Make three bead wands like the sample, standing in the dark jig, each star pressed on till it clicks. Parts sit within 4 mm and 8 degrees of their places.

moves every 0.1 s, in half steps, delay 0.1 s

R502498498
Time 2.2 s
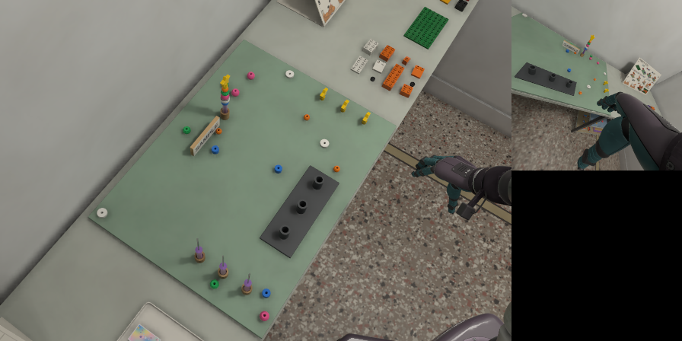C564 R622780372500600500441500581096t515488623i521606624m504606625r487607622l472604602e620654311

B503499500
B511495500
R500500500 B522489500
B533483499
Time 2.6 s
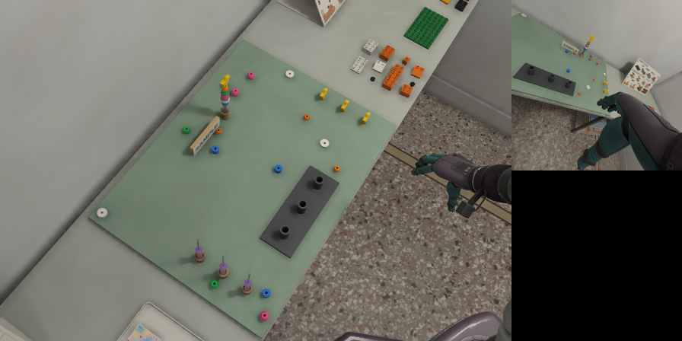C564 R622780374500600500441500581096t515488623i521606624m504606625r487607622l472604602e619654313

B542479499
B550475499
B555472500
B559470500
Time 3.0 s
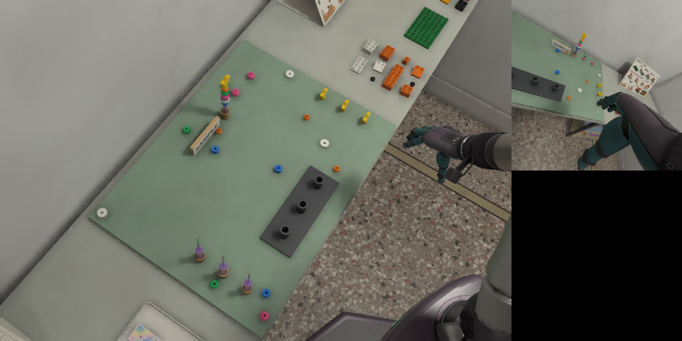C564 R618780395500600500441500581096t515488623i521606624m504606625r487607622l472604602e616654331

B561470499
B560470499
B558472499
B553474499
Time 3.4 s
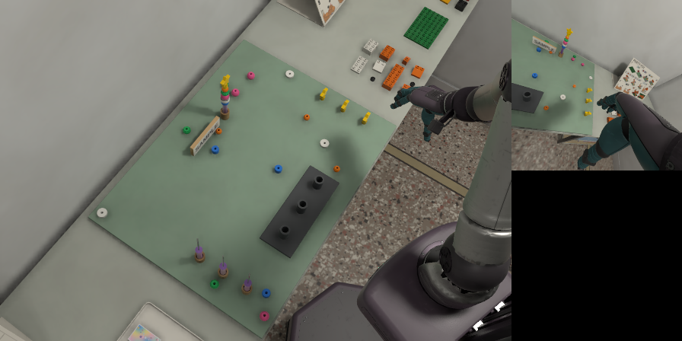C564 R614780423500600500441500581096t515488623i521606624m504606625r487607622l472604602e612654359

B546477499
B538481500
B528486500
B518491500
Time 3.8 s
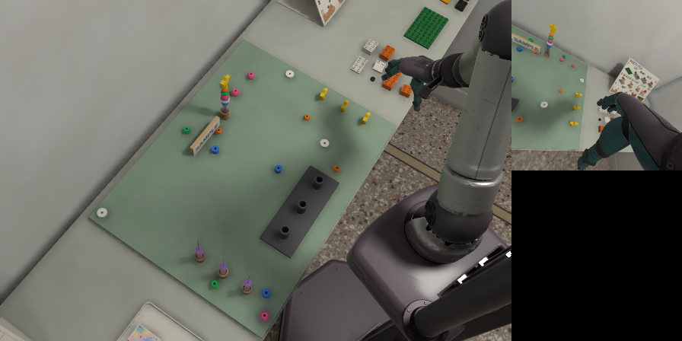C564 R611780443500600500441500581096t515488623i521606624m504606625r487607622l472604602e608654381

hold
hold
hold
hold
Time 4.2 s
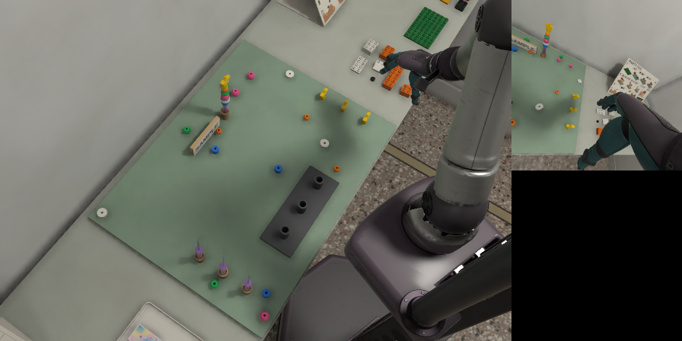C564 R611780446500600500441500581096t515488623i521606624m504606625r487607622l472604602e608654385

hold
hold
hold
hold
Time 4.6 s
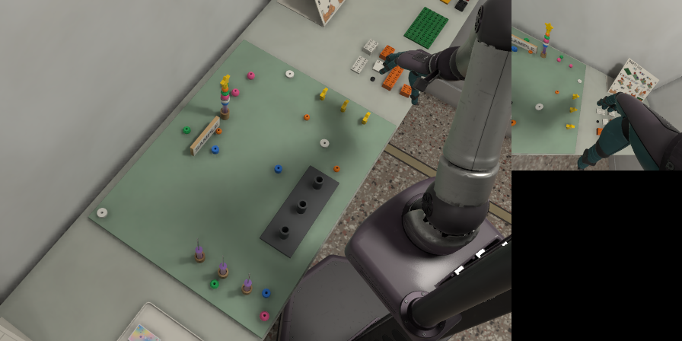C564 R610780446500600500441500581096t515488623i521606624m504606625r487607622l472604602e607654386

hold
R498498502502500500500
R492498510504498497500
R480496522509496496500
R468494535513494493500
R454490548517492491500
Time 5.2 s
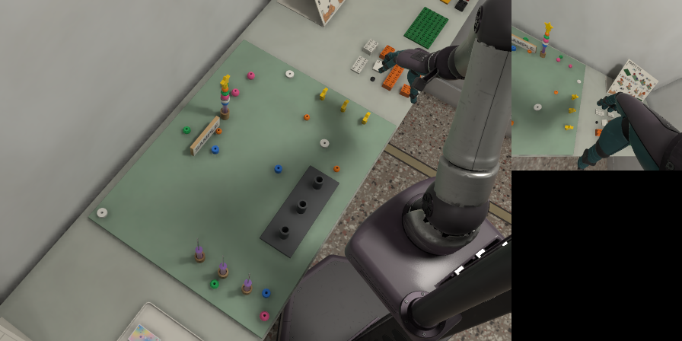C564 R609780448501600502441499580096t515488623i521606624m504606625r487607622l472604602e607654386

R440488556520490488500
R422486562522490486500e474502503
R406484563523488483500e472504501
R389484558523488481500e467504500
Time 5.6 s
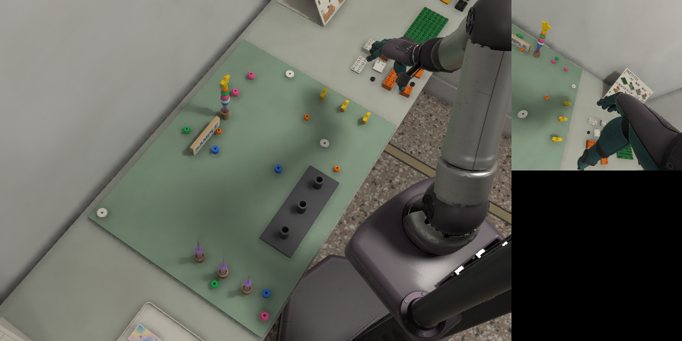C564 R601779457507599511437495577096t515488623i521606624m504606625r487607622l472604602e604654386

R373484547519486482500e463504499
R355488530515486483500e459506500
R341490510507484482500e455506498
R328496482501480484500e452506495
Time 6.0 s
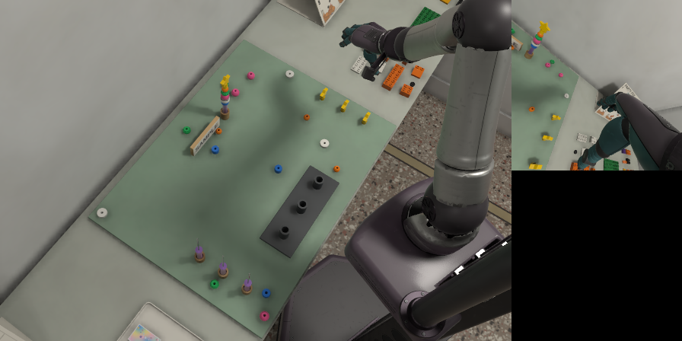C564 R582776466515596523431494572096t515488623i521606624m504606625r487607622l472604602e598655386

R314500454493476485500e450506493
R304504422483470487500
R297504388475466488500
R295504354468460492500e448506486
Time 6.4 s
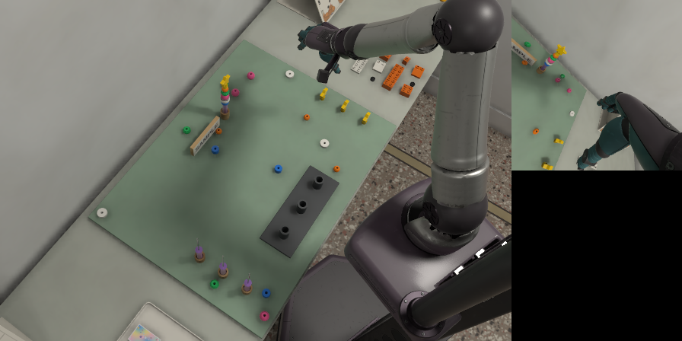C564 R554776461521595523423501563096t515488623i521606624m504606625r487607622l472604602e591656386

R297500325462454495500e448506484
R305494299457448498500e452508483
R316486277454442503500e456508484
R332474263452438507500e460508483
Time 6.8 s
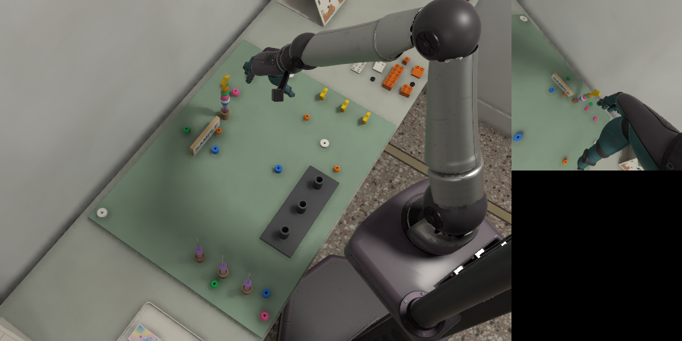C564 R522777436521597510411515542096t515488623i521606624m504606625r487607622l472604602e582657383

R352462260451438511500e462506483
R373452262454438513500e464506484
R395446274454442517500e469506486
R417442290459446518500e473506487
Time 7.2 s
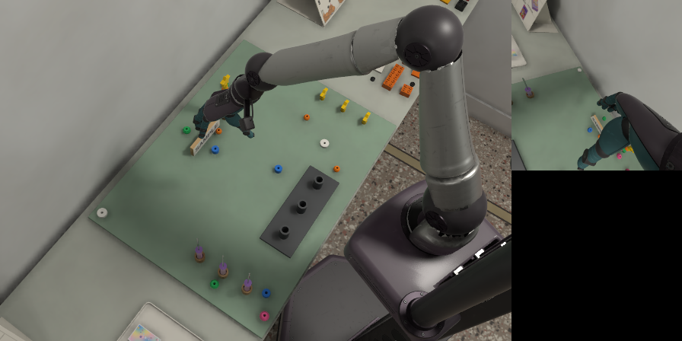C564 R496772398518598492402518506096t515488623i521606624m504606625r487607622l472604602e576658379

R436442315463452517500e475506488
R453444342467460517500e480506490
R468452374472468514500e484506493
R480462408480476510500e489504496
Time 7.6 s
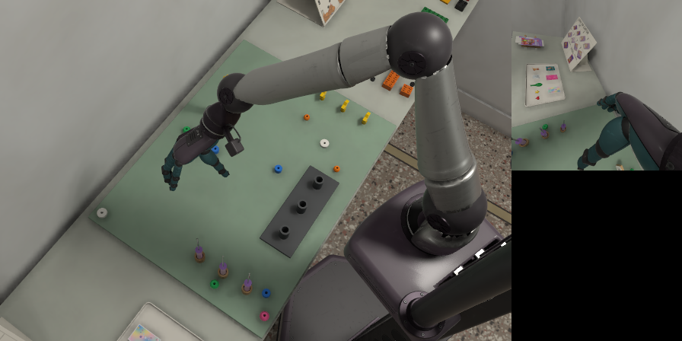C564 R484764365514596476404508475096t515488623i521606624m504606625r487607622l472604602e572658377

R489474443487486507500e492504500
R497486472e496502501
R500494490496498503500e498502500
hold
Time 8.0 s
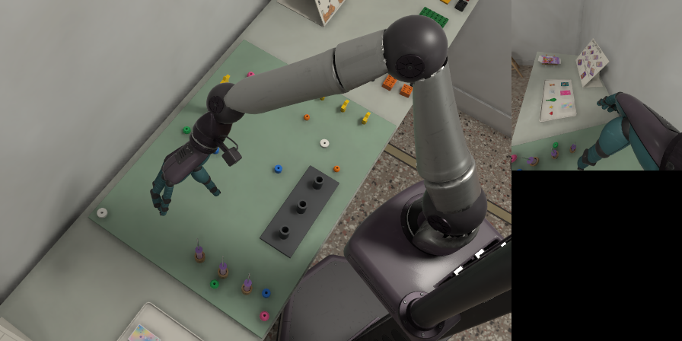C564 R481759353513594469407501464096t515488623i521606624m504606625r487607622l472604602e570659376

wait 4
R504498499
R506496499
hold
hold
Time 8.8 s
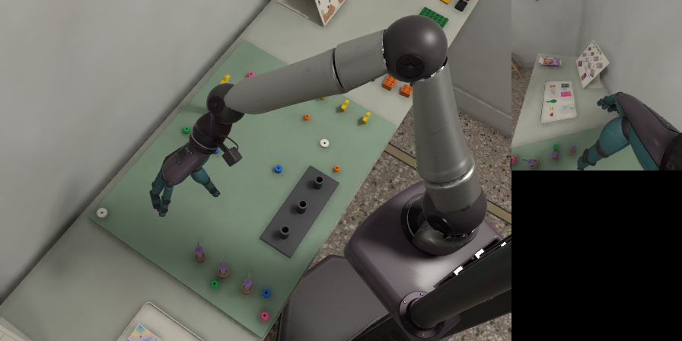C564 R481759353512594468407500464096t515488623i521606624m504606625r487607622l472604602e570659376

R506498499
hold
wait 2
R502502500
R502514500e498516500
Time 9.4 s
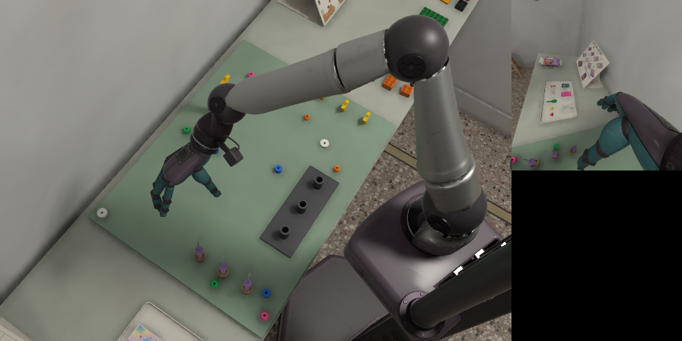C564 R481758353512594468407500464096t515488623i521606624m504606625r487607622l472604602e571659376

R502530500e498532500
R504548499e498550502
R504562499e497560505
R504566499e497564505
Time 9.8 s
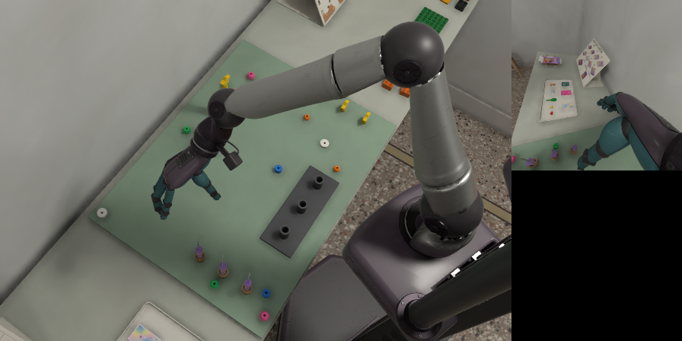C564 R481764353512594468407500464096t515488623i521606624m504606625r487607622l472604602e570662376

R504566501e496564503
R504562499e496562503
R504558499e498558500
R504554499e498556500
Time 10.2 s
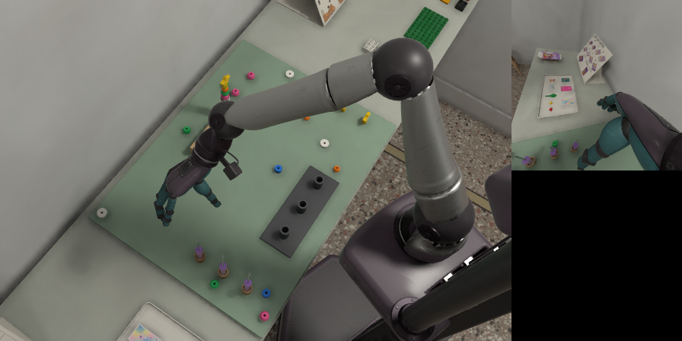C564 R481774353512594468407500464096t515488623i521606624m504606625r487607622l472604602e570672376

R502552500e500556500
R502554500e500558500
R502552500e500558498
R504546499e503554495
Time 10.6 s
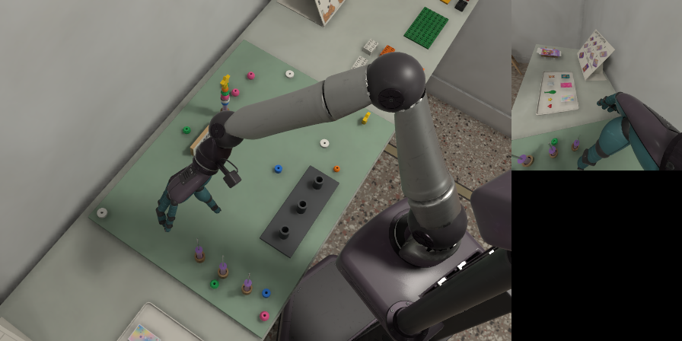C564 R481783353512594468407500464096t515488623i521606624m504606625r487607622l472604602e570681377

R504530499e505540493
hold
hold
hold
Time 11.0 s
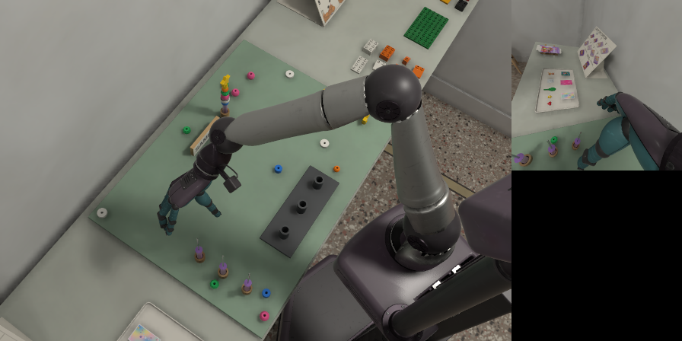C564 R481788353512594468407500464096t515488623i521606624m504606625r487607622l472604602e571688376

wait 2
Ri499500500m500493500r500499500
Ri497500500m500467494r500480501l501492504
Ri495500500m501444473r501448487l503463506
Ri495500500m502449457r502437457l507439486
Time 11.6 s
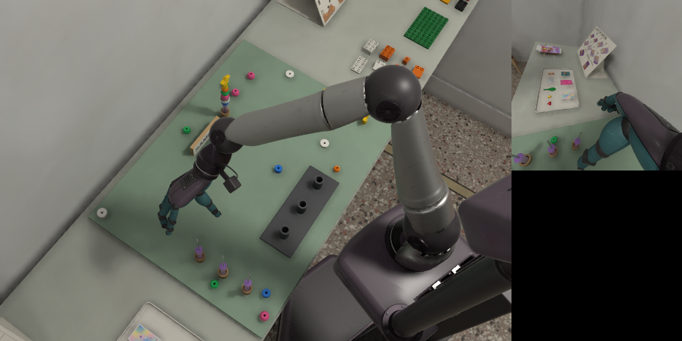C564 R481788353512594468407500464096t515488623i520606624m504595625r487602622l472603603e571689376

Rm502472460r502458447l506445457
Rm501492478r502486460l504473453
Rm501497492r501499487l500496472
Rm500499495r500500498l500501493
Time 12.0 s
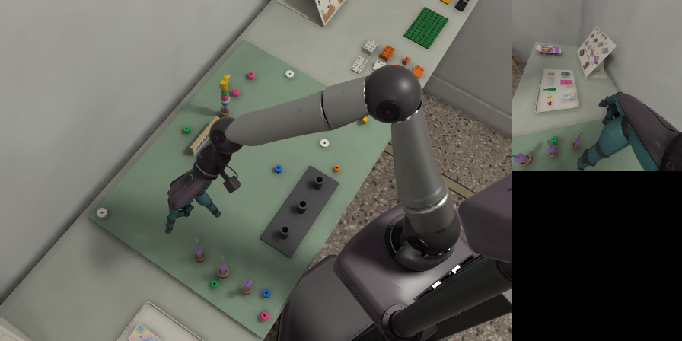C564 R481788353512594468407500464072t515488623i515605624m506544580r490540571l479537569e571689376

Rm500500496r500500497l501501497
Rr500500498
Rr500500498
Rr500500499
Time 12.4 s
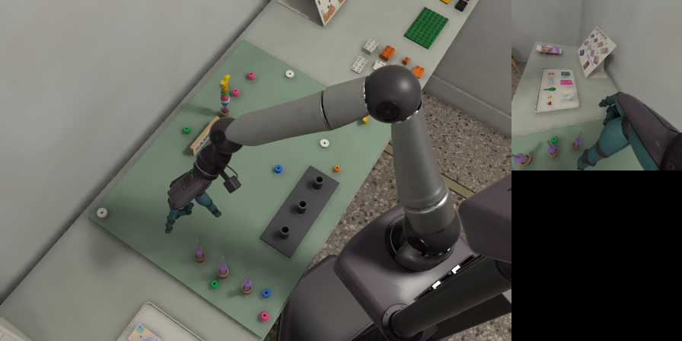C564 R481788353512594468407500464072t515488623i515605624m506544575r490540567l479539560e571689376

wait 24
R502520500t500508502i500486502
R502544502t500512501i500483498
R502580502t500511501i500485496
R504606499t500510498i500487485
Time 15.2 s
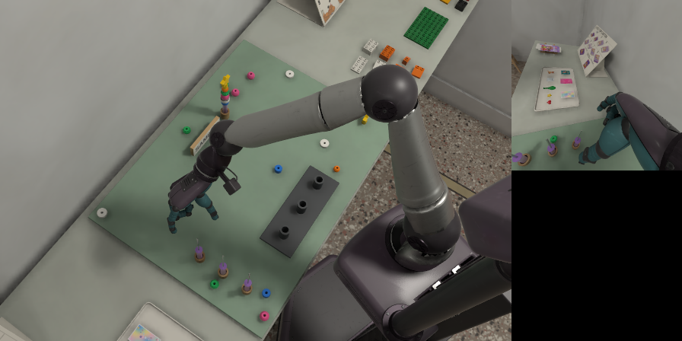C564 R481792353512594468407500464055t515497625i515590624m506544575r490540567l479539559e570690377

R504628499t500510493i501488485
R506638497t500512486i501490488
R505634495t500511484i501491495
R507622495t501511488i501497499
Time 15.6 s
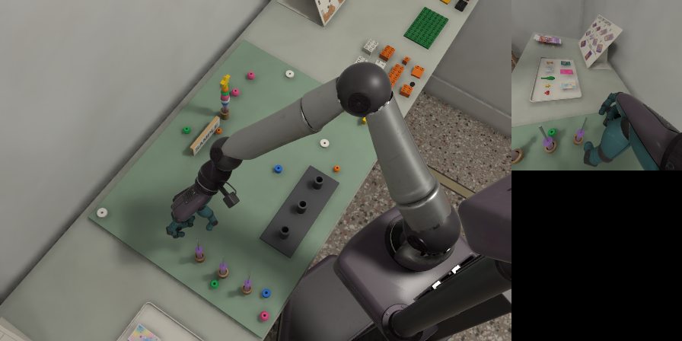C564 R481812353513594468407500464033t516511615i516575608m506544575r490540567l479539559e562700385

R505600495t501508496
R505574495t500504499i501496499m500500499r500500498l500500499
R503544495t500502499i500497500r500500499l500499500
Rt501503499l500500501
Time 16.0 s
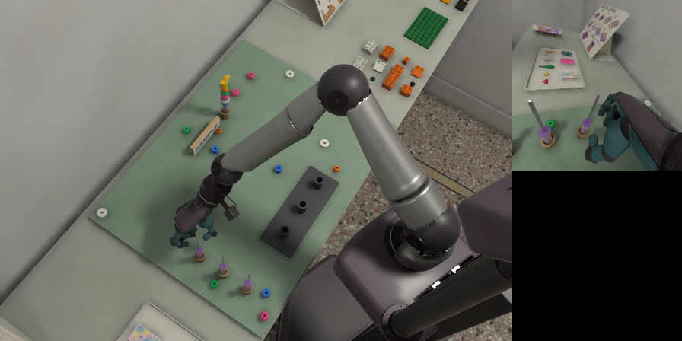C564 R482828352513594468407500464022t516520607i517571607m506544574r490540566l479539559e556712393

Rt501503499r500500501l500500501
Rt500501500i500498500
Rt500506498i501492497m500500498r500500498l500500498
Rt500501500i500501500m500500501r499500500l501500500
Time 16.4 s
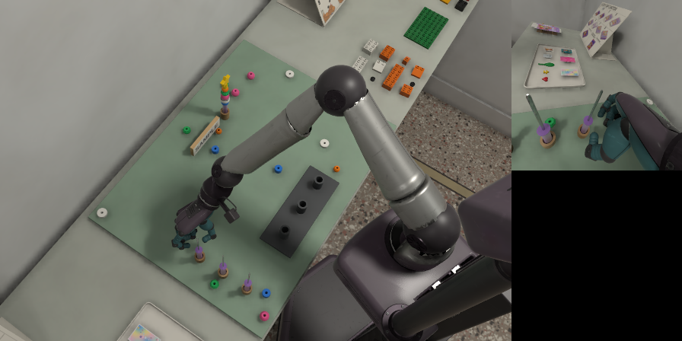C564 R482830352512594468407500464018t517523606i517569607m506544574r490540566l479539560e555715395

Rm500500501r500500501
Rr500500501l500500501
hold
hold
R509514484t500505500i500496500
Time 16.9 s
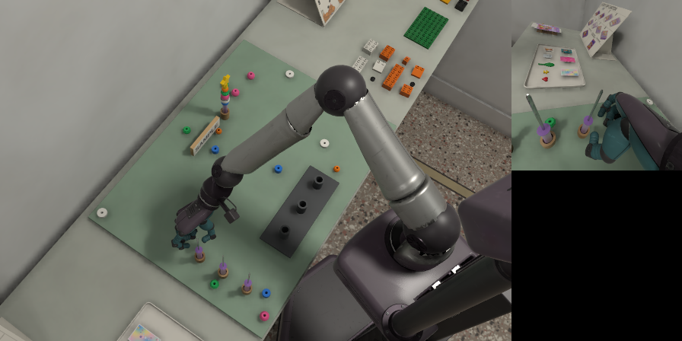C564 R482830352512594468407500464018t517524606i517570607m506544574r490540566l479539560e556715395

R515528471
R516530468i500496500
R512520477i500496500
R508508488i500496500
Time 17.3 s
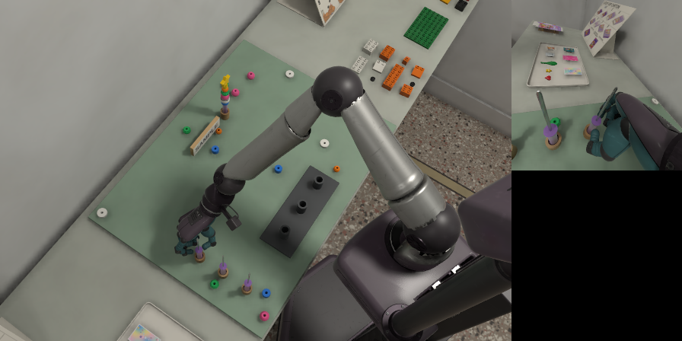C564 R483833348512594468407500464011t517529606i517566607m506544574r490540566l478539560e555717396

Rt500497500i500496500
Rt500496500i500495500
hold
Ri500495500
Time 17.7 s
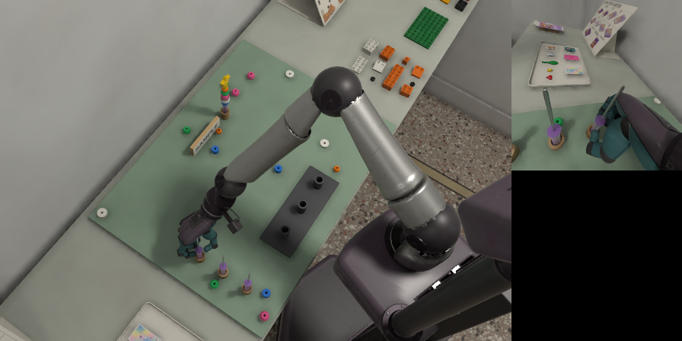C564 R484834347512594468407500464011t517526606i518561608m506544574r490540566l478539560e554718396

Ri500495500
Ri500495500
Ri500495500
Ri501495500
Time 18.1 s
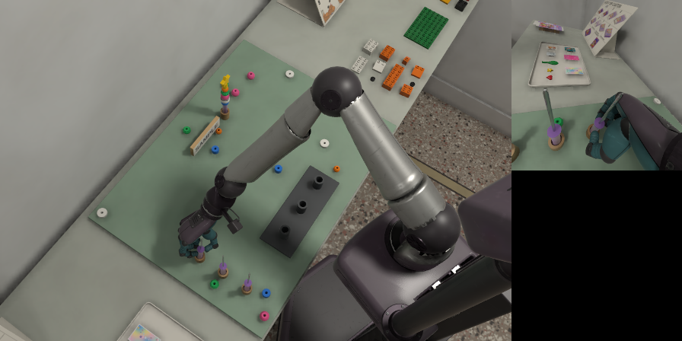C564 R484834347512594468407500464009t517526606i519556608m506544574r490540566l478539560e554718396

Rt500502500i500499499
Rt501504499i501497497m500500497r500500497l501500498
Rt501505499i501497497l501500497
Rt501504499i501495498m500500497r500500497
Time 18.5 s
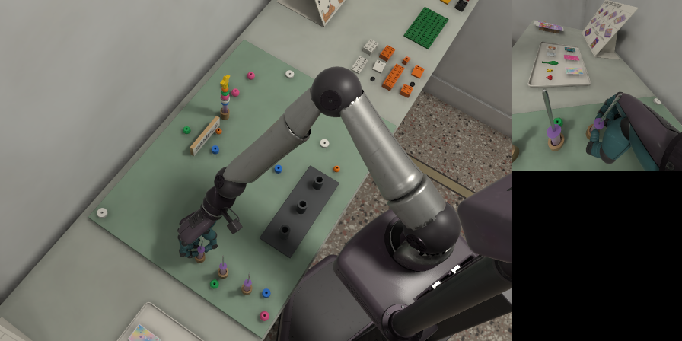C564 R484834347512594468407500464006t517528606i519555608m506544573r490540565l479539559e554718396

Rt500503499i501494498m500500497r500500497l501500497
Rm500500497r500500497
Rm500500497r500500497l501500498
Rm500500497r500500497l500500498
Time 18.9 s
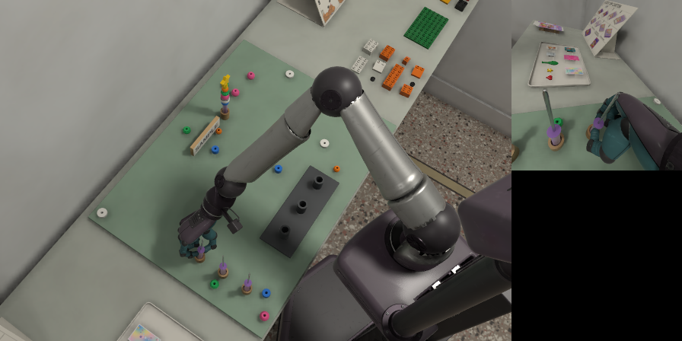C564 R484834347512594468407500464004t518530606i519555609m506544569r490540561l479539555e554718396

Rm500500497l500500498
hold
Rm500500497r500501498l500501498
hold
hold
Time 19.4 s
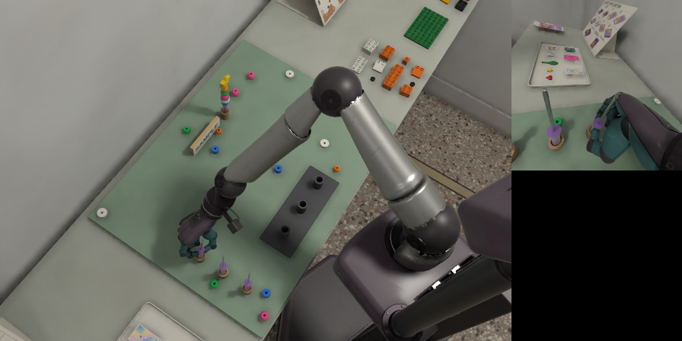C564 R484834347512594468407500464004t518530606i519555609m506544564r490540558l479540552e554718396

R504476499m500501499r499501499l500501499
R506448499e511452471
R517414503500498500500
R534398510500494500500i501494496r500502499l500501499
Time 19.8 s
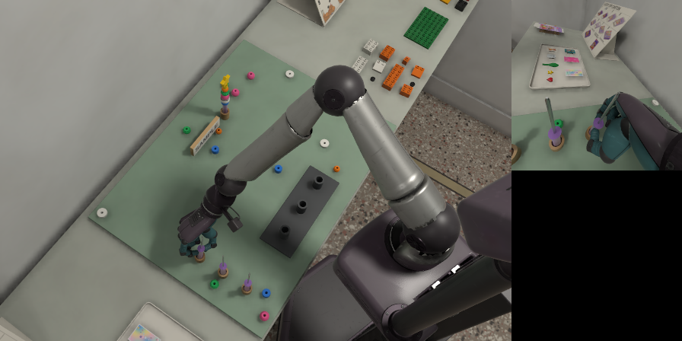C564 R484830347512594468407500464005t518530606i519555609m506545563r490541557l478541551e555716395

R575416520500486500500
R612446533500478500500
R642476540500470500500
R655490543500466500500
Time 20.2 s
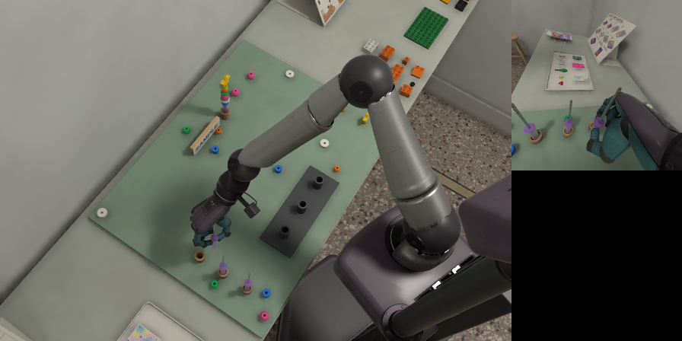C564 R495818351514594469410500457005t518530606i519555609m506545563r490543556l478542551e565703392

R659498545500462498500e582474523
R659500545500462498500e578476515
R653504542498464498500e572480513
R642508538498470500500e565484512
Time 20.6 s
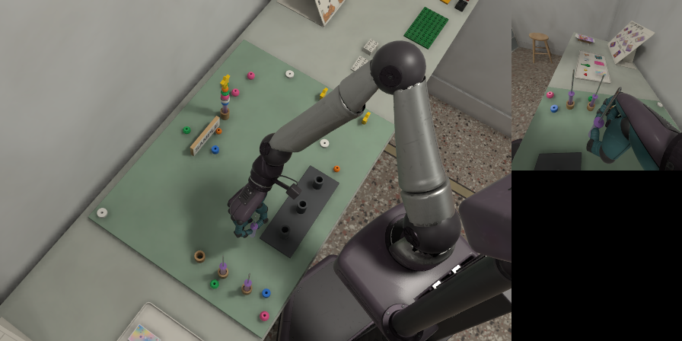C564 R520817358520594473420500440005t518530606i519555609m506545563r490543556l478542550e579698397

R616510531498478500500e551490511
R590510523e540494509
R556506514e523496506
Re513498504
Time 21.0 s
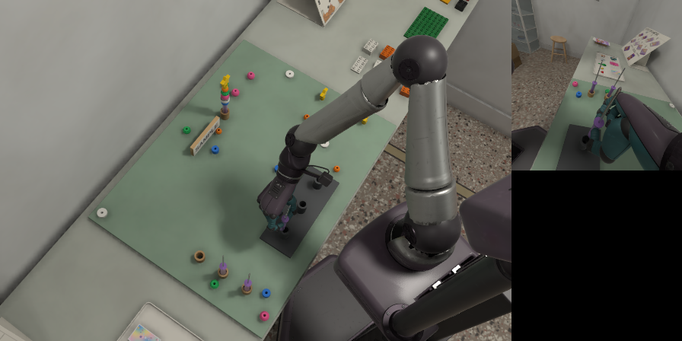C564 R538819364522594475427499432005t518530606i519555609m506545563r490543556l478542550e589696399

hold
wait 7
R500500500
hold
hold
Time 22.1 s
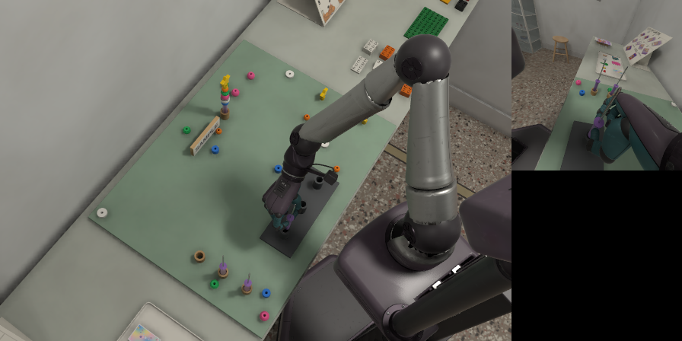C564 R540819364523594475427499431005t518530606i519555609m506545563r490543556l478542550e590696399

hold
hold
R499502496500500498500
R497506494499500496500
R497508494
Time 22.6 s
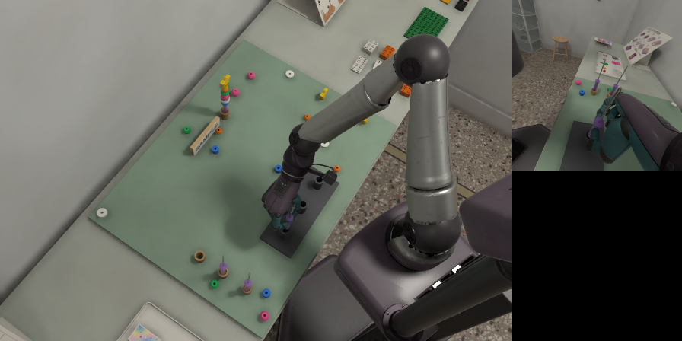C564 R540819364523594475427500431005t518530606i519555609m506545563r490543556l478542550e590696399

R499510496
R502514498500500498500
R502520500
R502536500
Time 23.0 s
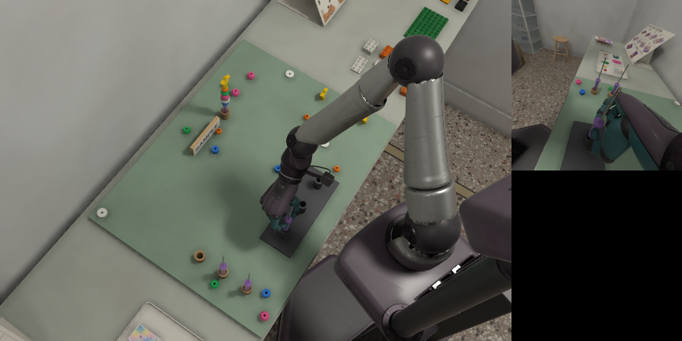C564 R539821364525593474427501431005t518530606i519555609m506545563r490543556l478542550e588697400

R502548500
R502550500
R502542500
R502528500
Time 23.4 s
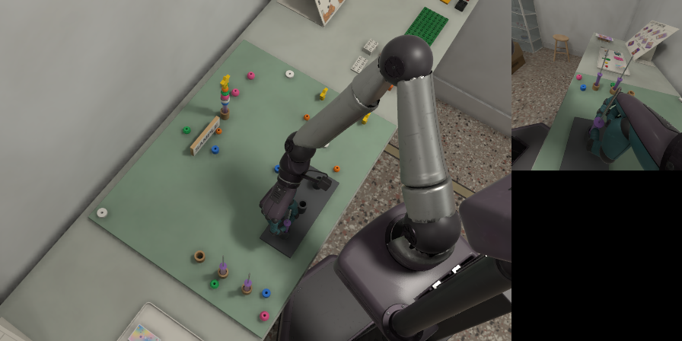C564 R539828364525593474427501431005t518530606i519555609m506545563r490543556l478542550e585703404

hold
hold
hold
hold
R502502498t500501500i501495497
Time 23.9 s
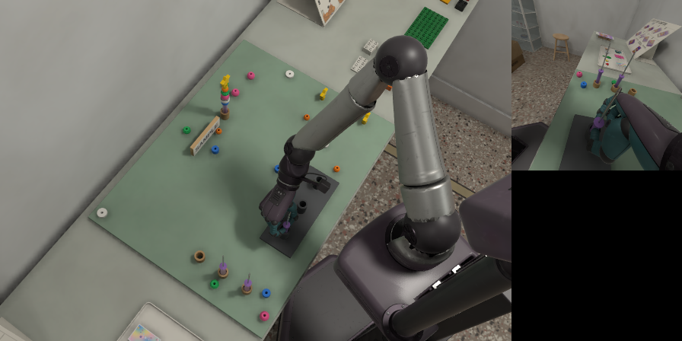C564 R539831364525593474427501431005t518530606i519555609m506545563r490543556l478542550e584706407

R502504498i500498499
Rt500499500i500501500
R500500502t500496500i500503500
R493496518t500494500i500505500
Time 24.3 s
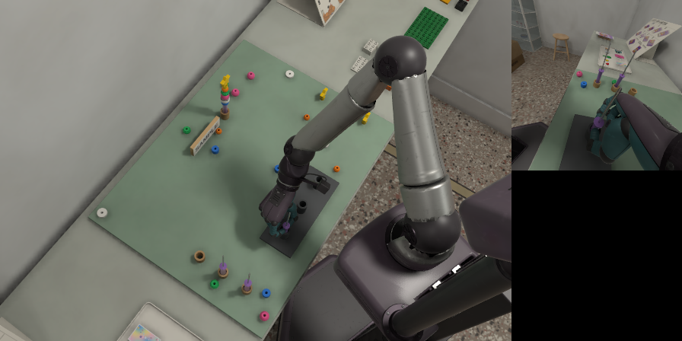C564 R539832364525593474427501431006t518530606i519556609m506545563r490543556l478542550e584707407

R485492540t498488500i498519498m500499505r500498504l500499504
R481492573502502500500t498491501i497516499m500498507r500499504l500499503
R483496603502506502500t499497500m500498508r500498507l501498506
R492502628500510502500i499502500m500500506l500499502
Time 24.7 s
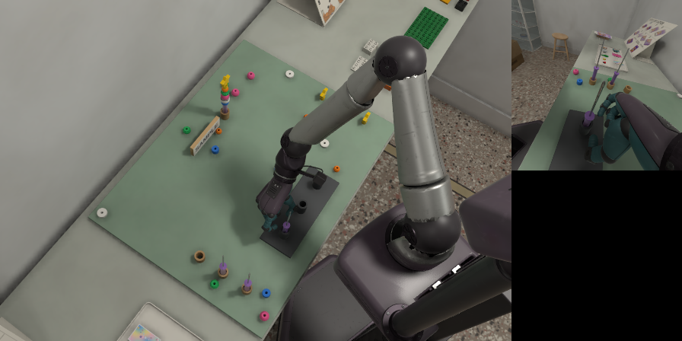C564 R537831371525593475427501432024t516518607i517573608m506543568r490542559l478541554e584707407

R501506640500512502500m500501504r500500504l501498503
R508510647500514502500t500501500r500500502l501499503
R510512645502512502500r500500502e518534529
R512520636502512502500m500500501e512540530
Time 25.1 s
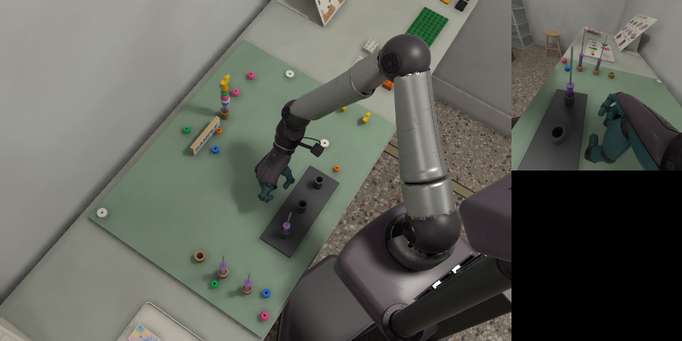C564 R536832392522594473423500437023t517520607i517573608m506544573r490541564l479539558e588710411

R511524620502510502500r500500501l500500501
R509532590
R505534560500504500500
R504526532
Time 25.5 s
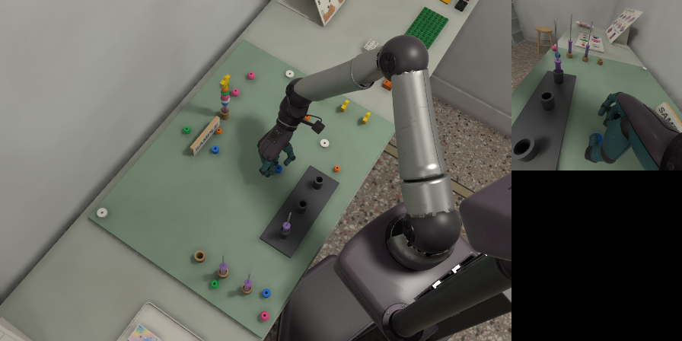C564 R537836411520594473420500441022t516521607i517573608m506544574r490541566l479539559e589716416

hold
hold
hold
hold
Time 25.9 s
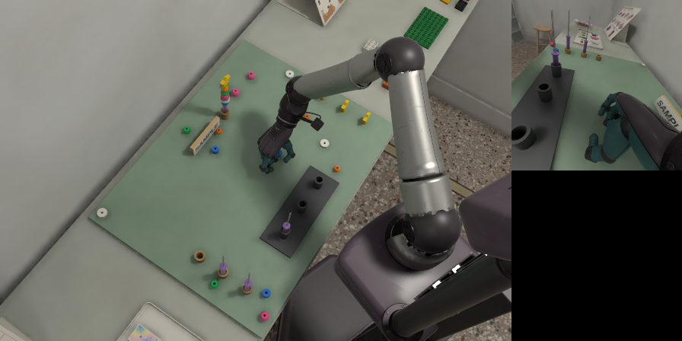C564 R537839414520594472419500441022t516521607i517573608m506544574r490541566l479539559e589720418

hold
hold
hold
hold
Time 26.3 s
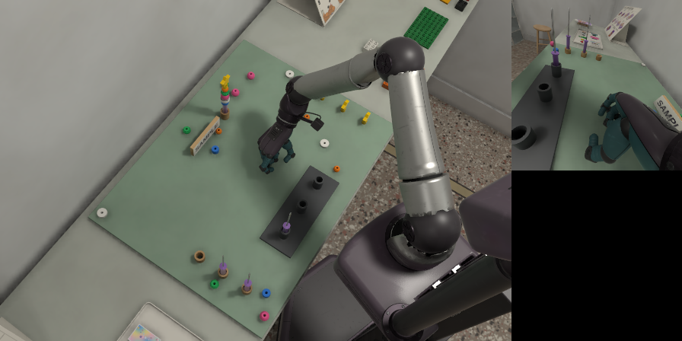C564 R537839414520594472419500441022t516521607i517573608m506544574r490541566l479539559e589720418

R500498498
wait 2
R501494516
R503490536
R504486564
R504484587
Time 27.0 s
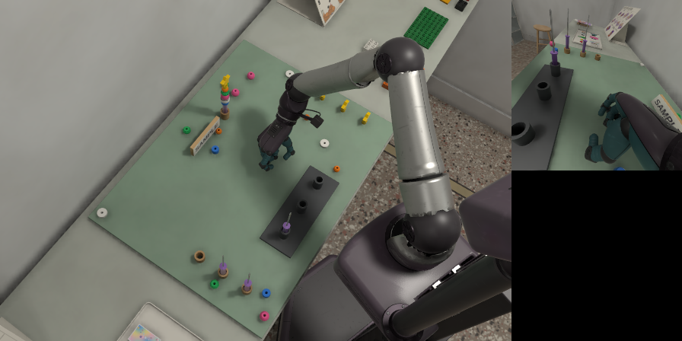C564 R537838417520594472419500441022t516521607i517573608m506544574r490541566l479539559e589720418

R504488595
R504496593
R504508575
R504516552
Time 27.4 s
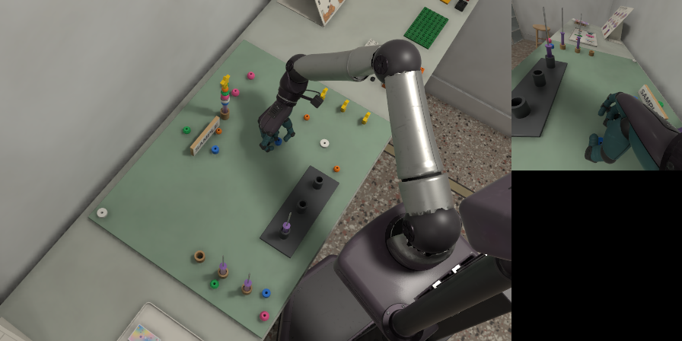C564 R537836431520594472419500441022t516521607i517573608m506544574r490541566l479539559e589725420

R503516528
hold
hold
hold
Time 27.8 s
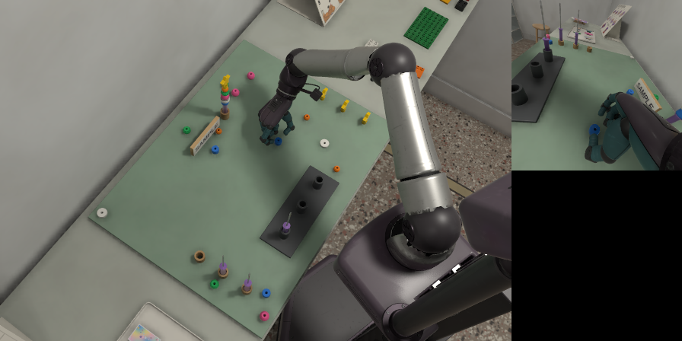C564 R537839436520594472419500441022t516521607i517573608m506544574r490541566l479539559e589730422

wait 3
R500524500t501505500i500495500
R500546502
R500550502i500495500
R502534500t500502500i500495500
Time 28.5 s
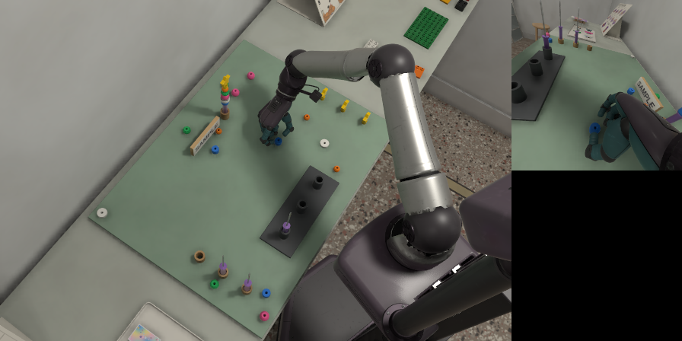C564 R537842437520594472419500441017t517524607i517569608m506544574r490541566l479539559e588732423

Ri501495500
Rt500502500i501495500
Rt501503500i501495500
Rt500504500i500495500
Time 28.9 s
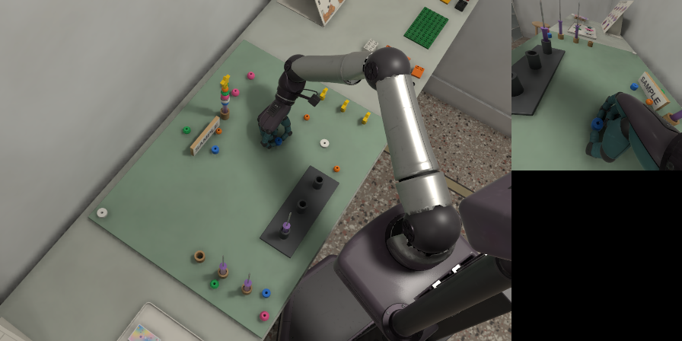C564 R537846437521594472419500441012t517526607i518564608m506544574r490541566l479539559e588736424

Rt500500499i500499500
Rt500501498i500498498m500500499r500500499l500501499
Rt500502498m500500497r500500497l501501498
Rt500504499i500497498l501500497
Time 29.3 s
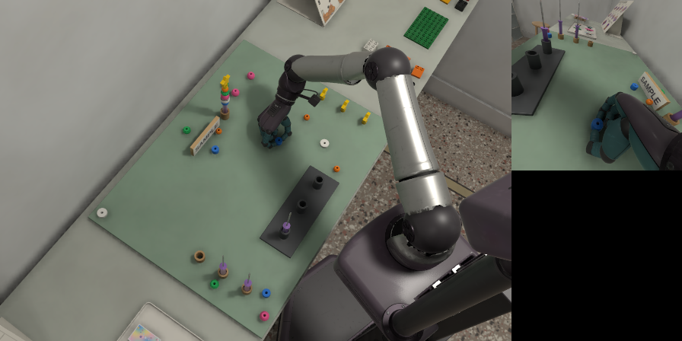C564 R537846437520594472419500441010t517527606i518562608m506544574r490541566l479539559e588736424

Rm500500497r500500497l501500497
Rt500502500m500500497r500500497
R502486498m500500497l500501498
R501462494i501496499m500500497r500501498
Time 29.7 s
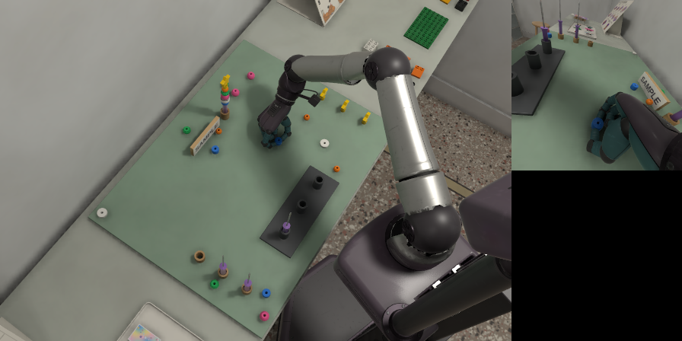C564 R537846437520594472419500441008t518530606i518562608m506544570r490541562l479539556e588736424

R501436473
R502416436500496500500
R503406400500494500500e511388451
R504404373500492500500e511380441
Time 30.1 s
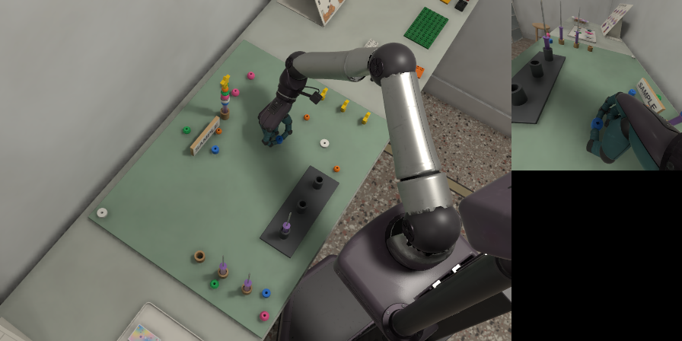C564 R537838434520594472419500441008t518530607i518562608m506544567r490541560l479540554e589728421

R505406358500492500500e511380431
R507408354500492500500
R507408354498492500500
R507408354498492500500
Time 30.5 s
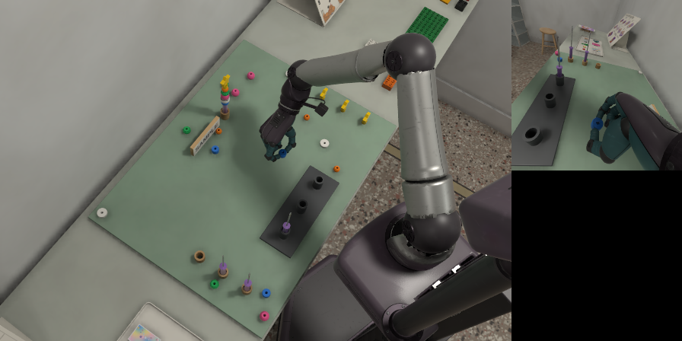C564 R538824413522594474422501437008t518530607i518562608m506544567r490541560l479540554e591709411

R507410354498490500500
R506412352500490500500
R506422352
R507438354500494500500
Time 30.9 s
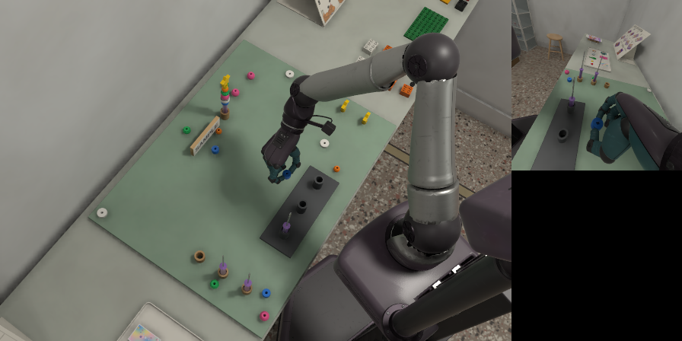C564 R539809390523594475425500434008t518530607i518562608m506544567r490541560l479540554e594693398

R507458368498496500500
R506478393498496500500
R504492426
R504498458
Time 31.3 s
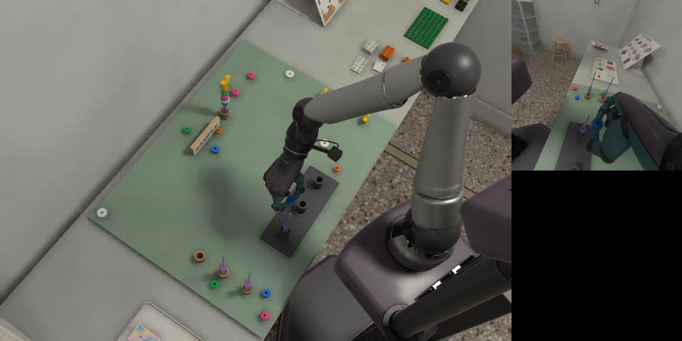C564 R539801369523594476427500431008t518530607i518562608m506544567r490541560l479540554e597684385

hold
hold
hold
hold
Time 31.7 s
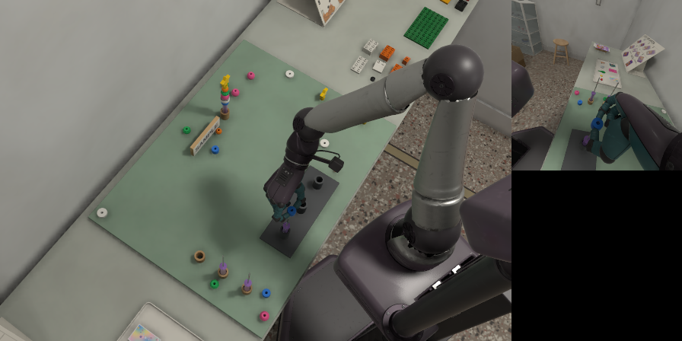C564 R540801364523594475428500431008t518530607i518562608m506544567r490541560l479540554e597684383

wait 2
R502500502
R502504502
R502512502
R502520500
R502532500
R502544500
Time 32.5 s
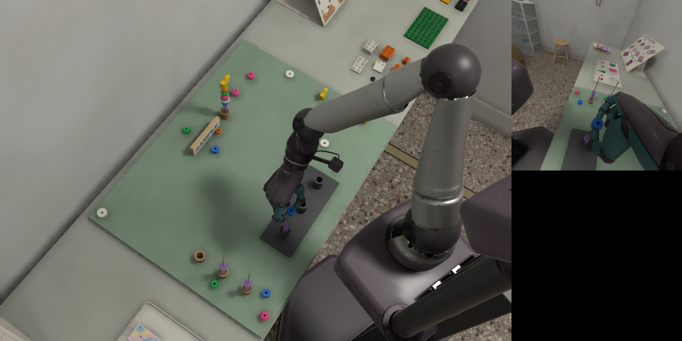C564 R540803364523594475428500431008t518530607i518562608m506544567r490541560l479540554e596685385

R504562499
R502576500e464548558
R504582499
R502580500
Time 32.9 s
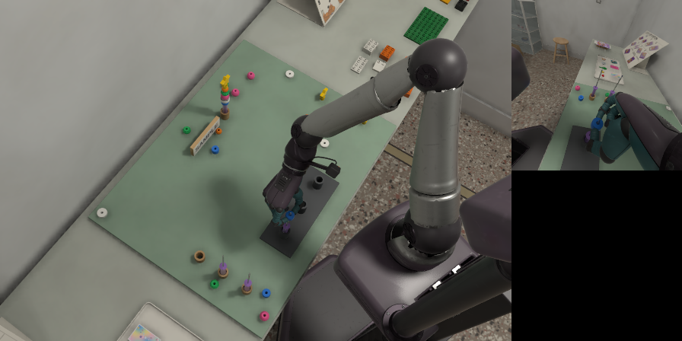C564 R540811364523594475428500431008t518530607i518562608m506544567r490541560l479540554e592690392

R504564497
R504548497
R504528499
hold
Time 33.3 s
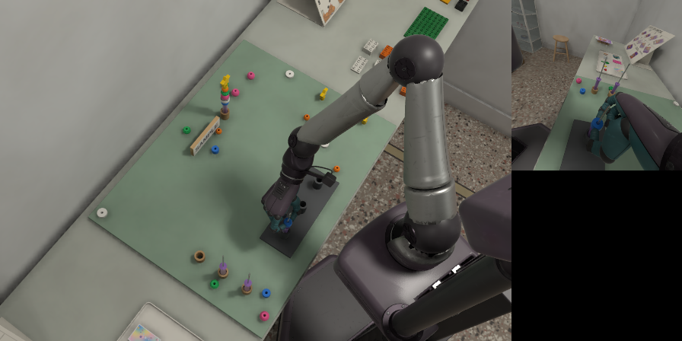C564 R540823364524594475428500431008t518530607i518562608m506544567r490541560l479540554e587698401

hold
hold
hold
R502500498t499500499i500498499
R502504498t499500500i500499500
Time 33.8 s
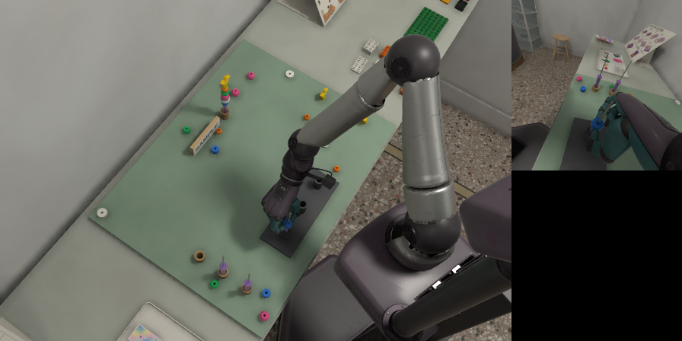C564 R540824364523594475428500431008t518530607i518562608m506544567r490541560l479540554e587700402

Rt500498500i500502500
R498502502t500495501i500504500
R482496512t500491500i499512499m500500502r500500502l500500501
R457492522500504500500t499491501m500500504r500499503l500500502
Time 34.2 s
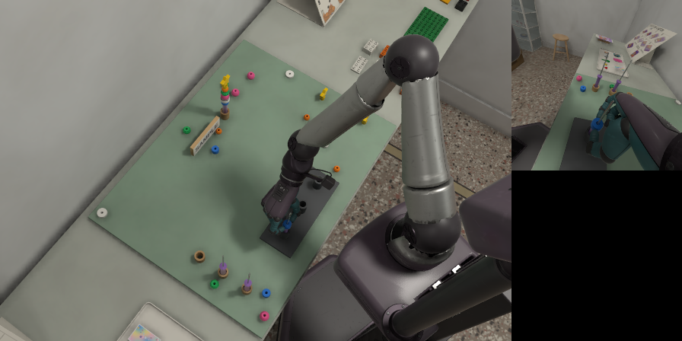C564 R540825364523594475428500431013t517526607i518565608m506544567r490541560l479540554e587700402

R421492532500518498500t499496499i499507499m500500505r500499504l500500503
R388496532498534498500i499501500m500500504r500499503
R365504528498550498500m500500503l500500502
R353508520496562499500r500500502
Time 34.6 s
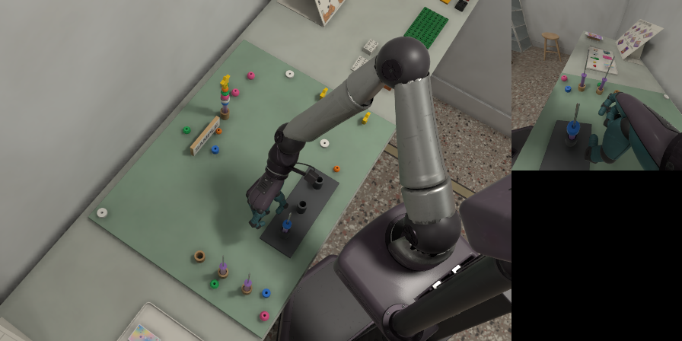C564 R527824369522594472421500439024t516520606i517574607m506543573r490540564l479540557e583702402

R348512515496570499500l500500501e448536506
R348512513494576499500
R354512512494578499500l500499501
R358512513494578501500
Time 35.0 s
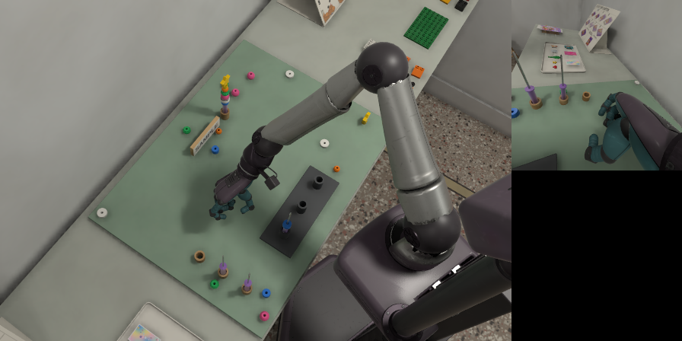C564 R502826371511593464404500472023t516520606i516573608m506543574r490540566l478540558e575707403

R364512512496578501500
R366512512496578501500
R367512509494580501500
R367510509494580503500
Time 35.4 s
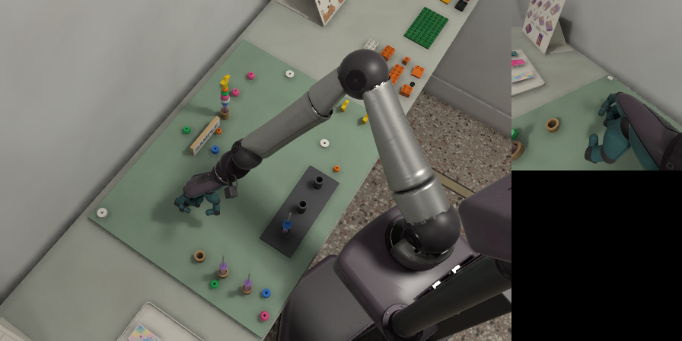C564 R479828372495591459401501513023t516520606i516573608m506543574r490540566l478539559e568715405

R367510509494580503500e463626540
R366510512497580505500
R362510512497580505500
R356512512497580505500
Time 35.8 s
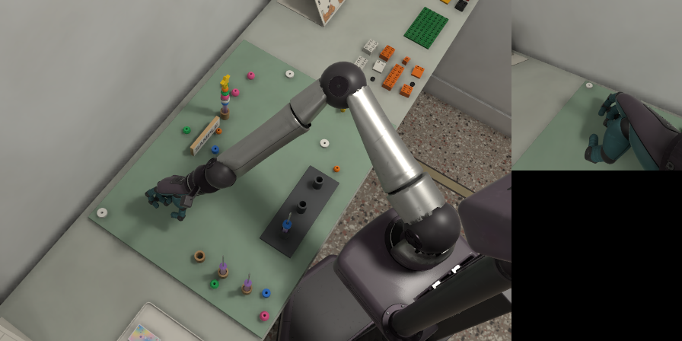C564 R457830374477590463415501553023t516520606i516573608m506543574r490540566l478539559e561731410

R349512511497578507500
R349514509497574507500
R355518508499564506500
R369524507499556504500
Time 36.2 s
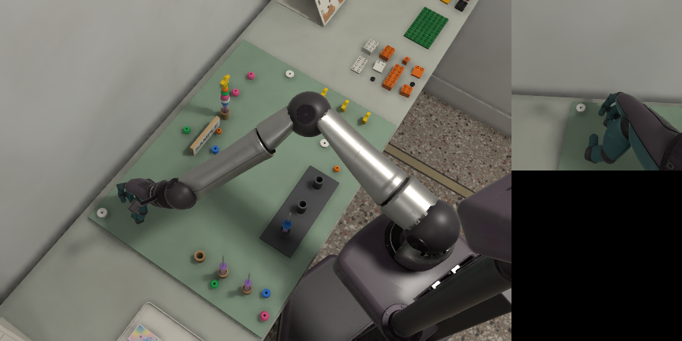C564 R432833376462588473444501583023t516520606i516573608m506543574r490540566l478539559e545745400

R401532505501540504500
R435536502500526502500
R468526502
R486514503
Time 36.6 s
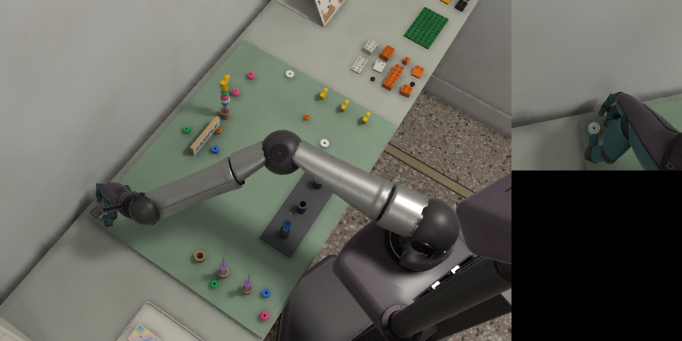C564 R416838377456588481462501593023t516520606i516573608m506543574r490540566l478539559e532758383

hold
hold
hold
hold
hold
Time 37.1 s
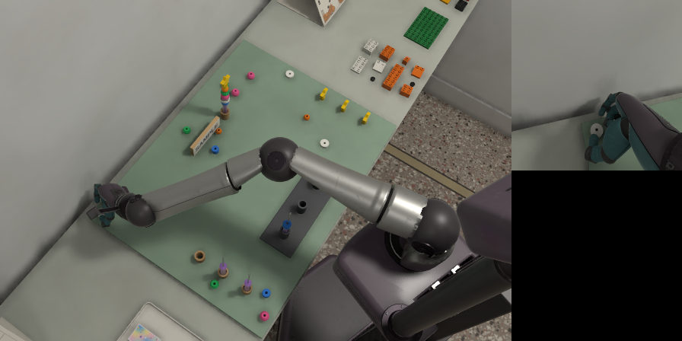C564 R415839377455588482464500593023t516520606i516573608m506543574r490540566l478539559e530761380

R504522499t501505500i501495500
R504542501
R504546501i501495500
R502530502t500502500i500495500
R502512502t500502500i500495500
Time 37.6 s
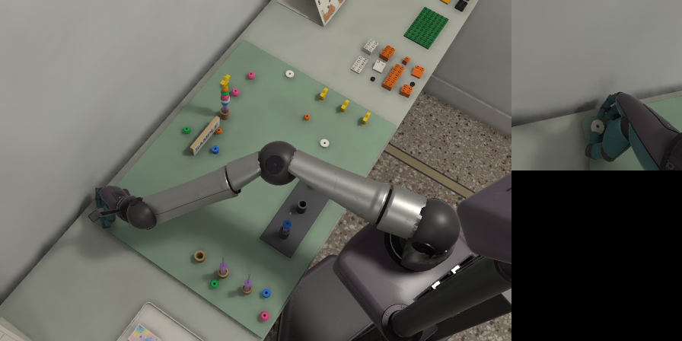C564 R415844377455588482463500593016t517525606i517569608m506543574r490540566l478539559e530764379

Ri500495500
Rt500503500i500495500
Rt500499500i500499500
Rt500502499i500498499m500500499r500500499l501500499
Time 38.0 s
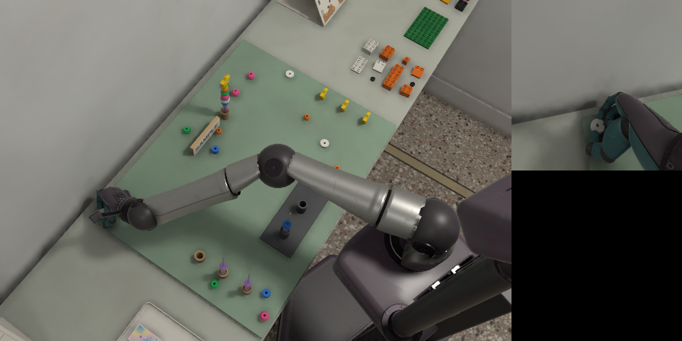C564 R415846377455588482464500593012t517526606i518564608m506543574r490540566l478539559e530765378

Rm500500497r500500497l501500497
Rt500504499i500497499
Ri501496499m500500497r500500497
Rm500500497r500500497l500501498
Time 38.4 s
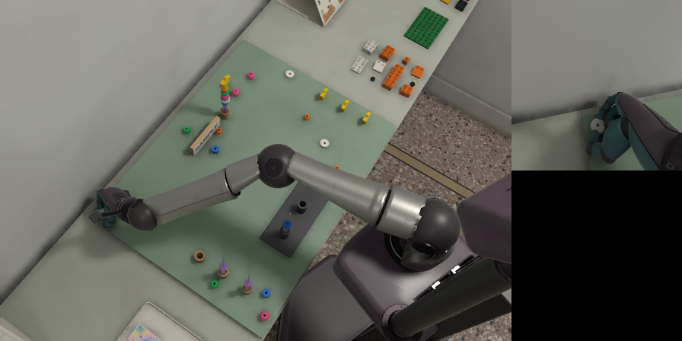C564 R415846377455588482464500593011t517527606i518564608m507543571r490540563l479539557e530765378

Rt500502499m500500497
R504486499t500501499i500497499r499501498
R508464500500498502500
R528442497500492502500e524452548
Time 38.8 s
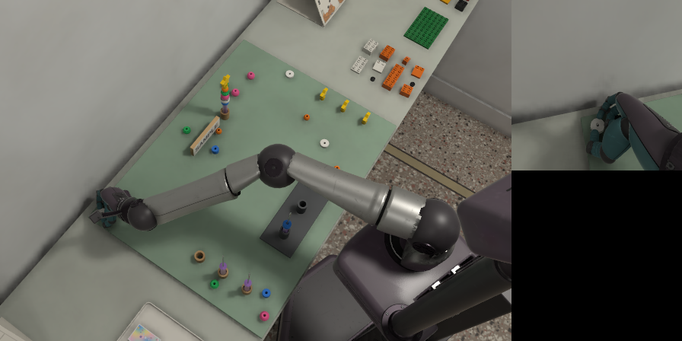C564 R415846377455588482464500593011t517528607i518564608m507544568r490540561l479540555e530765378

R566432493500478500500i501496498
R604430490500464500500
R634436486500452500500
R650440483500444500500
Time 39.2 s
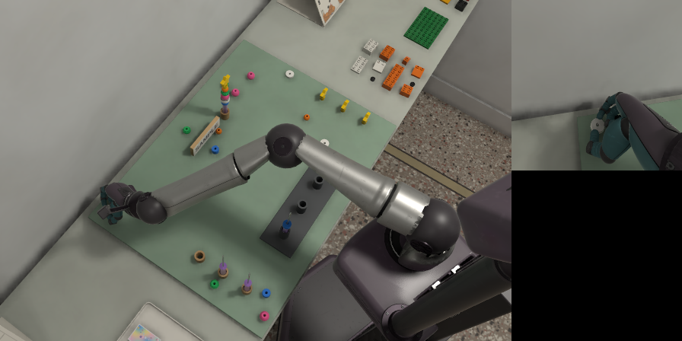C564 R422837377456587479456500590011t517527607i518564608m507543568r490541560l479540555e535755389

R657446482500436498500
R659448482500432498500
R659448482500426498500t500502499e629400567
R659448482500424498500l500500499e617388537
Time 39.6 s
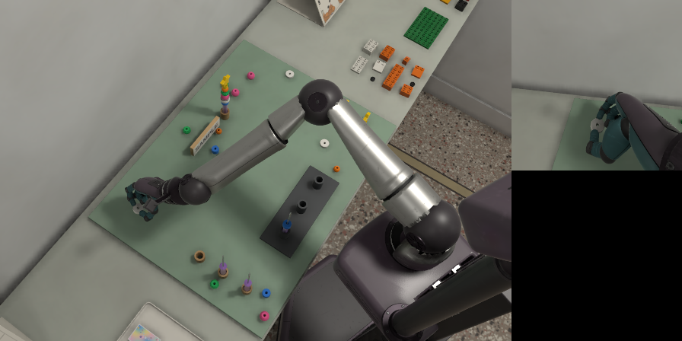C564 R445828374465588467430499571011t517527607i518564608m507543568r490541560l479540555e553738406

R657448480498420498500m500501499r500501499
R657446480498420498500
R655444482498420500500
R656442484498422500500
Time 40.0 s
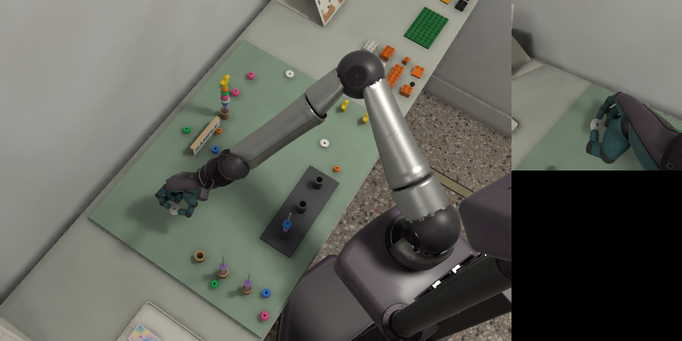C564 R470820370482588456407500536011t518528607i518564608m507544567r490541560l478540554e569719409

R656444484498422498500
R657444482500422498500
R657446482499424496500
R657446482500428498500
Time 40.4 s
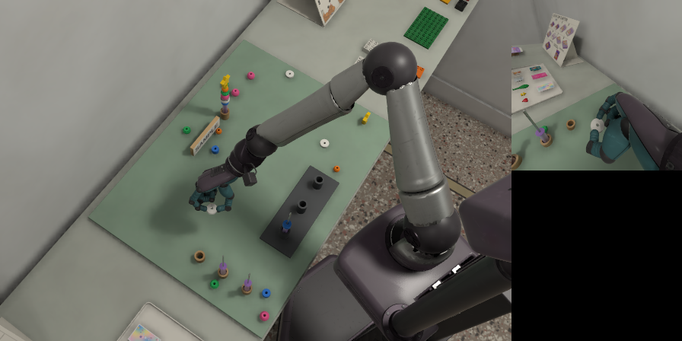C564 R494811368501588452400499496011t518528607i518564608m507544567r490542559l478540554e577699397

R657450482500432498500
R655456480498438498500
R649466481498444498500
R633478483498456498500e542468465
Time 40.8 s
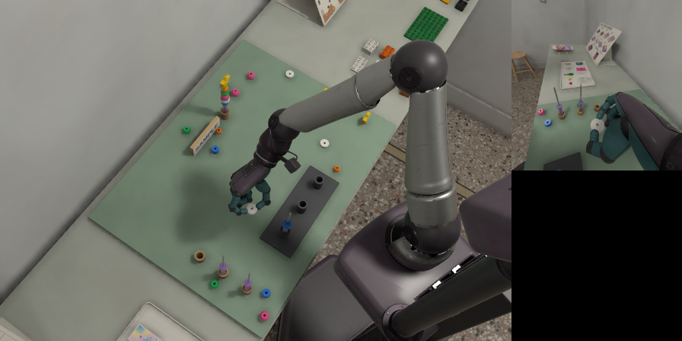C564 R519803365519588457408500460011t518528607i518564608m507544567r490542559l478540554e587690391

R607490485500468498500e531476472
R575496490
R544500496500490498500
R522500498t499501499
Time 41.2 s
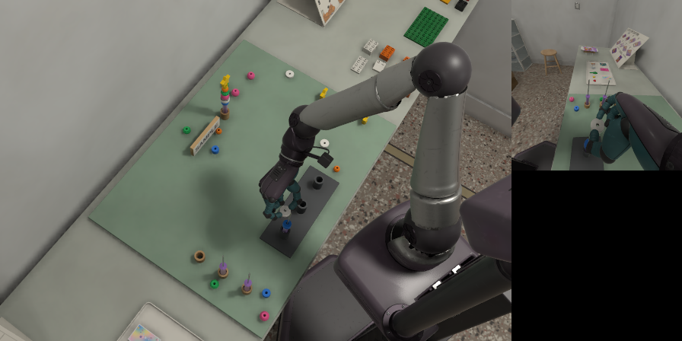C564 R538801363527588461418500443011t518528607i518564608m507544567r490542559l478540554e593686386

hold
Rm500499501r500500501l501500501
Rt500501499
hold
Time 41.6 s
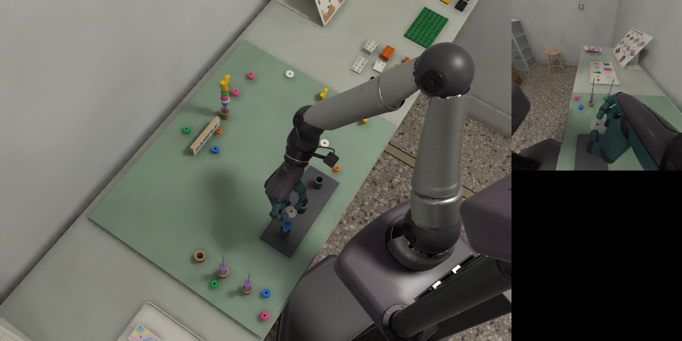C564 R540801363528588461419500441011t517528607i518564608m507544567r490542560l478540554e594686386

hold
R502500500
R502502500
R502510502
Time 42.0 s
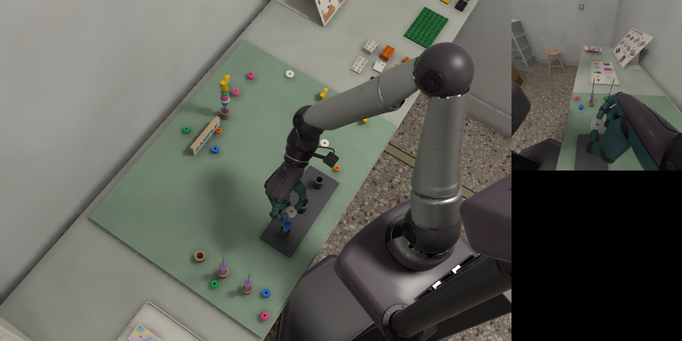C564 R540801363529588461419500441011t517528607i518564608m507543568r490542560l479540555e594686386

R502518500
R502528500
R502538500
R502550500
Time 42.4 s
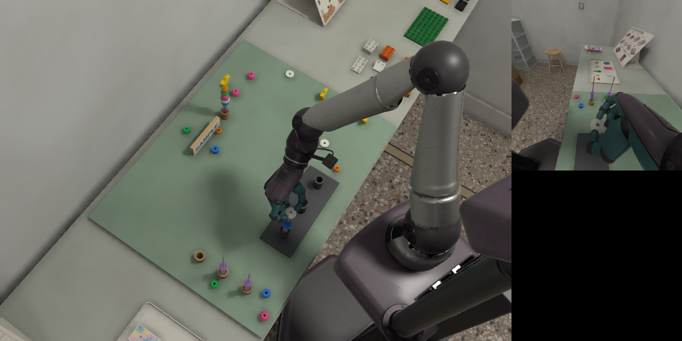C564 R540804363529588461419500441011t517528607i518564608m507543568r490542560l479540555e593687388

R502562500
R502566500
R502564500
R502552500
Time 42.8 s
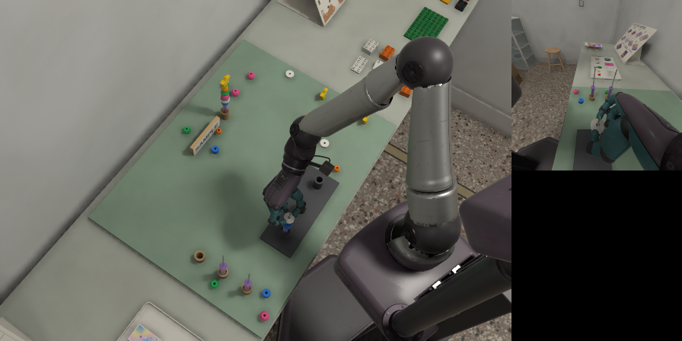C564 R540814363529587461419500441011t517528607i518564608m507543568r490542560l479540555e590693395

R504538499
hold
R504510497
hold
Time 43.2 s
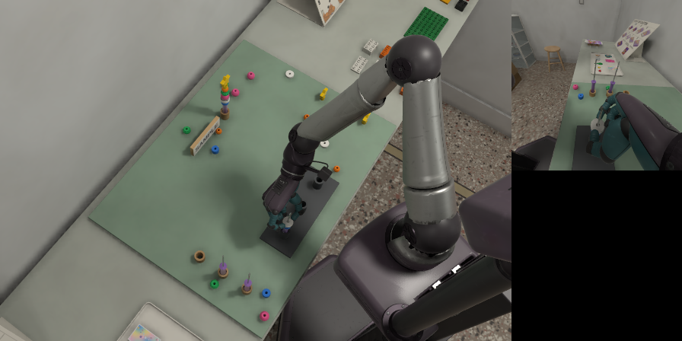C564 R540820363529588461419500441011t517528607i518564608m507543568r490542560l479540555e587698401

R502500498
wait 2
R502502500i500498499
R502504500t501500500i500499500
Rt500498500i500502500
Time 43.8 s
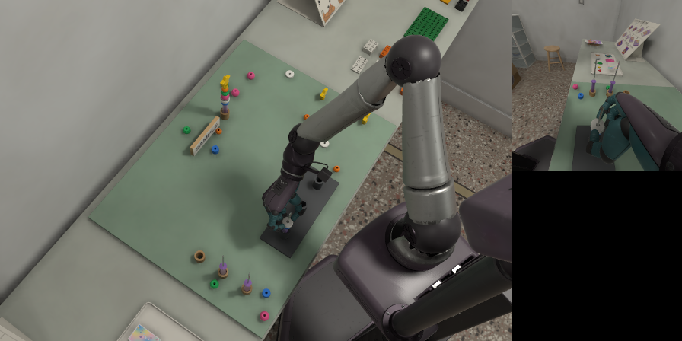C564 R540820363529588461419500441011t517528607i518564608m507543568r490542560l479540555e587699401

R502498500t500495501i500504500
R502476500500498500500t498493499i499510499m500500502r500500501l500500501
R502448500500494500500m500500504r500499503l500499502
R501408496500480500500t499497499i499505499m500500505r500498503l500499503
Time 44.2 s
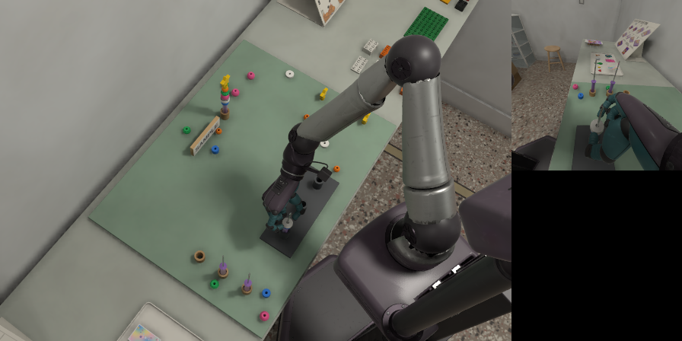C564 R540819363529588461420500441020t517522607i517571608m507543569r490542561l479540555e587699401

R500380488500464500500r500499503
R493376463500446500500i500499500m500500502r500500502l500500502
R485390432500434500500m500500501r500500502e479456423
R476424399500426500500l501500502
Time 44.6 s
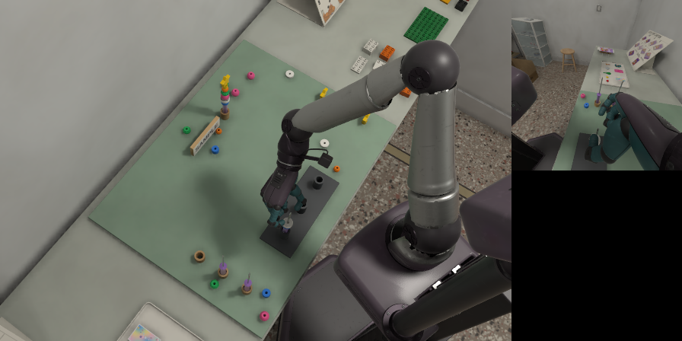C564 R540802361535588468433500426023t516520606i517573607m507543573r490540565l478539558e590689390

R470456377500422498500m500500501r500500501
R468482366500420498500
R468494364500420498500
R470500363500422500500
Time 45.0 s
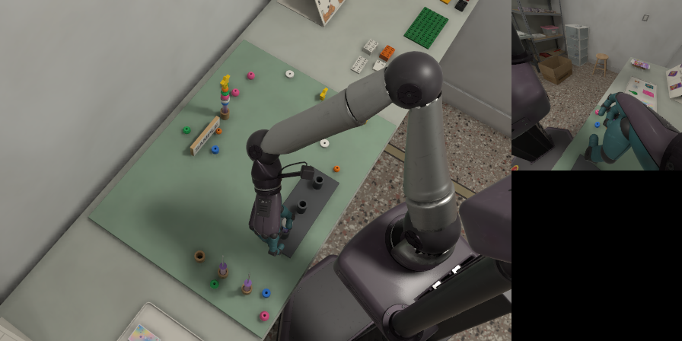C564 R535795343546588486469501405023t516520606i517573607m507543574r490540566l479539560e580687382

R472506365500422500500
R473520369498422500500
R474538375498422500500
R478570396498422500500
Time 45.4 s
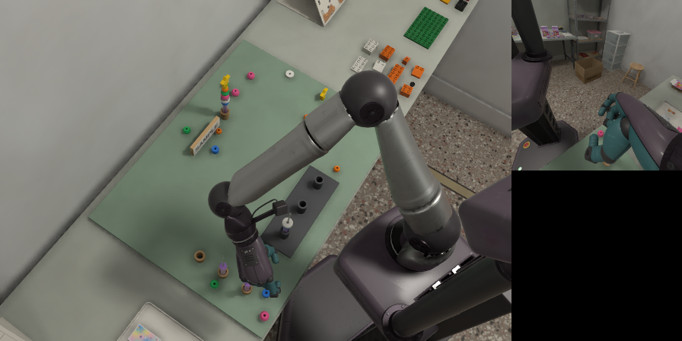C564 R530796323548587506512500401023t516520606i517573607m507543574r490540566l479539560e562694377

R484600419500422500500e371600421
R492630449500424502500e381610419
R498646470500426502500
R503648485500432502500
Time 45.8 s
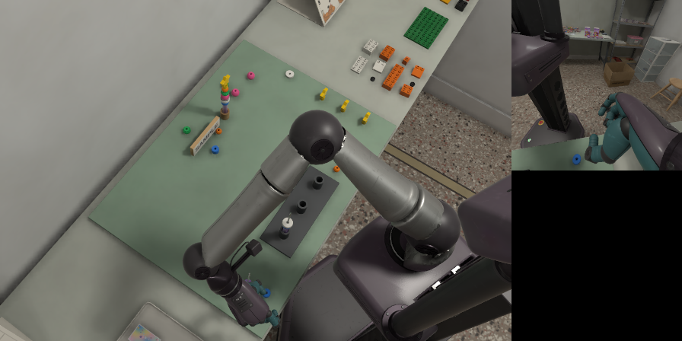C564 R527812311542587525552500415023t516520606i517573607m507543574r490540566l479539560e541710366

R505640493500442500500
R504614497500458500500
R504588499500472502500
R504552499
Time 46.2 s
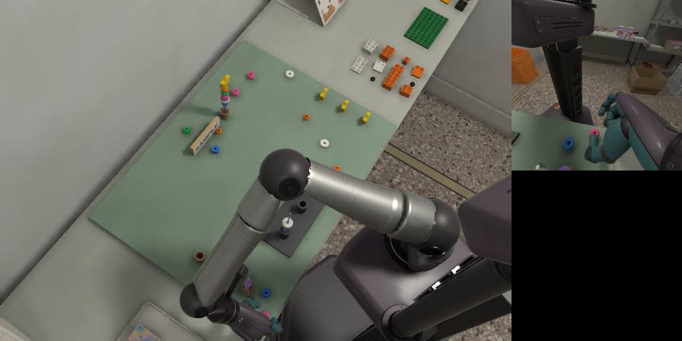C564 R527834310533587537575499434023t516520606i517573607m507543574r490540566l479539560e529727355

R504526499
hold
hold
hold
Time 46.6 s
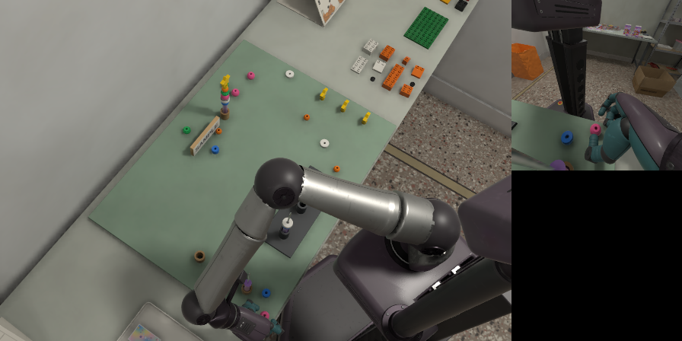C564 R527839310530587538578500437023t516520606i517573607m507543574r490540566l479539560e527732352

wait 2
R502522500t501504500i501495500
R500544502
R500548502t500505500
R500532500t500503500i500496500
R502514500i500496500
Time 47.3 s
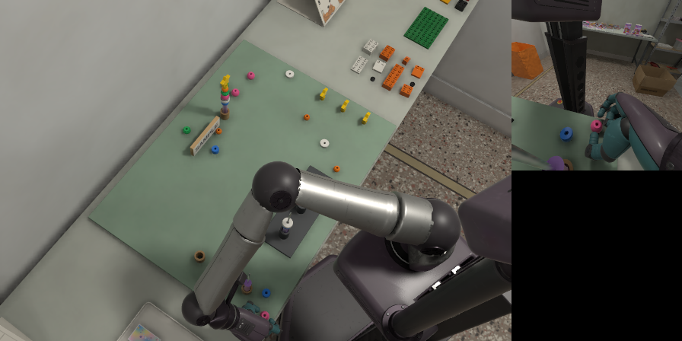C564 R527844311530587538578500437017t517524606i518568607m507543574r490540566l479539560e526736352

Rt500502500i500496500
Rt500503500i500496500
Rt501504500i501496500
Rt501504500i501496500
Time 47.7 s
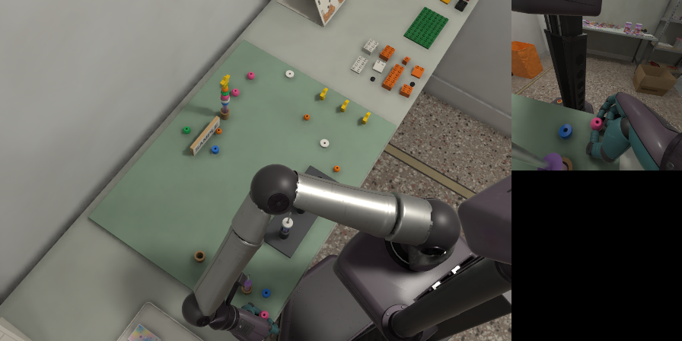C564 R526846311530587538578500437012t517527606i518564607m507543574r490540566l479539560e525737352

Rt500500499i500499499l500500499
Rt500501499i500498499m500500497r500500497l500500498
Rl500500497
Rt500503499i500497499m500500497r500500497
Rm500500497r500500497l501500497
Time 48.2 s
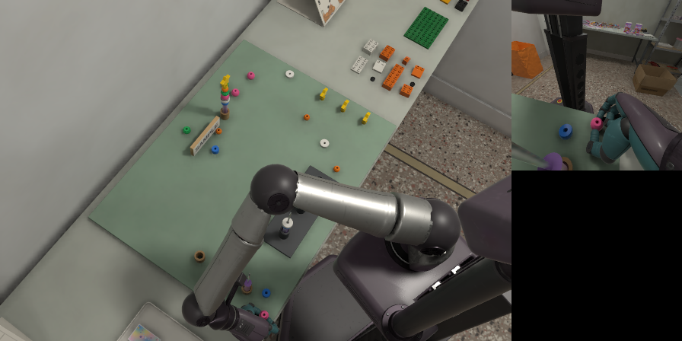C564 R526846311530587538578501437010t517528606i518563608m507543572r490540564l479539558e525737352

Ri501496499m500500497r500500497
Rm500500497l500501498
R504498499m500500497r500501498
hold
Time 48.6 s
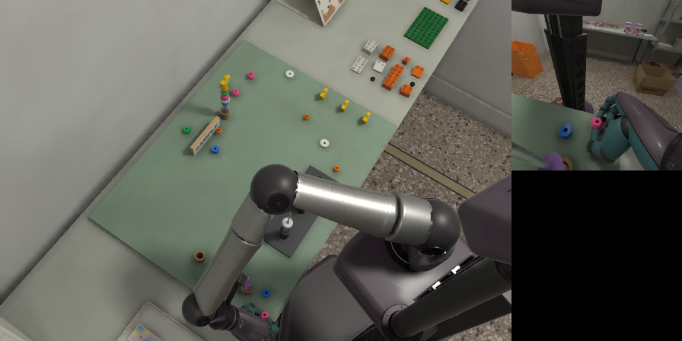C564 R526846311530587538578500437009t517529606i518563608m507543568r490540561l479539555e525737352

hold
hold
R504474501500502500500
R504444501500508500500
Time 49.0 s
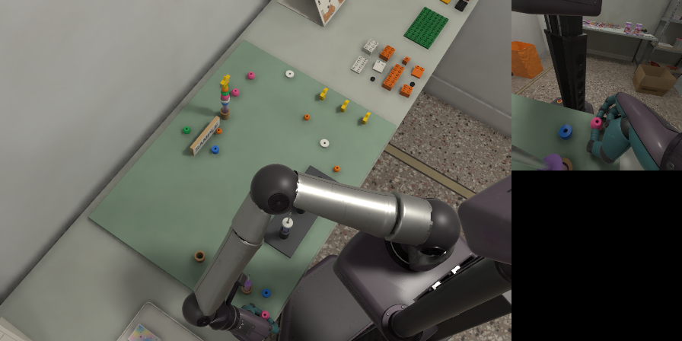C564 R527845310530587538578500437009t517529606i518563608m507543566r490541560l479540554e525737352

R505402503500526500500
R512374510500548500500
R530368527500566500500
R553380543500576500500
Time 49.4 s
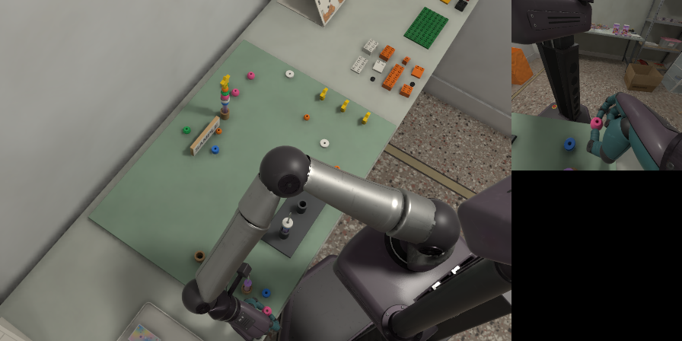C564 R528831311535588533567501426009t517529606i518563608m507543566r490541560l479540554e529727357

R573404559500580500500e613382602
R580426568500582498500e627392598
R579440581500584498500e635404590
R568446589500584498500
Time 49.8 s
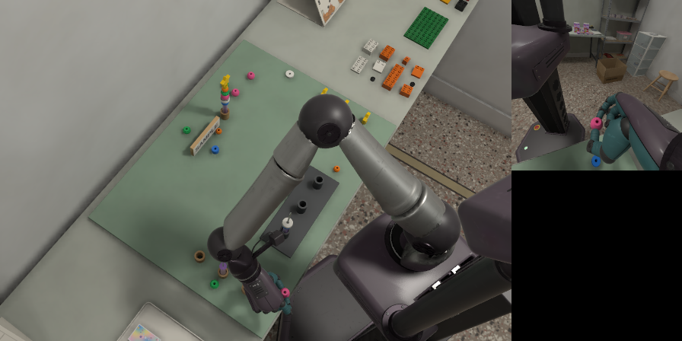C564 R538816320546588515530501405009t517529606i518563608m507543566r490541560l479540554e546708373

R546446601500584500500
R523446608500582500500
R498448616500582500500
R479452622500580498500
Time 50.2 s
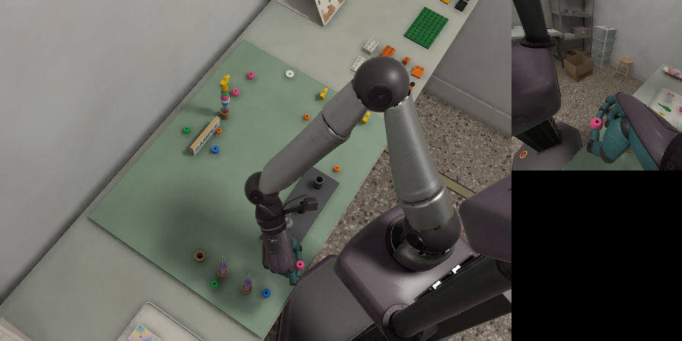C564 R545807335547588493485500401009t517529606i518563608m507543566r490541560l479540554e569695385

R474460631500578498500
R479468632500570500500
R492482618500552500500
R504492593500534500500
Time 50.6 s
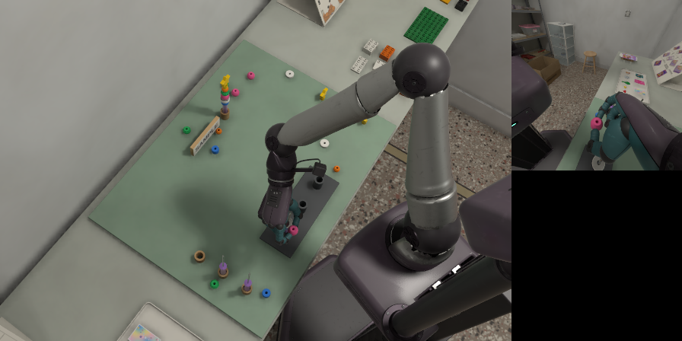C564 R540801354541587474446500416009t517529606i518563608m507543566r490541560l479540554e585689389

R507498558
hold
R504500509
hold
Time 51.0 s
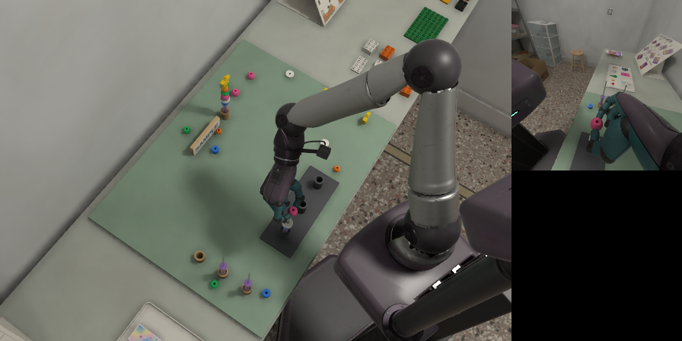C564 R541800364538587469437500422009t517529606i518563608m507543566r490541560l479540554e591689391

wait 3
R500502500
R498504500
R498512500
R500520500
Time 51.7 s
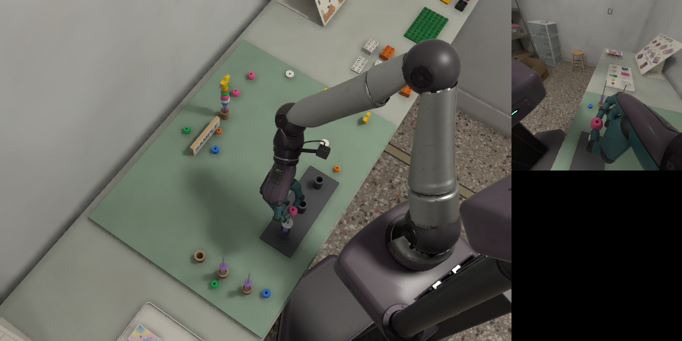C564 R540801364538587470437500422009t517529606i518563608m507543566r490541560l479540554e590689391

R502534500e481518516
R502548500
R502562500
R502570500
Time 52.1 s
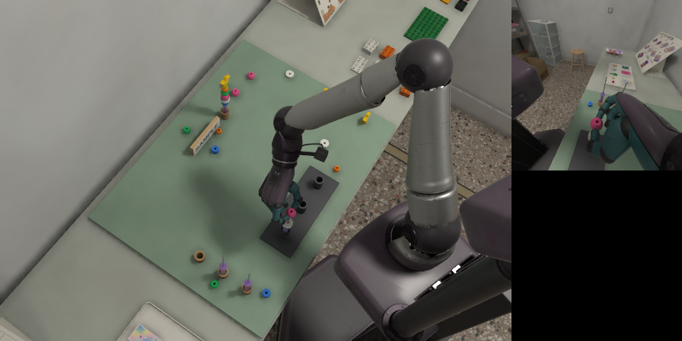C564 R540805364538587470437500422009t517529606i518563608m507543566r490541560l479540554e588692393

R502564500
R502550500
R502530500
hold
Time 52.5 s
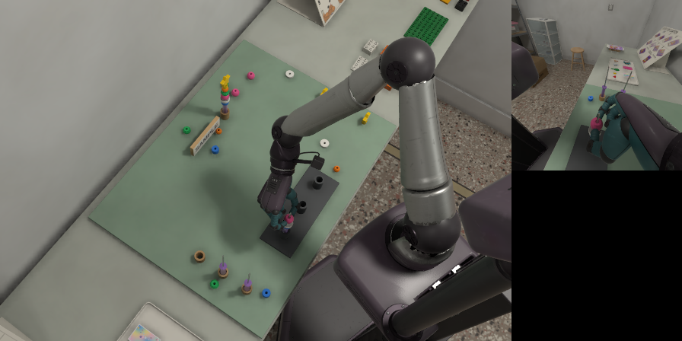C564 R540816364538587469437500422009t517529606i518563608m507543566r490541560l479540554e583699399

hold
hold
hold
R502502500t500501500i500498499
R502504500t499500500i500499500
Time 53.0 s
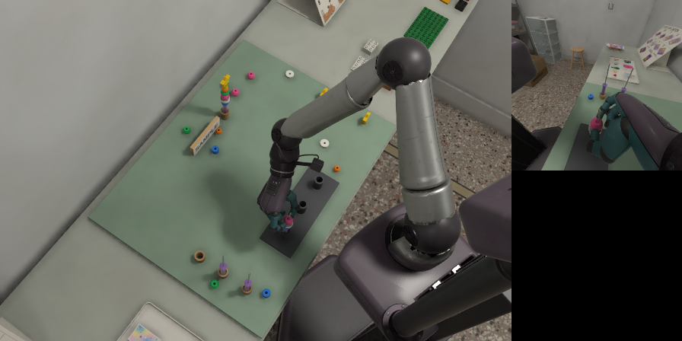C564 R540818364538587470437500422009t517529606i518563608m507543566r490541560l479540554e583700400

Rt500498500i500502500
R500500500t500495501i500504500
R487486509t499490500i499511499m500500502r500500502l500500501
R467470519500498500500m500500505r500500503l500499502
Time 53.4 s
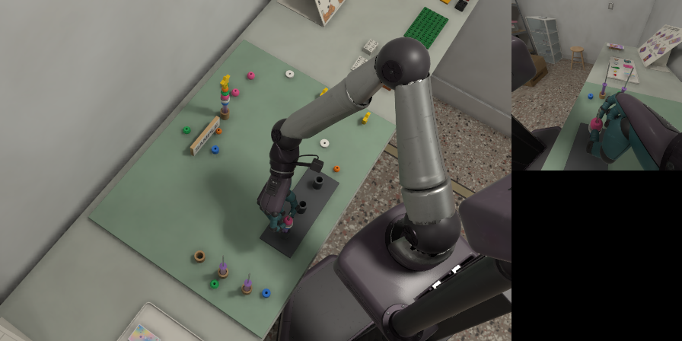C564 R540818364538587470437500422012t517527607i518565608m507543566r490541560l479540554e582700401

R430458530502490502500t500496499i499506499m500500506r500500503l501498503
R399454536503482504500i499501500m500500505r500500503l501499503
R370462535503472504500t500501500
R353472528503466506500r500500502
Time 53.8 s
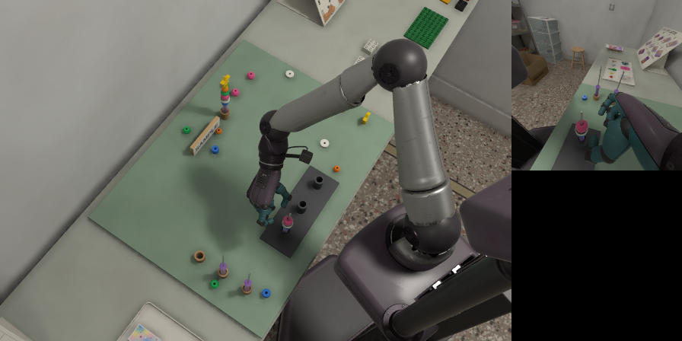C564 R531813368539588472440500420024t517520606i517574607m507543572r490541563l479538557e579700399

R345480511503460506500m500500501r500500502l500500501
R349484486503458507500l500500501
R373486443503456507500
R405488398503454507500
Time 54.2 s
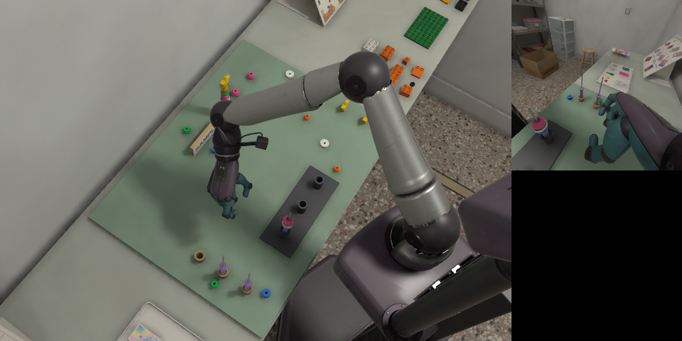C564 R507809371541589481458500409023t516520607i516574608m507543574r490541565l479539559e563710398

R445490362504452509500
R474492344502452510500e437502425
R494508340502452510500
R501530347500454508500
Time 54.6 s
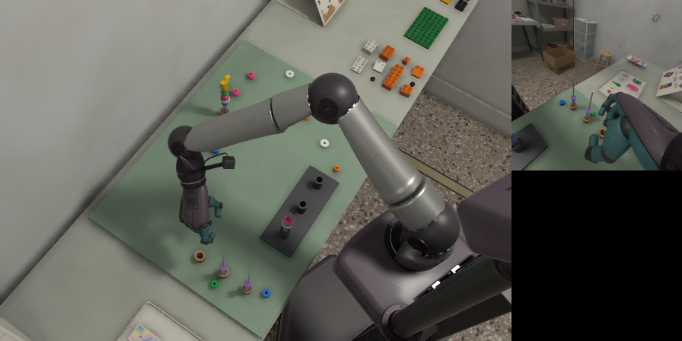C564 R495808354540591493482500402023t516520607i516574608m507543574r490541566l479539559e550715389

R502572373500456508500
R503608408500460508500
R502630447499466506500
R503632475499470506500
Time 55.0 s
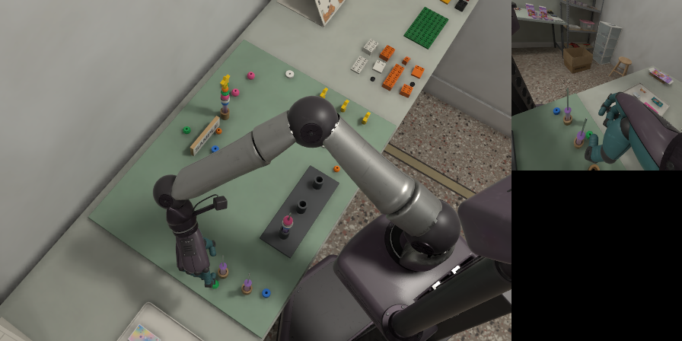C564 R494817333537593503507500400023t516520607i516574608m507543574r490541566l479539559e540720378

R504612491499480504500
R504586497499486504500
R504552499
hold
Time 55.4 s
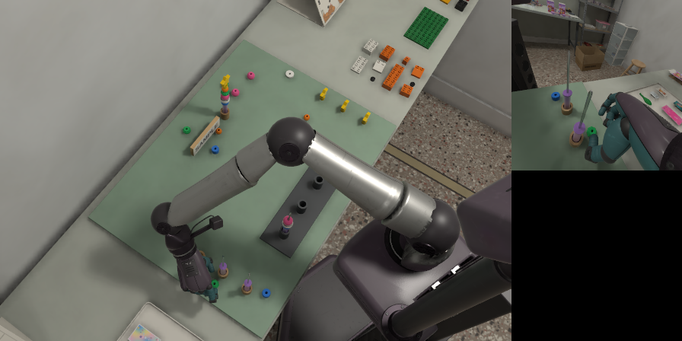C564 R494836330534594507520500402023t516520607i516574608m507543574r490541566l479539559e533733375

hold
hold
hold
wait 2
R502524500t501505500i501495500
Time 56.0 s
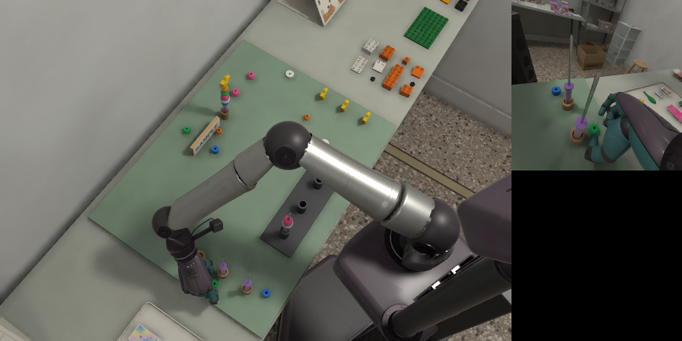C564 R494839330533594507522500402023t516520607i516574608m507543574r490541566l479539559e532736375

R502544502
R502548502i501495500
R502532500t500502500i500495500
R502514500i500495500
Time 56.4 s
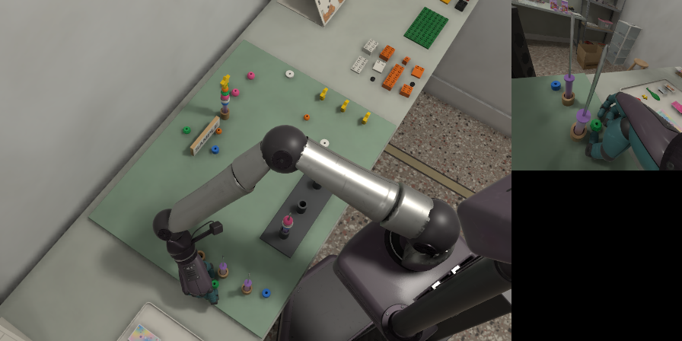C564 R494845330534594507521500402016t517525607i517568608m507543574r490541566l479539559e531739375

Rt499497500i500495500
Rt500496500i501495500
Ri501495500
Ri501495500
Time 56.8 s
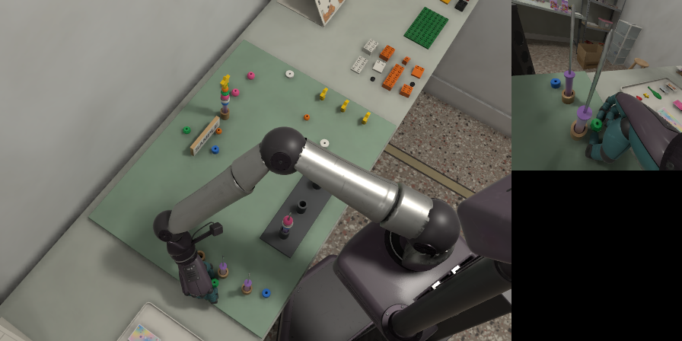C564 R494846330533594507522500402015t517523607i518562608m507543574r490541566l479539559e530741375

Ri500495500
Ri500495500
Ri501495500
Rt500503499i500499499
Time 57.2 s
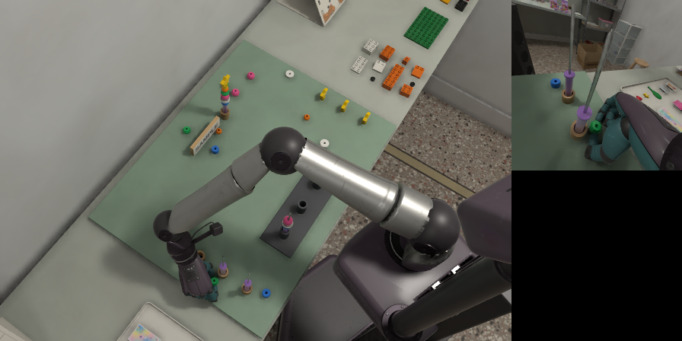C564 R494846330533594507522500402014t517521607i518557608m507543574r490541566l479539559e530741375

Rt500505499i500499498m500500497r500500497l500501498
R504486499l501500497
R504460499i501496498m500500497l501500497
R504424499m500500497r500500497l500500498
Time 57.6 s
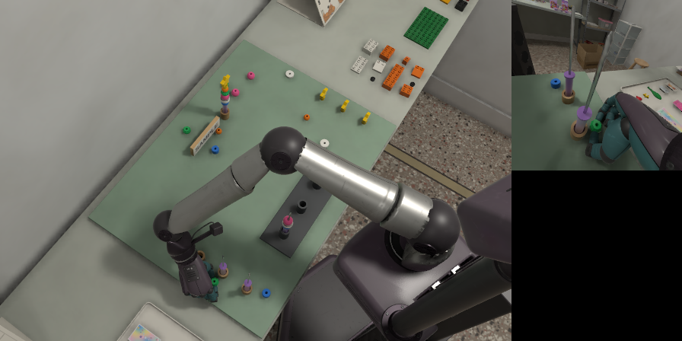C564 R494845330533594507522500402011t517525607i518559608m507543571r490541563l479539557e530741375

R502386500
R502358500m500500497r499500497l500501498
R502340500
R506334499e545398491
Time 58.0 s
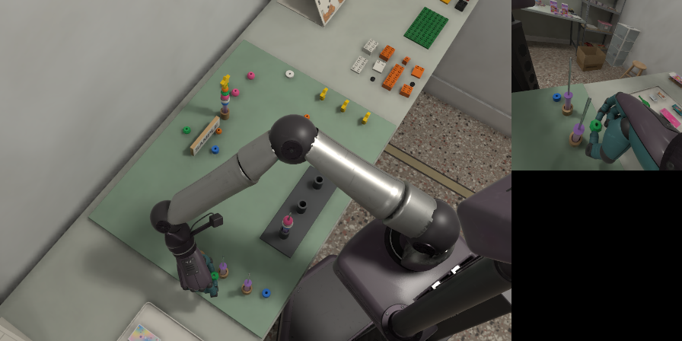C564 R494828330533594507522500402011t517525607i519558608m507543568r490541560l479540555e534730376

R511332504m500501498r500501499l500501499
R525336514500504498500
R544346530500508498500
R569378550500522498500
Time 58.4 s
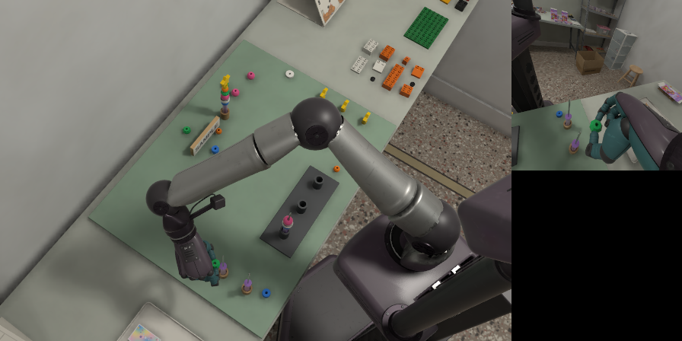C564 R496802331533594507521500402011t517525607i519558608m507544566r490541559l478541554e542714375

R590424564500544500500
R597470571500564500500
R597502571500574500500
R590518566500580498500
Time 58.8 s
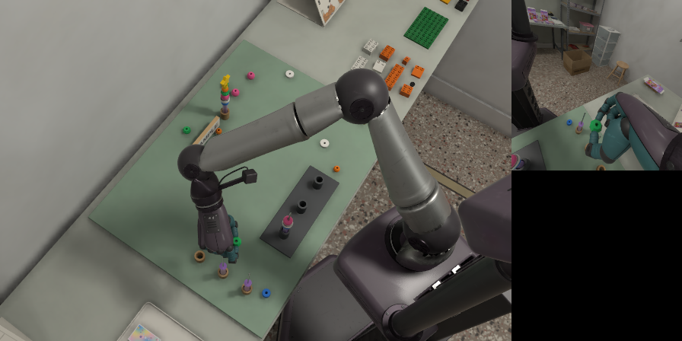C564 R508790341533594499497500400011t517525607i519558608m507544566r490542559l478541553e560698380

R585528563500580498500
R585532563500582500500e606452498
R585534563500580500500
R588534565500578500500
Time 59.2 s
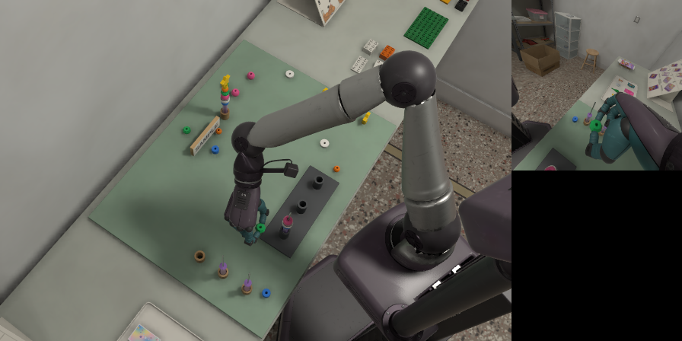C564 R521794350530594484455500411011t517525607i519558608m507544566r490542559l478541553e578689384

R590532566502574500500
R587530563502562500500
R577524552502544500500
R556516536500526500500
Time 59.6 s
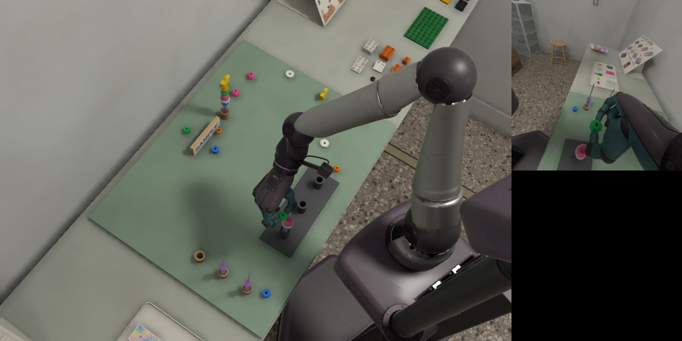C564 R534799360522594474424500435011t517525607i519558608m507544566r490542559l478541553e593683382

R533508522
hold
hold
hold
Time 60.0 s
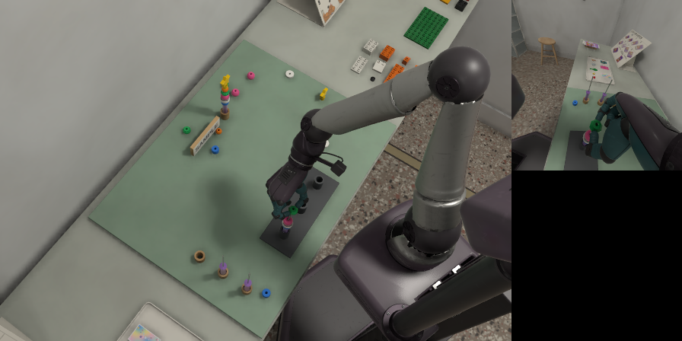C564 R540801364520594472419500441011t517525607i519558608m507544566r490542559l478541553e598682381

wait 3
R499500496
R495500495
R495502495
R497504496
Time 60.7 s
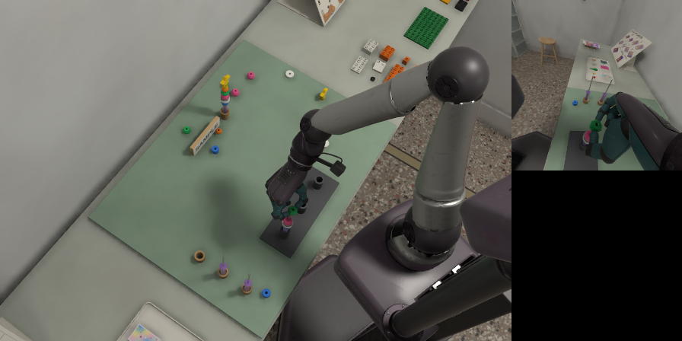C564 R539801364520594473419500441011t517525607i519558608m507544566r490542559l478541553e598682382

R502510498
R504520499
R504538499
R502552500
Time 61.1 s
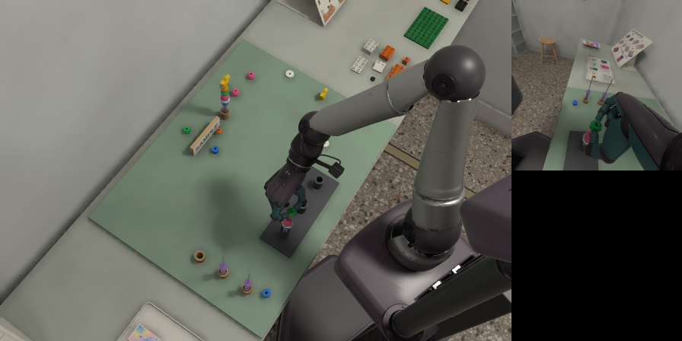C564 R539803364520594472419500441011t517525607i519558608m507544566r490542559l478541553e597683383

R502556500
R502548500
R502532500
hold
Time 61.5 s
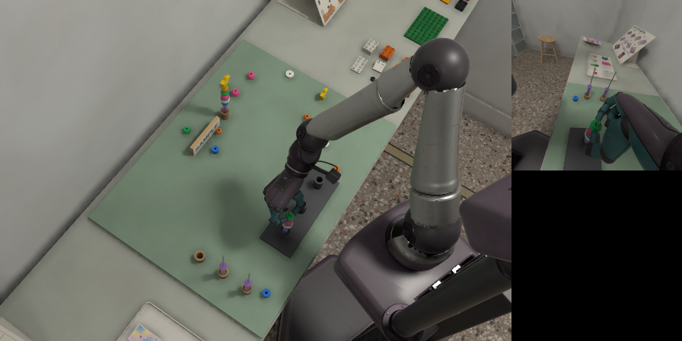C564 R539812364520594472419500441011t517525607i519558608m507544566r490542559l478541553e594688391

hold
hold
hold
R502502498i500496498
R502504498t500501500i500499500
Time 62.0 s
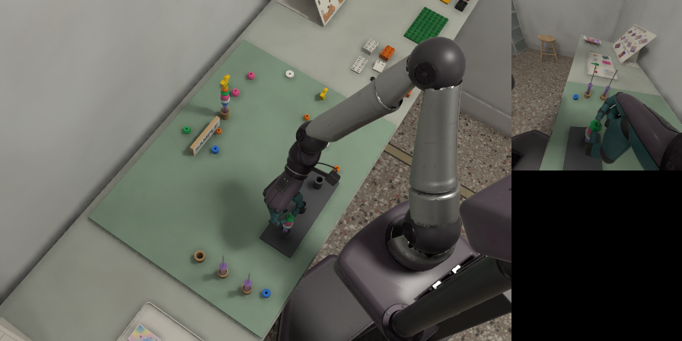C564 R539813364520594472419500441011t517525607i519558608m507544566r490542559l478541553e593690393

Rt500499500i500501500
R500502502t500496501i500503500
R490498520t499494500i500505499
R474496546t497492501i498514499m500499504r500500502l500500502
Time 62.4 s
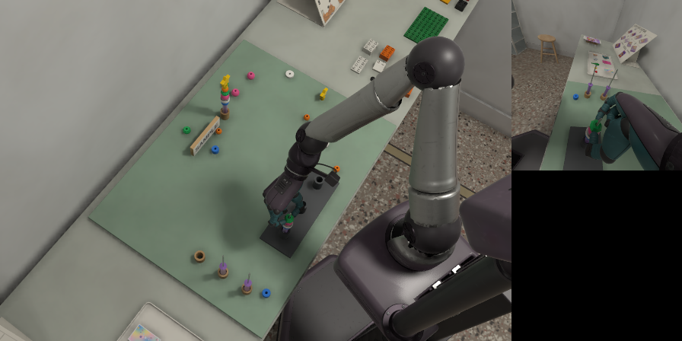C564 R539814363520594472419500441014t517523607i518560609m507544566r490542559l478541553e593690393

R454502578t499497499i498511499m500500505r500500503
R439510605t501503499m500500506r500500504l501498503e462538534
R430524625i500501500m499500504l501498503e452554546
R426532636m499500503r500500502l501499503
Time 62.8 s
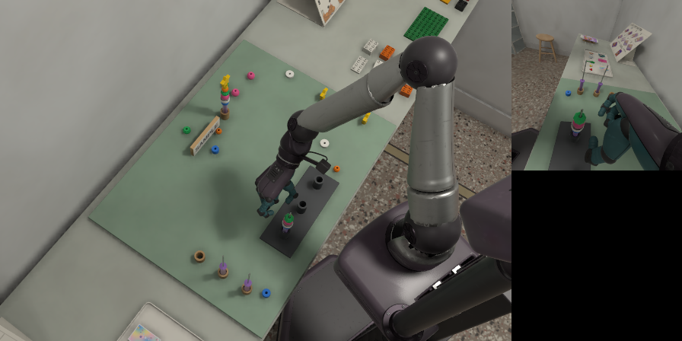C564 R533814373520594472419500441025t516518607i517572607m507544571r490541562l478540556e590693396

R426538643r500500502
R427540640502504500500m500500501l500500502
R435536627500518500500
R447530606500534500500r500499501
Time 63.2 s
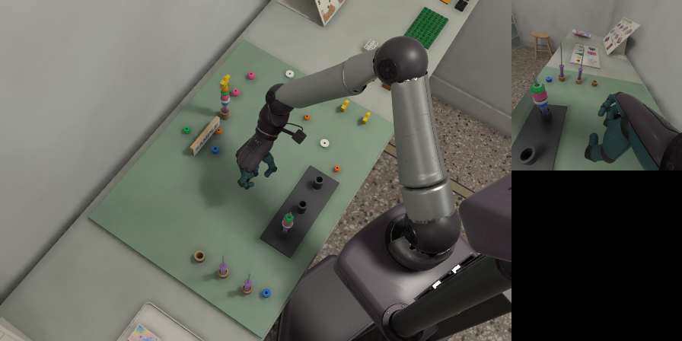C564 R520819395520594472419500441021t517522606i517572608m506544574r490541564l479539559e582705405

R461522581498554500500
R471516563498568500500r500499501
R479514549498576498500
R482512542496580499500e527490503
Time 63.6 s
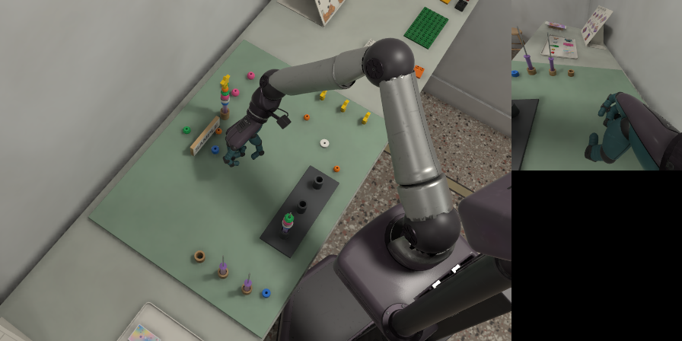C564 R512824410514593467408500462021t517522606i517572608m506544574r490540566l478539560e581712410

R485510538496580501500
R486510535496580501500
R488508535496580501500
R488508533496580501500
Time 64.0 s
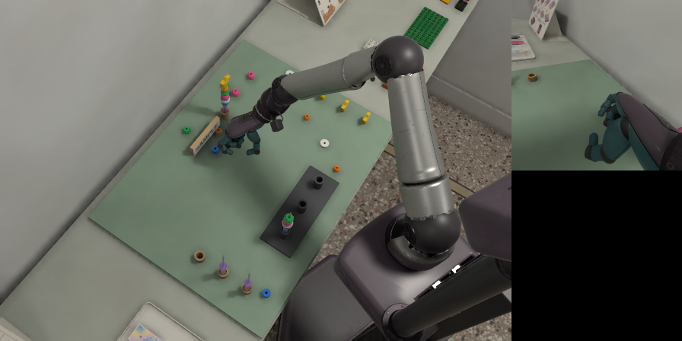C564 R508826416498593462400500504021t517522606i517572608m506544574r490540566l478539560e585711411

R488510533496580503500
R487512529496580503500
R489512527496580501500
R491508526496580501500
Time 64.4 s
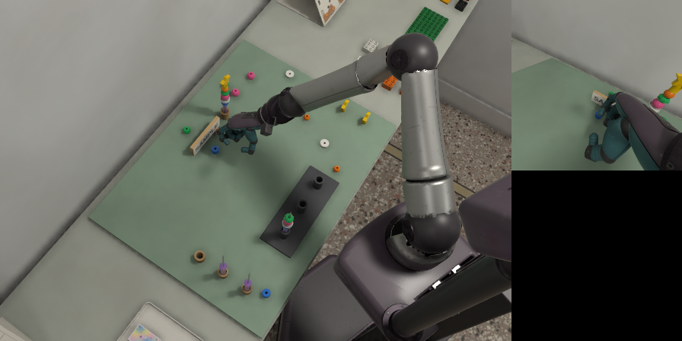C564 R505828422481591464411499546021t517522606i517572608m506544574r490540566l478539560e595714415

R489504529496580503500
R488500535499582504500
R484500536501582506500
R484504534501582506500
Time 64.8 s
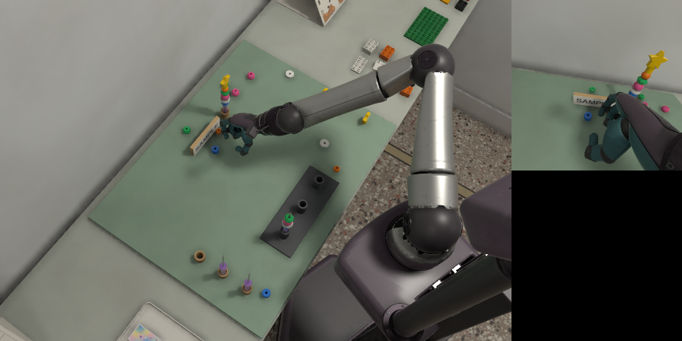C564 R502829426467591473439501579021t517522606i517572608m506544574r490540566l478539560e613737427

R484508532501582506500e454574513
R483510530501582504500e434562509
R481512530501580504500e419554503
R481514530503580504500e406546498
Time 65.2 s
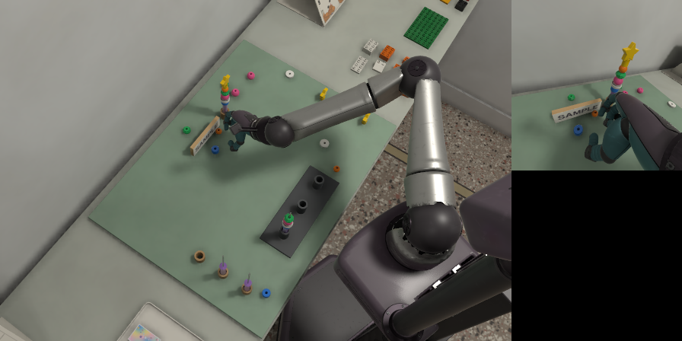C564 R499830432456589490479501598021t517522606i517572608m506544574r490540566l478539560e609750429

R480516532503580504500e401546493
R480518532503580504500e396546487
R478522533503576504500e397546481
R479524530503570504500e404544478
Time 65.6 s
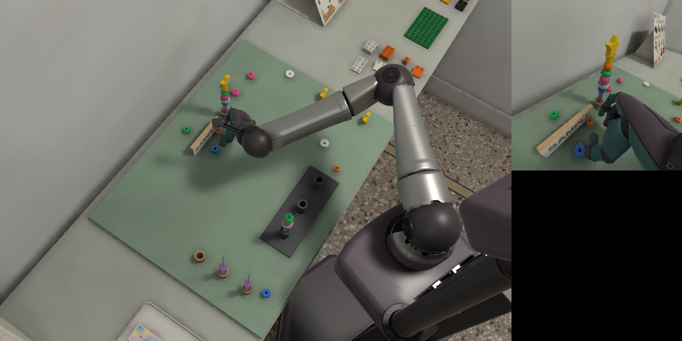C564 R496833439454588510523501597021t517522606i517572608m506544574r490540566l478539560e595758429

R483528526502554502500e422542478
R488530521502536502500
R492522514
R497514507502508500500
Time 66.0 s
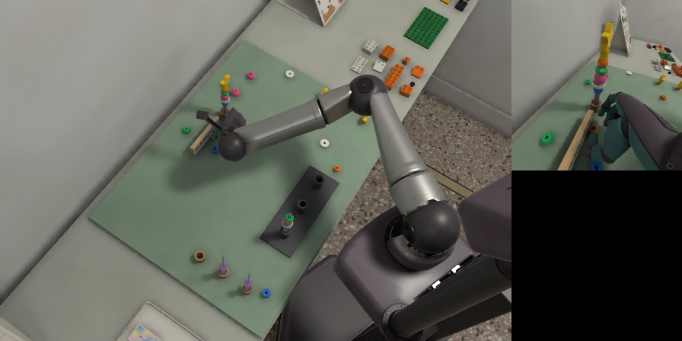C564 R493837444459588525553501585021t517522606i517572608m506544574r490540566l478539560e583764426

hold
hold
hold
hold
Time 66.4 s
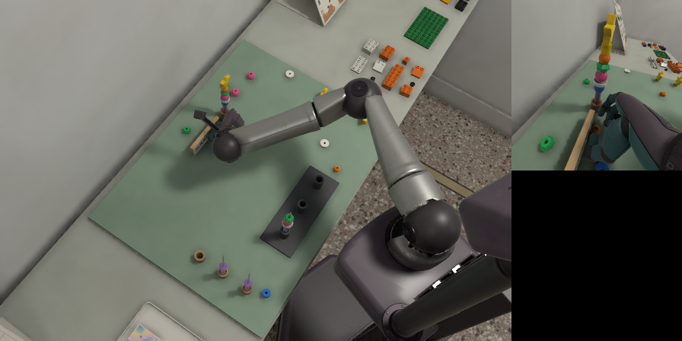C564 R492839445460587527556500583021t517522606i517572608m506544574r490540566l478539560e581766425

hold
R502524500t500505500i500495500
R502544500
R504548499i500495500
R504532499i500495500
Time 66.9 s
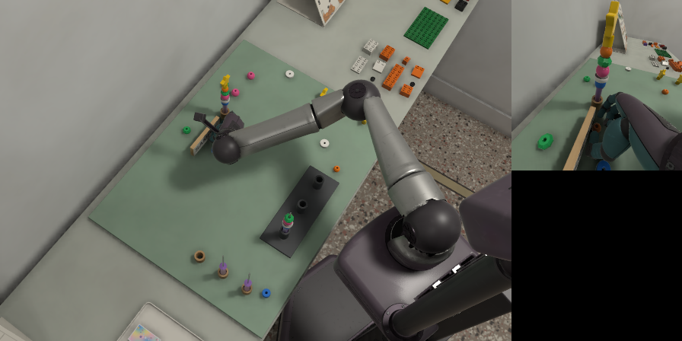C564 R492843445460588527556500583015t517526606i517568608m506544574r490540566l478539560e580767424

Rt500501500i500495500
Rt501502500i501495500
Rt501503500i501495500
Rt501504500i501495500
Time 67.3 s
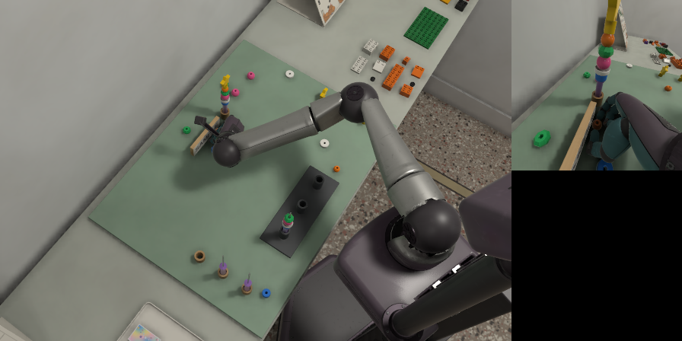C564 R492846445460587527556500583010t517528607i518563608m506544574r490540566l478539560e579769424

Rt500504500i500495500
Rt500499499i500499499
Rt499501499i500497498m500500499r500500499l500500499
R502500498m500500497r500500497l501500497
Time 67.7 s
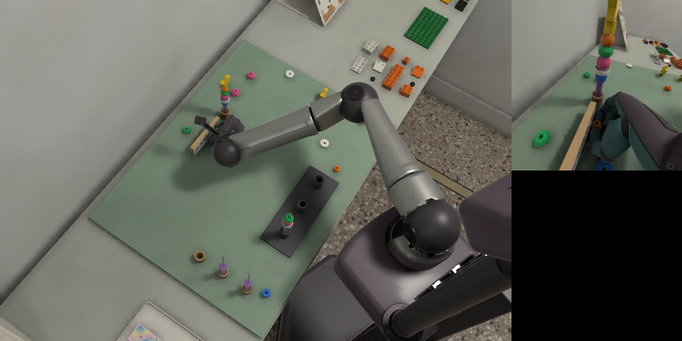C564 R492846445460587527556500583008t518529606i518560608m506544574r490540566l478539560e579769424

Rt500504499
Ri501497499m500500497r500500497
Rm500500497r500500497l500500498
R502494500m500500497l500501498
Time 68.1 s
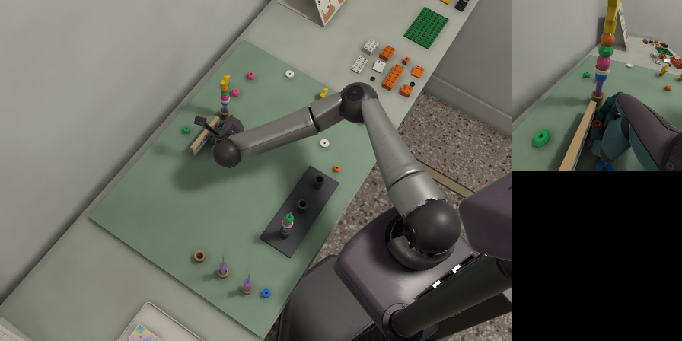C564 R492846445460587527556500583005t518531606i518560608m506544570r490540562l479539557e579769424

R504474497500498500500m500500497r500501498l500501498
R506452491500492500500
R522432465500474500500e549454519
R539424438500454502500i500496498r500501499l500501499e583440527
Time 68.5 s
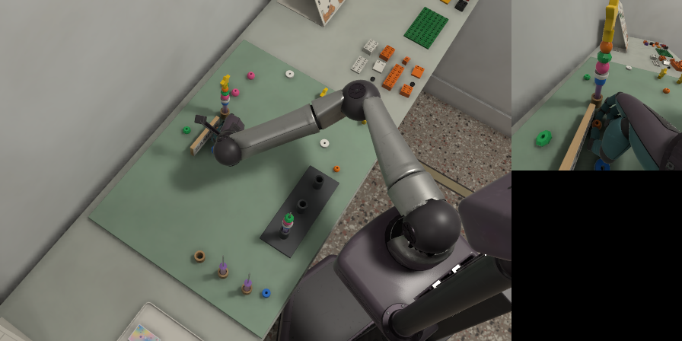C564 R493842444459588526554500584005t518531606i519560608m506544567r490541560l479540555e580767424

R553430416500436500500e609434528
R558436409500426500500e618432522
R558446409500422500500e621436513
R554450412500420500500e621436505
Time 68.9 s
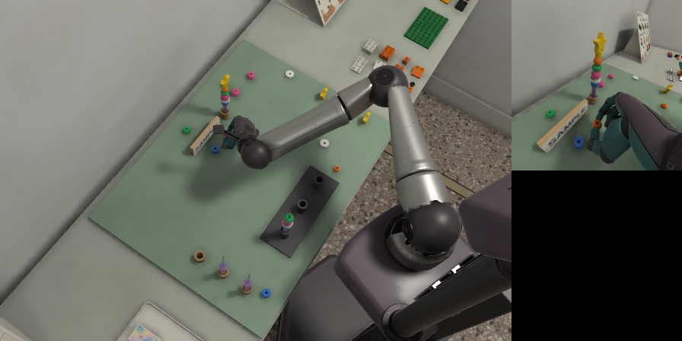C564 R500831431453587512523499597005t518531606i518560608m506544567r490542559l478541554e594758429

R551454417500420500500e620436497
R548454420498420500500e614434488
R546456422498420500500e608432481
R544456424498420500500e599424473
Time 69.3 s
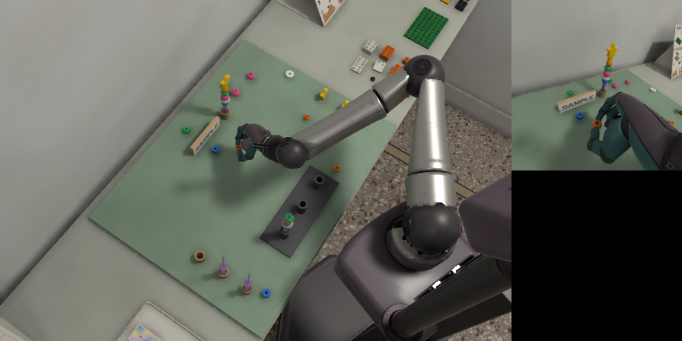C564 R508824418453588491481500598005t518531606i518560608m506544567r490542559l478541554e612747429

R545456426500420500500e587414465
R543456427500420500500
R543456427500420502500
R541456427498418502500
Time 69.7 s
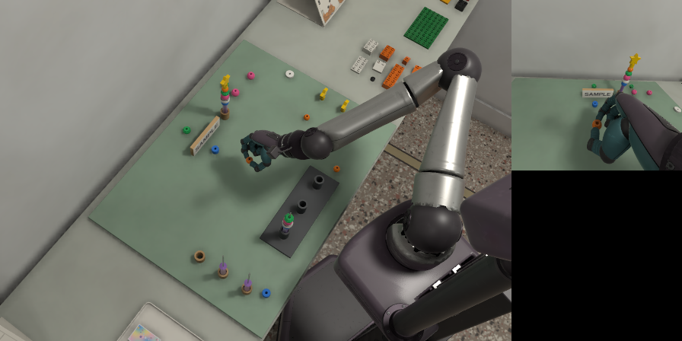C564 R515817405461588472441500581005t518531607i518560608m506544567r490542559l478541554e627734424

R543456425498418500500
R541454425498420500500
R542450423498422500500
R544450420498422502500
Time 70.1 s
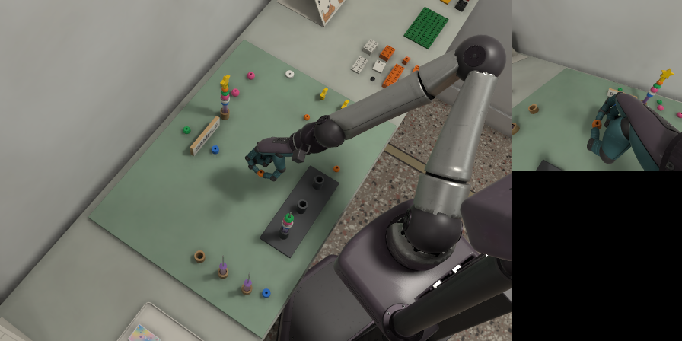C564 R522811393477588458412500548005t518531607i518560608m506544567r490542559l478541554e626710413

R547450416498420500500
R552454409498420500500
R555460404500424500500
R556470402500430500500
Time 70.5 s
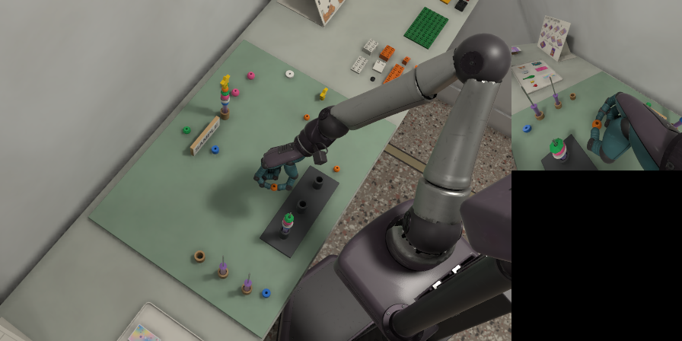C564 R530804379496588452400499507005t518531607i518560608m506544567r490542559l478541554e616693398

R550482411500446500500
R541492429498464498500
R526498454
hold
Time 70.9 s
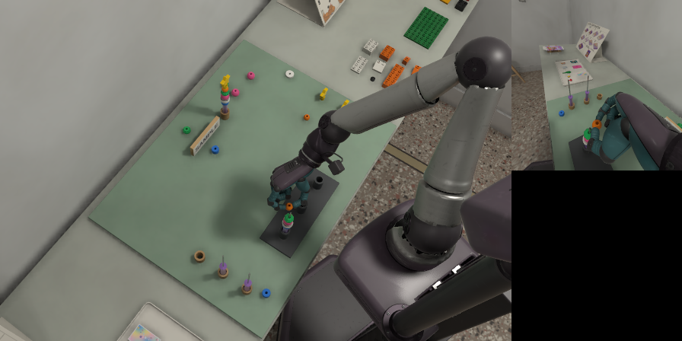C564 R539801366510588453402500479005t518531607i518560608m506544567r490542559l478541554e614688393

R506498491500496500500
hold
hold
hold
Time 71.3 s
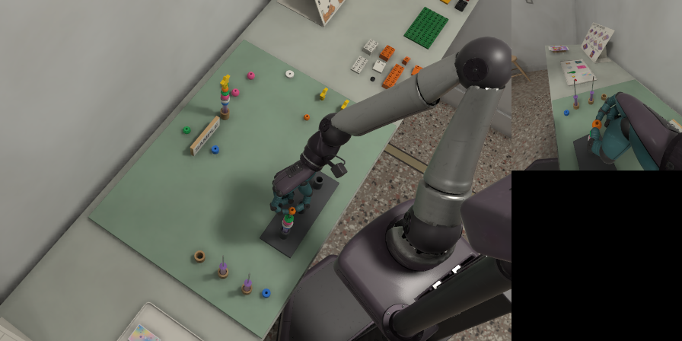C564 R540801364511587453403500476005t518531607i518560608m506544567r490542559l478541554e614688392

hold
R500502498
R500506498
R500512498
R500520498
R502528498
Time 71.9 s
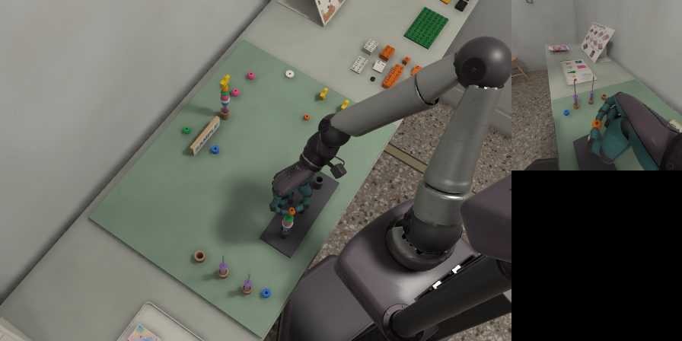C564 R540802364511587453403500476005t518531607i518560608m506544567r490542559l478541554e614689393

R502534498
R502532500
R502526500
R502516500
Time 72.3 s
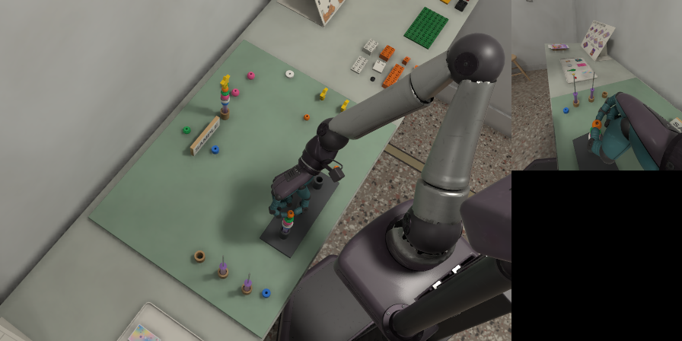C564 R539806364511587453403500476005t518531607i518560608m506544567r490542559l478541554e613693398

hold
hold
hold
hold
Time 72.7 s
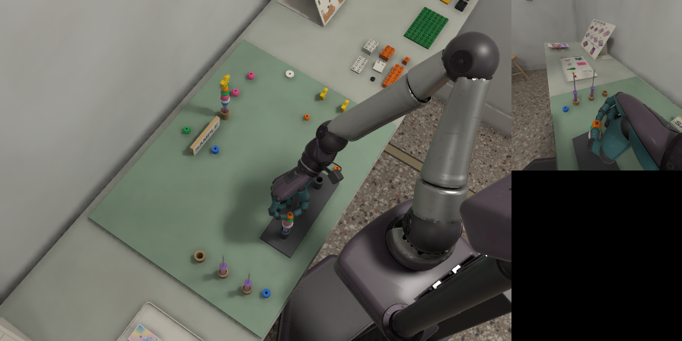C564 R539809364511587453403500476005t518531607i518560608m506544567r490542559l478541554e612694400

R502502500t500501499i501498499
R502504500t499500500i500499500
Rt500498500i500502500
R500500500t500495501i499504500
R494486509t500491500i499510499m500500502r500500502l500500501
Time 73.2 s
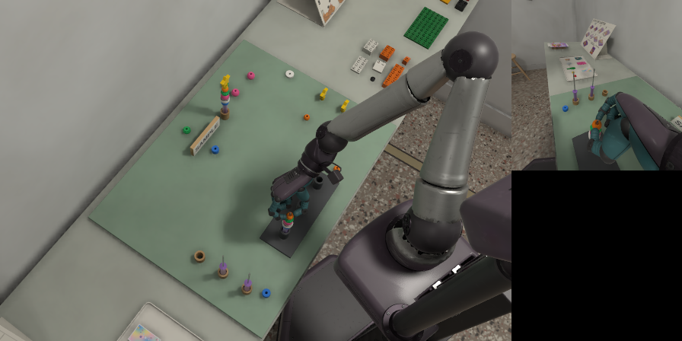C564 R539809364511587453403500476007t518530607i518561608m506544567r490542559l478541554e612695401

R481472520i499509499m500500504r500498503l500498503
R448466516502496502500t499497499m500500506r500498503l500499504e463480477
R416470500506490501500i500501500r500499503l500499504e434490486
R389492473509486502500m500500503l501499502e403508502
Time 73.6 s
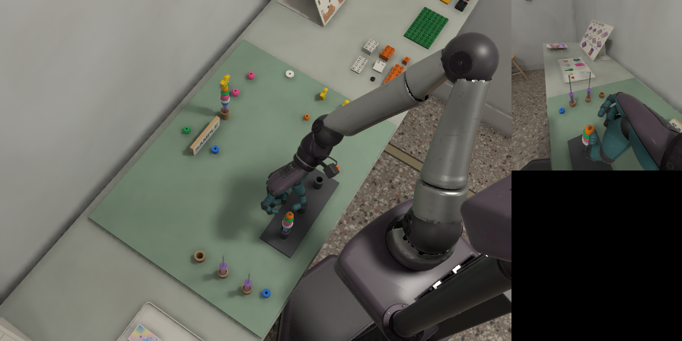C564 R535806366511588453403500476019t517523607i517571607m506543572r490540562l478540557e611693399

R376514450511482504500t500501500m500500502r500500502l501500501e385526514
R376540436511480504500r500500502l501500501
R379558434513478506500l500500501
R388574434513478506500
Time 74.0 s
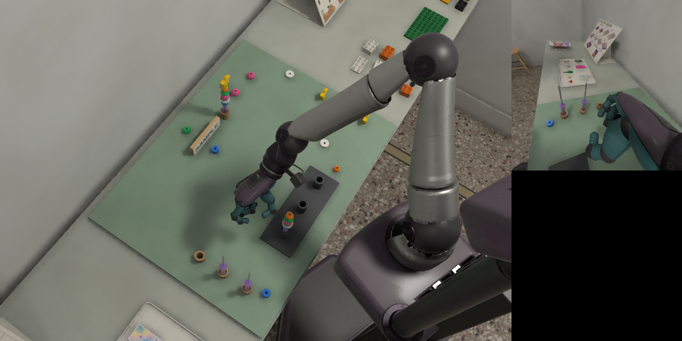C564 R516808360515590460406500466018t517524606i517570608m506543574r490540565l479539559e594695400

R396584435513480506500
R414586435511482506500
R434582433509486506500
R464566440507490505500
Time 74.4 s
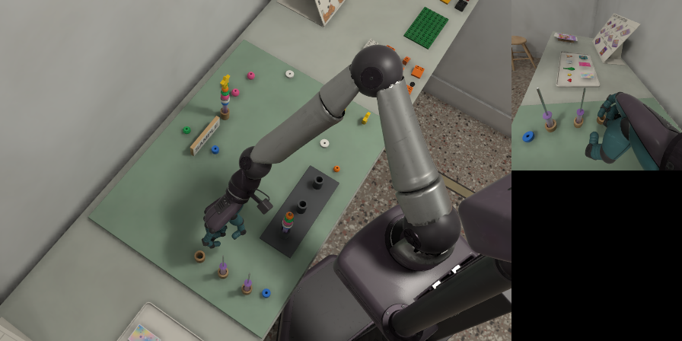C564 R500821349517593467411500455018t517524606i517570608m506543574r490540566l479539559e572707401

R487550452
R500528467
R503514483
hold
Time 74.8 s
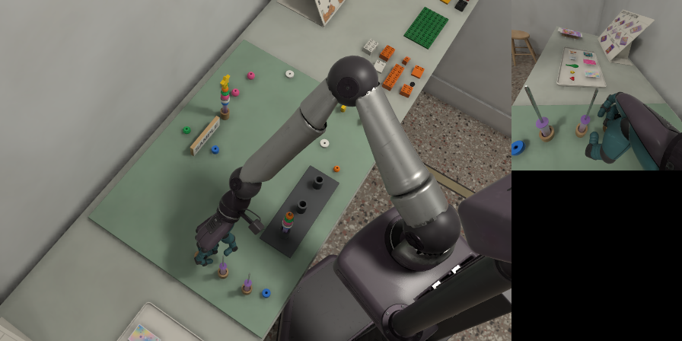C564 R496829342517594470412500453018t517524606i517570608m506543574r490540566l479539559e562714400

hold
hold
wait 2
R513514483t500505500i500495500
R521526470
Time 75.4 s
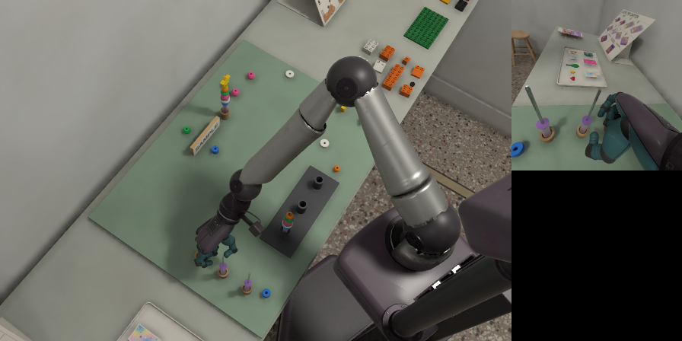C564 R496830342516594470412500453018t517524606i517570608m506543574r490540566l479539559e561715401

R522528467i500495500
R516520477i501495500
Ri501495500
Rt501502500i501495500
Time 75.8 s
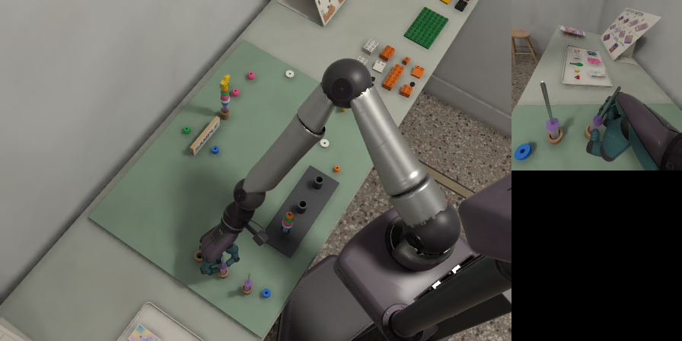C564 R499834337516594470412500453009t517529606i518563608m506543574r490540566l479539559e560719402

R504500497t500503500i500495500
Rt500504500i500495500
Rt500504500i500495500
Rt500499499i500499499
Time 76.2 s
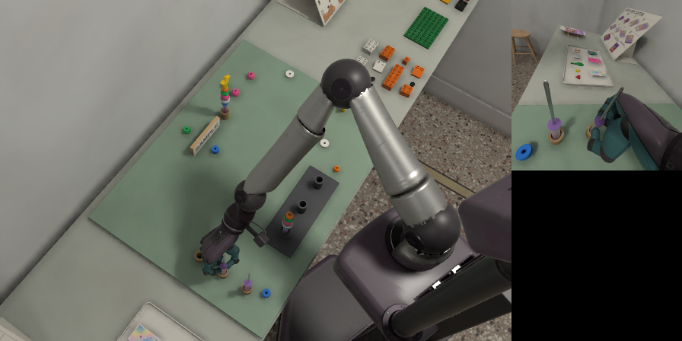C564 R499834337516594470412500453004t517532607i518558608m506543574r490540566l479539559e560719402

Rt501501498i501497498m500500499r500500499l500500499
Rt501504498i501496497m500500497r500500497l501500497
hold
Ri500495498m500500497r500500497
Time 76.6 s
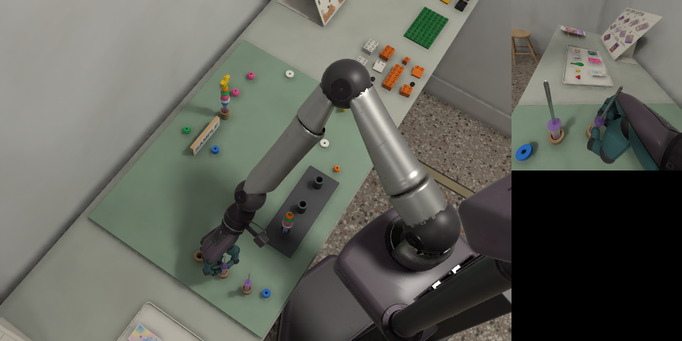C564 R499834337516594470412500453003t518532606i519558608m506543572r491540564l479539558e560719402

R502484500i501495498m500500497r500500497l501500497
R502460500m500500497
R506428509m500500497r500500497
R511404526m500500497r499500497l500500498
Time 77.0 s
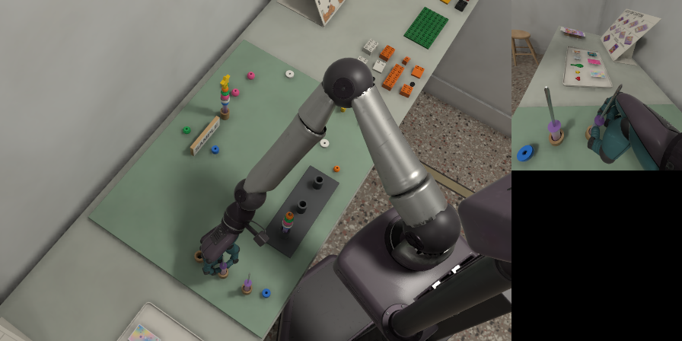C564 R499831337516594470412500453002t518533606i519558608m506544569r491540560l480539555e560718402

R524406559e569414477
R539432598m500500497r500501498l500501498e582438501
R556464630e588466522
R573486645e593484537
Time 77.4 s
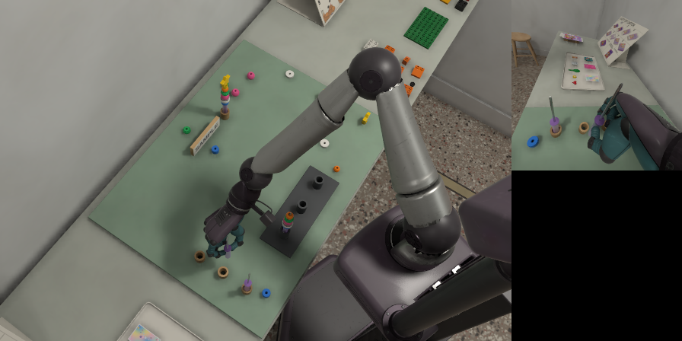C564 R503818347516594470412500453002t518533606i519558608m506544565r490540558l479540552e570705398

R596496638m500501498r499501499l500501499e599488536
R618498618500498500500
R641500589
R655500566i501494497r500502499l500501499
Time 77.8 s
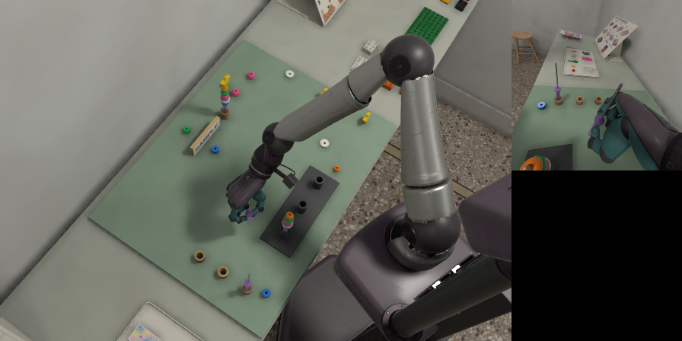C564 R517817368516594470412500453003t518533606i519558608m506545563r490541557l479541551e586702404

R659502553
R652506548
R631508546
R602510543
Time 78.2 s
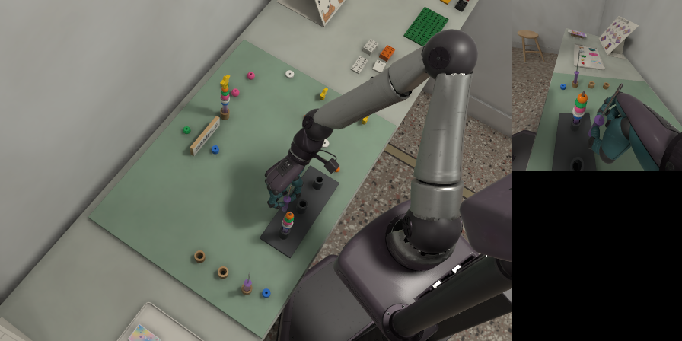C564 R541818378516594470412499452003t518533606i519558608m506545563r490543556l478542551e605699405

R568508534
R536506519
hold
R506500501
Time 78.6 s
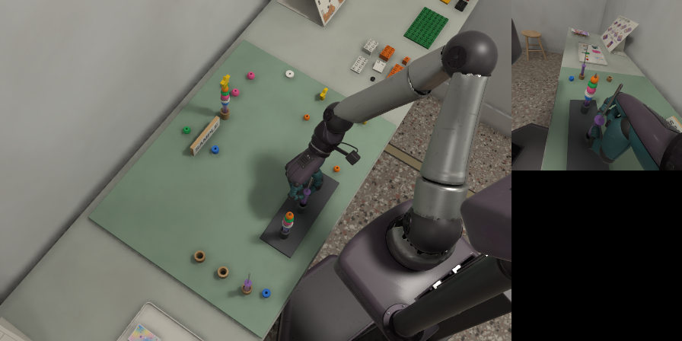C564 R552819383516594470412500452003t518533606i519558608m506545563r490543556l478542551e614699405

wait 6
R500500498
hold
hold
R498506498497500507500
R496512499494500513500
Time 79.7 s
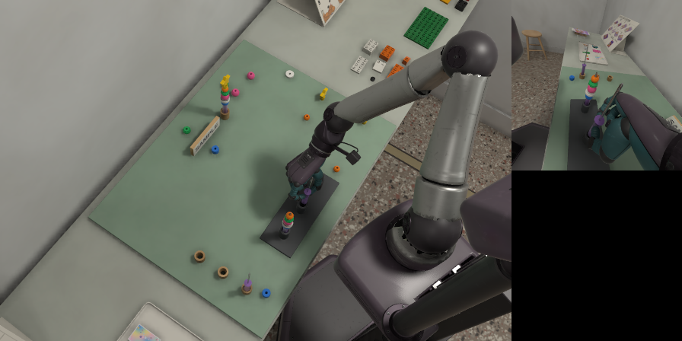C564 R552819383516594470412500452003t518533606i519558608m506545563r490543556l478542551e614699405

R498512500494500513500
R500508500
R500502500499500504500
hold
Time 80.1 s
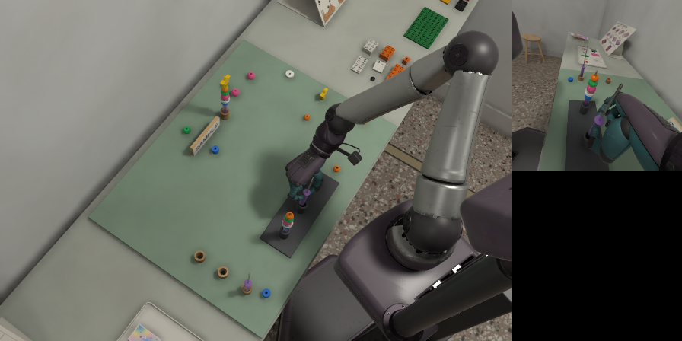C564 R551821383511594468412494452003t518533606i519558608m506545563r490543556l478542551e618703408

hold
R502500498
R502502498
R502508498
R502512498
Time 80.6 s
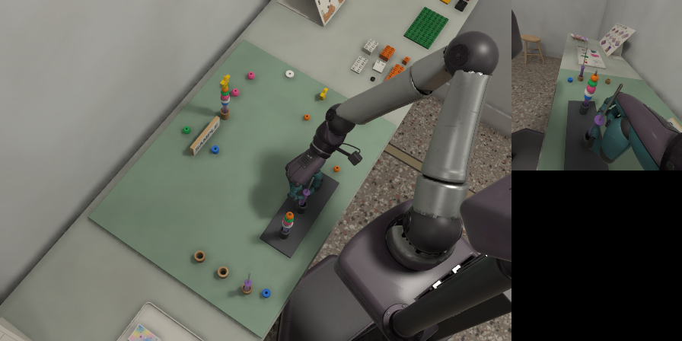C564 R551821383510594467413493452003t518533606i519558608m506545563r490543556l478542551e618703409

R502514500
R502510500
R502498498
hold
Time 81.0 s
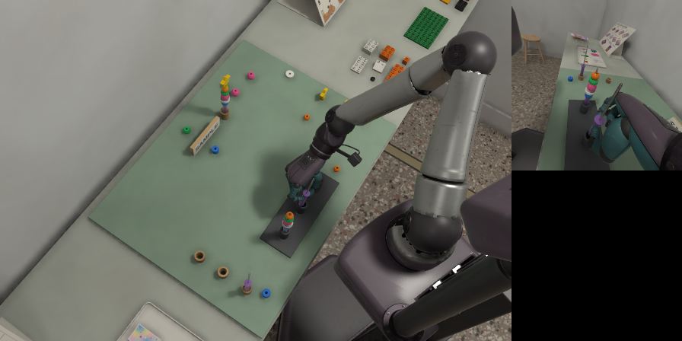C564 R551823383510594467413493452003t519533606i519558608m506545563r490543556l478542551e618705410

hold
R502498498
hold
hold
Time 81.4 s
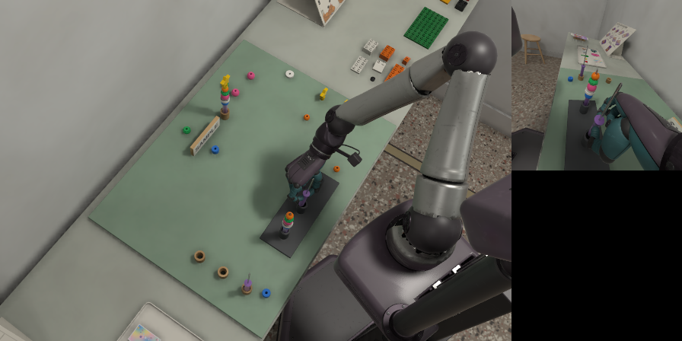C564 R551822383510594467413493452003t518533606i519558608m506545563r490543556l478542551e618704410

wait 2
R502502498
hold
R502504500
hold
R500502500
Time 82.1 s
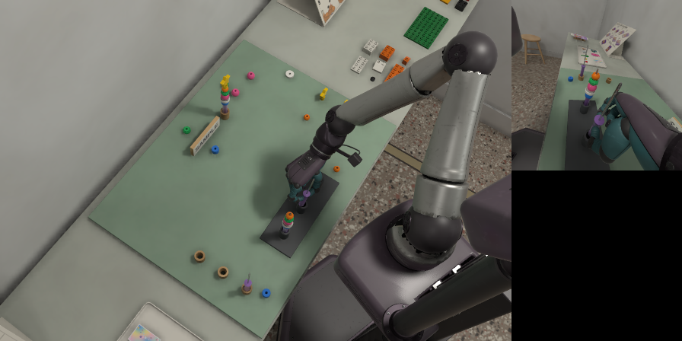C564 R551823383510594467413493452003t518533606i519558608m506545563r490543556l478542551e618705410

R502500498
R502498498
R502498498
R502496498
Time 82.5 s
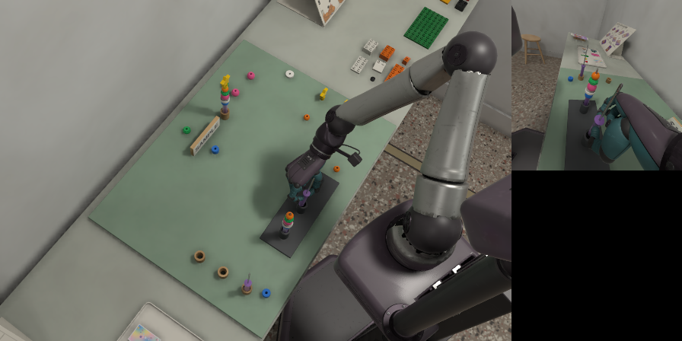C564 R551823383510594467413493452003t518533606i519558608m506545563r490543556l478542551e618705410

R504494497
R503496495
R503500495
R502502498
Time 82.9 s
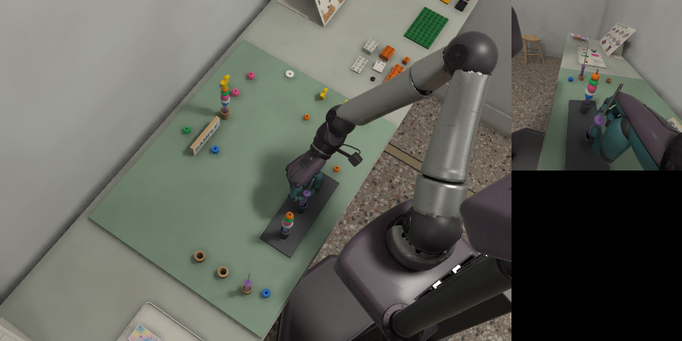C564 R552822383510594467413493452003t518533606i519558608m506545563r490543556l478542551e618704409

R502504498
hold
R502504500
hold
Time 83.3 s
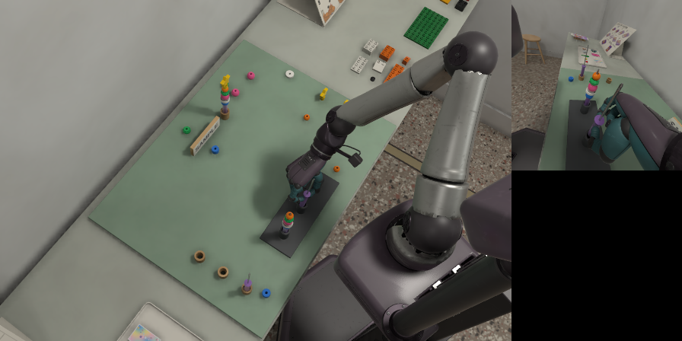C564 R552823383510594467413493452003t518533606i519558608m506545563r490543556l478542551e618705410

R500504498
hold
R499502496
R502502498
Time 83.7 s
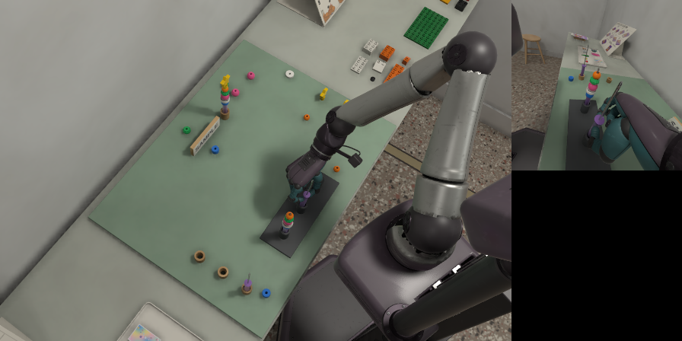C564 R552823383510594467413493452003t518533606i519558608m506545563r490543556l478542551e618705410

R502504498
Rt499502499i501494496
R500504498
R500504498
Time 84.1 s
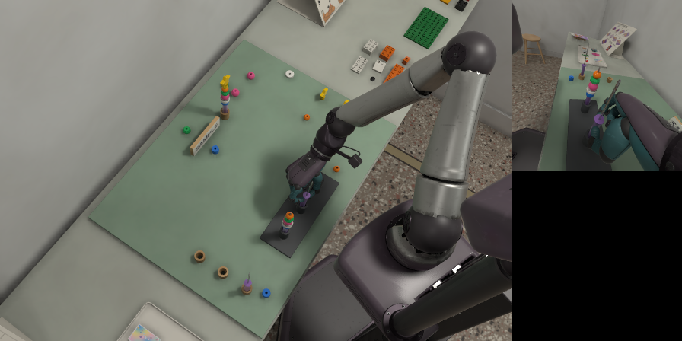C564 R552824383510594467412493452003t518533606i519558608m506545563r490543556l478542551e618705410

R500504498500500498500
hold
R502502500
R502502500502500498500
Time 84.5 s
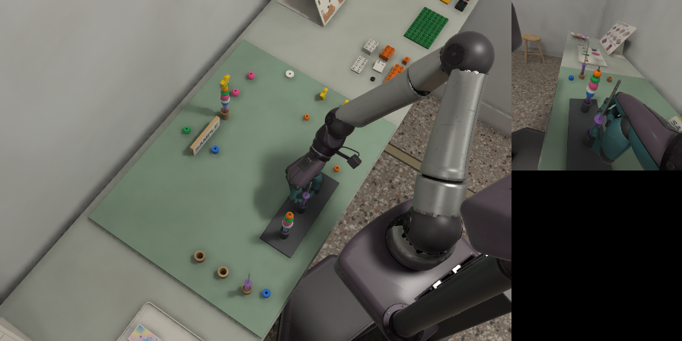C564 R552825383511594467412494452003t518533606i519558608m506545563r490543556l478542551e617706411

hold
R502504498
hold
R502504498
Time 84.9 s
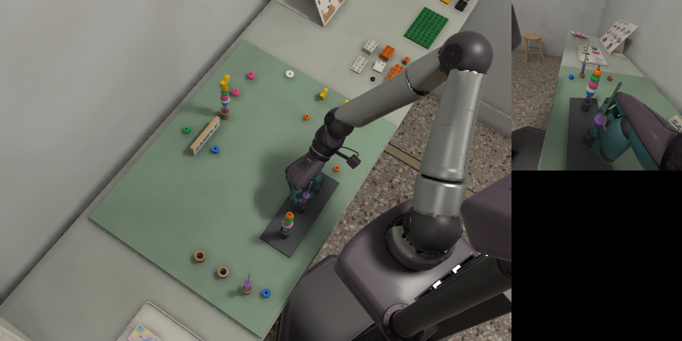C564 R552825383512594468412495452003t518533606i519558608m506545563r490543556l478542551e617706411

hold
R500502498
R500502498
R502504498
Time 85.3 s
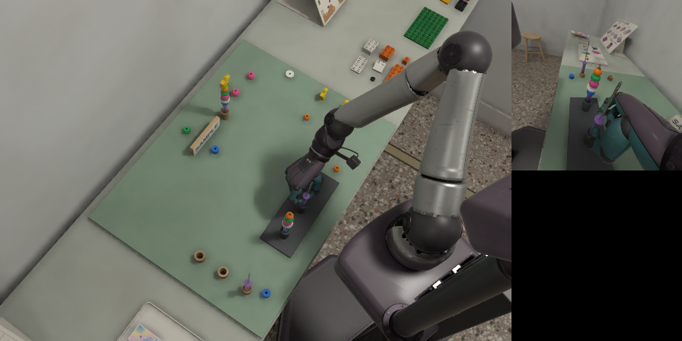C564 R552826383512594468412495452003t518533606i519558608m506545563r490543556l478542551e616706411

hold
R502504500500500498500
hold
R500504498
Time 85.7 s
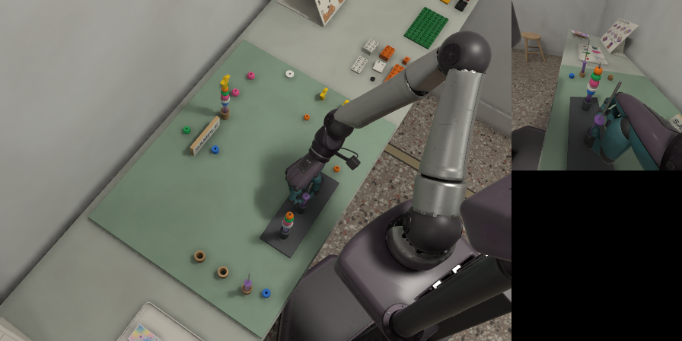C564 R552826383512594468412495452003t518533606i519558608m506545563r490543556l478542551e616707412

hold
R502504498502500500500
hold
R502502498
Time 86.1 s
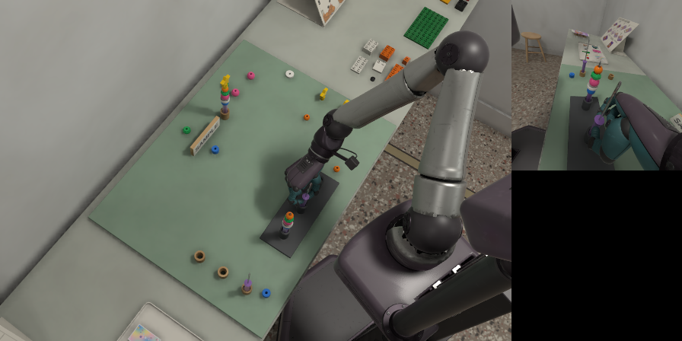C564 R552827383513594468412496452003t518533606i519558608m506545563r490543556l478542551e615707412

R502502500
R502504500
hold
R500504498
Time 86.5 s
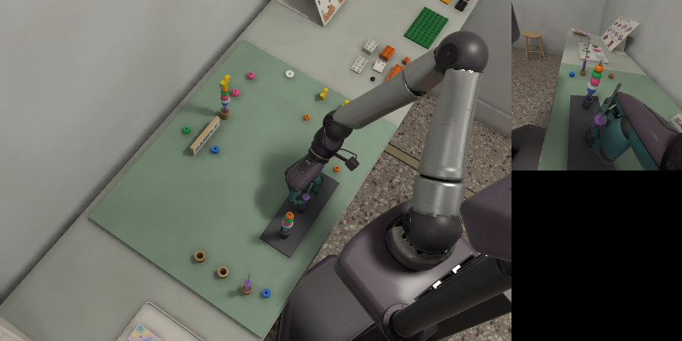C564 R552828383513594468412496452003t518533606i519558608m506545563r490543556l478542551e615707412

hold
R500502498
R502502500
R502502500
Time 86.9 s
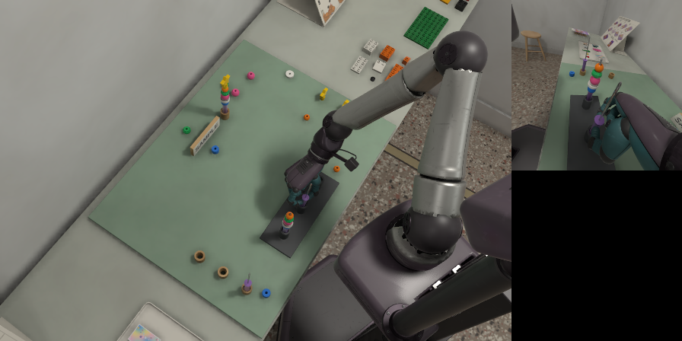C564 R552828383513594468412496452003t518533606i519558608m506545563r490543556l478542551e615708412

R502504498
hold
R502504498
hold
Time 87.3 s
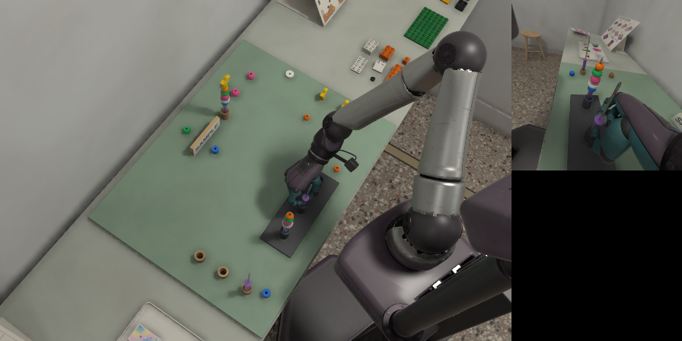C564 R552829383513594468412496452003t518533606i519558608m506545563r490543556l478542551e615708413

R502502500
R502502500
R502504500
hold
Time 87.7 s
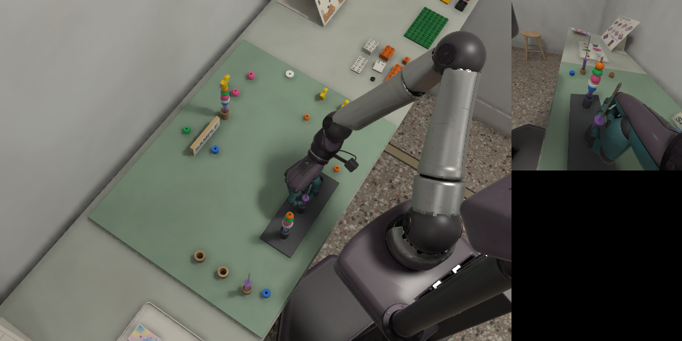C564 R552829383513594468412496452003t518533606i519558608m506545563r490543556l478542551e615709413

R500504498
hold
R502502498
R502502498
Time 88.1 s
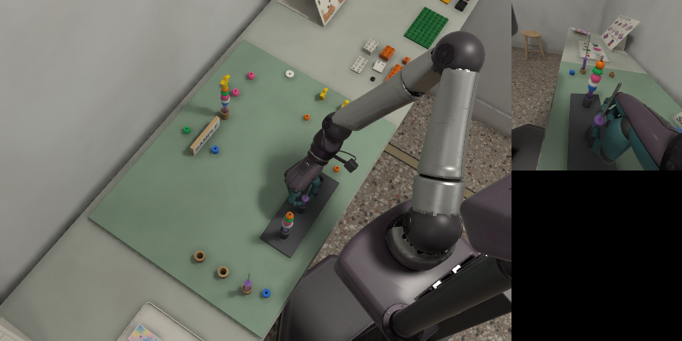C564 R552830383513594468412496452003t518533606i519558608m506545563r490543556l478542551e615709414

R502504498
hold
R502504500t501502499
hold
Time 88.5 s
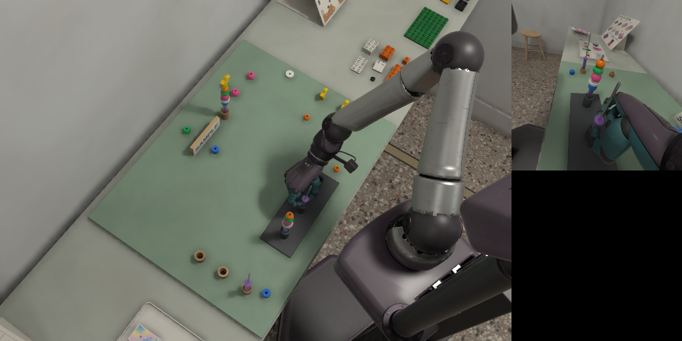C564 R552831383513594468412496452003t518533606i519558608m506545563r490543556l478542551e615710414

R502504500
hold
R502504498
hold
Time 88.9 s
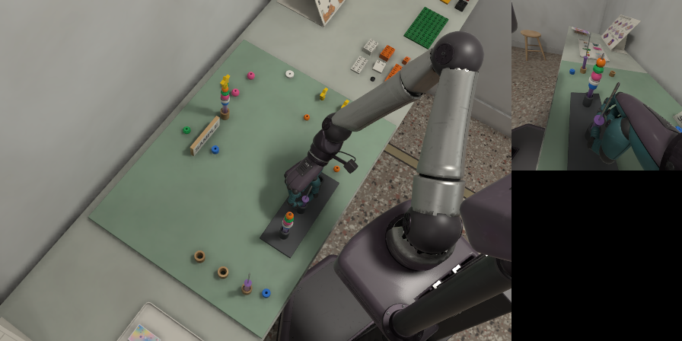C564 R552831383513594468412496452003t518533607i519557608m506545563r490543556l478542551e615710414

R502502498
R502502498
R502504498
hold
R500504500
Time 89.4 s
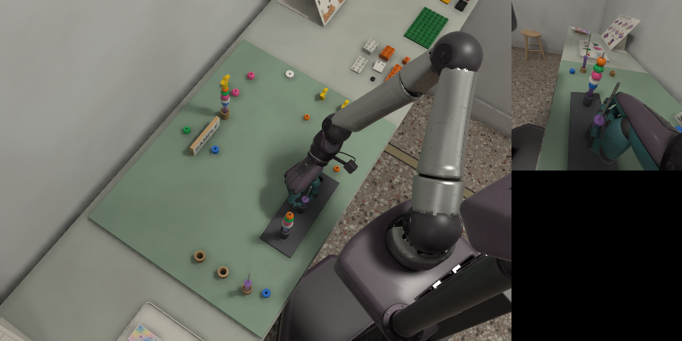C564 R552832383513594468412496452003t518533607i519558608m506545563r490543556l478542551e615711415

R500504500
hold
R502504498
hold
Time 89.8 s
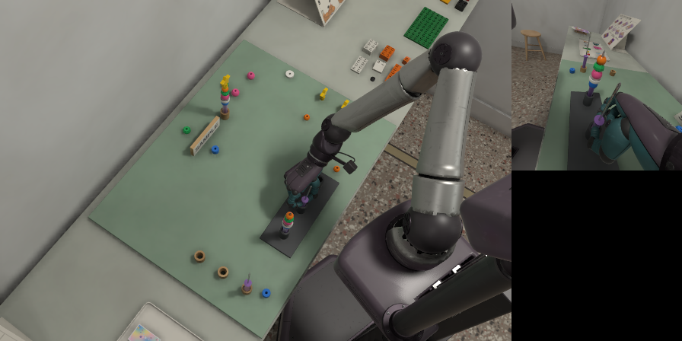C564 R552832383513594468412496452003t519533607i519557608m506545563r490543556l478542551e614712415

R502504498
hold
R502506498
R502504498500500498500
R502502500
hold
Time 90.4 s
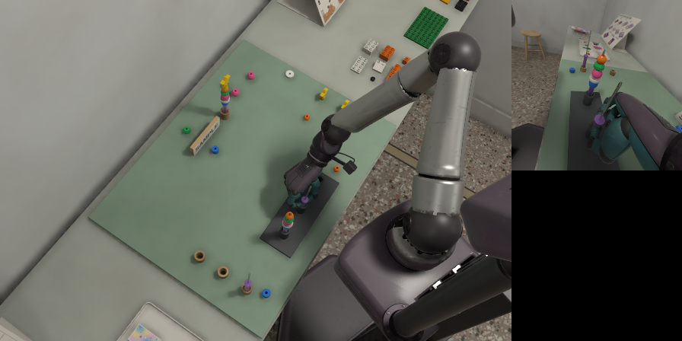C564 R552833383513594468412496452003t519533606i519558607m506545563r490543556l478542551e614712415

hold
R502500498
hold
hold
hold
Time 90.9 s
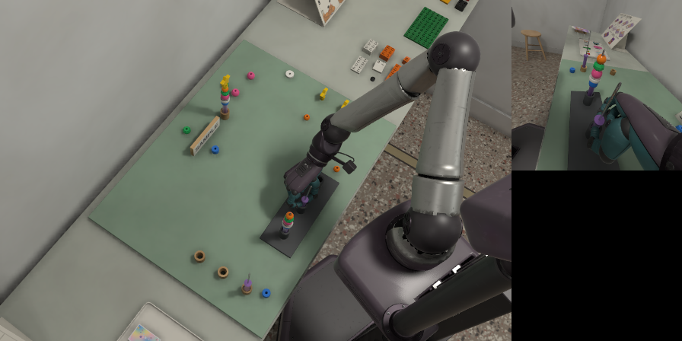C564 R552833383514594468412497452003t519533606i519558607m506545563r490543556l478542551e614712415

hold
R502502498i500496498
R502504498t500501500i500499500
Rt500499500i500501500
R498504502t500496500i500503500
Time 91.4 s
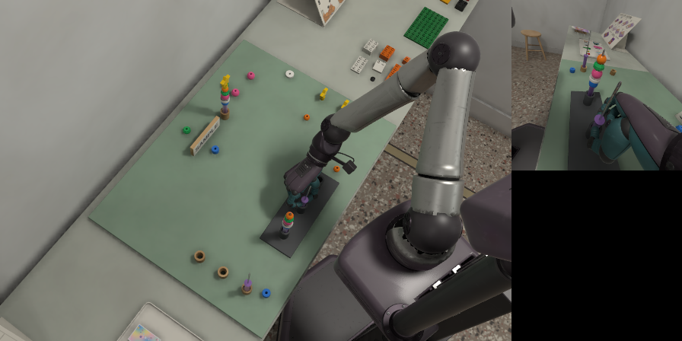C564 R552833383514594468412497452003t519533606i519558608m506545563r490543556l478542551e614712415

R485500517t500494500i500507500m500500501
R469494539t498487500i498516500m500499505r500497503l500499501
R439490563t498491501i498512500m500500506r500498506l501498505
R412490580t498494500m500500506r500499505l500498504
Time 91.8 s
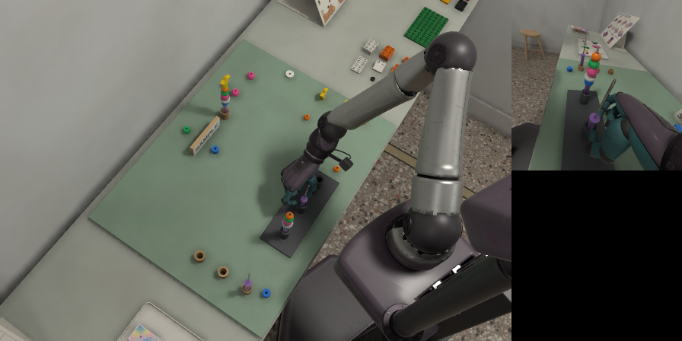C564 R549833386514594468412497452018t518523606i518570608m506544566r490541557l478541551e613712416

R387496589t499499500i499501500m500500506r500500503l501499506
R375500591m500499505r500500502
R376502587500508500500r500500502l500500504
R383502582500518500500r500500502l500500502
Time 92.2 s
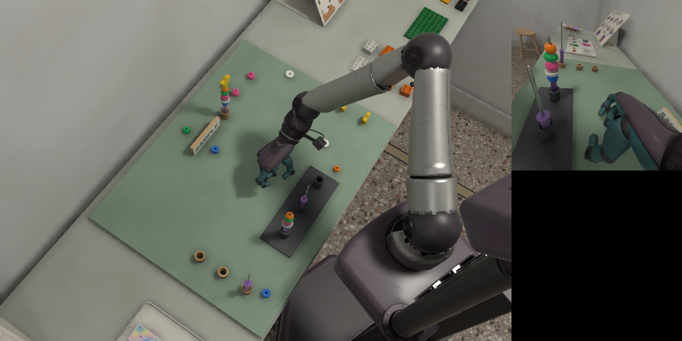C564 R532832400514594468412497452023t517520607i517573608m506543573r490540562l479539558e602716418

R407502565502538502500m500500501r500500502
R432500548502556502500r500500502
R453500533502570500500r500500502
R465500527500576500500
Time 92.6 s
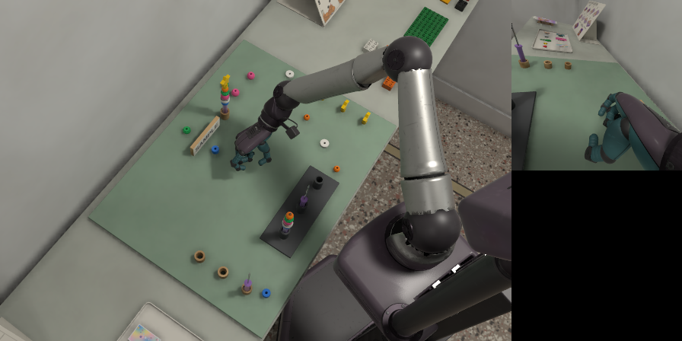C564 R516833410508594466404497471023t517520607i517573608m506543574r490540565l479539559e594721420

R470500524500580500500
R472500524500580500500
R476500521502580500500
R476500521502578500500
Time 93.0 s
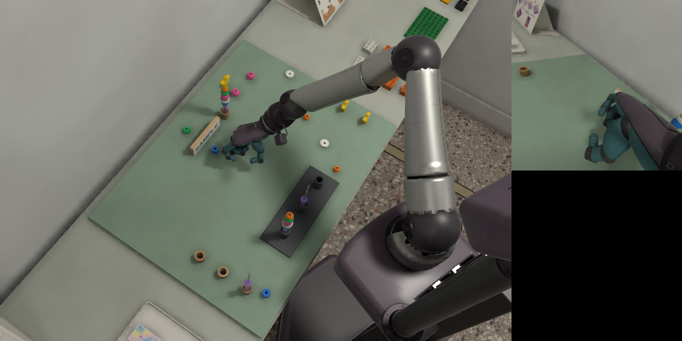C564 R510833414493594465401498513023t517520607i517573608m506543574r490540566l479539559e598720420

R477500519502578500500
R475500519500578498500e528540521
R477500517500580498500e521552524
R477500517500580498500e509560525
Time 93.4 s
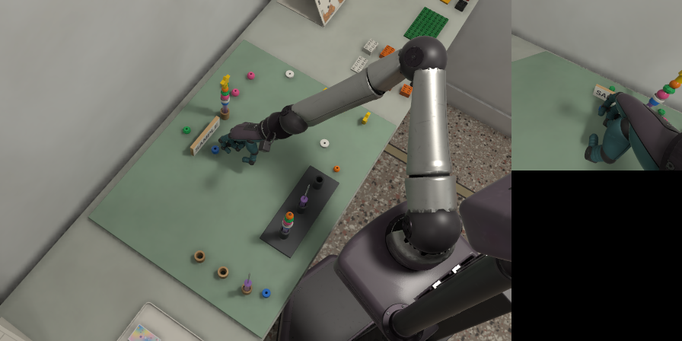C564 R505833418480594471415498553023t517520607i517573608m506543574r490540566l479539559e603723421

R477502517500580500500e490556520
R475502517500578500500e466550515
R471502518500578500500e445544509
R469502518500578500500e429540503
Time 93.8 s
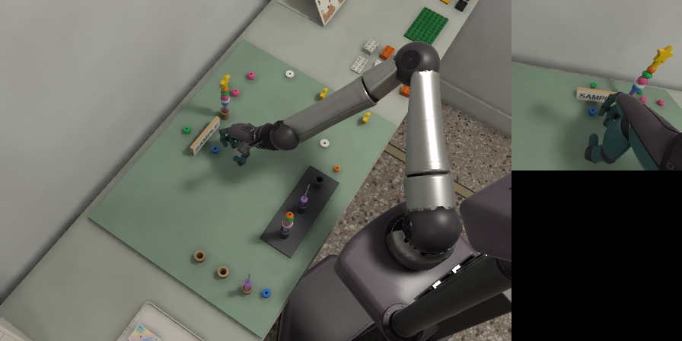C564 R501834421470594481446499584023t517520607i517573608m506543574r490540566l479539559e603731425

R469504518502578498500e416538498
R467506521502578498500e409538493
R467508521500574498500
R467514519500568500500
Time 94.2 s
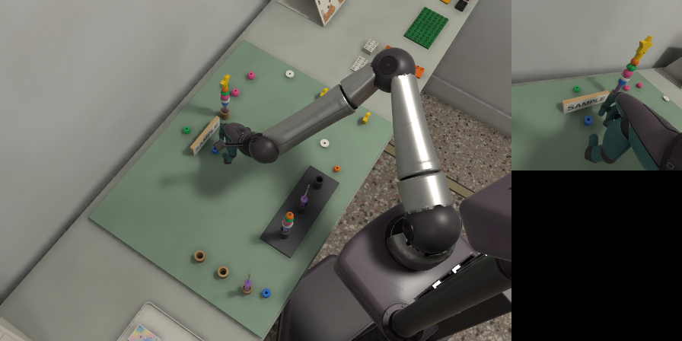C564 R495834425466594495485500599023t517520607i517573608m506543574r490540566l479539559e591737425

R470520516500552500500
R476524513502534500500
R486520511502518500500
hold
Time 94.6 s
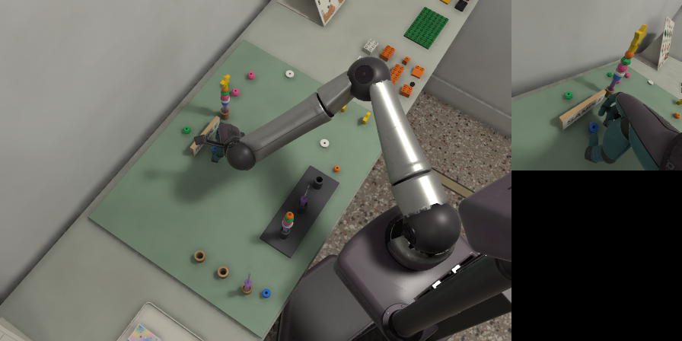C564 R491838428466594504513500599023t517520607i517573608m506543574r490540566l479539559e579743423

R500504502500504500500
hold
hold
hold
hold
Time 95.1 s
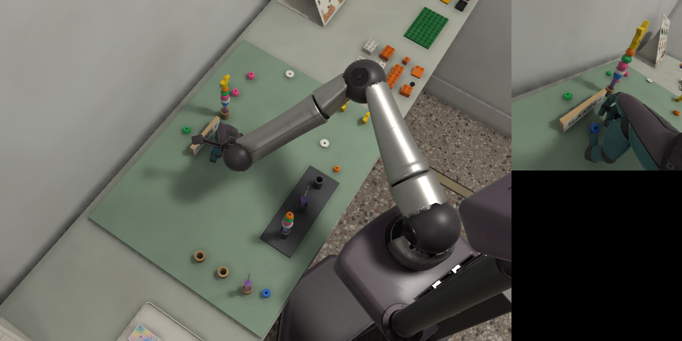C564 R490839429466594505516500599023t517520607i517573608m506543574r490540566l479539559e577745422

hold
hold
R502496500
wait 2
R504522501t501505500i501495500
R507544503
R506548501i500495500
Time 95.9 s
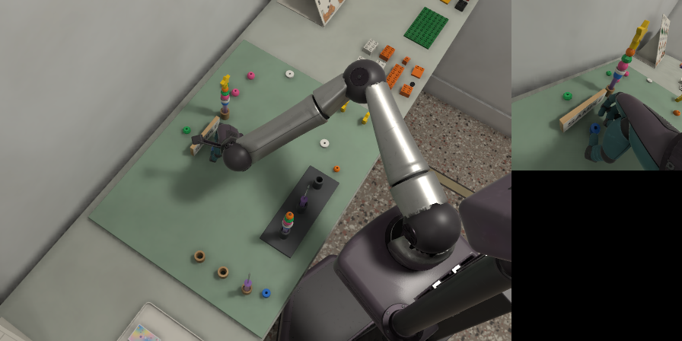C564 R490840429466594505516500599019t517523607i517570608m506543574r490540566l479539559e577745422

R504532501t500503500i500495500
R502514500i500495500
Rt500502500i501495500
Rt500503500i500495500
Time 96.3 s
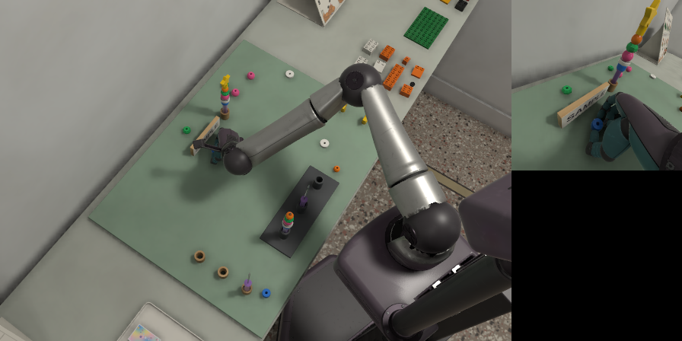C564 R491846429466594505516500599012t517527607i518564608m506543574r490540566l479539559e576749422

Rt500503500i500495500
Rt500500499i500499499
Rt500502498i500498498m500500497r500500498l500500498
R502500498r500500497
Rt501504499i501496499m500500497l501500497
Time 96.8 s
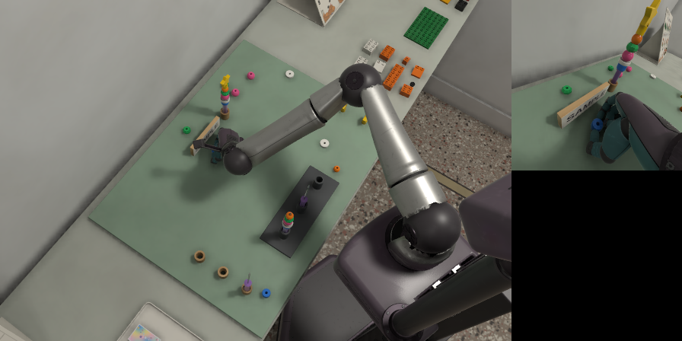C564 R491846429466594505516500599010t517527606i518562608m506543574r490540565l479539559e576749422

Rm500500497r500500497
Rt500502500m500500497r500500497l501501498
R504486499500498500500m500500497l500500498e511498504
R506464499500496500500
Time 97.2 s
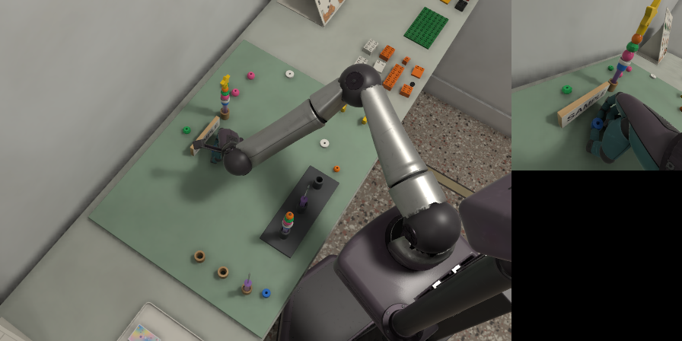C564 R491846429466594505516500599009t518529607i518563608m506543569r490540561l479540556e575749422

R518442488500484500500m500501498r500501498l500501498
R541424472500466500500
R563424455500446500500
R575428447500434500500e620414509
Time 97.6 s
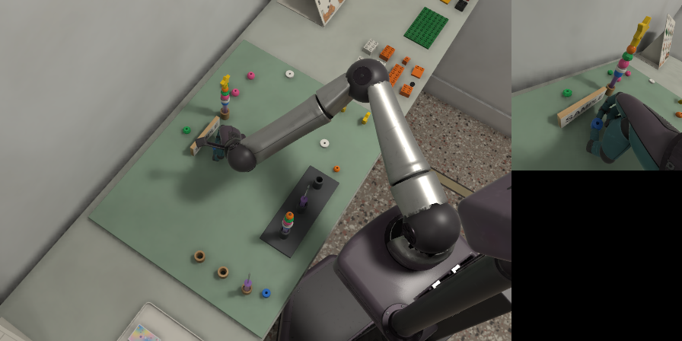C564 R492839427466594503509500600009t518529607i518563608m506544567r491541559l479541553e580744423

R577436444500426500500e629420502
R575442445500424500500
R571446448498422500500
R570448450498422500500
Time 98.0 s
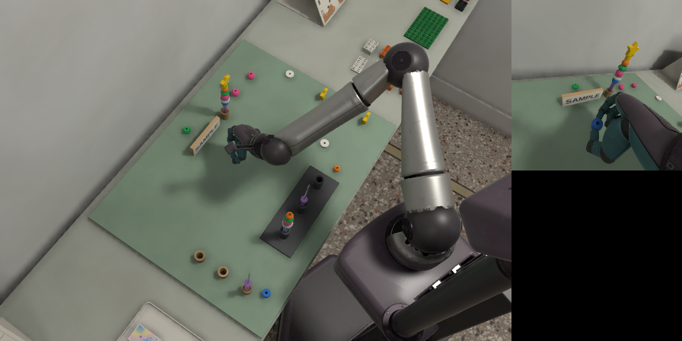C564 R504828419467594491472499596009t518529607i518563608m506544567r490541559l479541553e599730424

R566450451498422500500
R564452453500422500500
R562452453500424500500
R562452453498424500500
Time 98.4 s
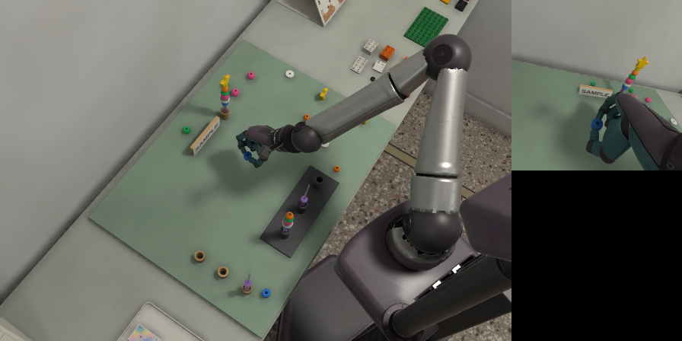C564 R515820411474594478435500576009t518529607i518563608m506544567r490541559l479541553e614716418

R562450453498424500500
R562450453498422500500
R564448453498422500500
R566448451498422500500
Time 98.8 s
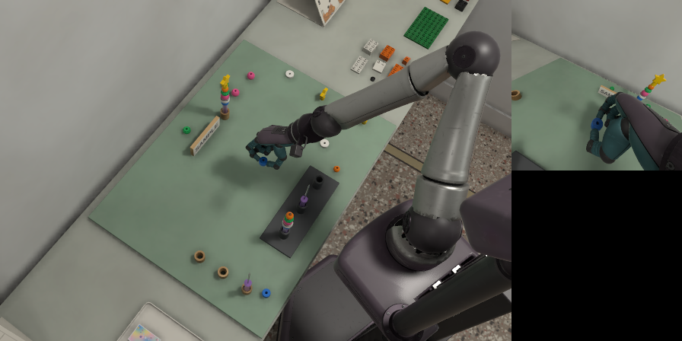C564 R525813403485594470410500543009t518529607i518563608m506544567r490541559l479541553e617699405

R569448448498422500500
R575450443498424500500
R578456440500426500500
R584464437500430498500e508470456
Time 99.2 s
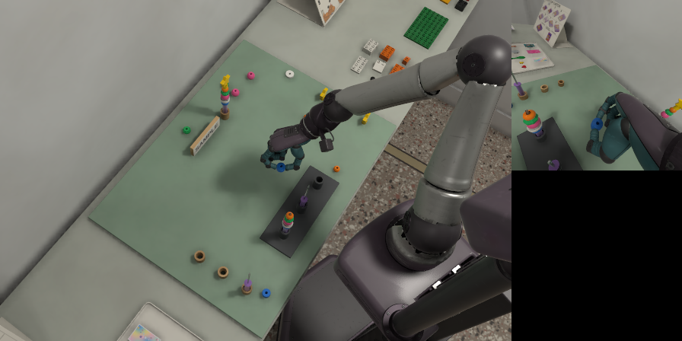C564 R536805395499594466400499502009t518529607i518563608m506544567r490541559l479541553e617690395

R578474440500440498500e507474462
R567486448498458498500e508480470
R550494462498476500500
R530498478498488500500
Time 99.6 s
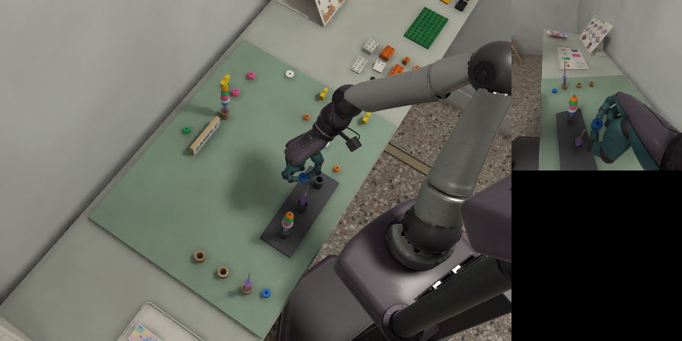C564 R549801386510594468405500469009t518529607i518563608m506544567r490541559l479541553e619686388

R514500489
hold
hold
hold
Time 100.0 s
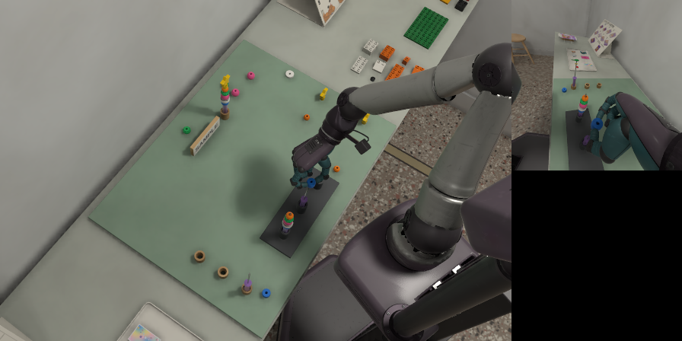C564 R552801383512594468407500464009t518529607i518563608m506544567r490541559l479541553e620685387

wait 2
R500502498
R498506500
R498512500
R498520500
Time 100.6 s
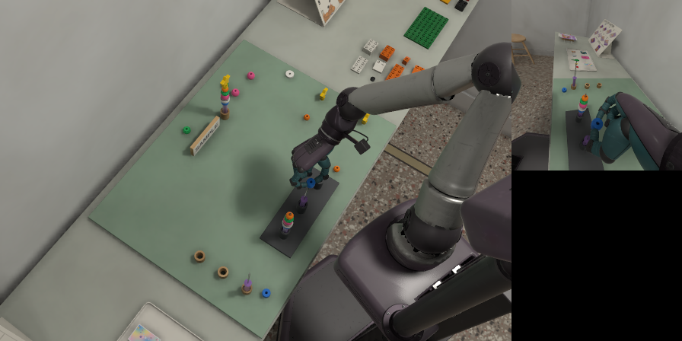C564 R552801383512594468407500464009t518529607i518563608m506544567r490541559l479541553e620685387

R500532498
R502546498
R502564498
R502576498
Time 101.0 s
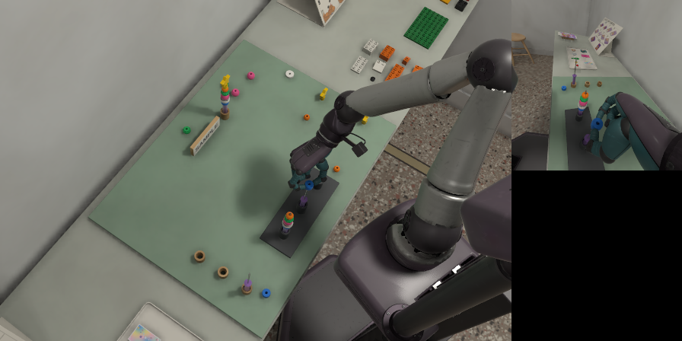C564 R552805383512594468407500464009t518529607i518563608m506544567r490541559l479541553e619688392

R502582498
R502578500
R502564498502500500500
R502548498
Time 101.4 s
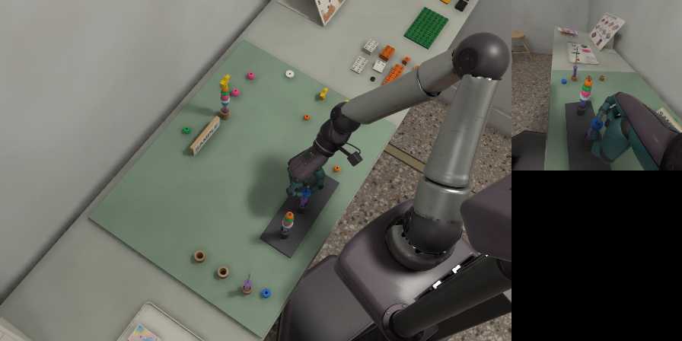C564 R552818383512594467407499464009t518529607i518563608m506544567r490541559l479541553e618698403

R502528498
hold
hold
hold
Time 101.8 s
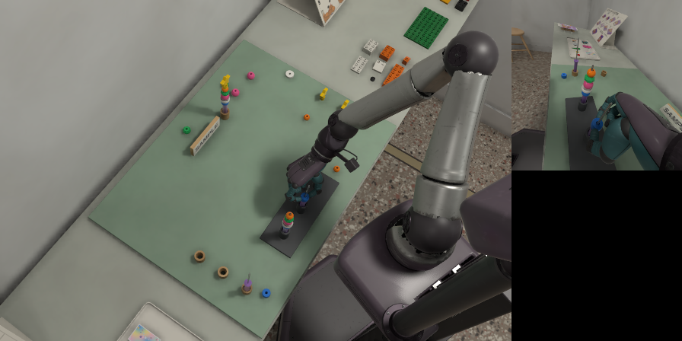C564 R552824383512594468407500464009t518529607i518563608m506544567r490541559l479541553e617702408

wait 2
R502502498i500496498
R502504498t500501500i500499500
Rt500499500i500501500
R501502504t500496500i500503500
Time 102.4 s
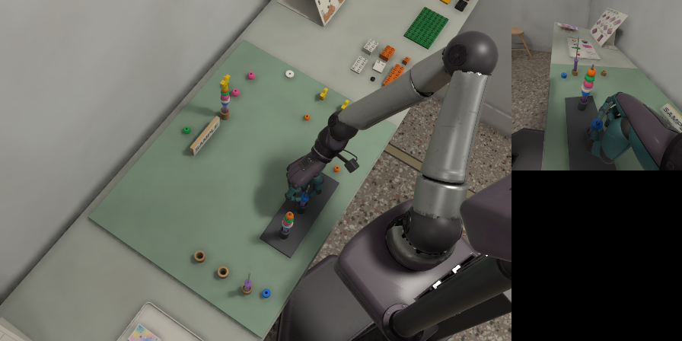C564 R552824383512594468407500464009t518529607i518563608m506544567r490541559l479541553e617703408

R501498524t500494500i500505500
R502496551t499490500i499511499m500499503r500500502l500499502
R515500587500504500500t499494500i499508499m500499505r500498503l500500503
R531508616500506500500t499498499m500500506r500498503
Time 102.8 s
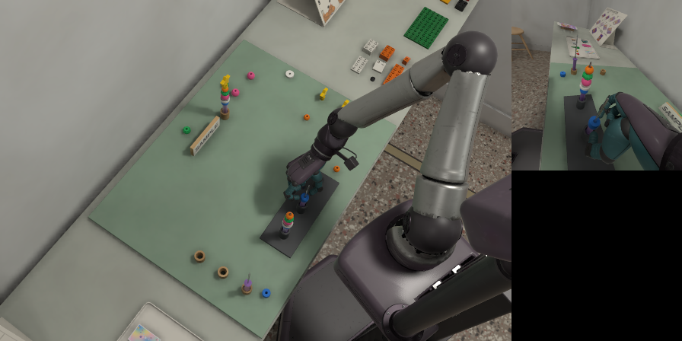C564 R552825386512594468407500464019t518522607i518569608m506544567r491541559l479541554e617703409

R551518637500510500500r500499503l500500503
R563526645500512500500m500500503e529536523
R571532645500514500500r500500502
R573534645500512500500r500500502l500499501
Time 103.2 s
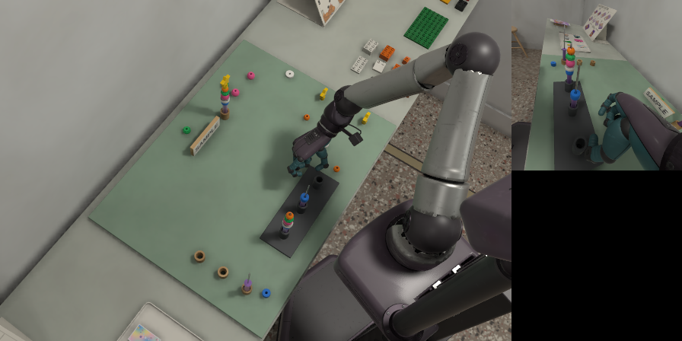C564 R557827406511594467405500468023t517520606i517574607m506544573r491539563l479540557e621707411

R571538637500512500500
R565542624502510500500l500499501
R549546594r499501501l500499501
R532546563
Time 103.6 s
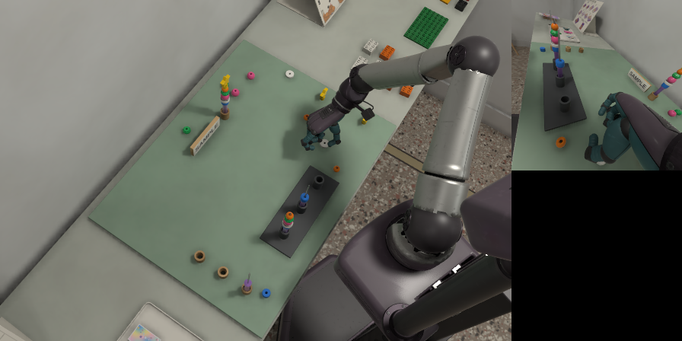C564 R568833428508594466403499475023t517520606i517574607m506543574r491539565l478539558e626716416

R519534533
hold
hold
hold
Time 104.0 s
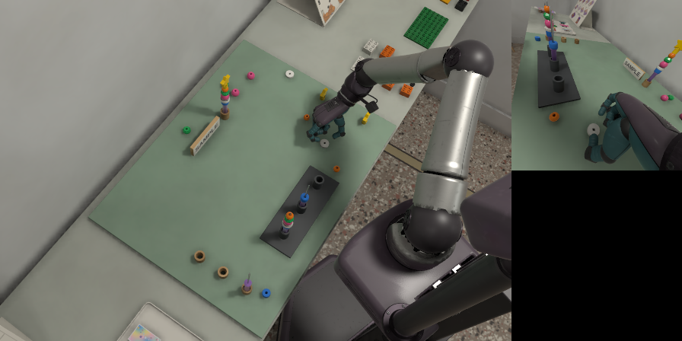C564 R572839437508594467403500476023t517520606i517574607m506543574r490540566l478539559e627722420

R500498498500502500500
hold
hold
hold
R500500498
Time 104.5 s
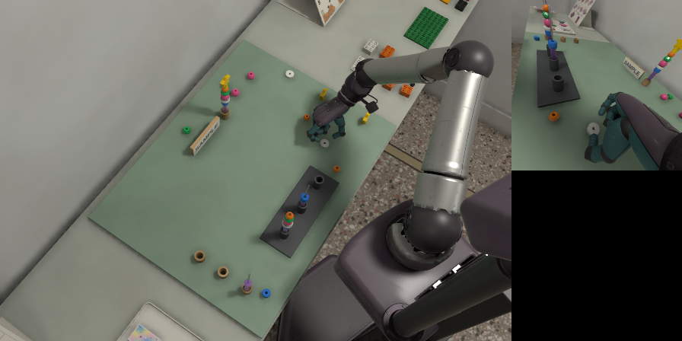C564 R572839437508594467403500477023t517520606i517574607m506543574r490540566l478539559e627723420

hold
R497502496
hold
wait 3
R500522498t500505500i500495500
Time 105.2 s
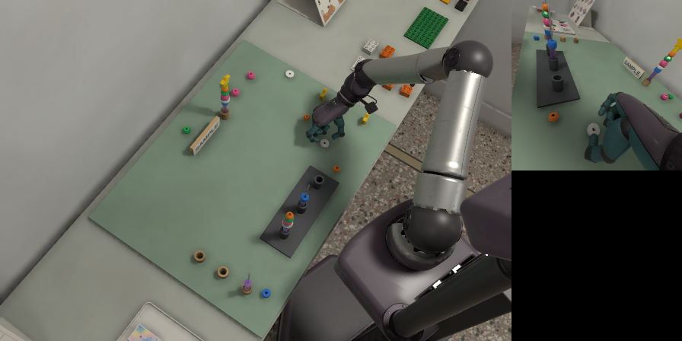C564 R572839436508594467403500477023t517520606i517574607m506543574r490540566l478539559e627723420

R499544496
R499546496i500495500
R500532498i501495500
R502514498t501501500i501495500
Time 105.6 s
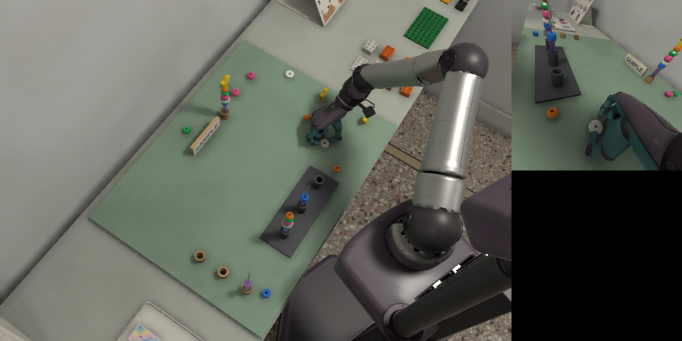C564 R571845436508594467403500477016t517525606i517569607m506543574r490540566l478539559e626727421

Rt500497500i501495500
Ri500495500
Rt500501500i500499500
Rt500504499i500499499m500500497r500501498l501501498
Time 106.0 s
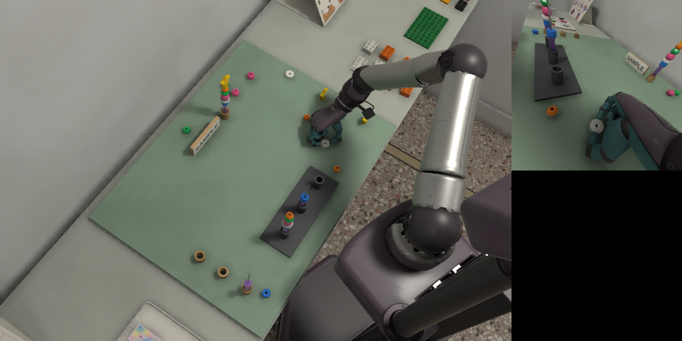C564 R572846436508594467403500477015t517523606i518563608m506543574r490540566l478539559e626728422

Rr500500497
Rt500504499i500497499m500500497l501501497
Rt500502499m500500497r500500497
Ri500497499m500500497r500500497l500500498
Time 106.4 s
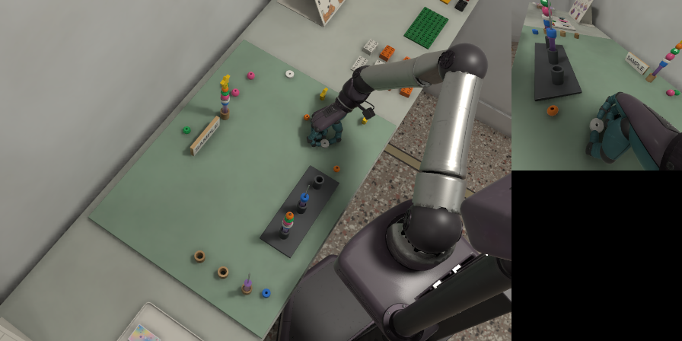C564 R572846436508594467403500477013t517526607i518565608m506543571r490540563l479540557e626728422

Rr500501498l500500498
R499486496
R497462494
R491432475500498500500
R479408445500496500500
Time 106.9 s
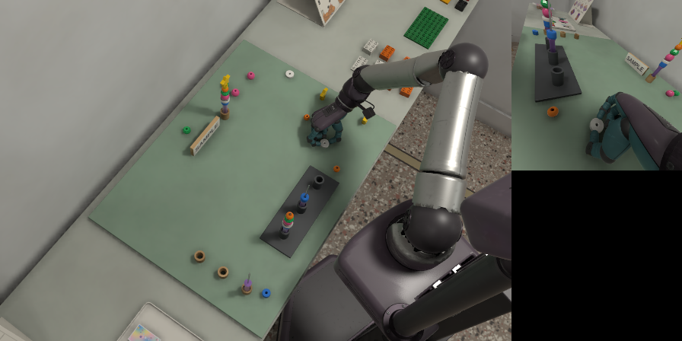C564 R572844436508594467403500477013t517526607i518565608m506543568r490541561l478540555e627727421

R467394415500492500500
R459390392500490500500
R457388382500490500500
R456388376500490500500
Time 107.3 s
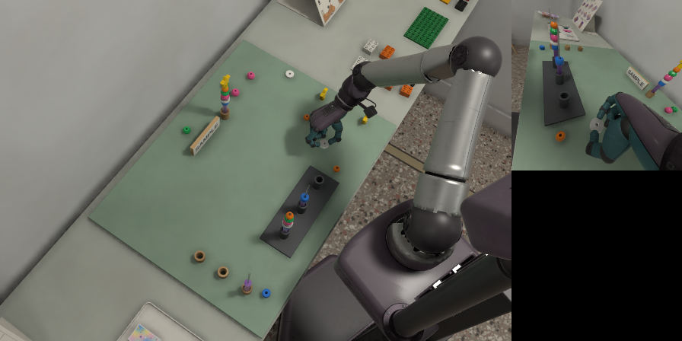C564 R567829426509594467404500474013t517526607i518565608m506543568r490541561l478540554e626712414

R455390374500490498500
R453392373498490498500e472402406
R453404371498490500500e470414406
R453422371498490500500i501496499m500501499r500501499
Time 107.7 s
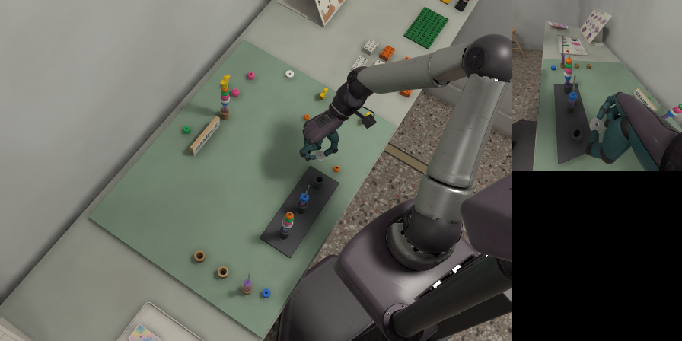C564 R560812407511594468405500469013t517526607i518565608m506543568r490541561l478540554e623696400

R459446382
R467470401m500500498l500501499
R479488431m500500499r500500499
R488496460t499501499i500497499
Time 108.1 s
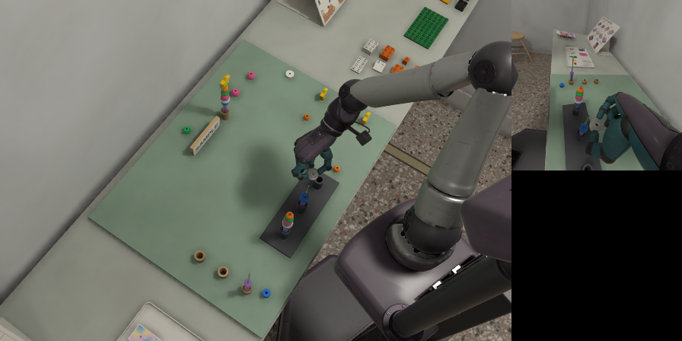C564 R553801388512594469407500464013t517526607i518565608m506544567r490542560l478540554e619686388

Rm500500501l501500501
Rr500500501
hold
hold
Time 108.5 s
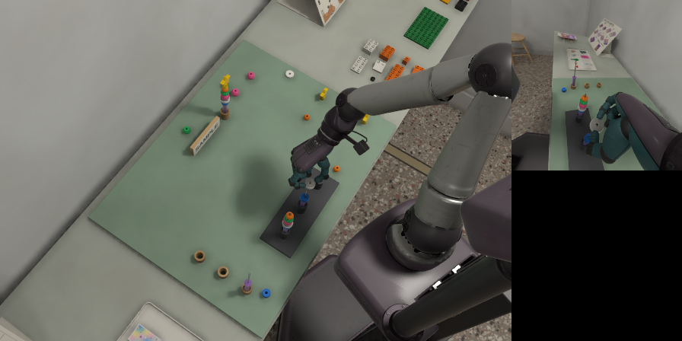C564 R552801383512594468407500464013t517526606i517565608m506544567r490542560l479541554e618685386

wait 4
R502498500
hold
hold
R502502500
R504506499
R504512499
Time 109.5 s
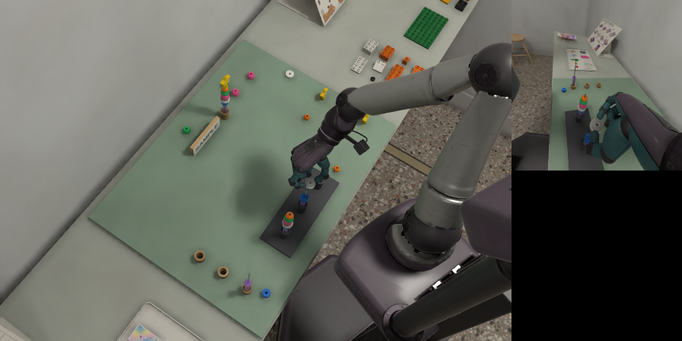C564 R552801383512594468407500464013t516526606i517565608m506544568r490542560l479541555e618685386

R502520500500498500500
R502528500
R502538500
R502550500
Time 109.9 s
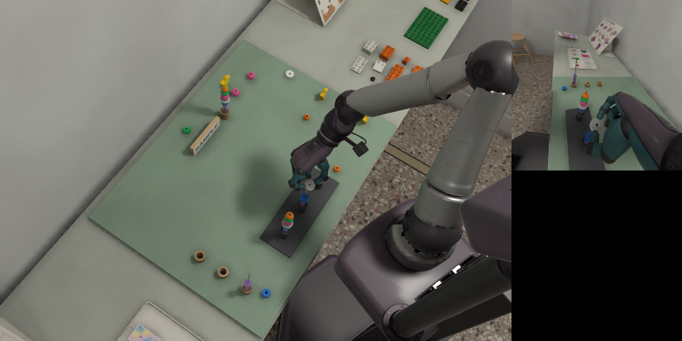C564 R552804383513594468407500464013t516526606i517565608m506544568r490542560l479541555e618686389

R502562498
R502566498
R502564498
R502552500
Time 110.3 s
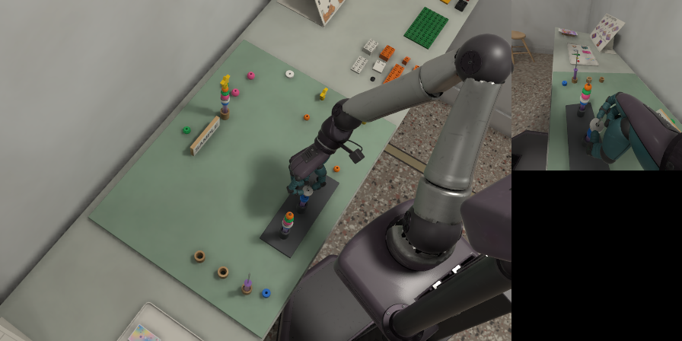C564 R552814383513594468407500464013t516526606i517565608m506544568r490542560l479541555e617693398

R502538498
R502522498
hold
hold
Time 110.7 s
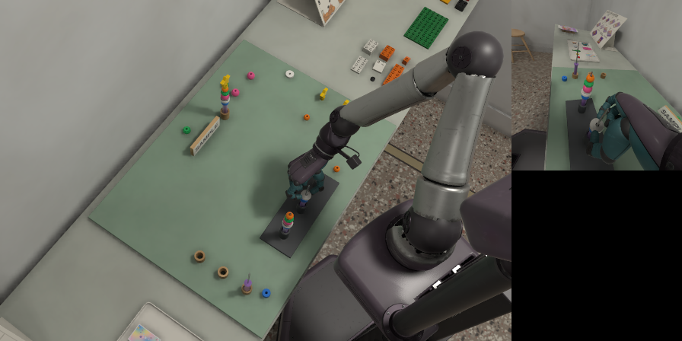C564 R552820383513594468407500464013t516526606i517565608m506544568r490542560l479541555e617698404

hold
hold
R502502498t500501500i500498499
R502504500t501500500i500499500
Rt500498500i500502500
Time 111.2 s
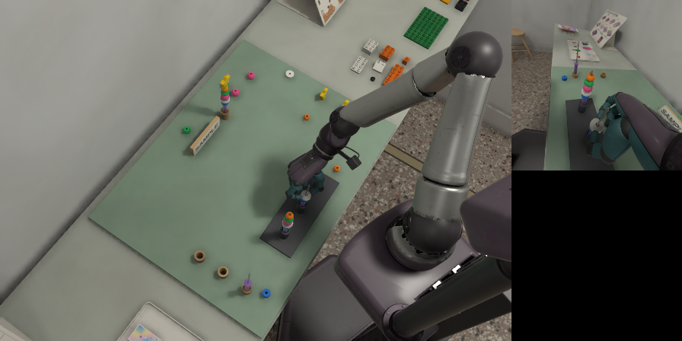C564 R552820383513594468407500464013t516526607i517565608m506544568r490542560l479541555e617699404

R498502502t499495500i499505500
R494496520t499493499i499510499m500500502r500500501l500499501
R486494543500504500500t499496500i499507500m500500504r500499503l500500502
R475494580500514500500t500498500m500500505r500498503l500500502
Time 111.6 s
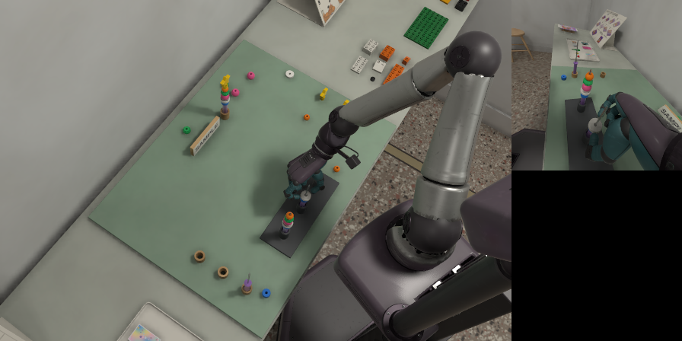C564 R551821384512594468407500464022t516521606i517572608m506544569r490542561l479540555e616699405

R466500610500524500500m500500504r500499503l500500502
R460506632500534500500t501500500r500500502
R456512643500542500500m500500502r500500502l500500502
R457516649502550500500r500500502l500500501
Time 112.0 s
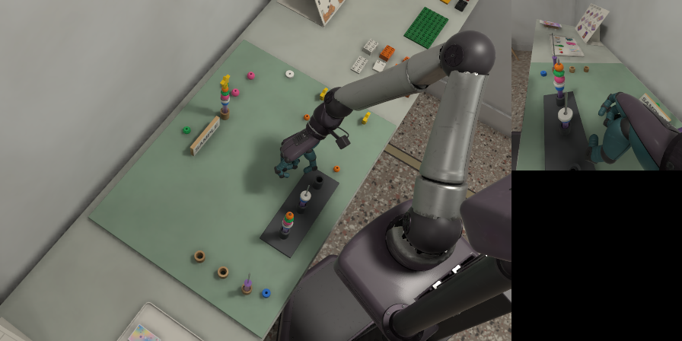C564 R546821401509594466403500476024t516520606i516574608m506544573r490540564l478540558e615702407

R458518651502554502500e488538531
R458520651502558502500l500499501
R457520649502560502500
R457520649502562500500
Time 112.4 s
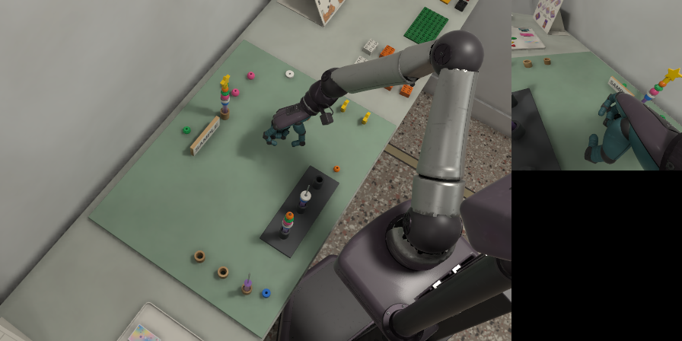C564 R538824425498594466400500505024t517520606i516574608m506544574r490540566l478540559e613708413

R457518649502564500500
R455518649500564500500l501500500
R455518649502564502500
R455520649502562502500
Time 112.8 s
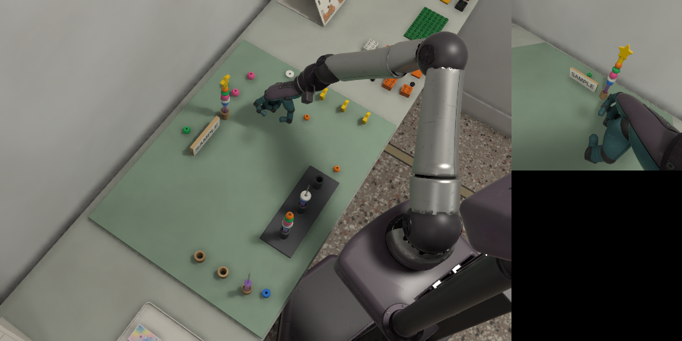C564 R530827449487594468408501538024t517520606i516574608m506544574r490540566l479539559e609714417

R457520649502560502500
R457520649502556500500
R457520647502552500500
R457524639502546500500
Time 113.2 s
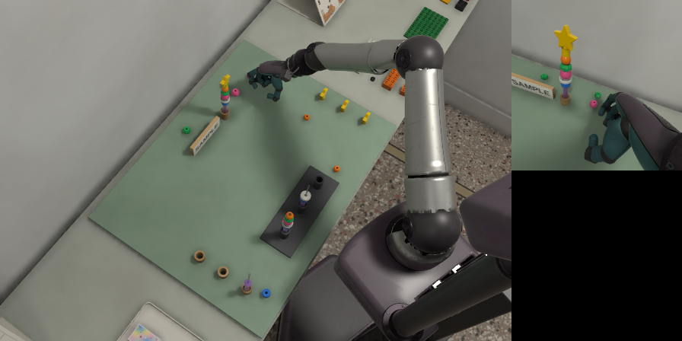C564 R523831473478594473424501565024t517520606i516574608m506544574r490540566l479539559e600722421

R461528624502538502500
R469534594502528502500
R480536563502518500500
R490528532
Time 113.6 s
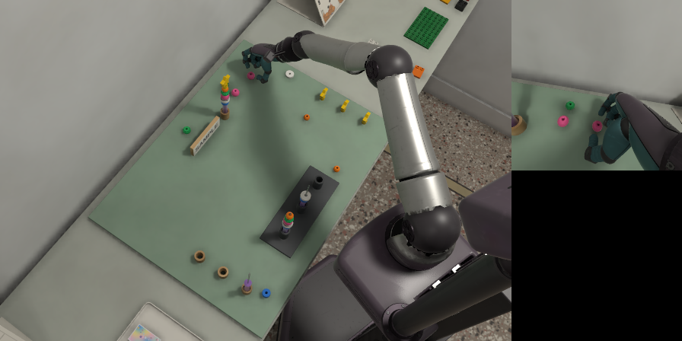C564 R517835492473594478438500579024t517520606i516574608m506544574r490540566l479539559e588733423

R496516513502504500500
hold
hold
hold
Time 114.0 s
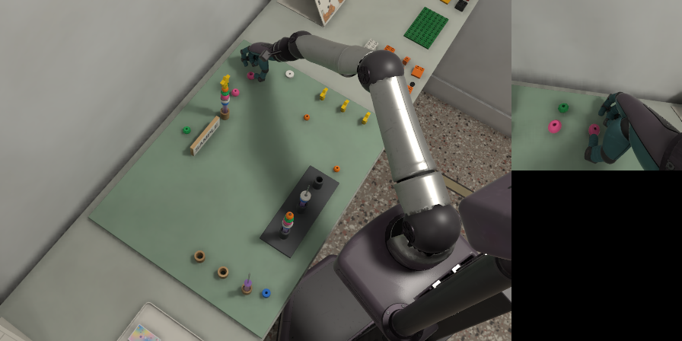C564 R516838495472594480441500581024t517520606i516574608m506544574r490540566l479539559e585738424

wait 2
R504524499t501505500i501495500
R504546499
R504550499i501494500
R504534499t500503500i501494500
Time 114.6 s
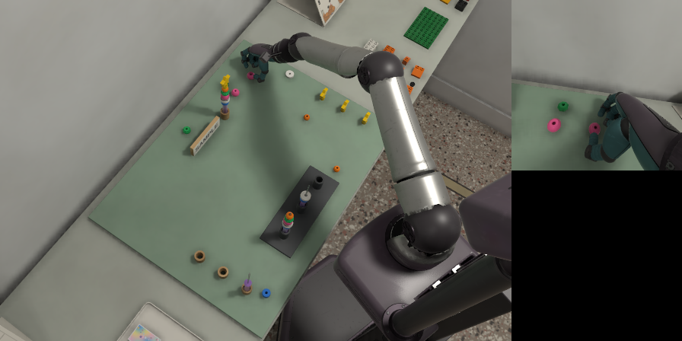C564 R516841495472594480441500581019t517523606i517570608m506544574r490540566l479539559e585740424

Ri501495500
R502504498t500502500i501494500
Rt500502500i500495500
Rt500503500i500495500
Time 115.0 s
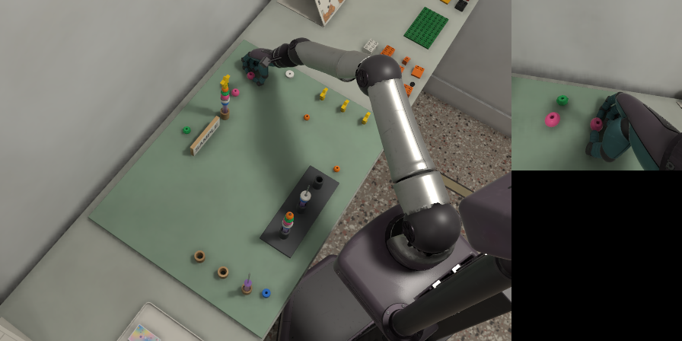C564 R516846495472594480441500581012t517526607i518564608m506544574r490540566l479539559e585744425

Rt500501499i500498498
Rt500502499i500497498m500500497r500500497l500500498
hold
Rt500503499i501496499m500500497r500500497l500500497
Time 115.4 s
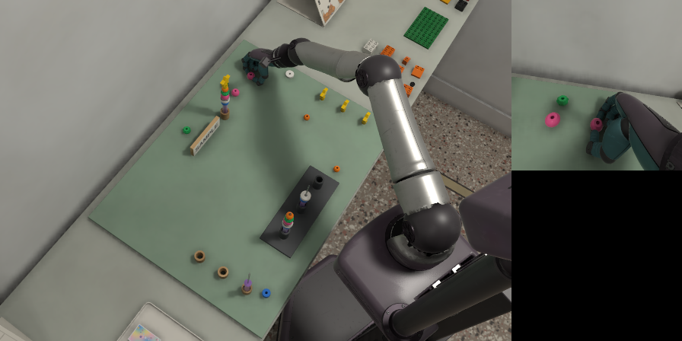C564 R516846495472594480441500581010t517527606i518562608m507544574r490540566l479539559e585744425

Rm500500497r500500497
Rm500500497r500500497l500500498
R502486498
R503462493500498500500m500500497r500501498l500501498
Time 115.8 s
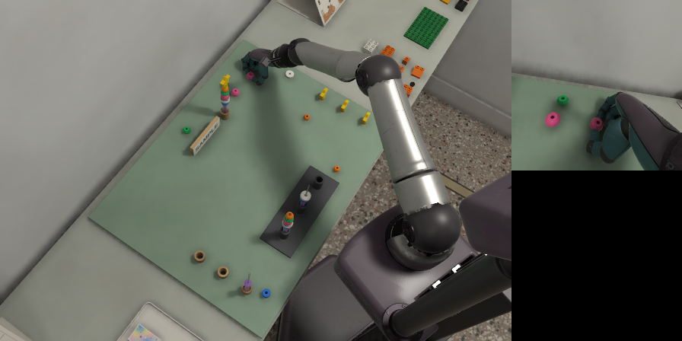C564 R516846495472594480441500581009t517529606i518562608m507544570r490540562l479539556e585744425

R510440469500492500500e514438489
R523428430500482500500e538408485
R534428392500470500500
R541432366500460500500
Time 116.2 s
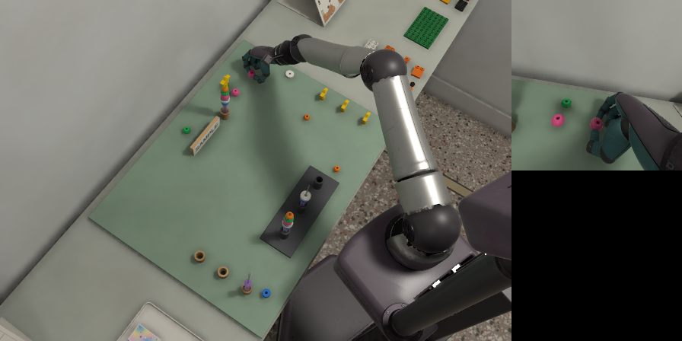C564 R517839492473594479438500578009t517529607i518562609m507544567r490541560l478540554e588736424

R545434353500452500500
R546438347498448500500
R545438345498444500500
R547440342498440500500
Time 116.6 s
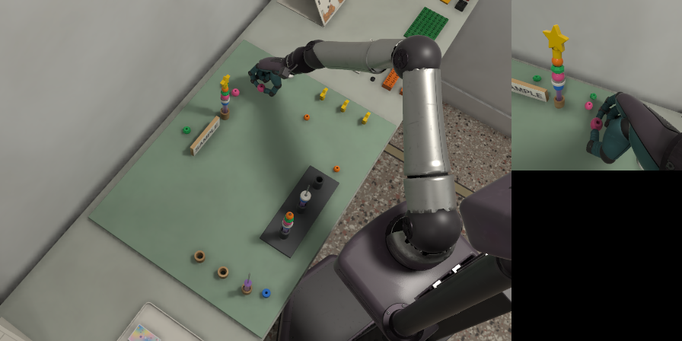C564 R524828470479594474422500562009t517529607i518562609m507544567r490541560l478540554e601720420

R545438343498438500500
R547440342498436500500e537430450
R545440345498436500500
R547440344498436500500
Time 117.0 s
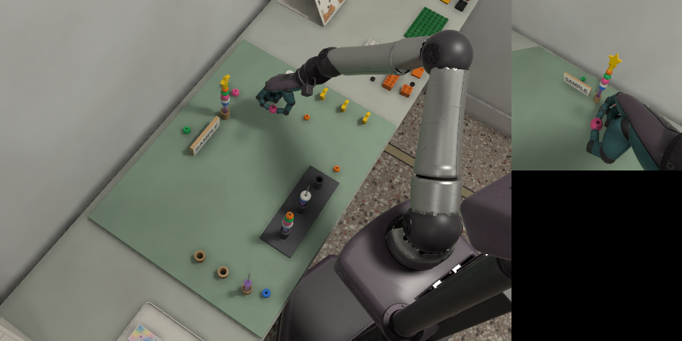C564 R532819446488594469406500535009t517529607i518562609m507544567r490541560l478540554e610708413

R547440344498438500500
R547440342498440498500
R547440342500442498500
R547442342500444498500
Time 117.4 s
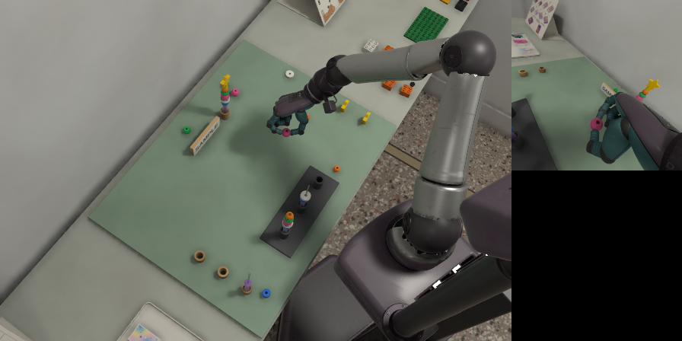C564 R540810421499594466400499502009t517529607i518562609m507544567r490541560l478540554e614698404

R548450346498450500500
R547462350498456500500
R542476368498466500500
R533490394498476498500
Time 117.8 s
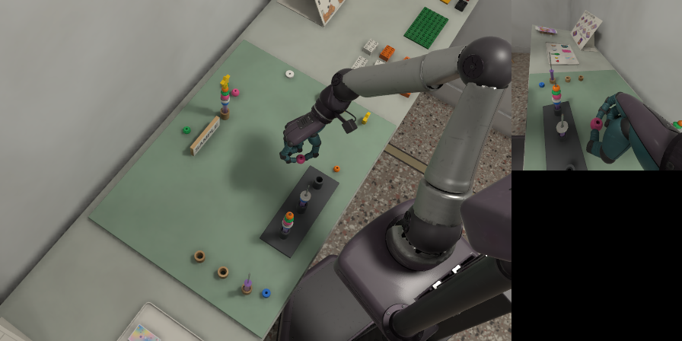C564 R547802397508594468403500474009t517529607i518562609m507544567r490541560l478540554e616688392

R522498426
R514500459
hold
hold
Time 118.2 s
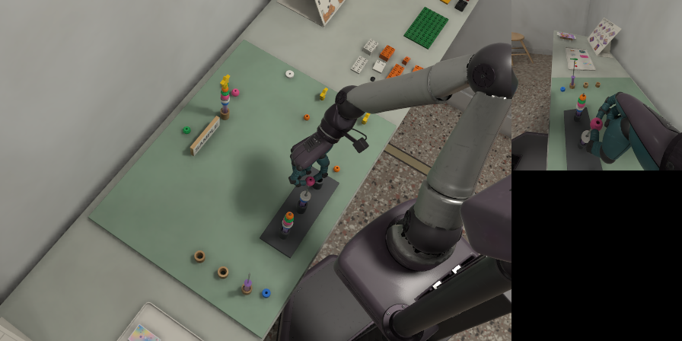C564 R552801384512594468407500464009t517529607i518562609m507544567r490541560l478540554e617684386

R502500498
hold
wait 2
R500502500
R498504502
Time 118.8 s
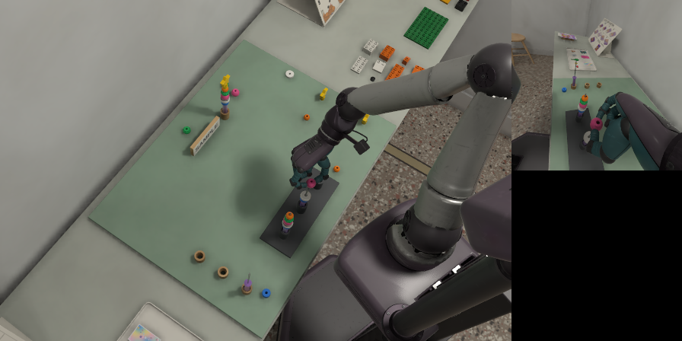C564 R552801383513594468407500464009t517529607i518562609m507544567r490541560l478540554e617684386

R498512502
R500520500
R502534500
R502548498
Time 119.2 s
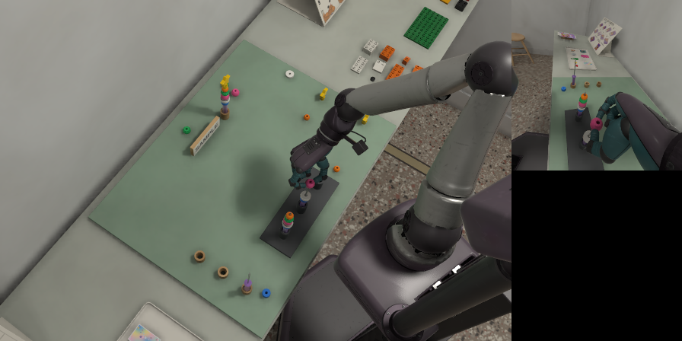C564 R552803383513594468407500464009t517529607i518562609m507544567r490541560l478540554e617685387

R502562498
R502570498
R502562500
R502550500
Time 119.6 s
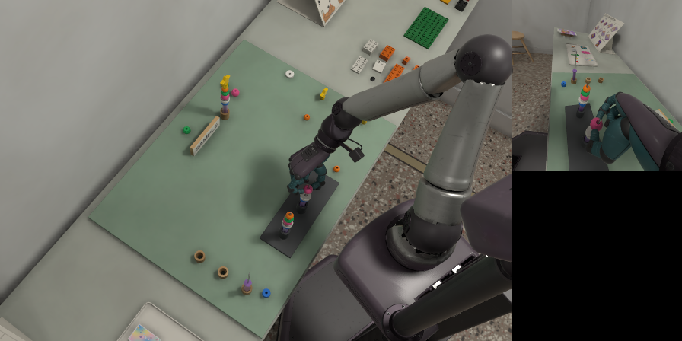C564 R552813383513594468407500464009t517529607i518562609m507544567r490541560l478540554e616691396

R502530498
hold
hold
hold
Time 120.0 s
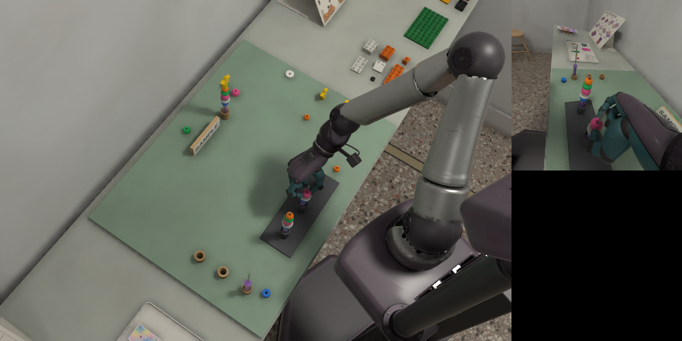C564 R552818383513594468407500464009t517529607i518562609m507544567r490541560l478540554e616696402

hold
R502502500t500501500i500497499
R502504500t501500500i500499500
Rt500498500i500502500
R498500500t499495501i500504500
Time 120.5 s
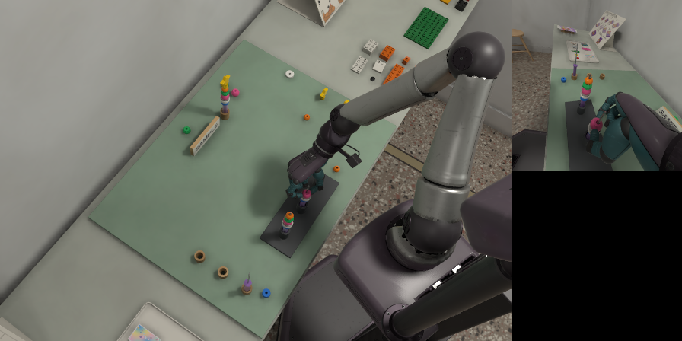C564 R552818383513594468407500464010t518528607i518562609m507544567r490541560l478540554e616696402

R489486508t498490500i499512499m500500502r500500502l500500501
R473472519500504502500m500500505r500500503l500499503
R445472541502518502500t500497499i499507499m500500506r500500503l501498503e476488490
R416482563504534501500i499501499r500500503l501498503
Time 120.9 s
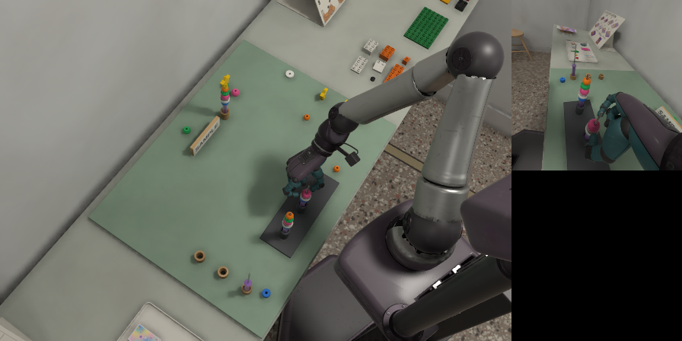C564 R550817384512594468407500465024t516520607i517573608m507544569r490541561l478540555e615696402

R395500579506552501500m500500503l500500502
R384512587506564501500r500500502l500500502
R385518589506572501500r500500502
R386520587508574500500l500500501
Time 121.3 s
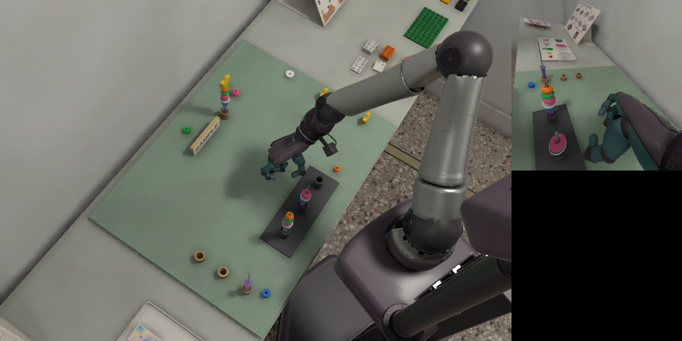C564 R535816395505595468401501487024t517520607i516574607m507544574r490541564l479539558e610697403

R390518584508576500500
R394518582510578500500
R397518579510578498500
R399518577510578498500
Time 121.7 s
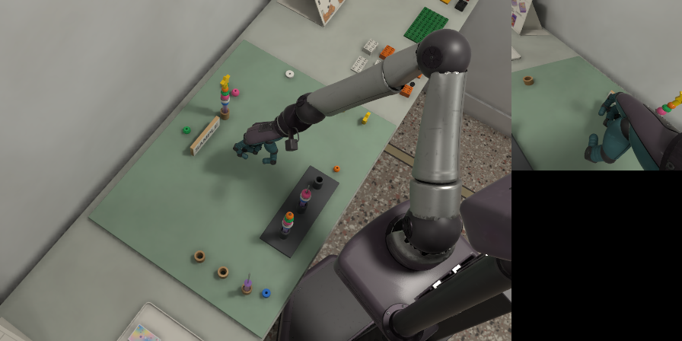C564 R516819409493596472404501527023t517520607i516574607m507544574r490541566l479539559e602701407

R399518577507578497500e404528500
R399518577507578497500e388528487
R395520579507578495500e371528474
R391520580507578495500e365538467
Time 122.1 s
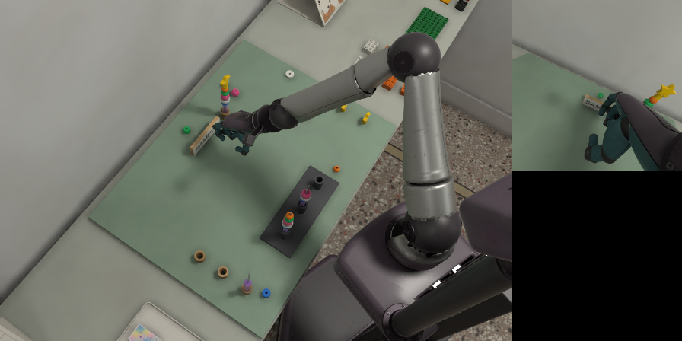C564 R500822422485597481423501564023t517520607i516574607m507544574r490541566l479539559e588705407

R386524583507578495500e367560475
R386532583505576493500
R396548575505568493500
R414564563503558493500
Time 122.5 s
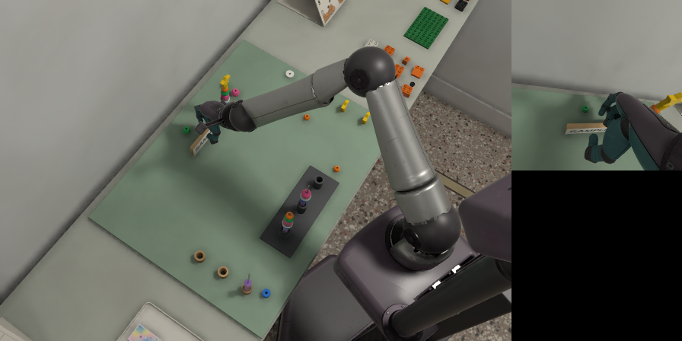C564 R481826435481598491456500590023t517520607i516574607m507544574r490541566l479539559e567713404

R443570542503540495500
R468564524502526498500
R488544512
hold
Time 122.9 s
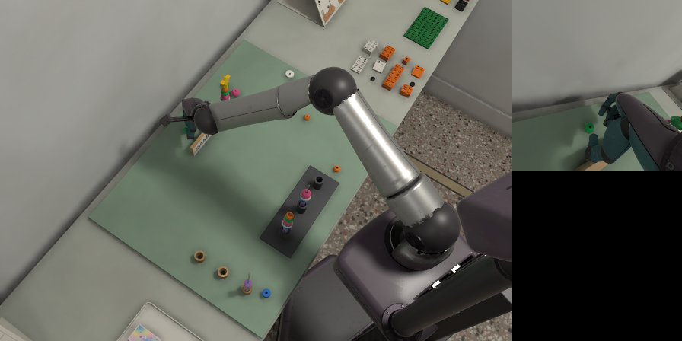C564 R469836444483598496480500598023t517520607i516574607m507544574r490541566l479539559e554729403

hold
R502502500
hold
hold
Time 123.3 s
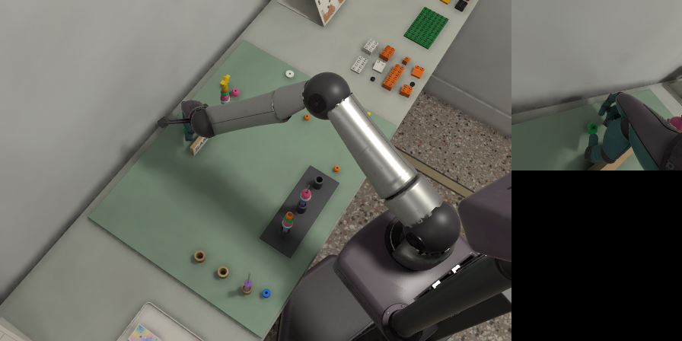C564 R469839444483598497483500598023t517520607i516574607m507544574r490541566l479539559e552732403

hold
hold
hold
hold
R504496499
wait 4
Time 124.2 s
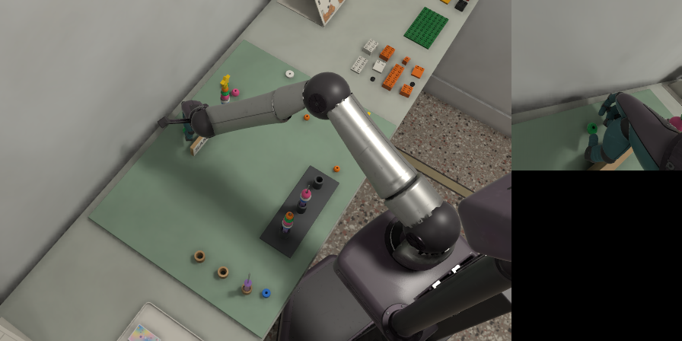C564 R469839444483598497483500598023t517520607i516574607m507544574r490541566l479539559e552732403

R504524501t500505500i500495500
R506546501
R506550501
R506534501i500495500
Rt500501500
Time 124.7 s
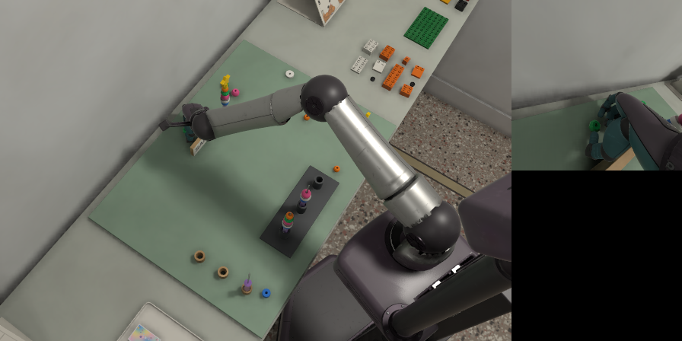C564 R469844445483598497482500598017t517525607i517569607m507544574r490541566l479539559e551735403

Rt500497500i501495500
Ri501495500
Ri501495500
Ri500495500
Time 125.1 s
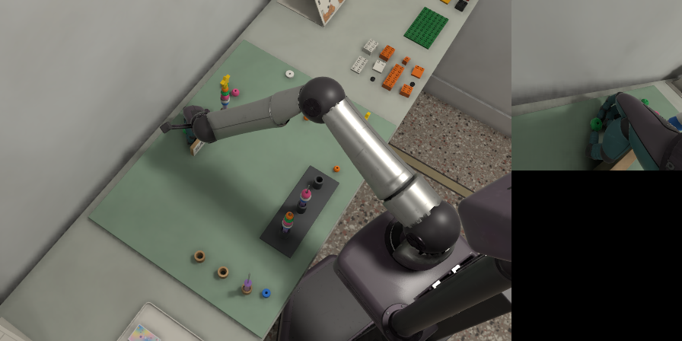C564 R470846445483598497483500598015t517523607i518564608m507544574r490541566l479539559e551737403

R502498500i500495500
Ri500495500
Ri501495500
Rt500503499i500499499
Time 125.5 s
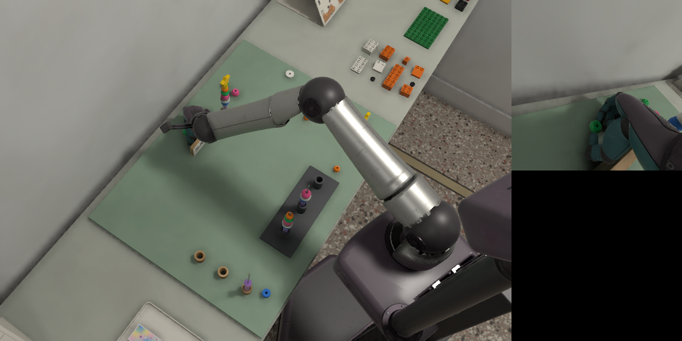C564 R470846445483598497483500598014t517522607i518558608m507544574r490541566l479539559e551737403

Rt500505498i500499498m500500497r500500497l501501498
R502484500t500504499
R502460500500498500500t501503499i501496498m500500497l501500497
R515430491500486500500t500502500m500500497r499500497l500500498
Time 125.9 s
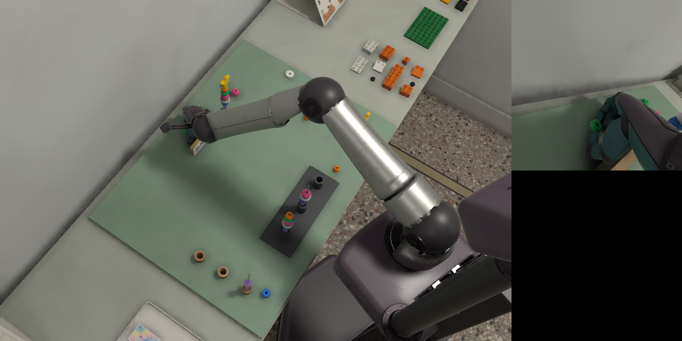C564 R470846445483598497483500598011t517525606i518559608m507544572r491541564l479540558e551737403

R540410474500470500500
R570408452500452500500m500500497r500500497l500500498
R598422428502438500500
R616442415500428500500
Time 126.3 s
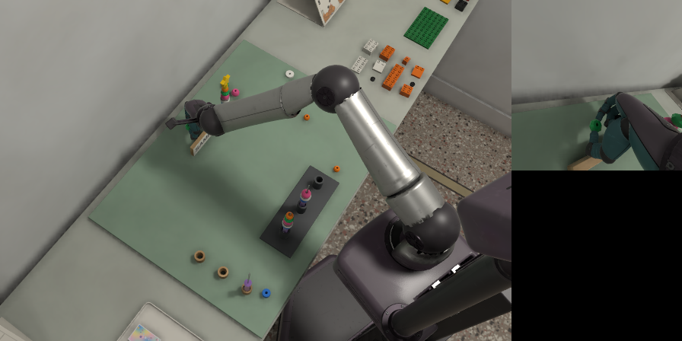C564 R474834442483598495470500596011t517525607i519559608m507544569r490541561l479540556e558724404

R625460407500422500500m500500499r500501499l500501499
R627470406498418498500
R623474407498418498500
R619474408498418498500
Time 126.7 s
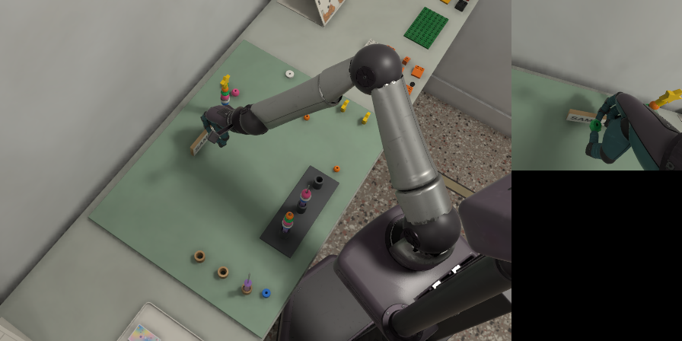C564 R492826429486599490435498576011t517525607i519559608m507544567r490541559l479540554e575708404

R615474411498418498500
R614472413498416498500
R612466415498416500500
R610458416498416500500e586458471
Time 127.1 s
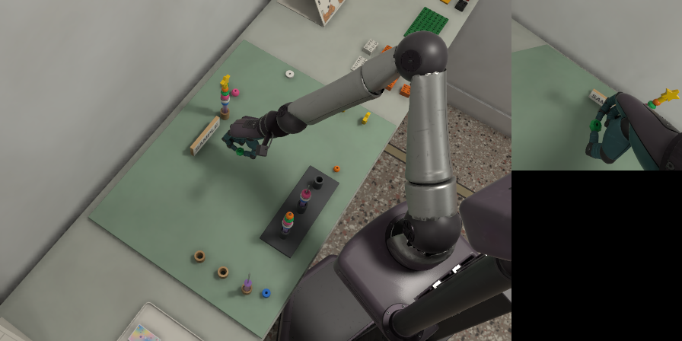C564 R510822415493599485409500541011t517525607i519559608m507544567r490541559l479540554e595702407

R610446416498418500500e572448451
R608432416498418500500e560436433
R608418416498420498500e557432418
R608416416498424498500e554434410
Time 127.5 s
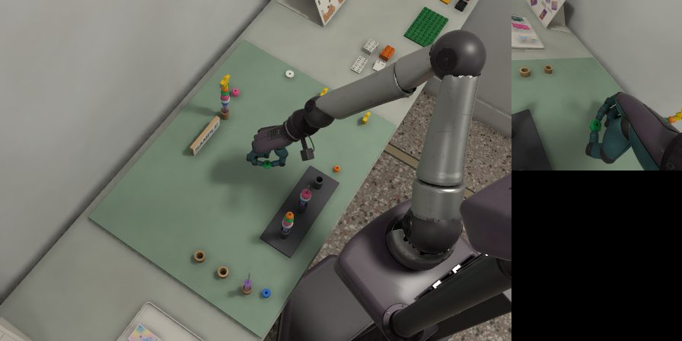C564 R527814402500599484400500498011t517525607i519559608m507544567r490541559l479540554e609695401

R608426416498432498500e548440409
R599448424498446498500e540454421
R584470437498462498500e531468441
R559488456498478498500
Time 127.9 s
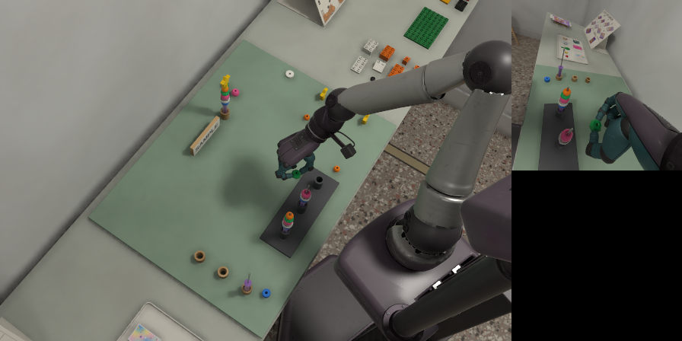C564 R544802389506599485408500461011t517525607i519559608m507544567r490541559l479540554e617685387

R534496473
hold
hold
hold
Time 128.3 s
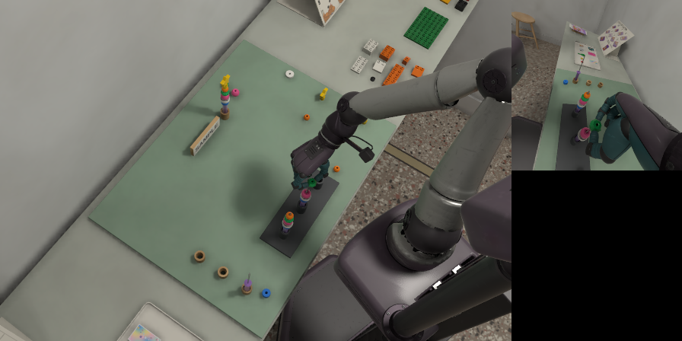C564 R552801383508599485412500452011t517525607i519559608m507544567r490541559l479540554e620683382

hold
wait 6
R496500499500490500500
R494500499500484500500
R492502500500484500500
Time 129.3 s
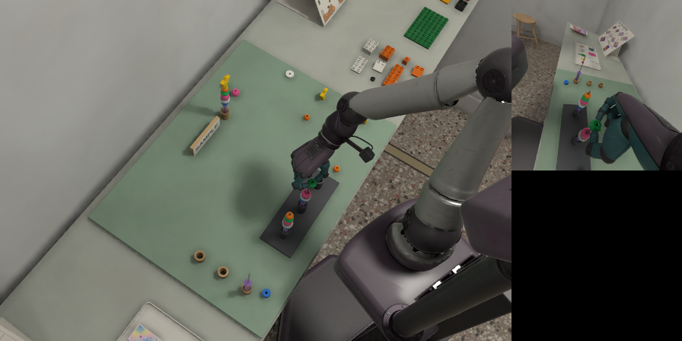C564 R552801383509598485413500451011t517525607i519559608m507544567r490541559l479540554e620683383

R496506501
R500512498
R502520498
R502538498
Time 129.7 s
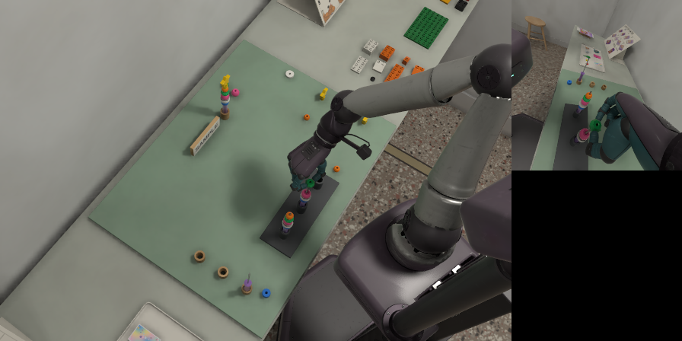C564 R551802383510598485416500445011t517525607i519559608m507544567r490541559l479540554e618684386

R502552498
R502556498
R502548500
R502532500
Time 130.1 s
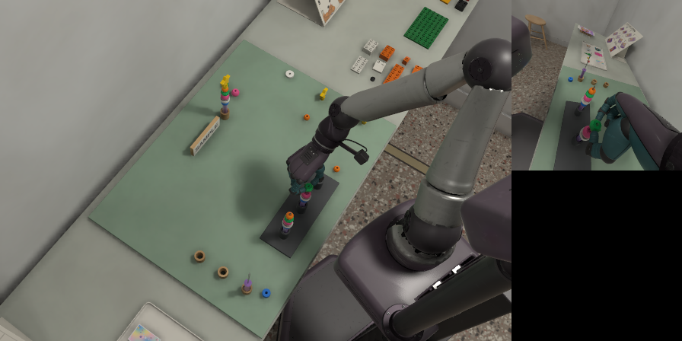C564 R551809383510598485416500445011t517525607i519559608m507544567r490541559l479540554e617689393

hold
hold
hold
hold
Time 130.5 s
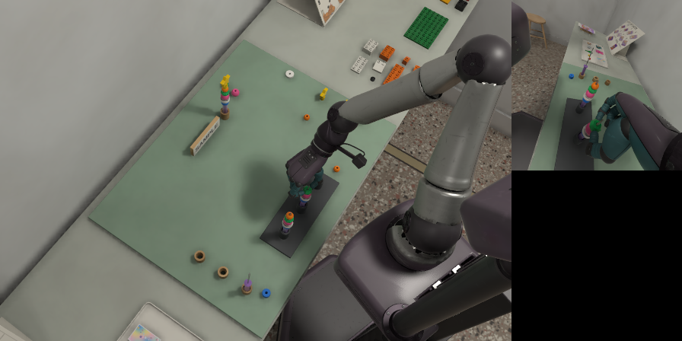C564 R551813383510598485416500445011t517525607i519559608m507544567r490541559l479540554e617691396

R502502498t500501499i500498499
R502504498t500499500i500499500
Rt500498500i500502500
R500502502t500495501i500504500
R500500520t499492500i499513499m500500502r500500502l500500501
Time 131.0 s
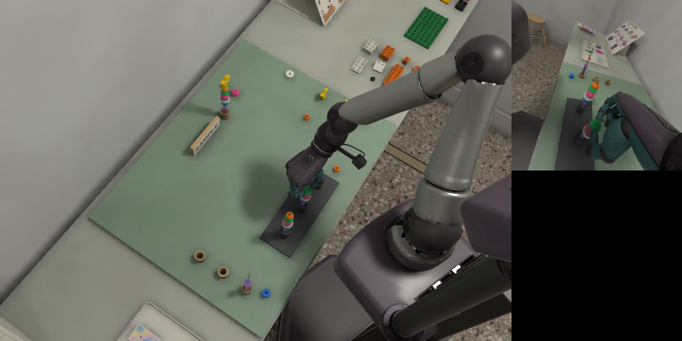C564 R551814383510598485416500445013t517524607i518560608m507544567r490541559l479540554e617692397

R504504544500504500500t499494499m500500504l500499503
R525518568498518498500t500500499m500500506l500499504
R553536585493536497500t500504499i499502500r500500502l500499504
R579552591489554496500m499500503l501499502
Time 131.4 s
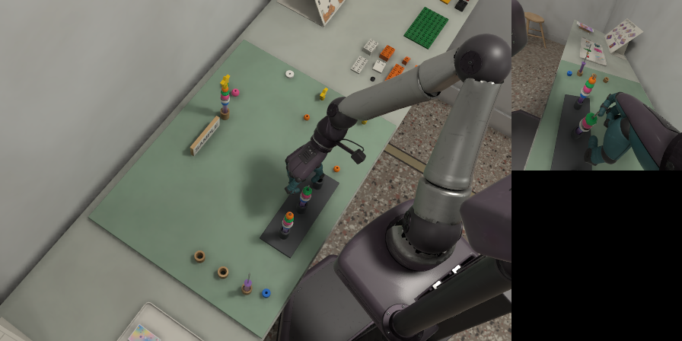C564 R551814389510598485415500447025t516518607i517572607m507544571r490541561l478539556e617693398

R592560588485566495500r500500502l501500502
R597564583485570497500m500500501r500500502
R596566577483572497500e585552520
R593570572485566499500r500500502
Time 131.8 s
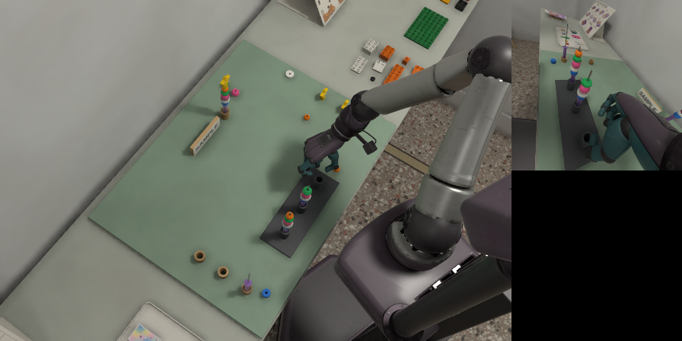C564 R563823403506597475403500477021t516522606i517572608m506544574r490541563l479539559e629700403

R584572565487558498500
R564568549492542500500r500499501
R545558532496526499500r500499501
R523538516498512500500
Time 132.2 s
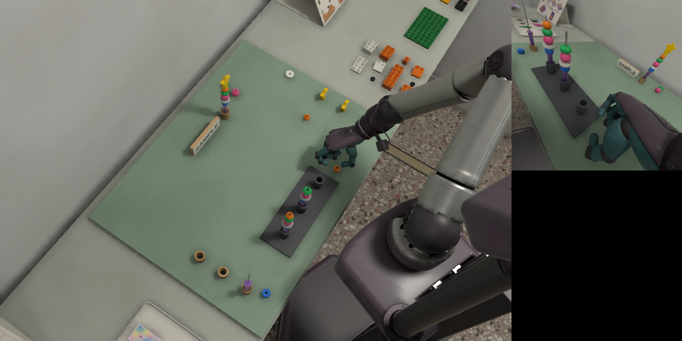C564 R577834413496594467401500510021t516522606i517572608m506544574r490541565l479539560e641710407

hold
hold
hold
R502500498
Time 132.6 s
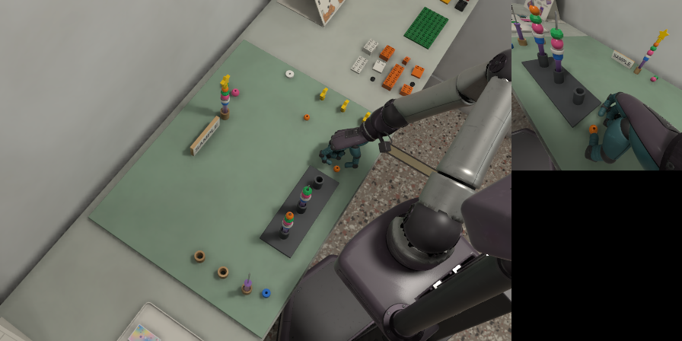C564 R579839416494594466401500515021t516522606i517572608m506544574r491540566l479539560e644714408

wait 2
R502524498t501505500i501495500
R502544498
R502546498i501495500
R500532498i500495500
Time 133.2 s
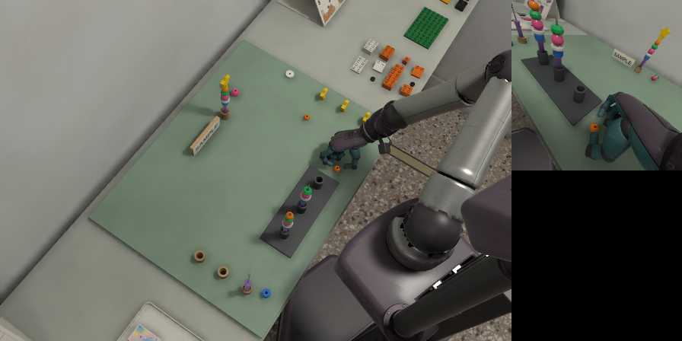C564 R580842416494594466401500515016t517525606i517569608m506544574r491540566l479539560e645717410

Rt500501500i500495500
Rt500502500i500495500
R500500498t500503500i501495500
Rt500504500i500495500
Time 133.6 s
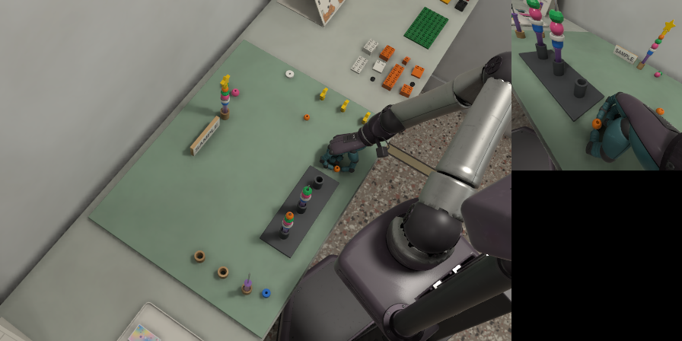C564 R580846416494594466401500515011t517527606i518563608m507544574r491540566l479539560e646721412

Rt500504500i500495500
Rt500500499i500499499
Rt501502499i501497498m500500498r499500498l500500498
Rm500500497r500500497
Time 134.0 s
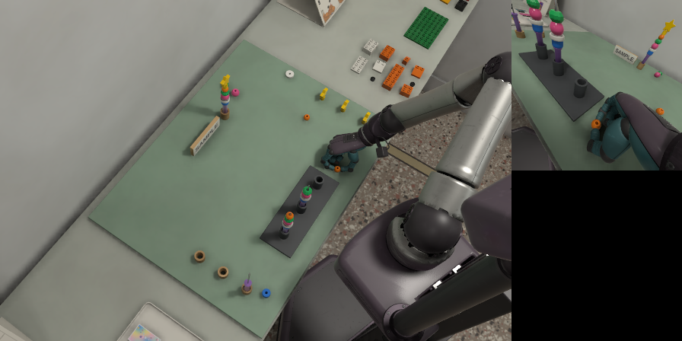C564 R580846416494594466401500515007t517530607i518560609m507544574r491540566l479539560e646721412

Rt501503499m500500497l500500497
Rt500502499i501496499m500500497r500500497
Rm500500497r500500497l500500498
Ri500496498m500500497l500501498
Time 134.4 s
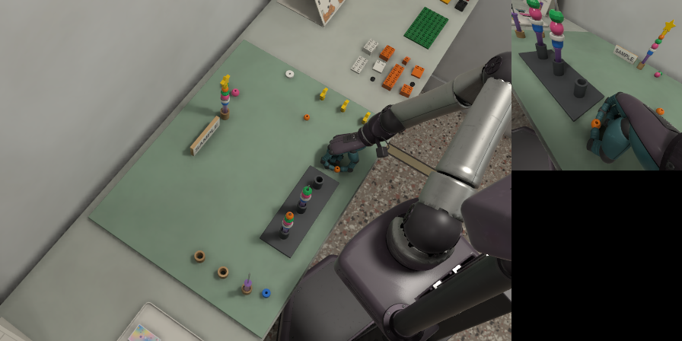C564 R580846416494594466401500515006t518531606i519560608m507544571r490540563l479539557e646721412

hold
Rm500500498r500501498l500501498
hold
hold
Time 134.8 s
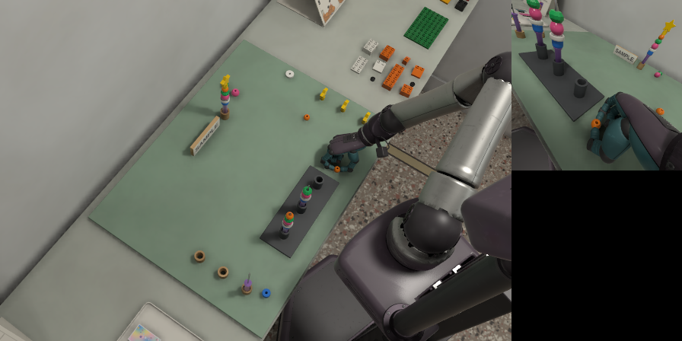C564 R580846416494594466401500515006t518531606i518560608m507544567r490541560l478540554e646721412

R499478496
R497454493500498500500
R484424479500494500500
R468404463500486500500
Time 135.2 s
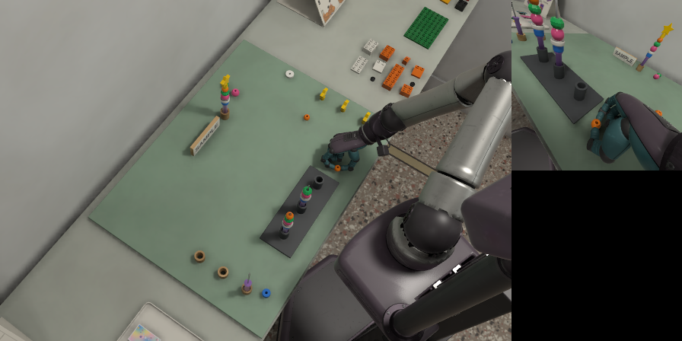C564 R579842415495594466401500515006t518531606i518560608m507544567r490541559l478541554e646719411

R453390444500478500500
R442384434500472500500e434396441
R437382427500468500500
R437384425500468500500
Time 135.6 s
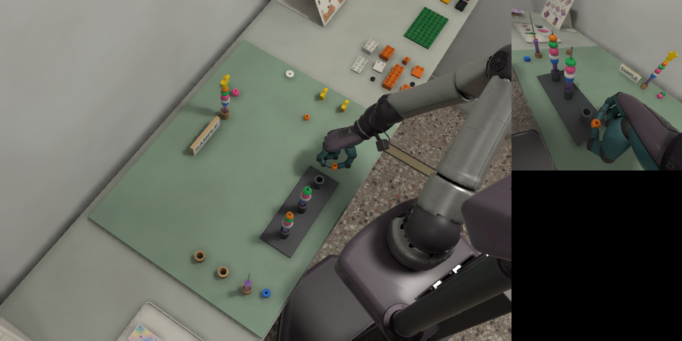C564 R572825407498594466400500503006t518531606i518560608m507544567r490541559l478541554e639704403

R434386419498466500500
R431394418498468500500
R431412416498472500500
R431434418500476500500
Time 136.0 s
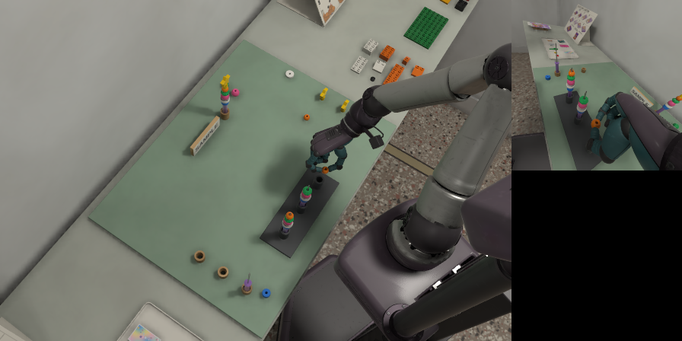C564 R562807395505594467401500485006t518531606i518560608m507544567r490541559l478541554e628690391

R442460430500484500500
R455480444
R473494465498496500500
hold
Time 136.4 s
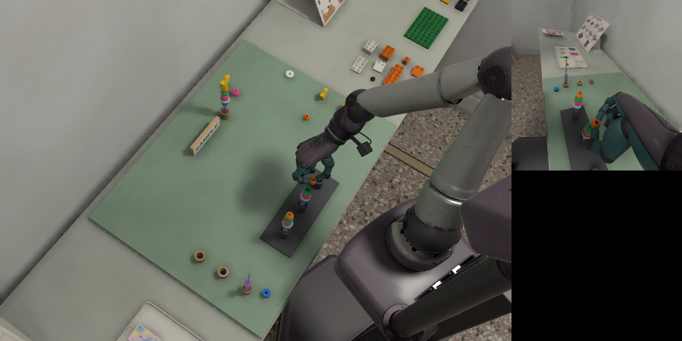C564 R553801384508594467403500477006t518531606i518560608m507544567r490541559l478541554e622684384

R497500493
hold
Rt499501499r499501500
hold
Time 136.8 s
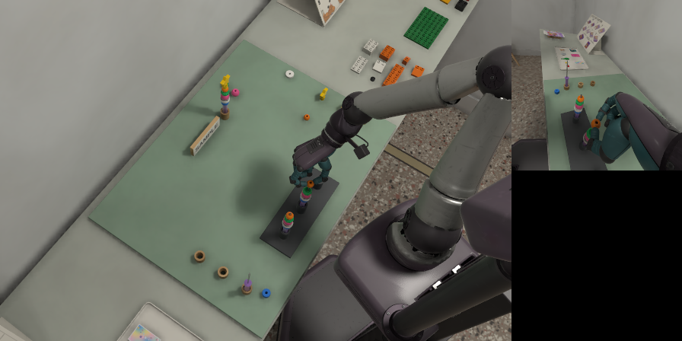C564 R552801383508594467403500476006t518531606i518560608m507544567r490541559l478541554e621684385

hold
hold
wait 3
R502502502
R503504504
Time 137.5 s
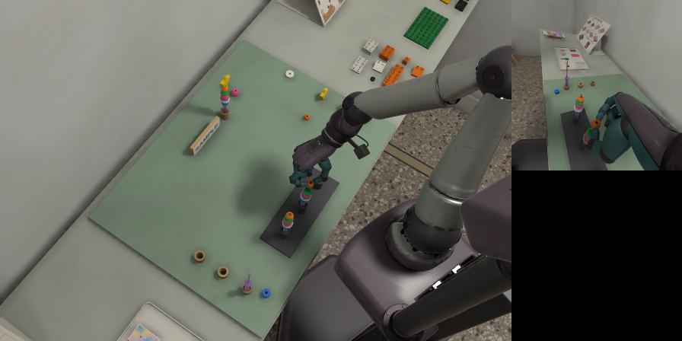C564 R552801383508594467403500476006t518531606i518560608m507544567r490542559l478541554e621684385

R503512504
R502518502
R502526500
R502532500
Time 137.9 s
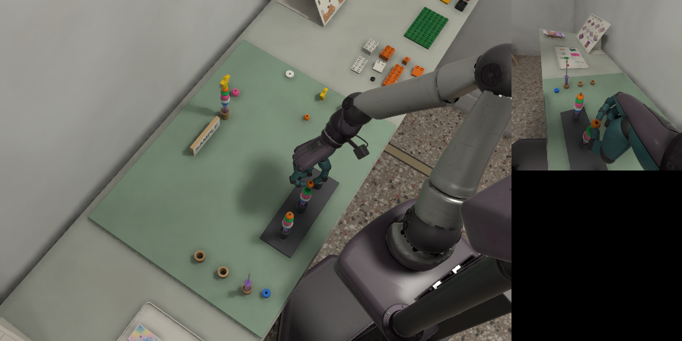C564 R552803384508594467403500476006t518531606i518560608m507544567r490542559l478541554e621685386

R502532498
R502528500
hold
R502508498
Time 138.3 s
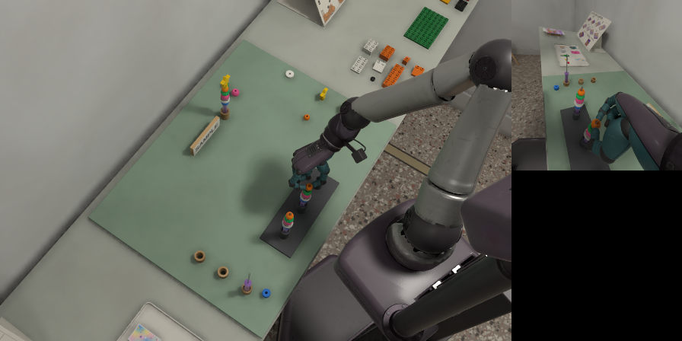C564 R552808384508594466403500476006t518531606i518560608m507544567r490542559l478541554e621689392

hold
hold
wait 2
R502502500i500498499
R502504500t501500500i500499500
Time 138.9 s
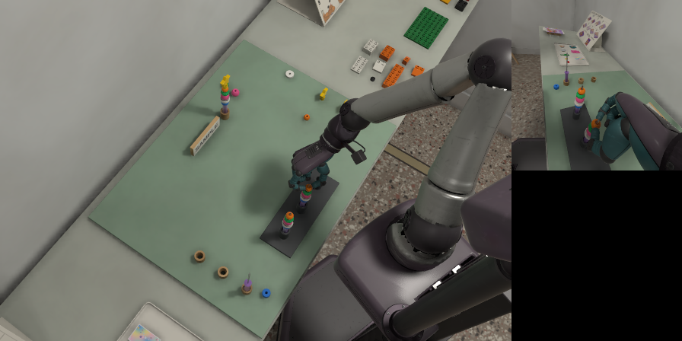C564 R552809384508594467403500476006t518531606i518560608m507544567r490542559l478541554e621689393

Rt500498500i500502500
R500498498t500495501i500504500
R497476493t499493499i499510499m500500502r500500502l500500501
R489452484500498500500t499493500m500500505r500500503l500500503
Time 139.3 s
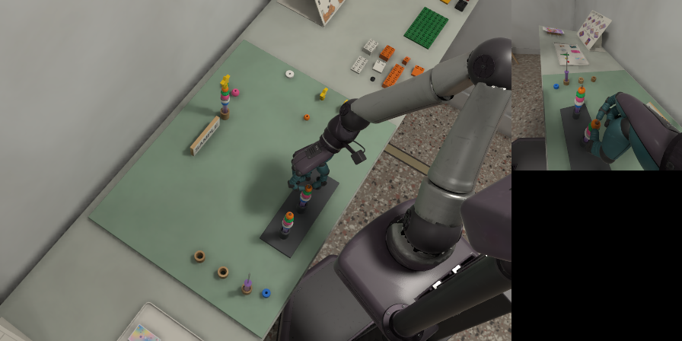C564 R552809384508594467403500476011t518528607i518563608m507544567r490542559l478541554e621690393

R465434458500490500500t499497500i499505500m500500506r500501503
R439430428500480500500r500500503
R414444401500470500500t500501500m500500503l500500502
R400466383500464500500r500500502
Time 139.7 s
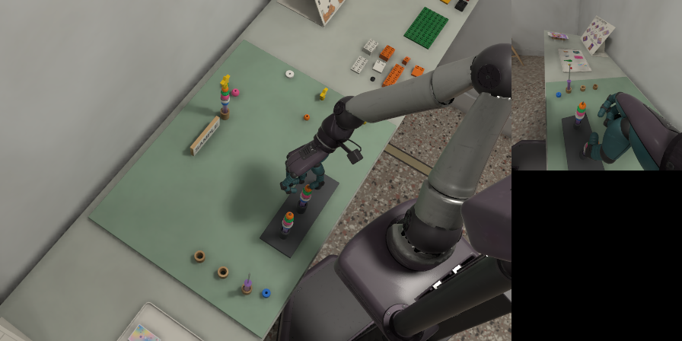C564 R546800377510594467404500470019t517523607i517570608m507544573r490542563l478541557e618684386

R394496374500460500500r500500502
R392520372500458500500e379534548
R395548378500456502500r500499501l501499501e356554558
R400568381500456502500
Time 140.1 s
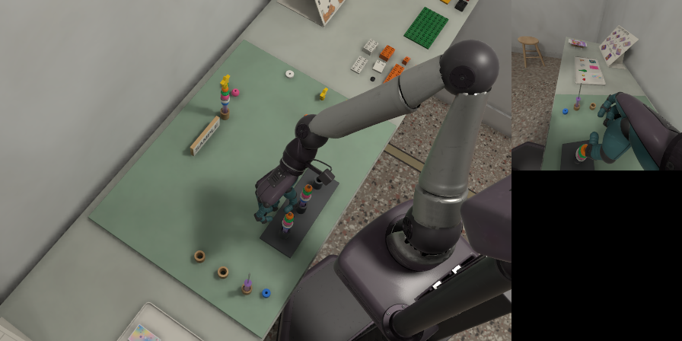C564 R529799358518594471413501450018t517524606i517570608m507544574r490542565l478540558e605685388

R407586386500456502500r500499501
R416598392500458500500l501499501
R434610403500462502500
R455614417500470502500
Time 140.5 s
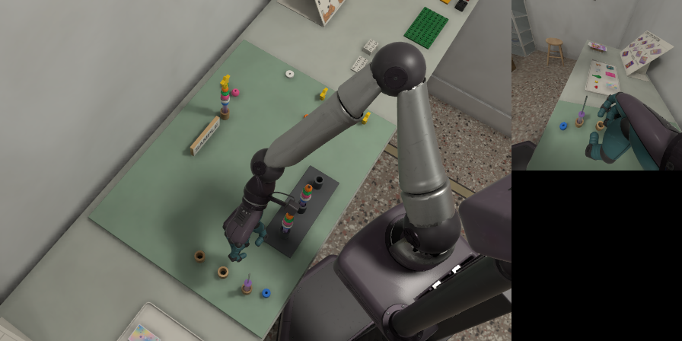C564 R515812340524594475428501431018t517524606i517570608m507544574r490541566l479539559e578697395

R478602441500478502500
R497580462
R504550481500494502500
hold
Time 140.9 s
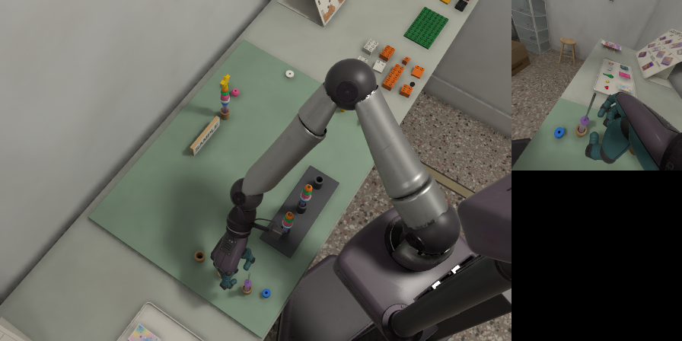C564 R511828331527594478437500423018t517524606i517570608m507544574r490540566l479539560e560712397

R503508495
hold
hold
hold
hold
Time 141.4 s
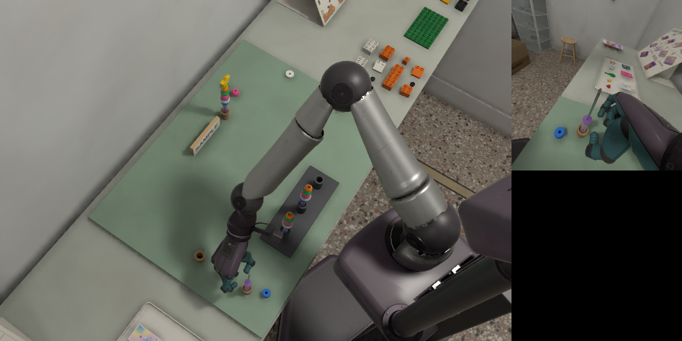C564 R511830330526594479437500422018t517524606i517570608m507544574r490540566l479539560e558715397

R516512489t501505500i501495500
R528526478
R530528476i501495500
R523520481t500502500i500495500
Ri500495500
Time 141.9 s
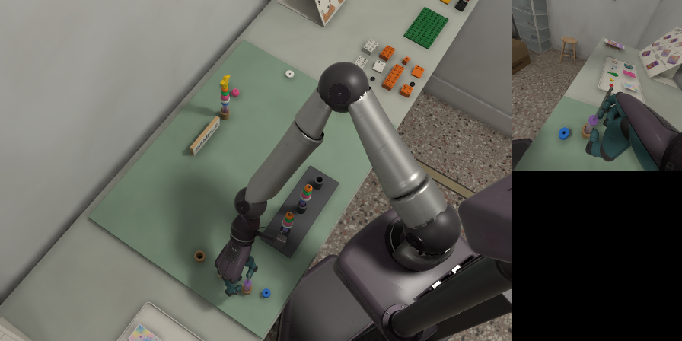C564 R514833328527594479437500422011t518528606i518565608m507544574r490540566l479539560e557717398

Rt500502500i501495500
Rt500503500i501495500
Rt500504500i501495500
Rt500504500i500495500
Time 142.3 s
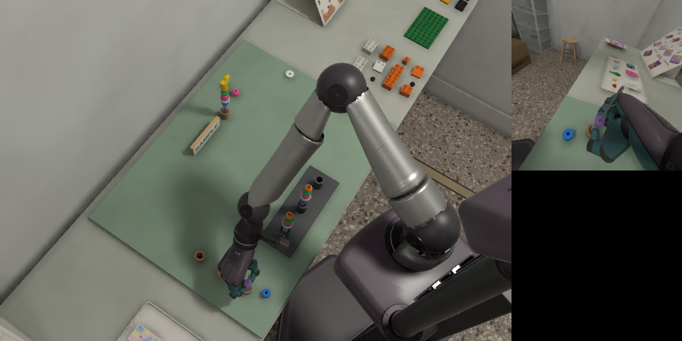C564 R515834327526594479437500422006t518531607i519559608m507544574r490540566l479539560e557718399

Rt500500499i500499499
Rt500502498i500497497m500500499r500500498l500501499
Rt501504497i501496496m500500497r500500497l501500497
Ri501496498
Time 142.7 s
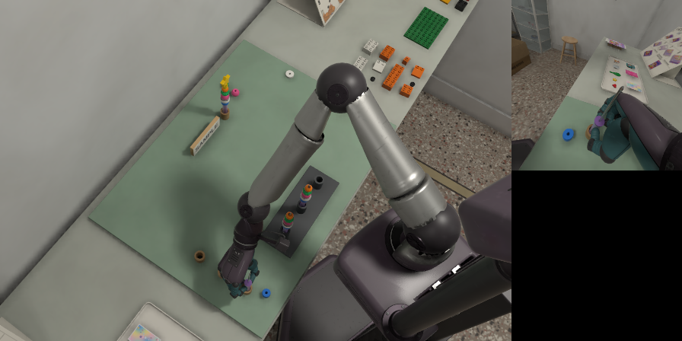C564 R515834327526594479437500422004t517531606i518557608m507544574r490540566l479539559e557718399

Ri501495498m500500497r500500497l501500497
R504486499t500503499m500500497r500500497l501500497
R504464499m500500497
R503432506i501494497m500500497r500500497l500500498
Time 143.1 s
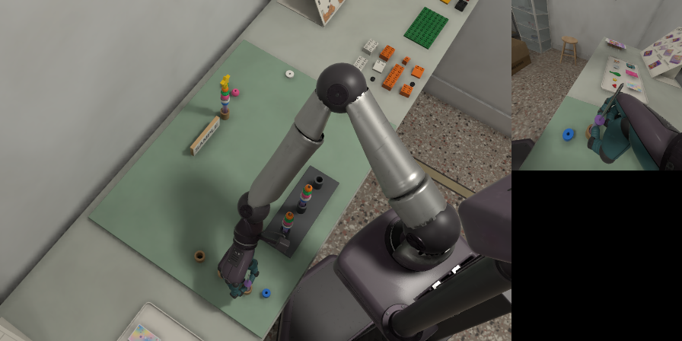C564 R515834327526594479437500422002t518533606i519558608m507544570r490540562l479539556e557718399

R501404516500502500500
R499404549500504500500m500500497r500501497l500501498e566420481
R497428590500510500500
R494458627500514500500m500500497r500501498l500501498
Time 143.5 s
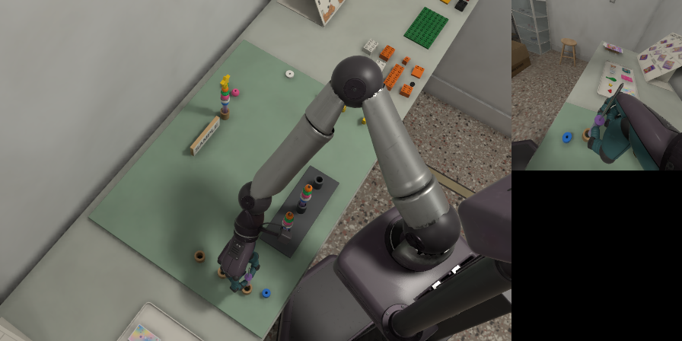C564 R515822329526594479436500423002t518533606i519558608m507544567r490540559l479539553e564707396

R493480652500520500500
R494490660500522500500
R496494662500524500500m500501499r500501499l500501499
R510494659500526498500
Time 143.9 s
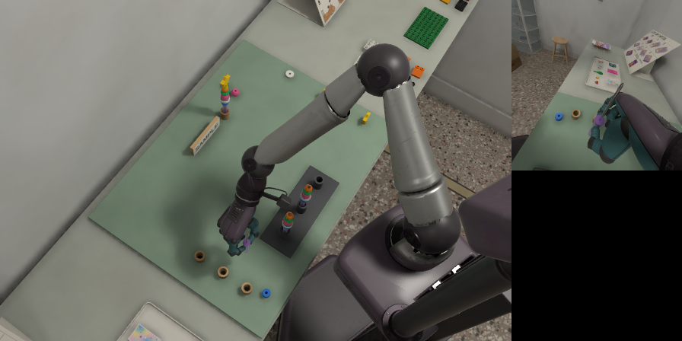C564 R513817350524594476429500429002t518533606i519558608m507544564r490541557l479540552e575704400

R532494655500526500500
R565494638500526500500t499503498r499501499l500501500
R600496617500526500500e598480514
R628494592500526500500
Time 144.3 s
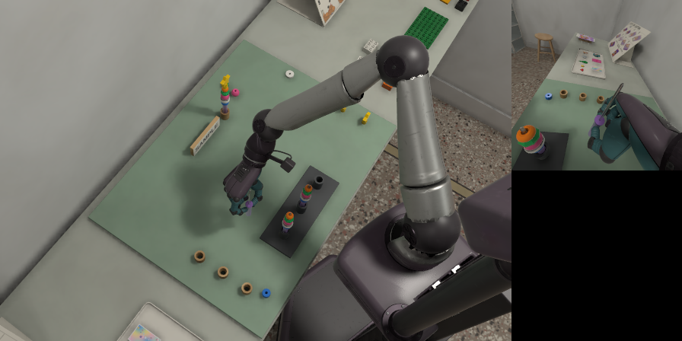C564 R516816375520594473420500440003t518533606i519558608m507545563r490542556l478541551e586704406

R642494572500526500500
R652496558500526500500
R655498554500524500500
R649504553500522498500
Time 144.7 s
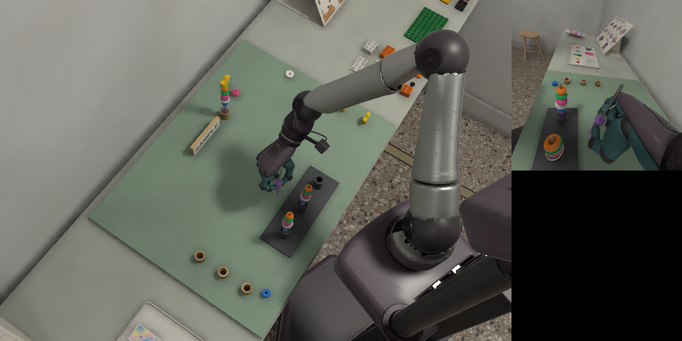C564 R536815388516594470412499452003t517533606i519558608m507545563r490543556l478542551e604699406

R637510555500518498500
R612518552500514498500
R582522547
R553520535
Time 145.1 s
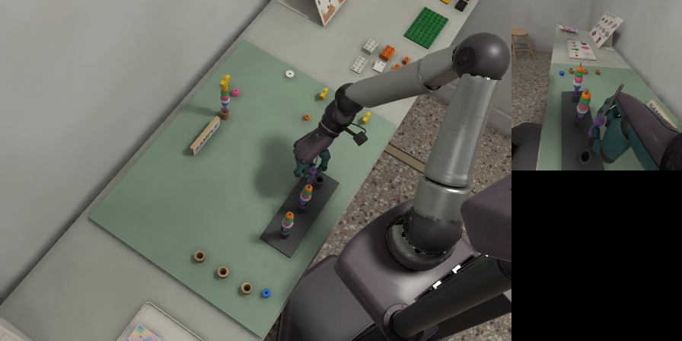C564 R558816397513594468407500462003t517533606i519558608m507545563r490543556l478542551e620697403

R528514521502502500500
R512506508
hold
hold
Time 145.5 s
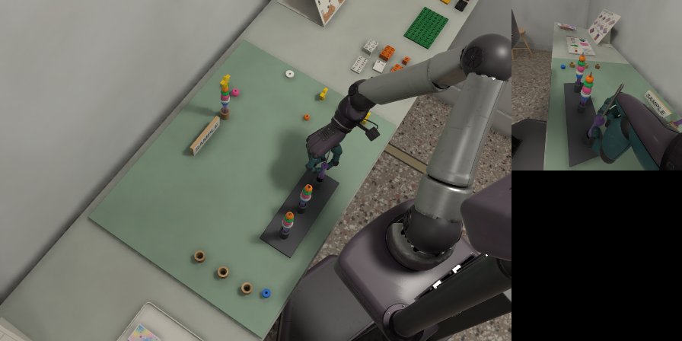C564 R565819402512594468407500464003t517533606i519558608m507545563r490543556l478542551e624699404

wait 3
R500506498498500502500
R499514496496500503500
R499520496
R502526498498500502500
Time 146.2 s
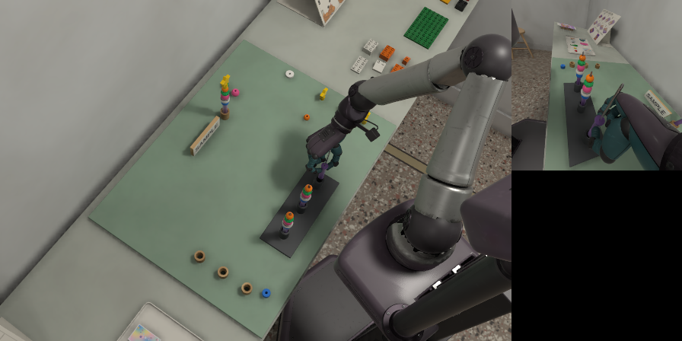C564 R564820402511594468407499464003t517533606i519558608m507545563r490543556l478542551e624700405

R502538498
R502548498
R500550498
R500544498
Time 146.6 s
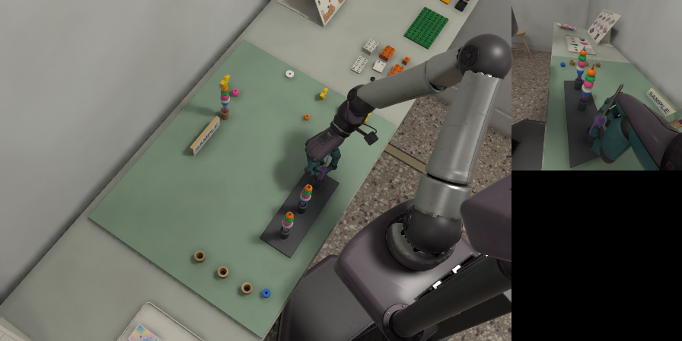C564 R564826402511594467407498464003t517533606i519558608m507545563r490543556l478542551e625705409

R502528498
R502514498
hold
hold
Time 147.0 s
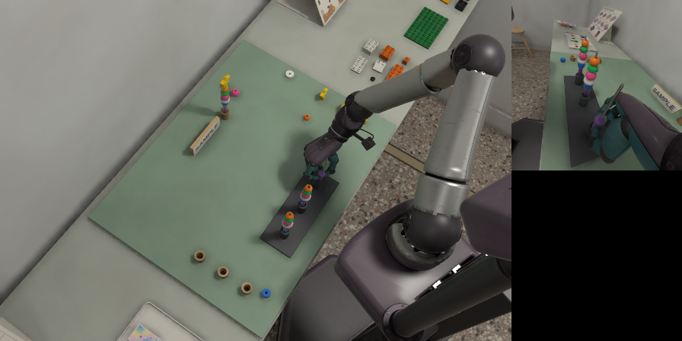C564 R564831402510594467407498464003t517533606i519558608m507545563r490543556l478542551e625709412

hold
R500502498t500502499i501495498
R500504498t500501499i500498499
Rt500499500i500501500
R500500500t500496501i500503500
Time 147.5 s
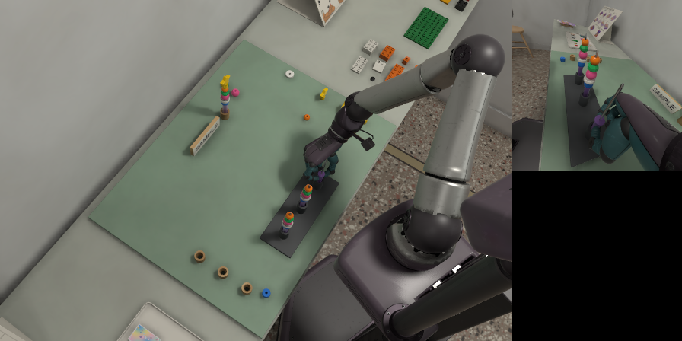C564 R564832402510594467407498464003t517533606i518558608m507545563r490543556l478542551e625710412

R490484510500498500500t500494501i500505500
R473470517500496500500t499486499i498516499m500499505r500500503l501498503e472482493
R436462508500482500500t499491499i498513499m500498507r500499504l500499503
R404466486500468500500i498508499m500498507r500498507l501498505
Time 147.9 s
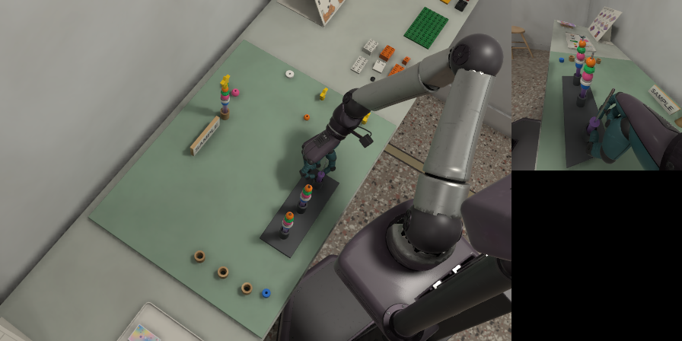C564 R562830404511594467407498463018t517523607i517569608m507544566r490542557l478541552e623709412

R376480459500452500500t500499500m499500506r500499504l500499503
R366494436500440500500r500501504
R365504422500432500500m500501503r500500502l501499503
R370510415502428500500r500500502
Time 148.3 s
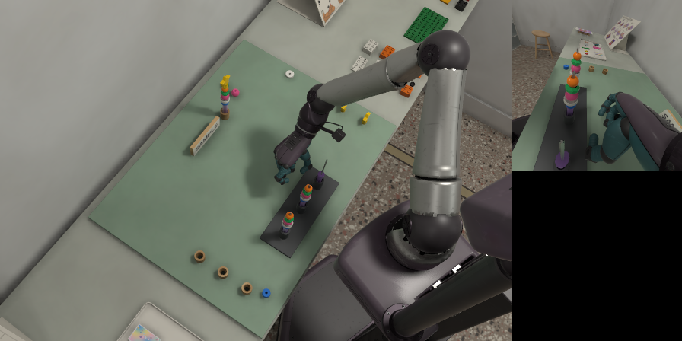C564 R544827398519594471420498440022t517521606i516573608m506543573r490542563l478540556e607709414

R379512411502426500500
R392512405502426500500r500499501l500500502
R414512392502426500500r500499501
R436512380502424500500
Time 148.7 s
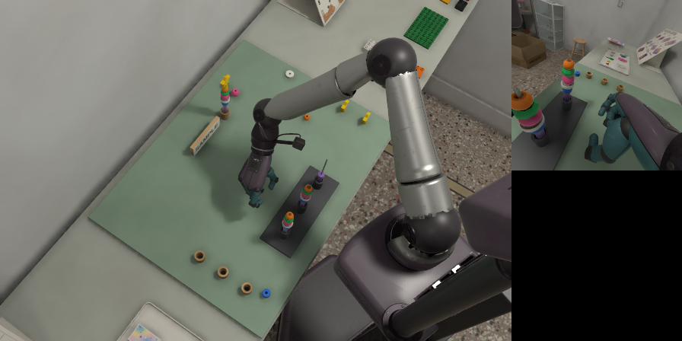C564 R525829384529594481450499414023t517521606i516573608m507544574r490541565l479539559e583716414

R466512368500424500500r500500501
R494512361500424500500e397514440
R515510357500426502500e406506433
R527510352500426502500
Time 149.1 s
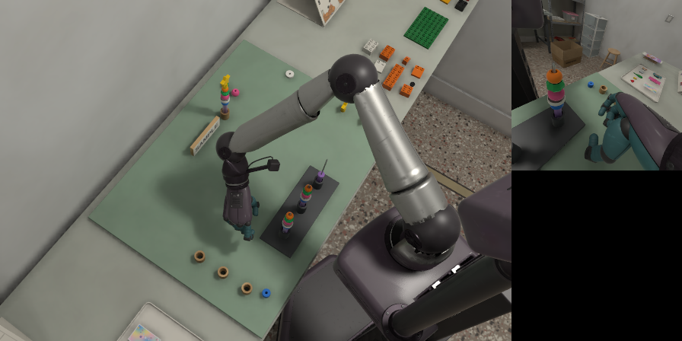C564 R519831364535594495489499401023t517521606i516573608m507544574r490540566l478539560e564721406

R534510349500428502500
R536512348500430500500
R535518355500438500500
R532524370500448500500
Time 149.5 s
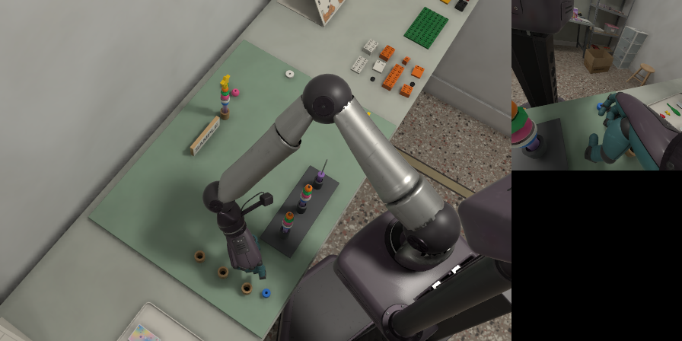C564 R524833341533594509528500404023t517521606i516573608m507544574r490540566l478539560e550721394

R525530399500464502500
R519534431500478502500
R511526463
R507514482500496500500
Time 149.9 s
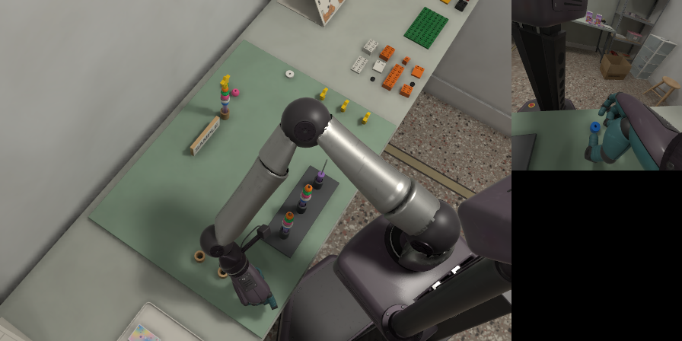C564 R528838326530594516547500412023t517521606i516573608m507544574r490540566l478539560e540725383

hold
hold
R502500500
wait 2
R502524500t500505500i500495500
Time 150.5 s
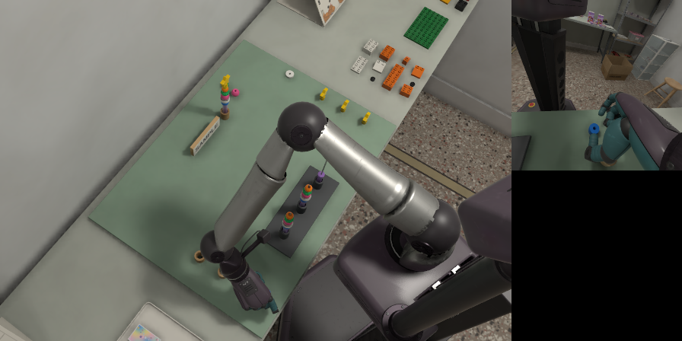C564 R528839324530594516548500412023t517521606i516573608m507544574r490540566l478539560e538727381

R502546500
R502548500i501495500
R502534500i501495500
Ri501495500
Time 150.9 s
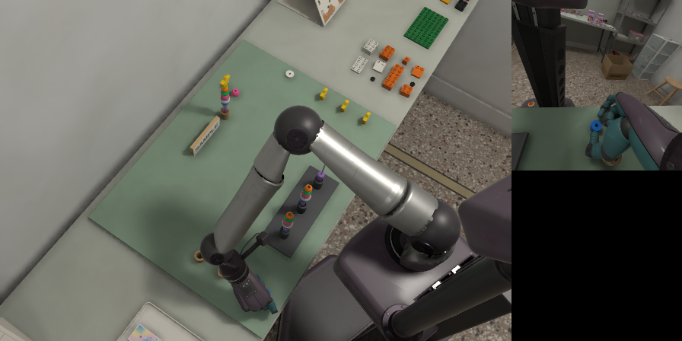C564 R528844324530594516548500412016t517525606i517569608m507544574r490540566l478539560e536731381

Rt500497500i500495500
Ri500495500
Ri500495500
Ri501495500
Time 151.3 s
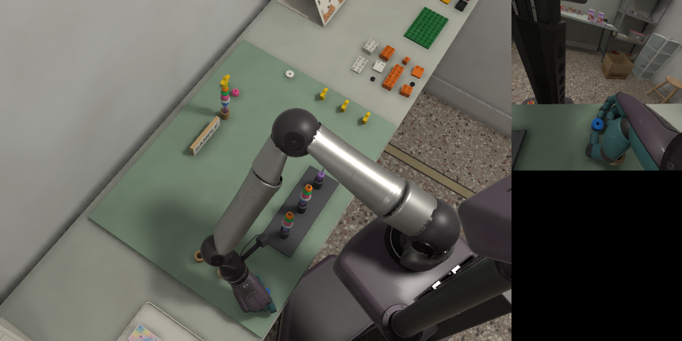C564 R528846324530594516548500412014t517524606i518563608m507544574r490540566l478539560e536732381

Ri501495500
Ri501495500
Rt500501500i500499499
Rt500504499i500498498m500500498r500500498l500501498
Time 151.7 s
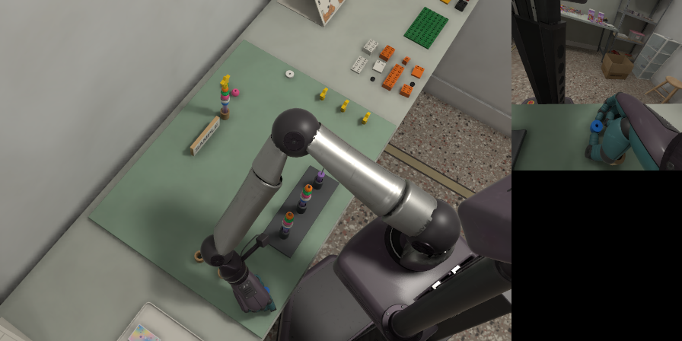C564 R528846324530594516548500412013t517522606i519557608m507544574r490540566l478539560e536732381

Ri500499498m500500497r500500497l501500497
R502486500t500504499i500497499m500500497l501500497
R502464500m500500497r500500497l501500497
R502430502500510500500m500500497r500500497
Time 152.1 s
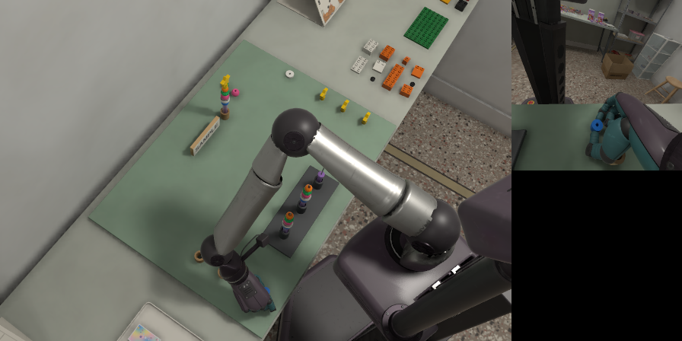C564 R528846324530594516548500412011t517525606i518558608m507544571r490540564l479539557e536732381

R505398503500524500500t500501499i501496498m500500497l500501498
R510374519500540500500m500500497r500501498l500501498
R520364539500554500500
R532368563500564500500
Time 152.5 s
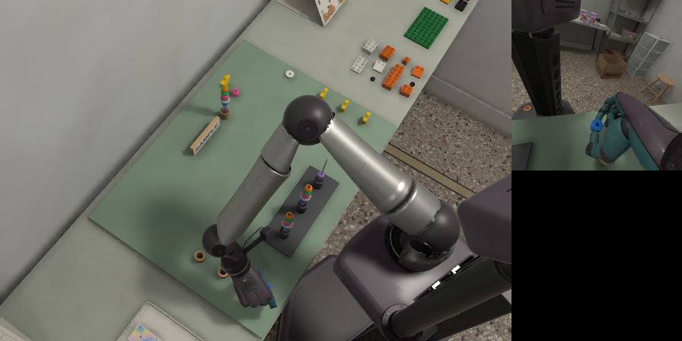C564 R528833325531594513539500408011t517525606i518559608m507544568r490541561l479540555e542722384

R543380585500570500500
R550396598500574500500
R555406606500576498500e675402521
R555418607500576498500e671410500
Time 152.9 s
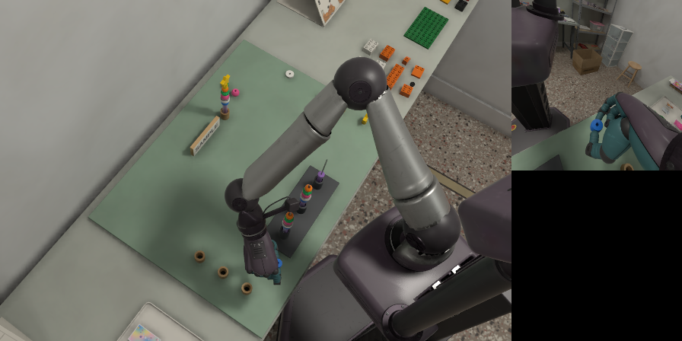C564 R533813336534594502504500400011t517525606i519559608m507544567r490541560l479540554e566703393

R558426611500576498500e665420478
R559440615500576500500e652432467
R562452620500576500500e636444457
R565470626500576500500e618458457
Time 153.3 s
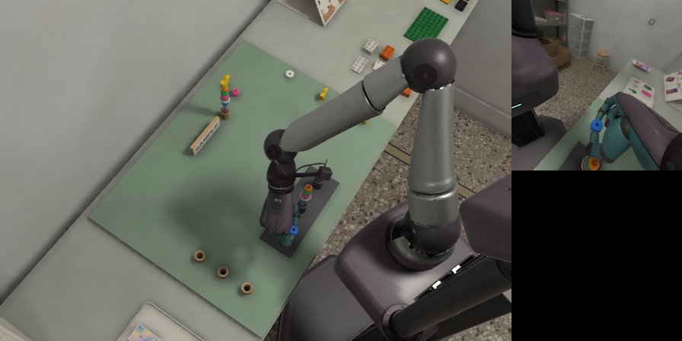C564 R541801353532594488463500407011t517525606i519559608m507544567r490541560l479540554e593690392

R568486631500576498500
R571500637500574498500
R572510641500572500500
R570516639500566500500
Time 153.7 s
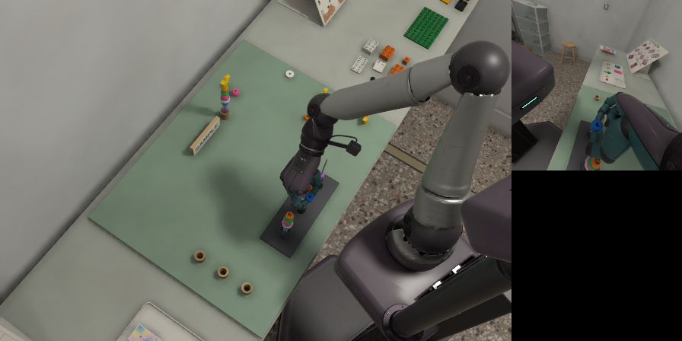C564 R551797373524594475428500430011t517525606i519559608m507544567r490541560l479540554e611684386

R566518630500558500500
R558518611500544500500
R547514587502528500500
R533510557502516500500
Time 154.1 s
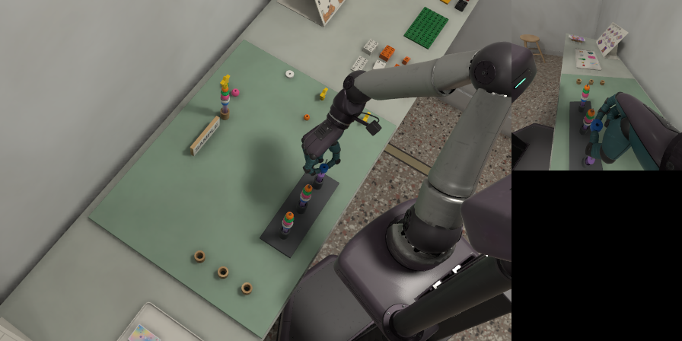C564 R561800394514594468409499458011t517525606i519559608m507544567r490541560l479540554e620686388

R518506531
hold
hold
hold
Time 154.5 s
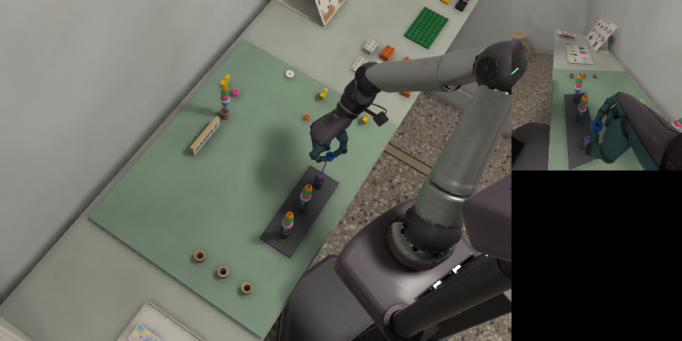C564 R564801402512594468407500464011t517525606i519559608m507544567r490541560l479540554e622687390

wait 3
R498498498
R493498497
R493500497
R495504497
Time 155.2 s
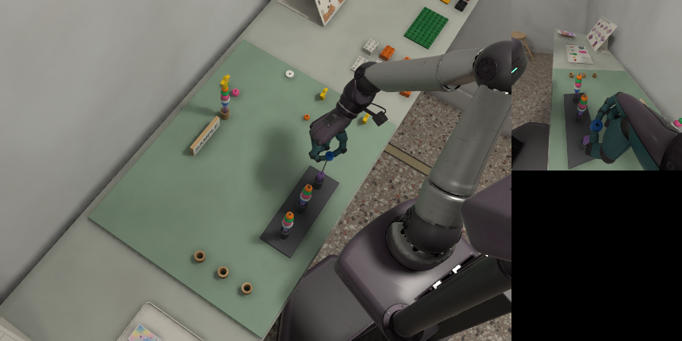C564 R564801402512594468407500464011t517525606i519559608m507544567r490541560l479540554e622687390

R500512498
R502520498
R502532498
R502546498
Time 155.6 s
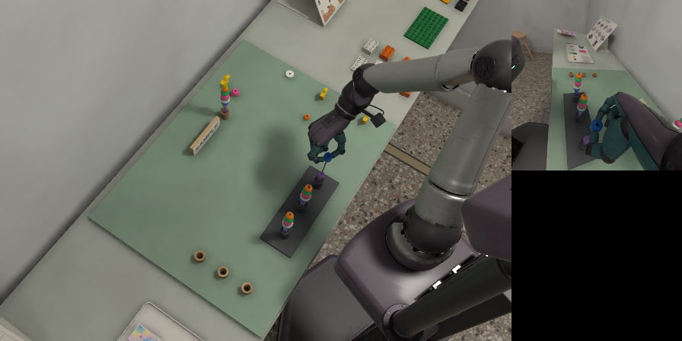C564 R563803402512594468407500464011t517525606i519559608m507544567r490541560l479540554e622688391

R502562498
R502576498
R502582498
R502580498
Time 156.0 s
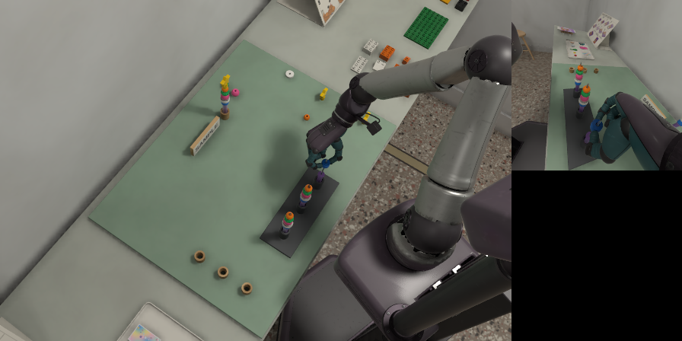C564 R563813402512594468407500464011t517525606i519559608m507544567r490541560l479540554e622693398

R502564498
R502548498
R502528500
hold
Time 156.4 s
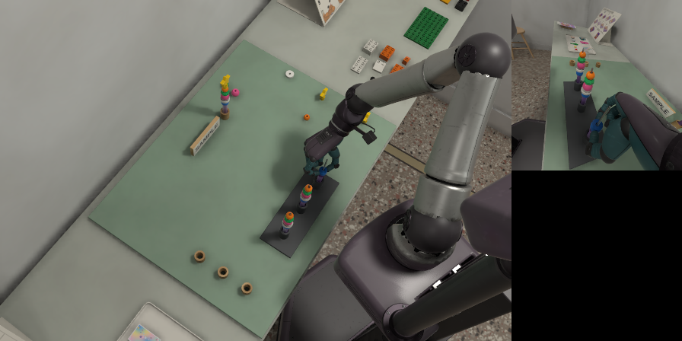C564 R564823402512594468407500464011t517525606i519559608m507544567r490541560l479540554e622701406

hold
R500500498
hold
hold
hold
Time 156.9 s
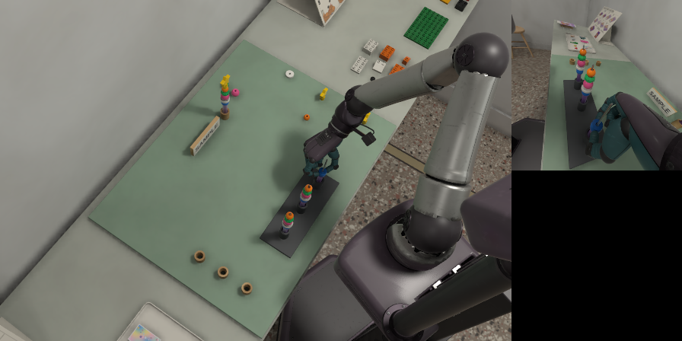C564 R564825402512594468407500464011t517525606i519559608m507544567r490541560l479540554e622703407

R502502498t499501500r500501499
R502504498t499500500i500499500r500500499
Rt500499500i500501500r500499500
R498502502t500497500i500503500r500500501
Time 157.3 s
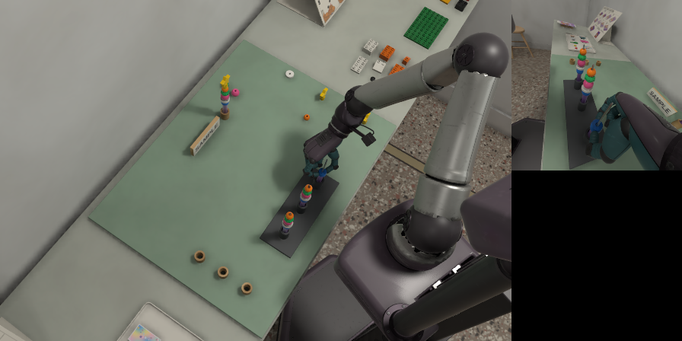C564 R564825401512594468407500464011t517525607i518559608m507544567r490541559l479540554e622703408

R494496523t500494501i500505499
R487494549500504500500t498490501i498516499m500500503r500500502l500500502
R481494589500516500500t499495500i498513500m500500505r500500503l500500503
R476500621500530500500t500501499i498508500m500500506l500500503
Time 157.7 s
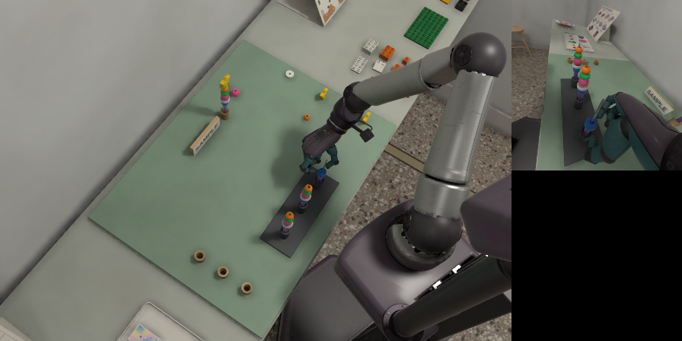C564 R562825406512594468406500465025t516517607i517570608m507544568r490541561l478540555e622704408

R477506645500544500500t501504499r500500502
R479512657500552500500m500500503r500500502l500500502
R480516663500560500500r500500502e494544532
R478518663500566500500
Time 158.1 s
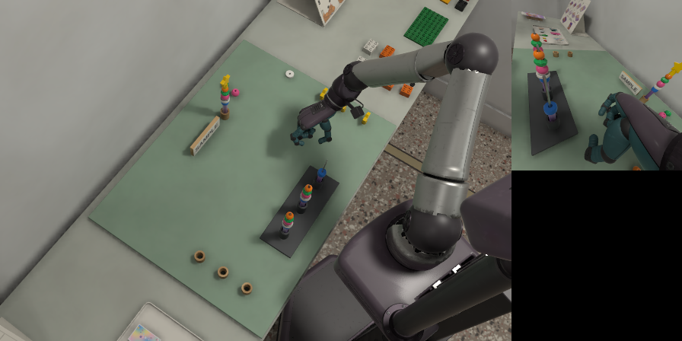C564 R558826428504594466401500487024t517520606i516574608m507544574r490541564l478540558e621709413

R478518663502570500500r500499501l500499501
R478518663502572500500r500499501
R480518663502572500500l501499501
R480518663502570500500
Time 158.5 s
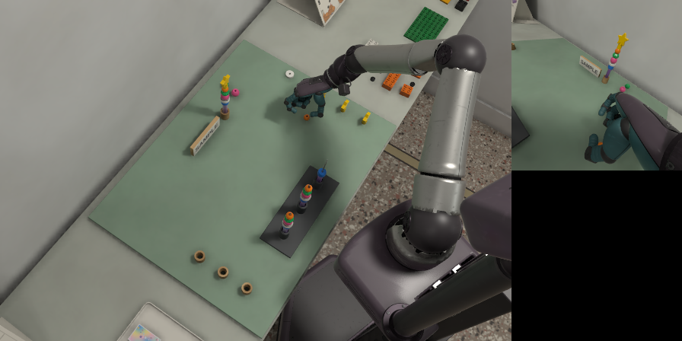C564 R554829454492594466403501524023t517520606i516574608m507544574r490540566l478539559e619716418

R480520663502568500500
R478520661502564500500
R479524653502558502500
R480528638502548502500
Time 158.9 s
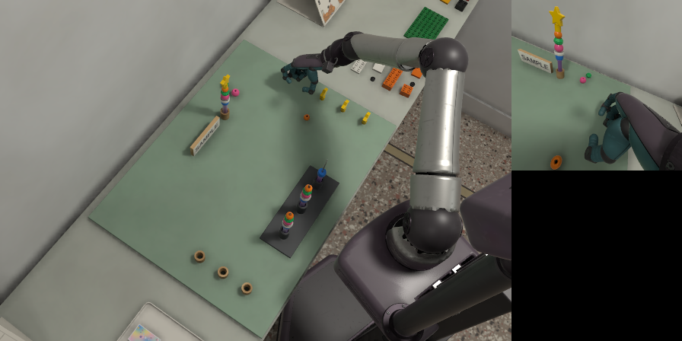C564 R550832480481594471418501557023t517520606i516574608m507544574r490540566l479539560e615725422

R486536607502534502500
R490538573502522500500
R495530538
R497516517
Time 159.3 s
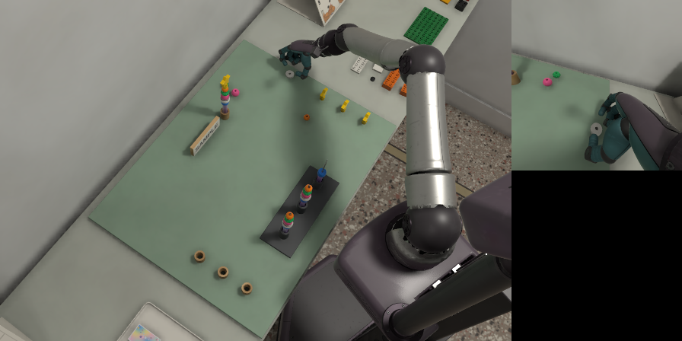C564 R547838497475594475430501571023t517520606i516574608m507544574r490540566l479539560e608736427

R499506504
hold
hold
hold
hold
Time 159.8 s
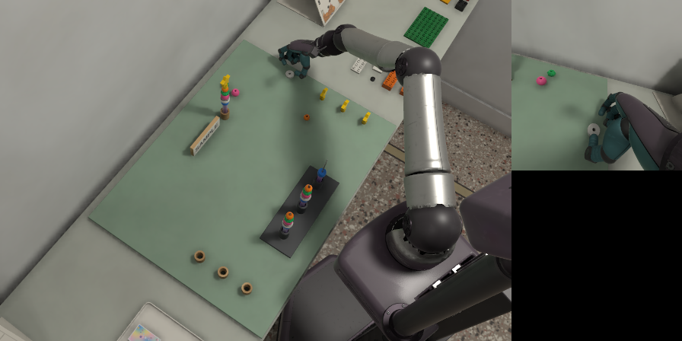C564 R547839499475594476431500572023t517520606i516574608m507544574r490540566l479539560e607739427

hold
hold
R499496496
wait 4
R502524498t501505500i501495500
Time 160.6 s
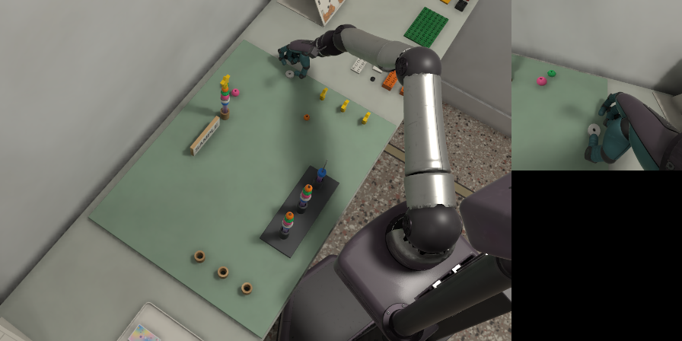C564 R547839499475594476431500572023t517520606i516574608m507544574r490540566l479539560e607739427

R502544498
R503548495i500495500
R502532498t500502500i500495500
Ri501495500
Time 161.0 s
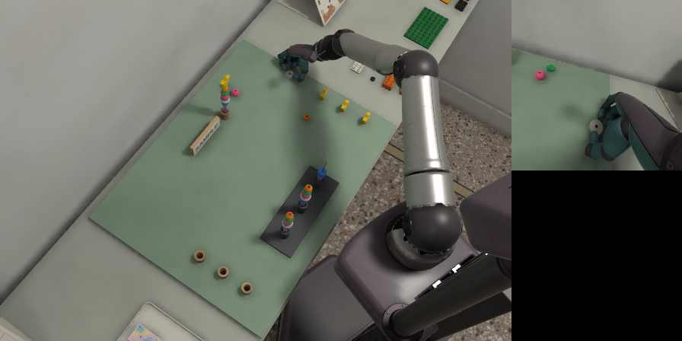C564 R547845499475594476431500572016t517525606i517569608m507544574r490540566l479539560e607743428

Rt499497500i500495500
Ri500495500
Rt500501499i500499499m500500499
Rt500504500i500499499m500500497r500500498l500500498
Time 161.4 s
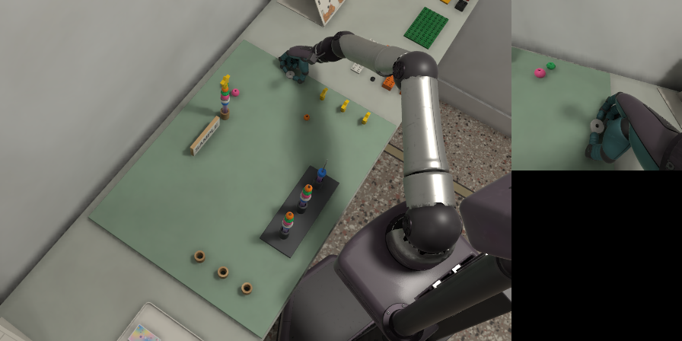C564 R547846499475594476431500572015t517523606i518563608m507544574r490540566l479539560e607744428

Ri500499499r500500497
Rt500502500m500500497l500500497
Rm500500497r500500497
Rt500501499r500501498l500501498
hold
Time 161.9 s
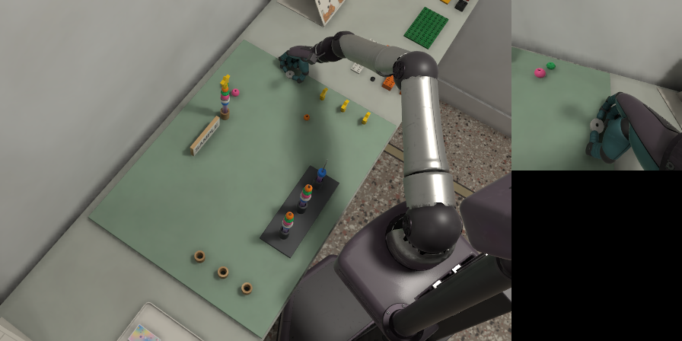C564 R547846499475594476431500572013t517526607i518564608m507544570r490540562l479539556e607744428

R501488496
R501464494
R505440473502494500500
R510424435502484500500
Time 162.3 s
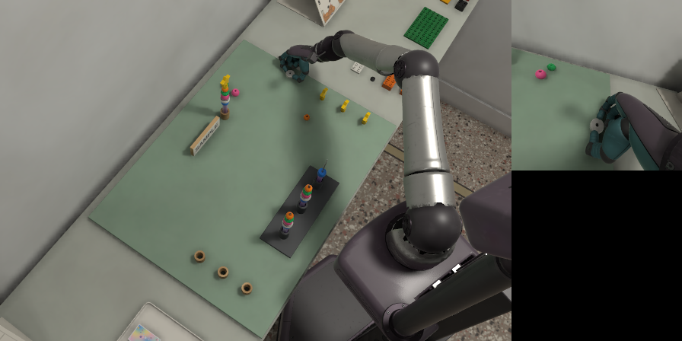C564 R547844498475594476431500572013t517526607i518564608m507544569r490541561l479540555e607743428

R517422397500472500500
R522424372500462500500e545396461
R523428357498456500500
R522430351498452500500
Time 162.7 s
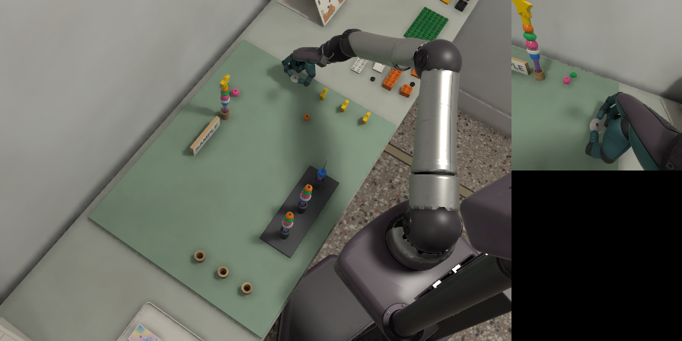C564 R550832483479594474421500562013t517526607i518564608m507544569r490541561l479540555e613728424

R524430349498448500500
R524430349498444500500t499502499i501496499m500500499r499501499l500500499
R524430349500442500500m500500498r499501498
R524430349498442500500i501496498
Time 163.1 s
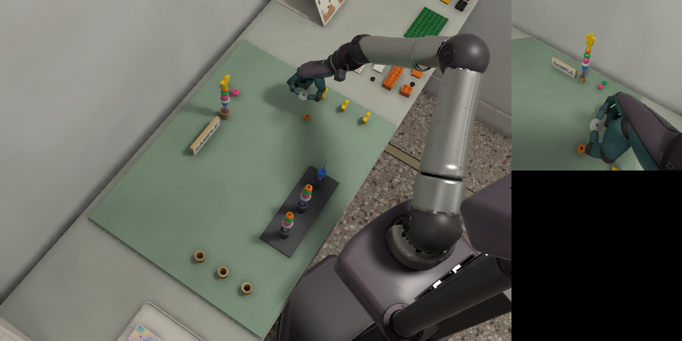C564 R554821460487594469407500538013t517526607i518564608m507544568r490541561l478540555e620713416

R524430349498442500500l501500499
R524430349498444500500
R523432347498446500500
R525436346498448498500
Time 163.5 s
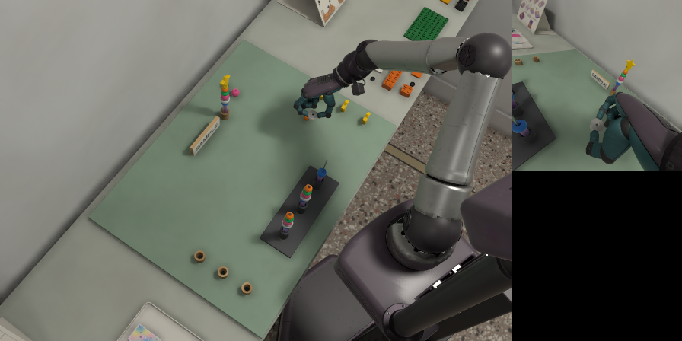C564 R558810437497594467400500508013t517526607i518565608m507544567r490542560l479540554e623701406

R524444349498454498500e495432422
R525456353498460498500e493440424
R522472372498468500500e494452436
R518488395498478500500
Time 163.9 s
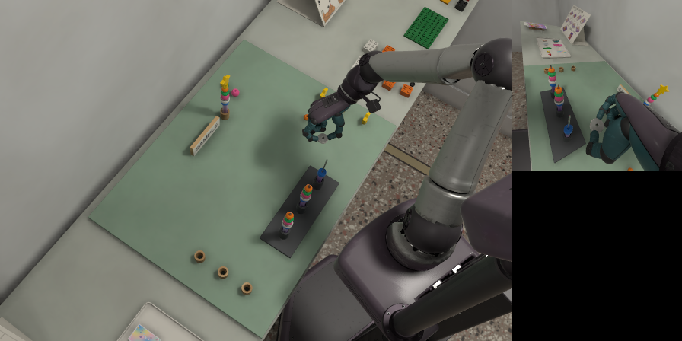C564 R562802413506594467401500484013t517526607i518565608m507544567r490542560l479540554e623690394

R513496428
R509500460i500497499
Rt499501499
hold
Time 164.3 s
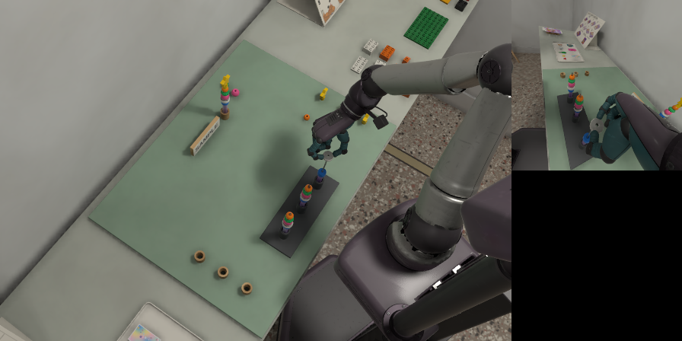C564 R564801402508594467403500477013t517526607i518565608m507544567r490542560l479540554e623686387

Rm500500501r500500501l500500501
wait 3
R499500496
R499504496
R499510494
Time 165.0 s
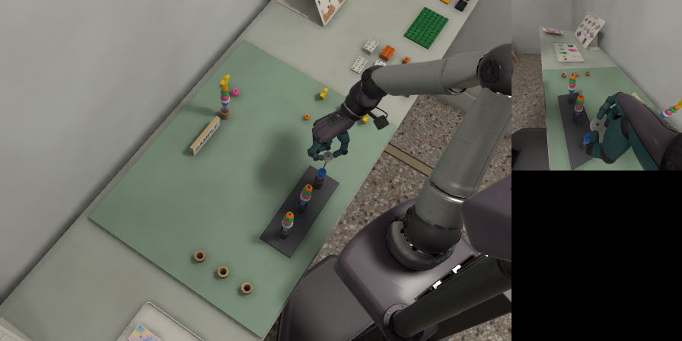C564 R564801402508594467403500477013t517526607i517565608m507544568r490542560l478540555e623686387

R501520496
R502528498
R502538498
R502550498
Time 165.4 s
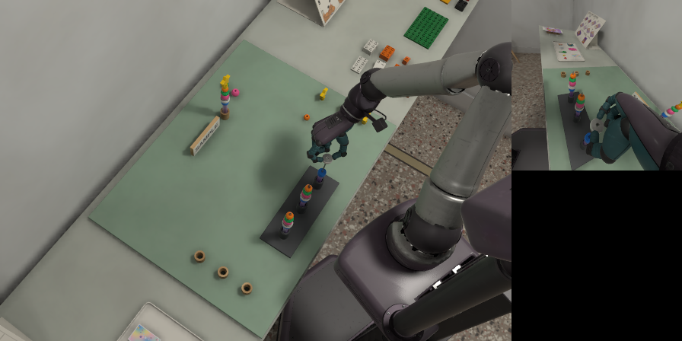C564 R564804401508594467403500477013t517526607i517565608m507544568r490542560l478540555e623687389

R502562498
R502566498
R502564500
R500552498
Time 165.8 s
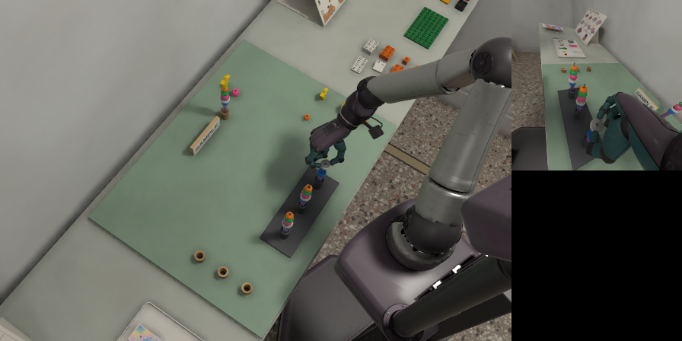C564 R564813401508594466403500477013t517526607i517565608m507544568r490542560l478540555e624693397

R502538498
R502522498
hold
hold
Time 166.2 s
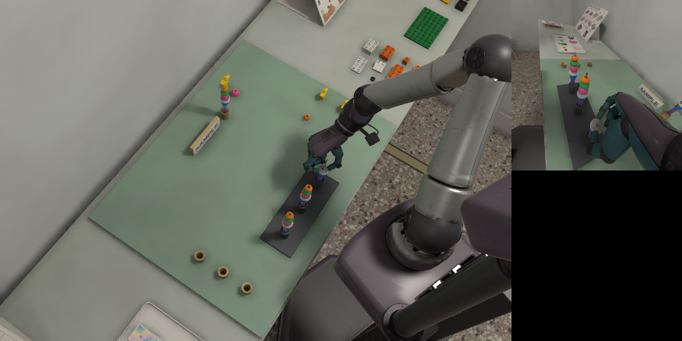C564 R564820401508594466403500476013t517526607i517565608m507544568r490542560l478540555e624698402

hold
hold
R500502500i500498499
R500504500t499500500i500499500
Rt500498500i500502500
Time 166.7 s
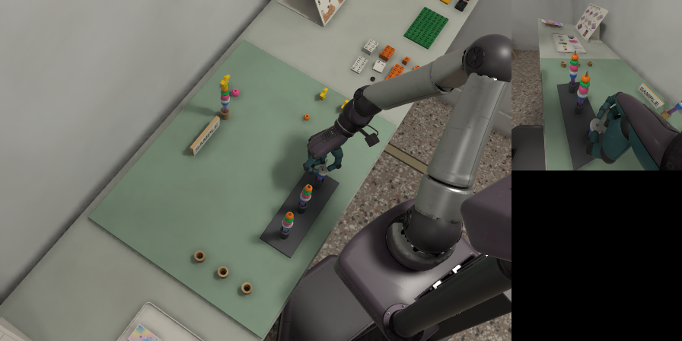C564 R564820401508594467403500477013t516526607i517565608m507544568r490542560l478540555e624698403

R500502502t500495501i500505500
R492498520t500492500i499510499m500500502r500500501l500500501
R478494547t500496500i499507500m500500504r500499503l500500502
R454498580m500500505r500498503
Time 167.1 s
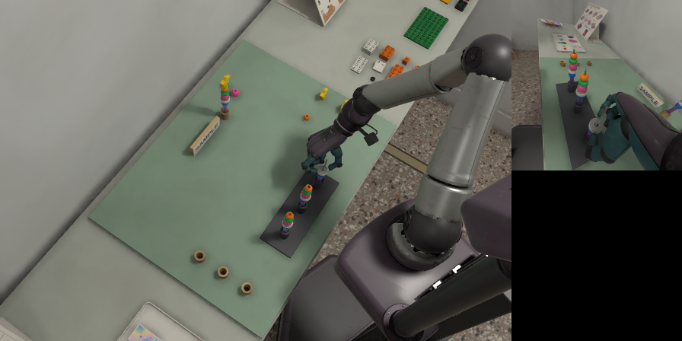C564 R564821403508594467403500477022t516520607i517572608m507543569r490542561l478540555e624699403

R433504607r500499503l500500502
R414512623m499500502r500500502
R402518627i500500499m499500501r500500502l501500502
R396522628m500500501
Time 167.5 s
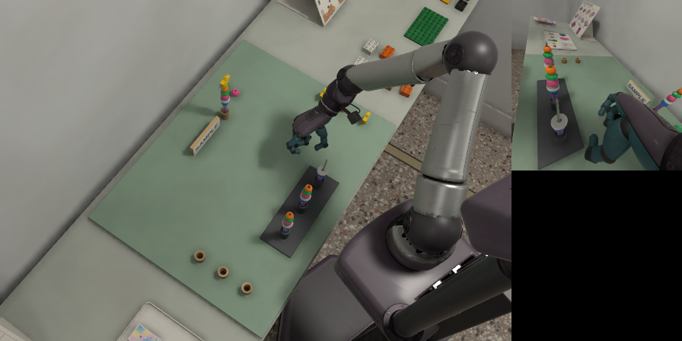C564 R553822420508594466403500476023t516520607i516574608m506543573r490540565l478540558e618704410

R396524626502502500500m500500501r500500501
R403524621500514500500l500499501
R411522609500530500500
R426520592498552500500
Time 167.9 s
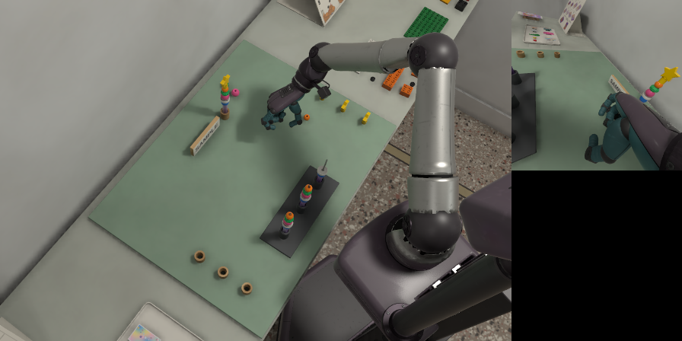C564 R536825440508594466402500480023t516520607i516574607m506543574r490540566l478539559e606717419

R439516577496566501500
R451512564494576501500
R458510557494580503500e496500499
R461510552494584503500
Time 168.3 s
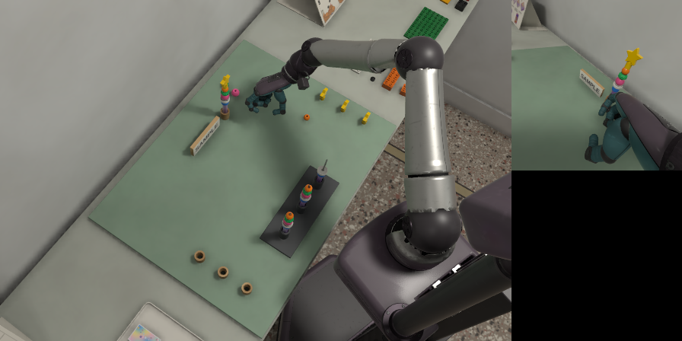C564 R526828452495593462401501513023t516520607i516574607m506543574r490540566l478539560e601723422

R463510550494584503500
R467508549494584503500
R466508547495584505500
R466508547495584505500
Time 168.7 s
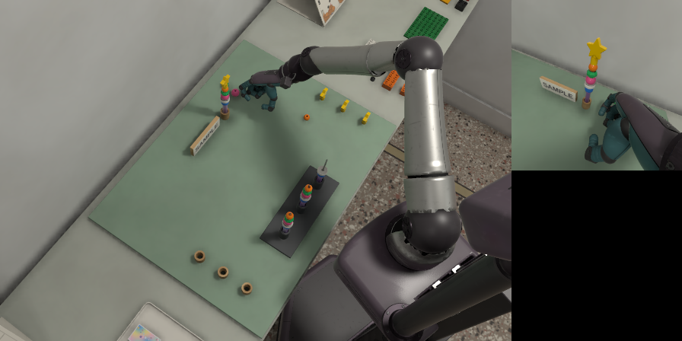C564 R518830460477591465416500555023t516520607i516574607m506543574r490540566l478539560e600723421

R464510546497582505500
R462512548497582505500
R460516548497582507500
R460520548497580507500
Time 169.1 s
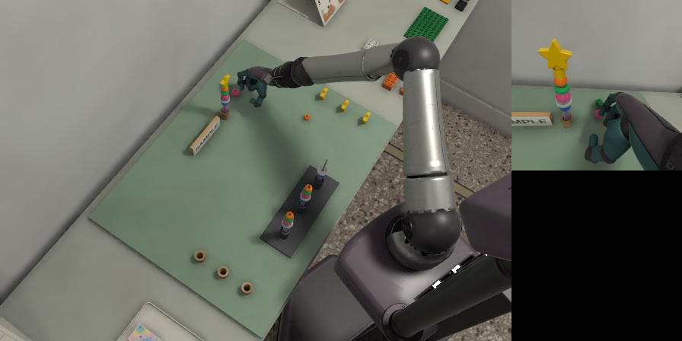C564 R511831469461589477448500586023t516520607i516574607m506543574r490540566l478539560e599724421

R462526548499572506500e482562522
R467530541501556504500e477562519
R475534531500538502500
R485526519
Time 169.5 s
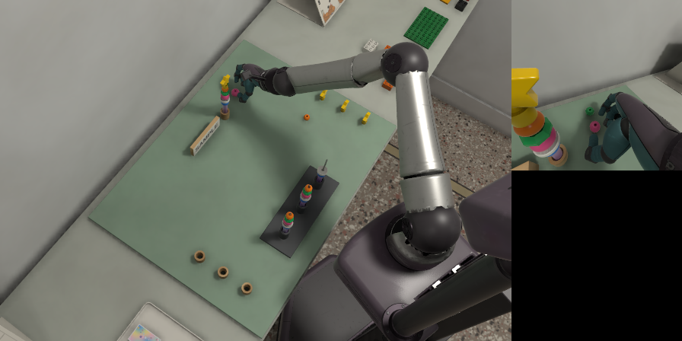C564 R505836477453588492483500599023t516520607i516574607m506543574r490540566l478539560e596732424

hold
R498504502
hold
hold
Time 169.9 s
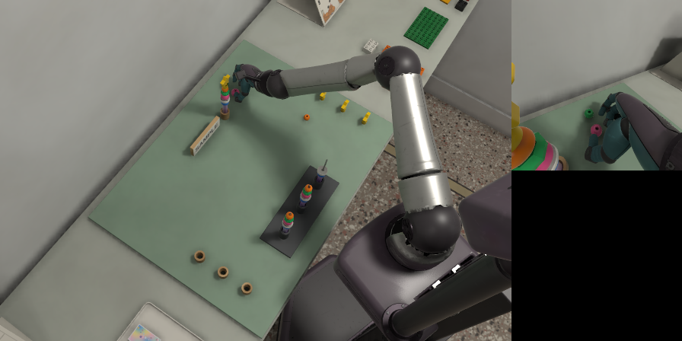C564 R503838479452588494489500599023t516520607i516574607m506543574r490540566l478539560e594736425

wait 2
R504524497t501506499i501495500
R504544497
R506548499t501505500
R504532499t500502500i500496500
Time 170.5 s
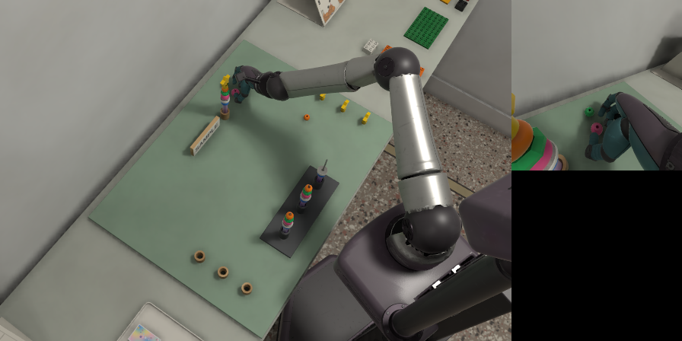C564 R504841478452588494489500599017t517524606i517570607m506543574r490540566l478539560e594739426

Ri500496500
R502504498t500501500i500496501
Rt500502500i500495500
Rt501504500i501495500
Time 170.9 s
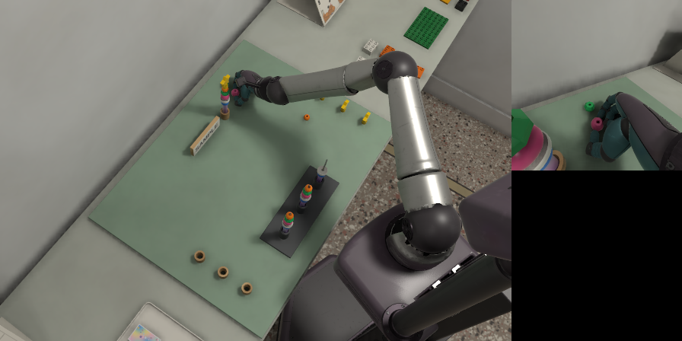C564 R504845479452588494489500599013t517526606i517566608m506543574r490540566l478539560e595743427

Rt500500499i500499500
Rt500502499i500498499m500500499r500500499l501500499
Ri500497498m500500497r500500497l501500497
Rt501503499i501496498
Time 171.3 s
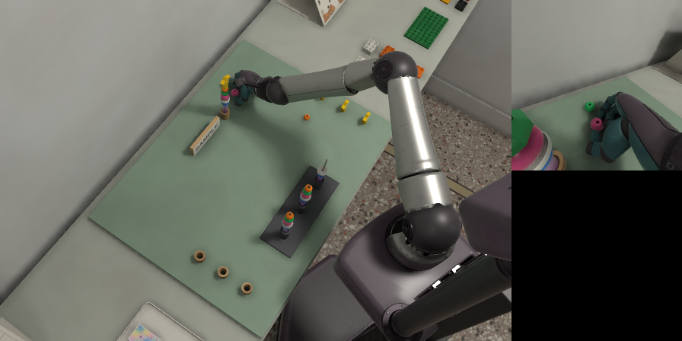C564 R504845479452588494489500599012t517527606i518564608m506543574r490540566l478539559e594743427

Rm500500497r500500497
Rt500502499m500500497r500500497l500500498
R504486497m500500497l500501498
R505462495m500500497r500501498l500501498
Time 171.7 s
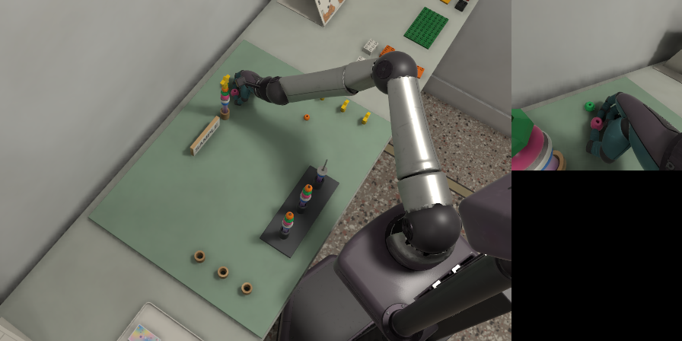C564 R504846479452588494489500599010t518529606i518564608m506543570r490540562l479539556e594743427

R518440478500490502500
R541424447500474500500e565426488
R566422418500458500500m500501499r500501499l500500499e601422485
R582422397500444500500e614418476
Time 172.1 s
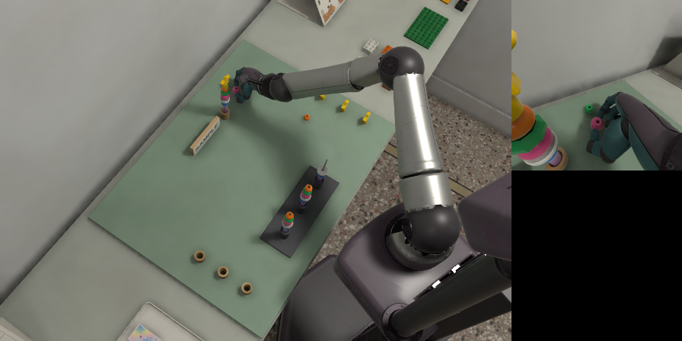C564 R506839476452588493485500599010t518529606i518564608m506543567r490541560l478540554e598736426

R588428385500434500500
R589430381500426500500
R589432379498420500500
R589434381498418500500
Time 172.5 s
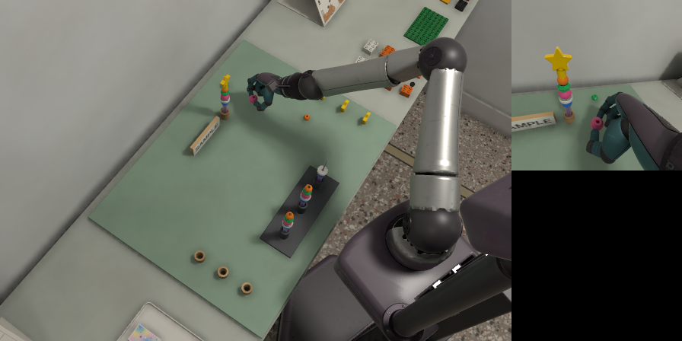C564 R519827459457588479454499589010t518529606i518564608m506544566r490542559l478540554e616723421

R589436383498418500500
R588436385498418500500
R586434384498418498500
R588432383498418498500
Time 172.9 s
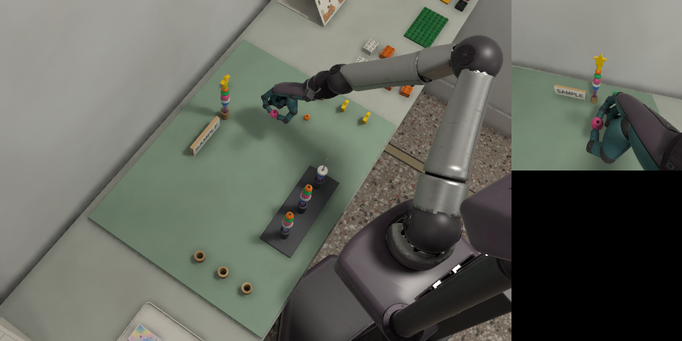C564 R533817441470588463421499561010t517529606i518564608m506544566r490542559l478540554e627711413

R589434379498420498500
R592436376498422500500
R591442379498428500500
R589454383498436500500
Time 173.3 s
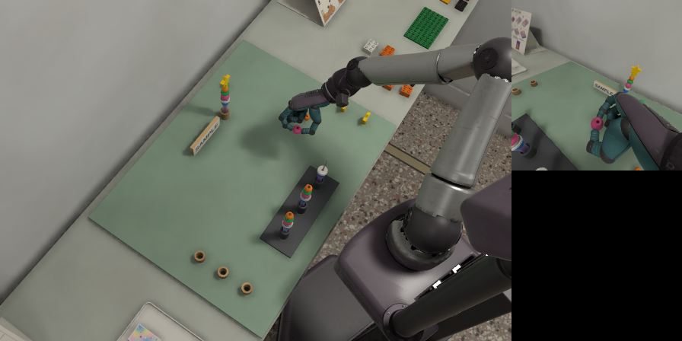C564 R548806422489588454403500523010t517529606i518564608m506544566r490542559l478540554e632702404

R580470395498450498500
R565486414498466498500
R543496439
R526500464
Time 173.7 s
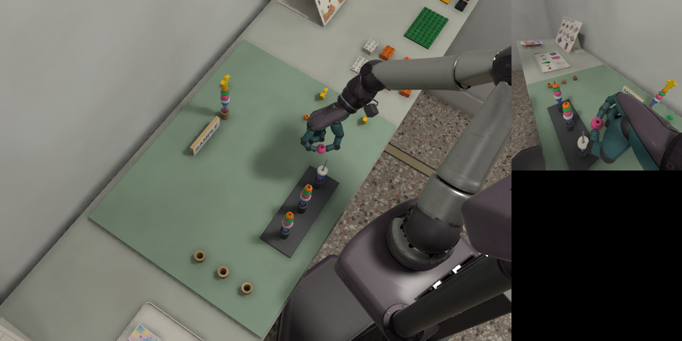C564 R561801405503588452400500494010t517529606i518564608m506544566r490542559l478540554e636695395

R511500484500496500500
R505498495500498500500
R502498498
hold
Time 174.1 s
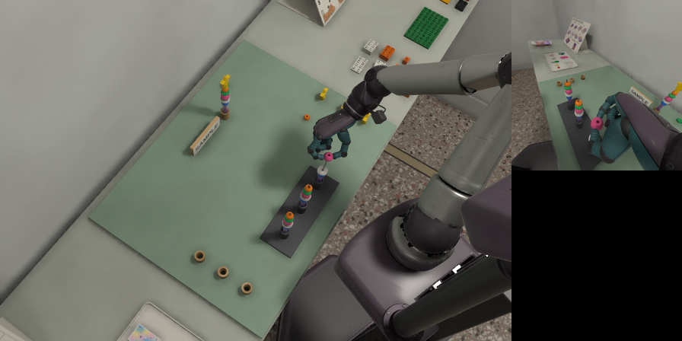C564 R564801401505588452401500490010t517529606i518564608m506544566r490542559l478540554e637694393

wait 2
R502502500
R502504502
R502512502
R502520502
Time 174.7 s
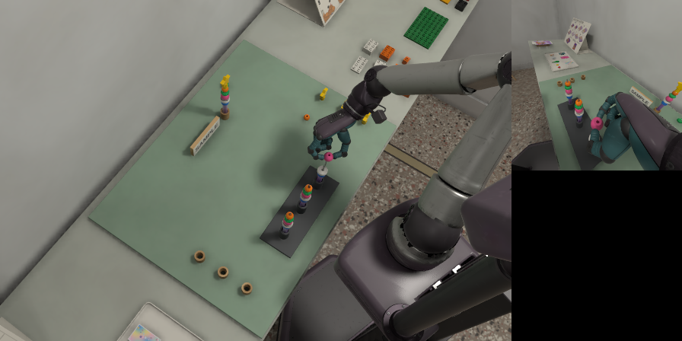C564 R565801401505588452401500489010t517529606i518564608m506544566r490542559l478540554e637694393

R502534500
R502548500
R500562498
R500570498
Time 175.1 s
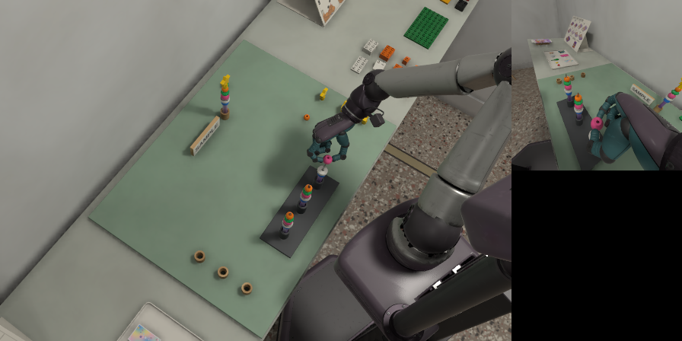C564 R565807402505588452401500489010t517529606i518564608m506544566r490542559l478540554e637697397

R500564498
R502550498
R502530498
hold
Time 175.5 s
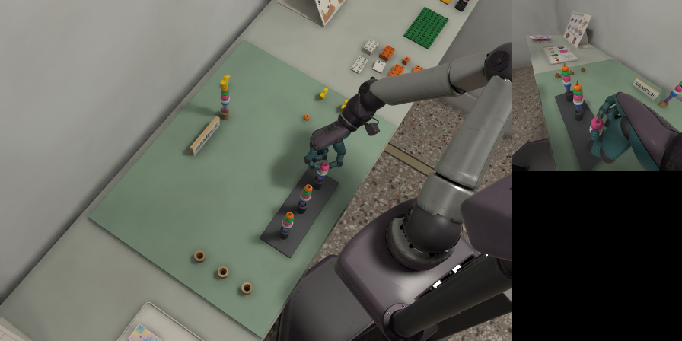C564 R565816402505588452401500489010t517529606i518564608m506544566r490542559l478540554e638705404

hold
hold
hold
R500502498i500498500
R500504498t500500499i500499500
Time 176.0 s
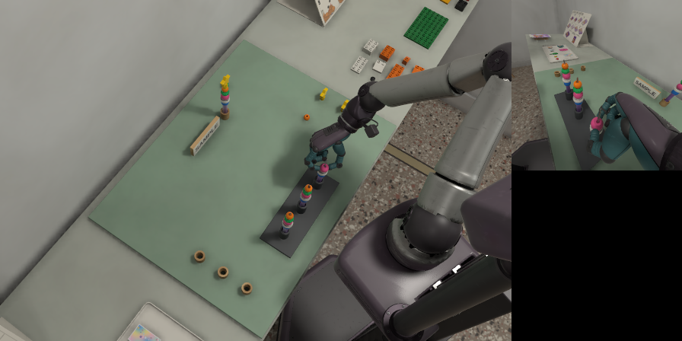C564 R565818402505588452401500489010t517529606i518564608m506544566r490542559l478540554e638706405

Rt500498500i500502500
R500502502t500495500i500504499
R494496522t499491501i499509499m500500502r500500502l500500501
R482494546500502500500m500499505l501499503
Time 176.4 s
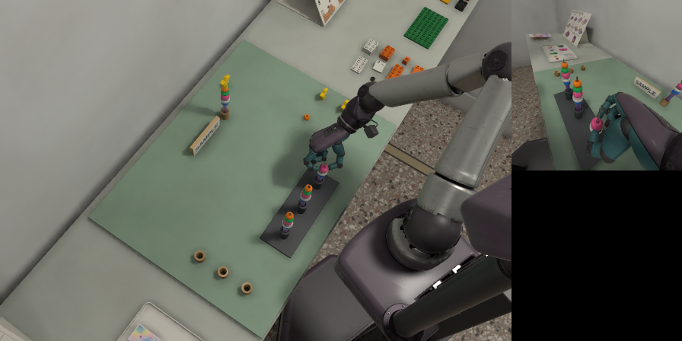C564 R565818402505588452401500489015t517526606i518567608m506544566r490542559l478540554e638706406

R460498577502510500500t499496500m500500505l501498503
R438504602504518501500m500500505r500500502l501499503
R418512616504526501500m500500503r500500502l500500502
R407518620506532501500r500500502l500500502
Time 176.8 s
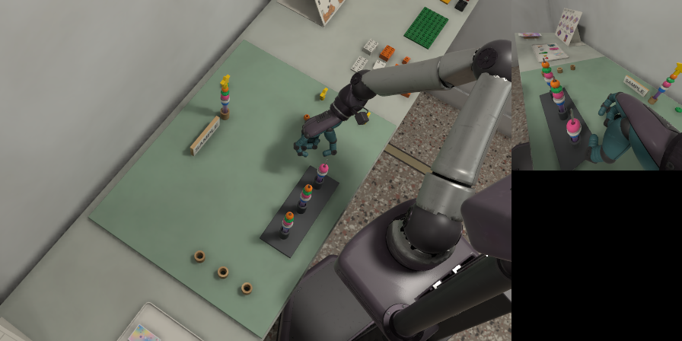C564 R558818414503588453400500495024t516520606i517574608m506544573r490541562l479539557e634709409

R399524621508536500500m500500501r500500502
R397526620508540500500l500500502
R395526620510542498500r500499501
R395526620510544498500r500499501
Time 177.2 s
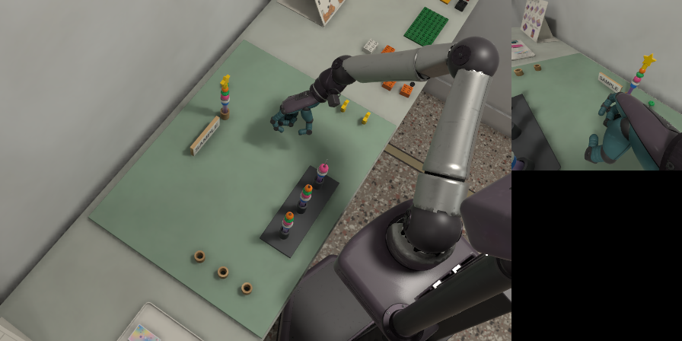C564 R542822433494590456401500514024t516520606i517574608m506544574r490541565l479539559e626716416

R395526622510544498500r500499501
R395526620510546498500
R397526622510546498500r500500501
R395526620510544498500
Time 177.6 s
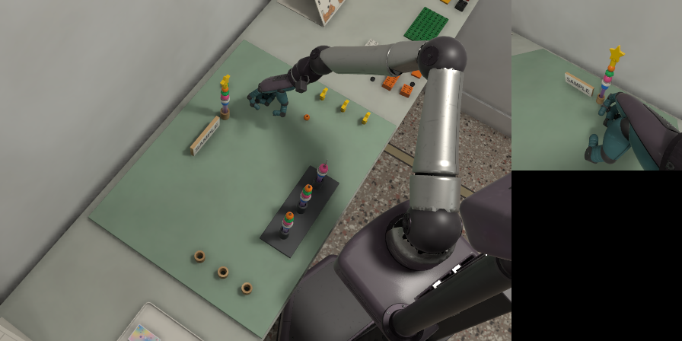C564 R525827453486591462407501537024t516520606i517574608m506544574r490540566l478539560e613723422

R395526622508542498500
R397526620507540497500
R402530613507534497500
R409534601507530497500
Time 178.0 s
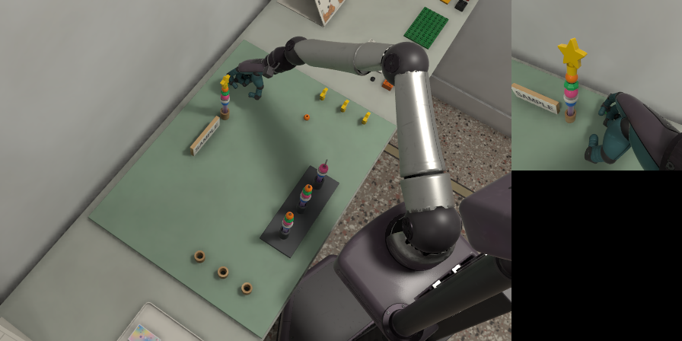C564 R508831472480593469418501557024t516520606i517574608m506544574r490540566l479539560e596731424

R429540577506520499500
R453540552504514499500
R475530529
hold
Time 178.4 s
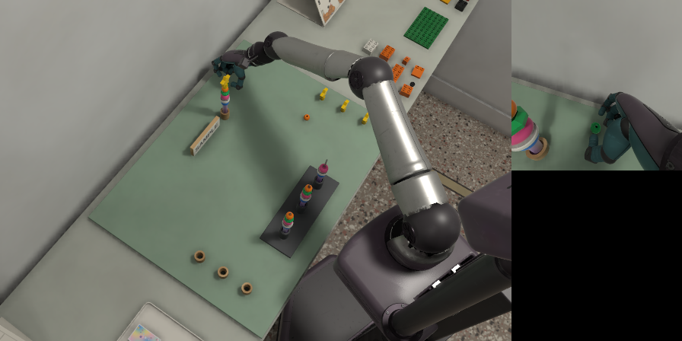C564 R497838485478594473424501565024t516520606i517574608m506544574r490540566l479539560e581744424

hold
hold
hold
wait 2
R504524499t500504500i500495500
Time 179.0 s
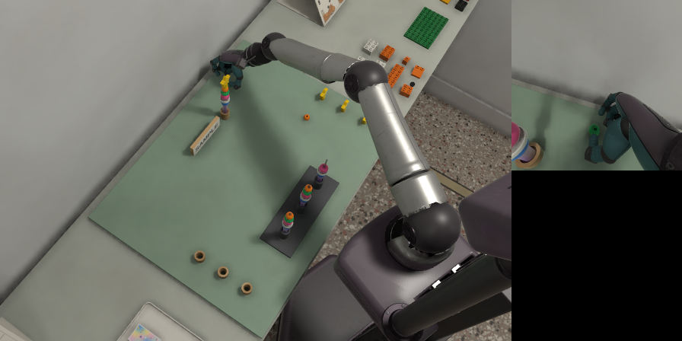C564 R496839486477594474425500566024t516520606i517574608m506544574r490540566l479539560e579748423

R506546499
R506548499t501505500i501495500
R504532499i501495500
Ri501495500
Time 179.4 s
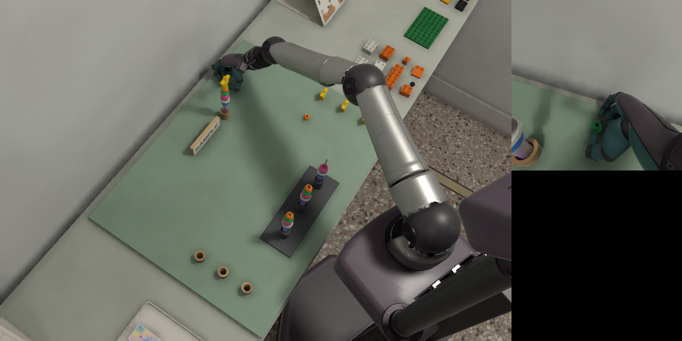C564 R496844486477594474425500566018t517524606i517569608m506544574r490540566l479539560e579752424

Rt500502500i500495500
Rt500502500i500495500
Rt500503500i500495500
Rt500504500i500498500
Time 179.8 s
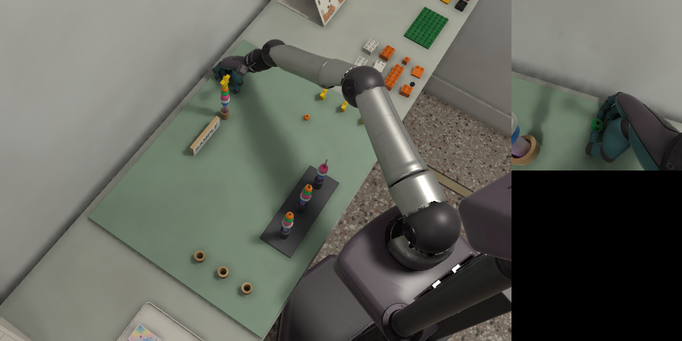C564 R496846486477594474425500566012t517527606i518564608m506544574r490540566l479539560e579753424

Rt500501499i500499499r500500499l500500499
Rt500502498i500497498m500500497r500500497l501500498
Rt500501499l501500497
Rt501503500i501496499m500500497r500500497
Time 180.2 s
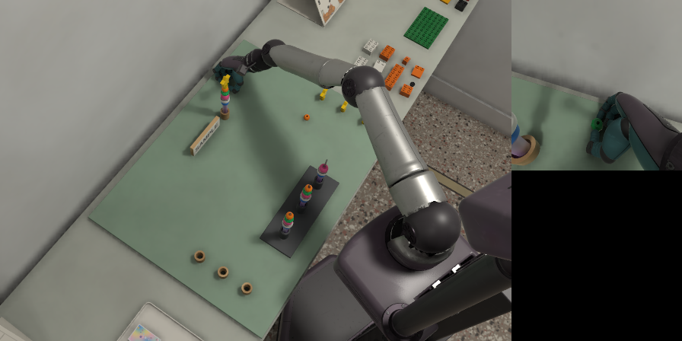C564 R496846486477594474425500566010t517528606i518563608m506544572r490540564l479539559e579753424

Rt500502500m500500497r500500497l500500497
R502486498m500500497r500500497
R503464495m500500497l500501498
R517444481500498500500
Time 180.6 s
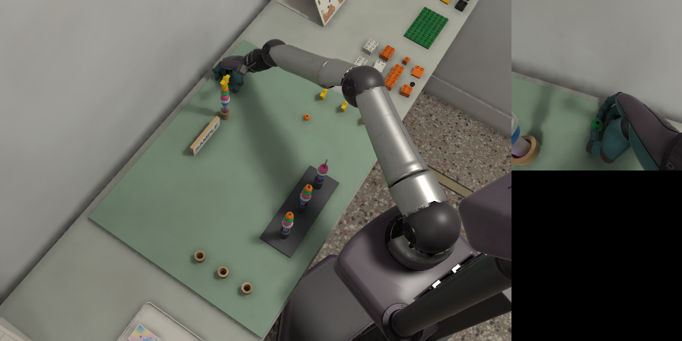C564 R496845486477594474425500566009t518529607i518563608m506544569r490540561l479539555e579753424

R542430451500494500500m500500498r500501499l500501499
R564428420500490500500
R582430399500486500500e591372488
R588434387500484500500
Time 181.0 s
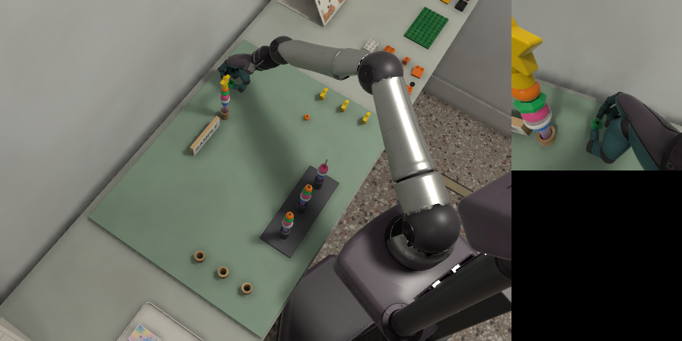C564 R502835479478594474423500564009t518529607i518563608m506544566r490541560l479540554e585740424

R593436382500482500500
R593438380500480500500
R593438380498478500500
R593440378498478498500
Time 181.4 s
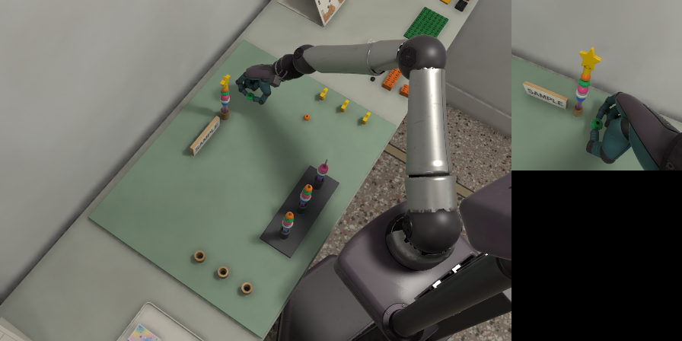C564 R517825461480594473418499557009t518529607i518563608m506544566r490541560l479540554e602722421

R593440380498478498500
R593440380498478498500
R593440380498478500500
R593440380498478500500
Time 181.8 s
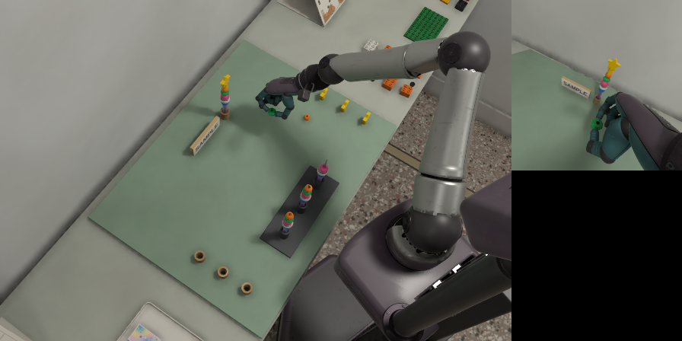C564 R532816442484594470412500547009t518529607i518563608m506544566r490541560l479540554e617709413

R593440380498478500500
R593440380498480500500
R593444380498480500500
R591452383498482500500
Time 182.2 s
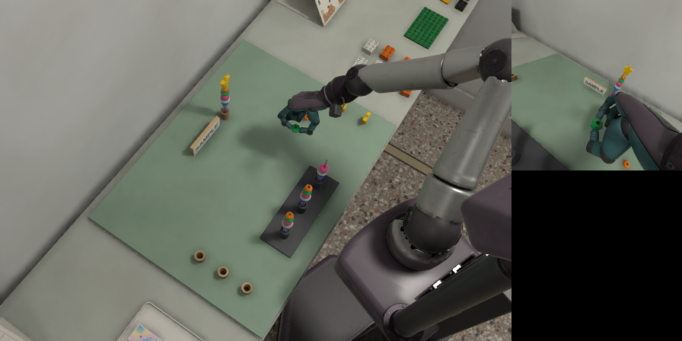C564 R547807424487594469407500537009t518529607i518563608m506544566r490541560l479540554e632698401

R588464387498484500500e554452398
R577478402498488500500e544462410
R562492421e533474430
R542498445e524486455
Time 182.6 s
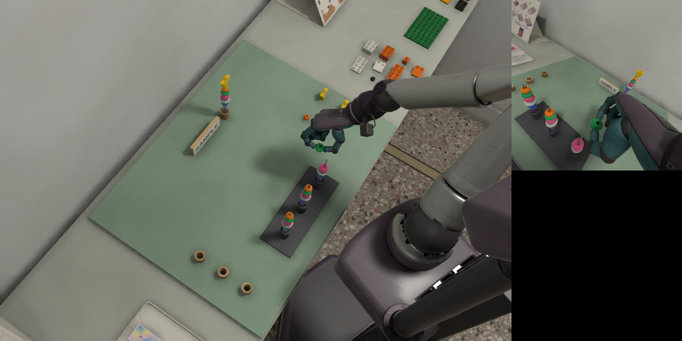C564 R560801407489594468404499530009t518529607i518563608m506544566r490541560l479540554e641690385

Re514494477
R510500486
hold
hold
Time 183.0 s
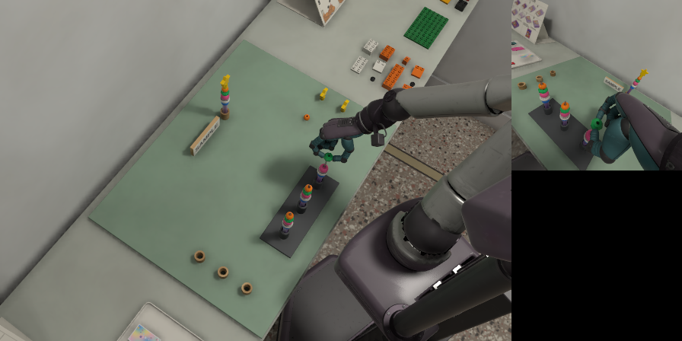C564 R564801402490594467404499529009t518529607i518563608m506544566r490541560l479540554e645689379

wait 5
R502500500
hold
hold
R500498500511494504500
R498498502518490509500
R498500500518490509500
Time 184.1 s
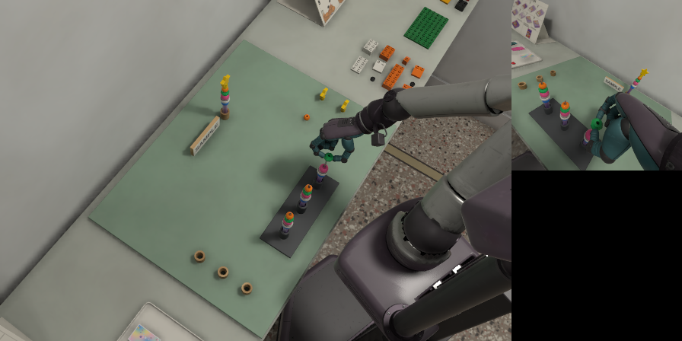C564 R564801402490594468404499528009t518529607i518563608m506544566r490541560l479540554e645689379

R500504500
R500512498
R500522498
R500538500
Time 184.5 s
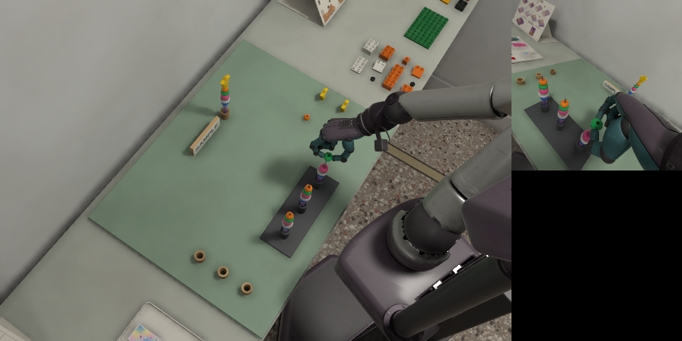C564 R564802402487596475403493524009t518529607i518563608m506544566r490541560l479540554e649691380

R502552500
R502556500
R502550498
R500532498
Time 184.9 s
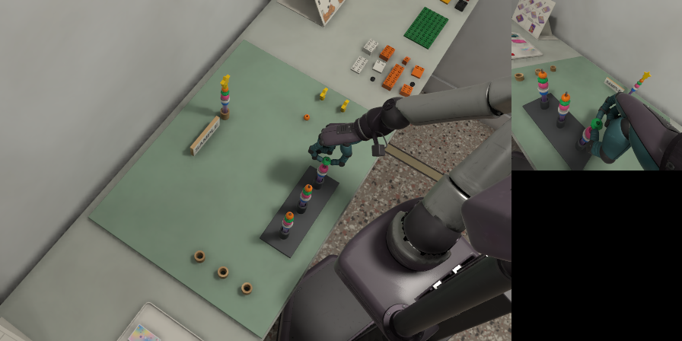C564 R564809403487596474403493523009t518529607i518563608m506544566r490541560l479540554e651697387

hold
hold
hold
hold
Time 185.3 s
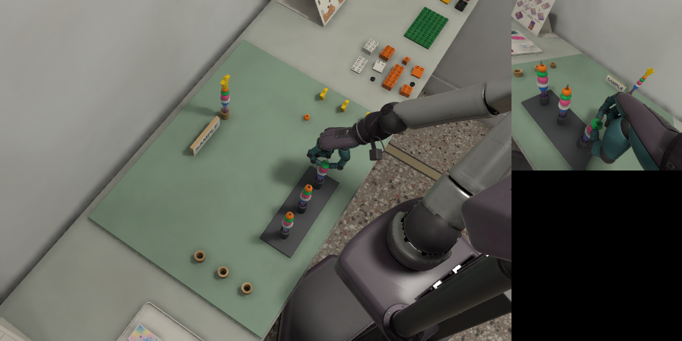C564 R564813403487596475403493524009t518529607i518563608m506544566r490541560l479540554e652700390

R500502498t500501499i500498499
R500504498t500500499i500499500
Rt500498500i500502500
R501502504t500495501i500504500
R505500524t499492501i499510499m500500502r500500502l500500501
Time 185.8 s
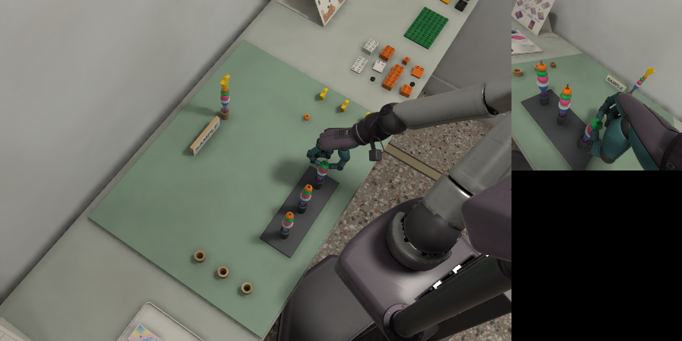C564 R564814403487596475403493524011t518528606i518564609m506544566r490541560l479540554e652701391

R506502552i499508499m500500505l500499502
R503514591498500498500t499497499m500500506l500499504
R498530625497502496500t500500499i500501500m500500505r500500502l500499504
R490546647495502497500t500501499m500500503l500500502
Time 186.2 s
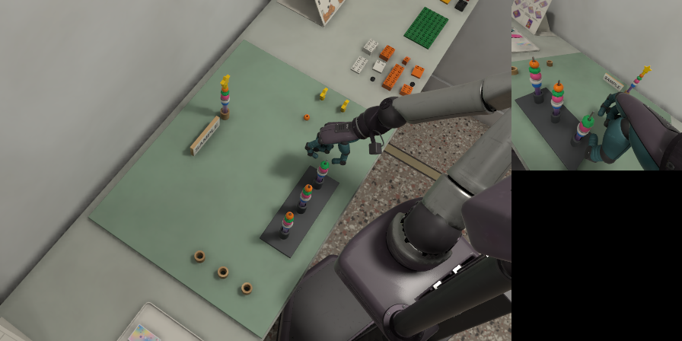C564 R565814409487596474403493524022t517520607i517573608m506544571r490541562l478539556e651702393

R485558654493504495500i500499500m500500502r500500502l501500502
R483566656493504495500r499500502
R483570654493506495500
R483572646493506495500r500500502
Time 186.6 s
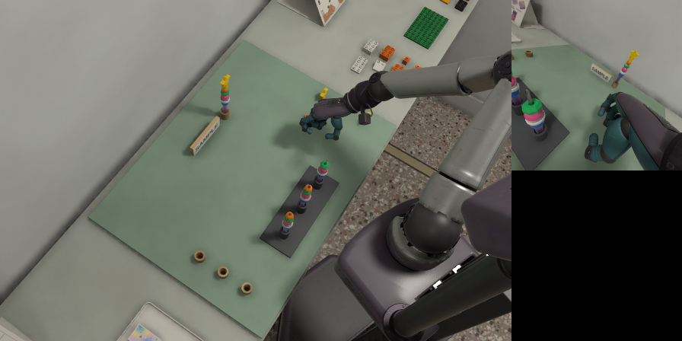C564 R562822433489595471403496525021t517521606i517572608m506544574r490541564l479539559e643711407

R486572629
R488568598497502496500r500499501
R492560567
R497540535500502498500
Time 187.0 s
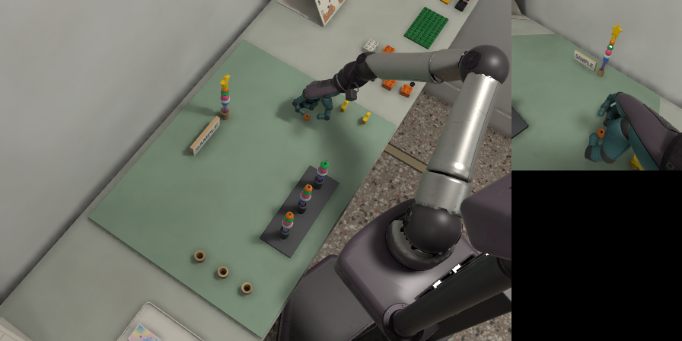C564 R560834454490594467404499527021t517521606i517572608m506544574r490541566l479539560e634725419

R499522515
hold
hold
hold
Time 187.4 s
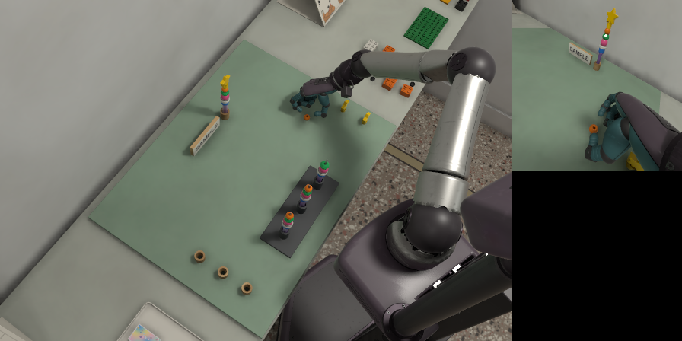C564 R559839459491594467404500528021t517521606i517572608m506544574r490540566l479539560e632731422

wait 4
R500496498
hold
hold
hold
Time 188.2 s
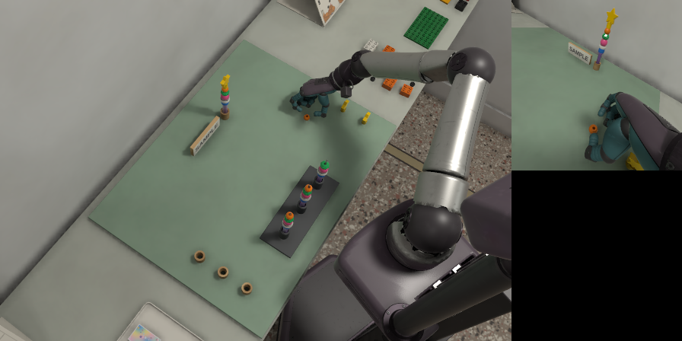C564 R559839459491594467404500528021t517521606i517572608m506544574r490540566l479539560e632731422

hold
R501524496t500505500i500495500
R501544496
R501548496i500495500
R500532498i501495500
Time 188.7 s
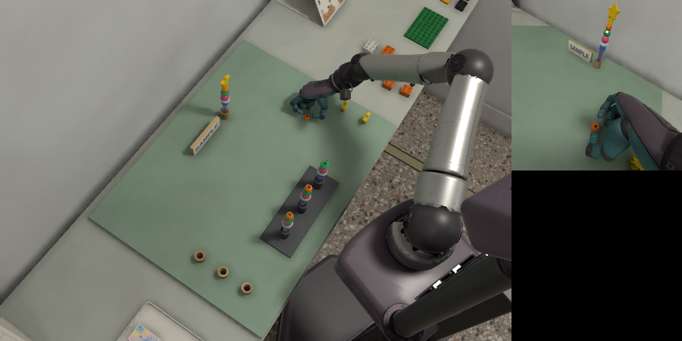C564 R559843459491594467404500528015t517525606i517568608m506544574r490540566l479539560e632733422

Rt501502500i501495500
Ri501495500
Rt500503500i500495500
Rt500504500i500495500
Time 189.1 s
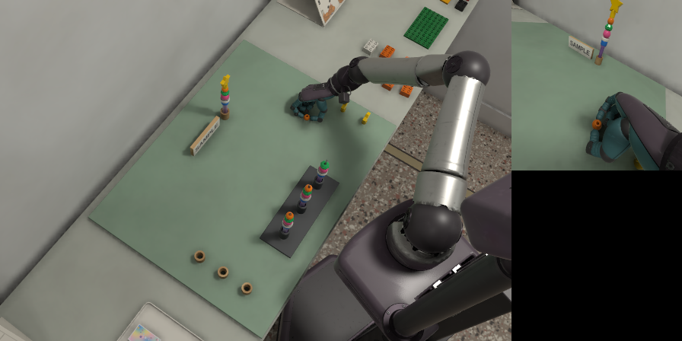C564 R559846459491594467404500528010t518528606i518562608m506544574r490540566l479539560e632736423

Rt500504500i500495500
Rt500500499i500499500
Rt500502499i500497498m500500498r500500498l500500498
Rm500500497r500500497l500500497
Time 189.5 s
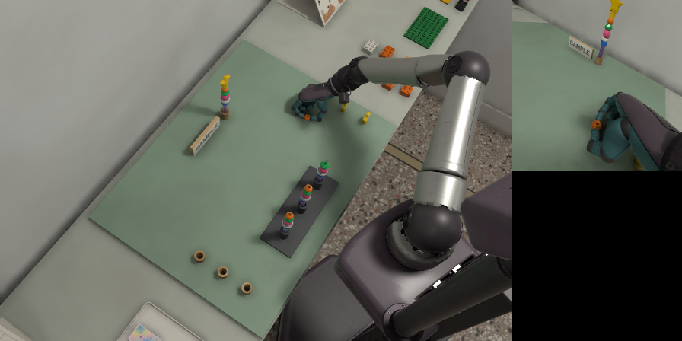C564 R559846459491594467404500528007t517529606i518560608m506544574r490540566l479539560e632736423

Rt501503499i501496498m500500497
Rm500500497r500500497l501500497
R499486496t500502499m500500497r500500497
R501462494m500500497l501501498
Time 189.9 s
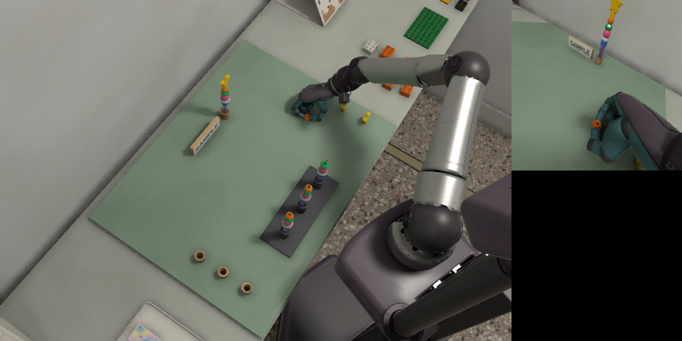C564 R559846459491594467404500528005t518531606i518559608m506544570r490540562l479539556e632736423

R501432475500496500500
R505408442500492500500m500500498r500501499l500501499
R507394409500486500500
R508388384500484500500
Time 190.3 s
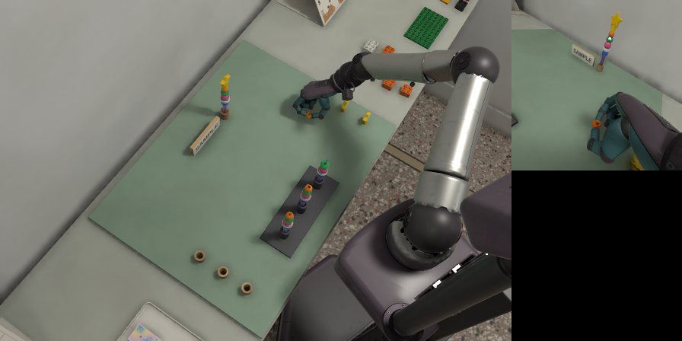C564 R559836454491594467403500526005t518531606i518559608m506544567r490540560l479540554e633729421

R510388374500480500500r500501499l500501499
R509388368500480500500e514388416
R511390366498478500500e511392408
R510392364498478500500
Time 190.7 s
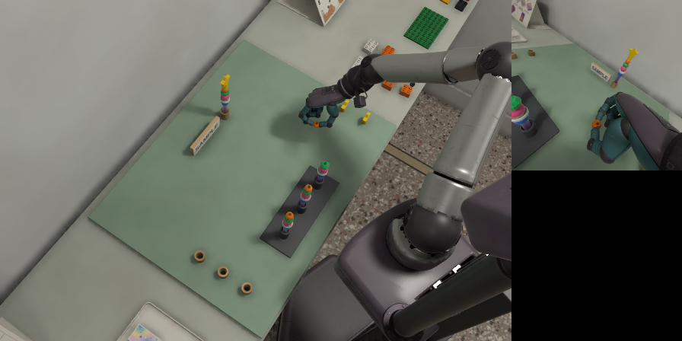C564 R561818435494594467401500516005t518531606i518559608m506544567r490541559l478541554e637711409

R512404363498480500500
R512422363498482500500
R510446374498486500500
R508470395498490500500
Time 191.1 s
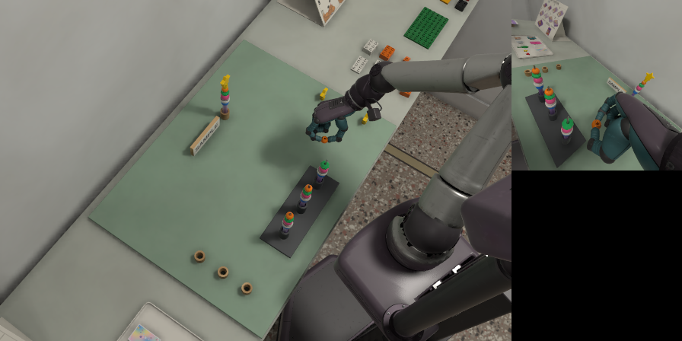C564 R563803414498594467400500506005t518531606i518559608m506544567r490541559l478541553e639695393

R506486426
R504496456
hold
hold
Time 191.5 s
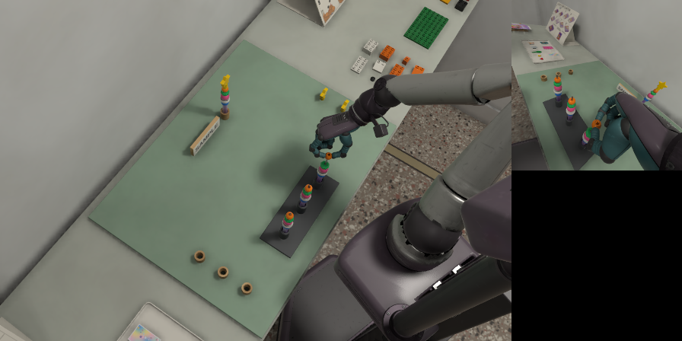C564 R564801402499594466400500503005t518531606i518559608m506544567r490541559l478541553e639689384

R502500498
hold
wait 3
R500498500507500507500
R500498500512500512500
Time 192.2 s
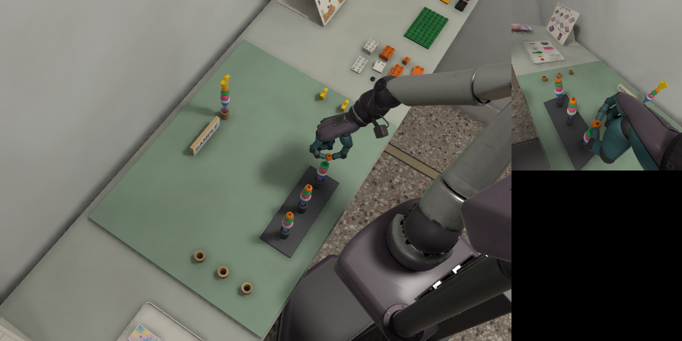C564 R564801402499594466400500503005t518531606i518559608m506544567r490541559l478541553e640689384

R500500500512500512500
R500504500
R500512498
R500520498
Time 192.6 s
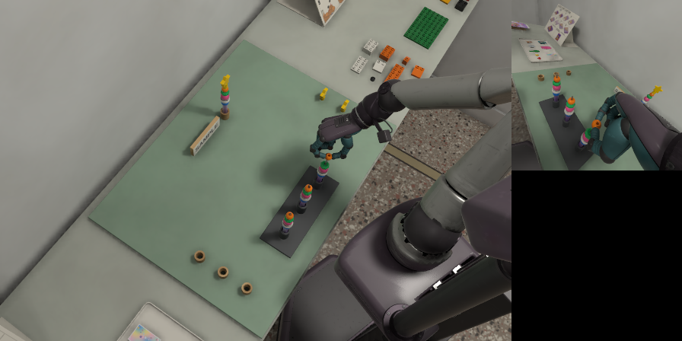C564 R564801402494596471400494502005t518531606i518559608m506544567r490541559l478541553e643690383

R502528498
R502534498
R502532498
R500528498
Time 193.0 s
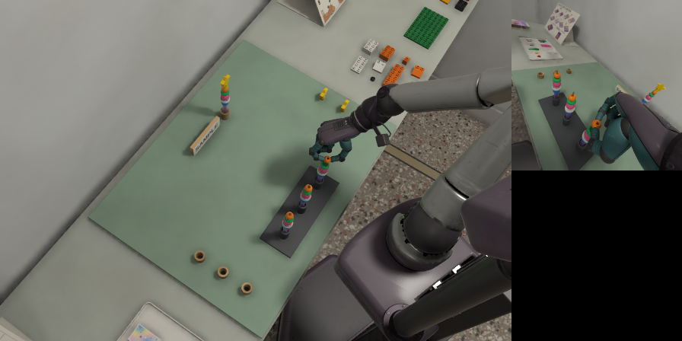C564 R564806402493596471400494502005t518531606i518559608m506544567r490541559l478541553e645693387

hold
hold
hold
hold
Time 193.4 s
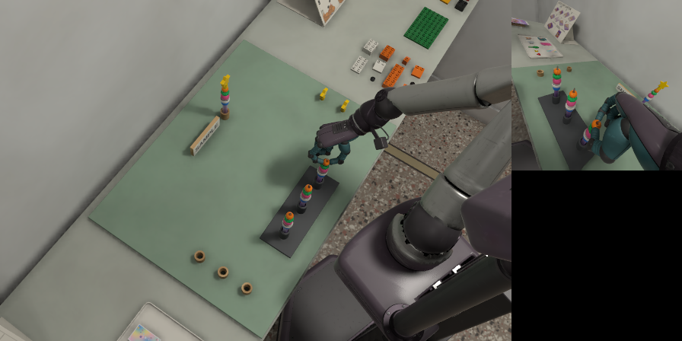C564 R564809402493596471400494502005t518531606i518559608m506544567r490541559l478541553e645696390

R502502500t500501499i500497498
R502504500i500499500
R502506500t500499500i500501500
R500502500t500496501i500503500
R500490510t500494501i500505499
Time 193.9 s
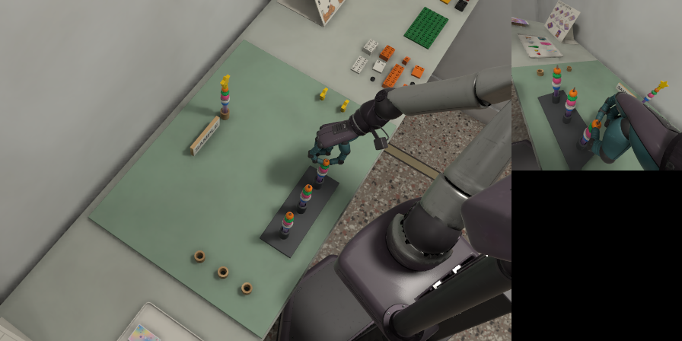C564 R564809402493596471400494502006t518531606i518561609m506544567r490541559l478541553e645696390

R501474524t499492501i499510499m500500503r500500502l500500502
R504456544t499496500i499507500m500500505r500500503l500500503
R505442560t499499499i499504500m500500506r500500504l500498505
R509436568t500501499l501498503
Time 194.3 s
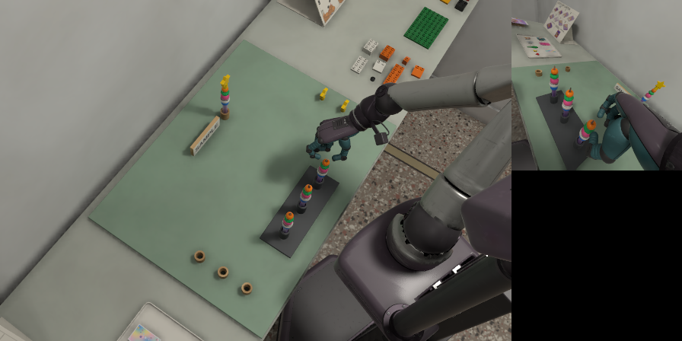C564 R564806405493596472400494502018t517523607i517569608m506544569r490541561l478541555e644695389

R509438568m500500503r500500502l501499503
R509450555r500500502
R508462543l500500501
R505476526r500499501
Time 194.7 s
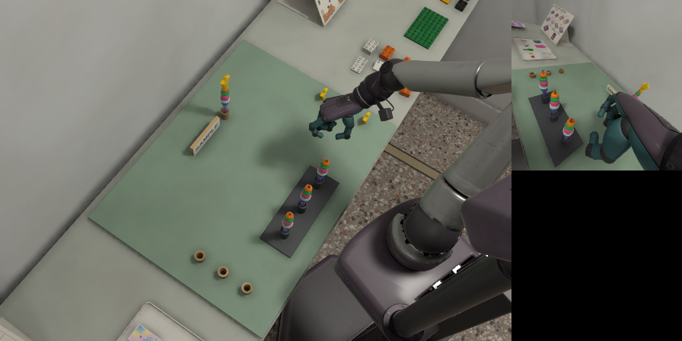C564 R565797416493596472400494502017t517524606i517570608m506544574r490541564l479539559e642692386

Rr500499501
hold
hold
hold
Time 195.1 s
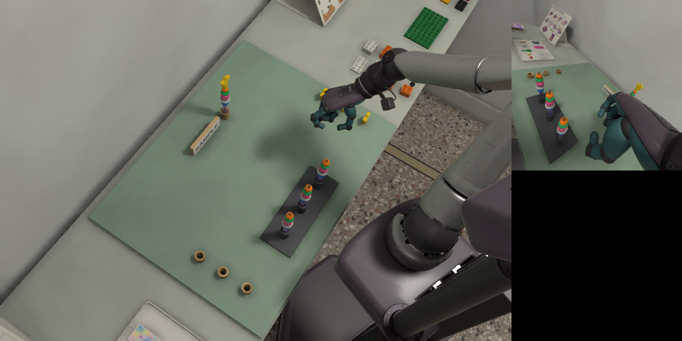C564 R566794420493596471400494502017t517524606i517570608m506544574r490540566l479539559e642691386

B496499500
B484497500
R504498497 B467493500
B454490500
B450490500
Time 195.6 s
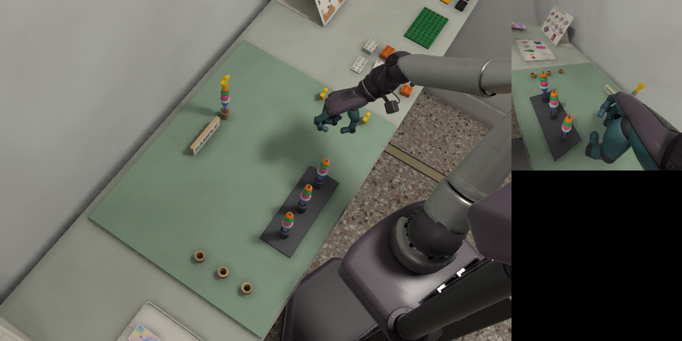C564 R570794416494596471400494502017t517524606i517570608m506544574r490540566l479539559e647691381

B456491500
B469494500
B486497500
hold
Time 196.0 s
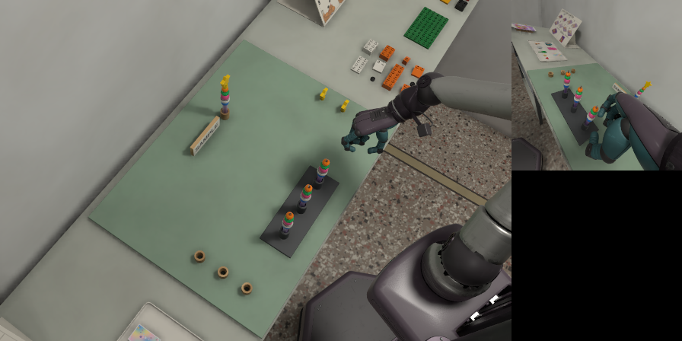C564 R585794402493596472400494502017t517524606i517570608m506544574r490540566l479539559e660691369

hold
hold
hold
hold
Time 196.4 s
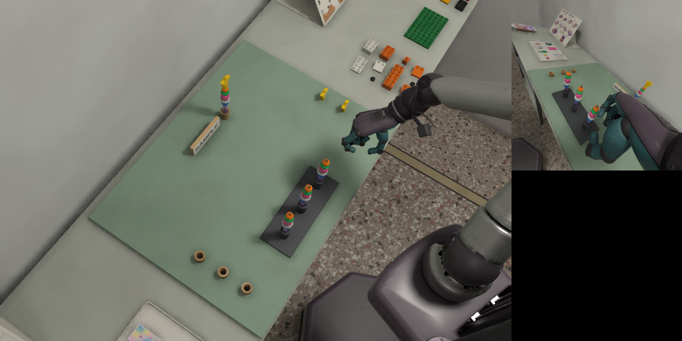C564 R584794403494596471400494502017t517524606i517570608m506544574r490540566l479539559e661691369

hold
hold
R498510521t500501500
R495520546500502500500t500503499i500497499m500500499r500500499l500500499
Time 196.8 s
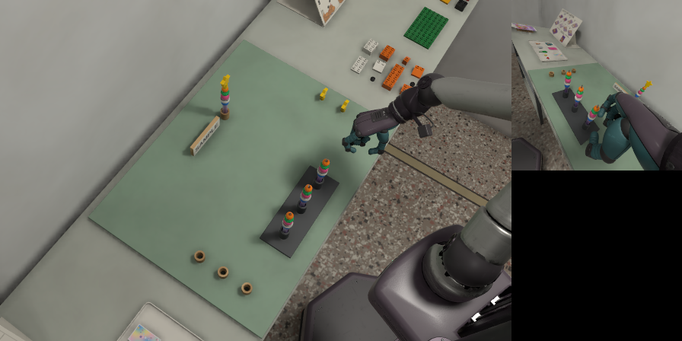C564 R585794403493596472400494502017t517524606i517570608m506544574r490540566l479539559e661691369

R487538582500508500500t500502500i500497500m499500500r500500501l501500500
R484550609498516498500i500498499m500500499r499500500
R480560630497524496500t500499500i500500501m500500501r500500501l500500501
R480564640497532496500t500501499i500498499m500500499r500500499l500500499
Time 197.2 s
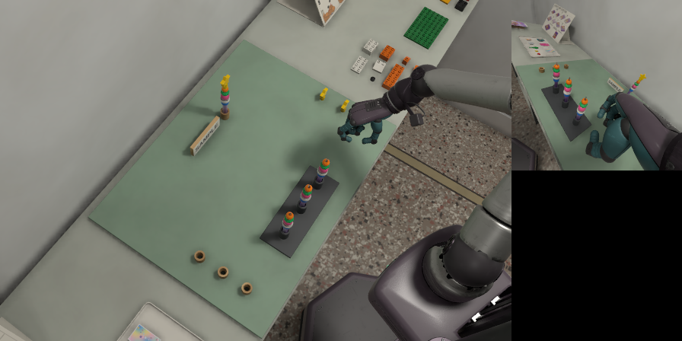C564 R583800415492595471400494507014t517526606i517567607m506544574r490540566l479539559e660697377

R479566645497536496500t500499500i500500501m500500501r500500501l500500501
R479566647497538496500t500502500i500498499m500500499r500500499l500500499
R479568647497538496500t500500501i500500501m500500501r500500501l500500501
R480568649497540496500
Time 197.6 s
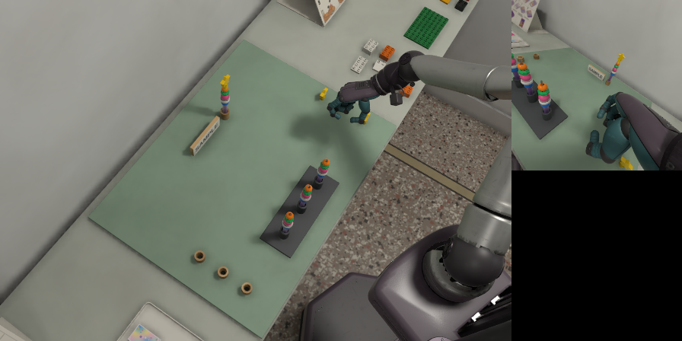C564 R579810438489595470403497526013t517527606i517567607m506543573r490540566l479539559e655709391

R479568647497538496500i500501500
R479568645498538498500
R479568634498532498500
R482568620498528500500
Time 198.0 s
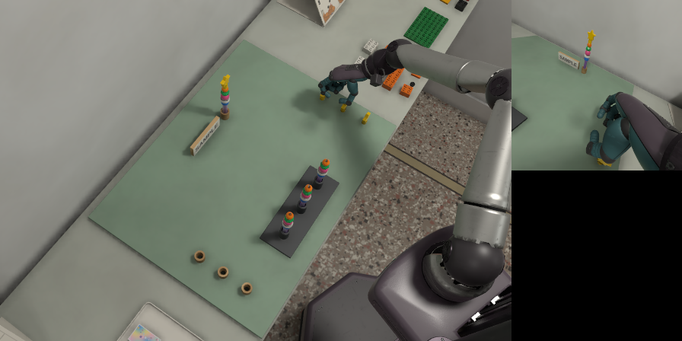C564 R575821462484594470411499545013t517527607i517567608m506543574r490540566l479539560e646723402

R487564590500520500500
R491556561
R496538531502508500500
hold
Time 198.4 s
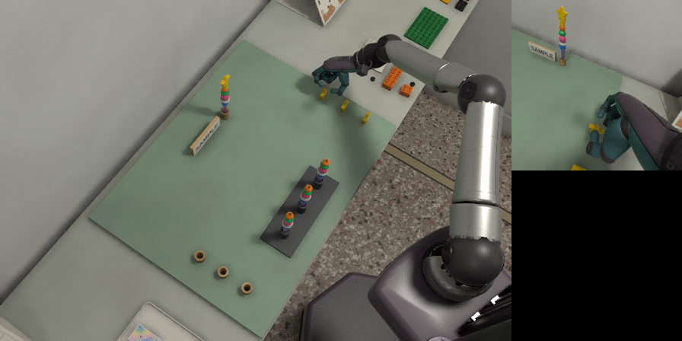C564 R573832476481594471416500554014t517527607i517567607m506543574r490540566l479539560e639738409

R501506504
hold
hold
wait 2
R500526498t500505500i500495500
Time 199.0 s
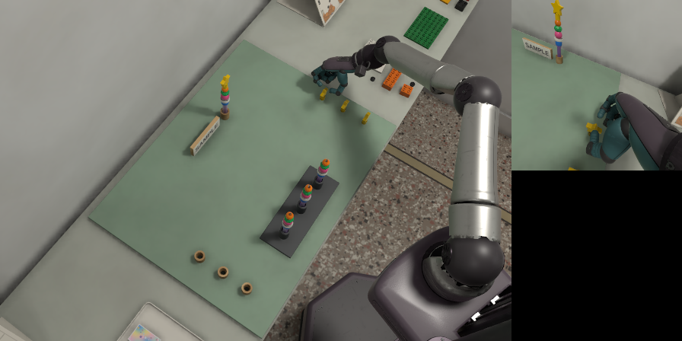C564 R573833477481594472417500555014t517527607i517567607m506543574r490540566l479539560e638740410

R498550498500502500500
R498554498
R498536498i501495500
R500514498i501495500
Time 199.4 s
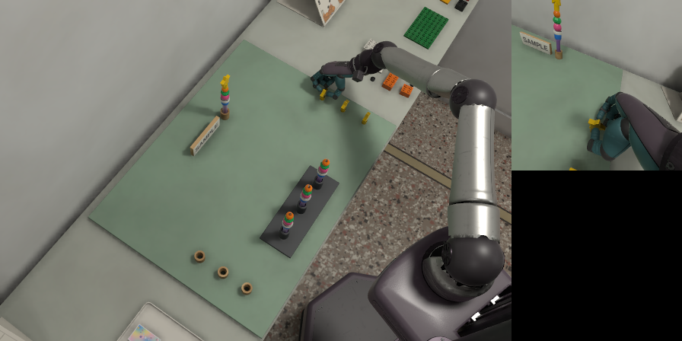C564 R572840478481594472417500556007t517531607i518563608m506543574r490540566l479539560e637745411

Rt500497500i500495500
Ri500495500
Ri500495500
Ri501495500
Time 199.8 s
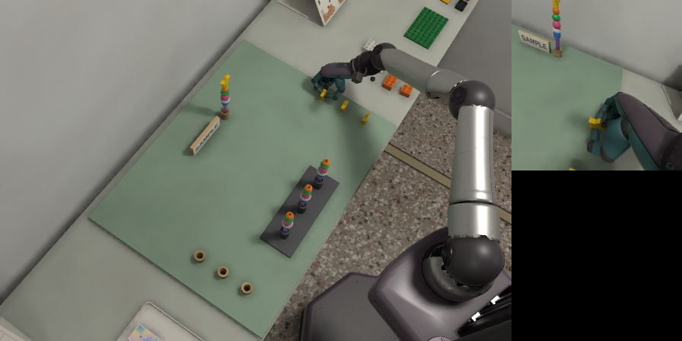C564 R572841478481594472417500556006t517529607i518557608m506543573r490540566l479539560e637746411

Rt501503499i501498499r500500499l500500499
Rt501508497i501494496m500500499r500500497l500500498
Rt502514494i502489492m500500497l501500497
Rt502515492i503486490m500500497r500500497
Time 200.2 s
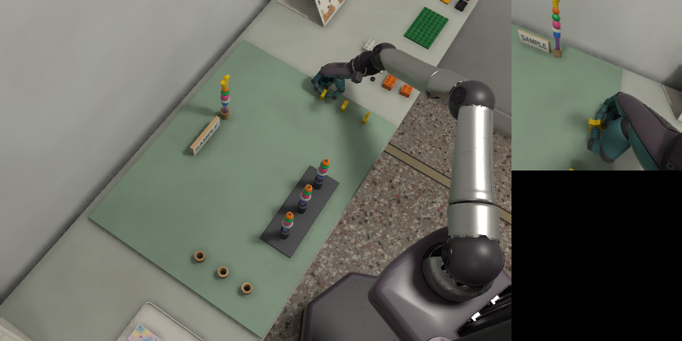C564 R572841478481594472417500556001t518533605i519555608m506543572r490540565l478539559e637746411

Rm500500497r500500497l501501497
Rt501515493i503483490m500500497r500500497
Rm500500497r500500497l500500498
R501486496i504483489m500500497r500500497l500500498
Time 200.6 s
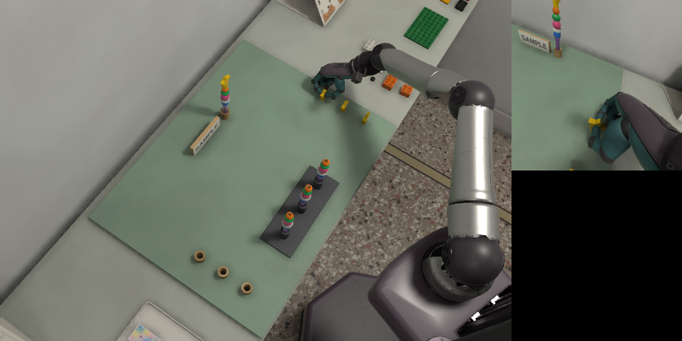C564 R572841478481594472417500556000t518535606i519556608m506543568r490540561l479540555e637746411

R501462496i504483488m500500497l500500498
R495436474t502515491m500500497r500501497l500501498
R484414438
R471408400m500501498l500501498
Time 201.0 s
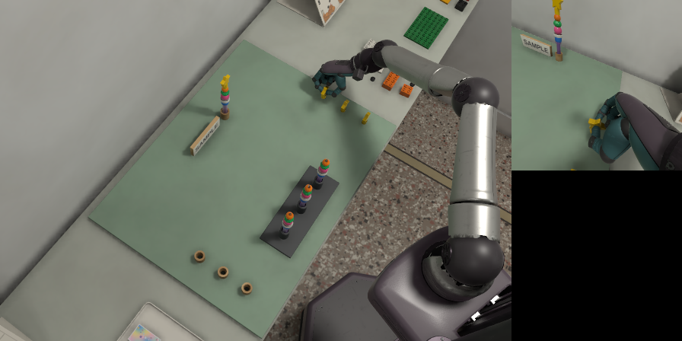C564 R572835476481594472417500556000t518535606i519555609m506543565r490541558l479540553e638742410

R463412371r499501499
R458418355
R457422349
R456424347m500501499r500501499l500501499
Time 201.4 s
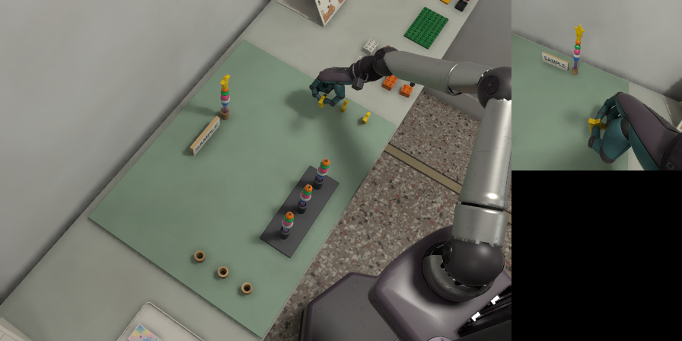C564 R566821457481594472417499556000t518535606i519555609m506544563r490542557l478541551e642723403

R456424346
R456428346
R456434344498498500500
R453442340
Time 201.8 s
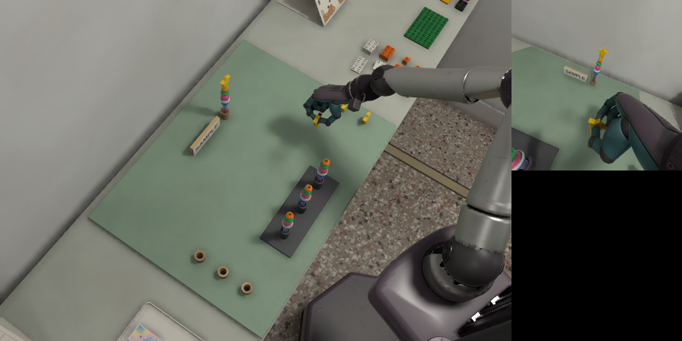C564 R559810433481594472417499556000t518535606i519555609m506545562r490542556l478542551e644706392

R453450340
R454454338500498500500
R454458336
R454462336
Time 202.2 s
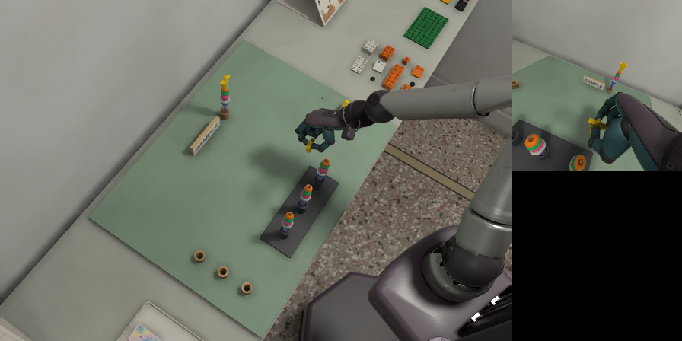C564 R552802408481594472417499555000t518535606i519555609m506545562r490542556l478542551e642694381

R454464336
R455472340t501514492i504483487r500501500
R458480345
R464490364
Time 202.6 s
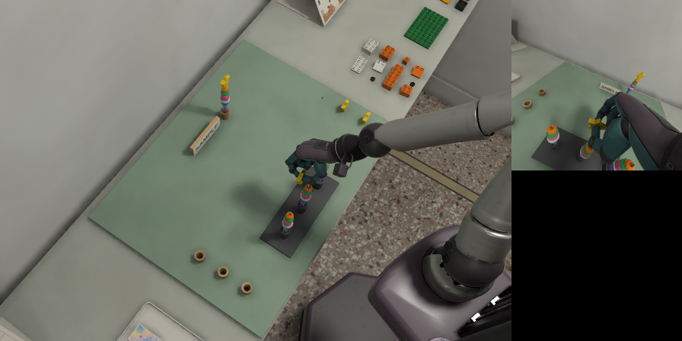C564 R544796382481594472417499555001t518535606i519555609m506545562r490543556l478542551e638685370

R471498392
R482500426
R490502459
hold
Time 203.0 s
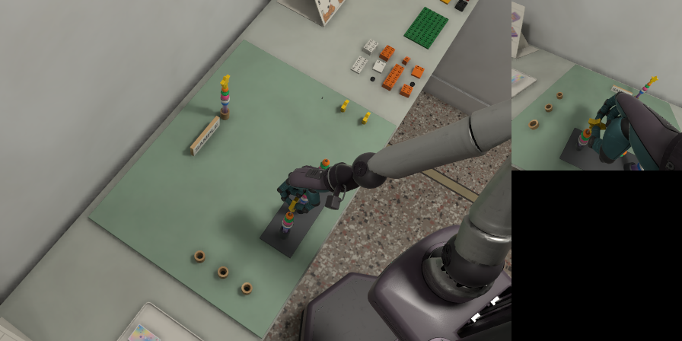C564 R540796366481594472417500555000t518535606i519555609m506545562r490543556l478542550e632682364

hold
hold
R502498500
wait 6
R502502502504496501500
R500506502507492503500
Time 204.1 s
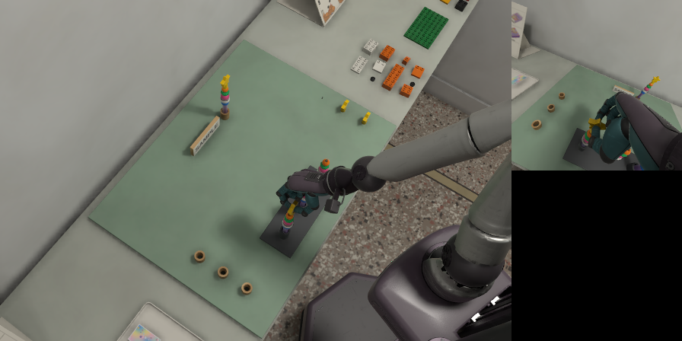C564 R539796364481594472416500555001t518535606i519555609m506545562r490543556l478542550e631682364

R500512502
R502516500
R502522500502498502500
R502526498
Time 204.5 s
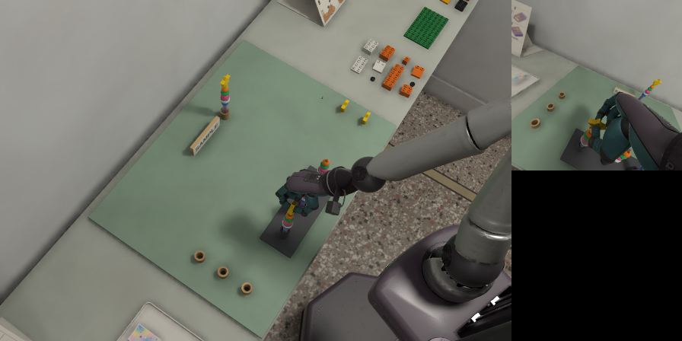C564 R539797365481595474415497552001t518535606i519555609m506545562r490543556l478542550e632684368

R502526500e499530547
R502526498
R504526499
R504530497t501515492i503483489
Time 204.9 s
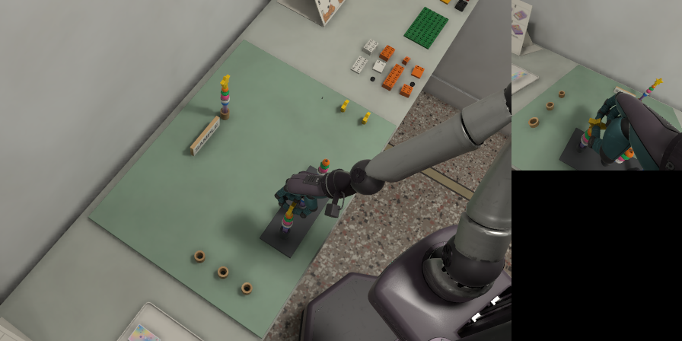C564 R539800365480595474415496552001t518535605i519556608m506545562r490543556l478542550e632687374

hold
hold
hold
hold
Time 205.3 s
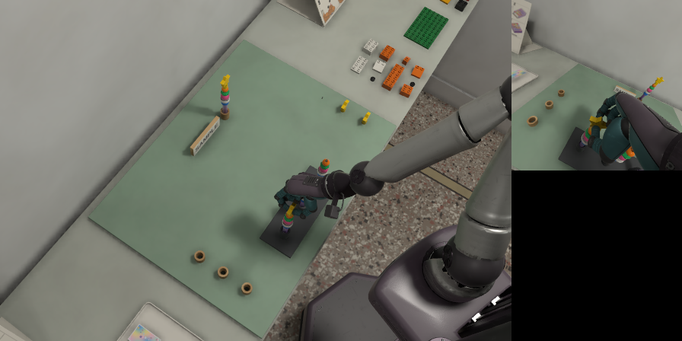C564 R539802365480595475414496552001t519535605i520555607m506546561r490543556l478542550e631689377

R501502496t500508497i501491496
R501492496t499500500i500499500m500500501
R501490496t500498500i500502500
R501490496t500495501i500504500
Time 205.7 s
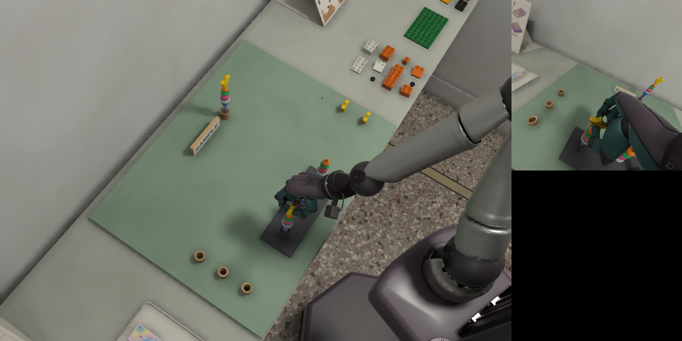C564 R539802365481595475415496552001t518535606i519555608m506546562r490543556l478542550e631688376

Rt499491500i499511499m500499503r500499502l500499501
R504492501t499492501i498511500m500498507r500497503l501497503
R513482516t499497500i498507500m500498507r500499505l500498504
R523470536m500499507r500499503l501498506
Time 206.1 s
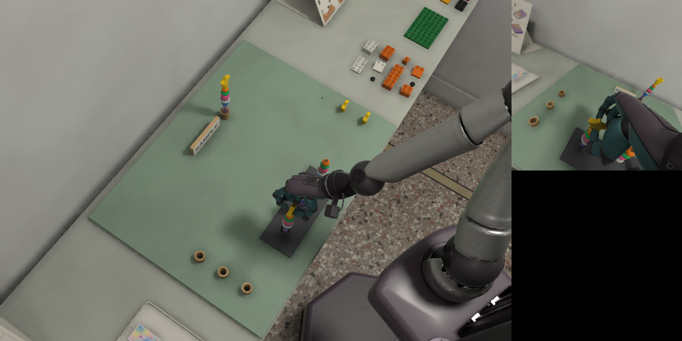C564 R539801365481595474414497552013t518526606i518565607m506544565r490542558l478541552e632687374

R540462570m500500505r500500502
R553462598498500500500m500500504r500501504l501500504
R564474622r500500504l500500502
R571492637r500500503l500500502
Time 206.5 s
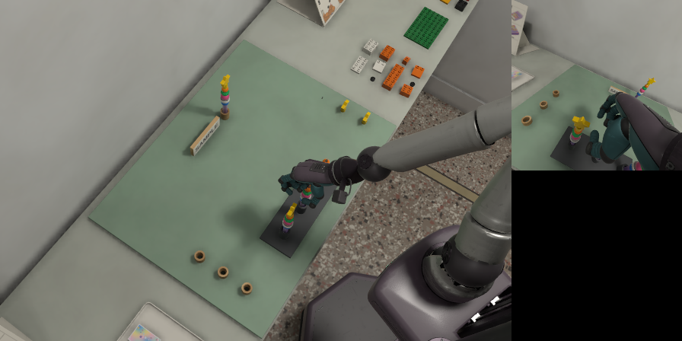C564 R544796374480595474415496552014t517526606i517567607m506543573r490541562l479539558e639685369

R574512643498502498500m500500501
R573530645r500499501
R572544641
R570552639r500499501
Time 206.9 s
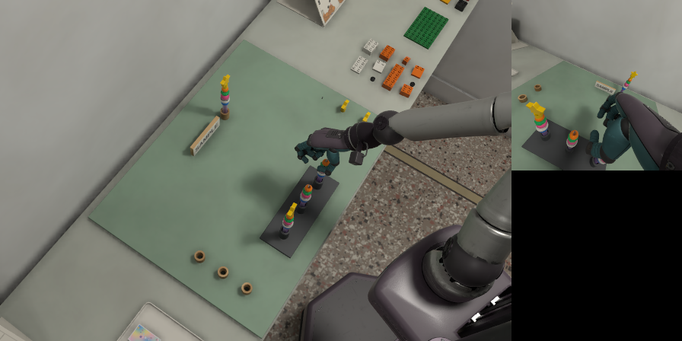C564 R554796396481594473415497552013t517527606i517567607m506543574r490541565l478539559e648688372

R569558637500502498500
R569562635e521566565
R568564633500502498500e514568564
R567564634
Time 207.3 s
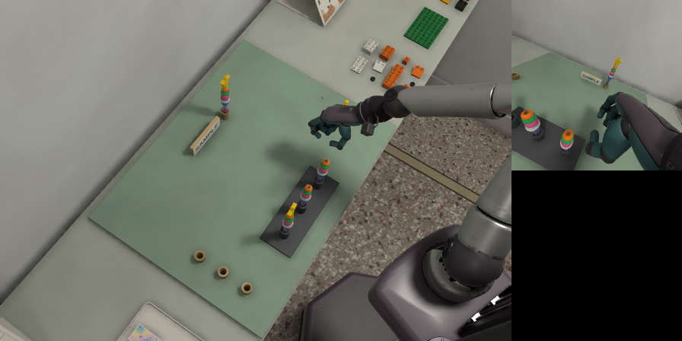C564 R565805418481594472415498553013t517527606i517567607m506543574r490540566l478539559e653698382

R567564634500502498500
R567564634
R567564634500502498500
R566564632
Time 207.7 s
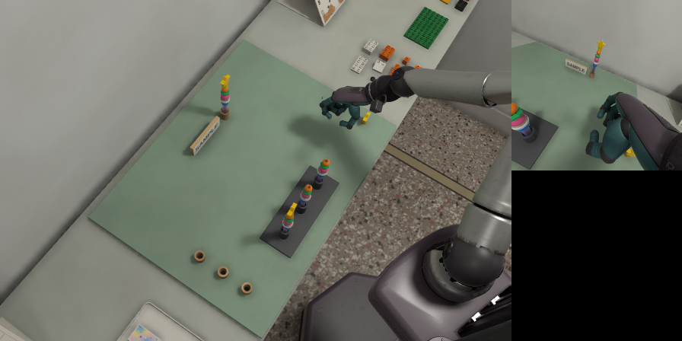C564 R575815440481594472415499553013t517527606i517567607m506543574r490540566l478539559e654710392

R562566622500502500500
R555566607500502500500
R542564581
R529554554
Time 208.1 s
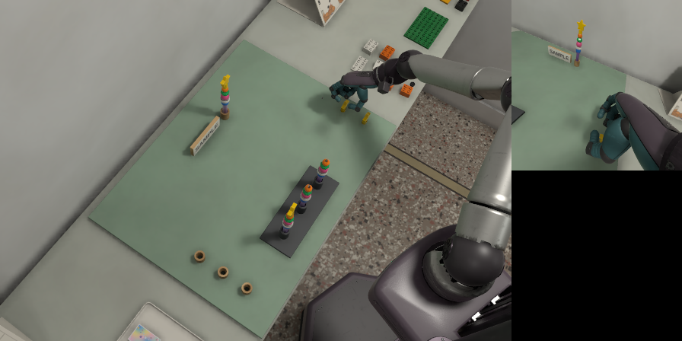C564 R585826460481594471416500554013t517527606i517567607m506543574r490540566l478539559e654725401

R514536528
R506518511
hold
hold
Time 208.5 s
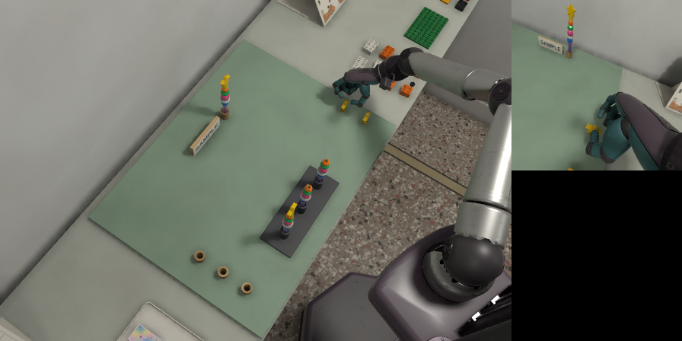C564 R588833467481594471416500554013t517527606i517567607m506543574r490540566l478539559e653734405

R500500498
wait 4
R497498496
hold
hold
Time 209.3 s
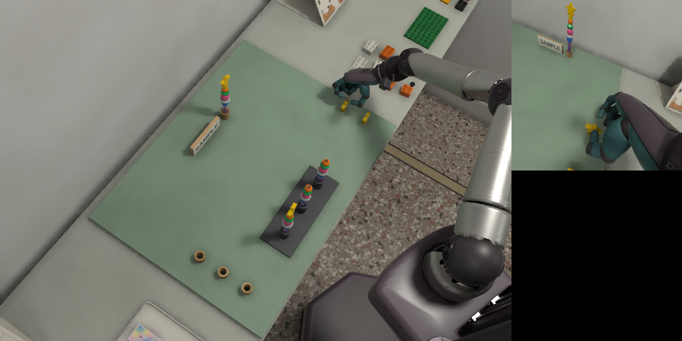C564 R588833467481594471416500555013t517527606i517567607m506543574r490540566l478539559e653734405

hold
hold
R499526496500502500500t500505500i500496500
R499550494500504500500
R499554494i500496500
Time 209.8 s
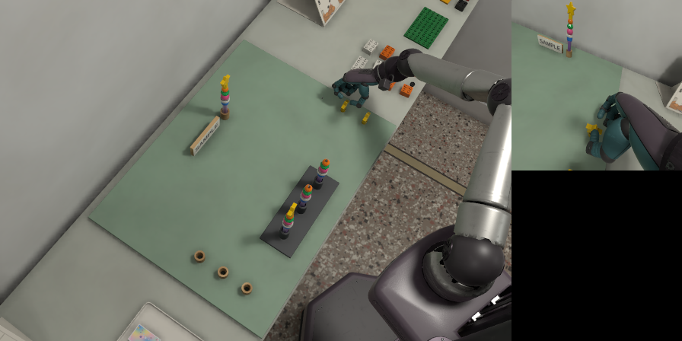C564 R588835467481594472416500555010t517529606i517565607m506543574r490540566l478539559e653734405

R499536496t500502500i500495500
hold
Rt500498500i501495500
Rt500496500i501495500
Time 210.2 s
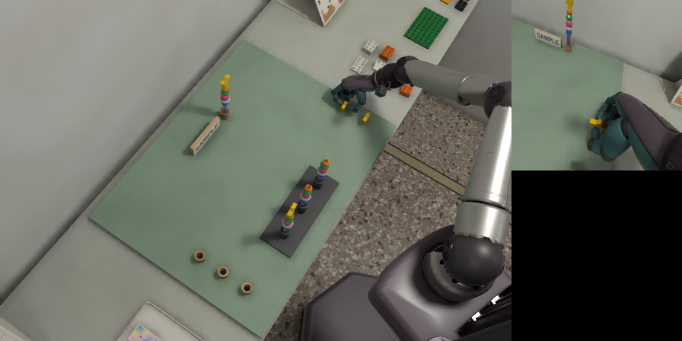C564 R588841467481594472417500556005t517532606i518560608m506543573r490540566l478539559e653739406

Ri500495500
Ri500495500
Rt501500500i500499500
Rt501505499i501497498m500501500r500500499l500500499
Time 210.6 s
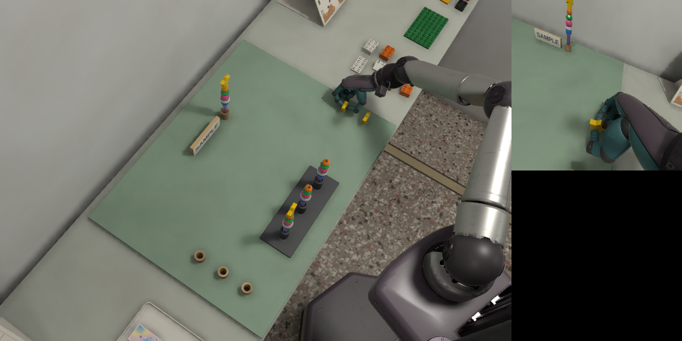C564 R588841467481594472417500556006t517528606i519555608m506543573r490540566l478539559e653739406

Rt501511496i502492494m500500498r500500497l501500498
Rt501516493i503487491m500500497l501500497
Rt501514493i503486491m500500497r500500497
Rt501515493i503484490m500500497r500500497l501500497
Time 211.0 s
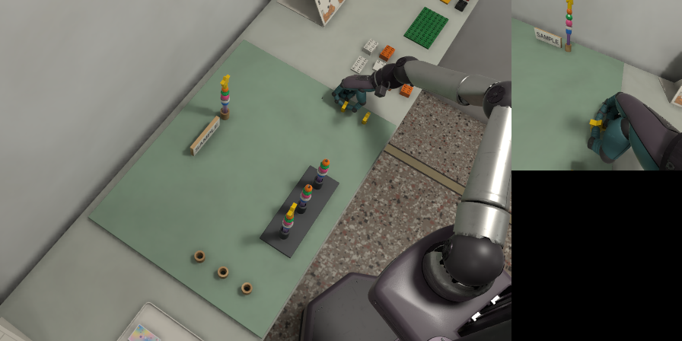C564 R587841467481594472417500556001t518534605i519555607m507543571r490540563l479539557e653739406

Rm500500497r500500497
R502488498i504483489m500500497r500500497l501501498
R502466498m500500497r500500497l500500498
R494438481
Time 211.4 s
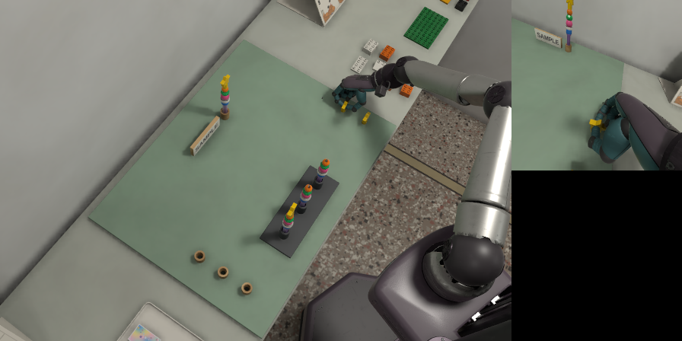C564 R587840467481594472417500556000t518534606i519555608m507544567r491540560l480539554e653739406

R483414452m500500497r500501498l500500498
R466404421
R453406395
R449410382m500501499r499501499l500501499
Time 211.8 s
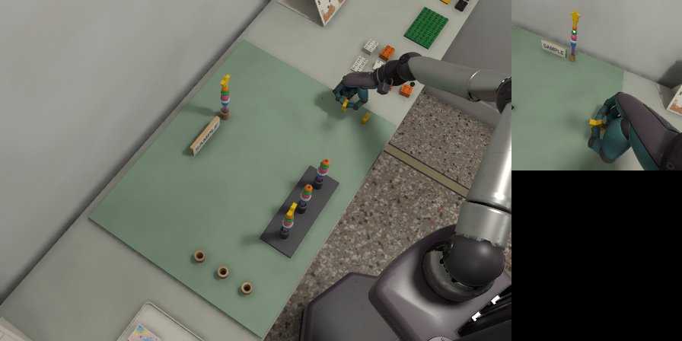C564 R585828460481594472417500556000t518534606i519555609m507544564r491540557l479539552e655728402

R445412374
R445414372
R444414370r500502499l500501499
R446416370498498500500
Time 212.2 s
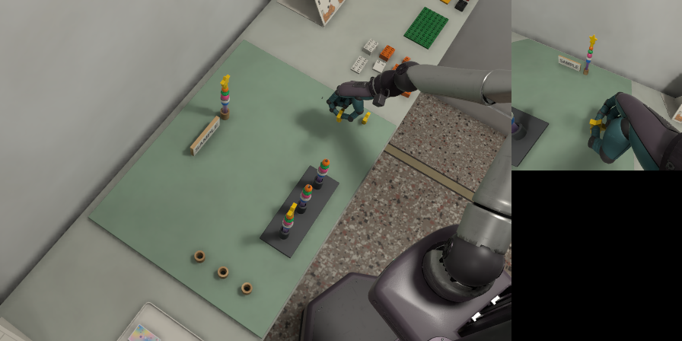C564 R576814441481594472417500556000t518535606i519555609m507544563r490541557l479540551e655711393

R446416370
R444420368
R444428366
R441442363
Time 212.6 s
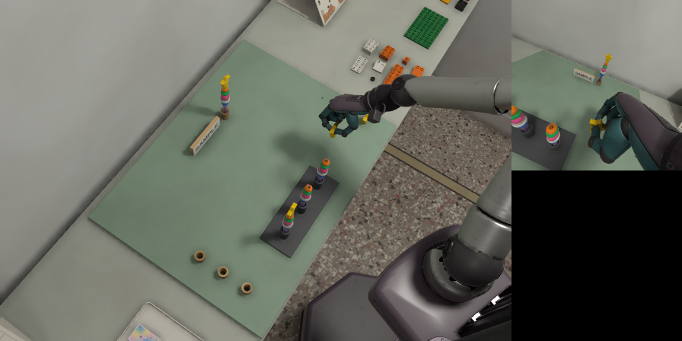C564 R567801420481594472417500556000t518535606i519554609m507544563r490543556l478541551e653697381

R440458359
R440476359500498500500
R443492364
R453502383
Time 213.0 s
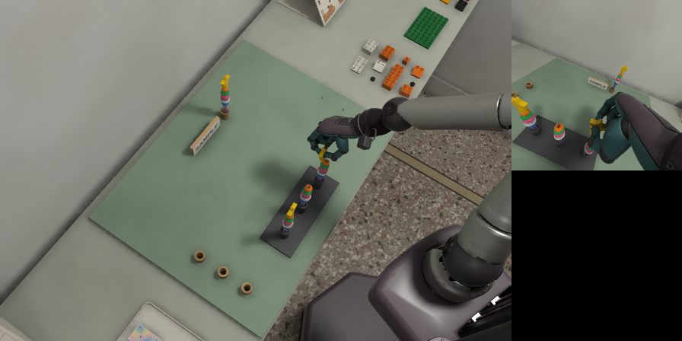C564 R558794398481594472417500555000t518535606i519554609m507544563r490543556l478541551e648687369

R464508407t500511494i503485489l500501500
R475508435t501512493i504484487
Rt500510495i503486490
Rt499505497i502490492m500501499
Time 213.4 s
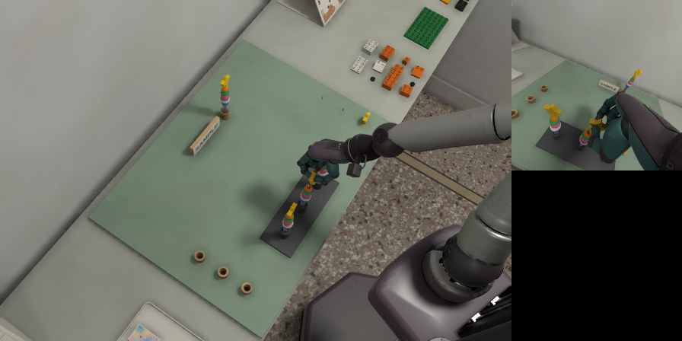C564 R552795384481594472416500555000t519535606i519554608m507544563r490543556l478542551e645684367

Rt499503498i502491493
hold
hold
hold
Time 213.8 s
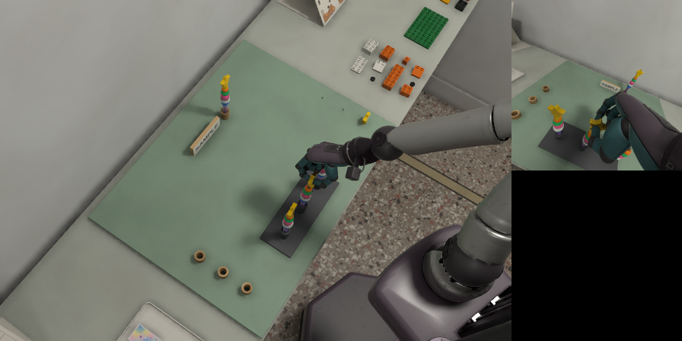C564 R551796383481594472416500555000t518535606i520554608m507545562r490543556l478542551e644684367

hold
hold
hold
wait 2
R502500500509500504500
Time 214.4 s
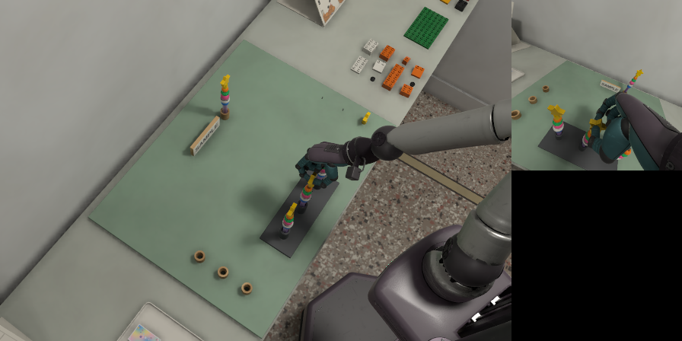C564 R551796383481594472416500555000t518535606i520554608m507545562r490543556l478542551e644684367

R502500500518500509500
R502502498518500509500
R502504498
R500510498
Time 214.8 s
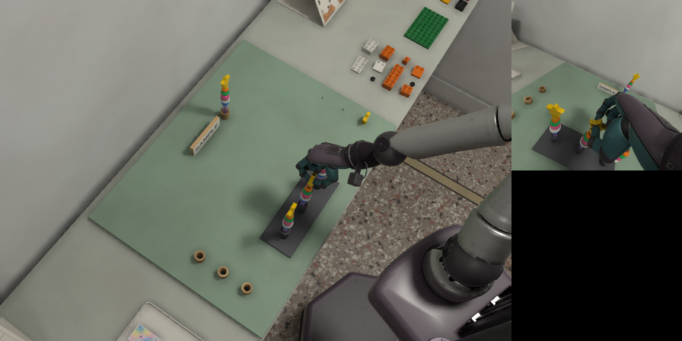C564 R551796383478595479416493554000t518535606i520555608m507545562r490543556l478542551e648687369

R500516498502502502500
R502522498
R502526500
R502526500
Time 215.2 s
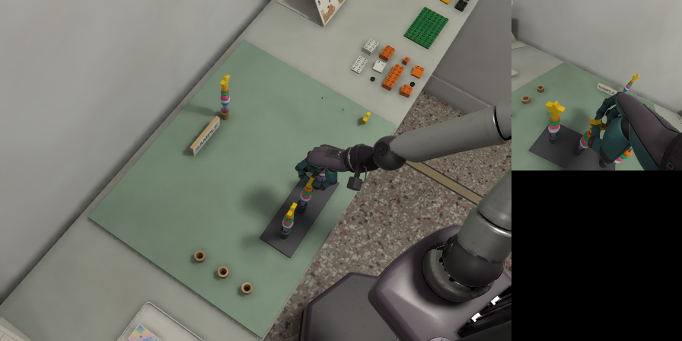C564 R551799383477595480417491555001t518534606i520555608m507545562r490543556l478542551e649689373

R502526498
R502524498t500504498i501490493
R502526498t500506498i501488493m500500501
R502522498t500508497i501486493
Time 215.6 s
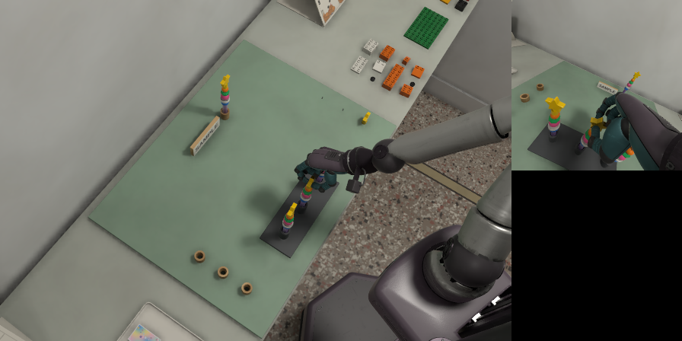C564 R551802384477595480417491555001t519534606i521555607m507545562r490543556l478542551e649692377

Rt500510495i501486492
Rt500513492
Rt501515491i502484490
hold
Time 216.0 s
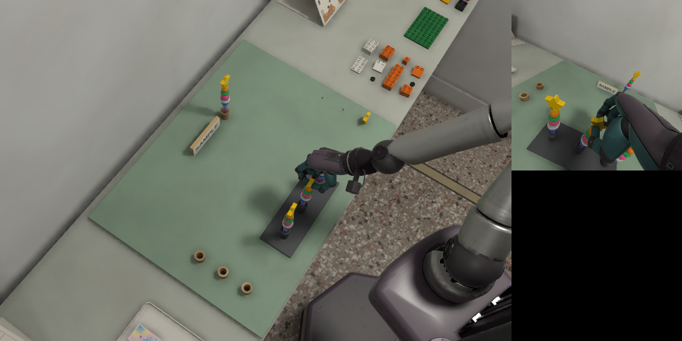C564 R551802384477595481417491555001t519534606i519555607m507546561r490543556l478542551e649693378

hold
R500500498t500508496i501491495m500500501
R499488496t499500500i500499500
Rt500497500i500502500
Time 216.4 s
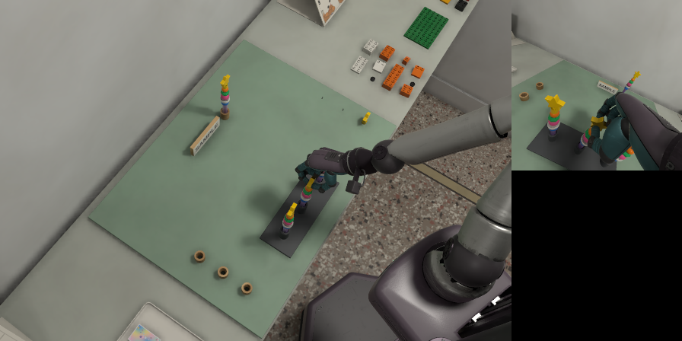C564 R551802384477595481417491555001t519534606i519555607m507546561r490543556l478542551e649693378

R500488498t500495501i500504500
R502492498t500491500i499512499m500499503r500499502l500499501
R505494503t499492501m500499506r500497503l501497503
R516496519t499498500i499507500r500498506l500499504
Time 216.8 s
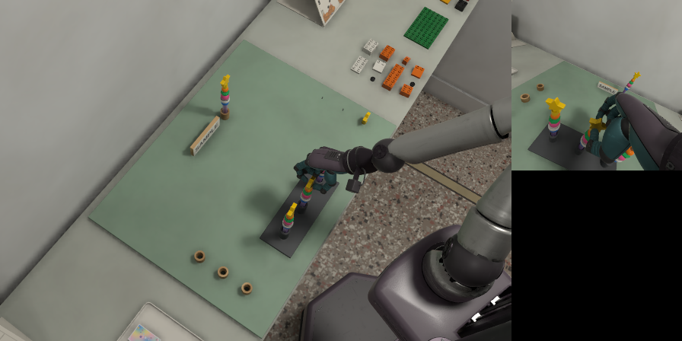C564 R551801383477595480417491555012t518527606i518563607m507545563r490542557l478541551e649692376

R530498541m500500506r500499504l501498504
R552506571m500500505r500500503l501499506
R569518593498500498500m500499505r500500502l501499504
R582530610m500499504r500500502
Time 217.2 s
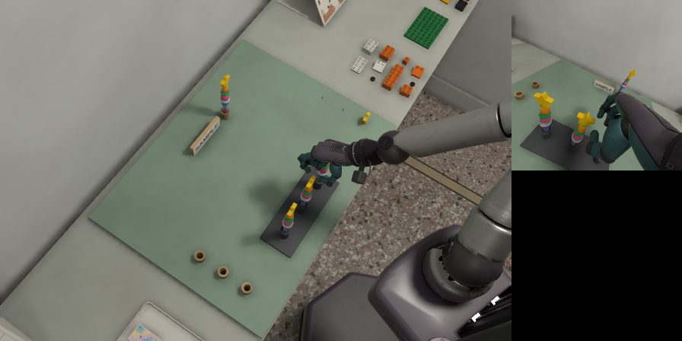C564 R556801391477595480417491555014t517527607i518567607m507545571r490540562l479539557e653692375

R590542619495500497500r500500502l500500501
R593550623495498497500r500500502l500500501e544548528
R593554623495498497500r500500502e533550532
R593554623495500497500r500500502
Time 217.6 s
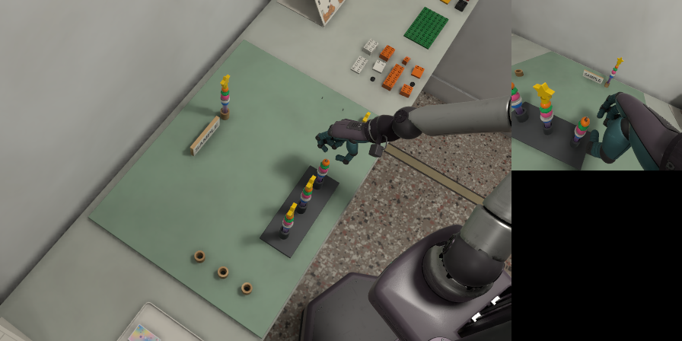C564 R569807409478595478417494555013t517527606i518567607m507544574r490540565l479539559e662699379

R593552623495500497500
R593552623495500497500
R593554623495500497500
R591554621495500497500
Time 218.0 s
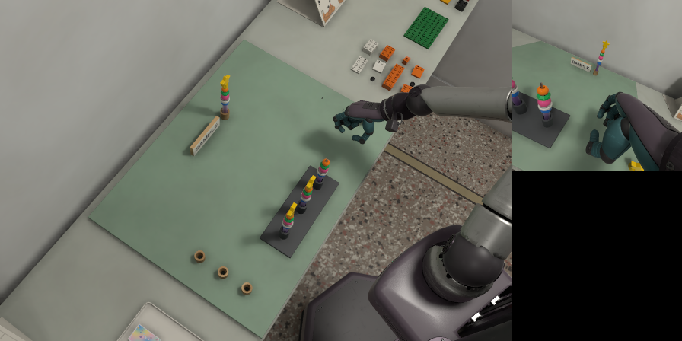C564 R584816429479595475416496555013t517527606i518567607m507544574r490540566l479539559e666708384

R590556619495500497500
R585556612495500497500
R576558599
R557556575
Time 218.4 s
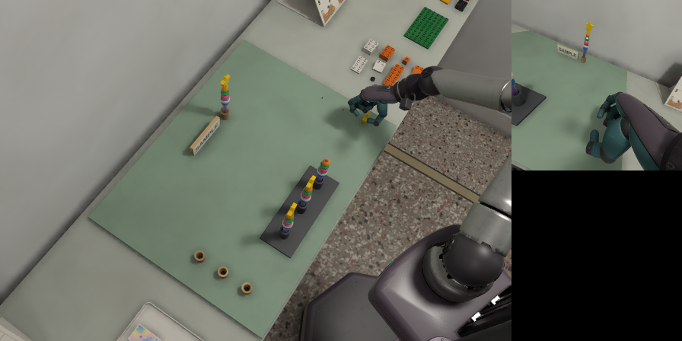C564 R598825448481594472416499555013t517527606i518567607m507544574r490540566l479539559e667719392

R538552548
R519536525
hold
hold
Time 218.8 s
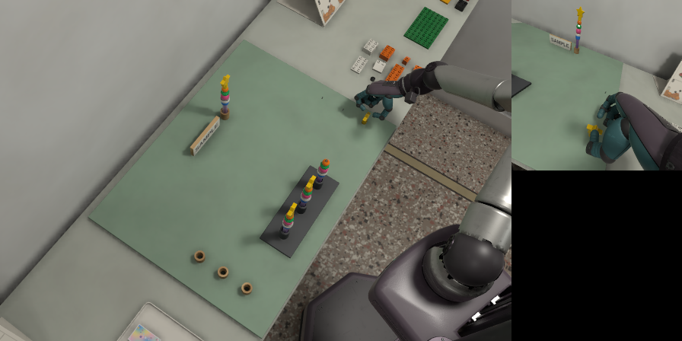C564 R604833457481594471416500555013t517527606i518567607m507544574r490540566l479539559e668729397

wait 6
R499498496
hold
hold
hold
R497526496t500505500i500496501
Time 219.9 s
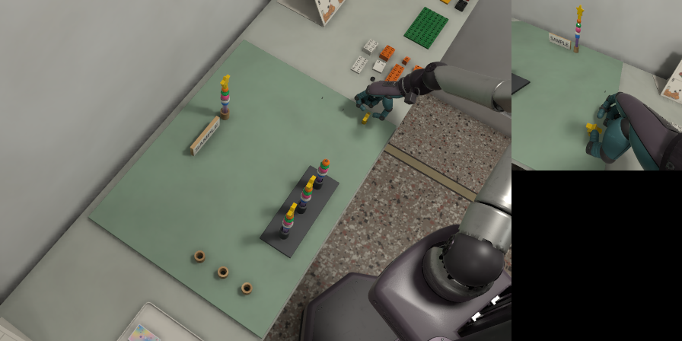C564 R604833457481594472416500555013t517527606i518567607m507544574r490540566l479539559e668730397

R497550494500502500500
R497554494i500495500
R497536496t500502500i500495500
Ri501495500
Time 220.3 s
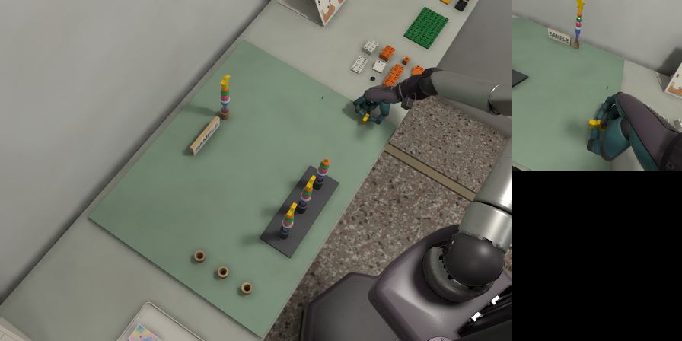C564 R603840456481594471417500555006t517532607i518562608m507544574r490540566l479539559e668734399

R500504498t500501500i501495500
Rt500503500i501495500
Rt500503500i500495500
Rt500504500i500500499
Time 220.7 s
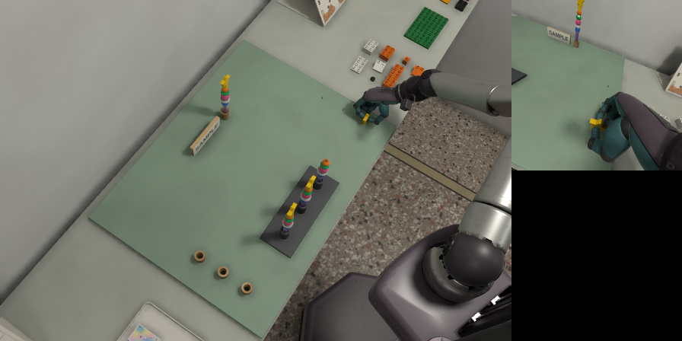C564 R603841457481594472417500556001t517534607i519557608m507544573r490540566l479539559e668735399

Rt500502498i500497498
Rt501508495i502490494m500500498r500500498l500501498
Rt502513491i503485490m500500497r500500497l501500497
Rt502515491i503484490m500500497l501500497
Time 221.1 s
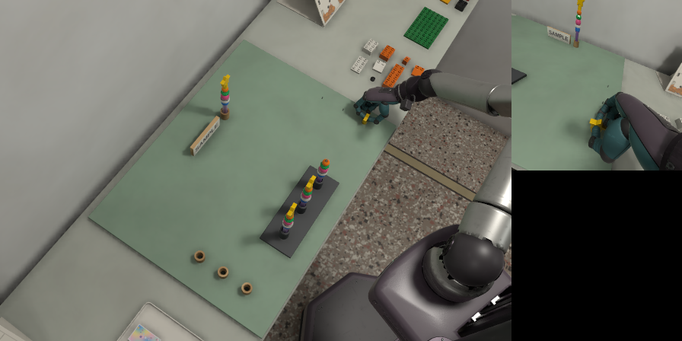C564 R603841457481594472417500556000t517535606i519556608m507544572r490540565l479539558e668735399

Rt502516491i504483490m500500497r500500497l501501498
Rm500500497r500500497l501500498
Ri503483489m500500497l500500498
R501488496m500500497r500500497l500500498
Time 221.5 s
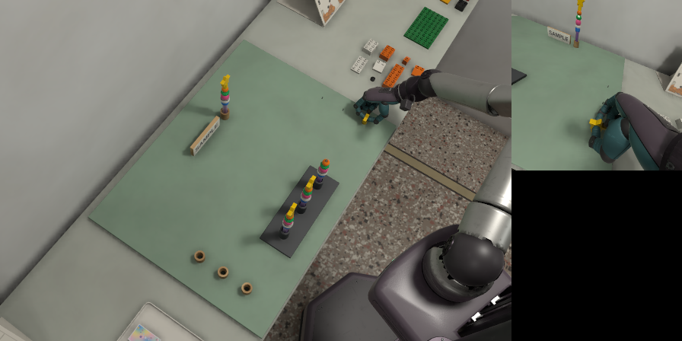C564 R603841457481594472417500556000t517535606i519556608m507544568r490540561l479540555e668735399

R501464496
R490436481m500500497r500501497l500501498
R471412457
R450402428
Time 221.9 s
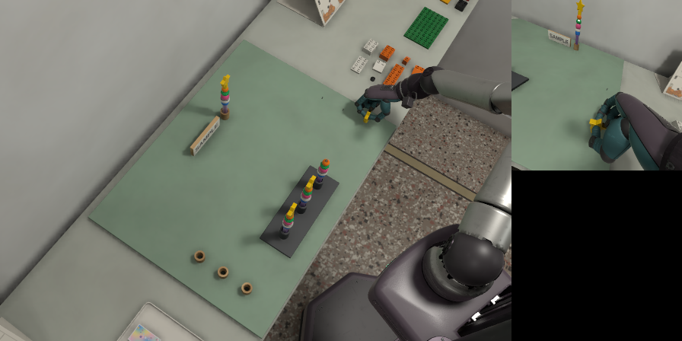C564 R603835456481594472417500556000t517535606i519556609m507544565r491541558l479540553e668732398

R431400407m500501498r499501498l500501498
R423402395
R422406389
R419408387
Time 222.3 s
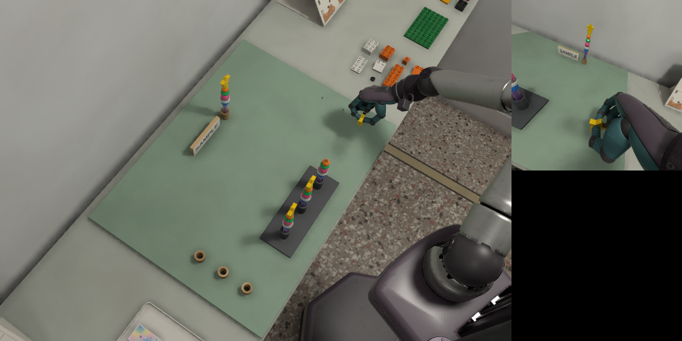C564 R593820442481594472417500556000t517535606i519556609m507545563r490542556l478541551e666716391

R419408387r500502499
R419410387
R419412385
R418424383498498500500
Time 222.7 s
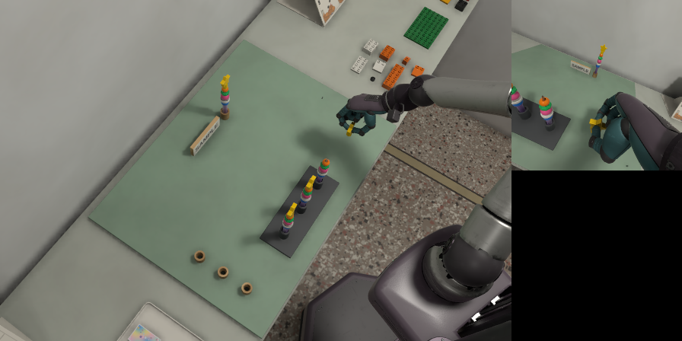C564 R580805424481594472417500556000t517535606i519556609m507545562r490543555l478541551e662701380

R421440387
R430460399
R443478417
R460492442
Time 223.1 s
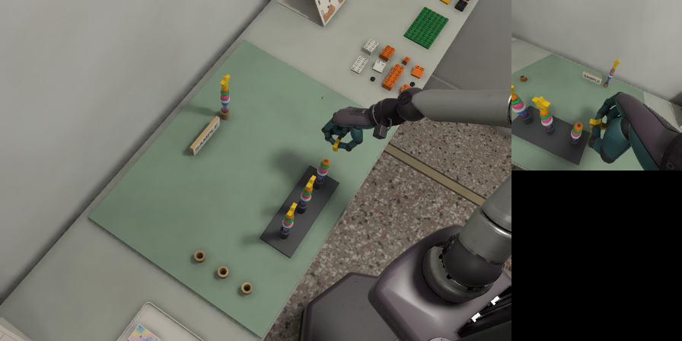C564 R568796407481594472417500555000t517535606i519556609m507545562r490543555l478541551e655690370

R479498467
hold
hold
hold
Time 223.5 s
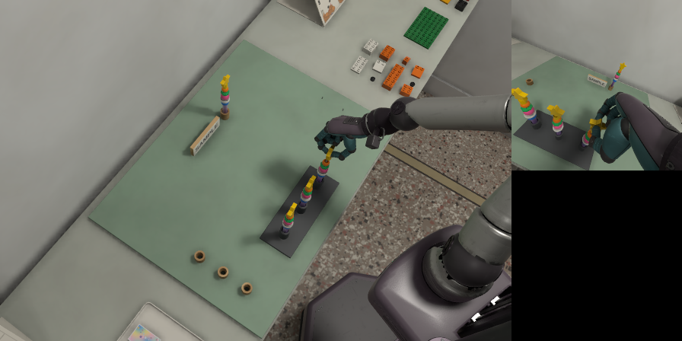C564 R564795402481594471417500555000t517535606i519556609m507545562r490543555l478541551e652688368

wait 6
R502500500
hold
hold
R500502498508502500500
R499506496515504501500
R499512496
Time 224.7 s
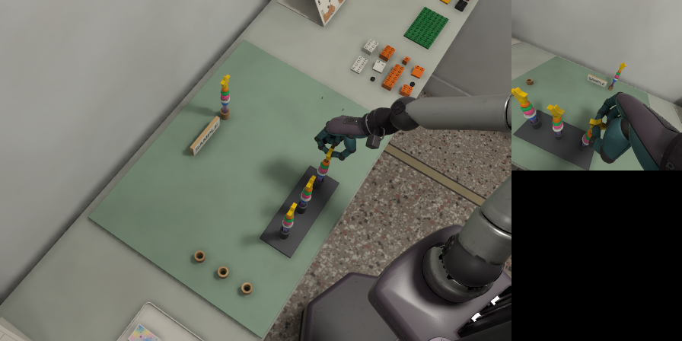C564 R564796402481594472417500555000t517535606i519556609m507545562r490543555l478541551e653688369

R501518496509504502500
R502522498504502501500
R502526498
R502526498
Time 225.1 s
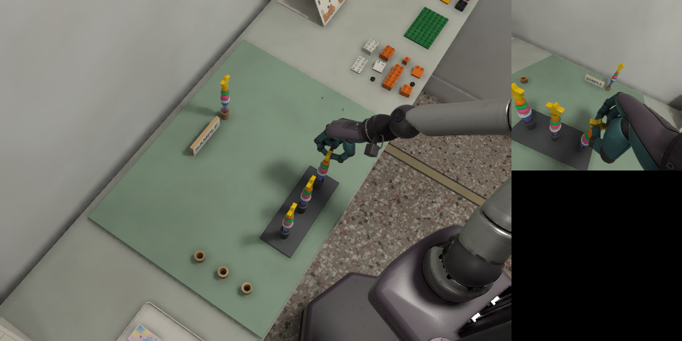C564 R564798402480595478418496557000t517535606i519556609m507545562r490543555l478541551e655690370

R500524498
R502526498
R502528498
R502526498
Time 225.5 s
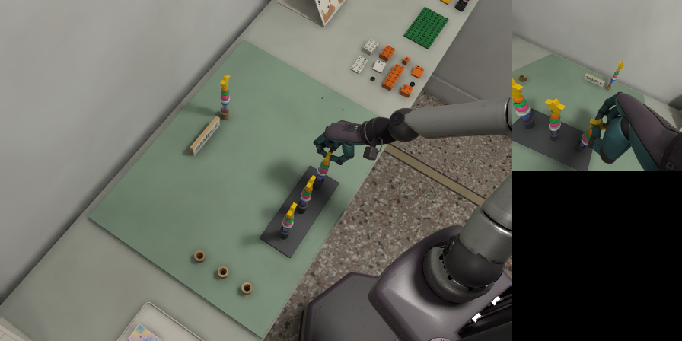C564 R564801402479595479418495557000t518535605i519556608m507545562r490543555l478541551e655692373

hold
hold
hold
R499502496t501512494i502487493
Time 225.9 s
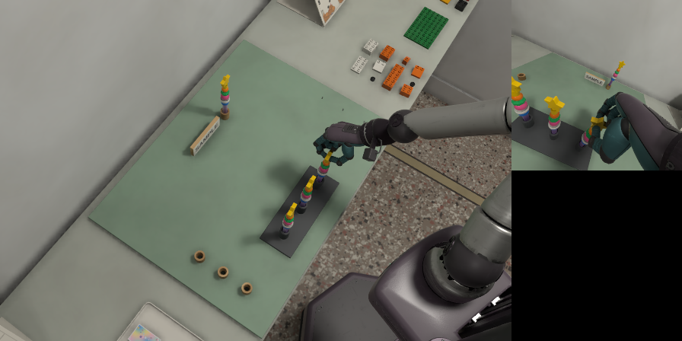C564 R564802402480596479418495557000t518535605i519555608m507546561r490543555l478541551e655693374

R499490496t500504498i500495498
R499488496t500499500i500501500m500500501
Rt500496500i500503499m500501500
Rt500494500i500505499
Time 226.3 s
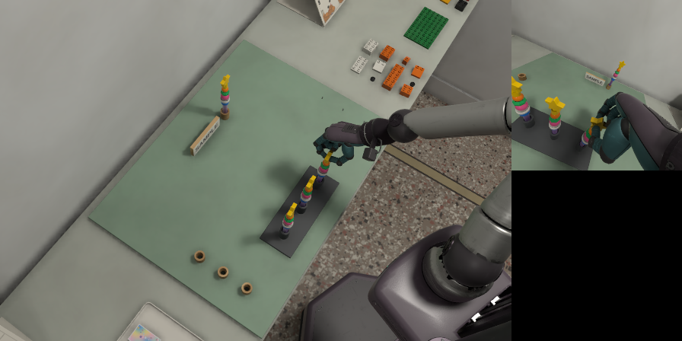C564 R564801402480596478418495557001t518535605i518556608m507545562r490543555l478541551e655692373

R502492500t499488501i498515499m500499505r500498504l500500503
R502478500t499492500i498512500m500498507l500499503
R502456500t499496500m499499506r500498507l501498506
R502424498i500501500m499500506l500499503
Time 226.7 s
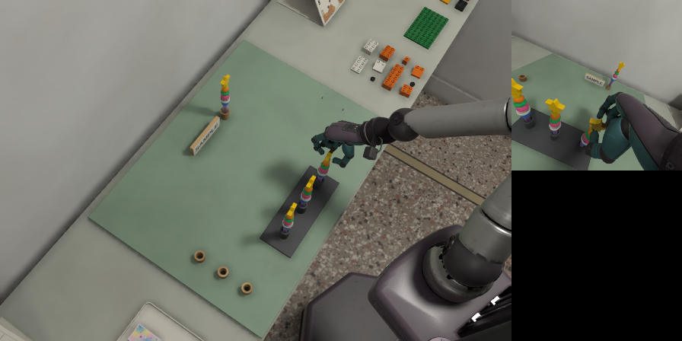C564 R564800402480595478418495557017t517524606i517568607m507544566r490542558l478541553e655691372

R502398498t500501501m500500505r500500502
R500386498m500499505r500500502l500500502e468438388
R500388498r500500502
R499406496
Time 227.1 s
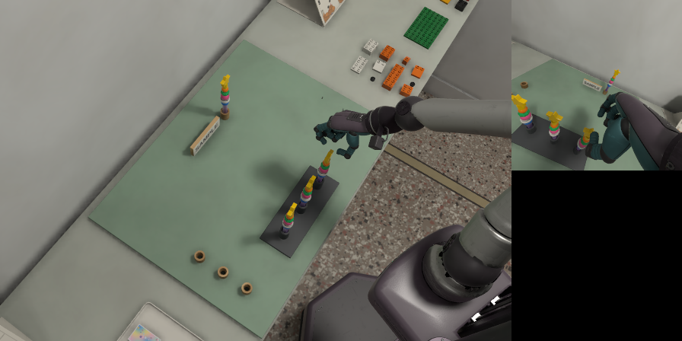C564 R564786402480596479418495557017t517524606i517570607m506544573r490541563l478540556e653683359

R500428498r500500502l500500502
R502456498
hold
Rr500499501l501499501
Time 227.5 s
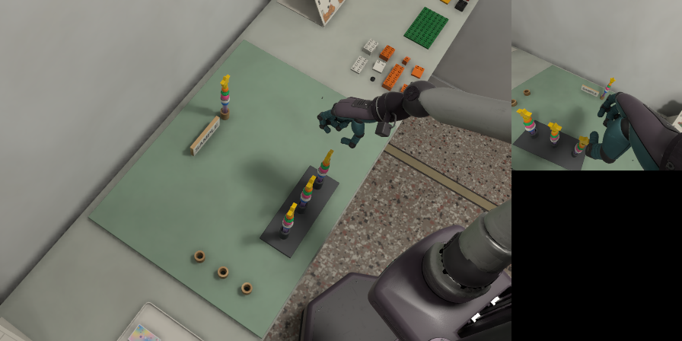C564 R564773402480596479418495557017t517525607i517570607m506543574r490541565l478540559e648677346

hold
hold
hold
hold
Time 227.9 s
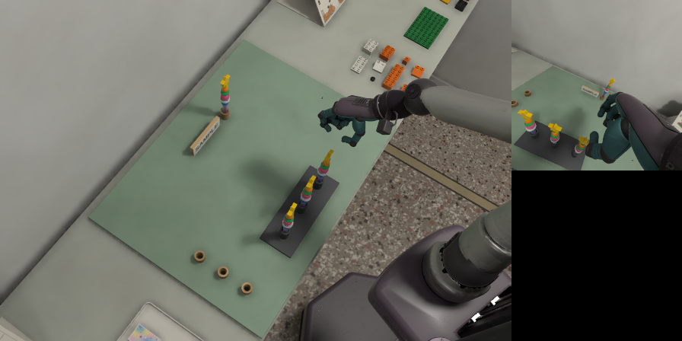C564 R564772402480595478418495557017t517525607i517570607m506543574r490540566l479539560e648677345

hold
hold
hold
hold
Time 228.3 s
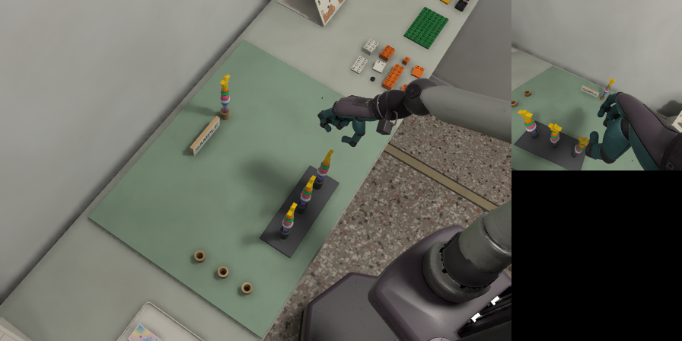C564 R564772402480595478418495557017t517525607i517570607m506543574r490540566l479539560e648677345

done
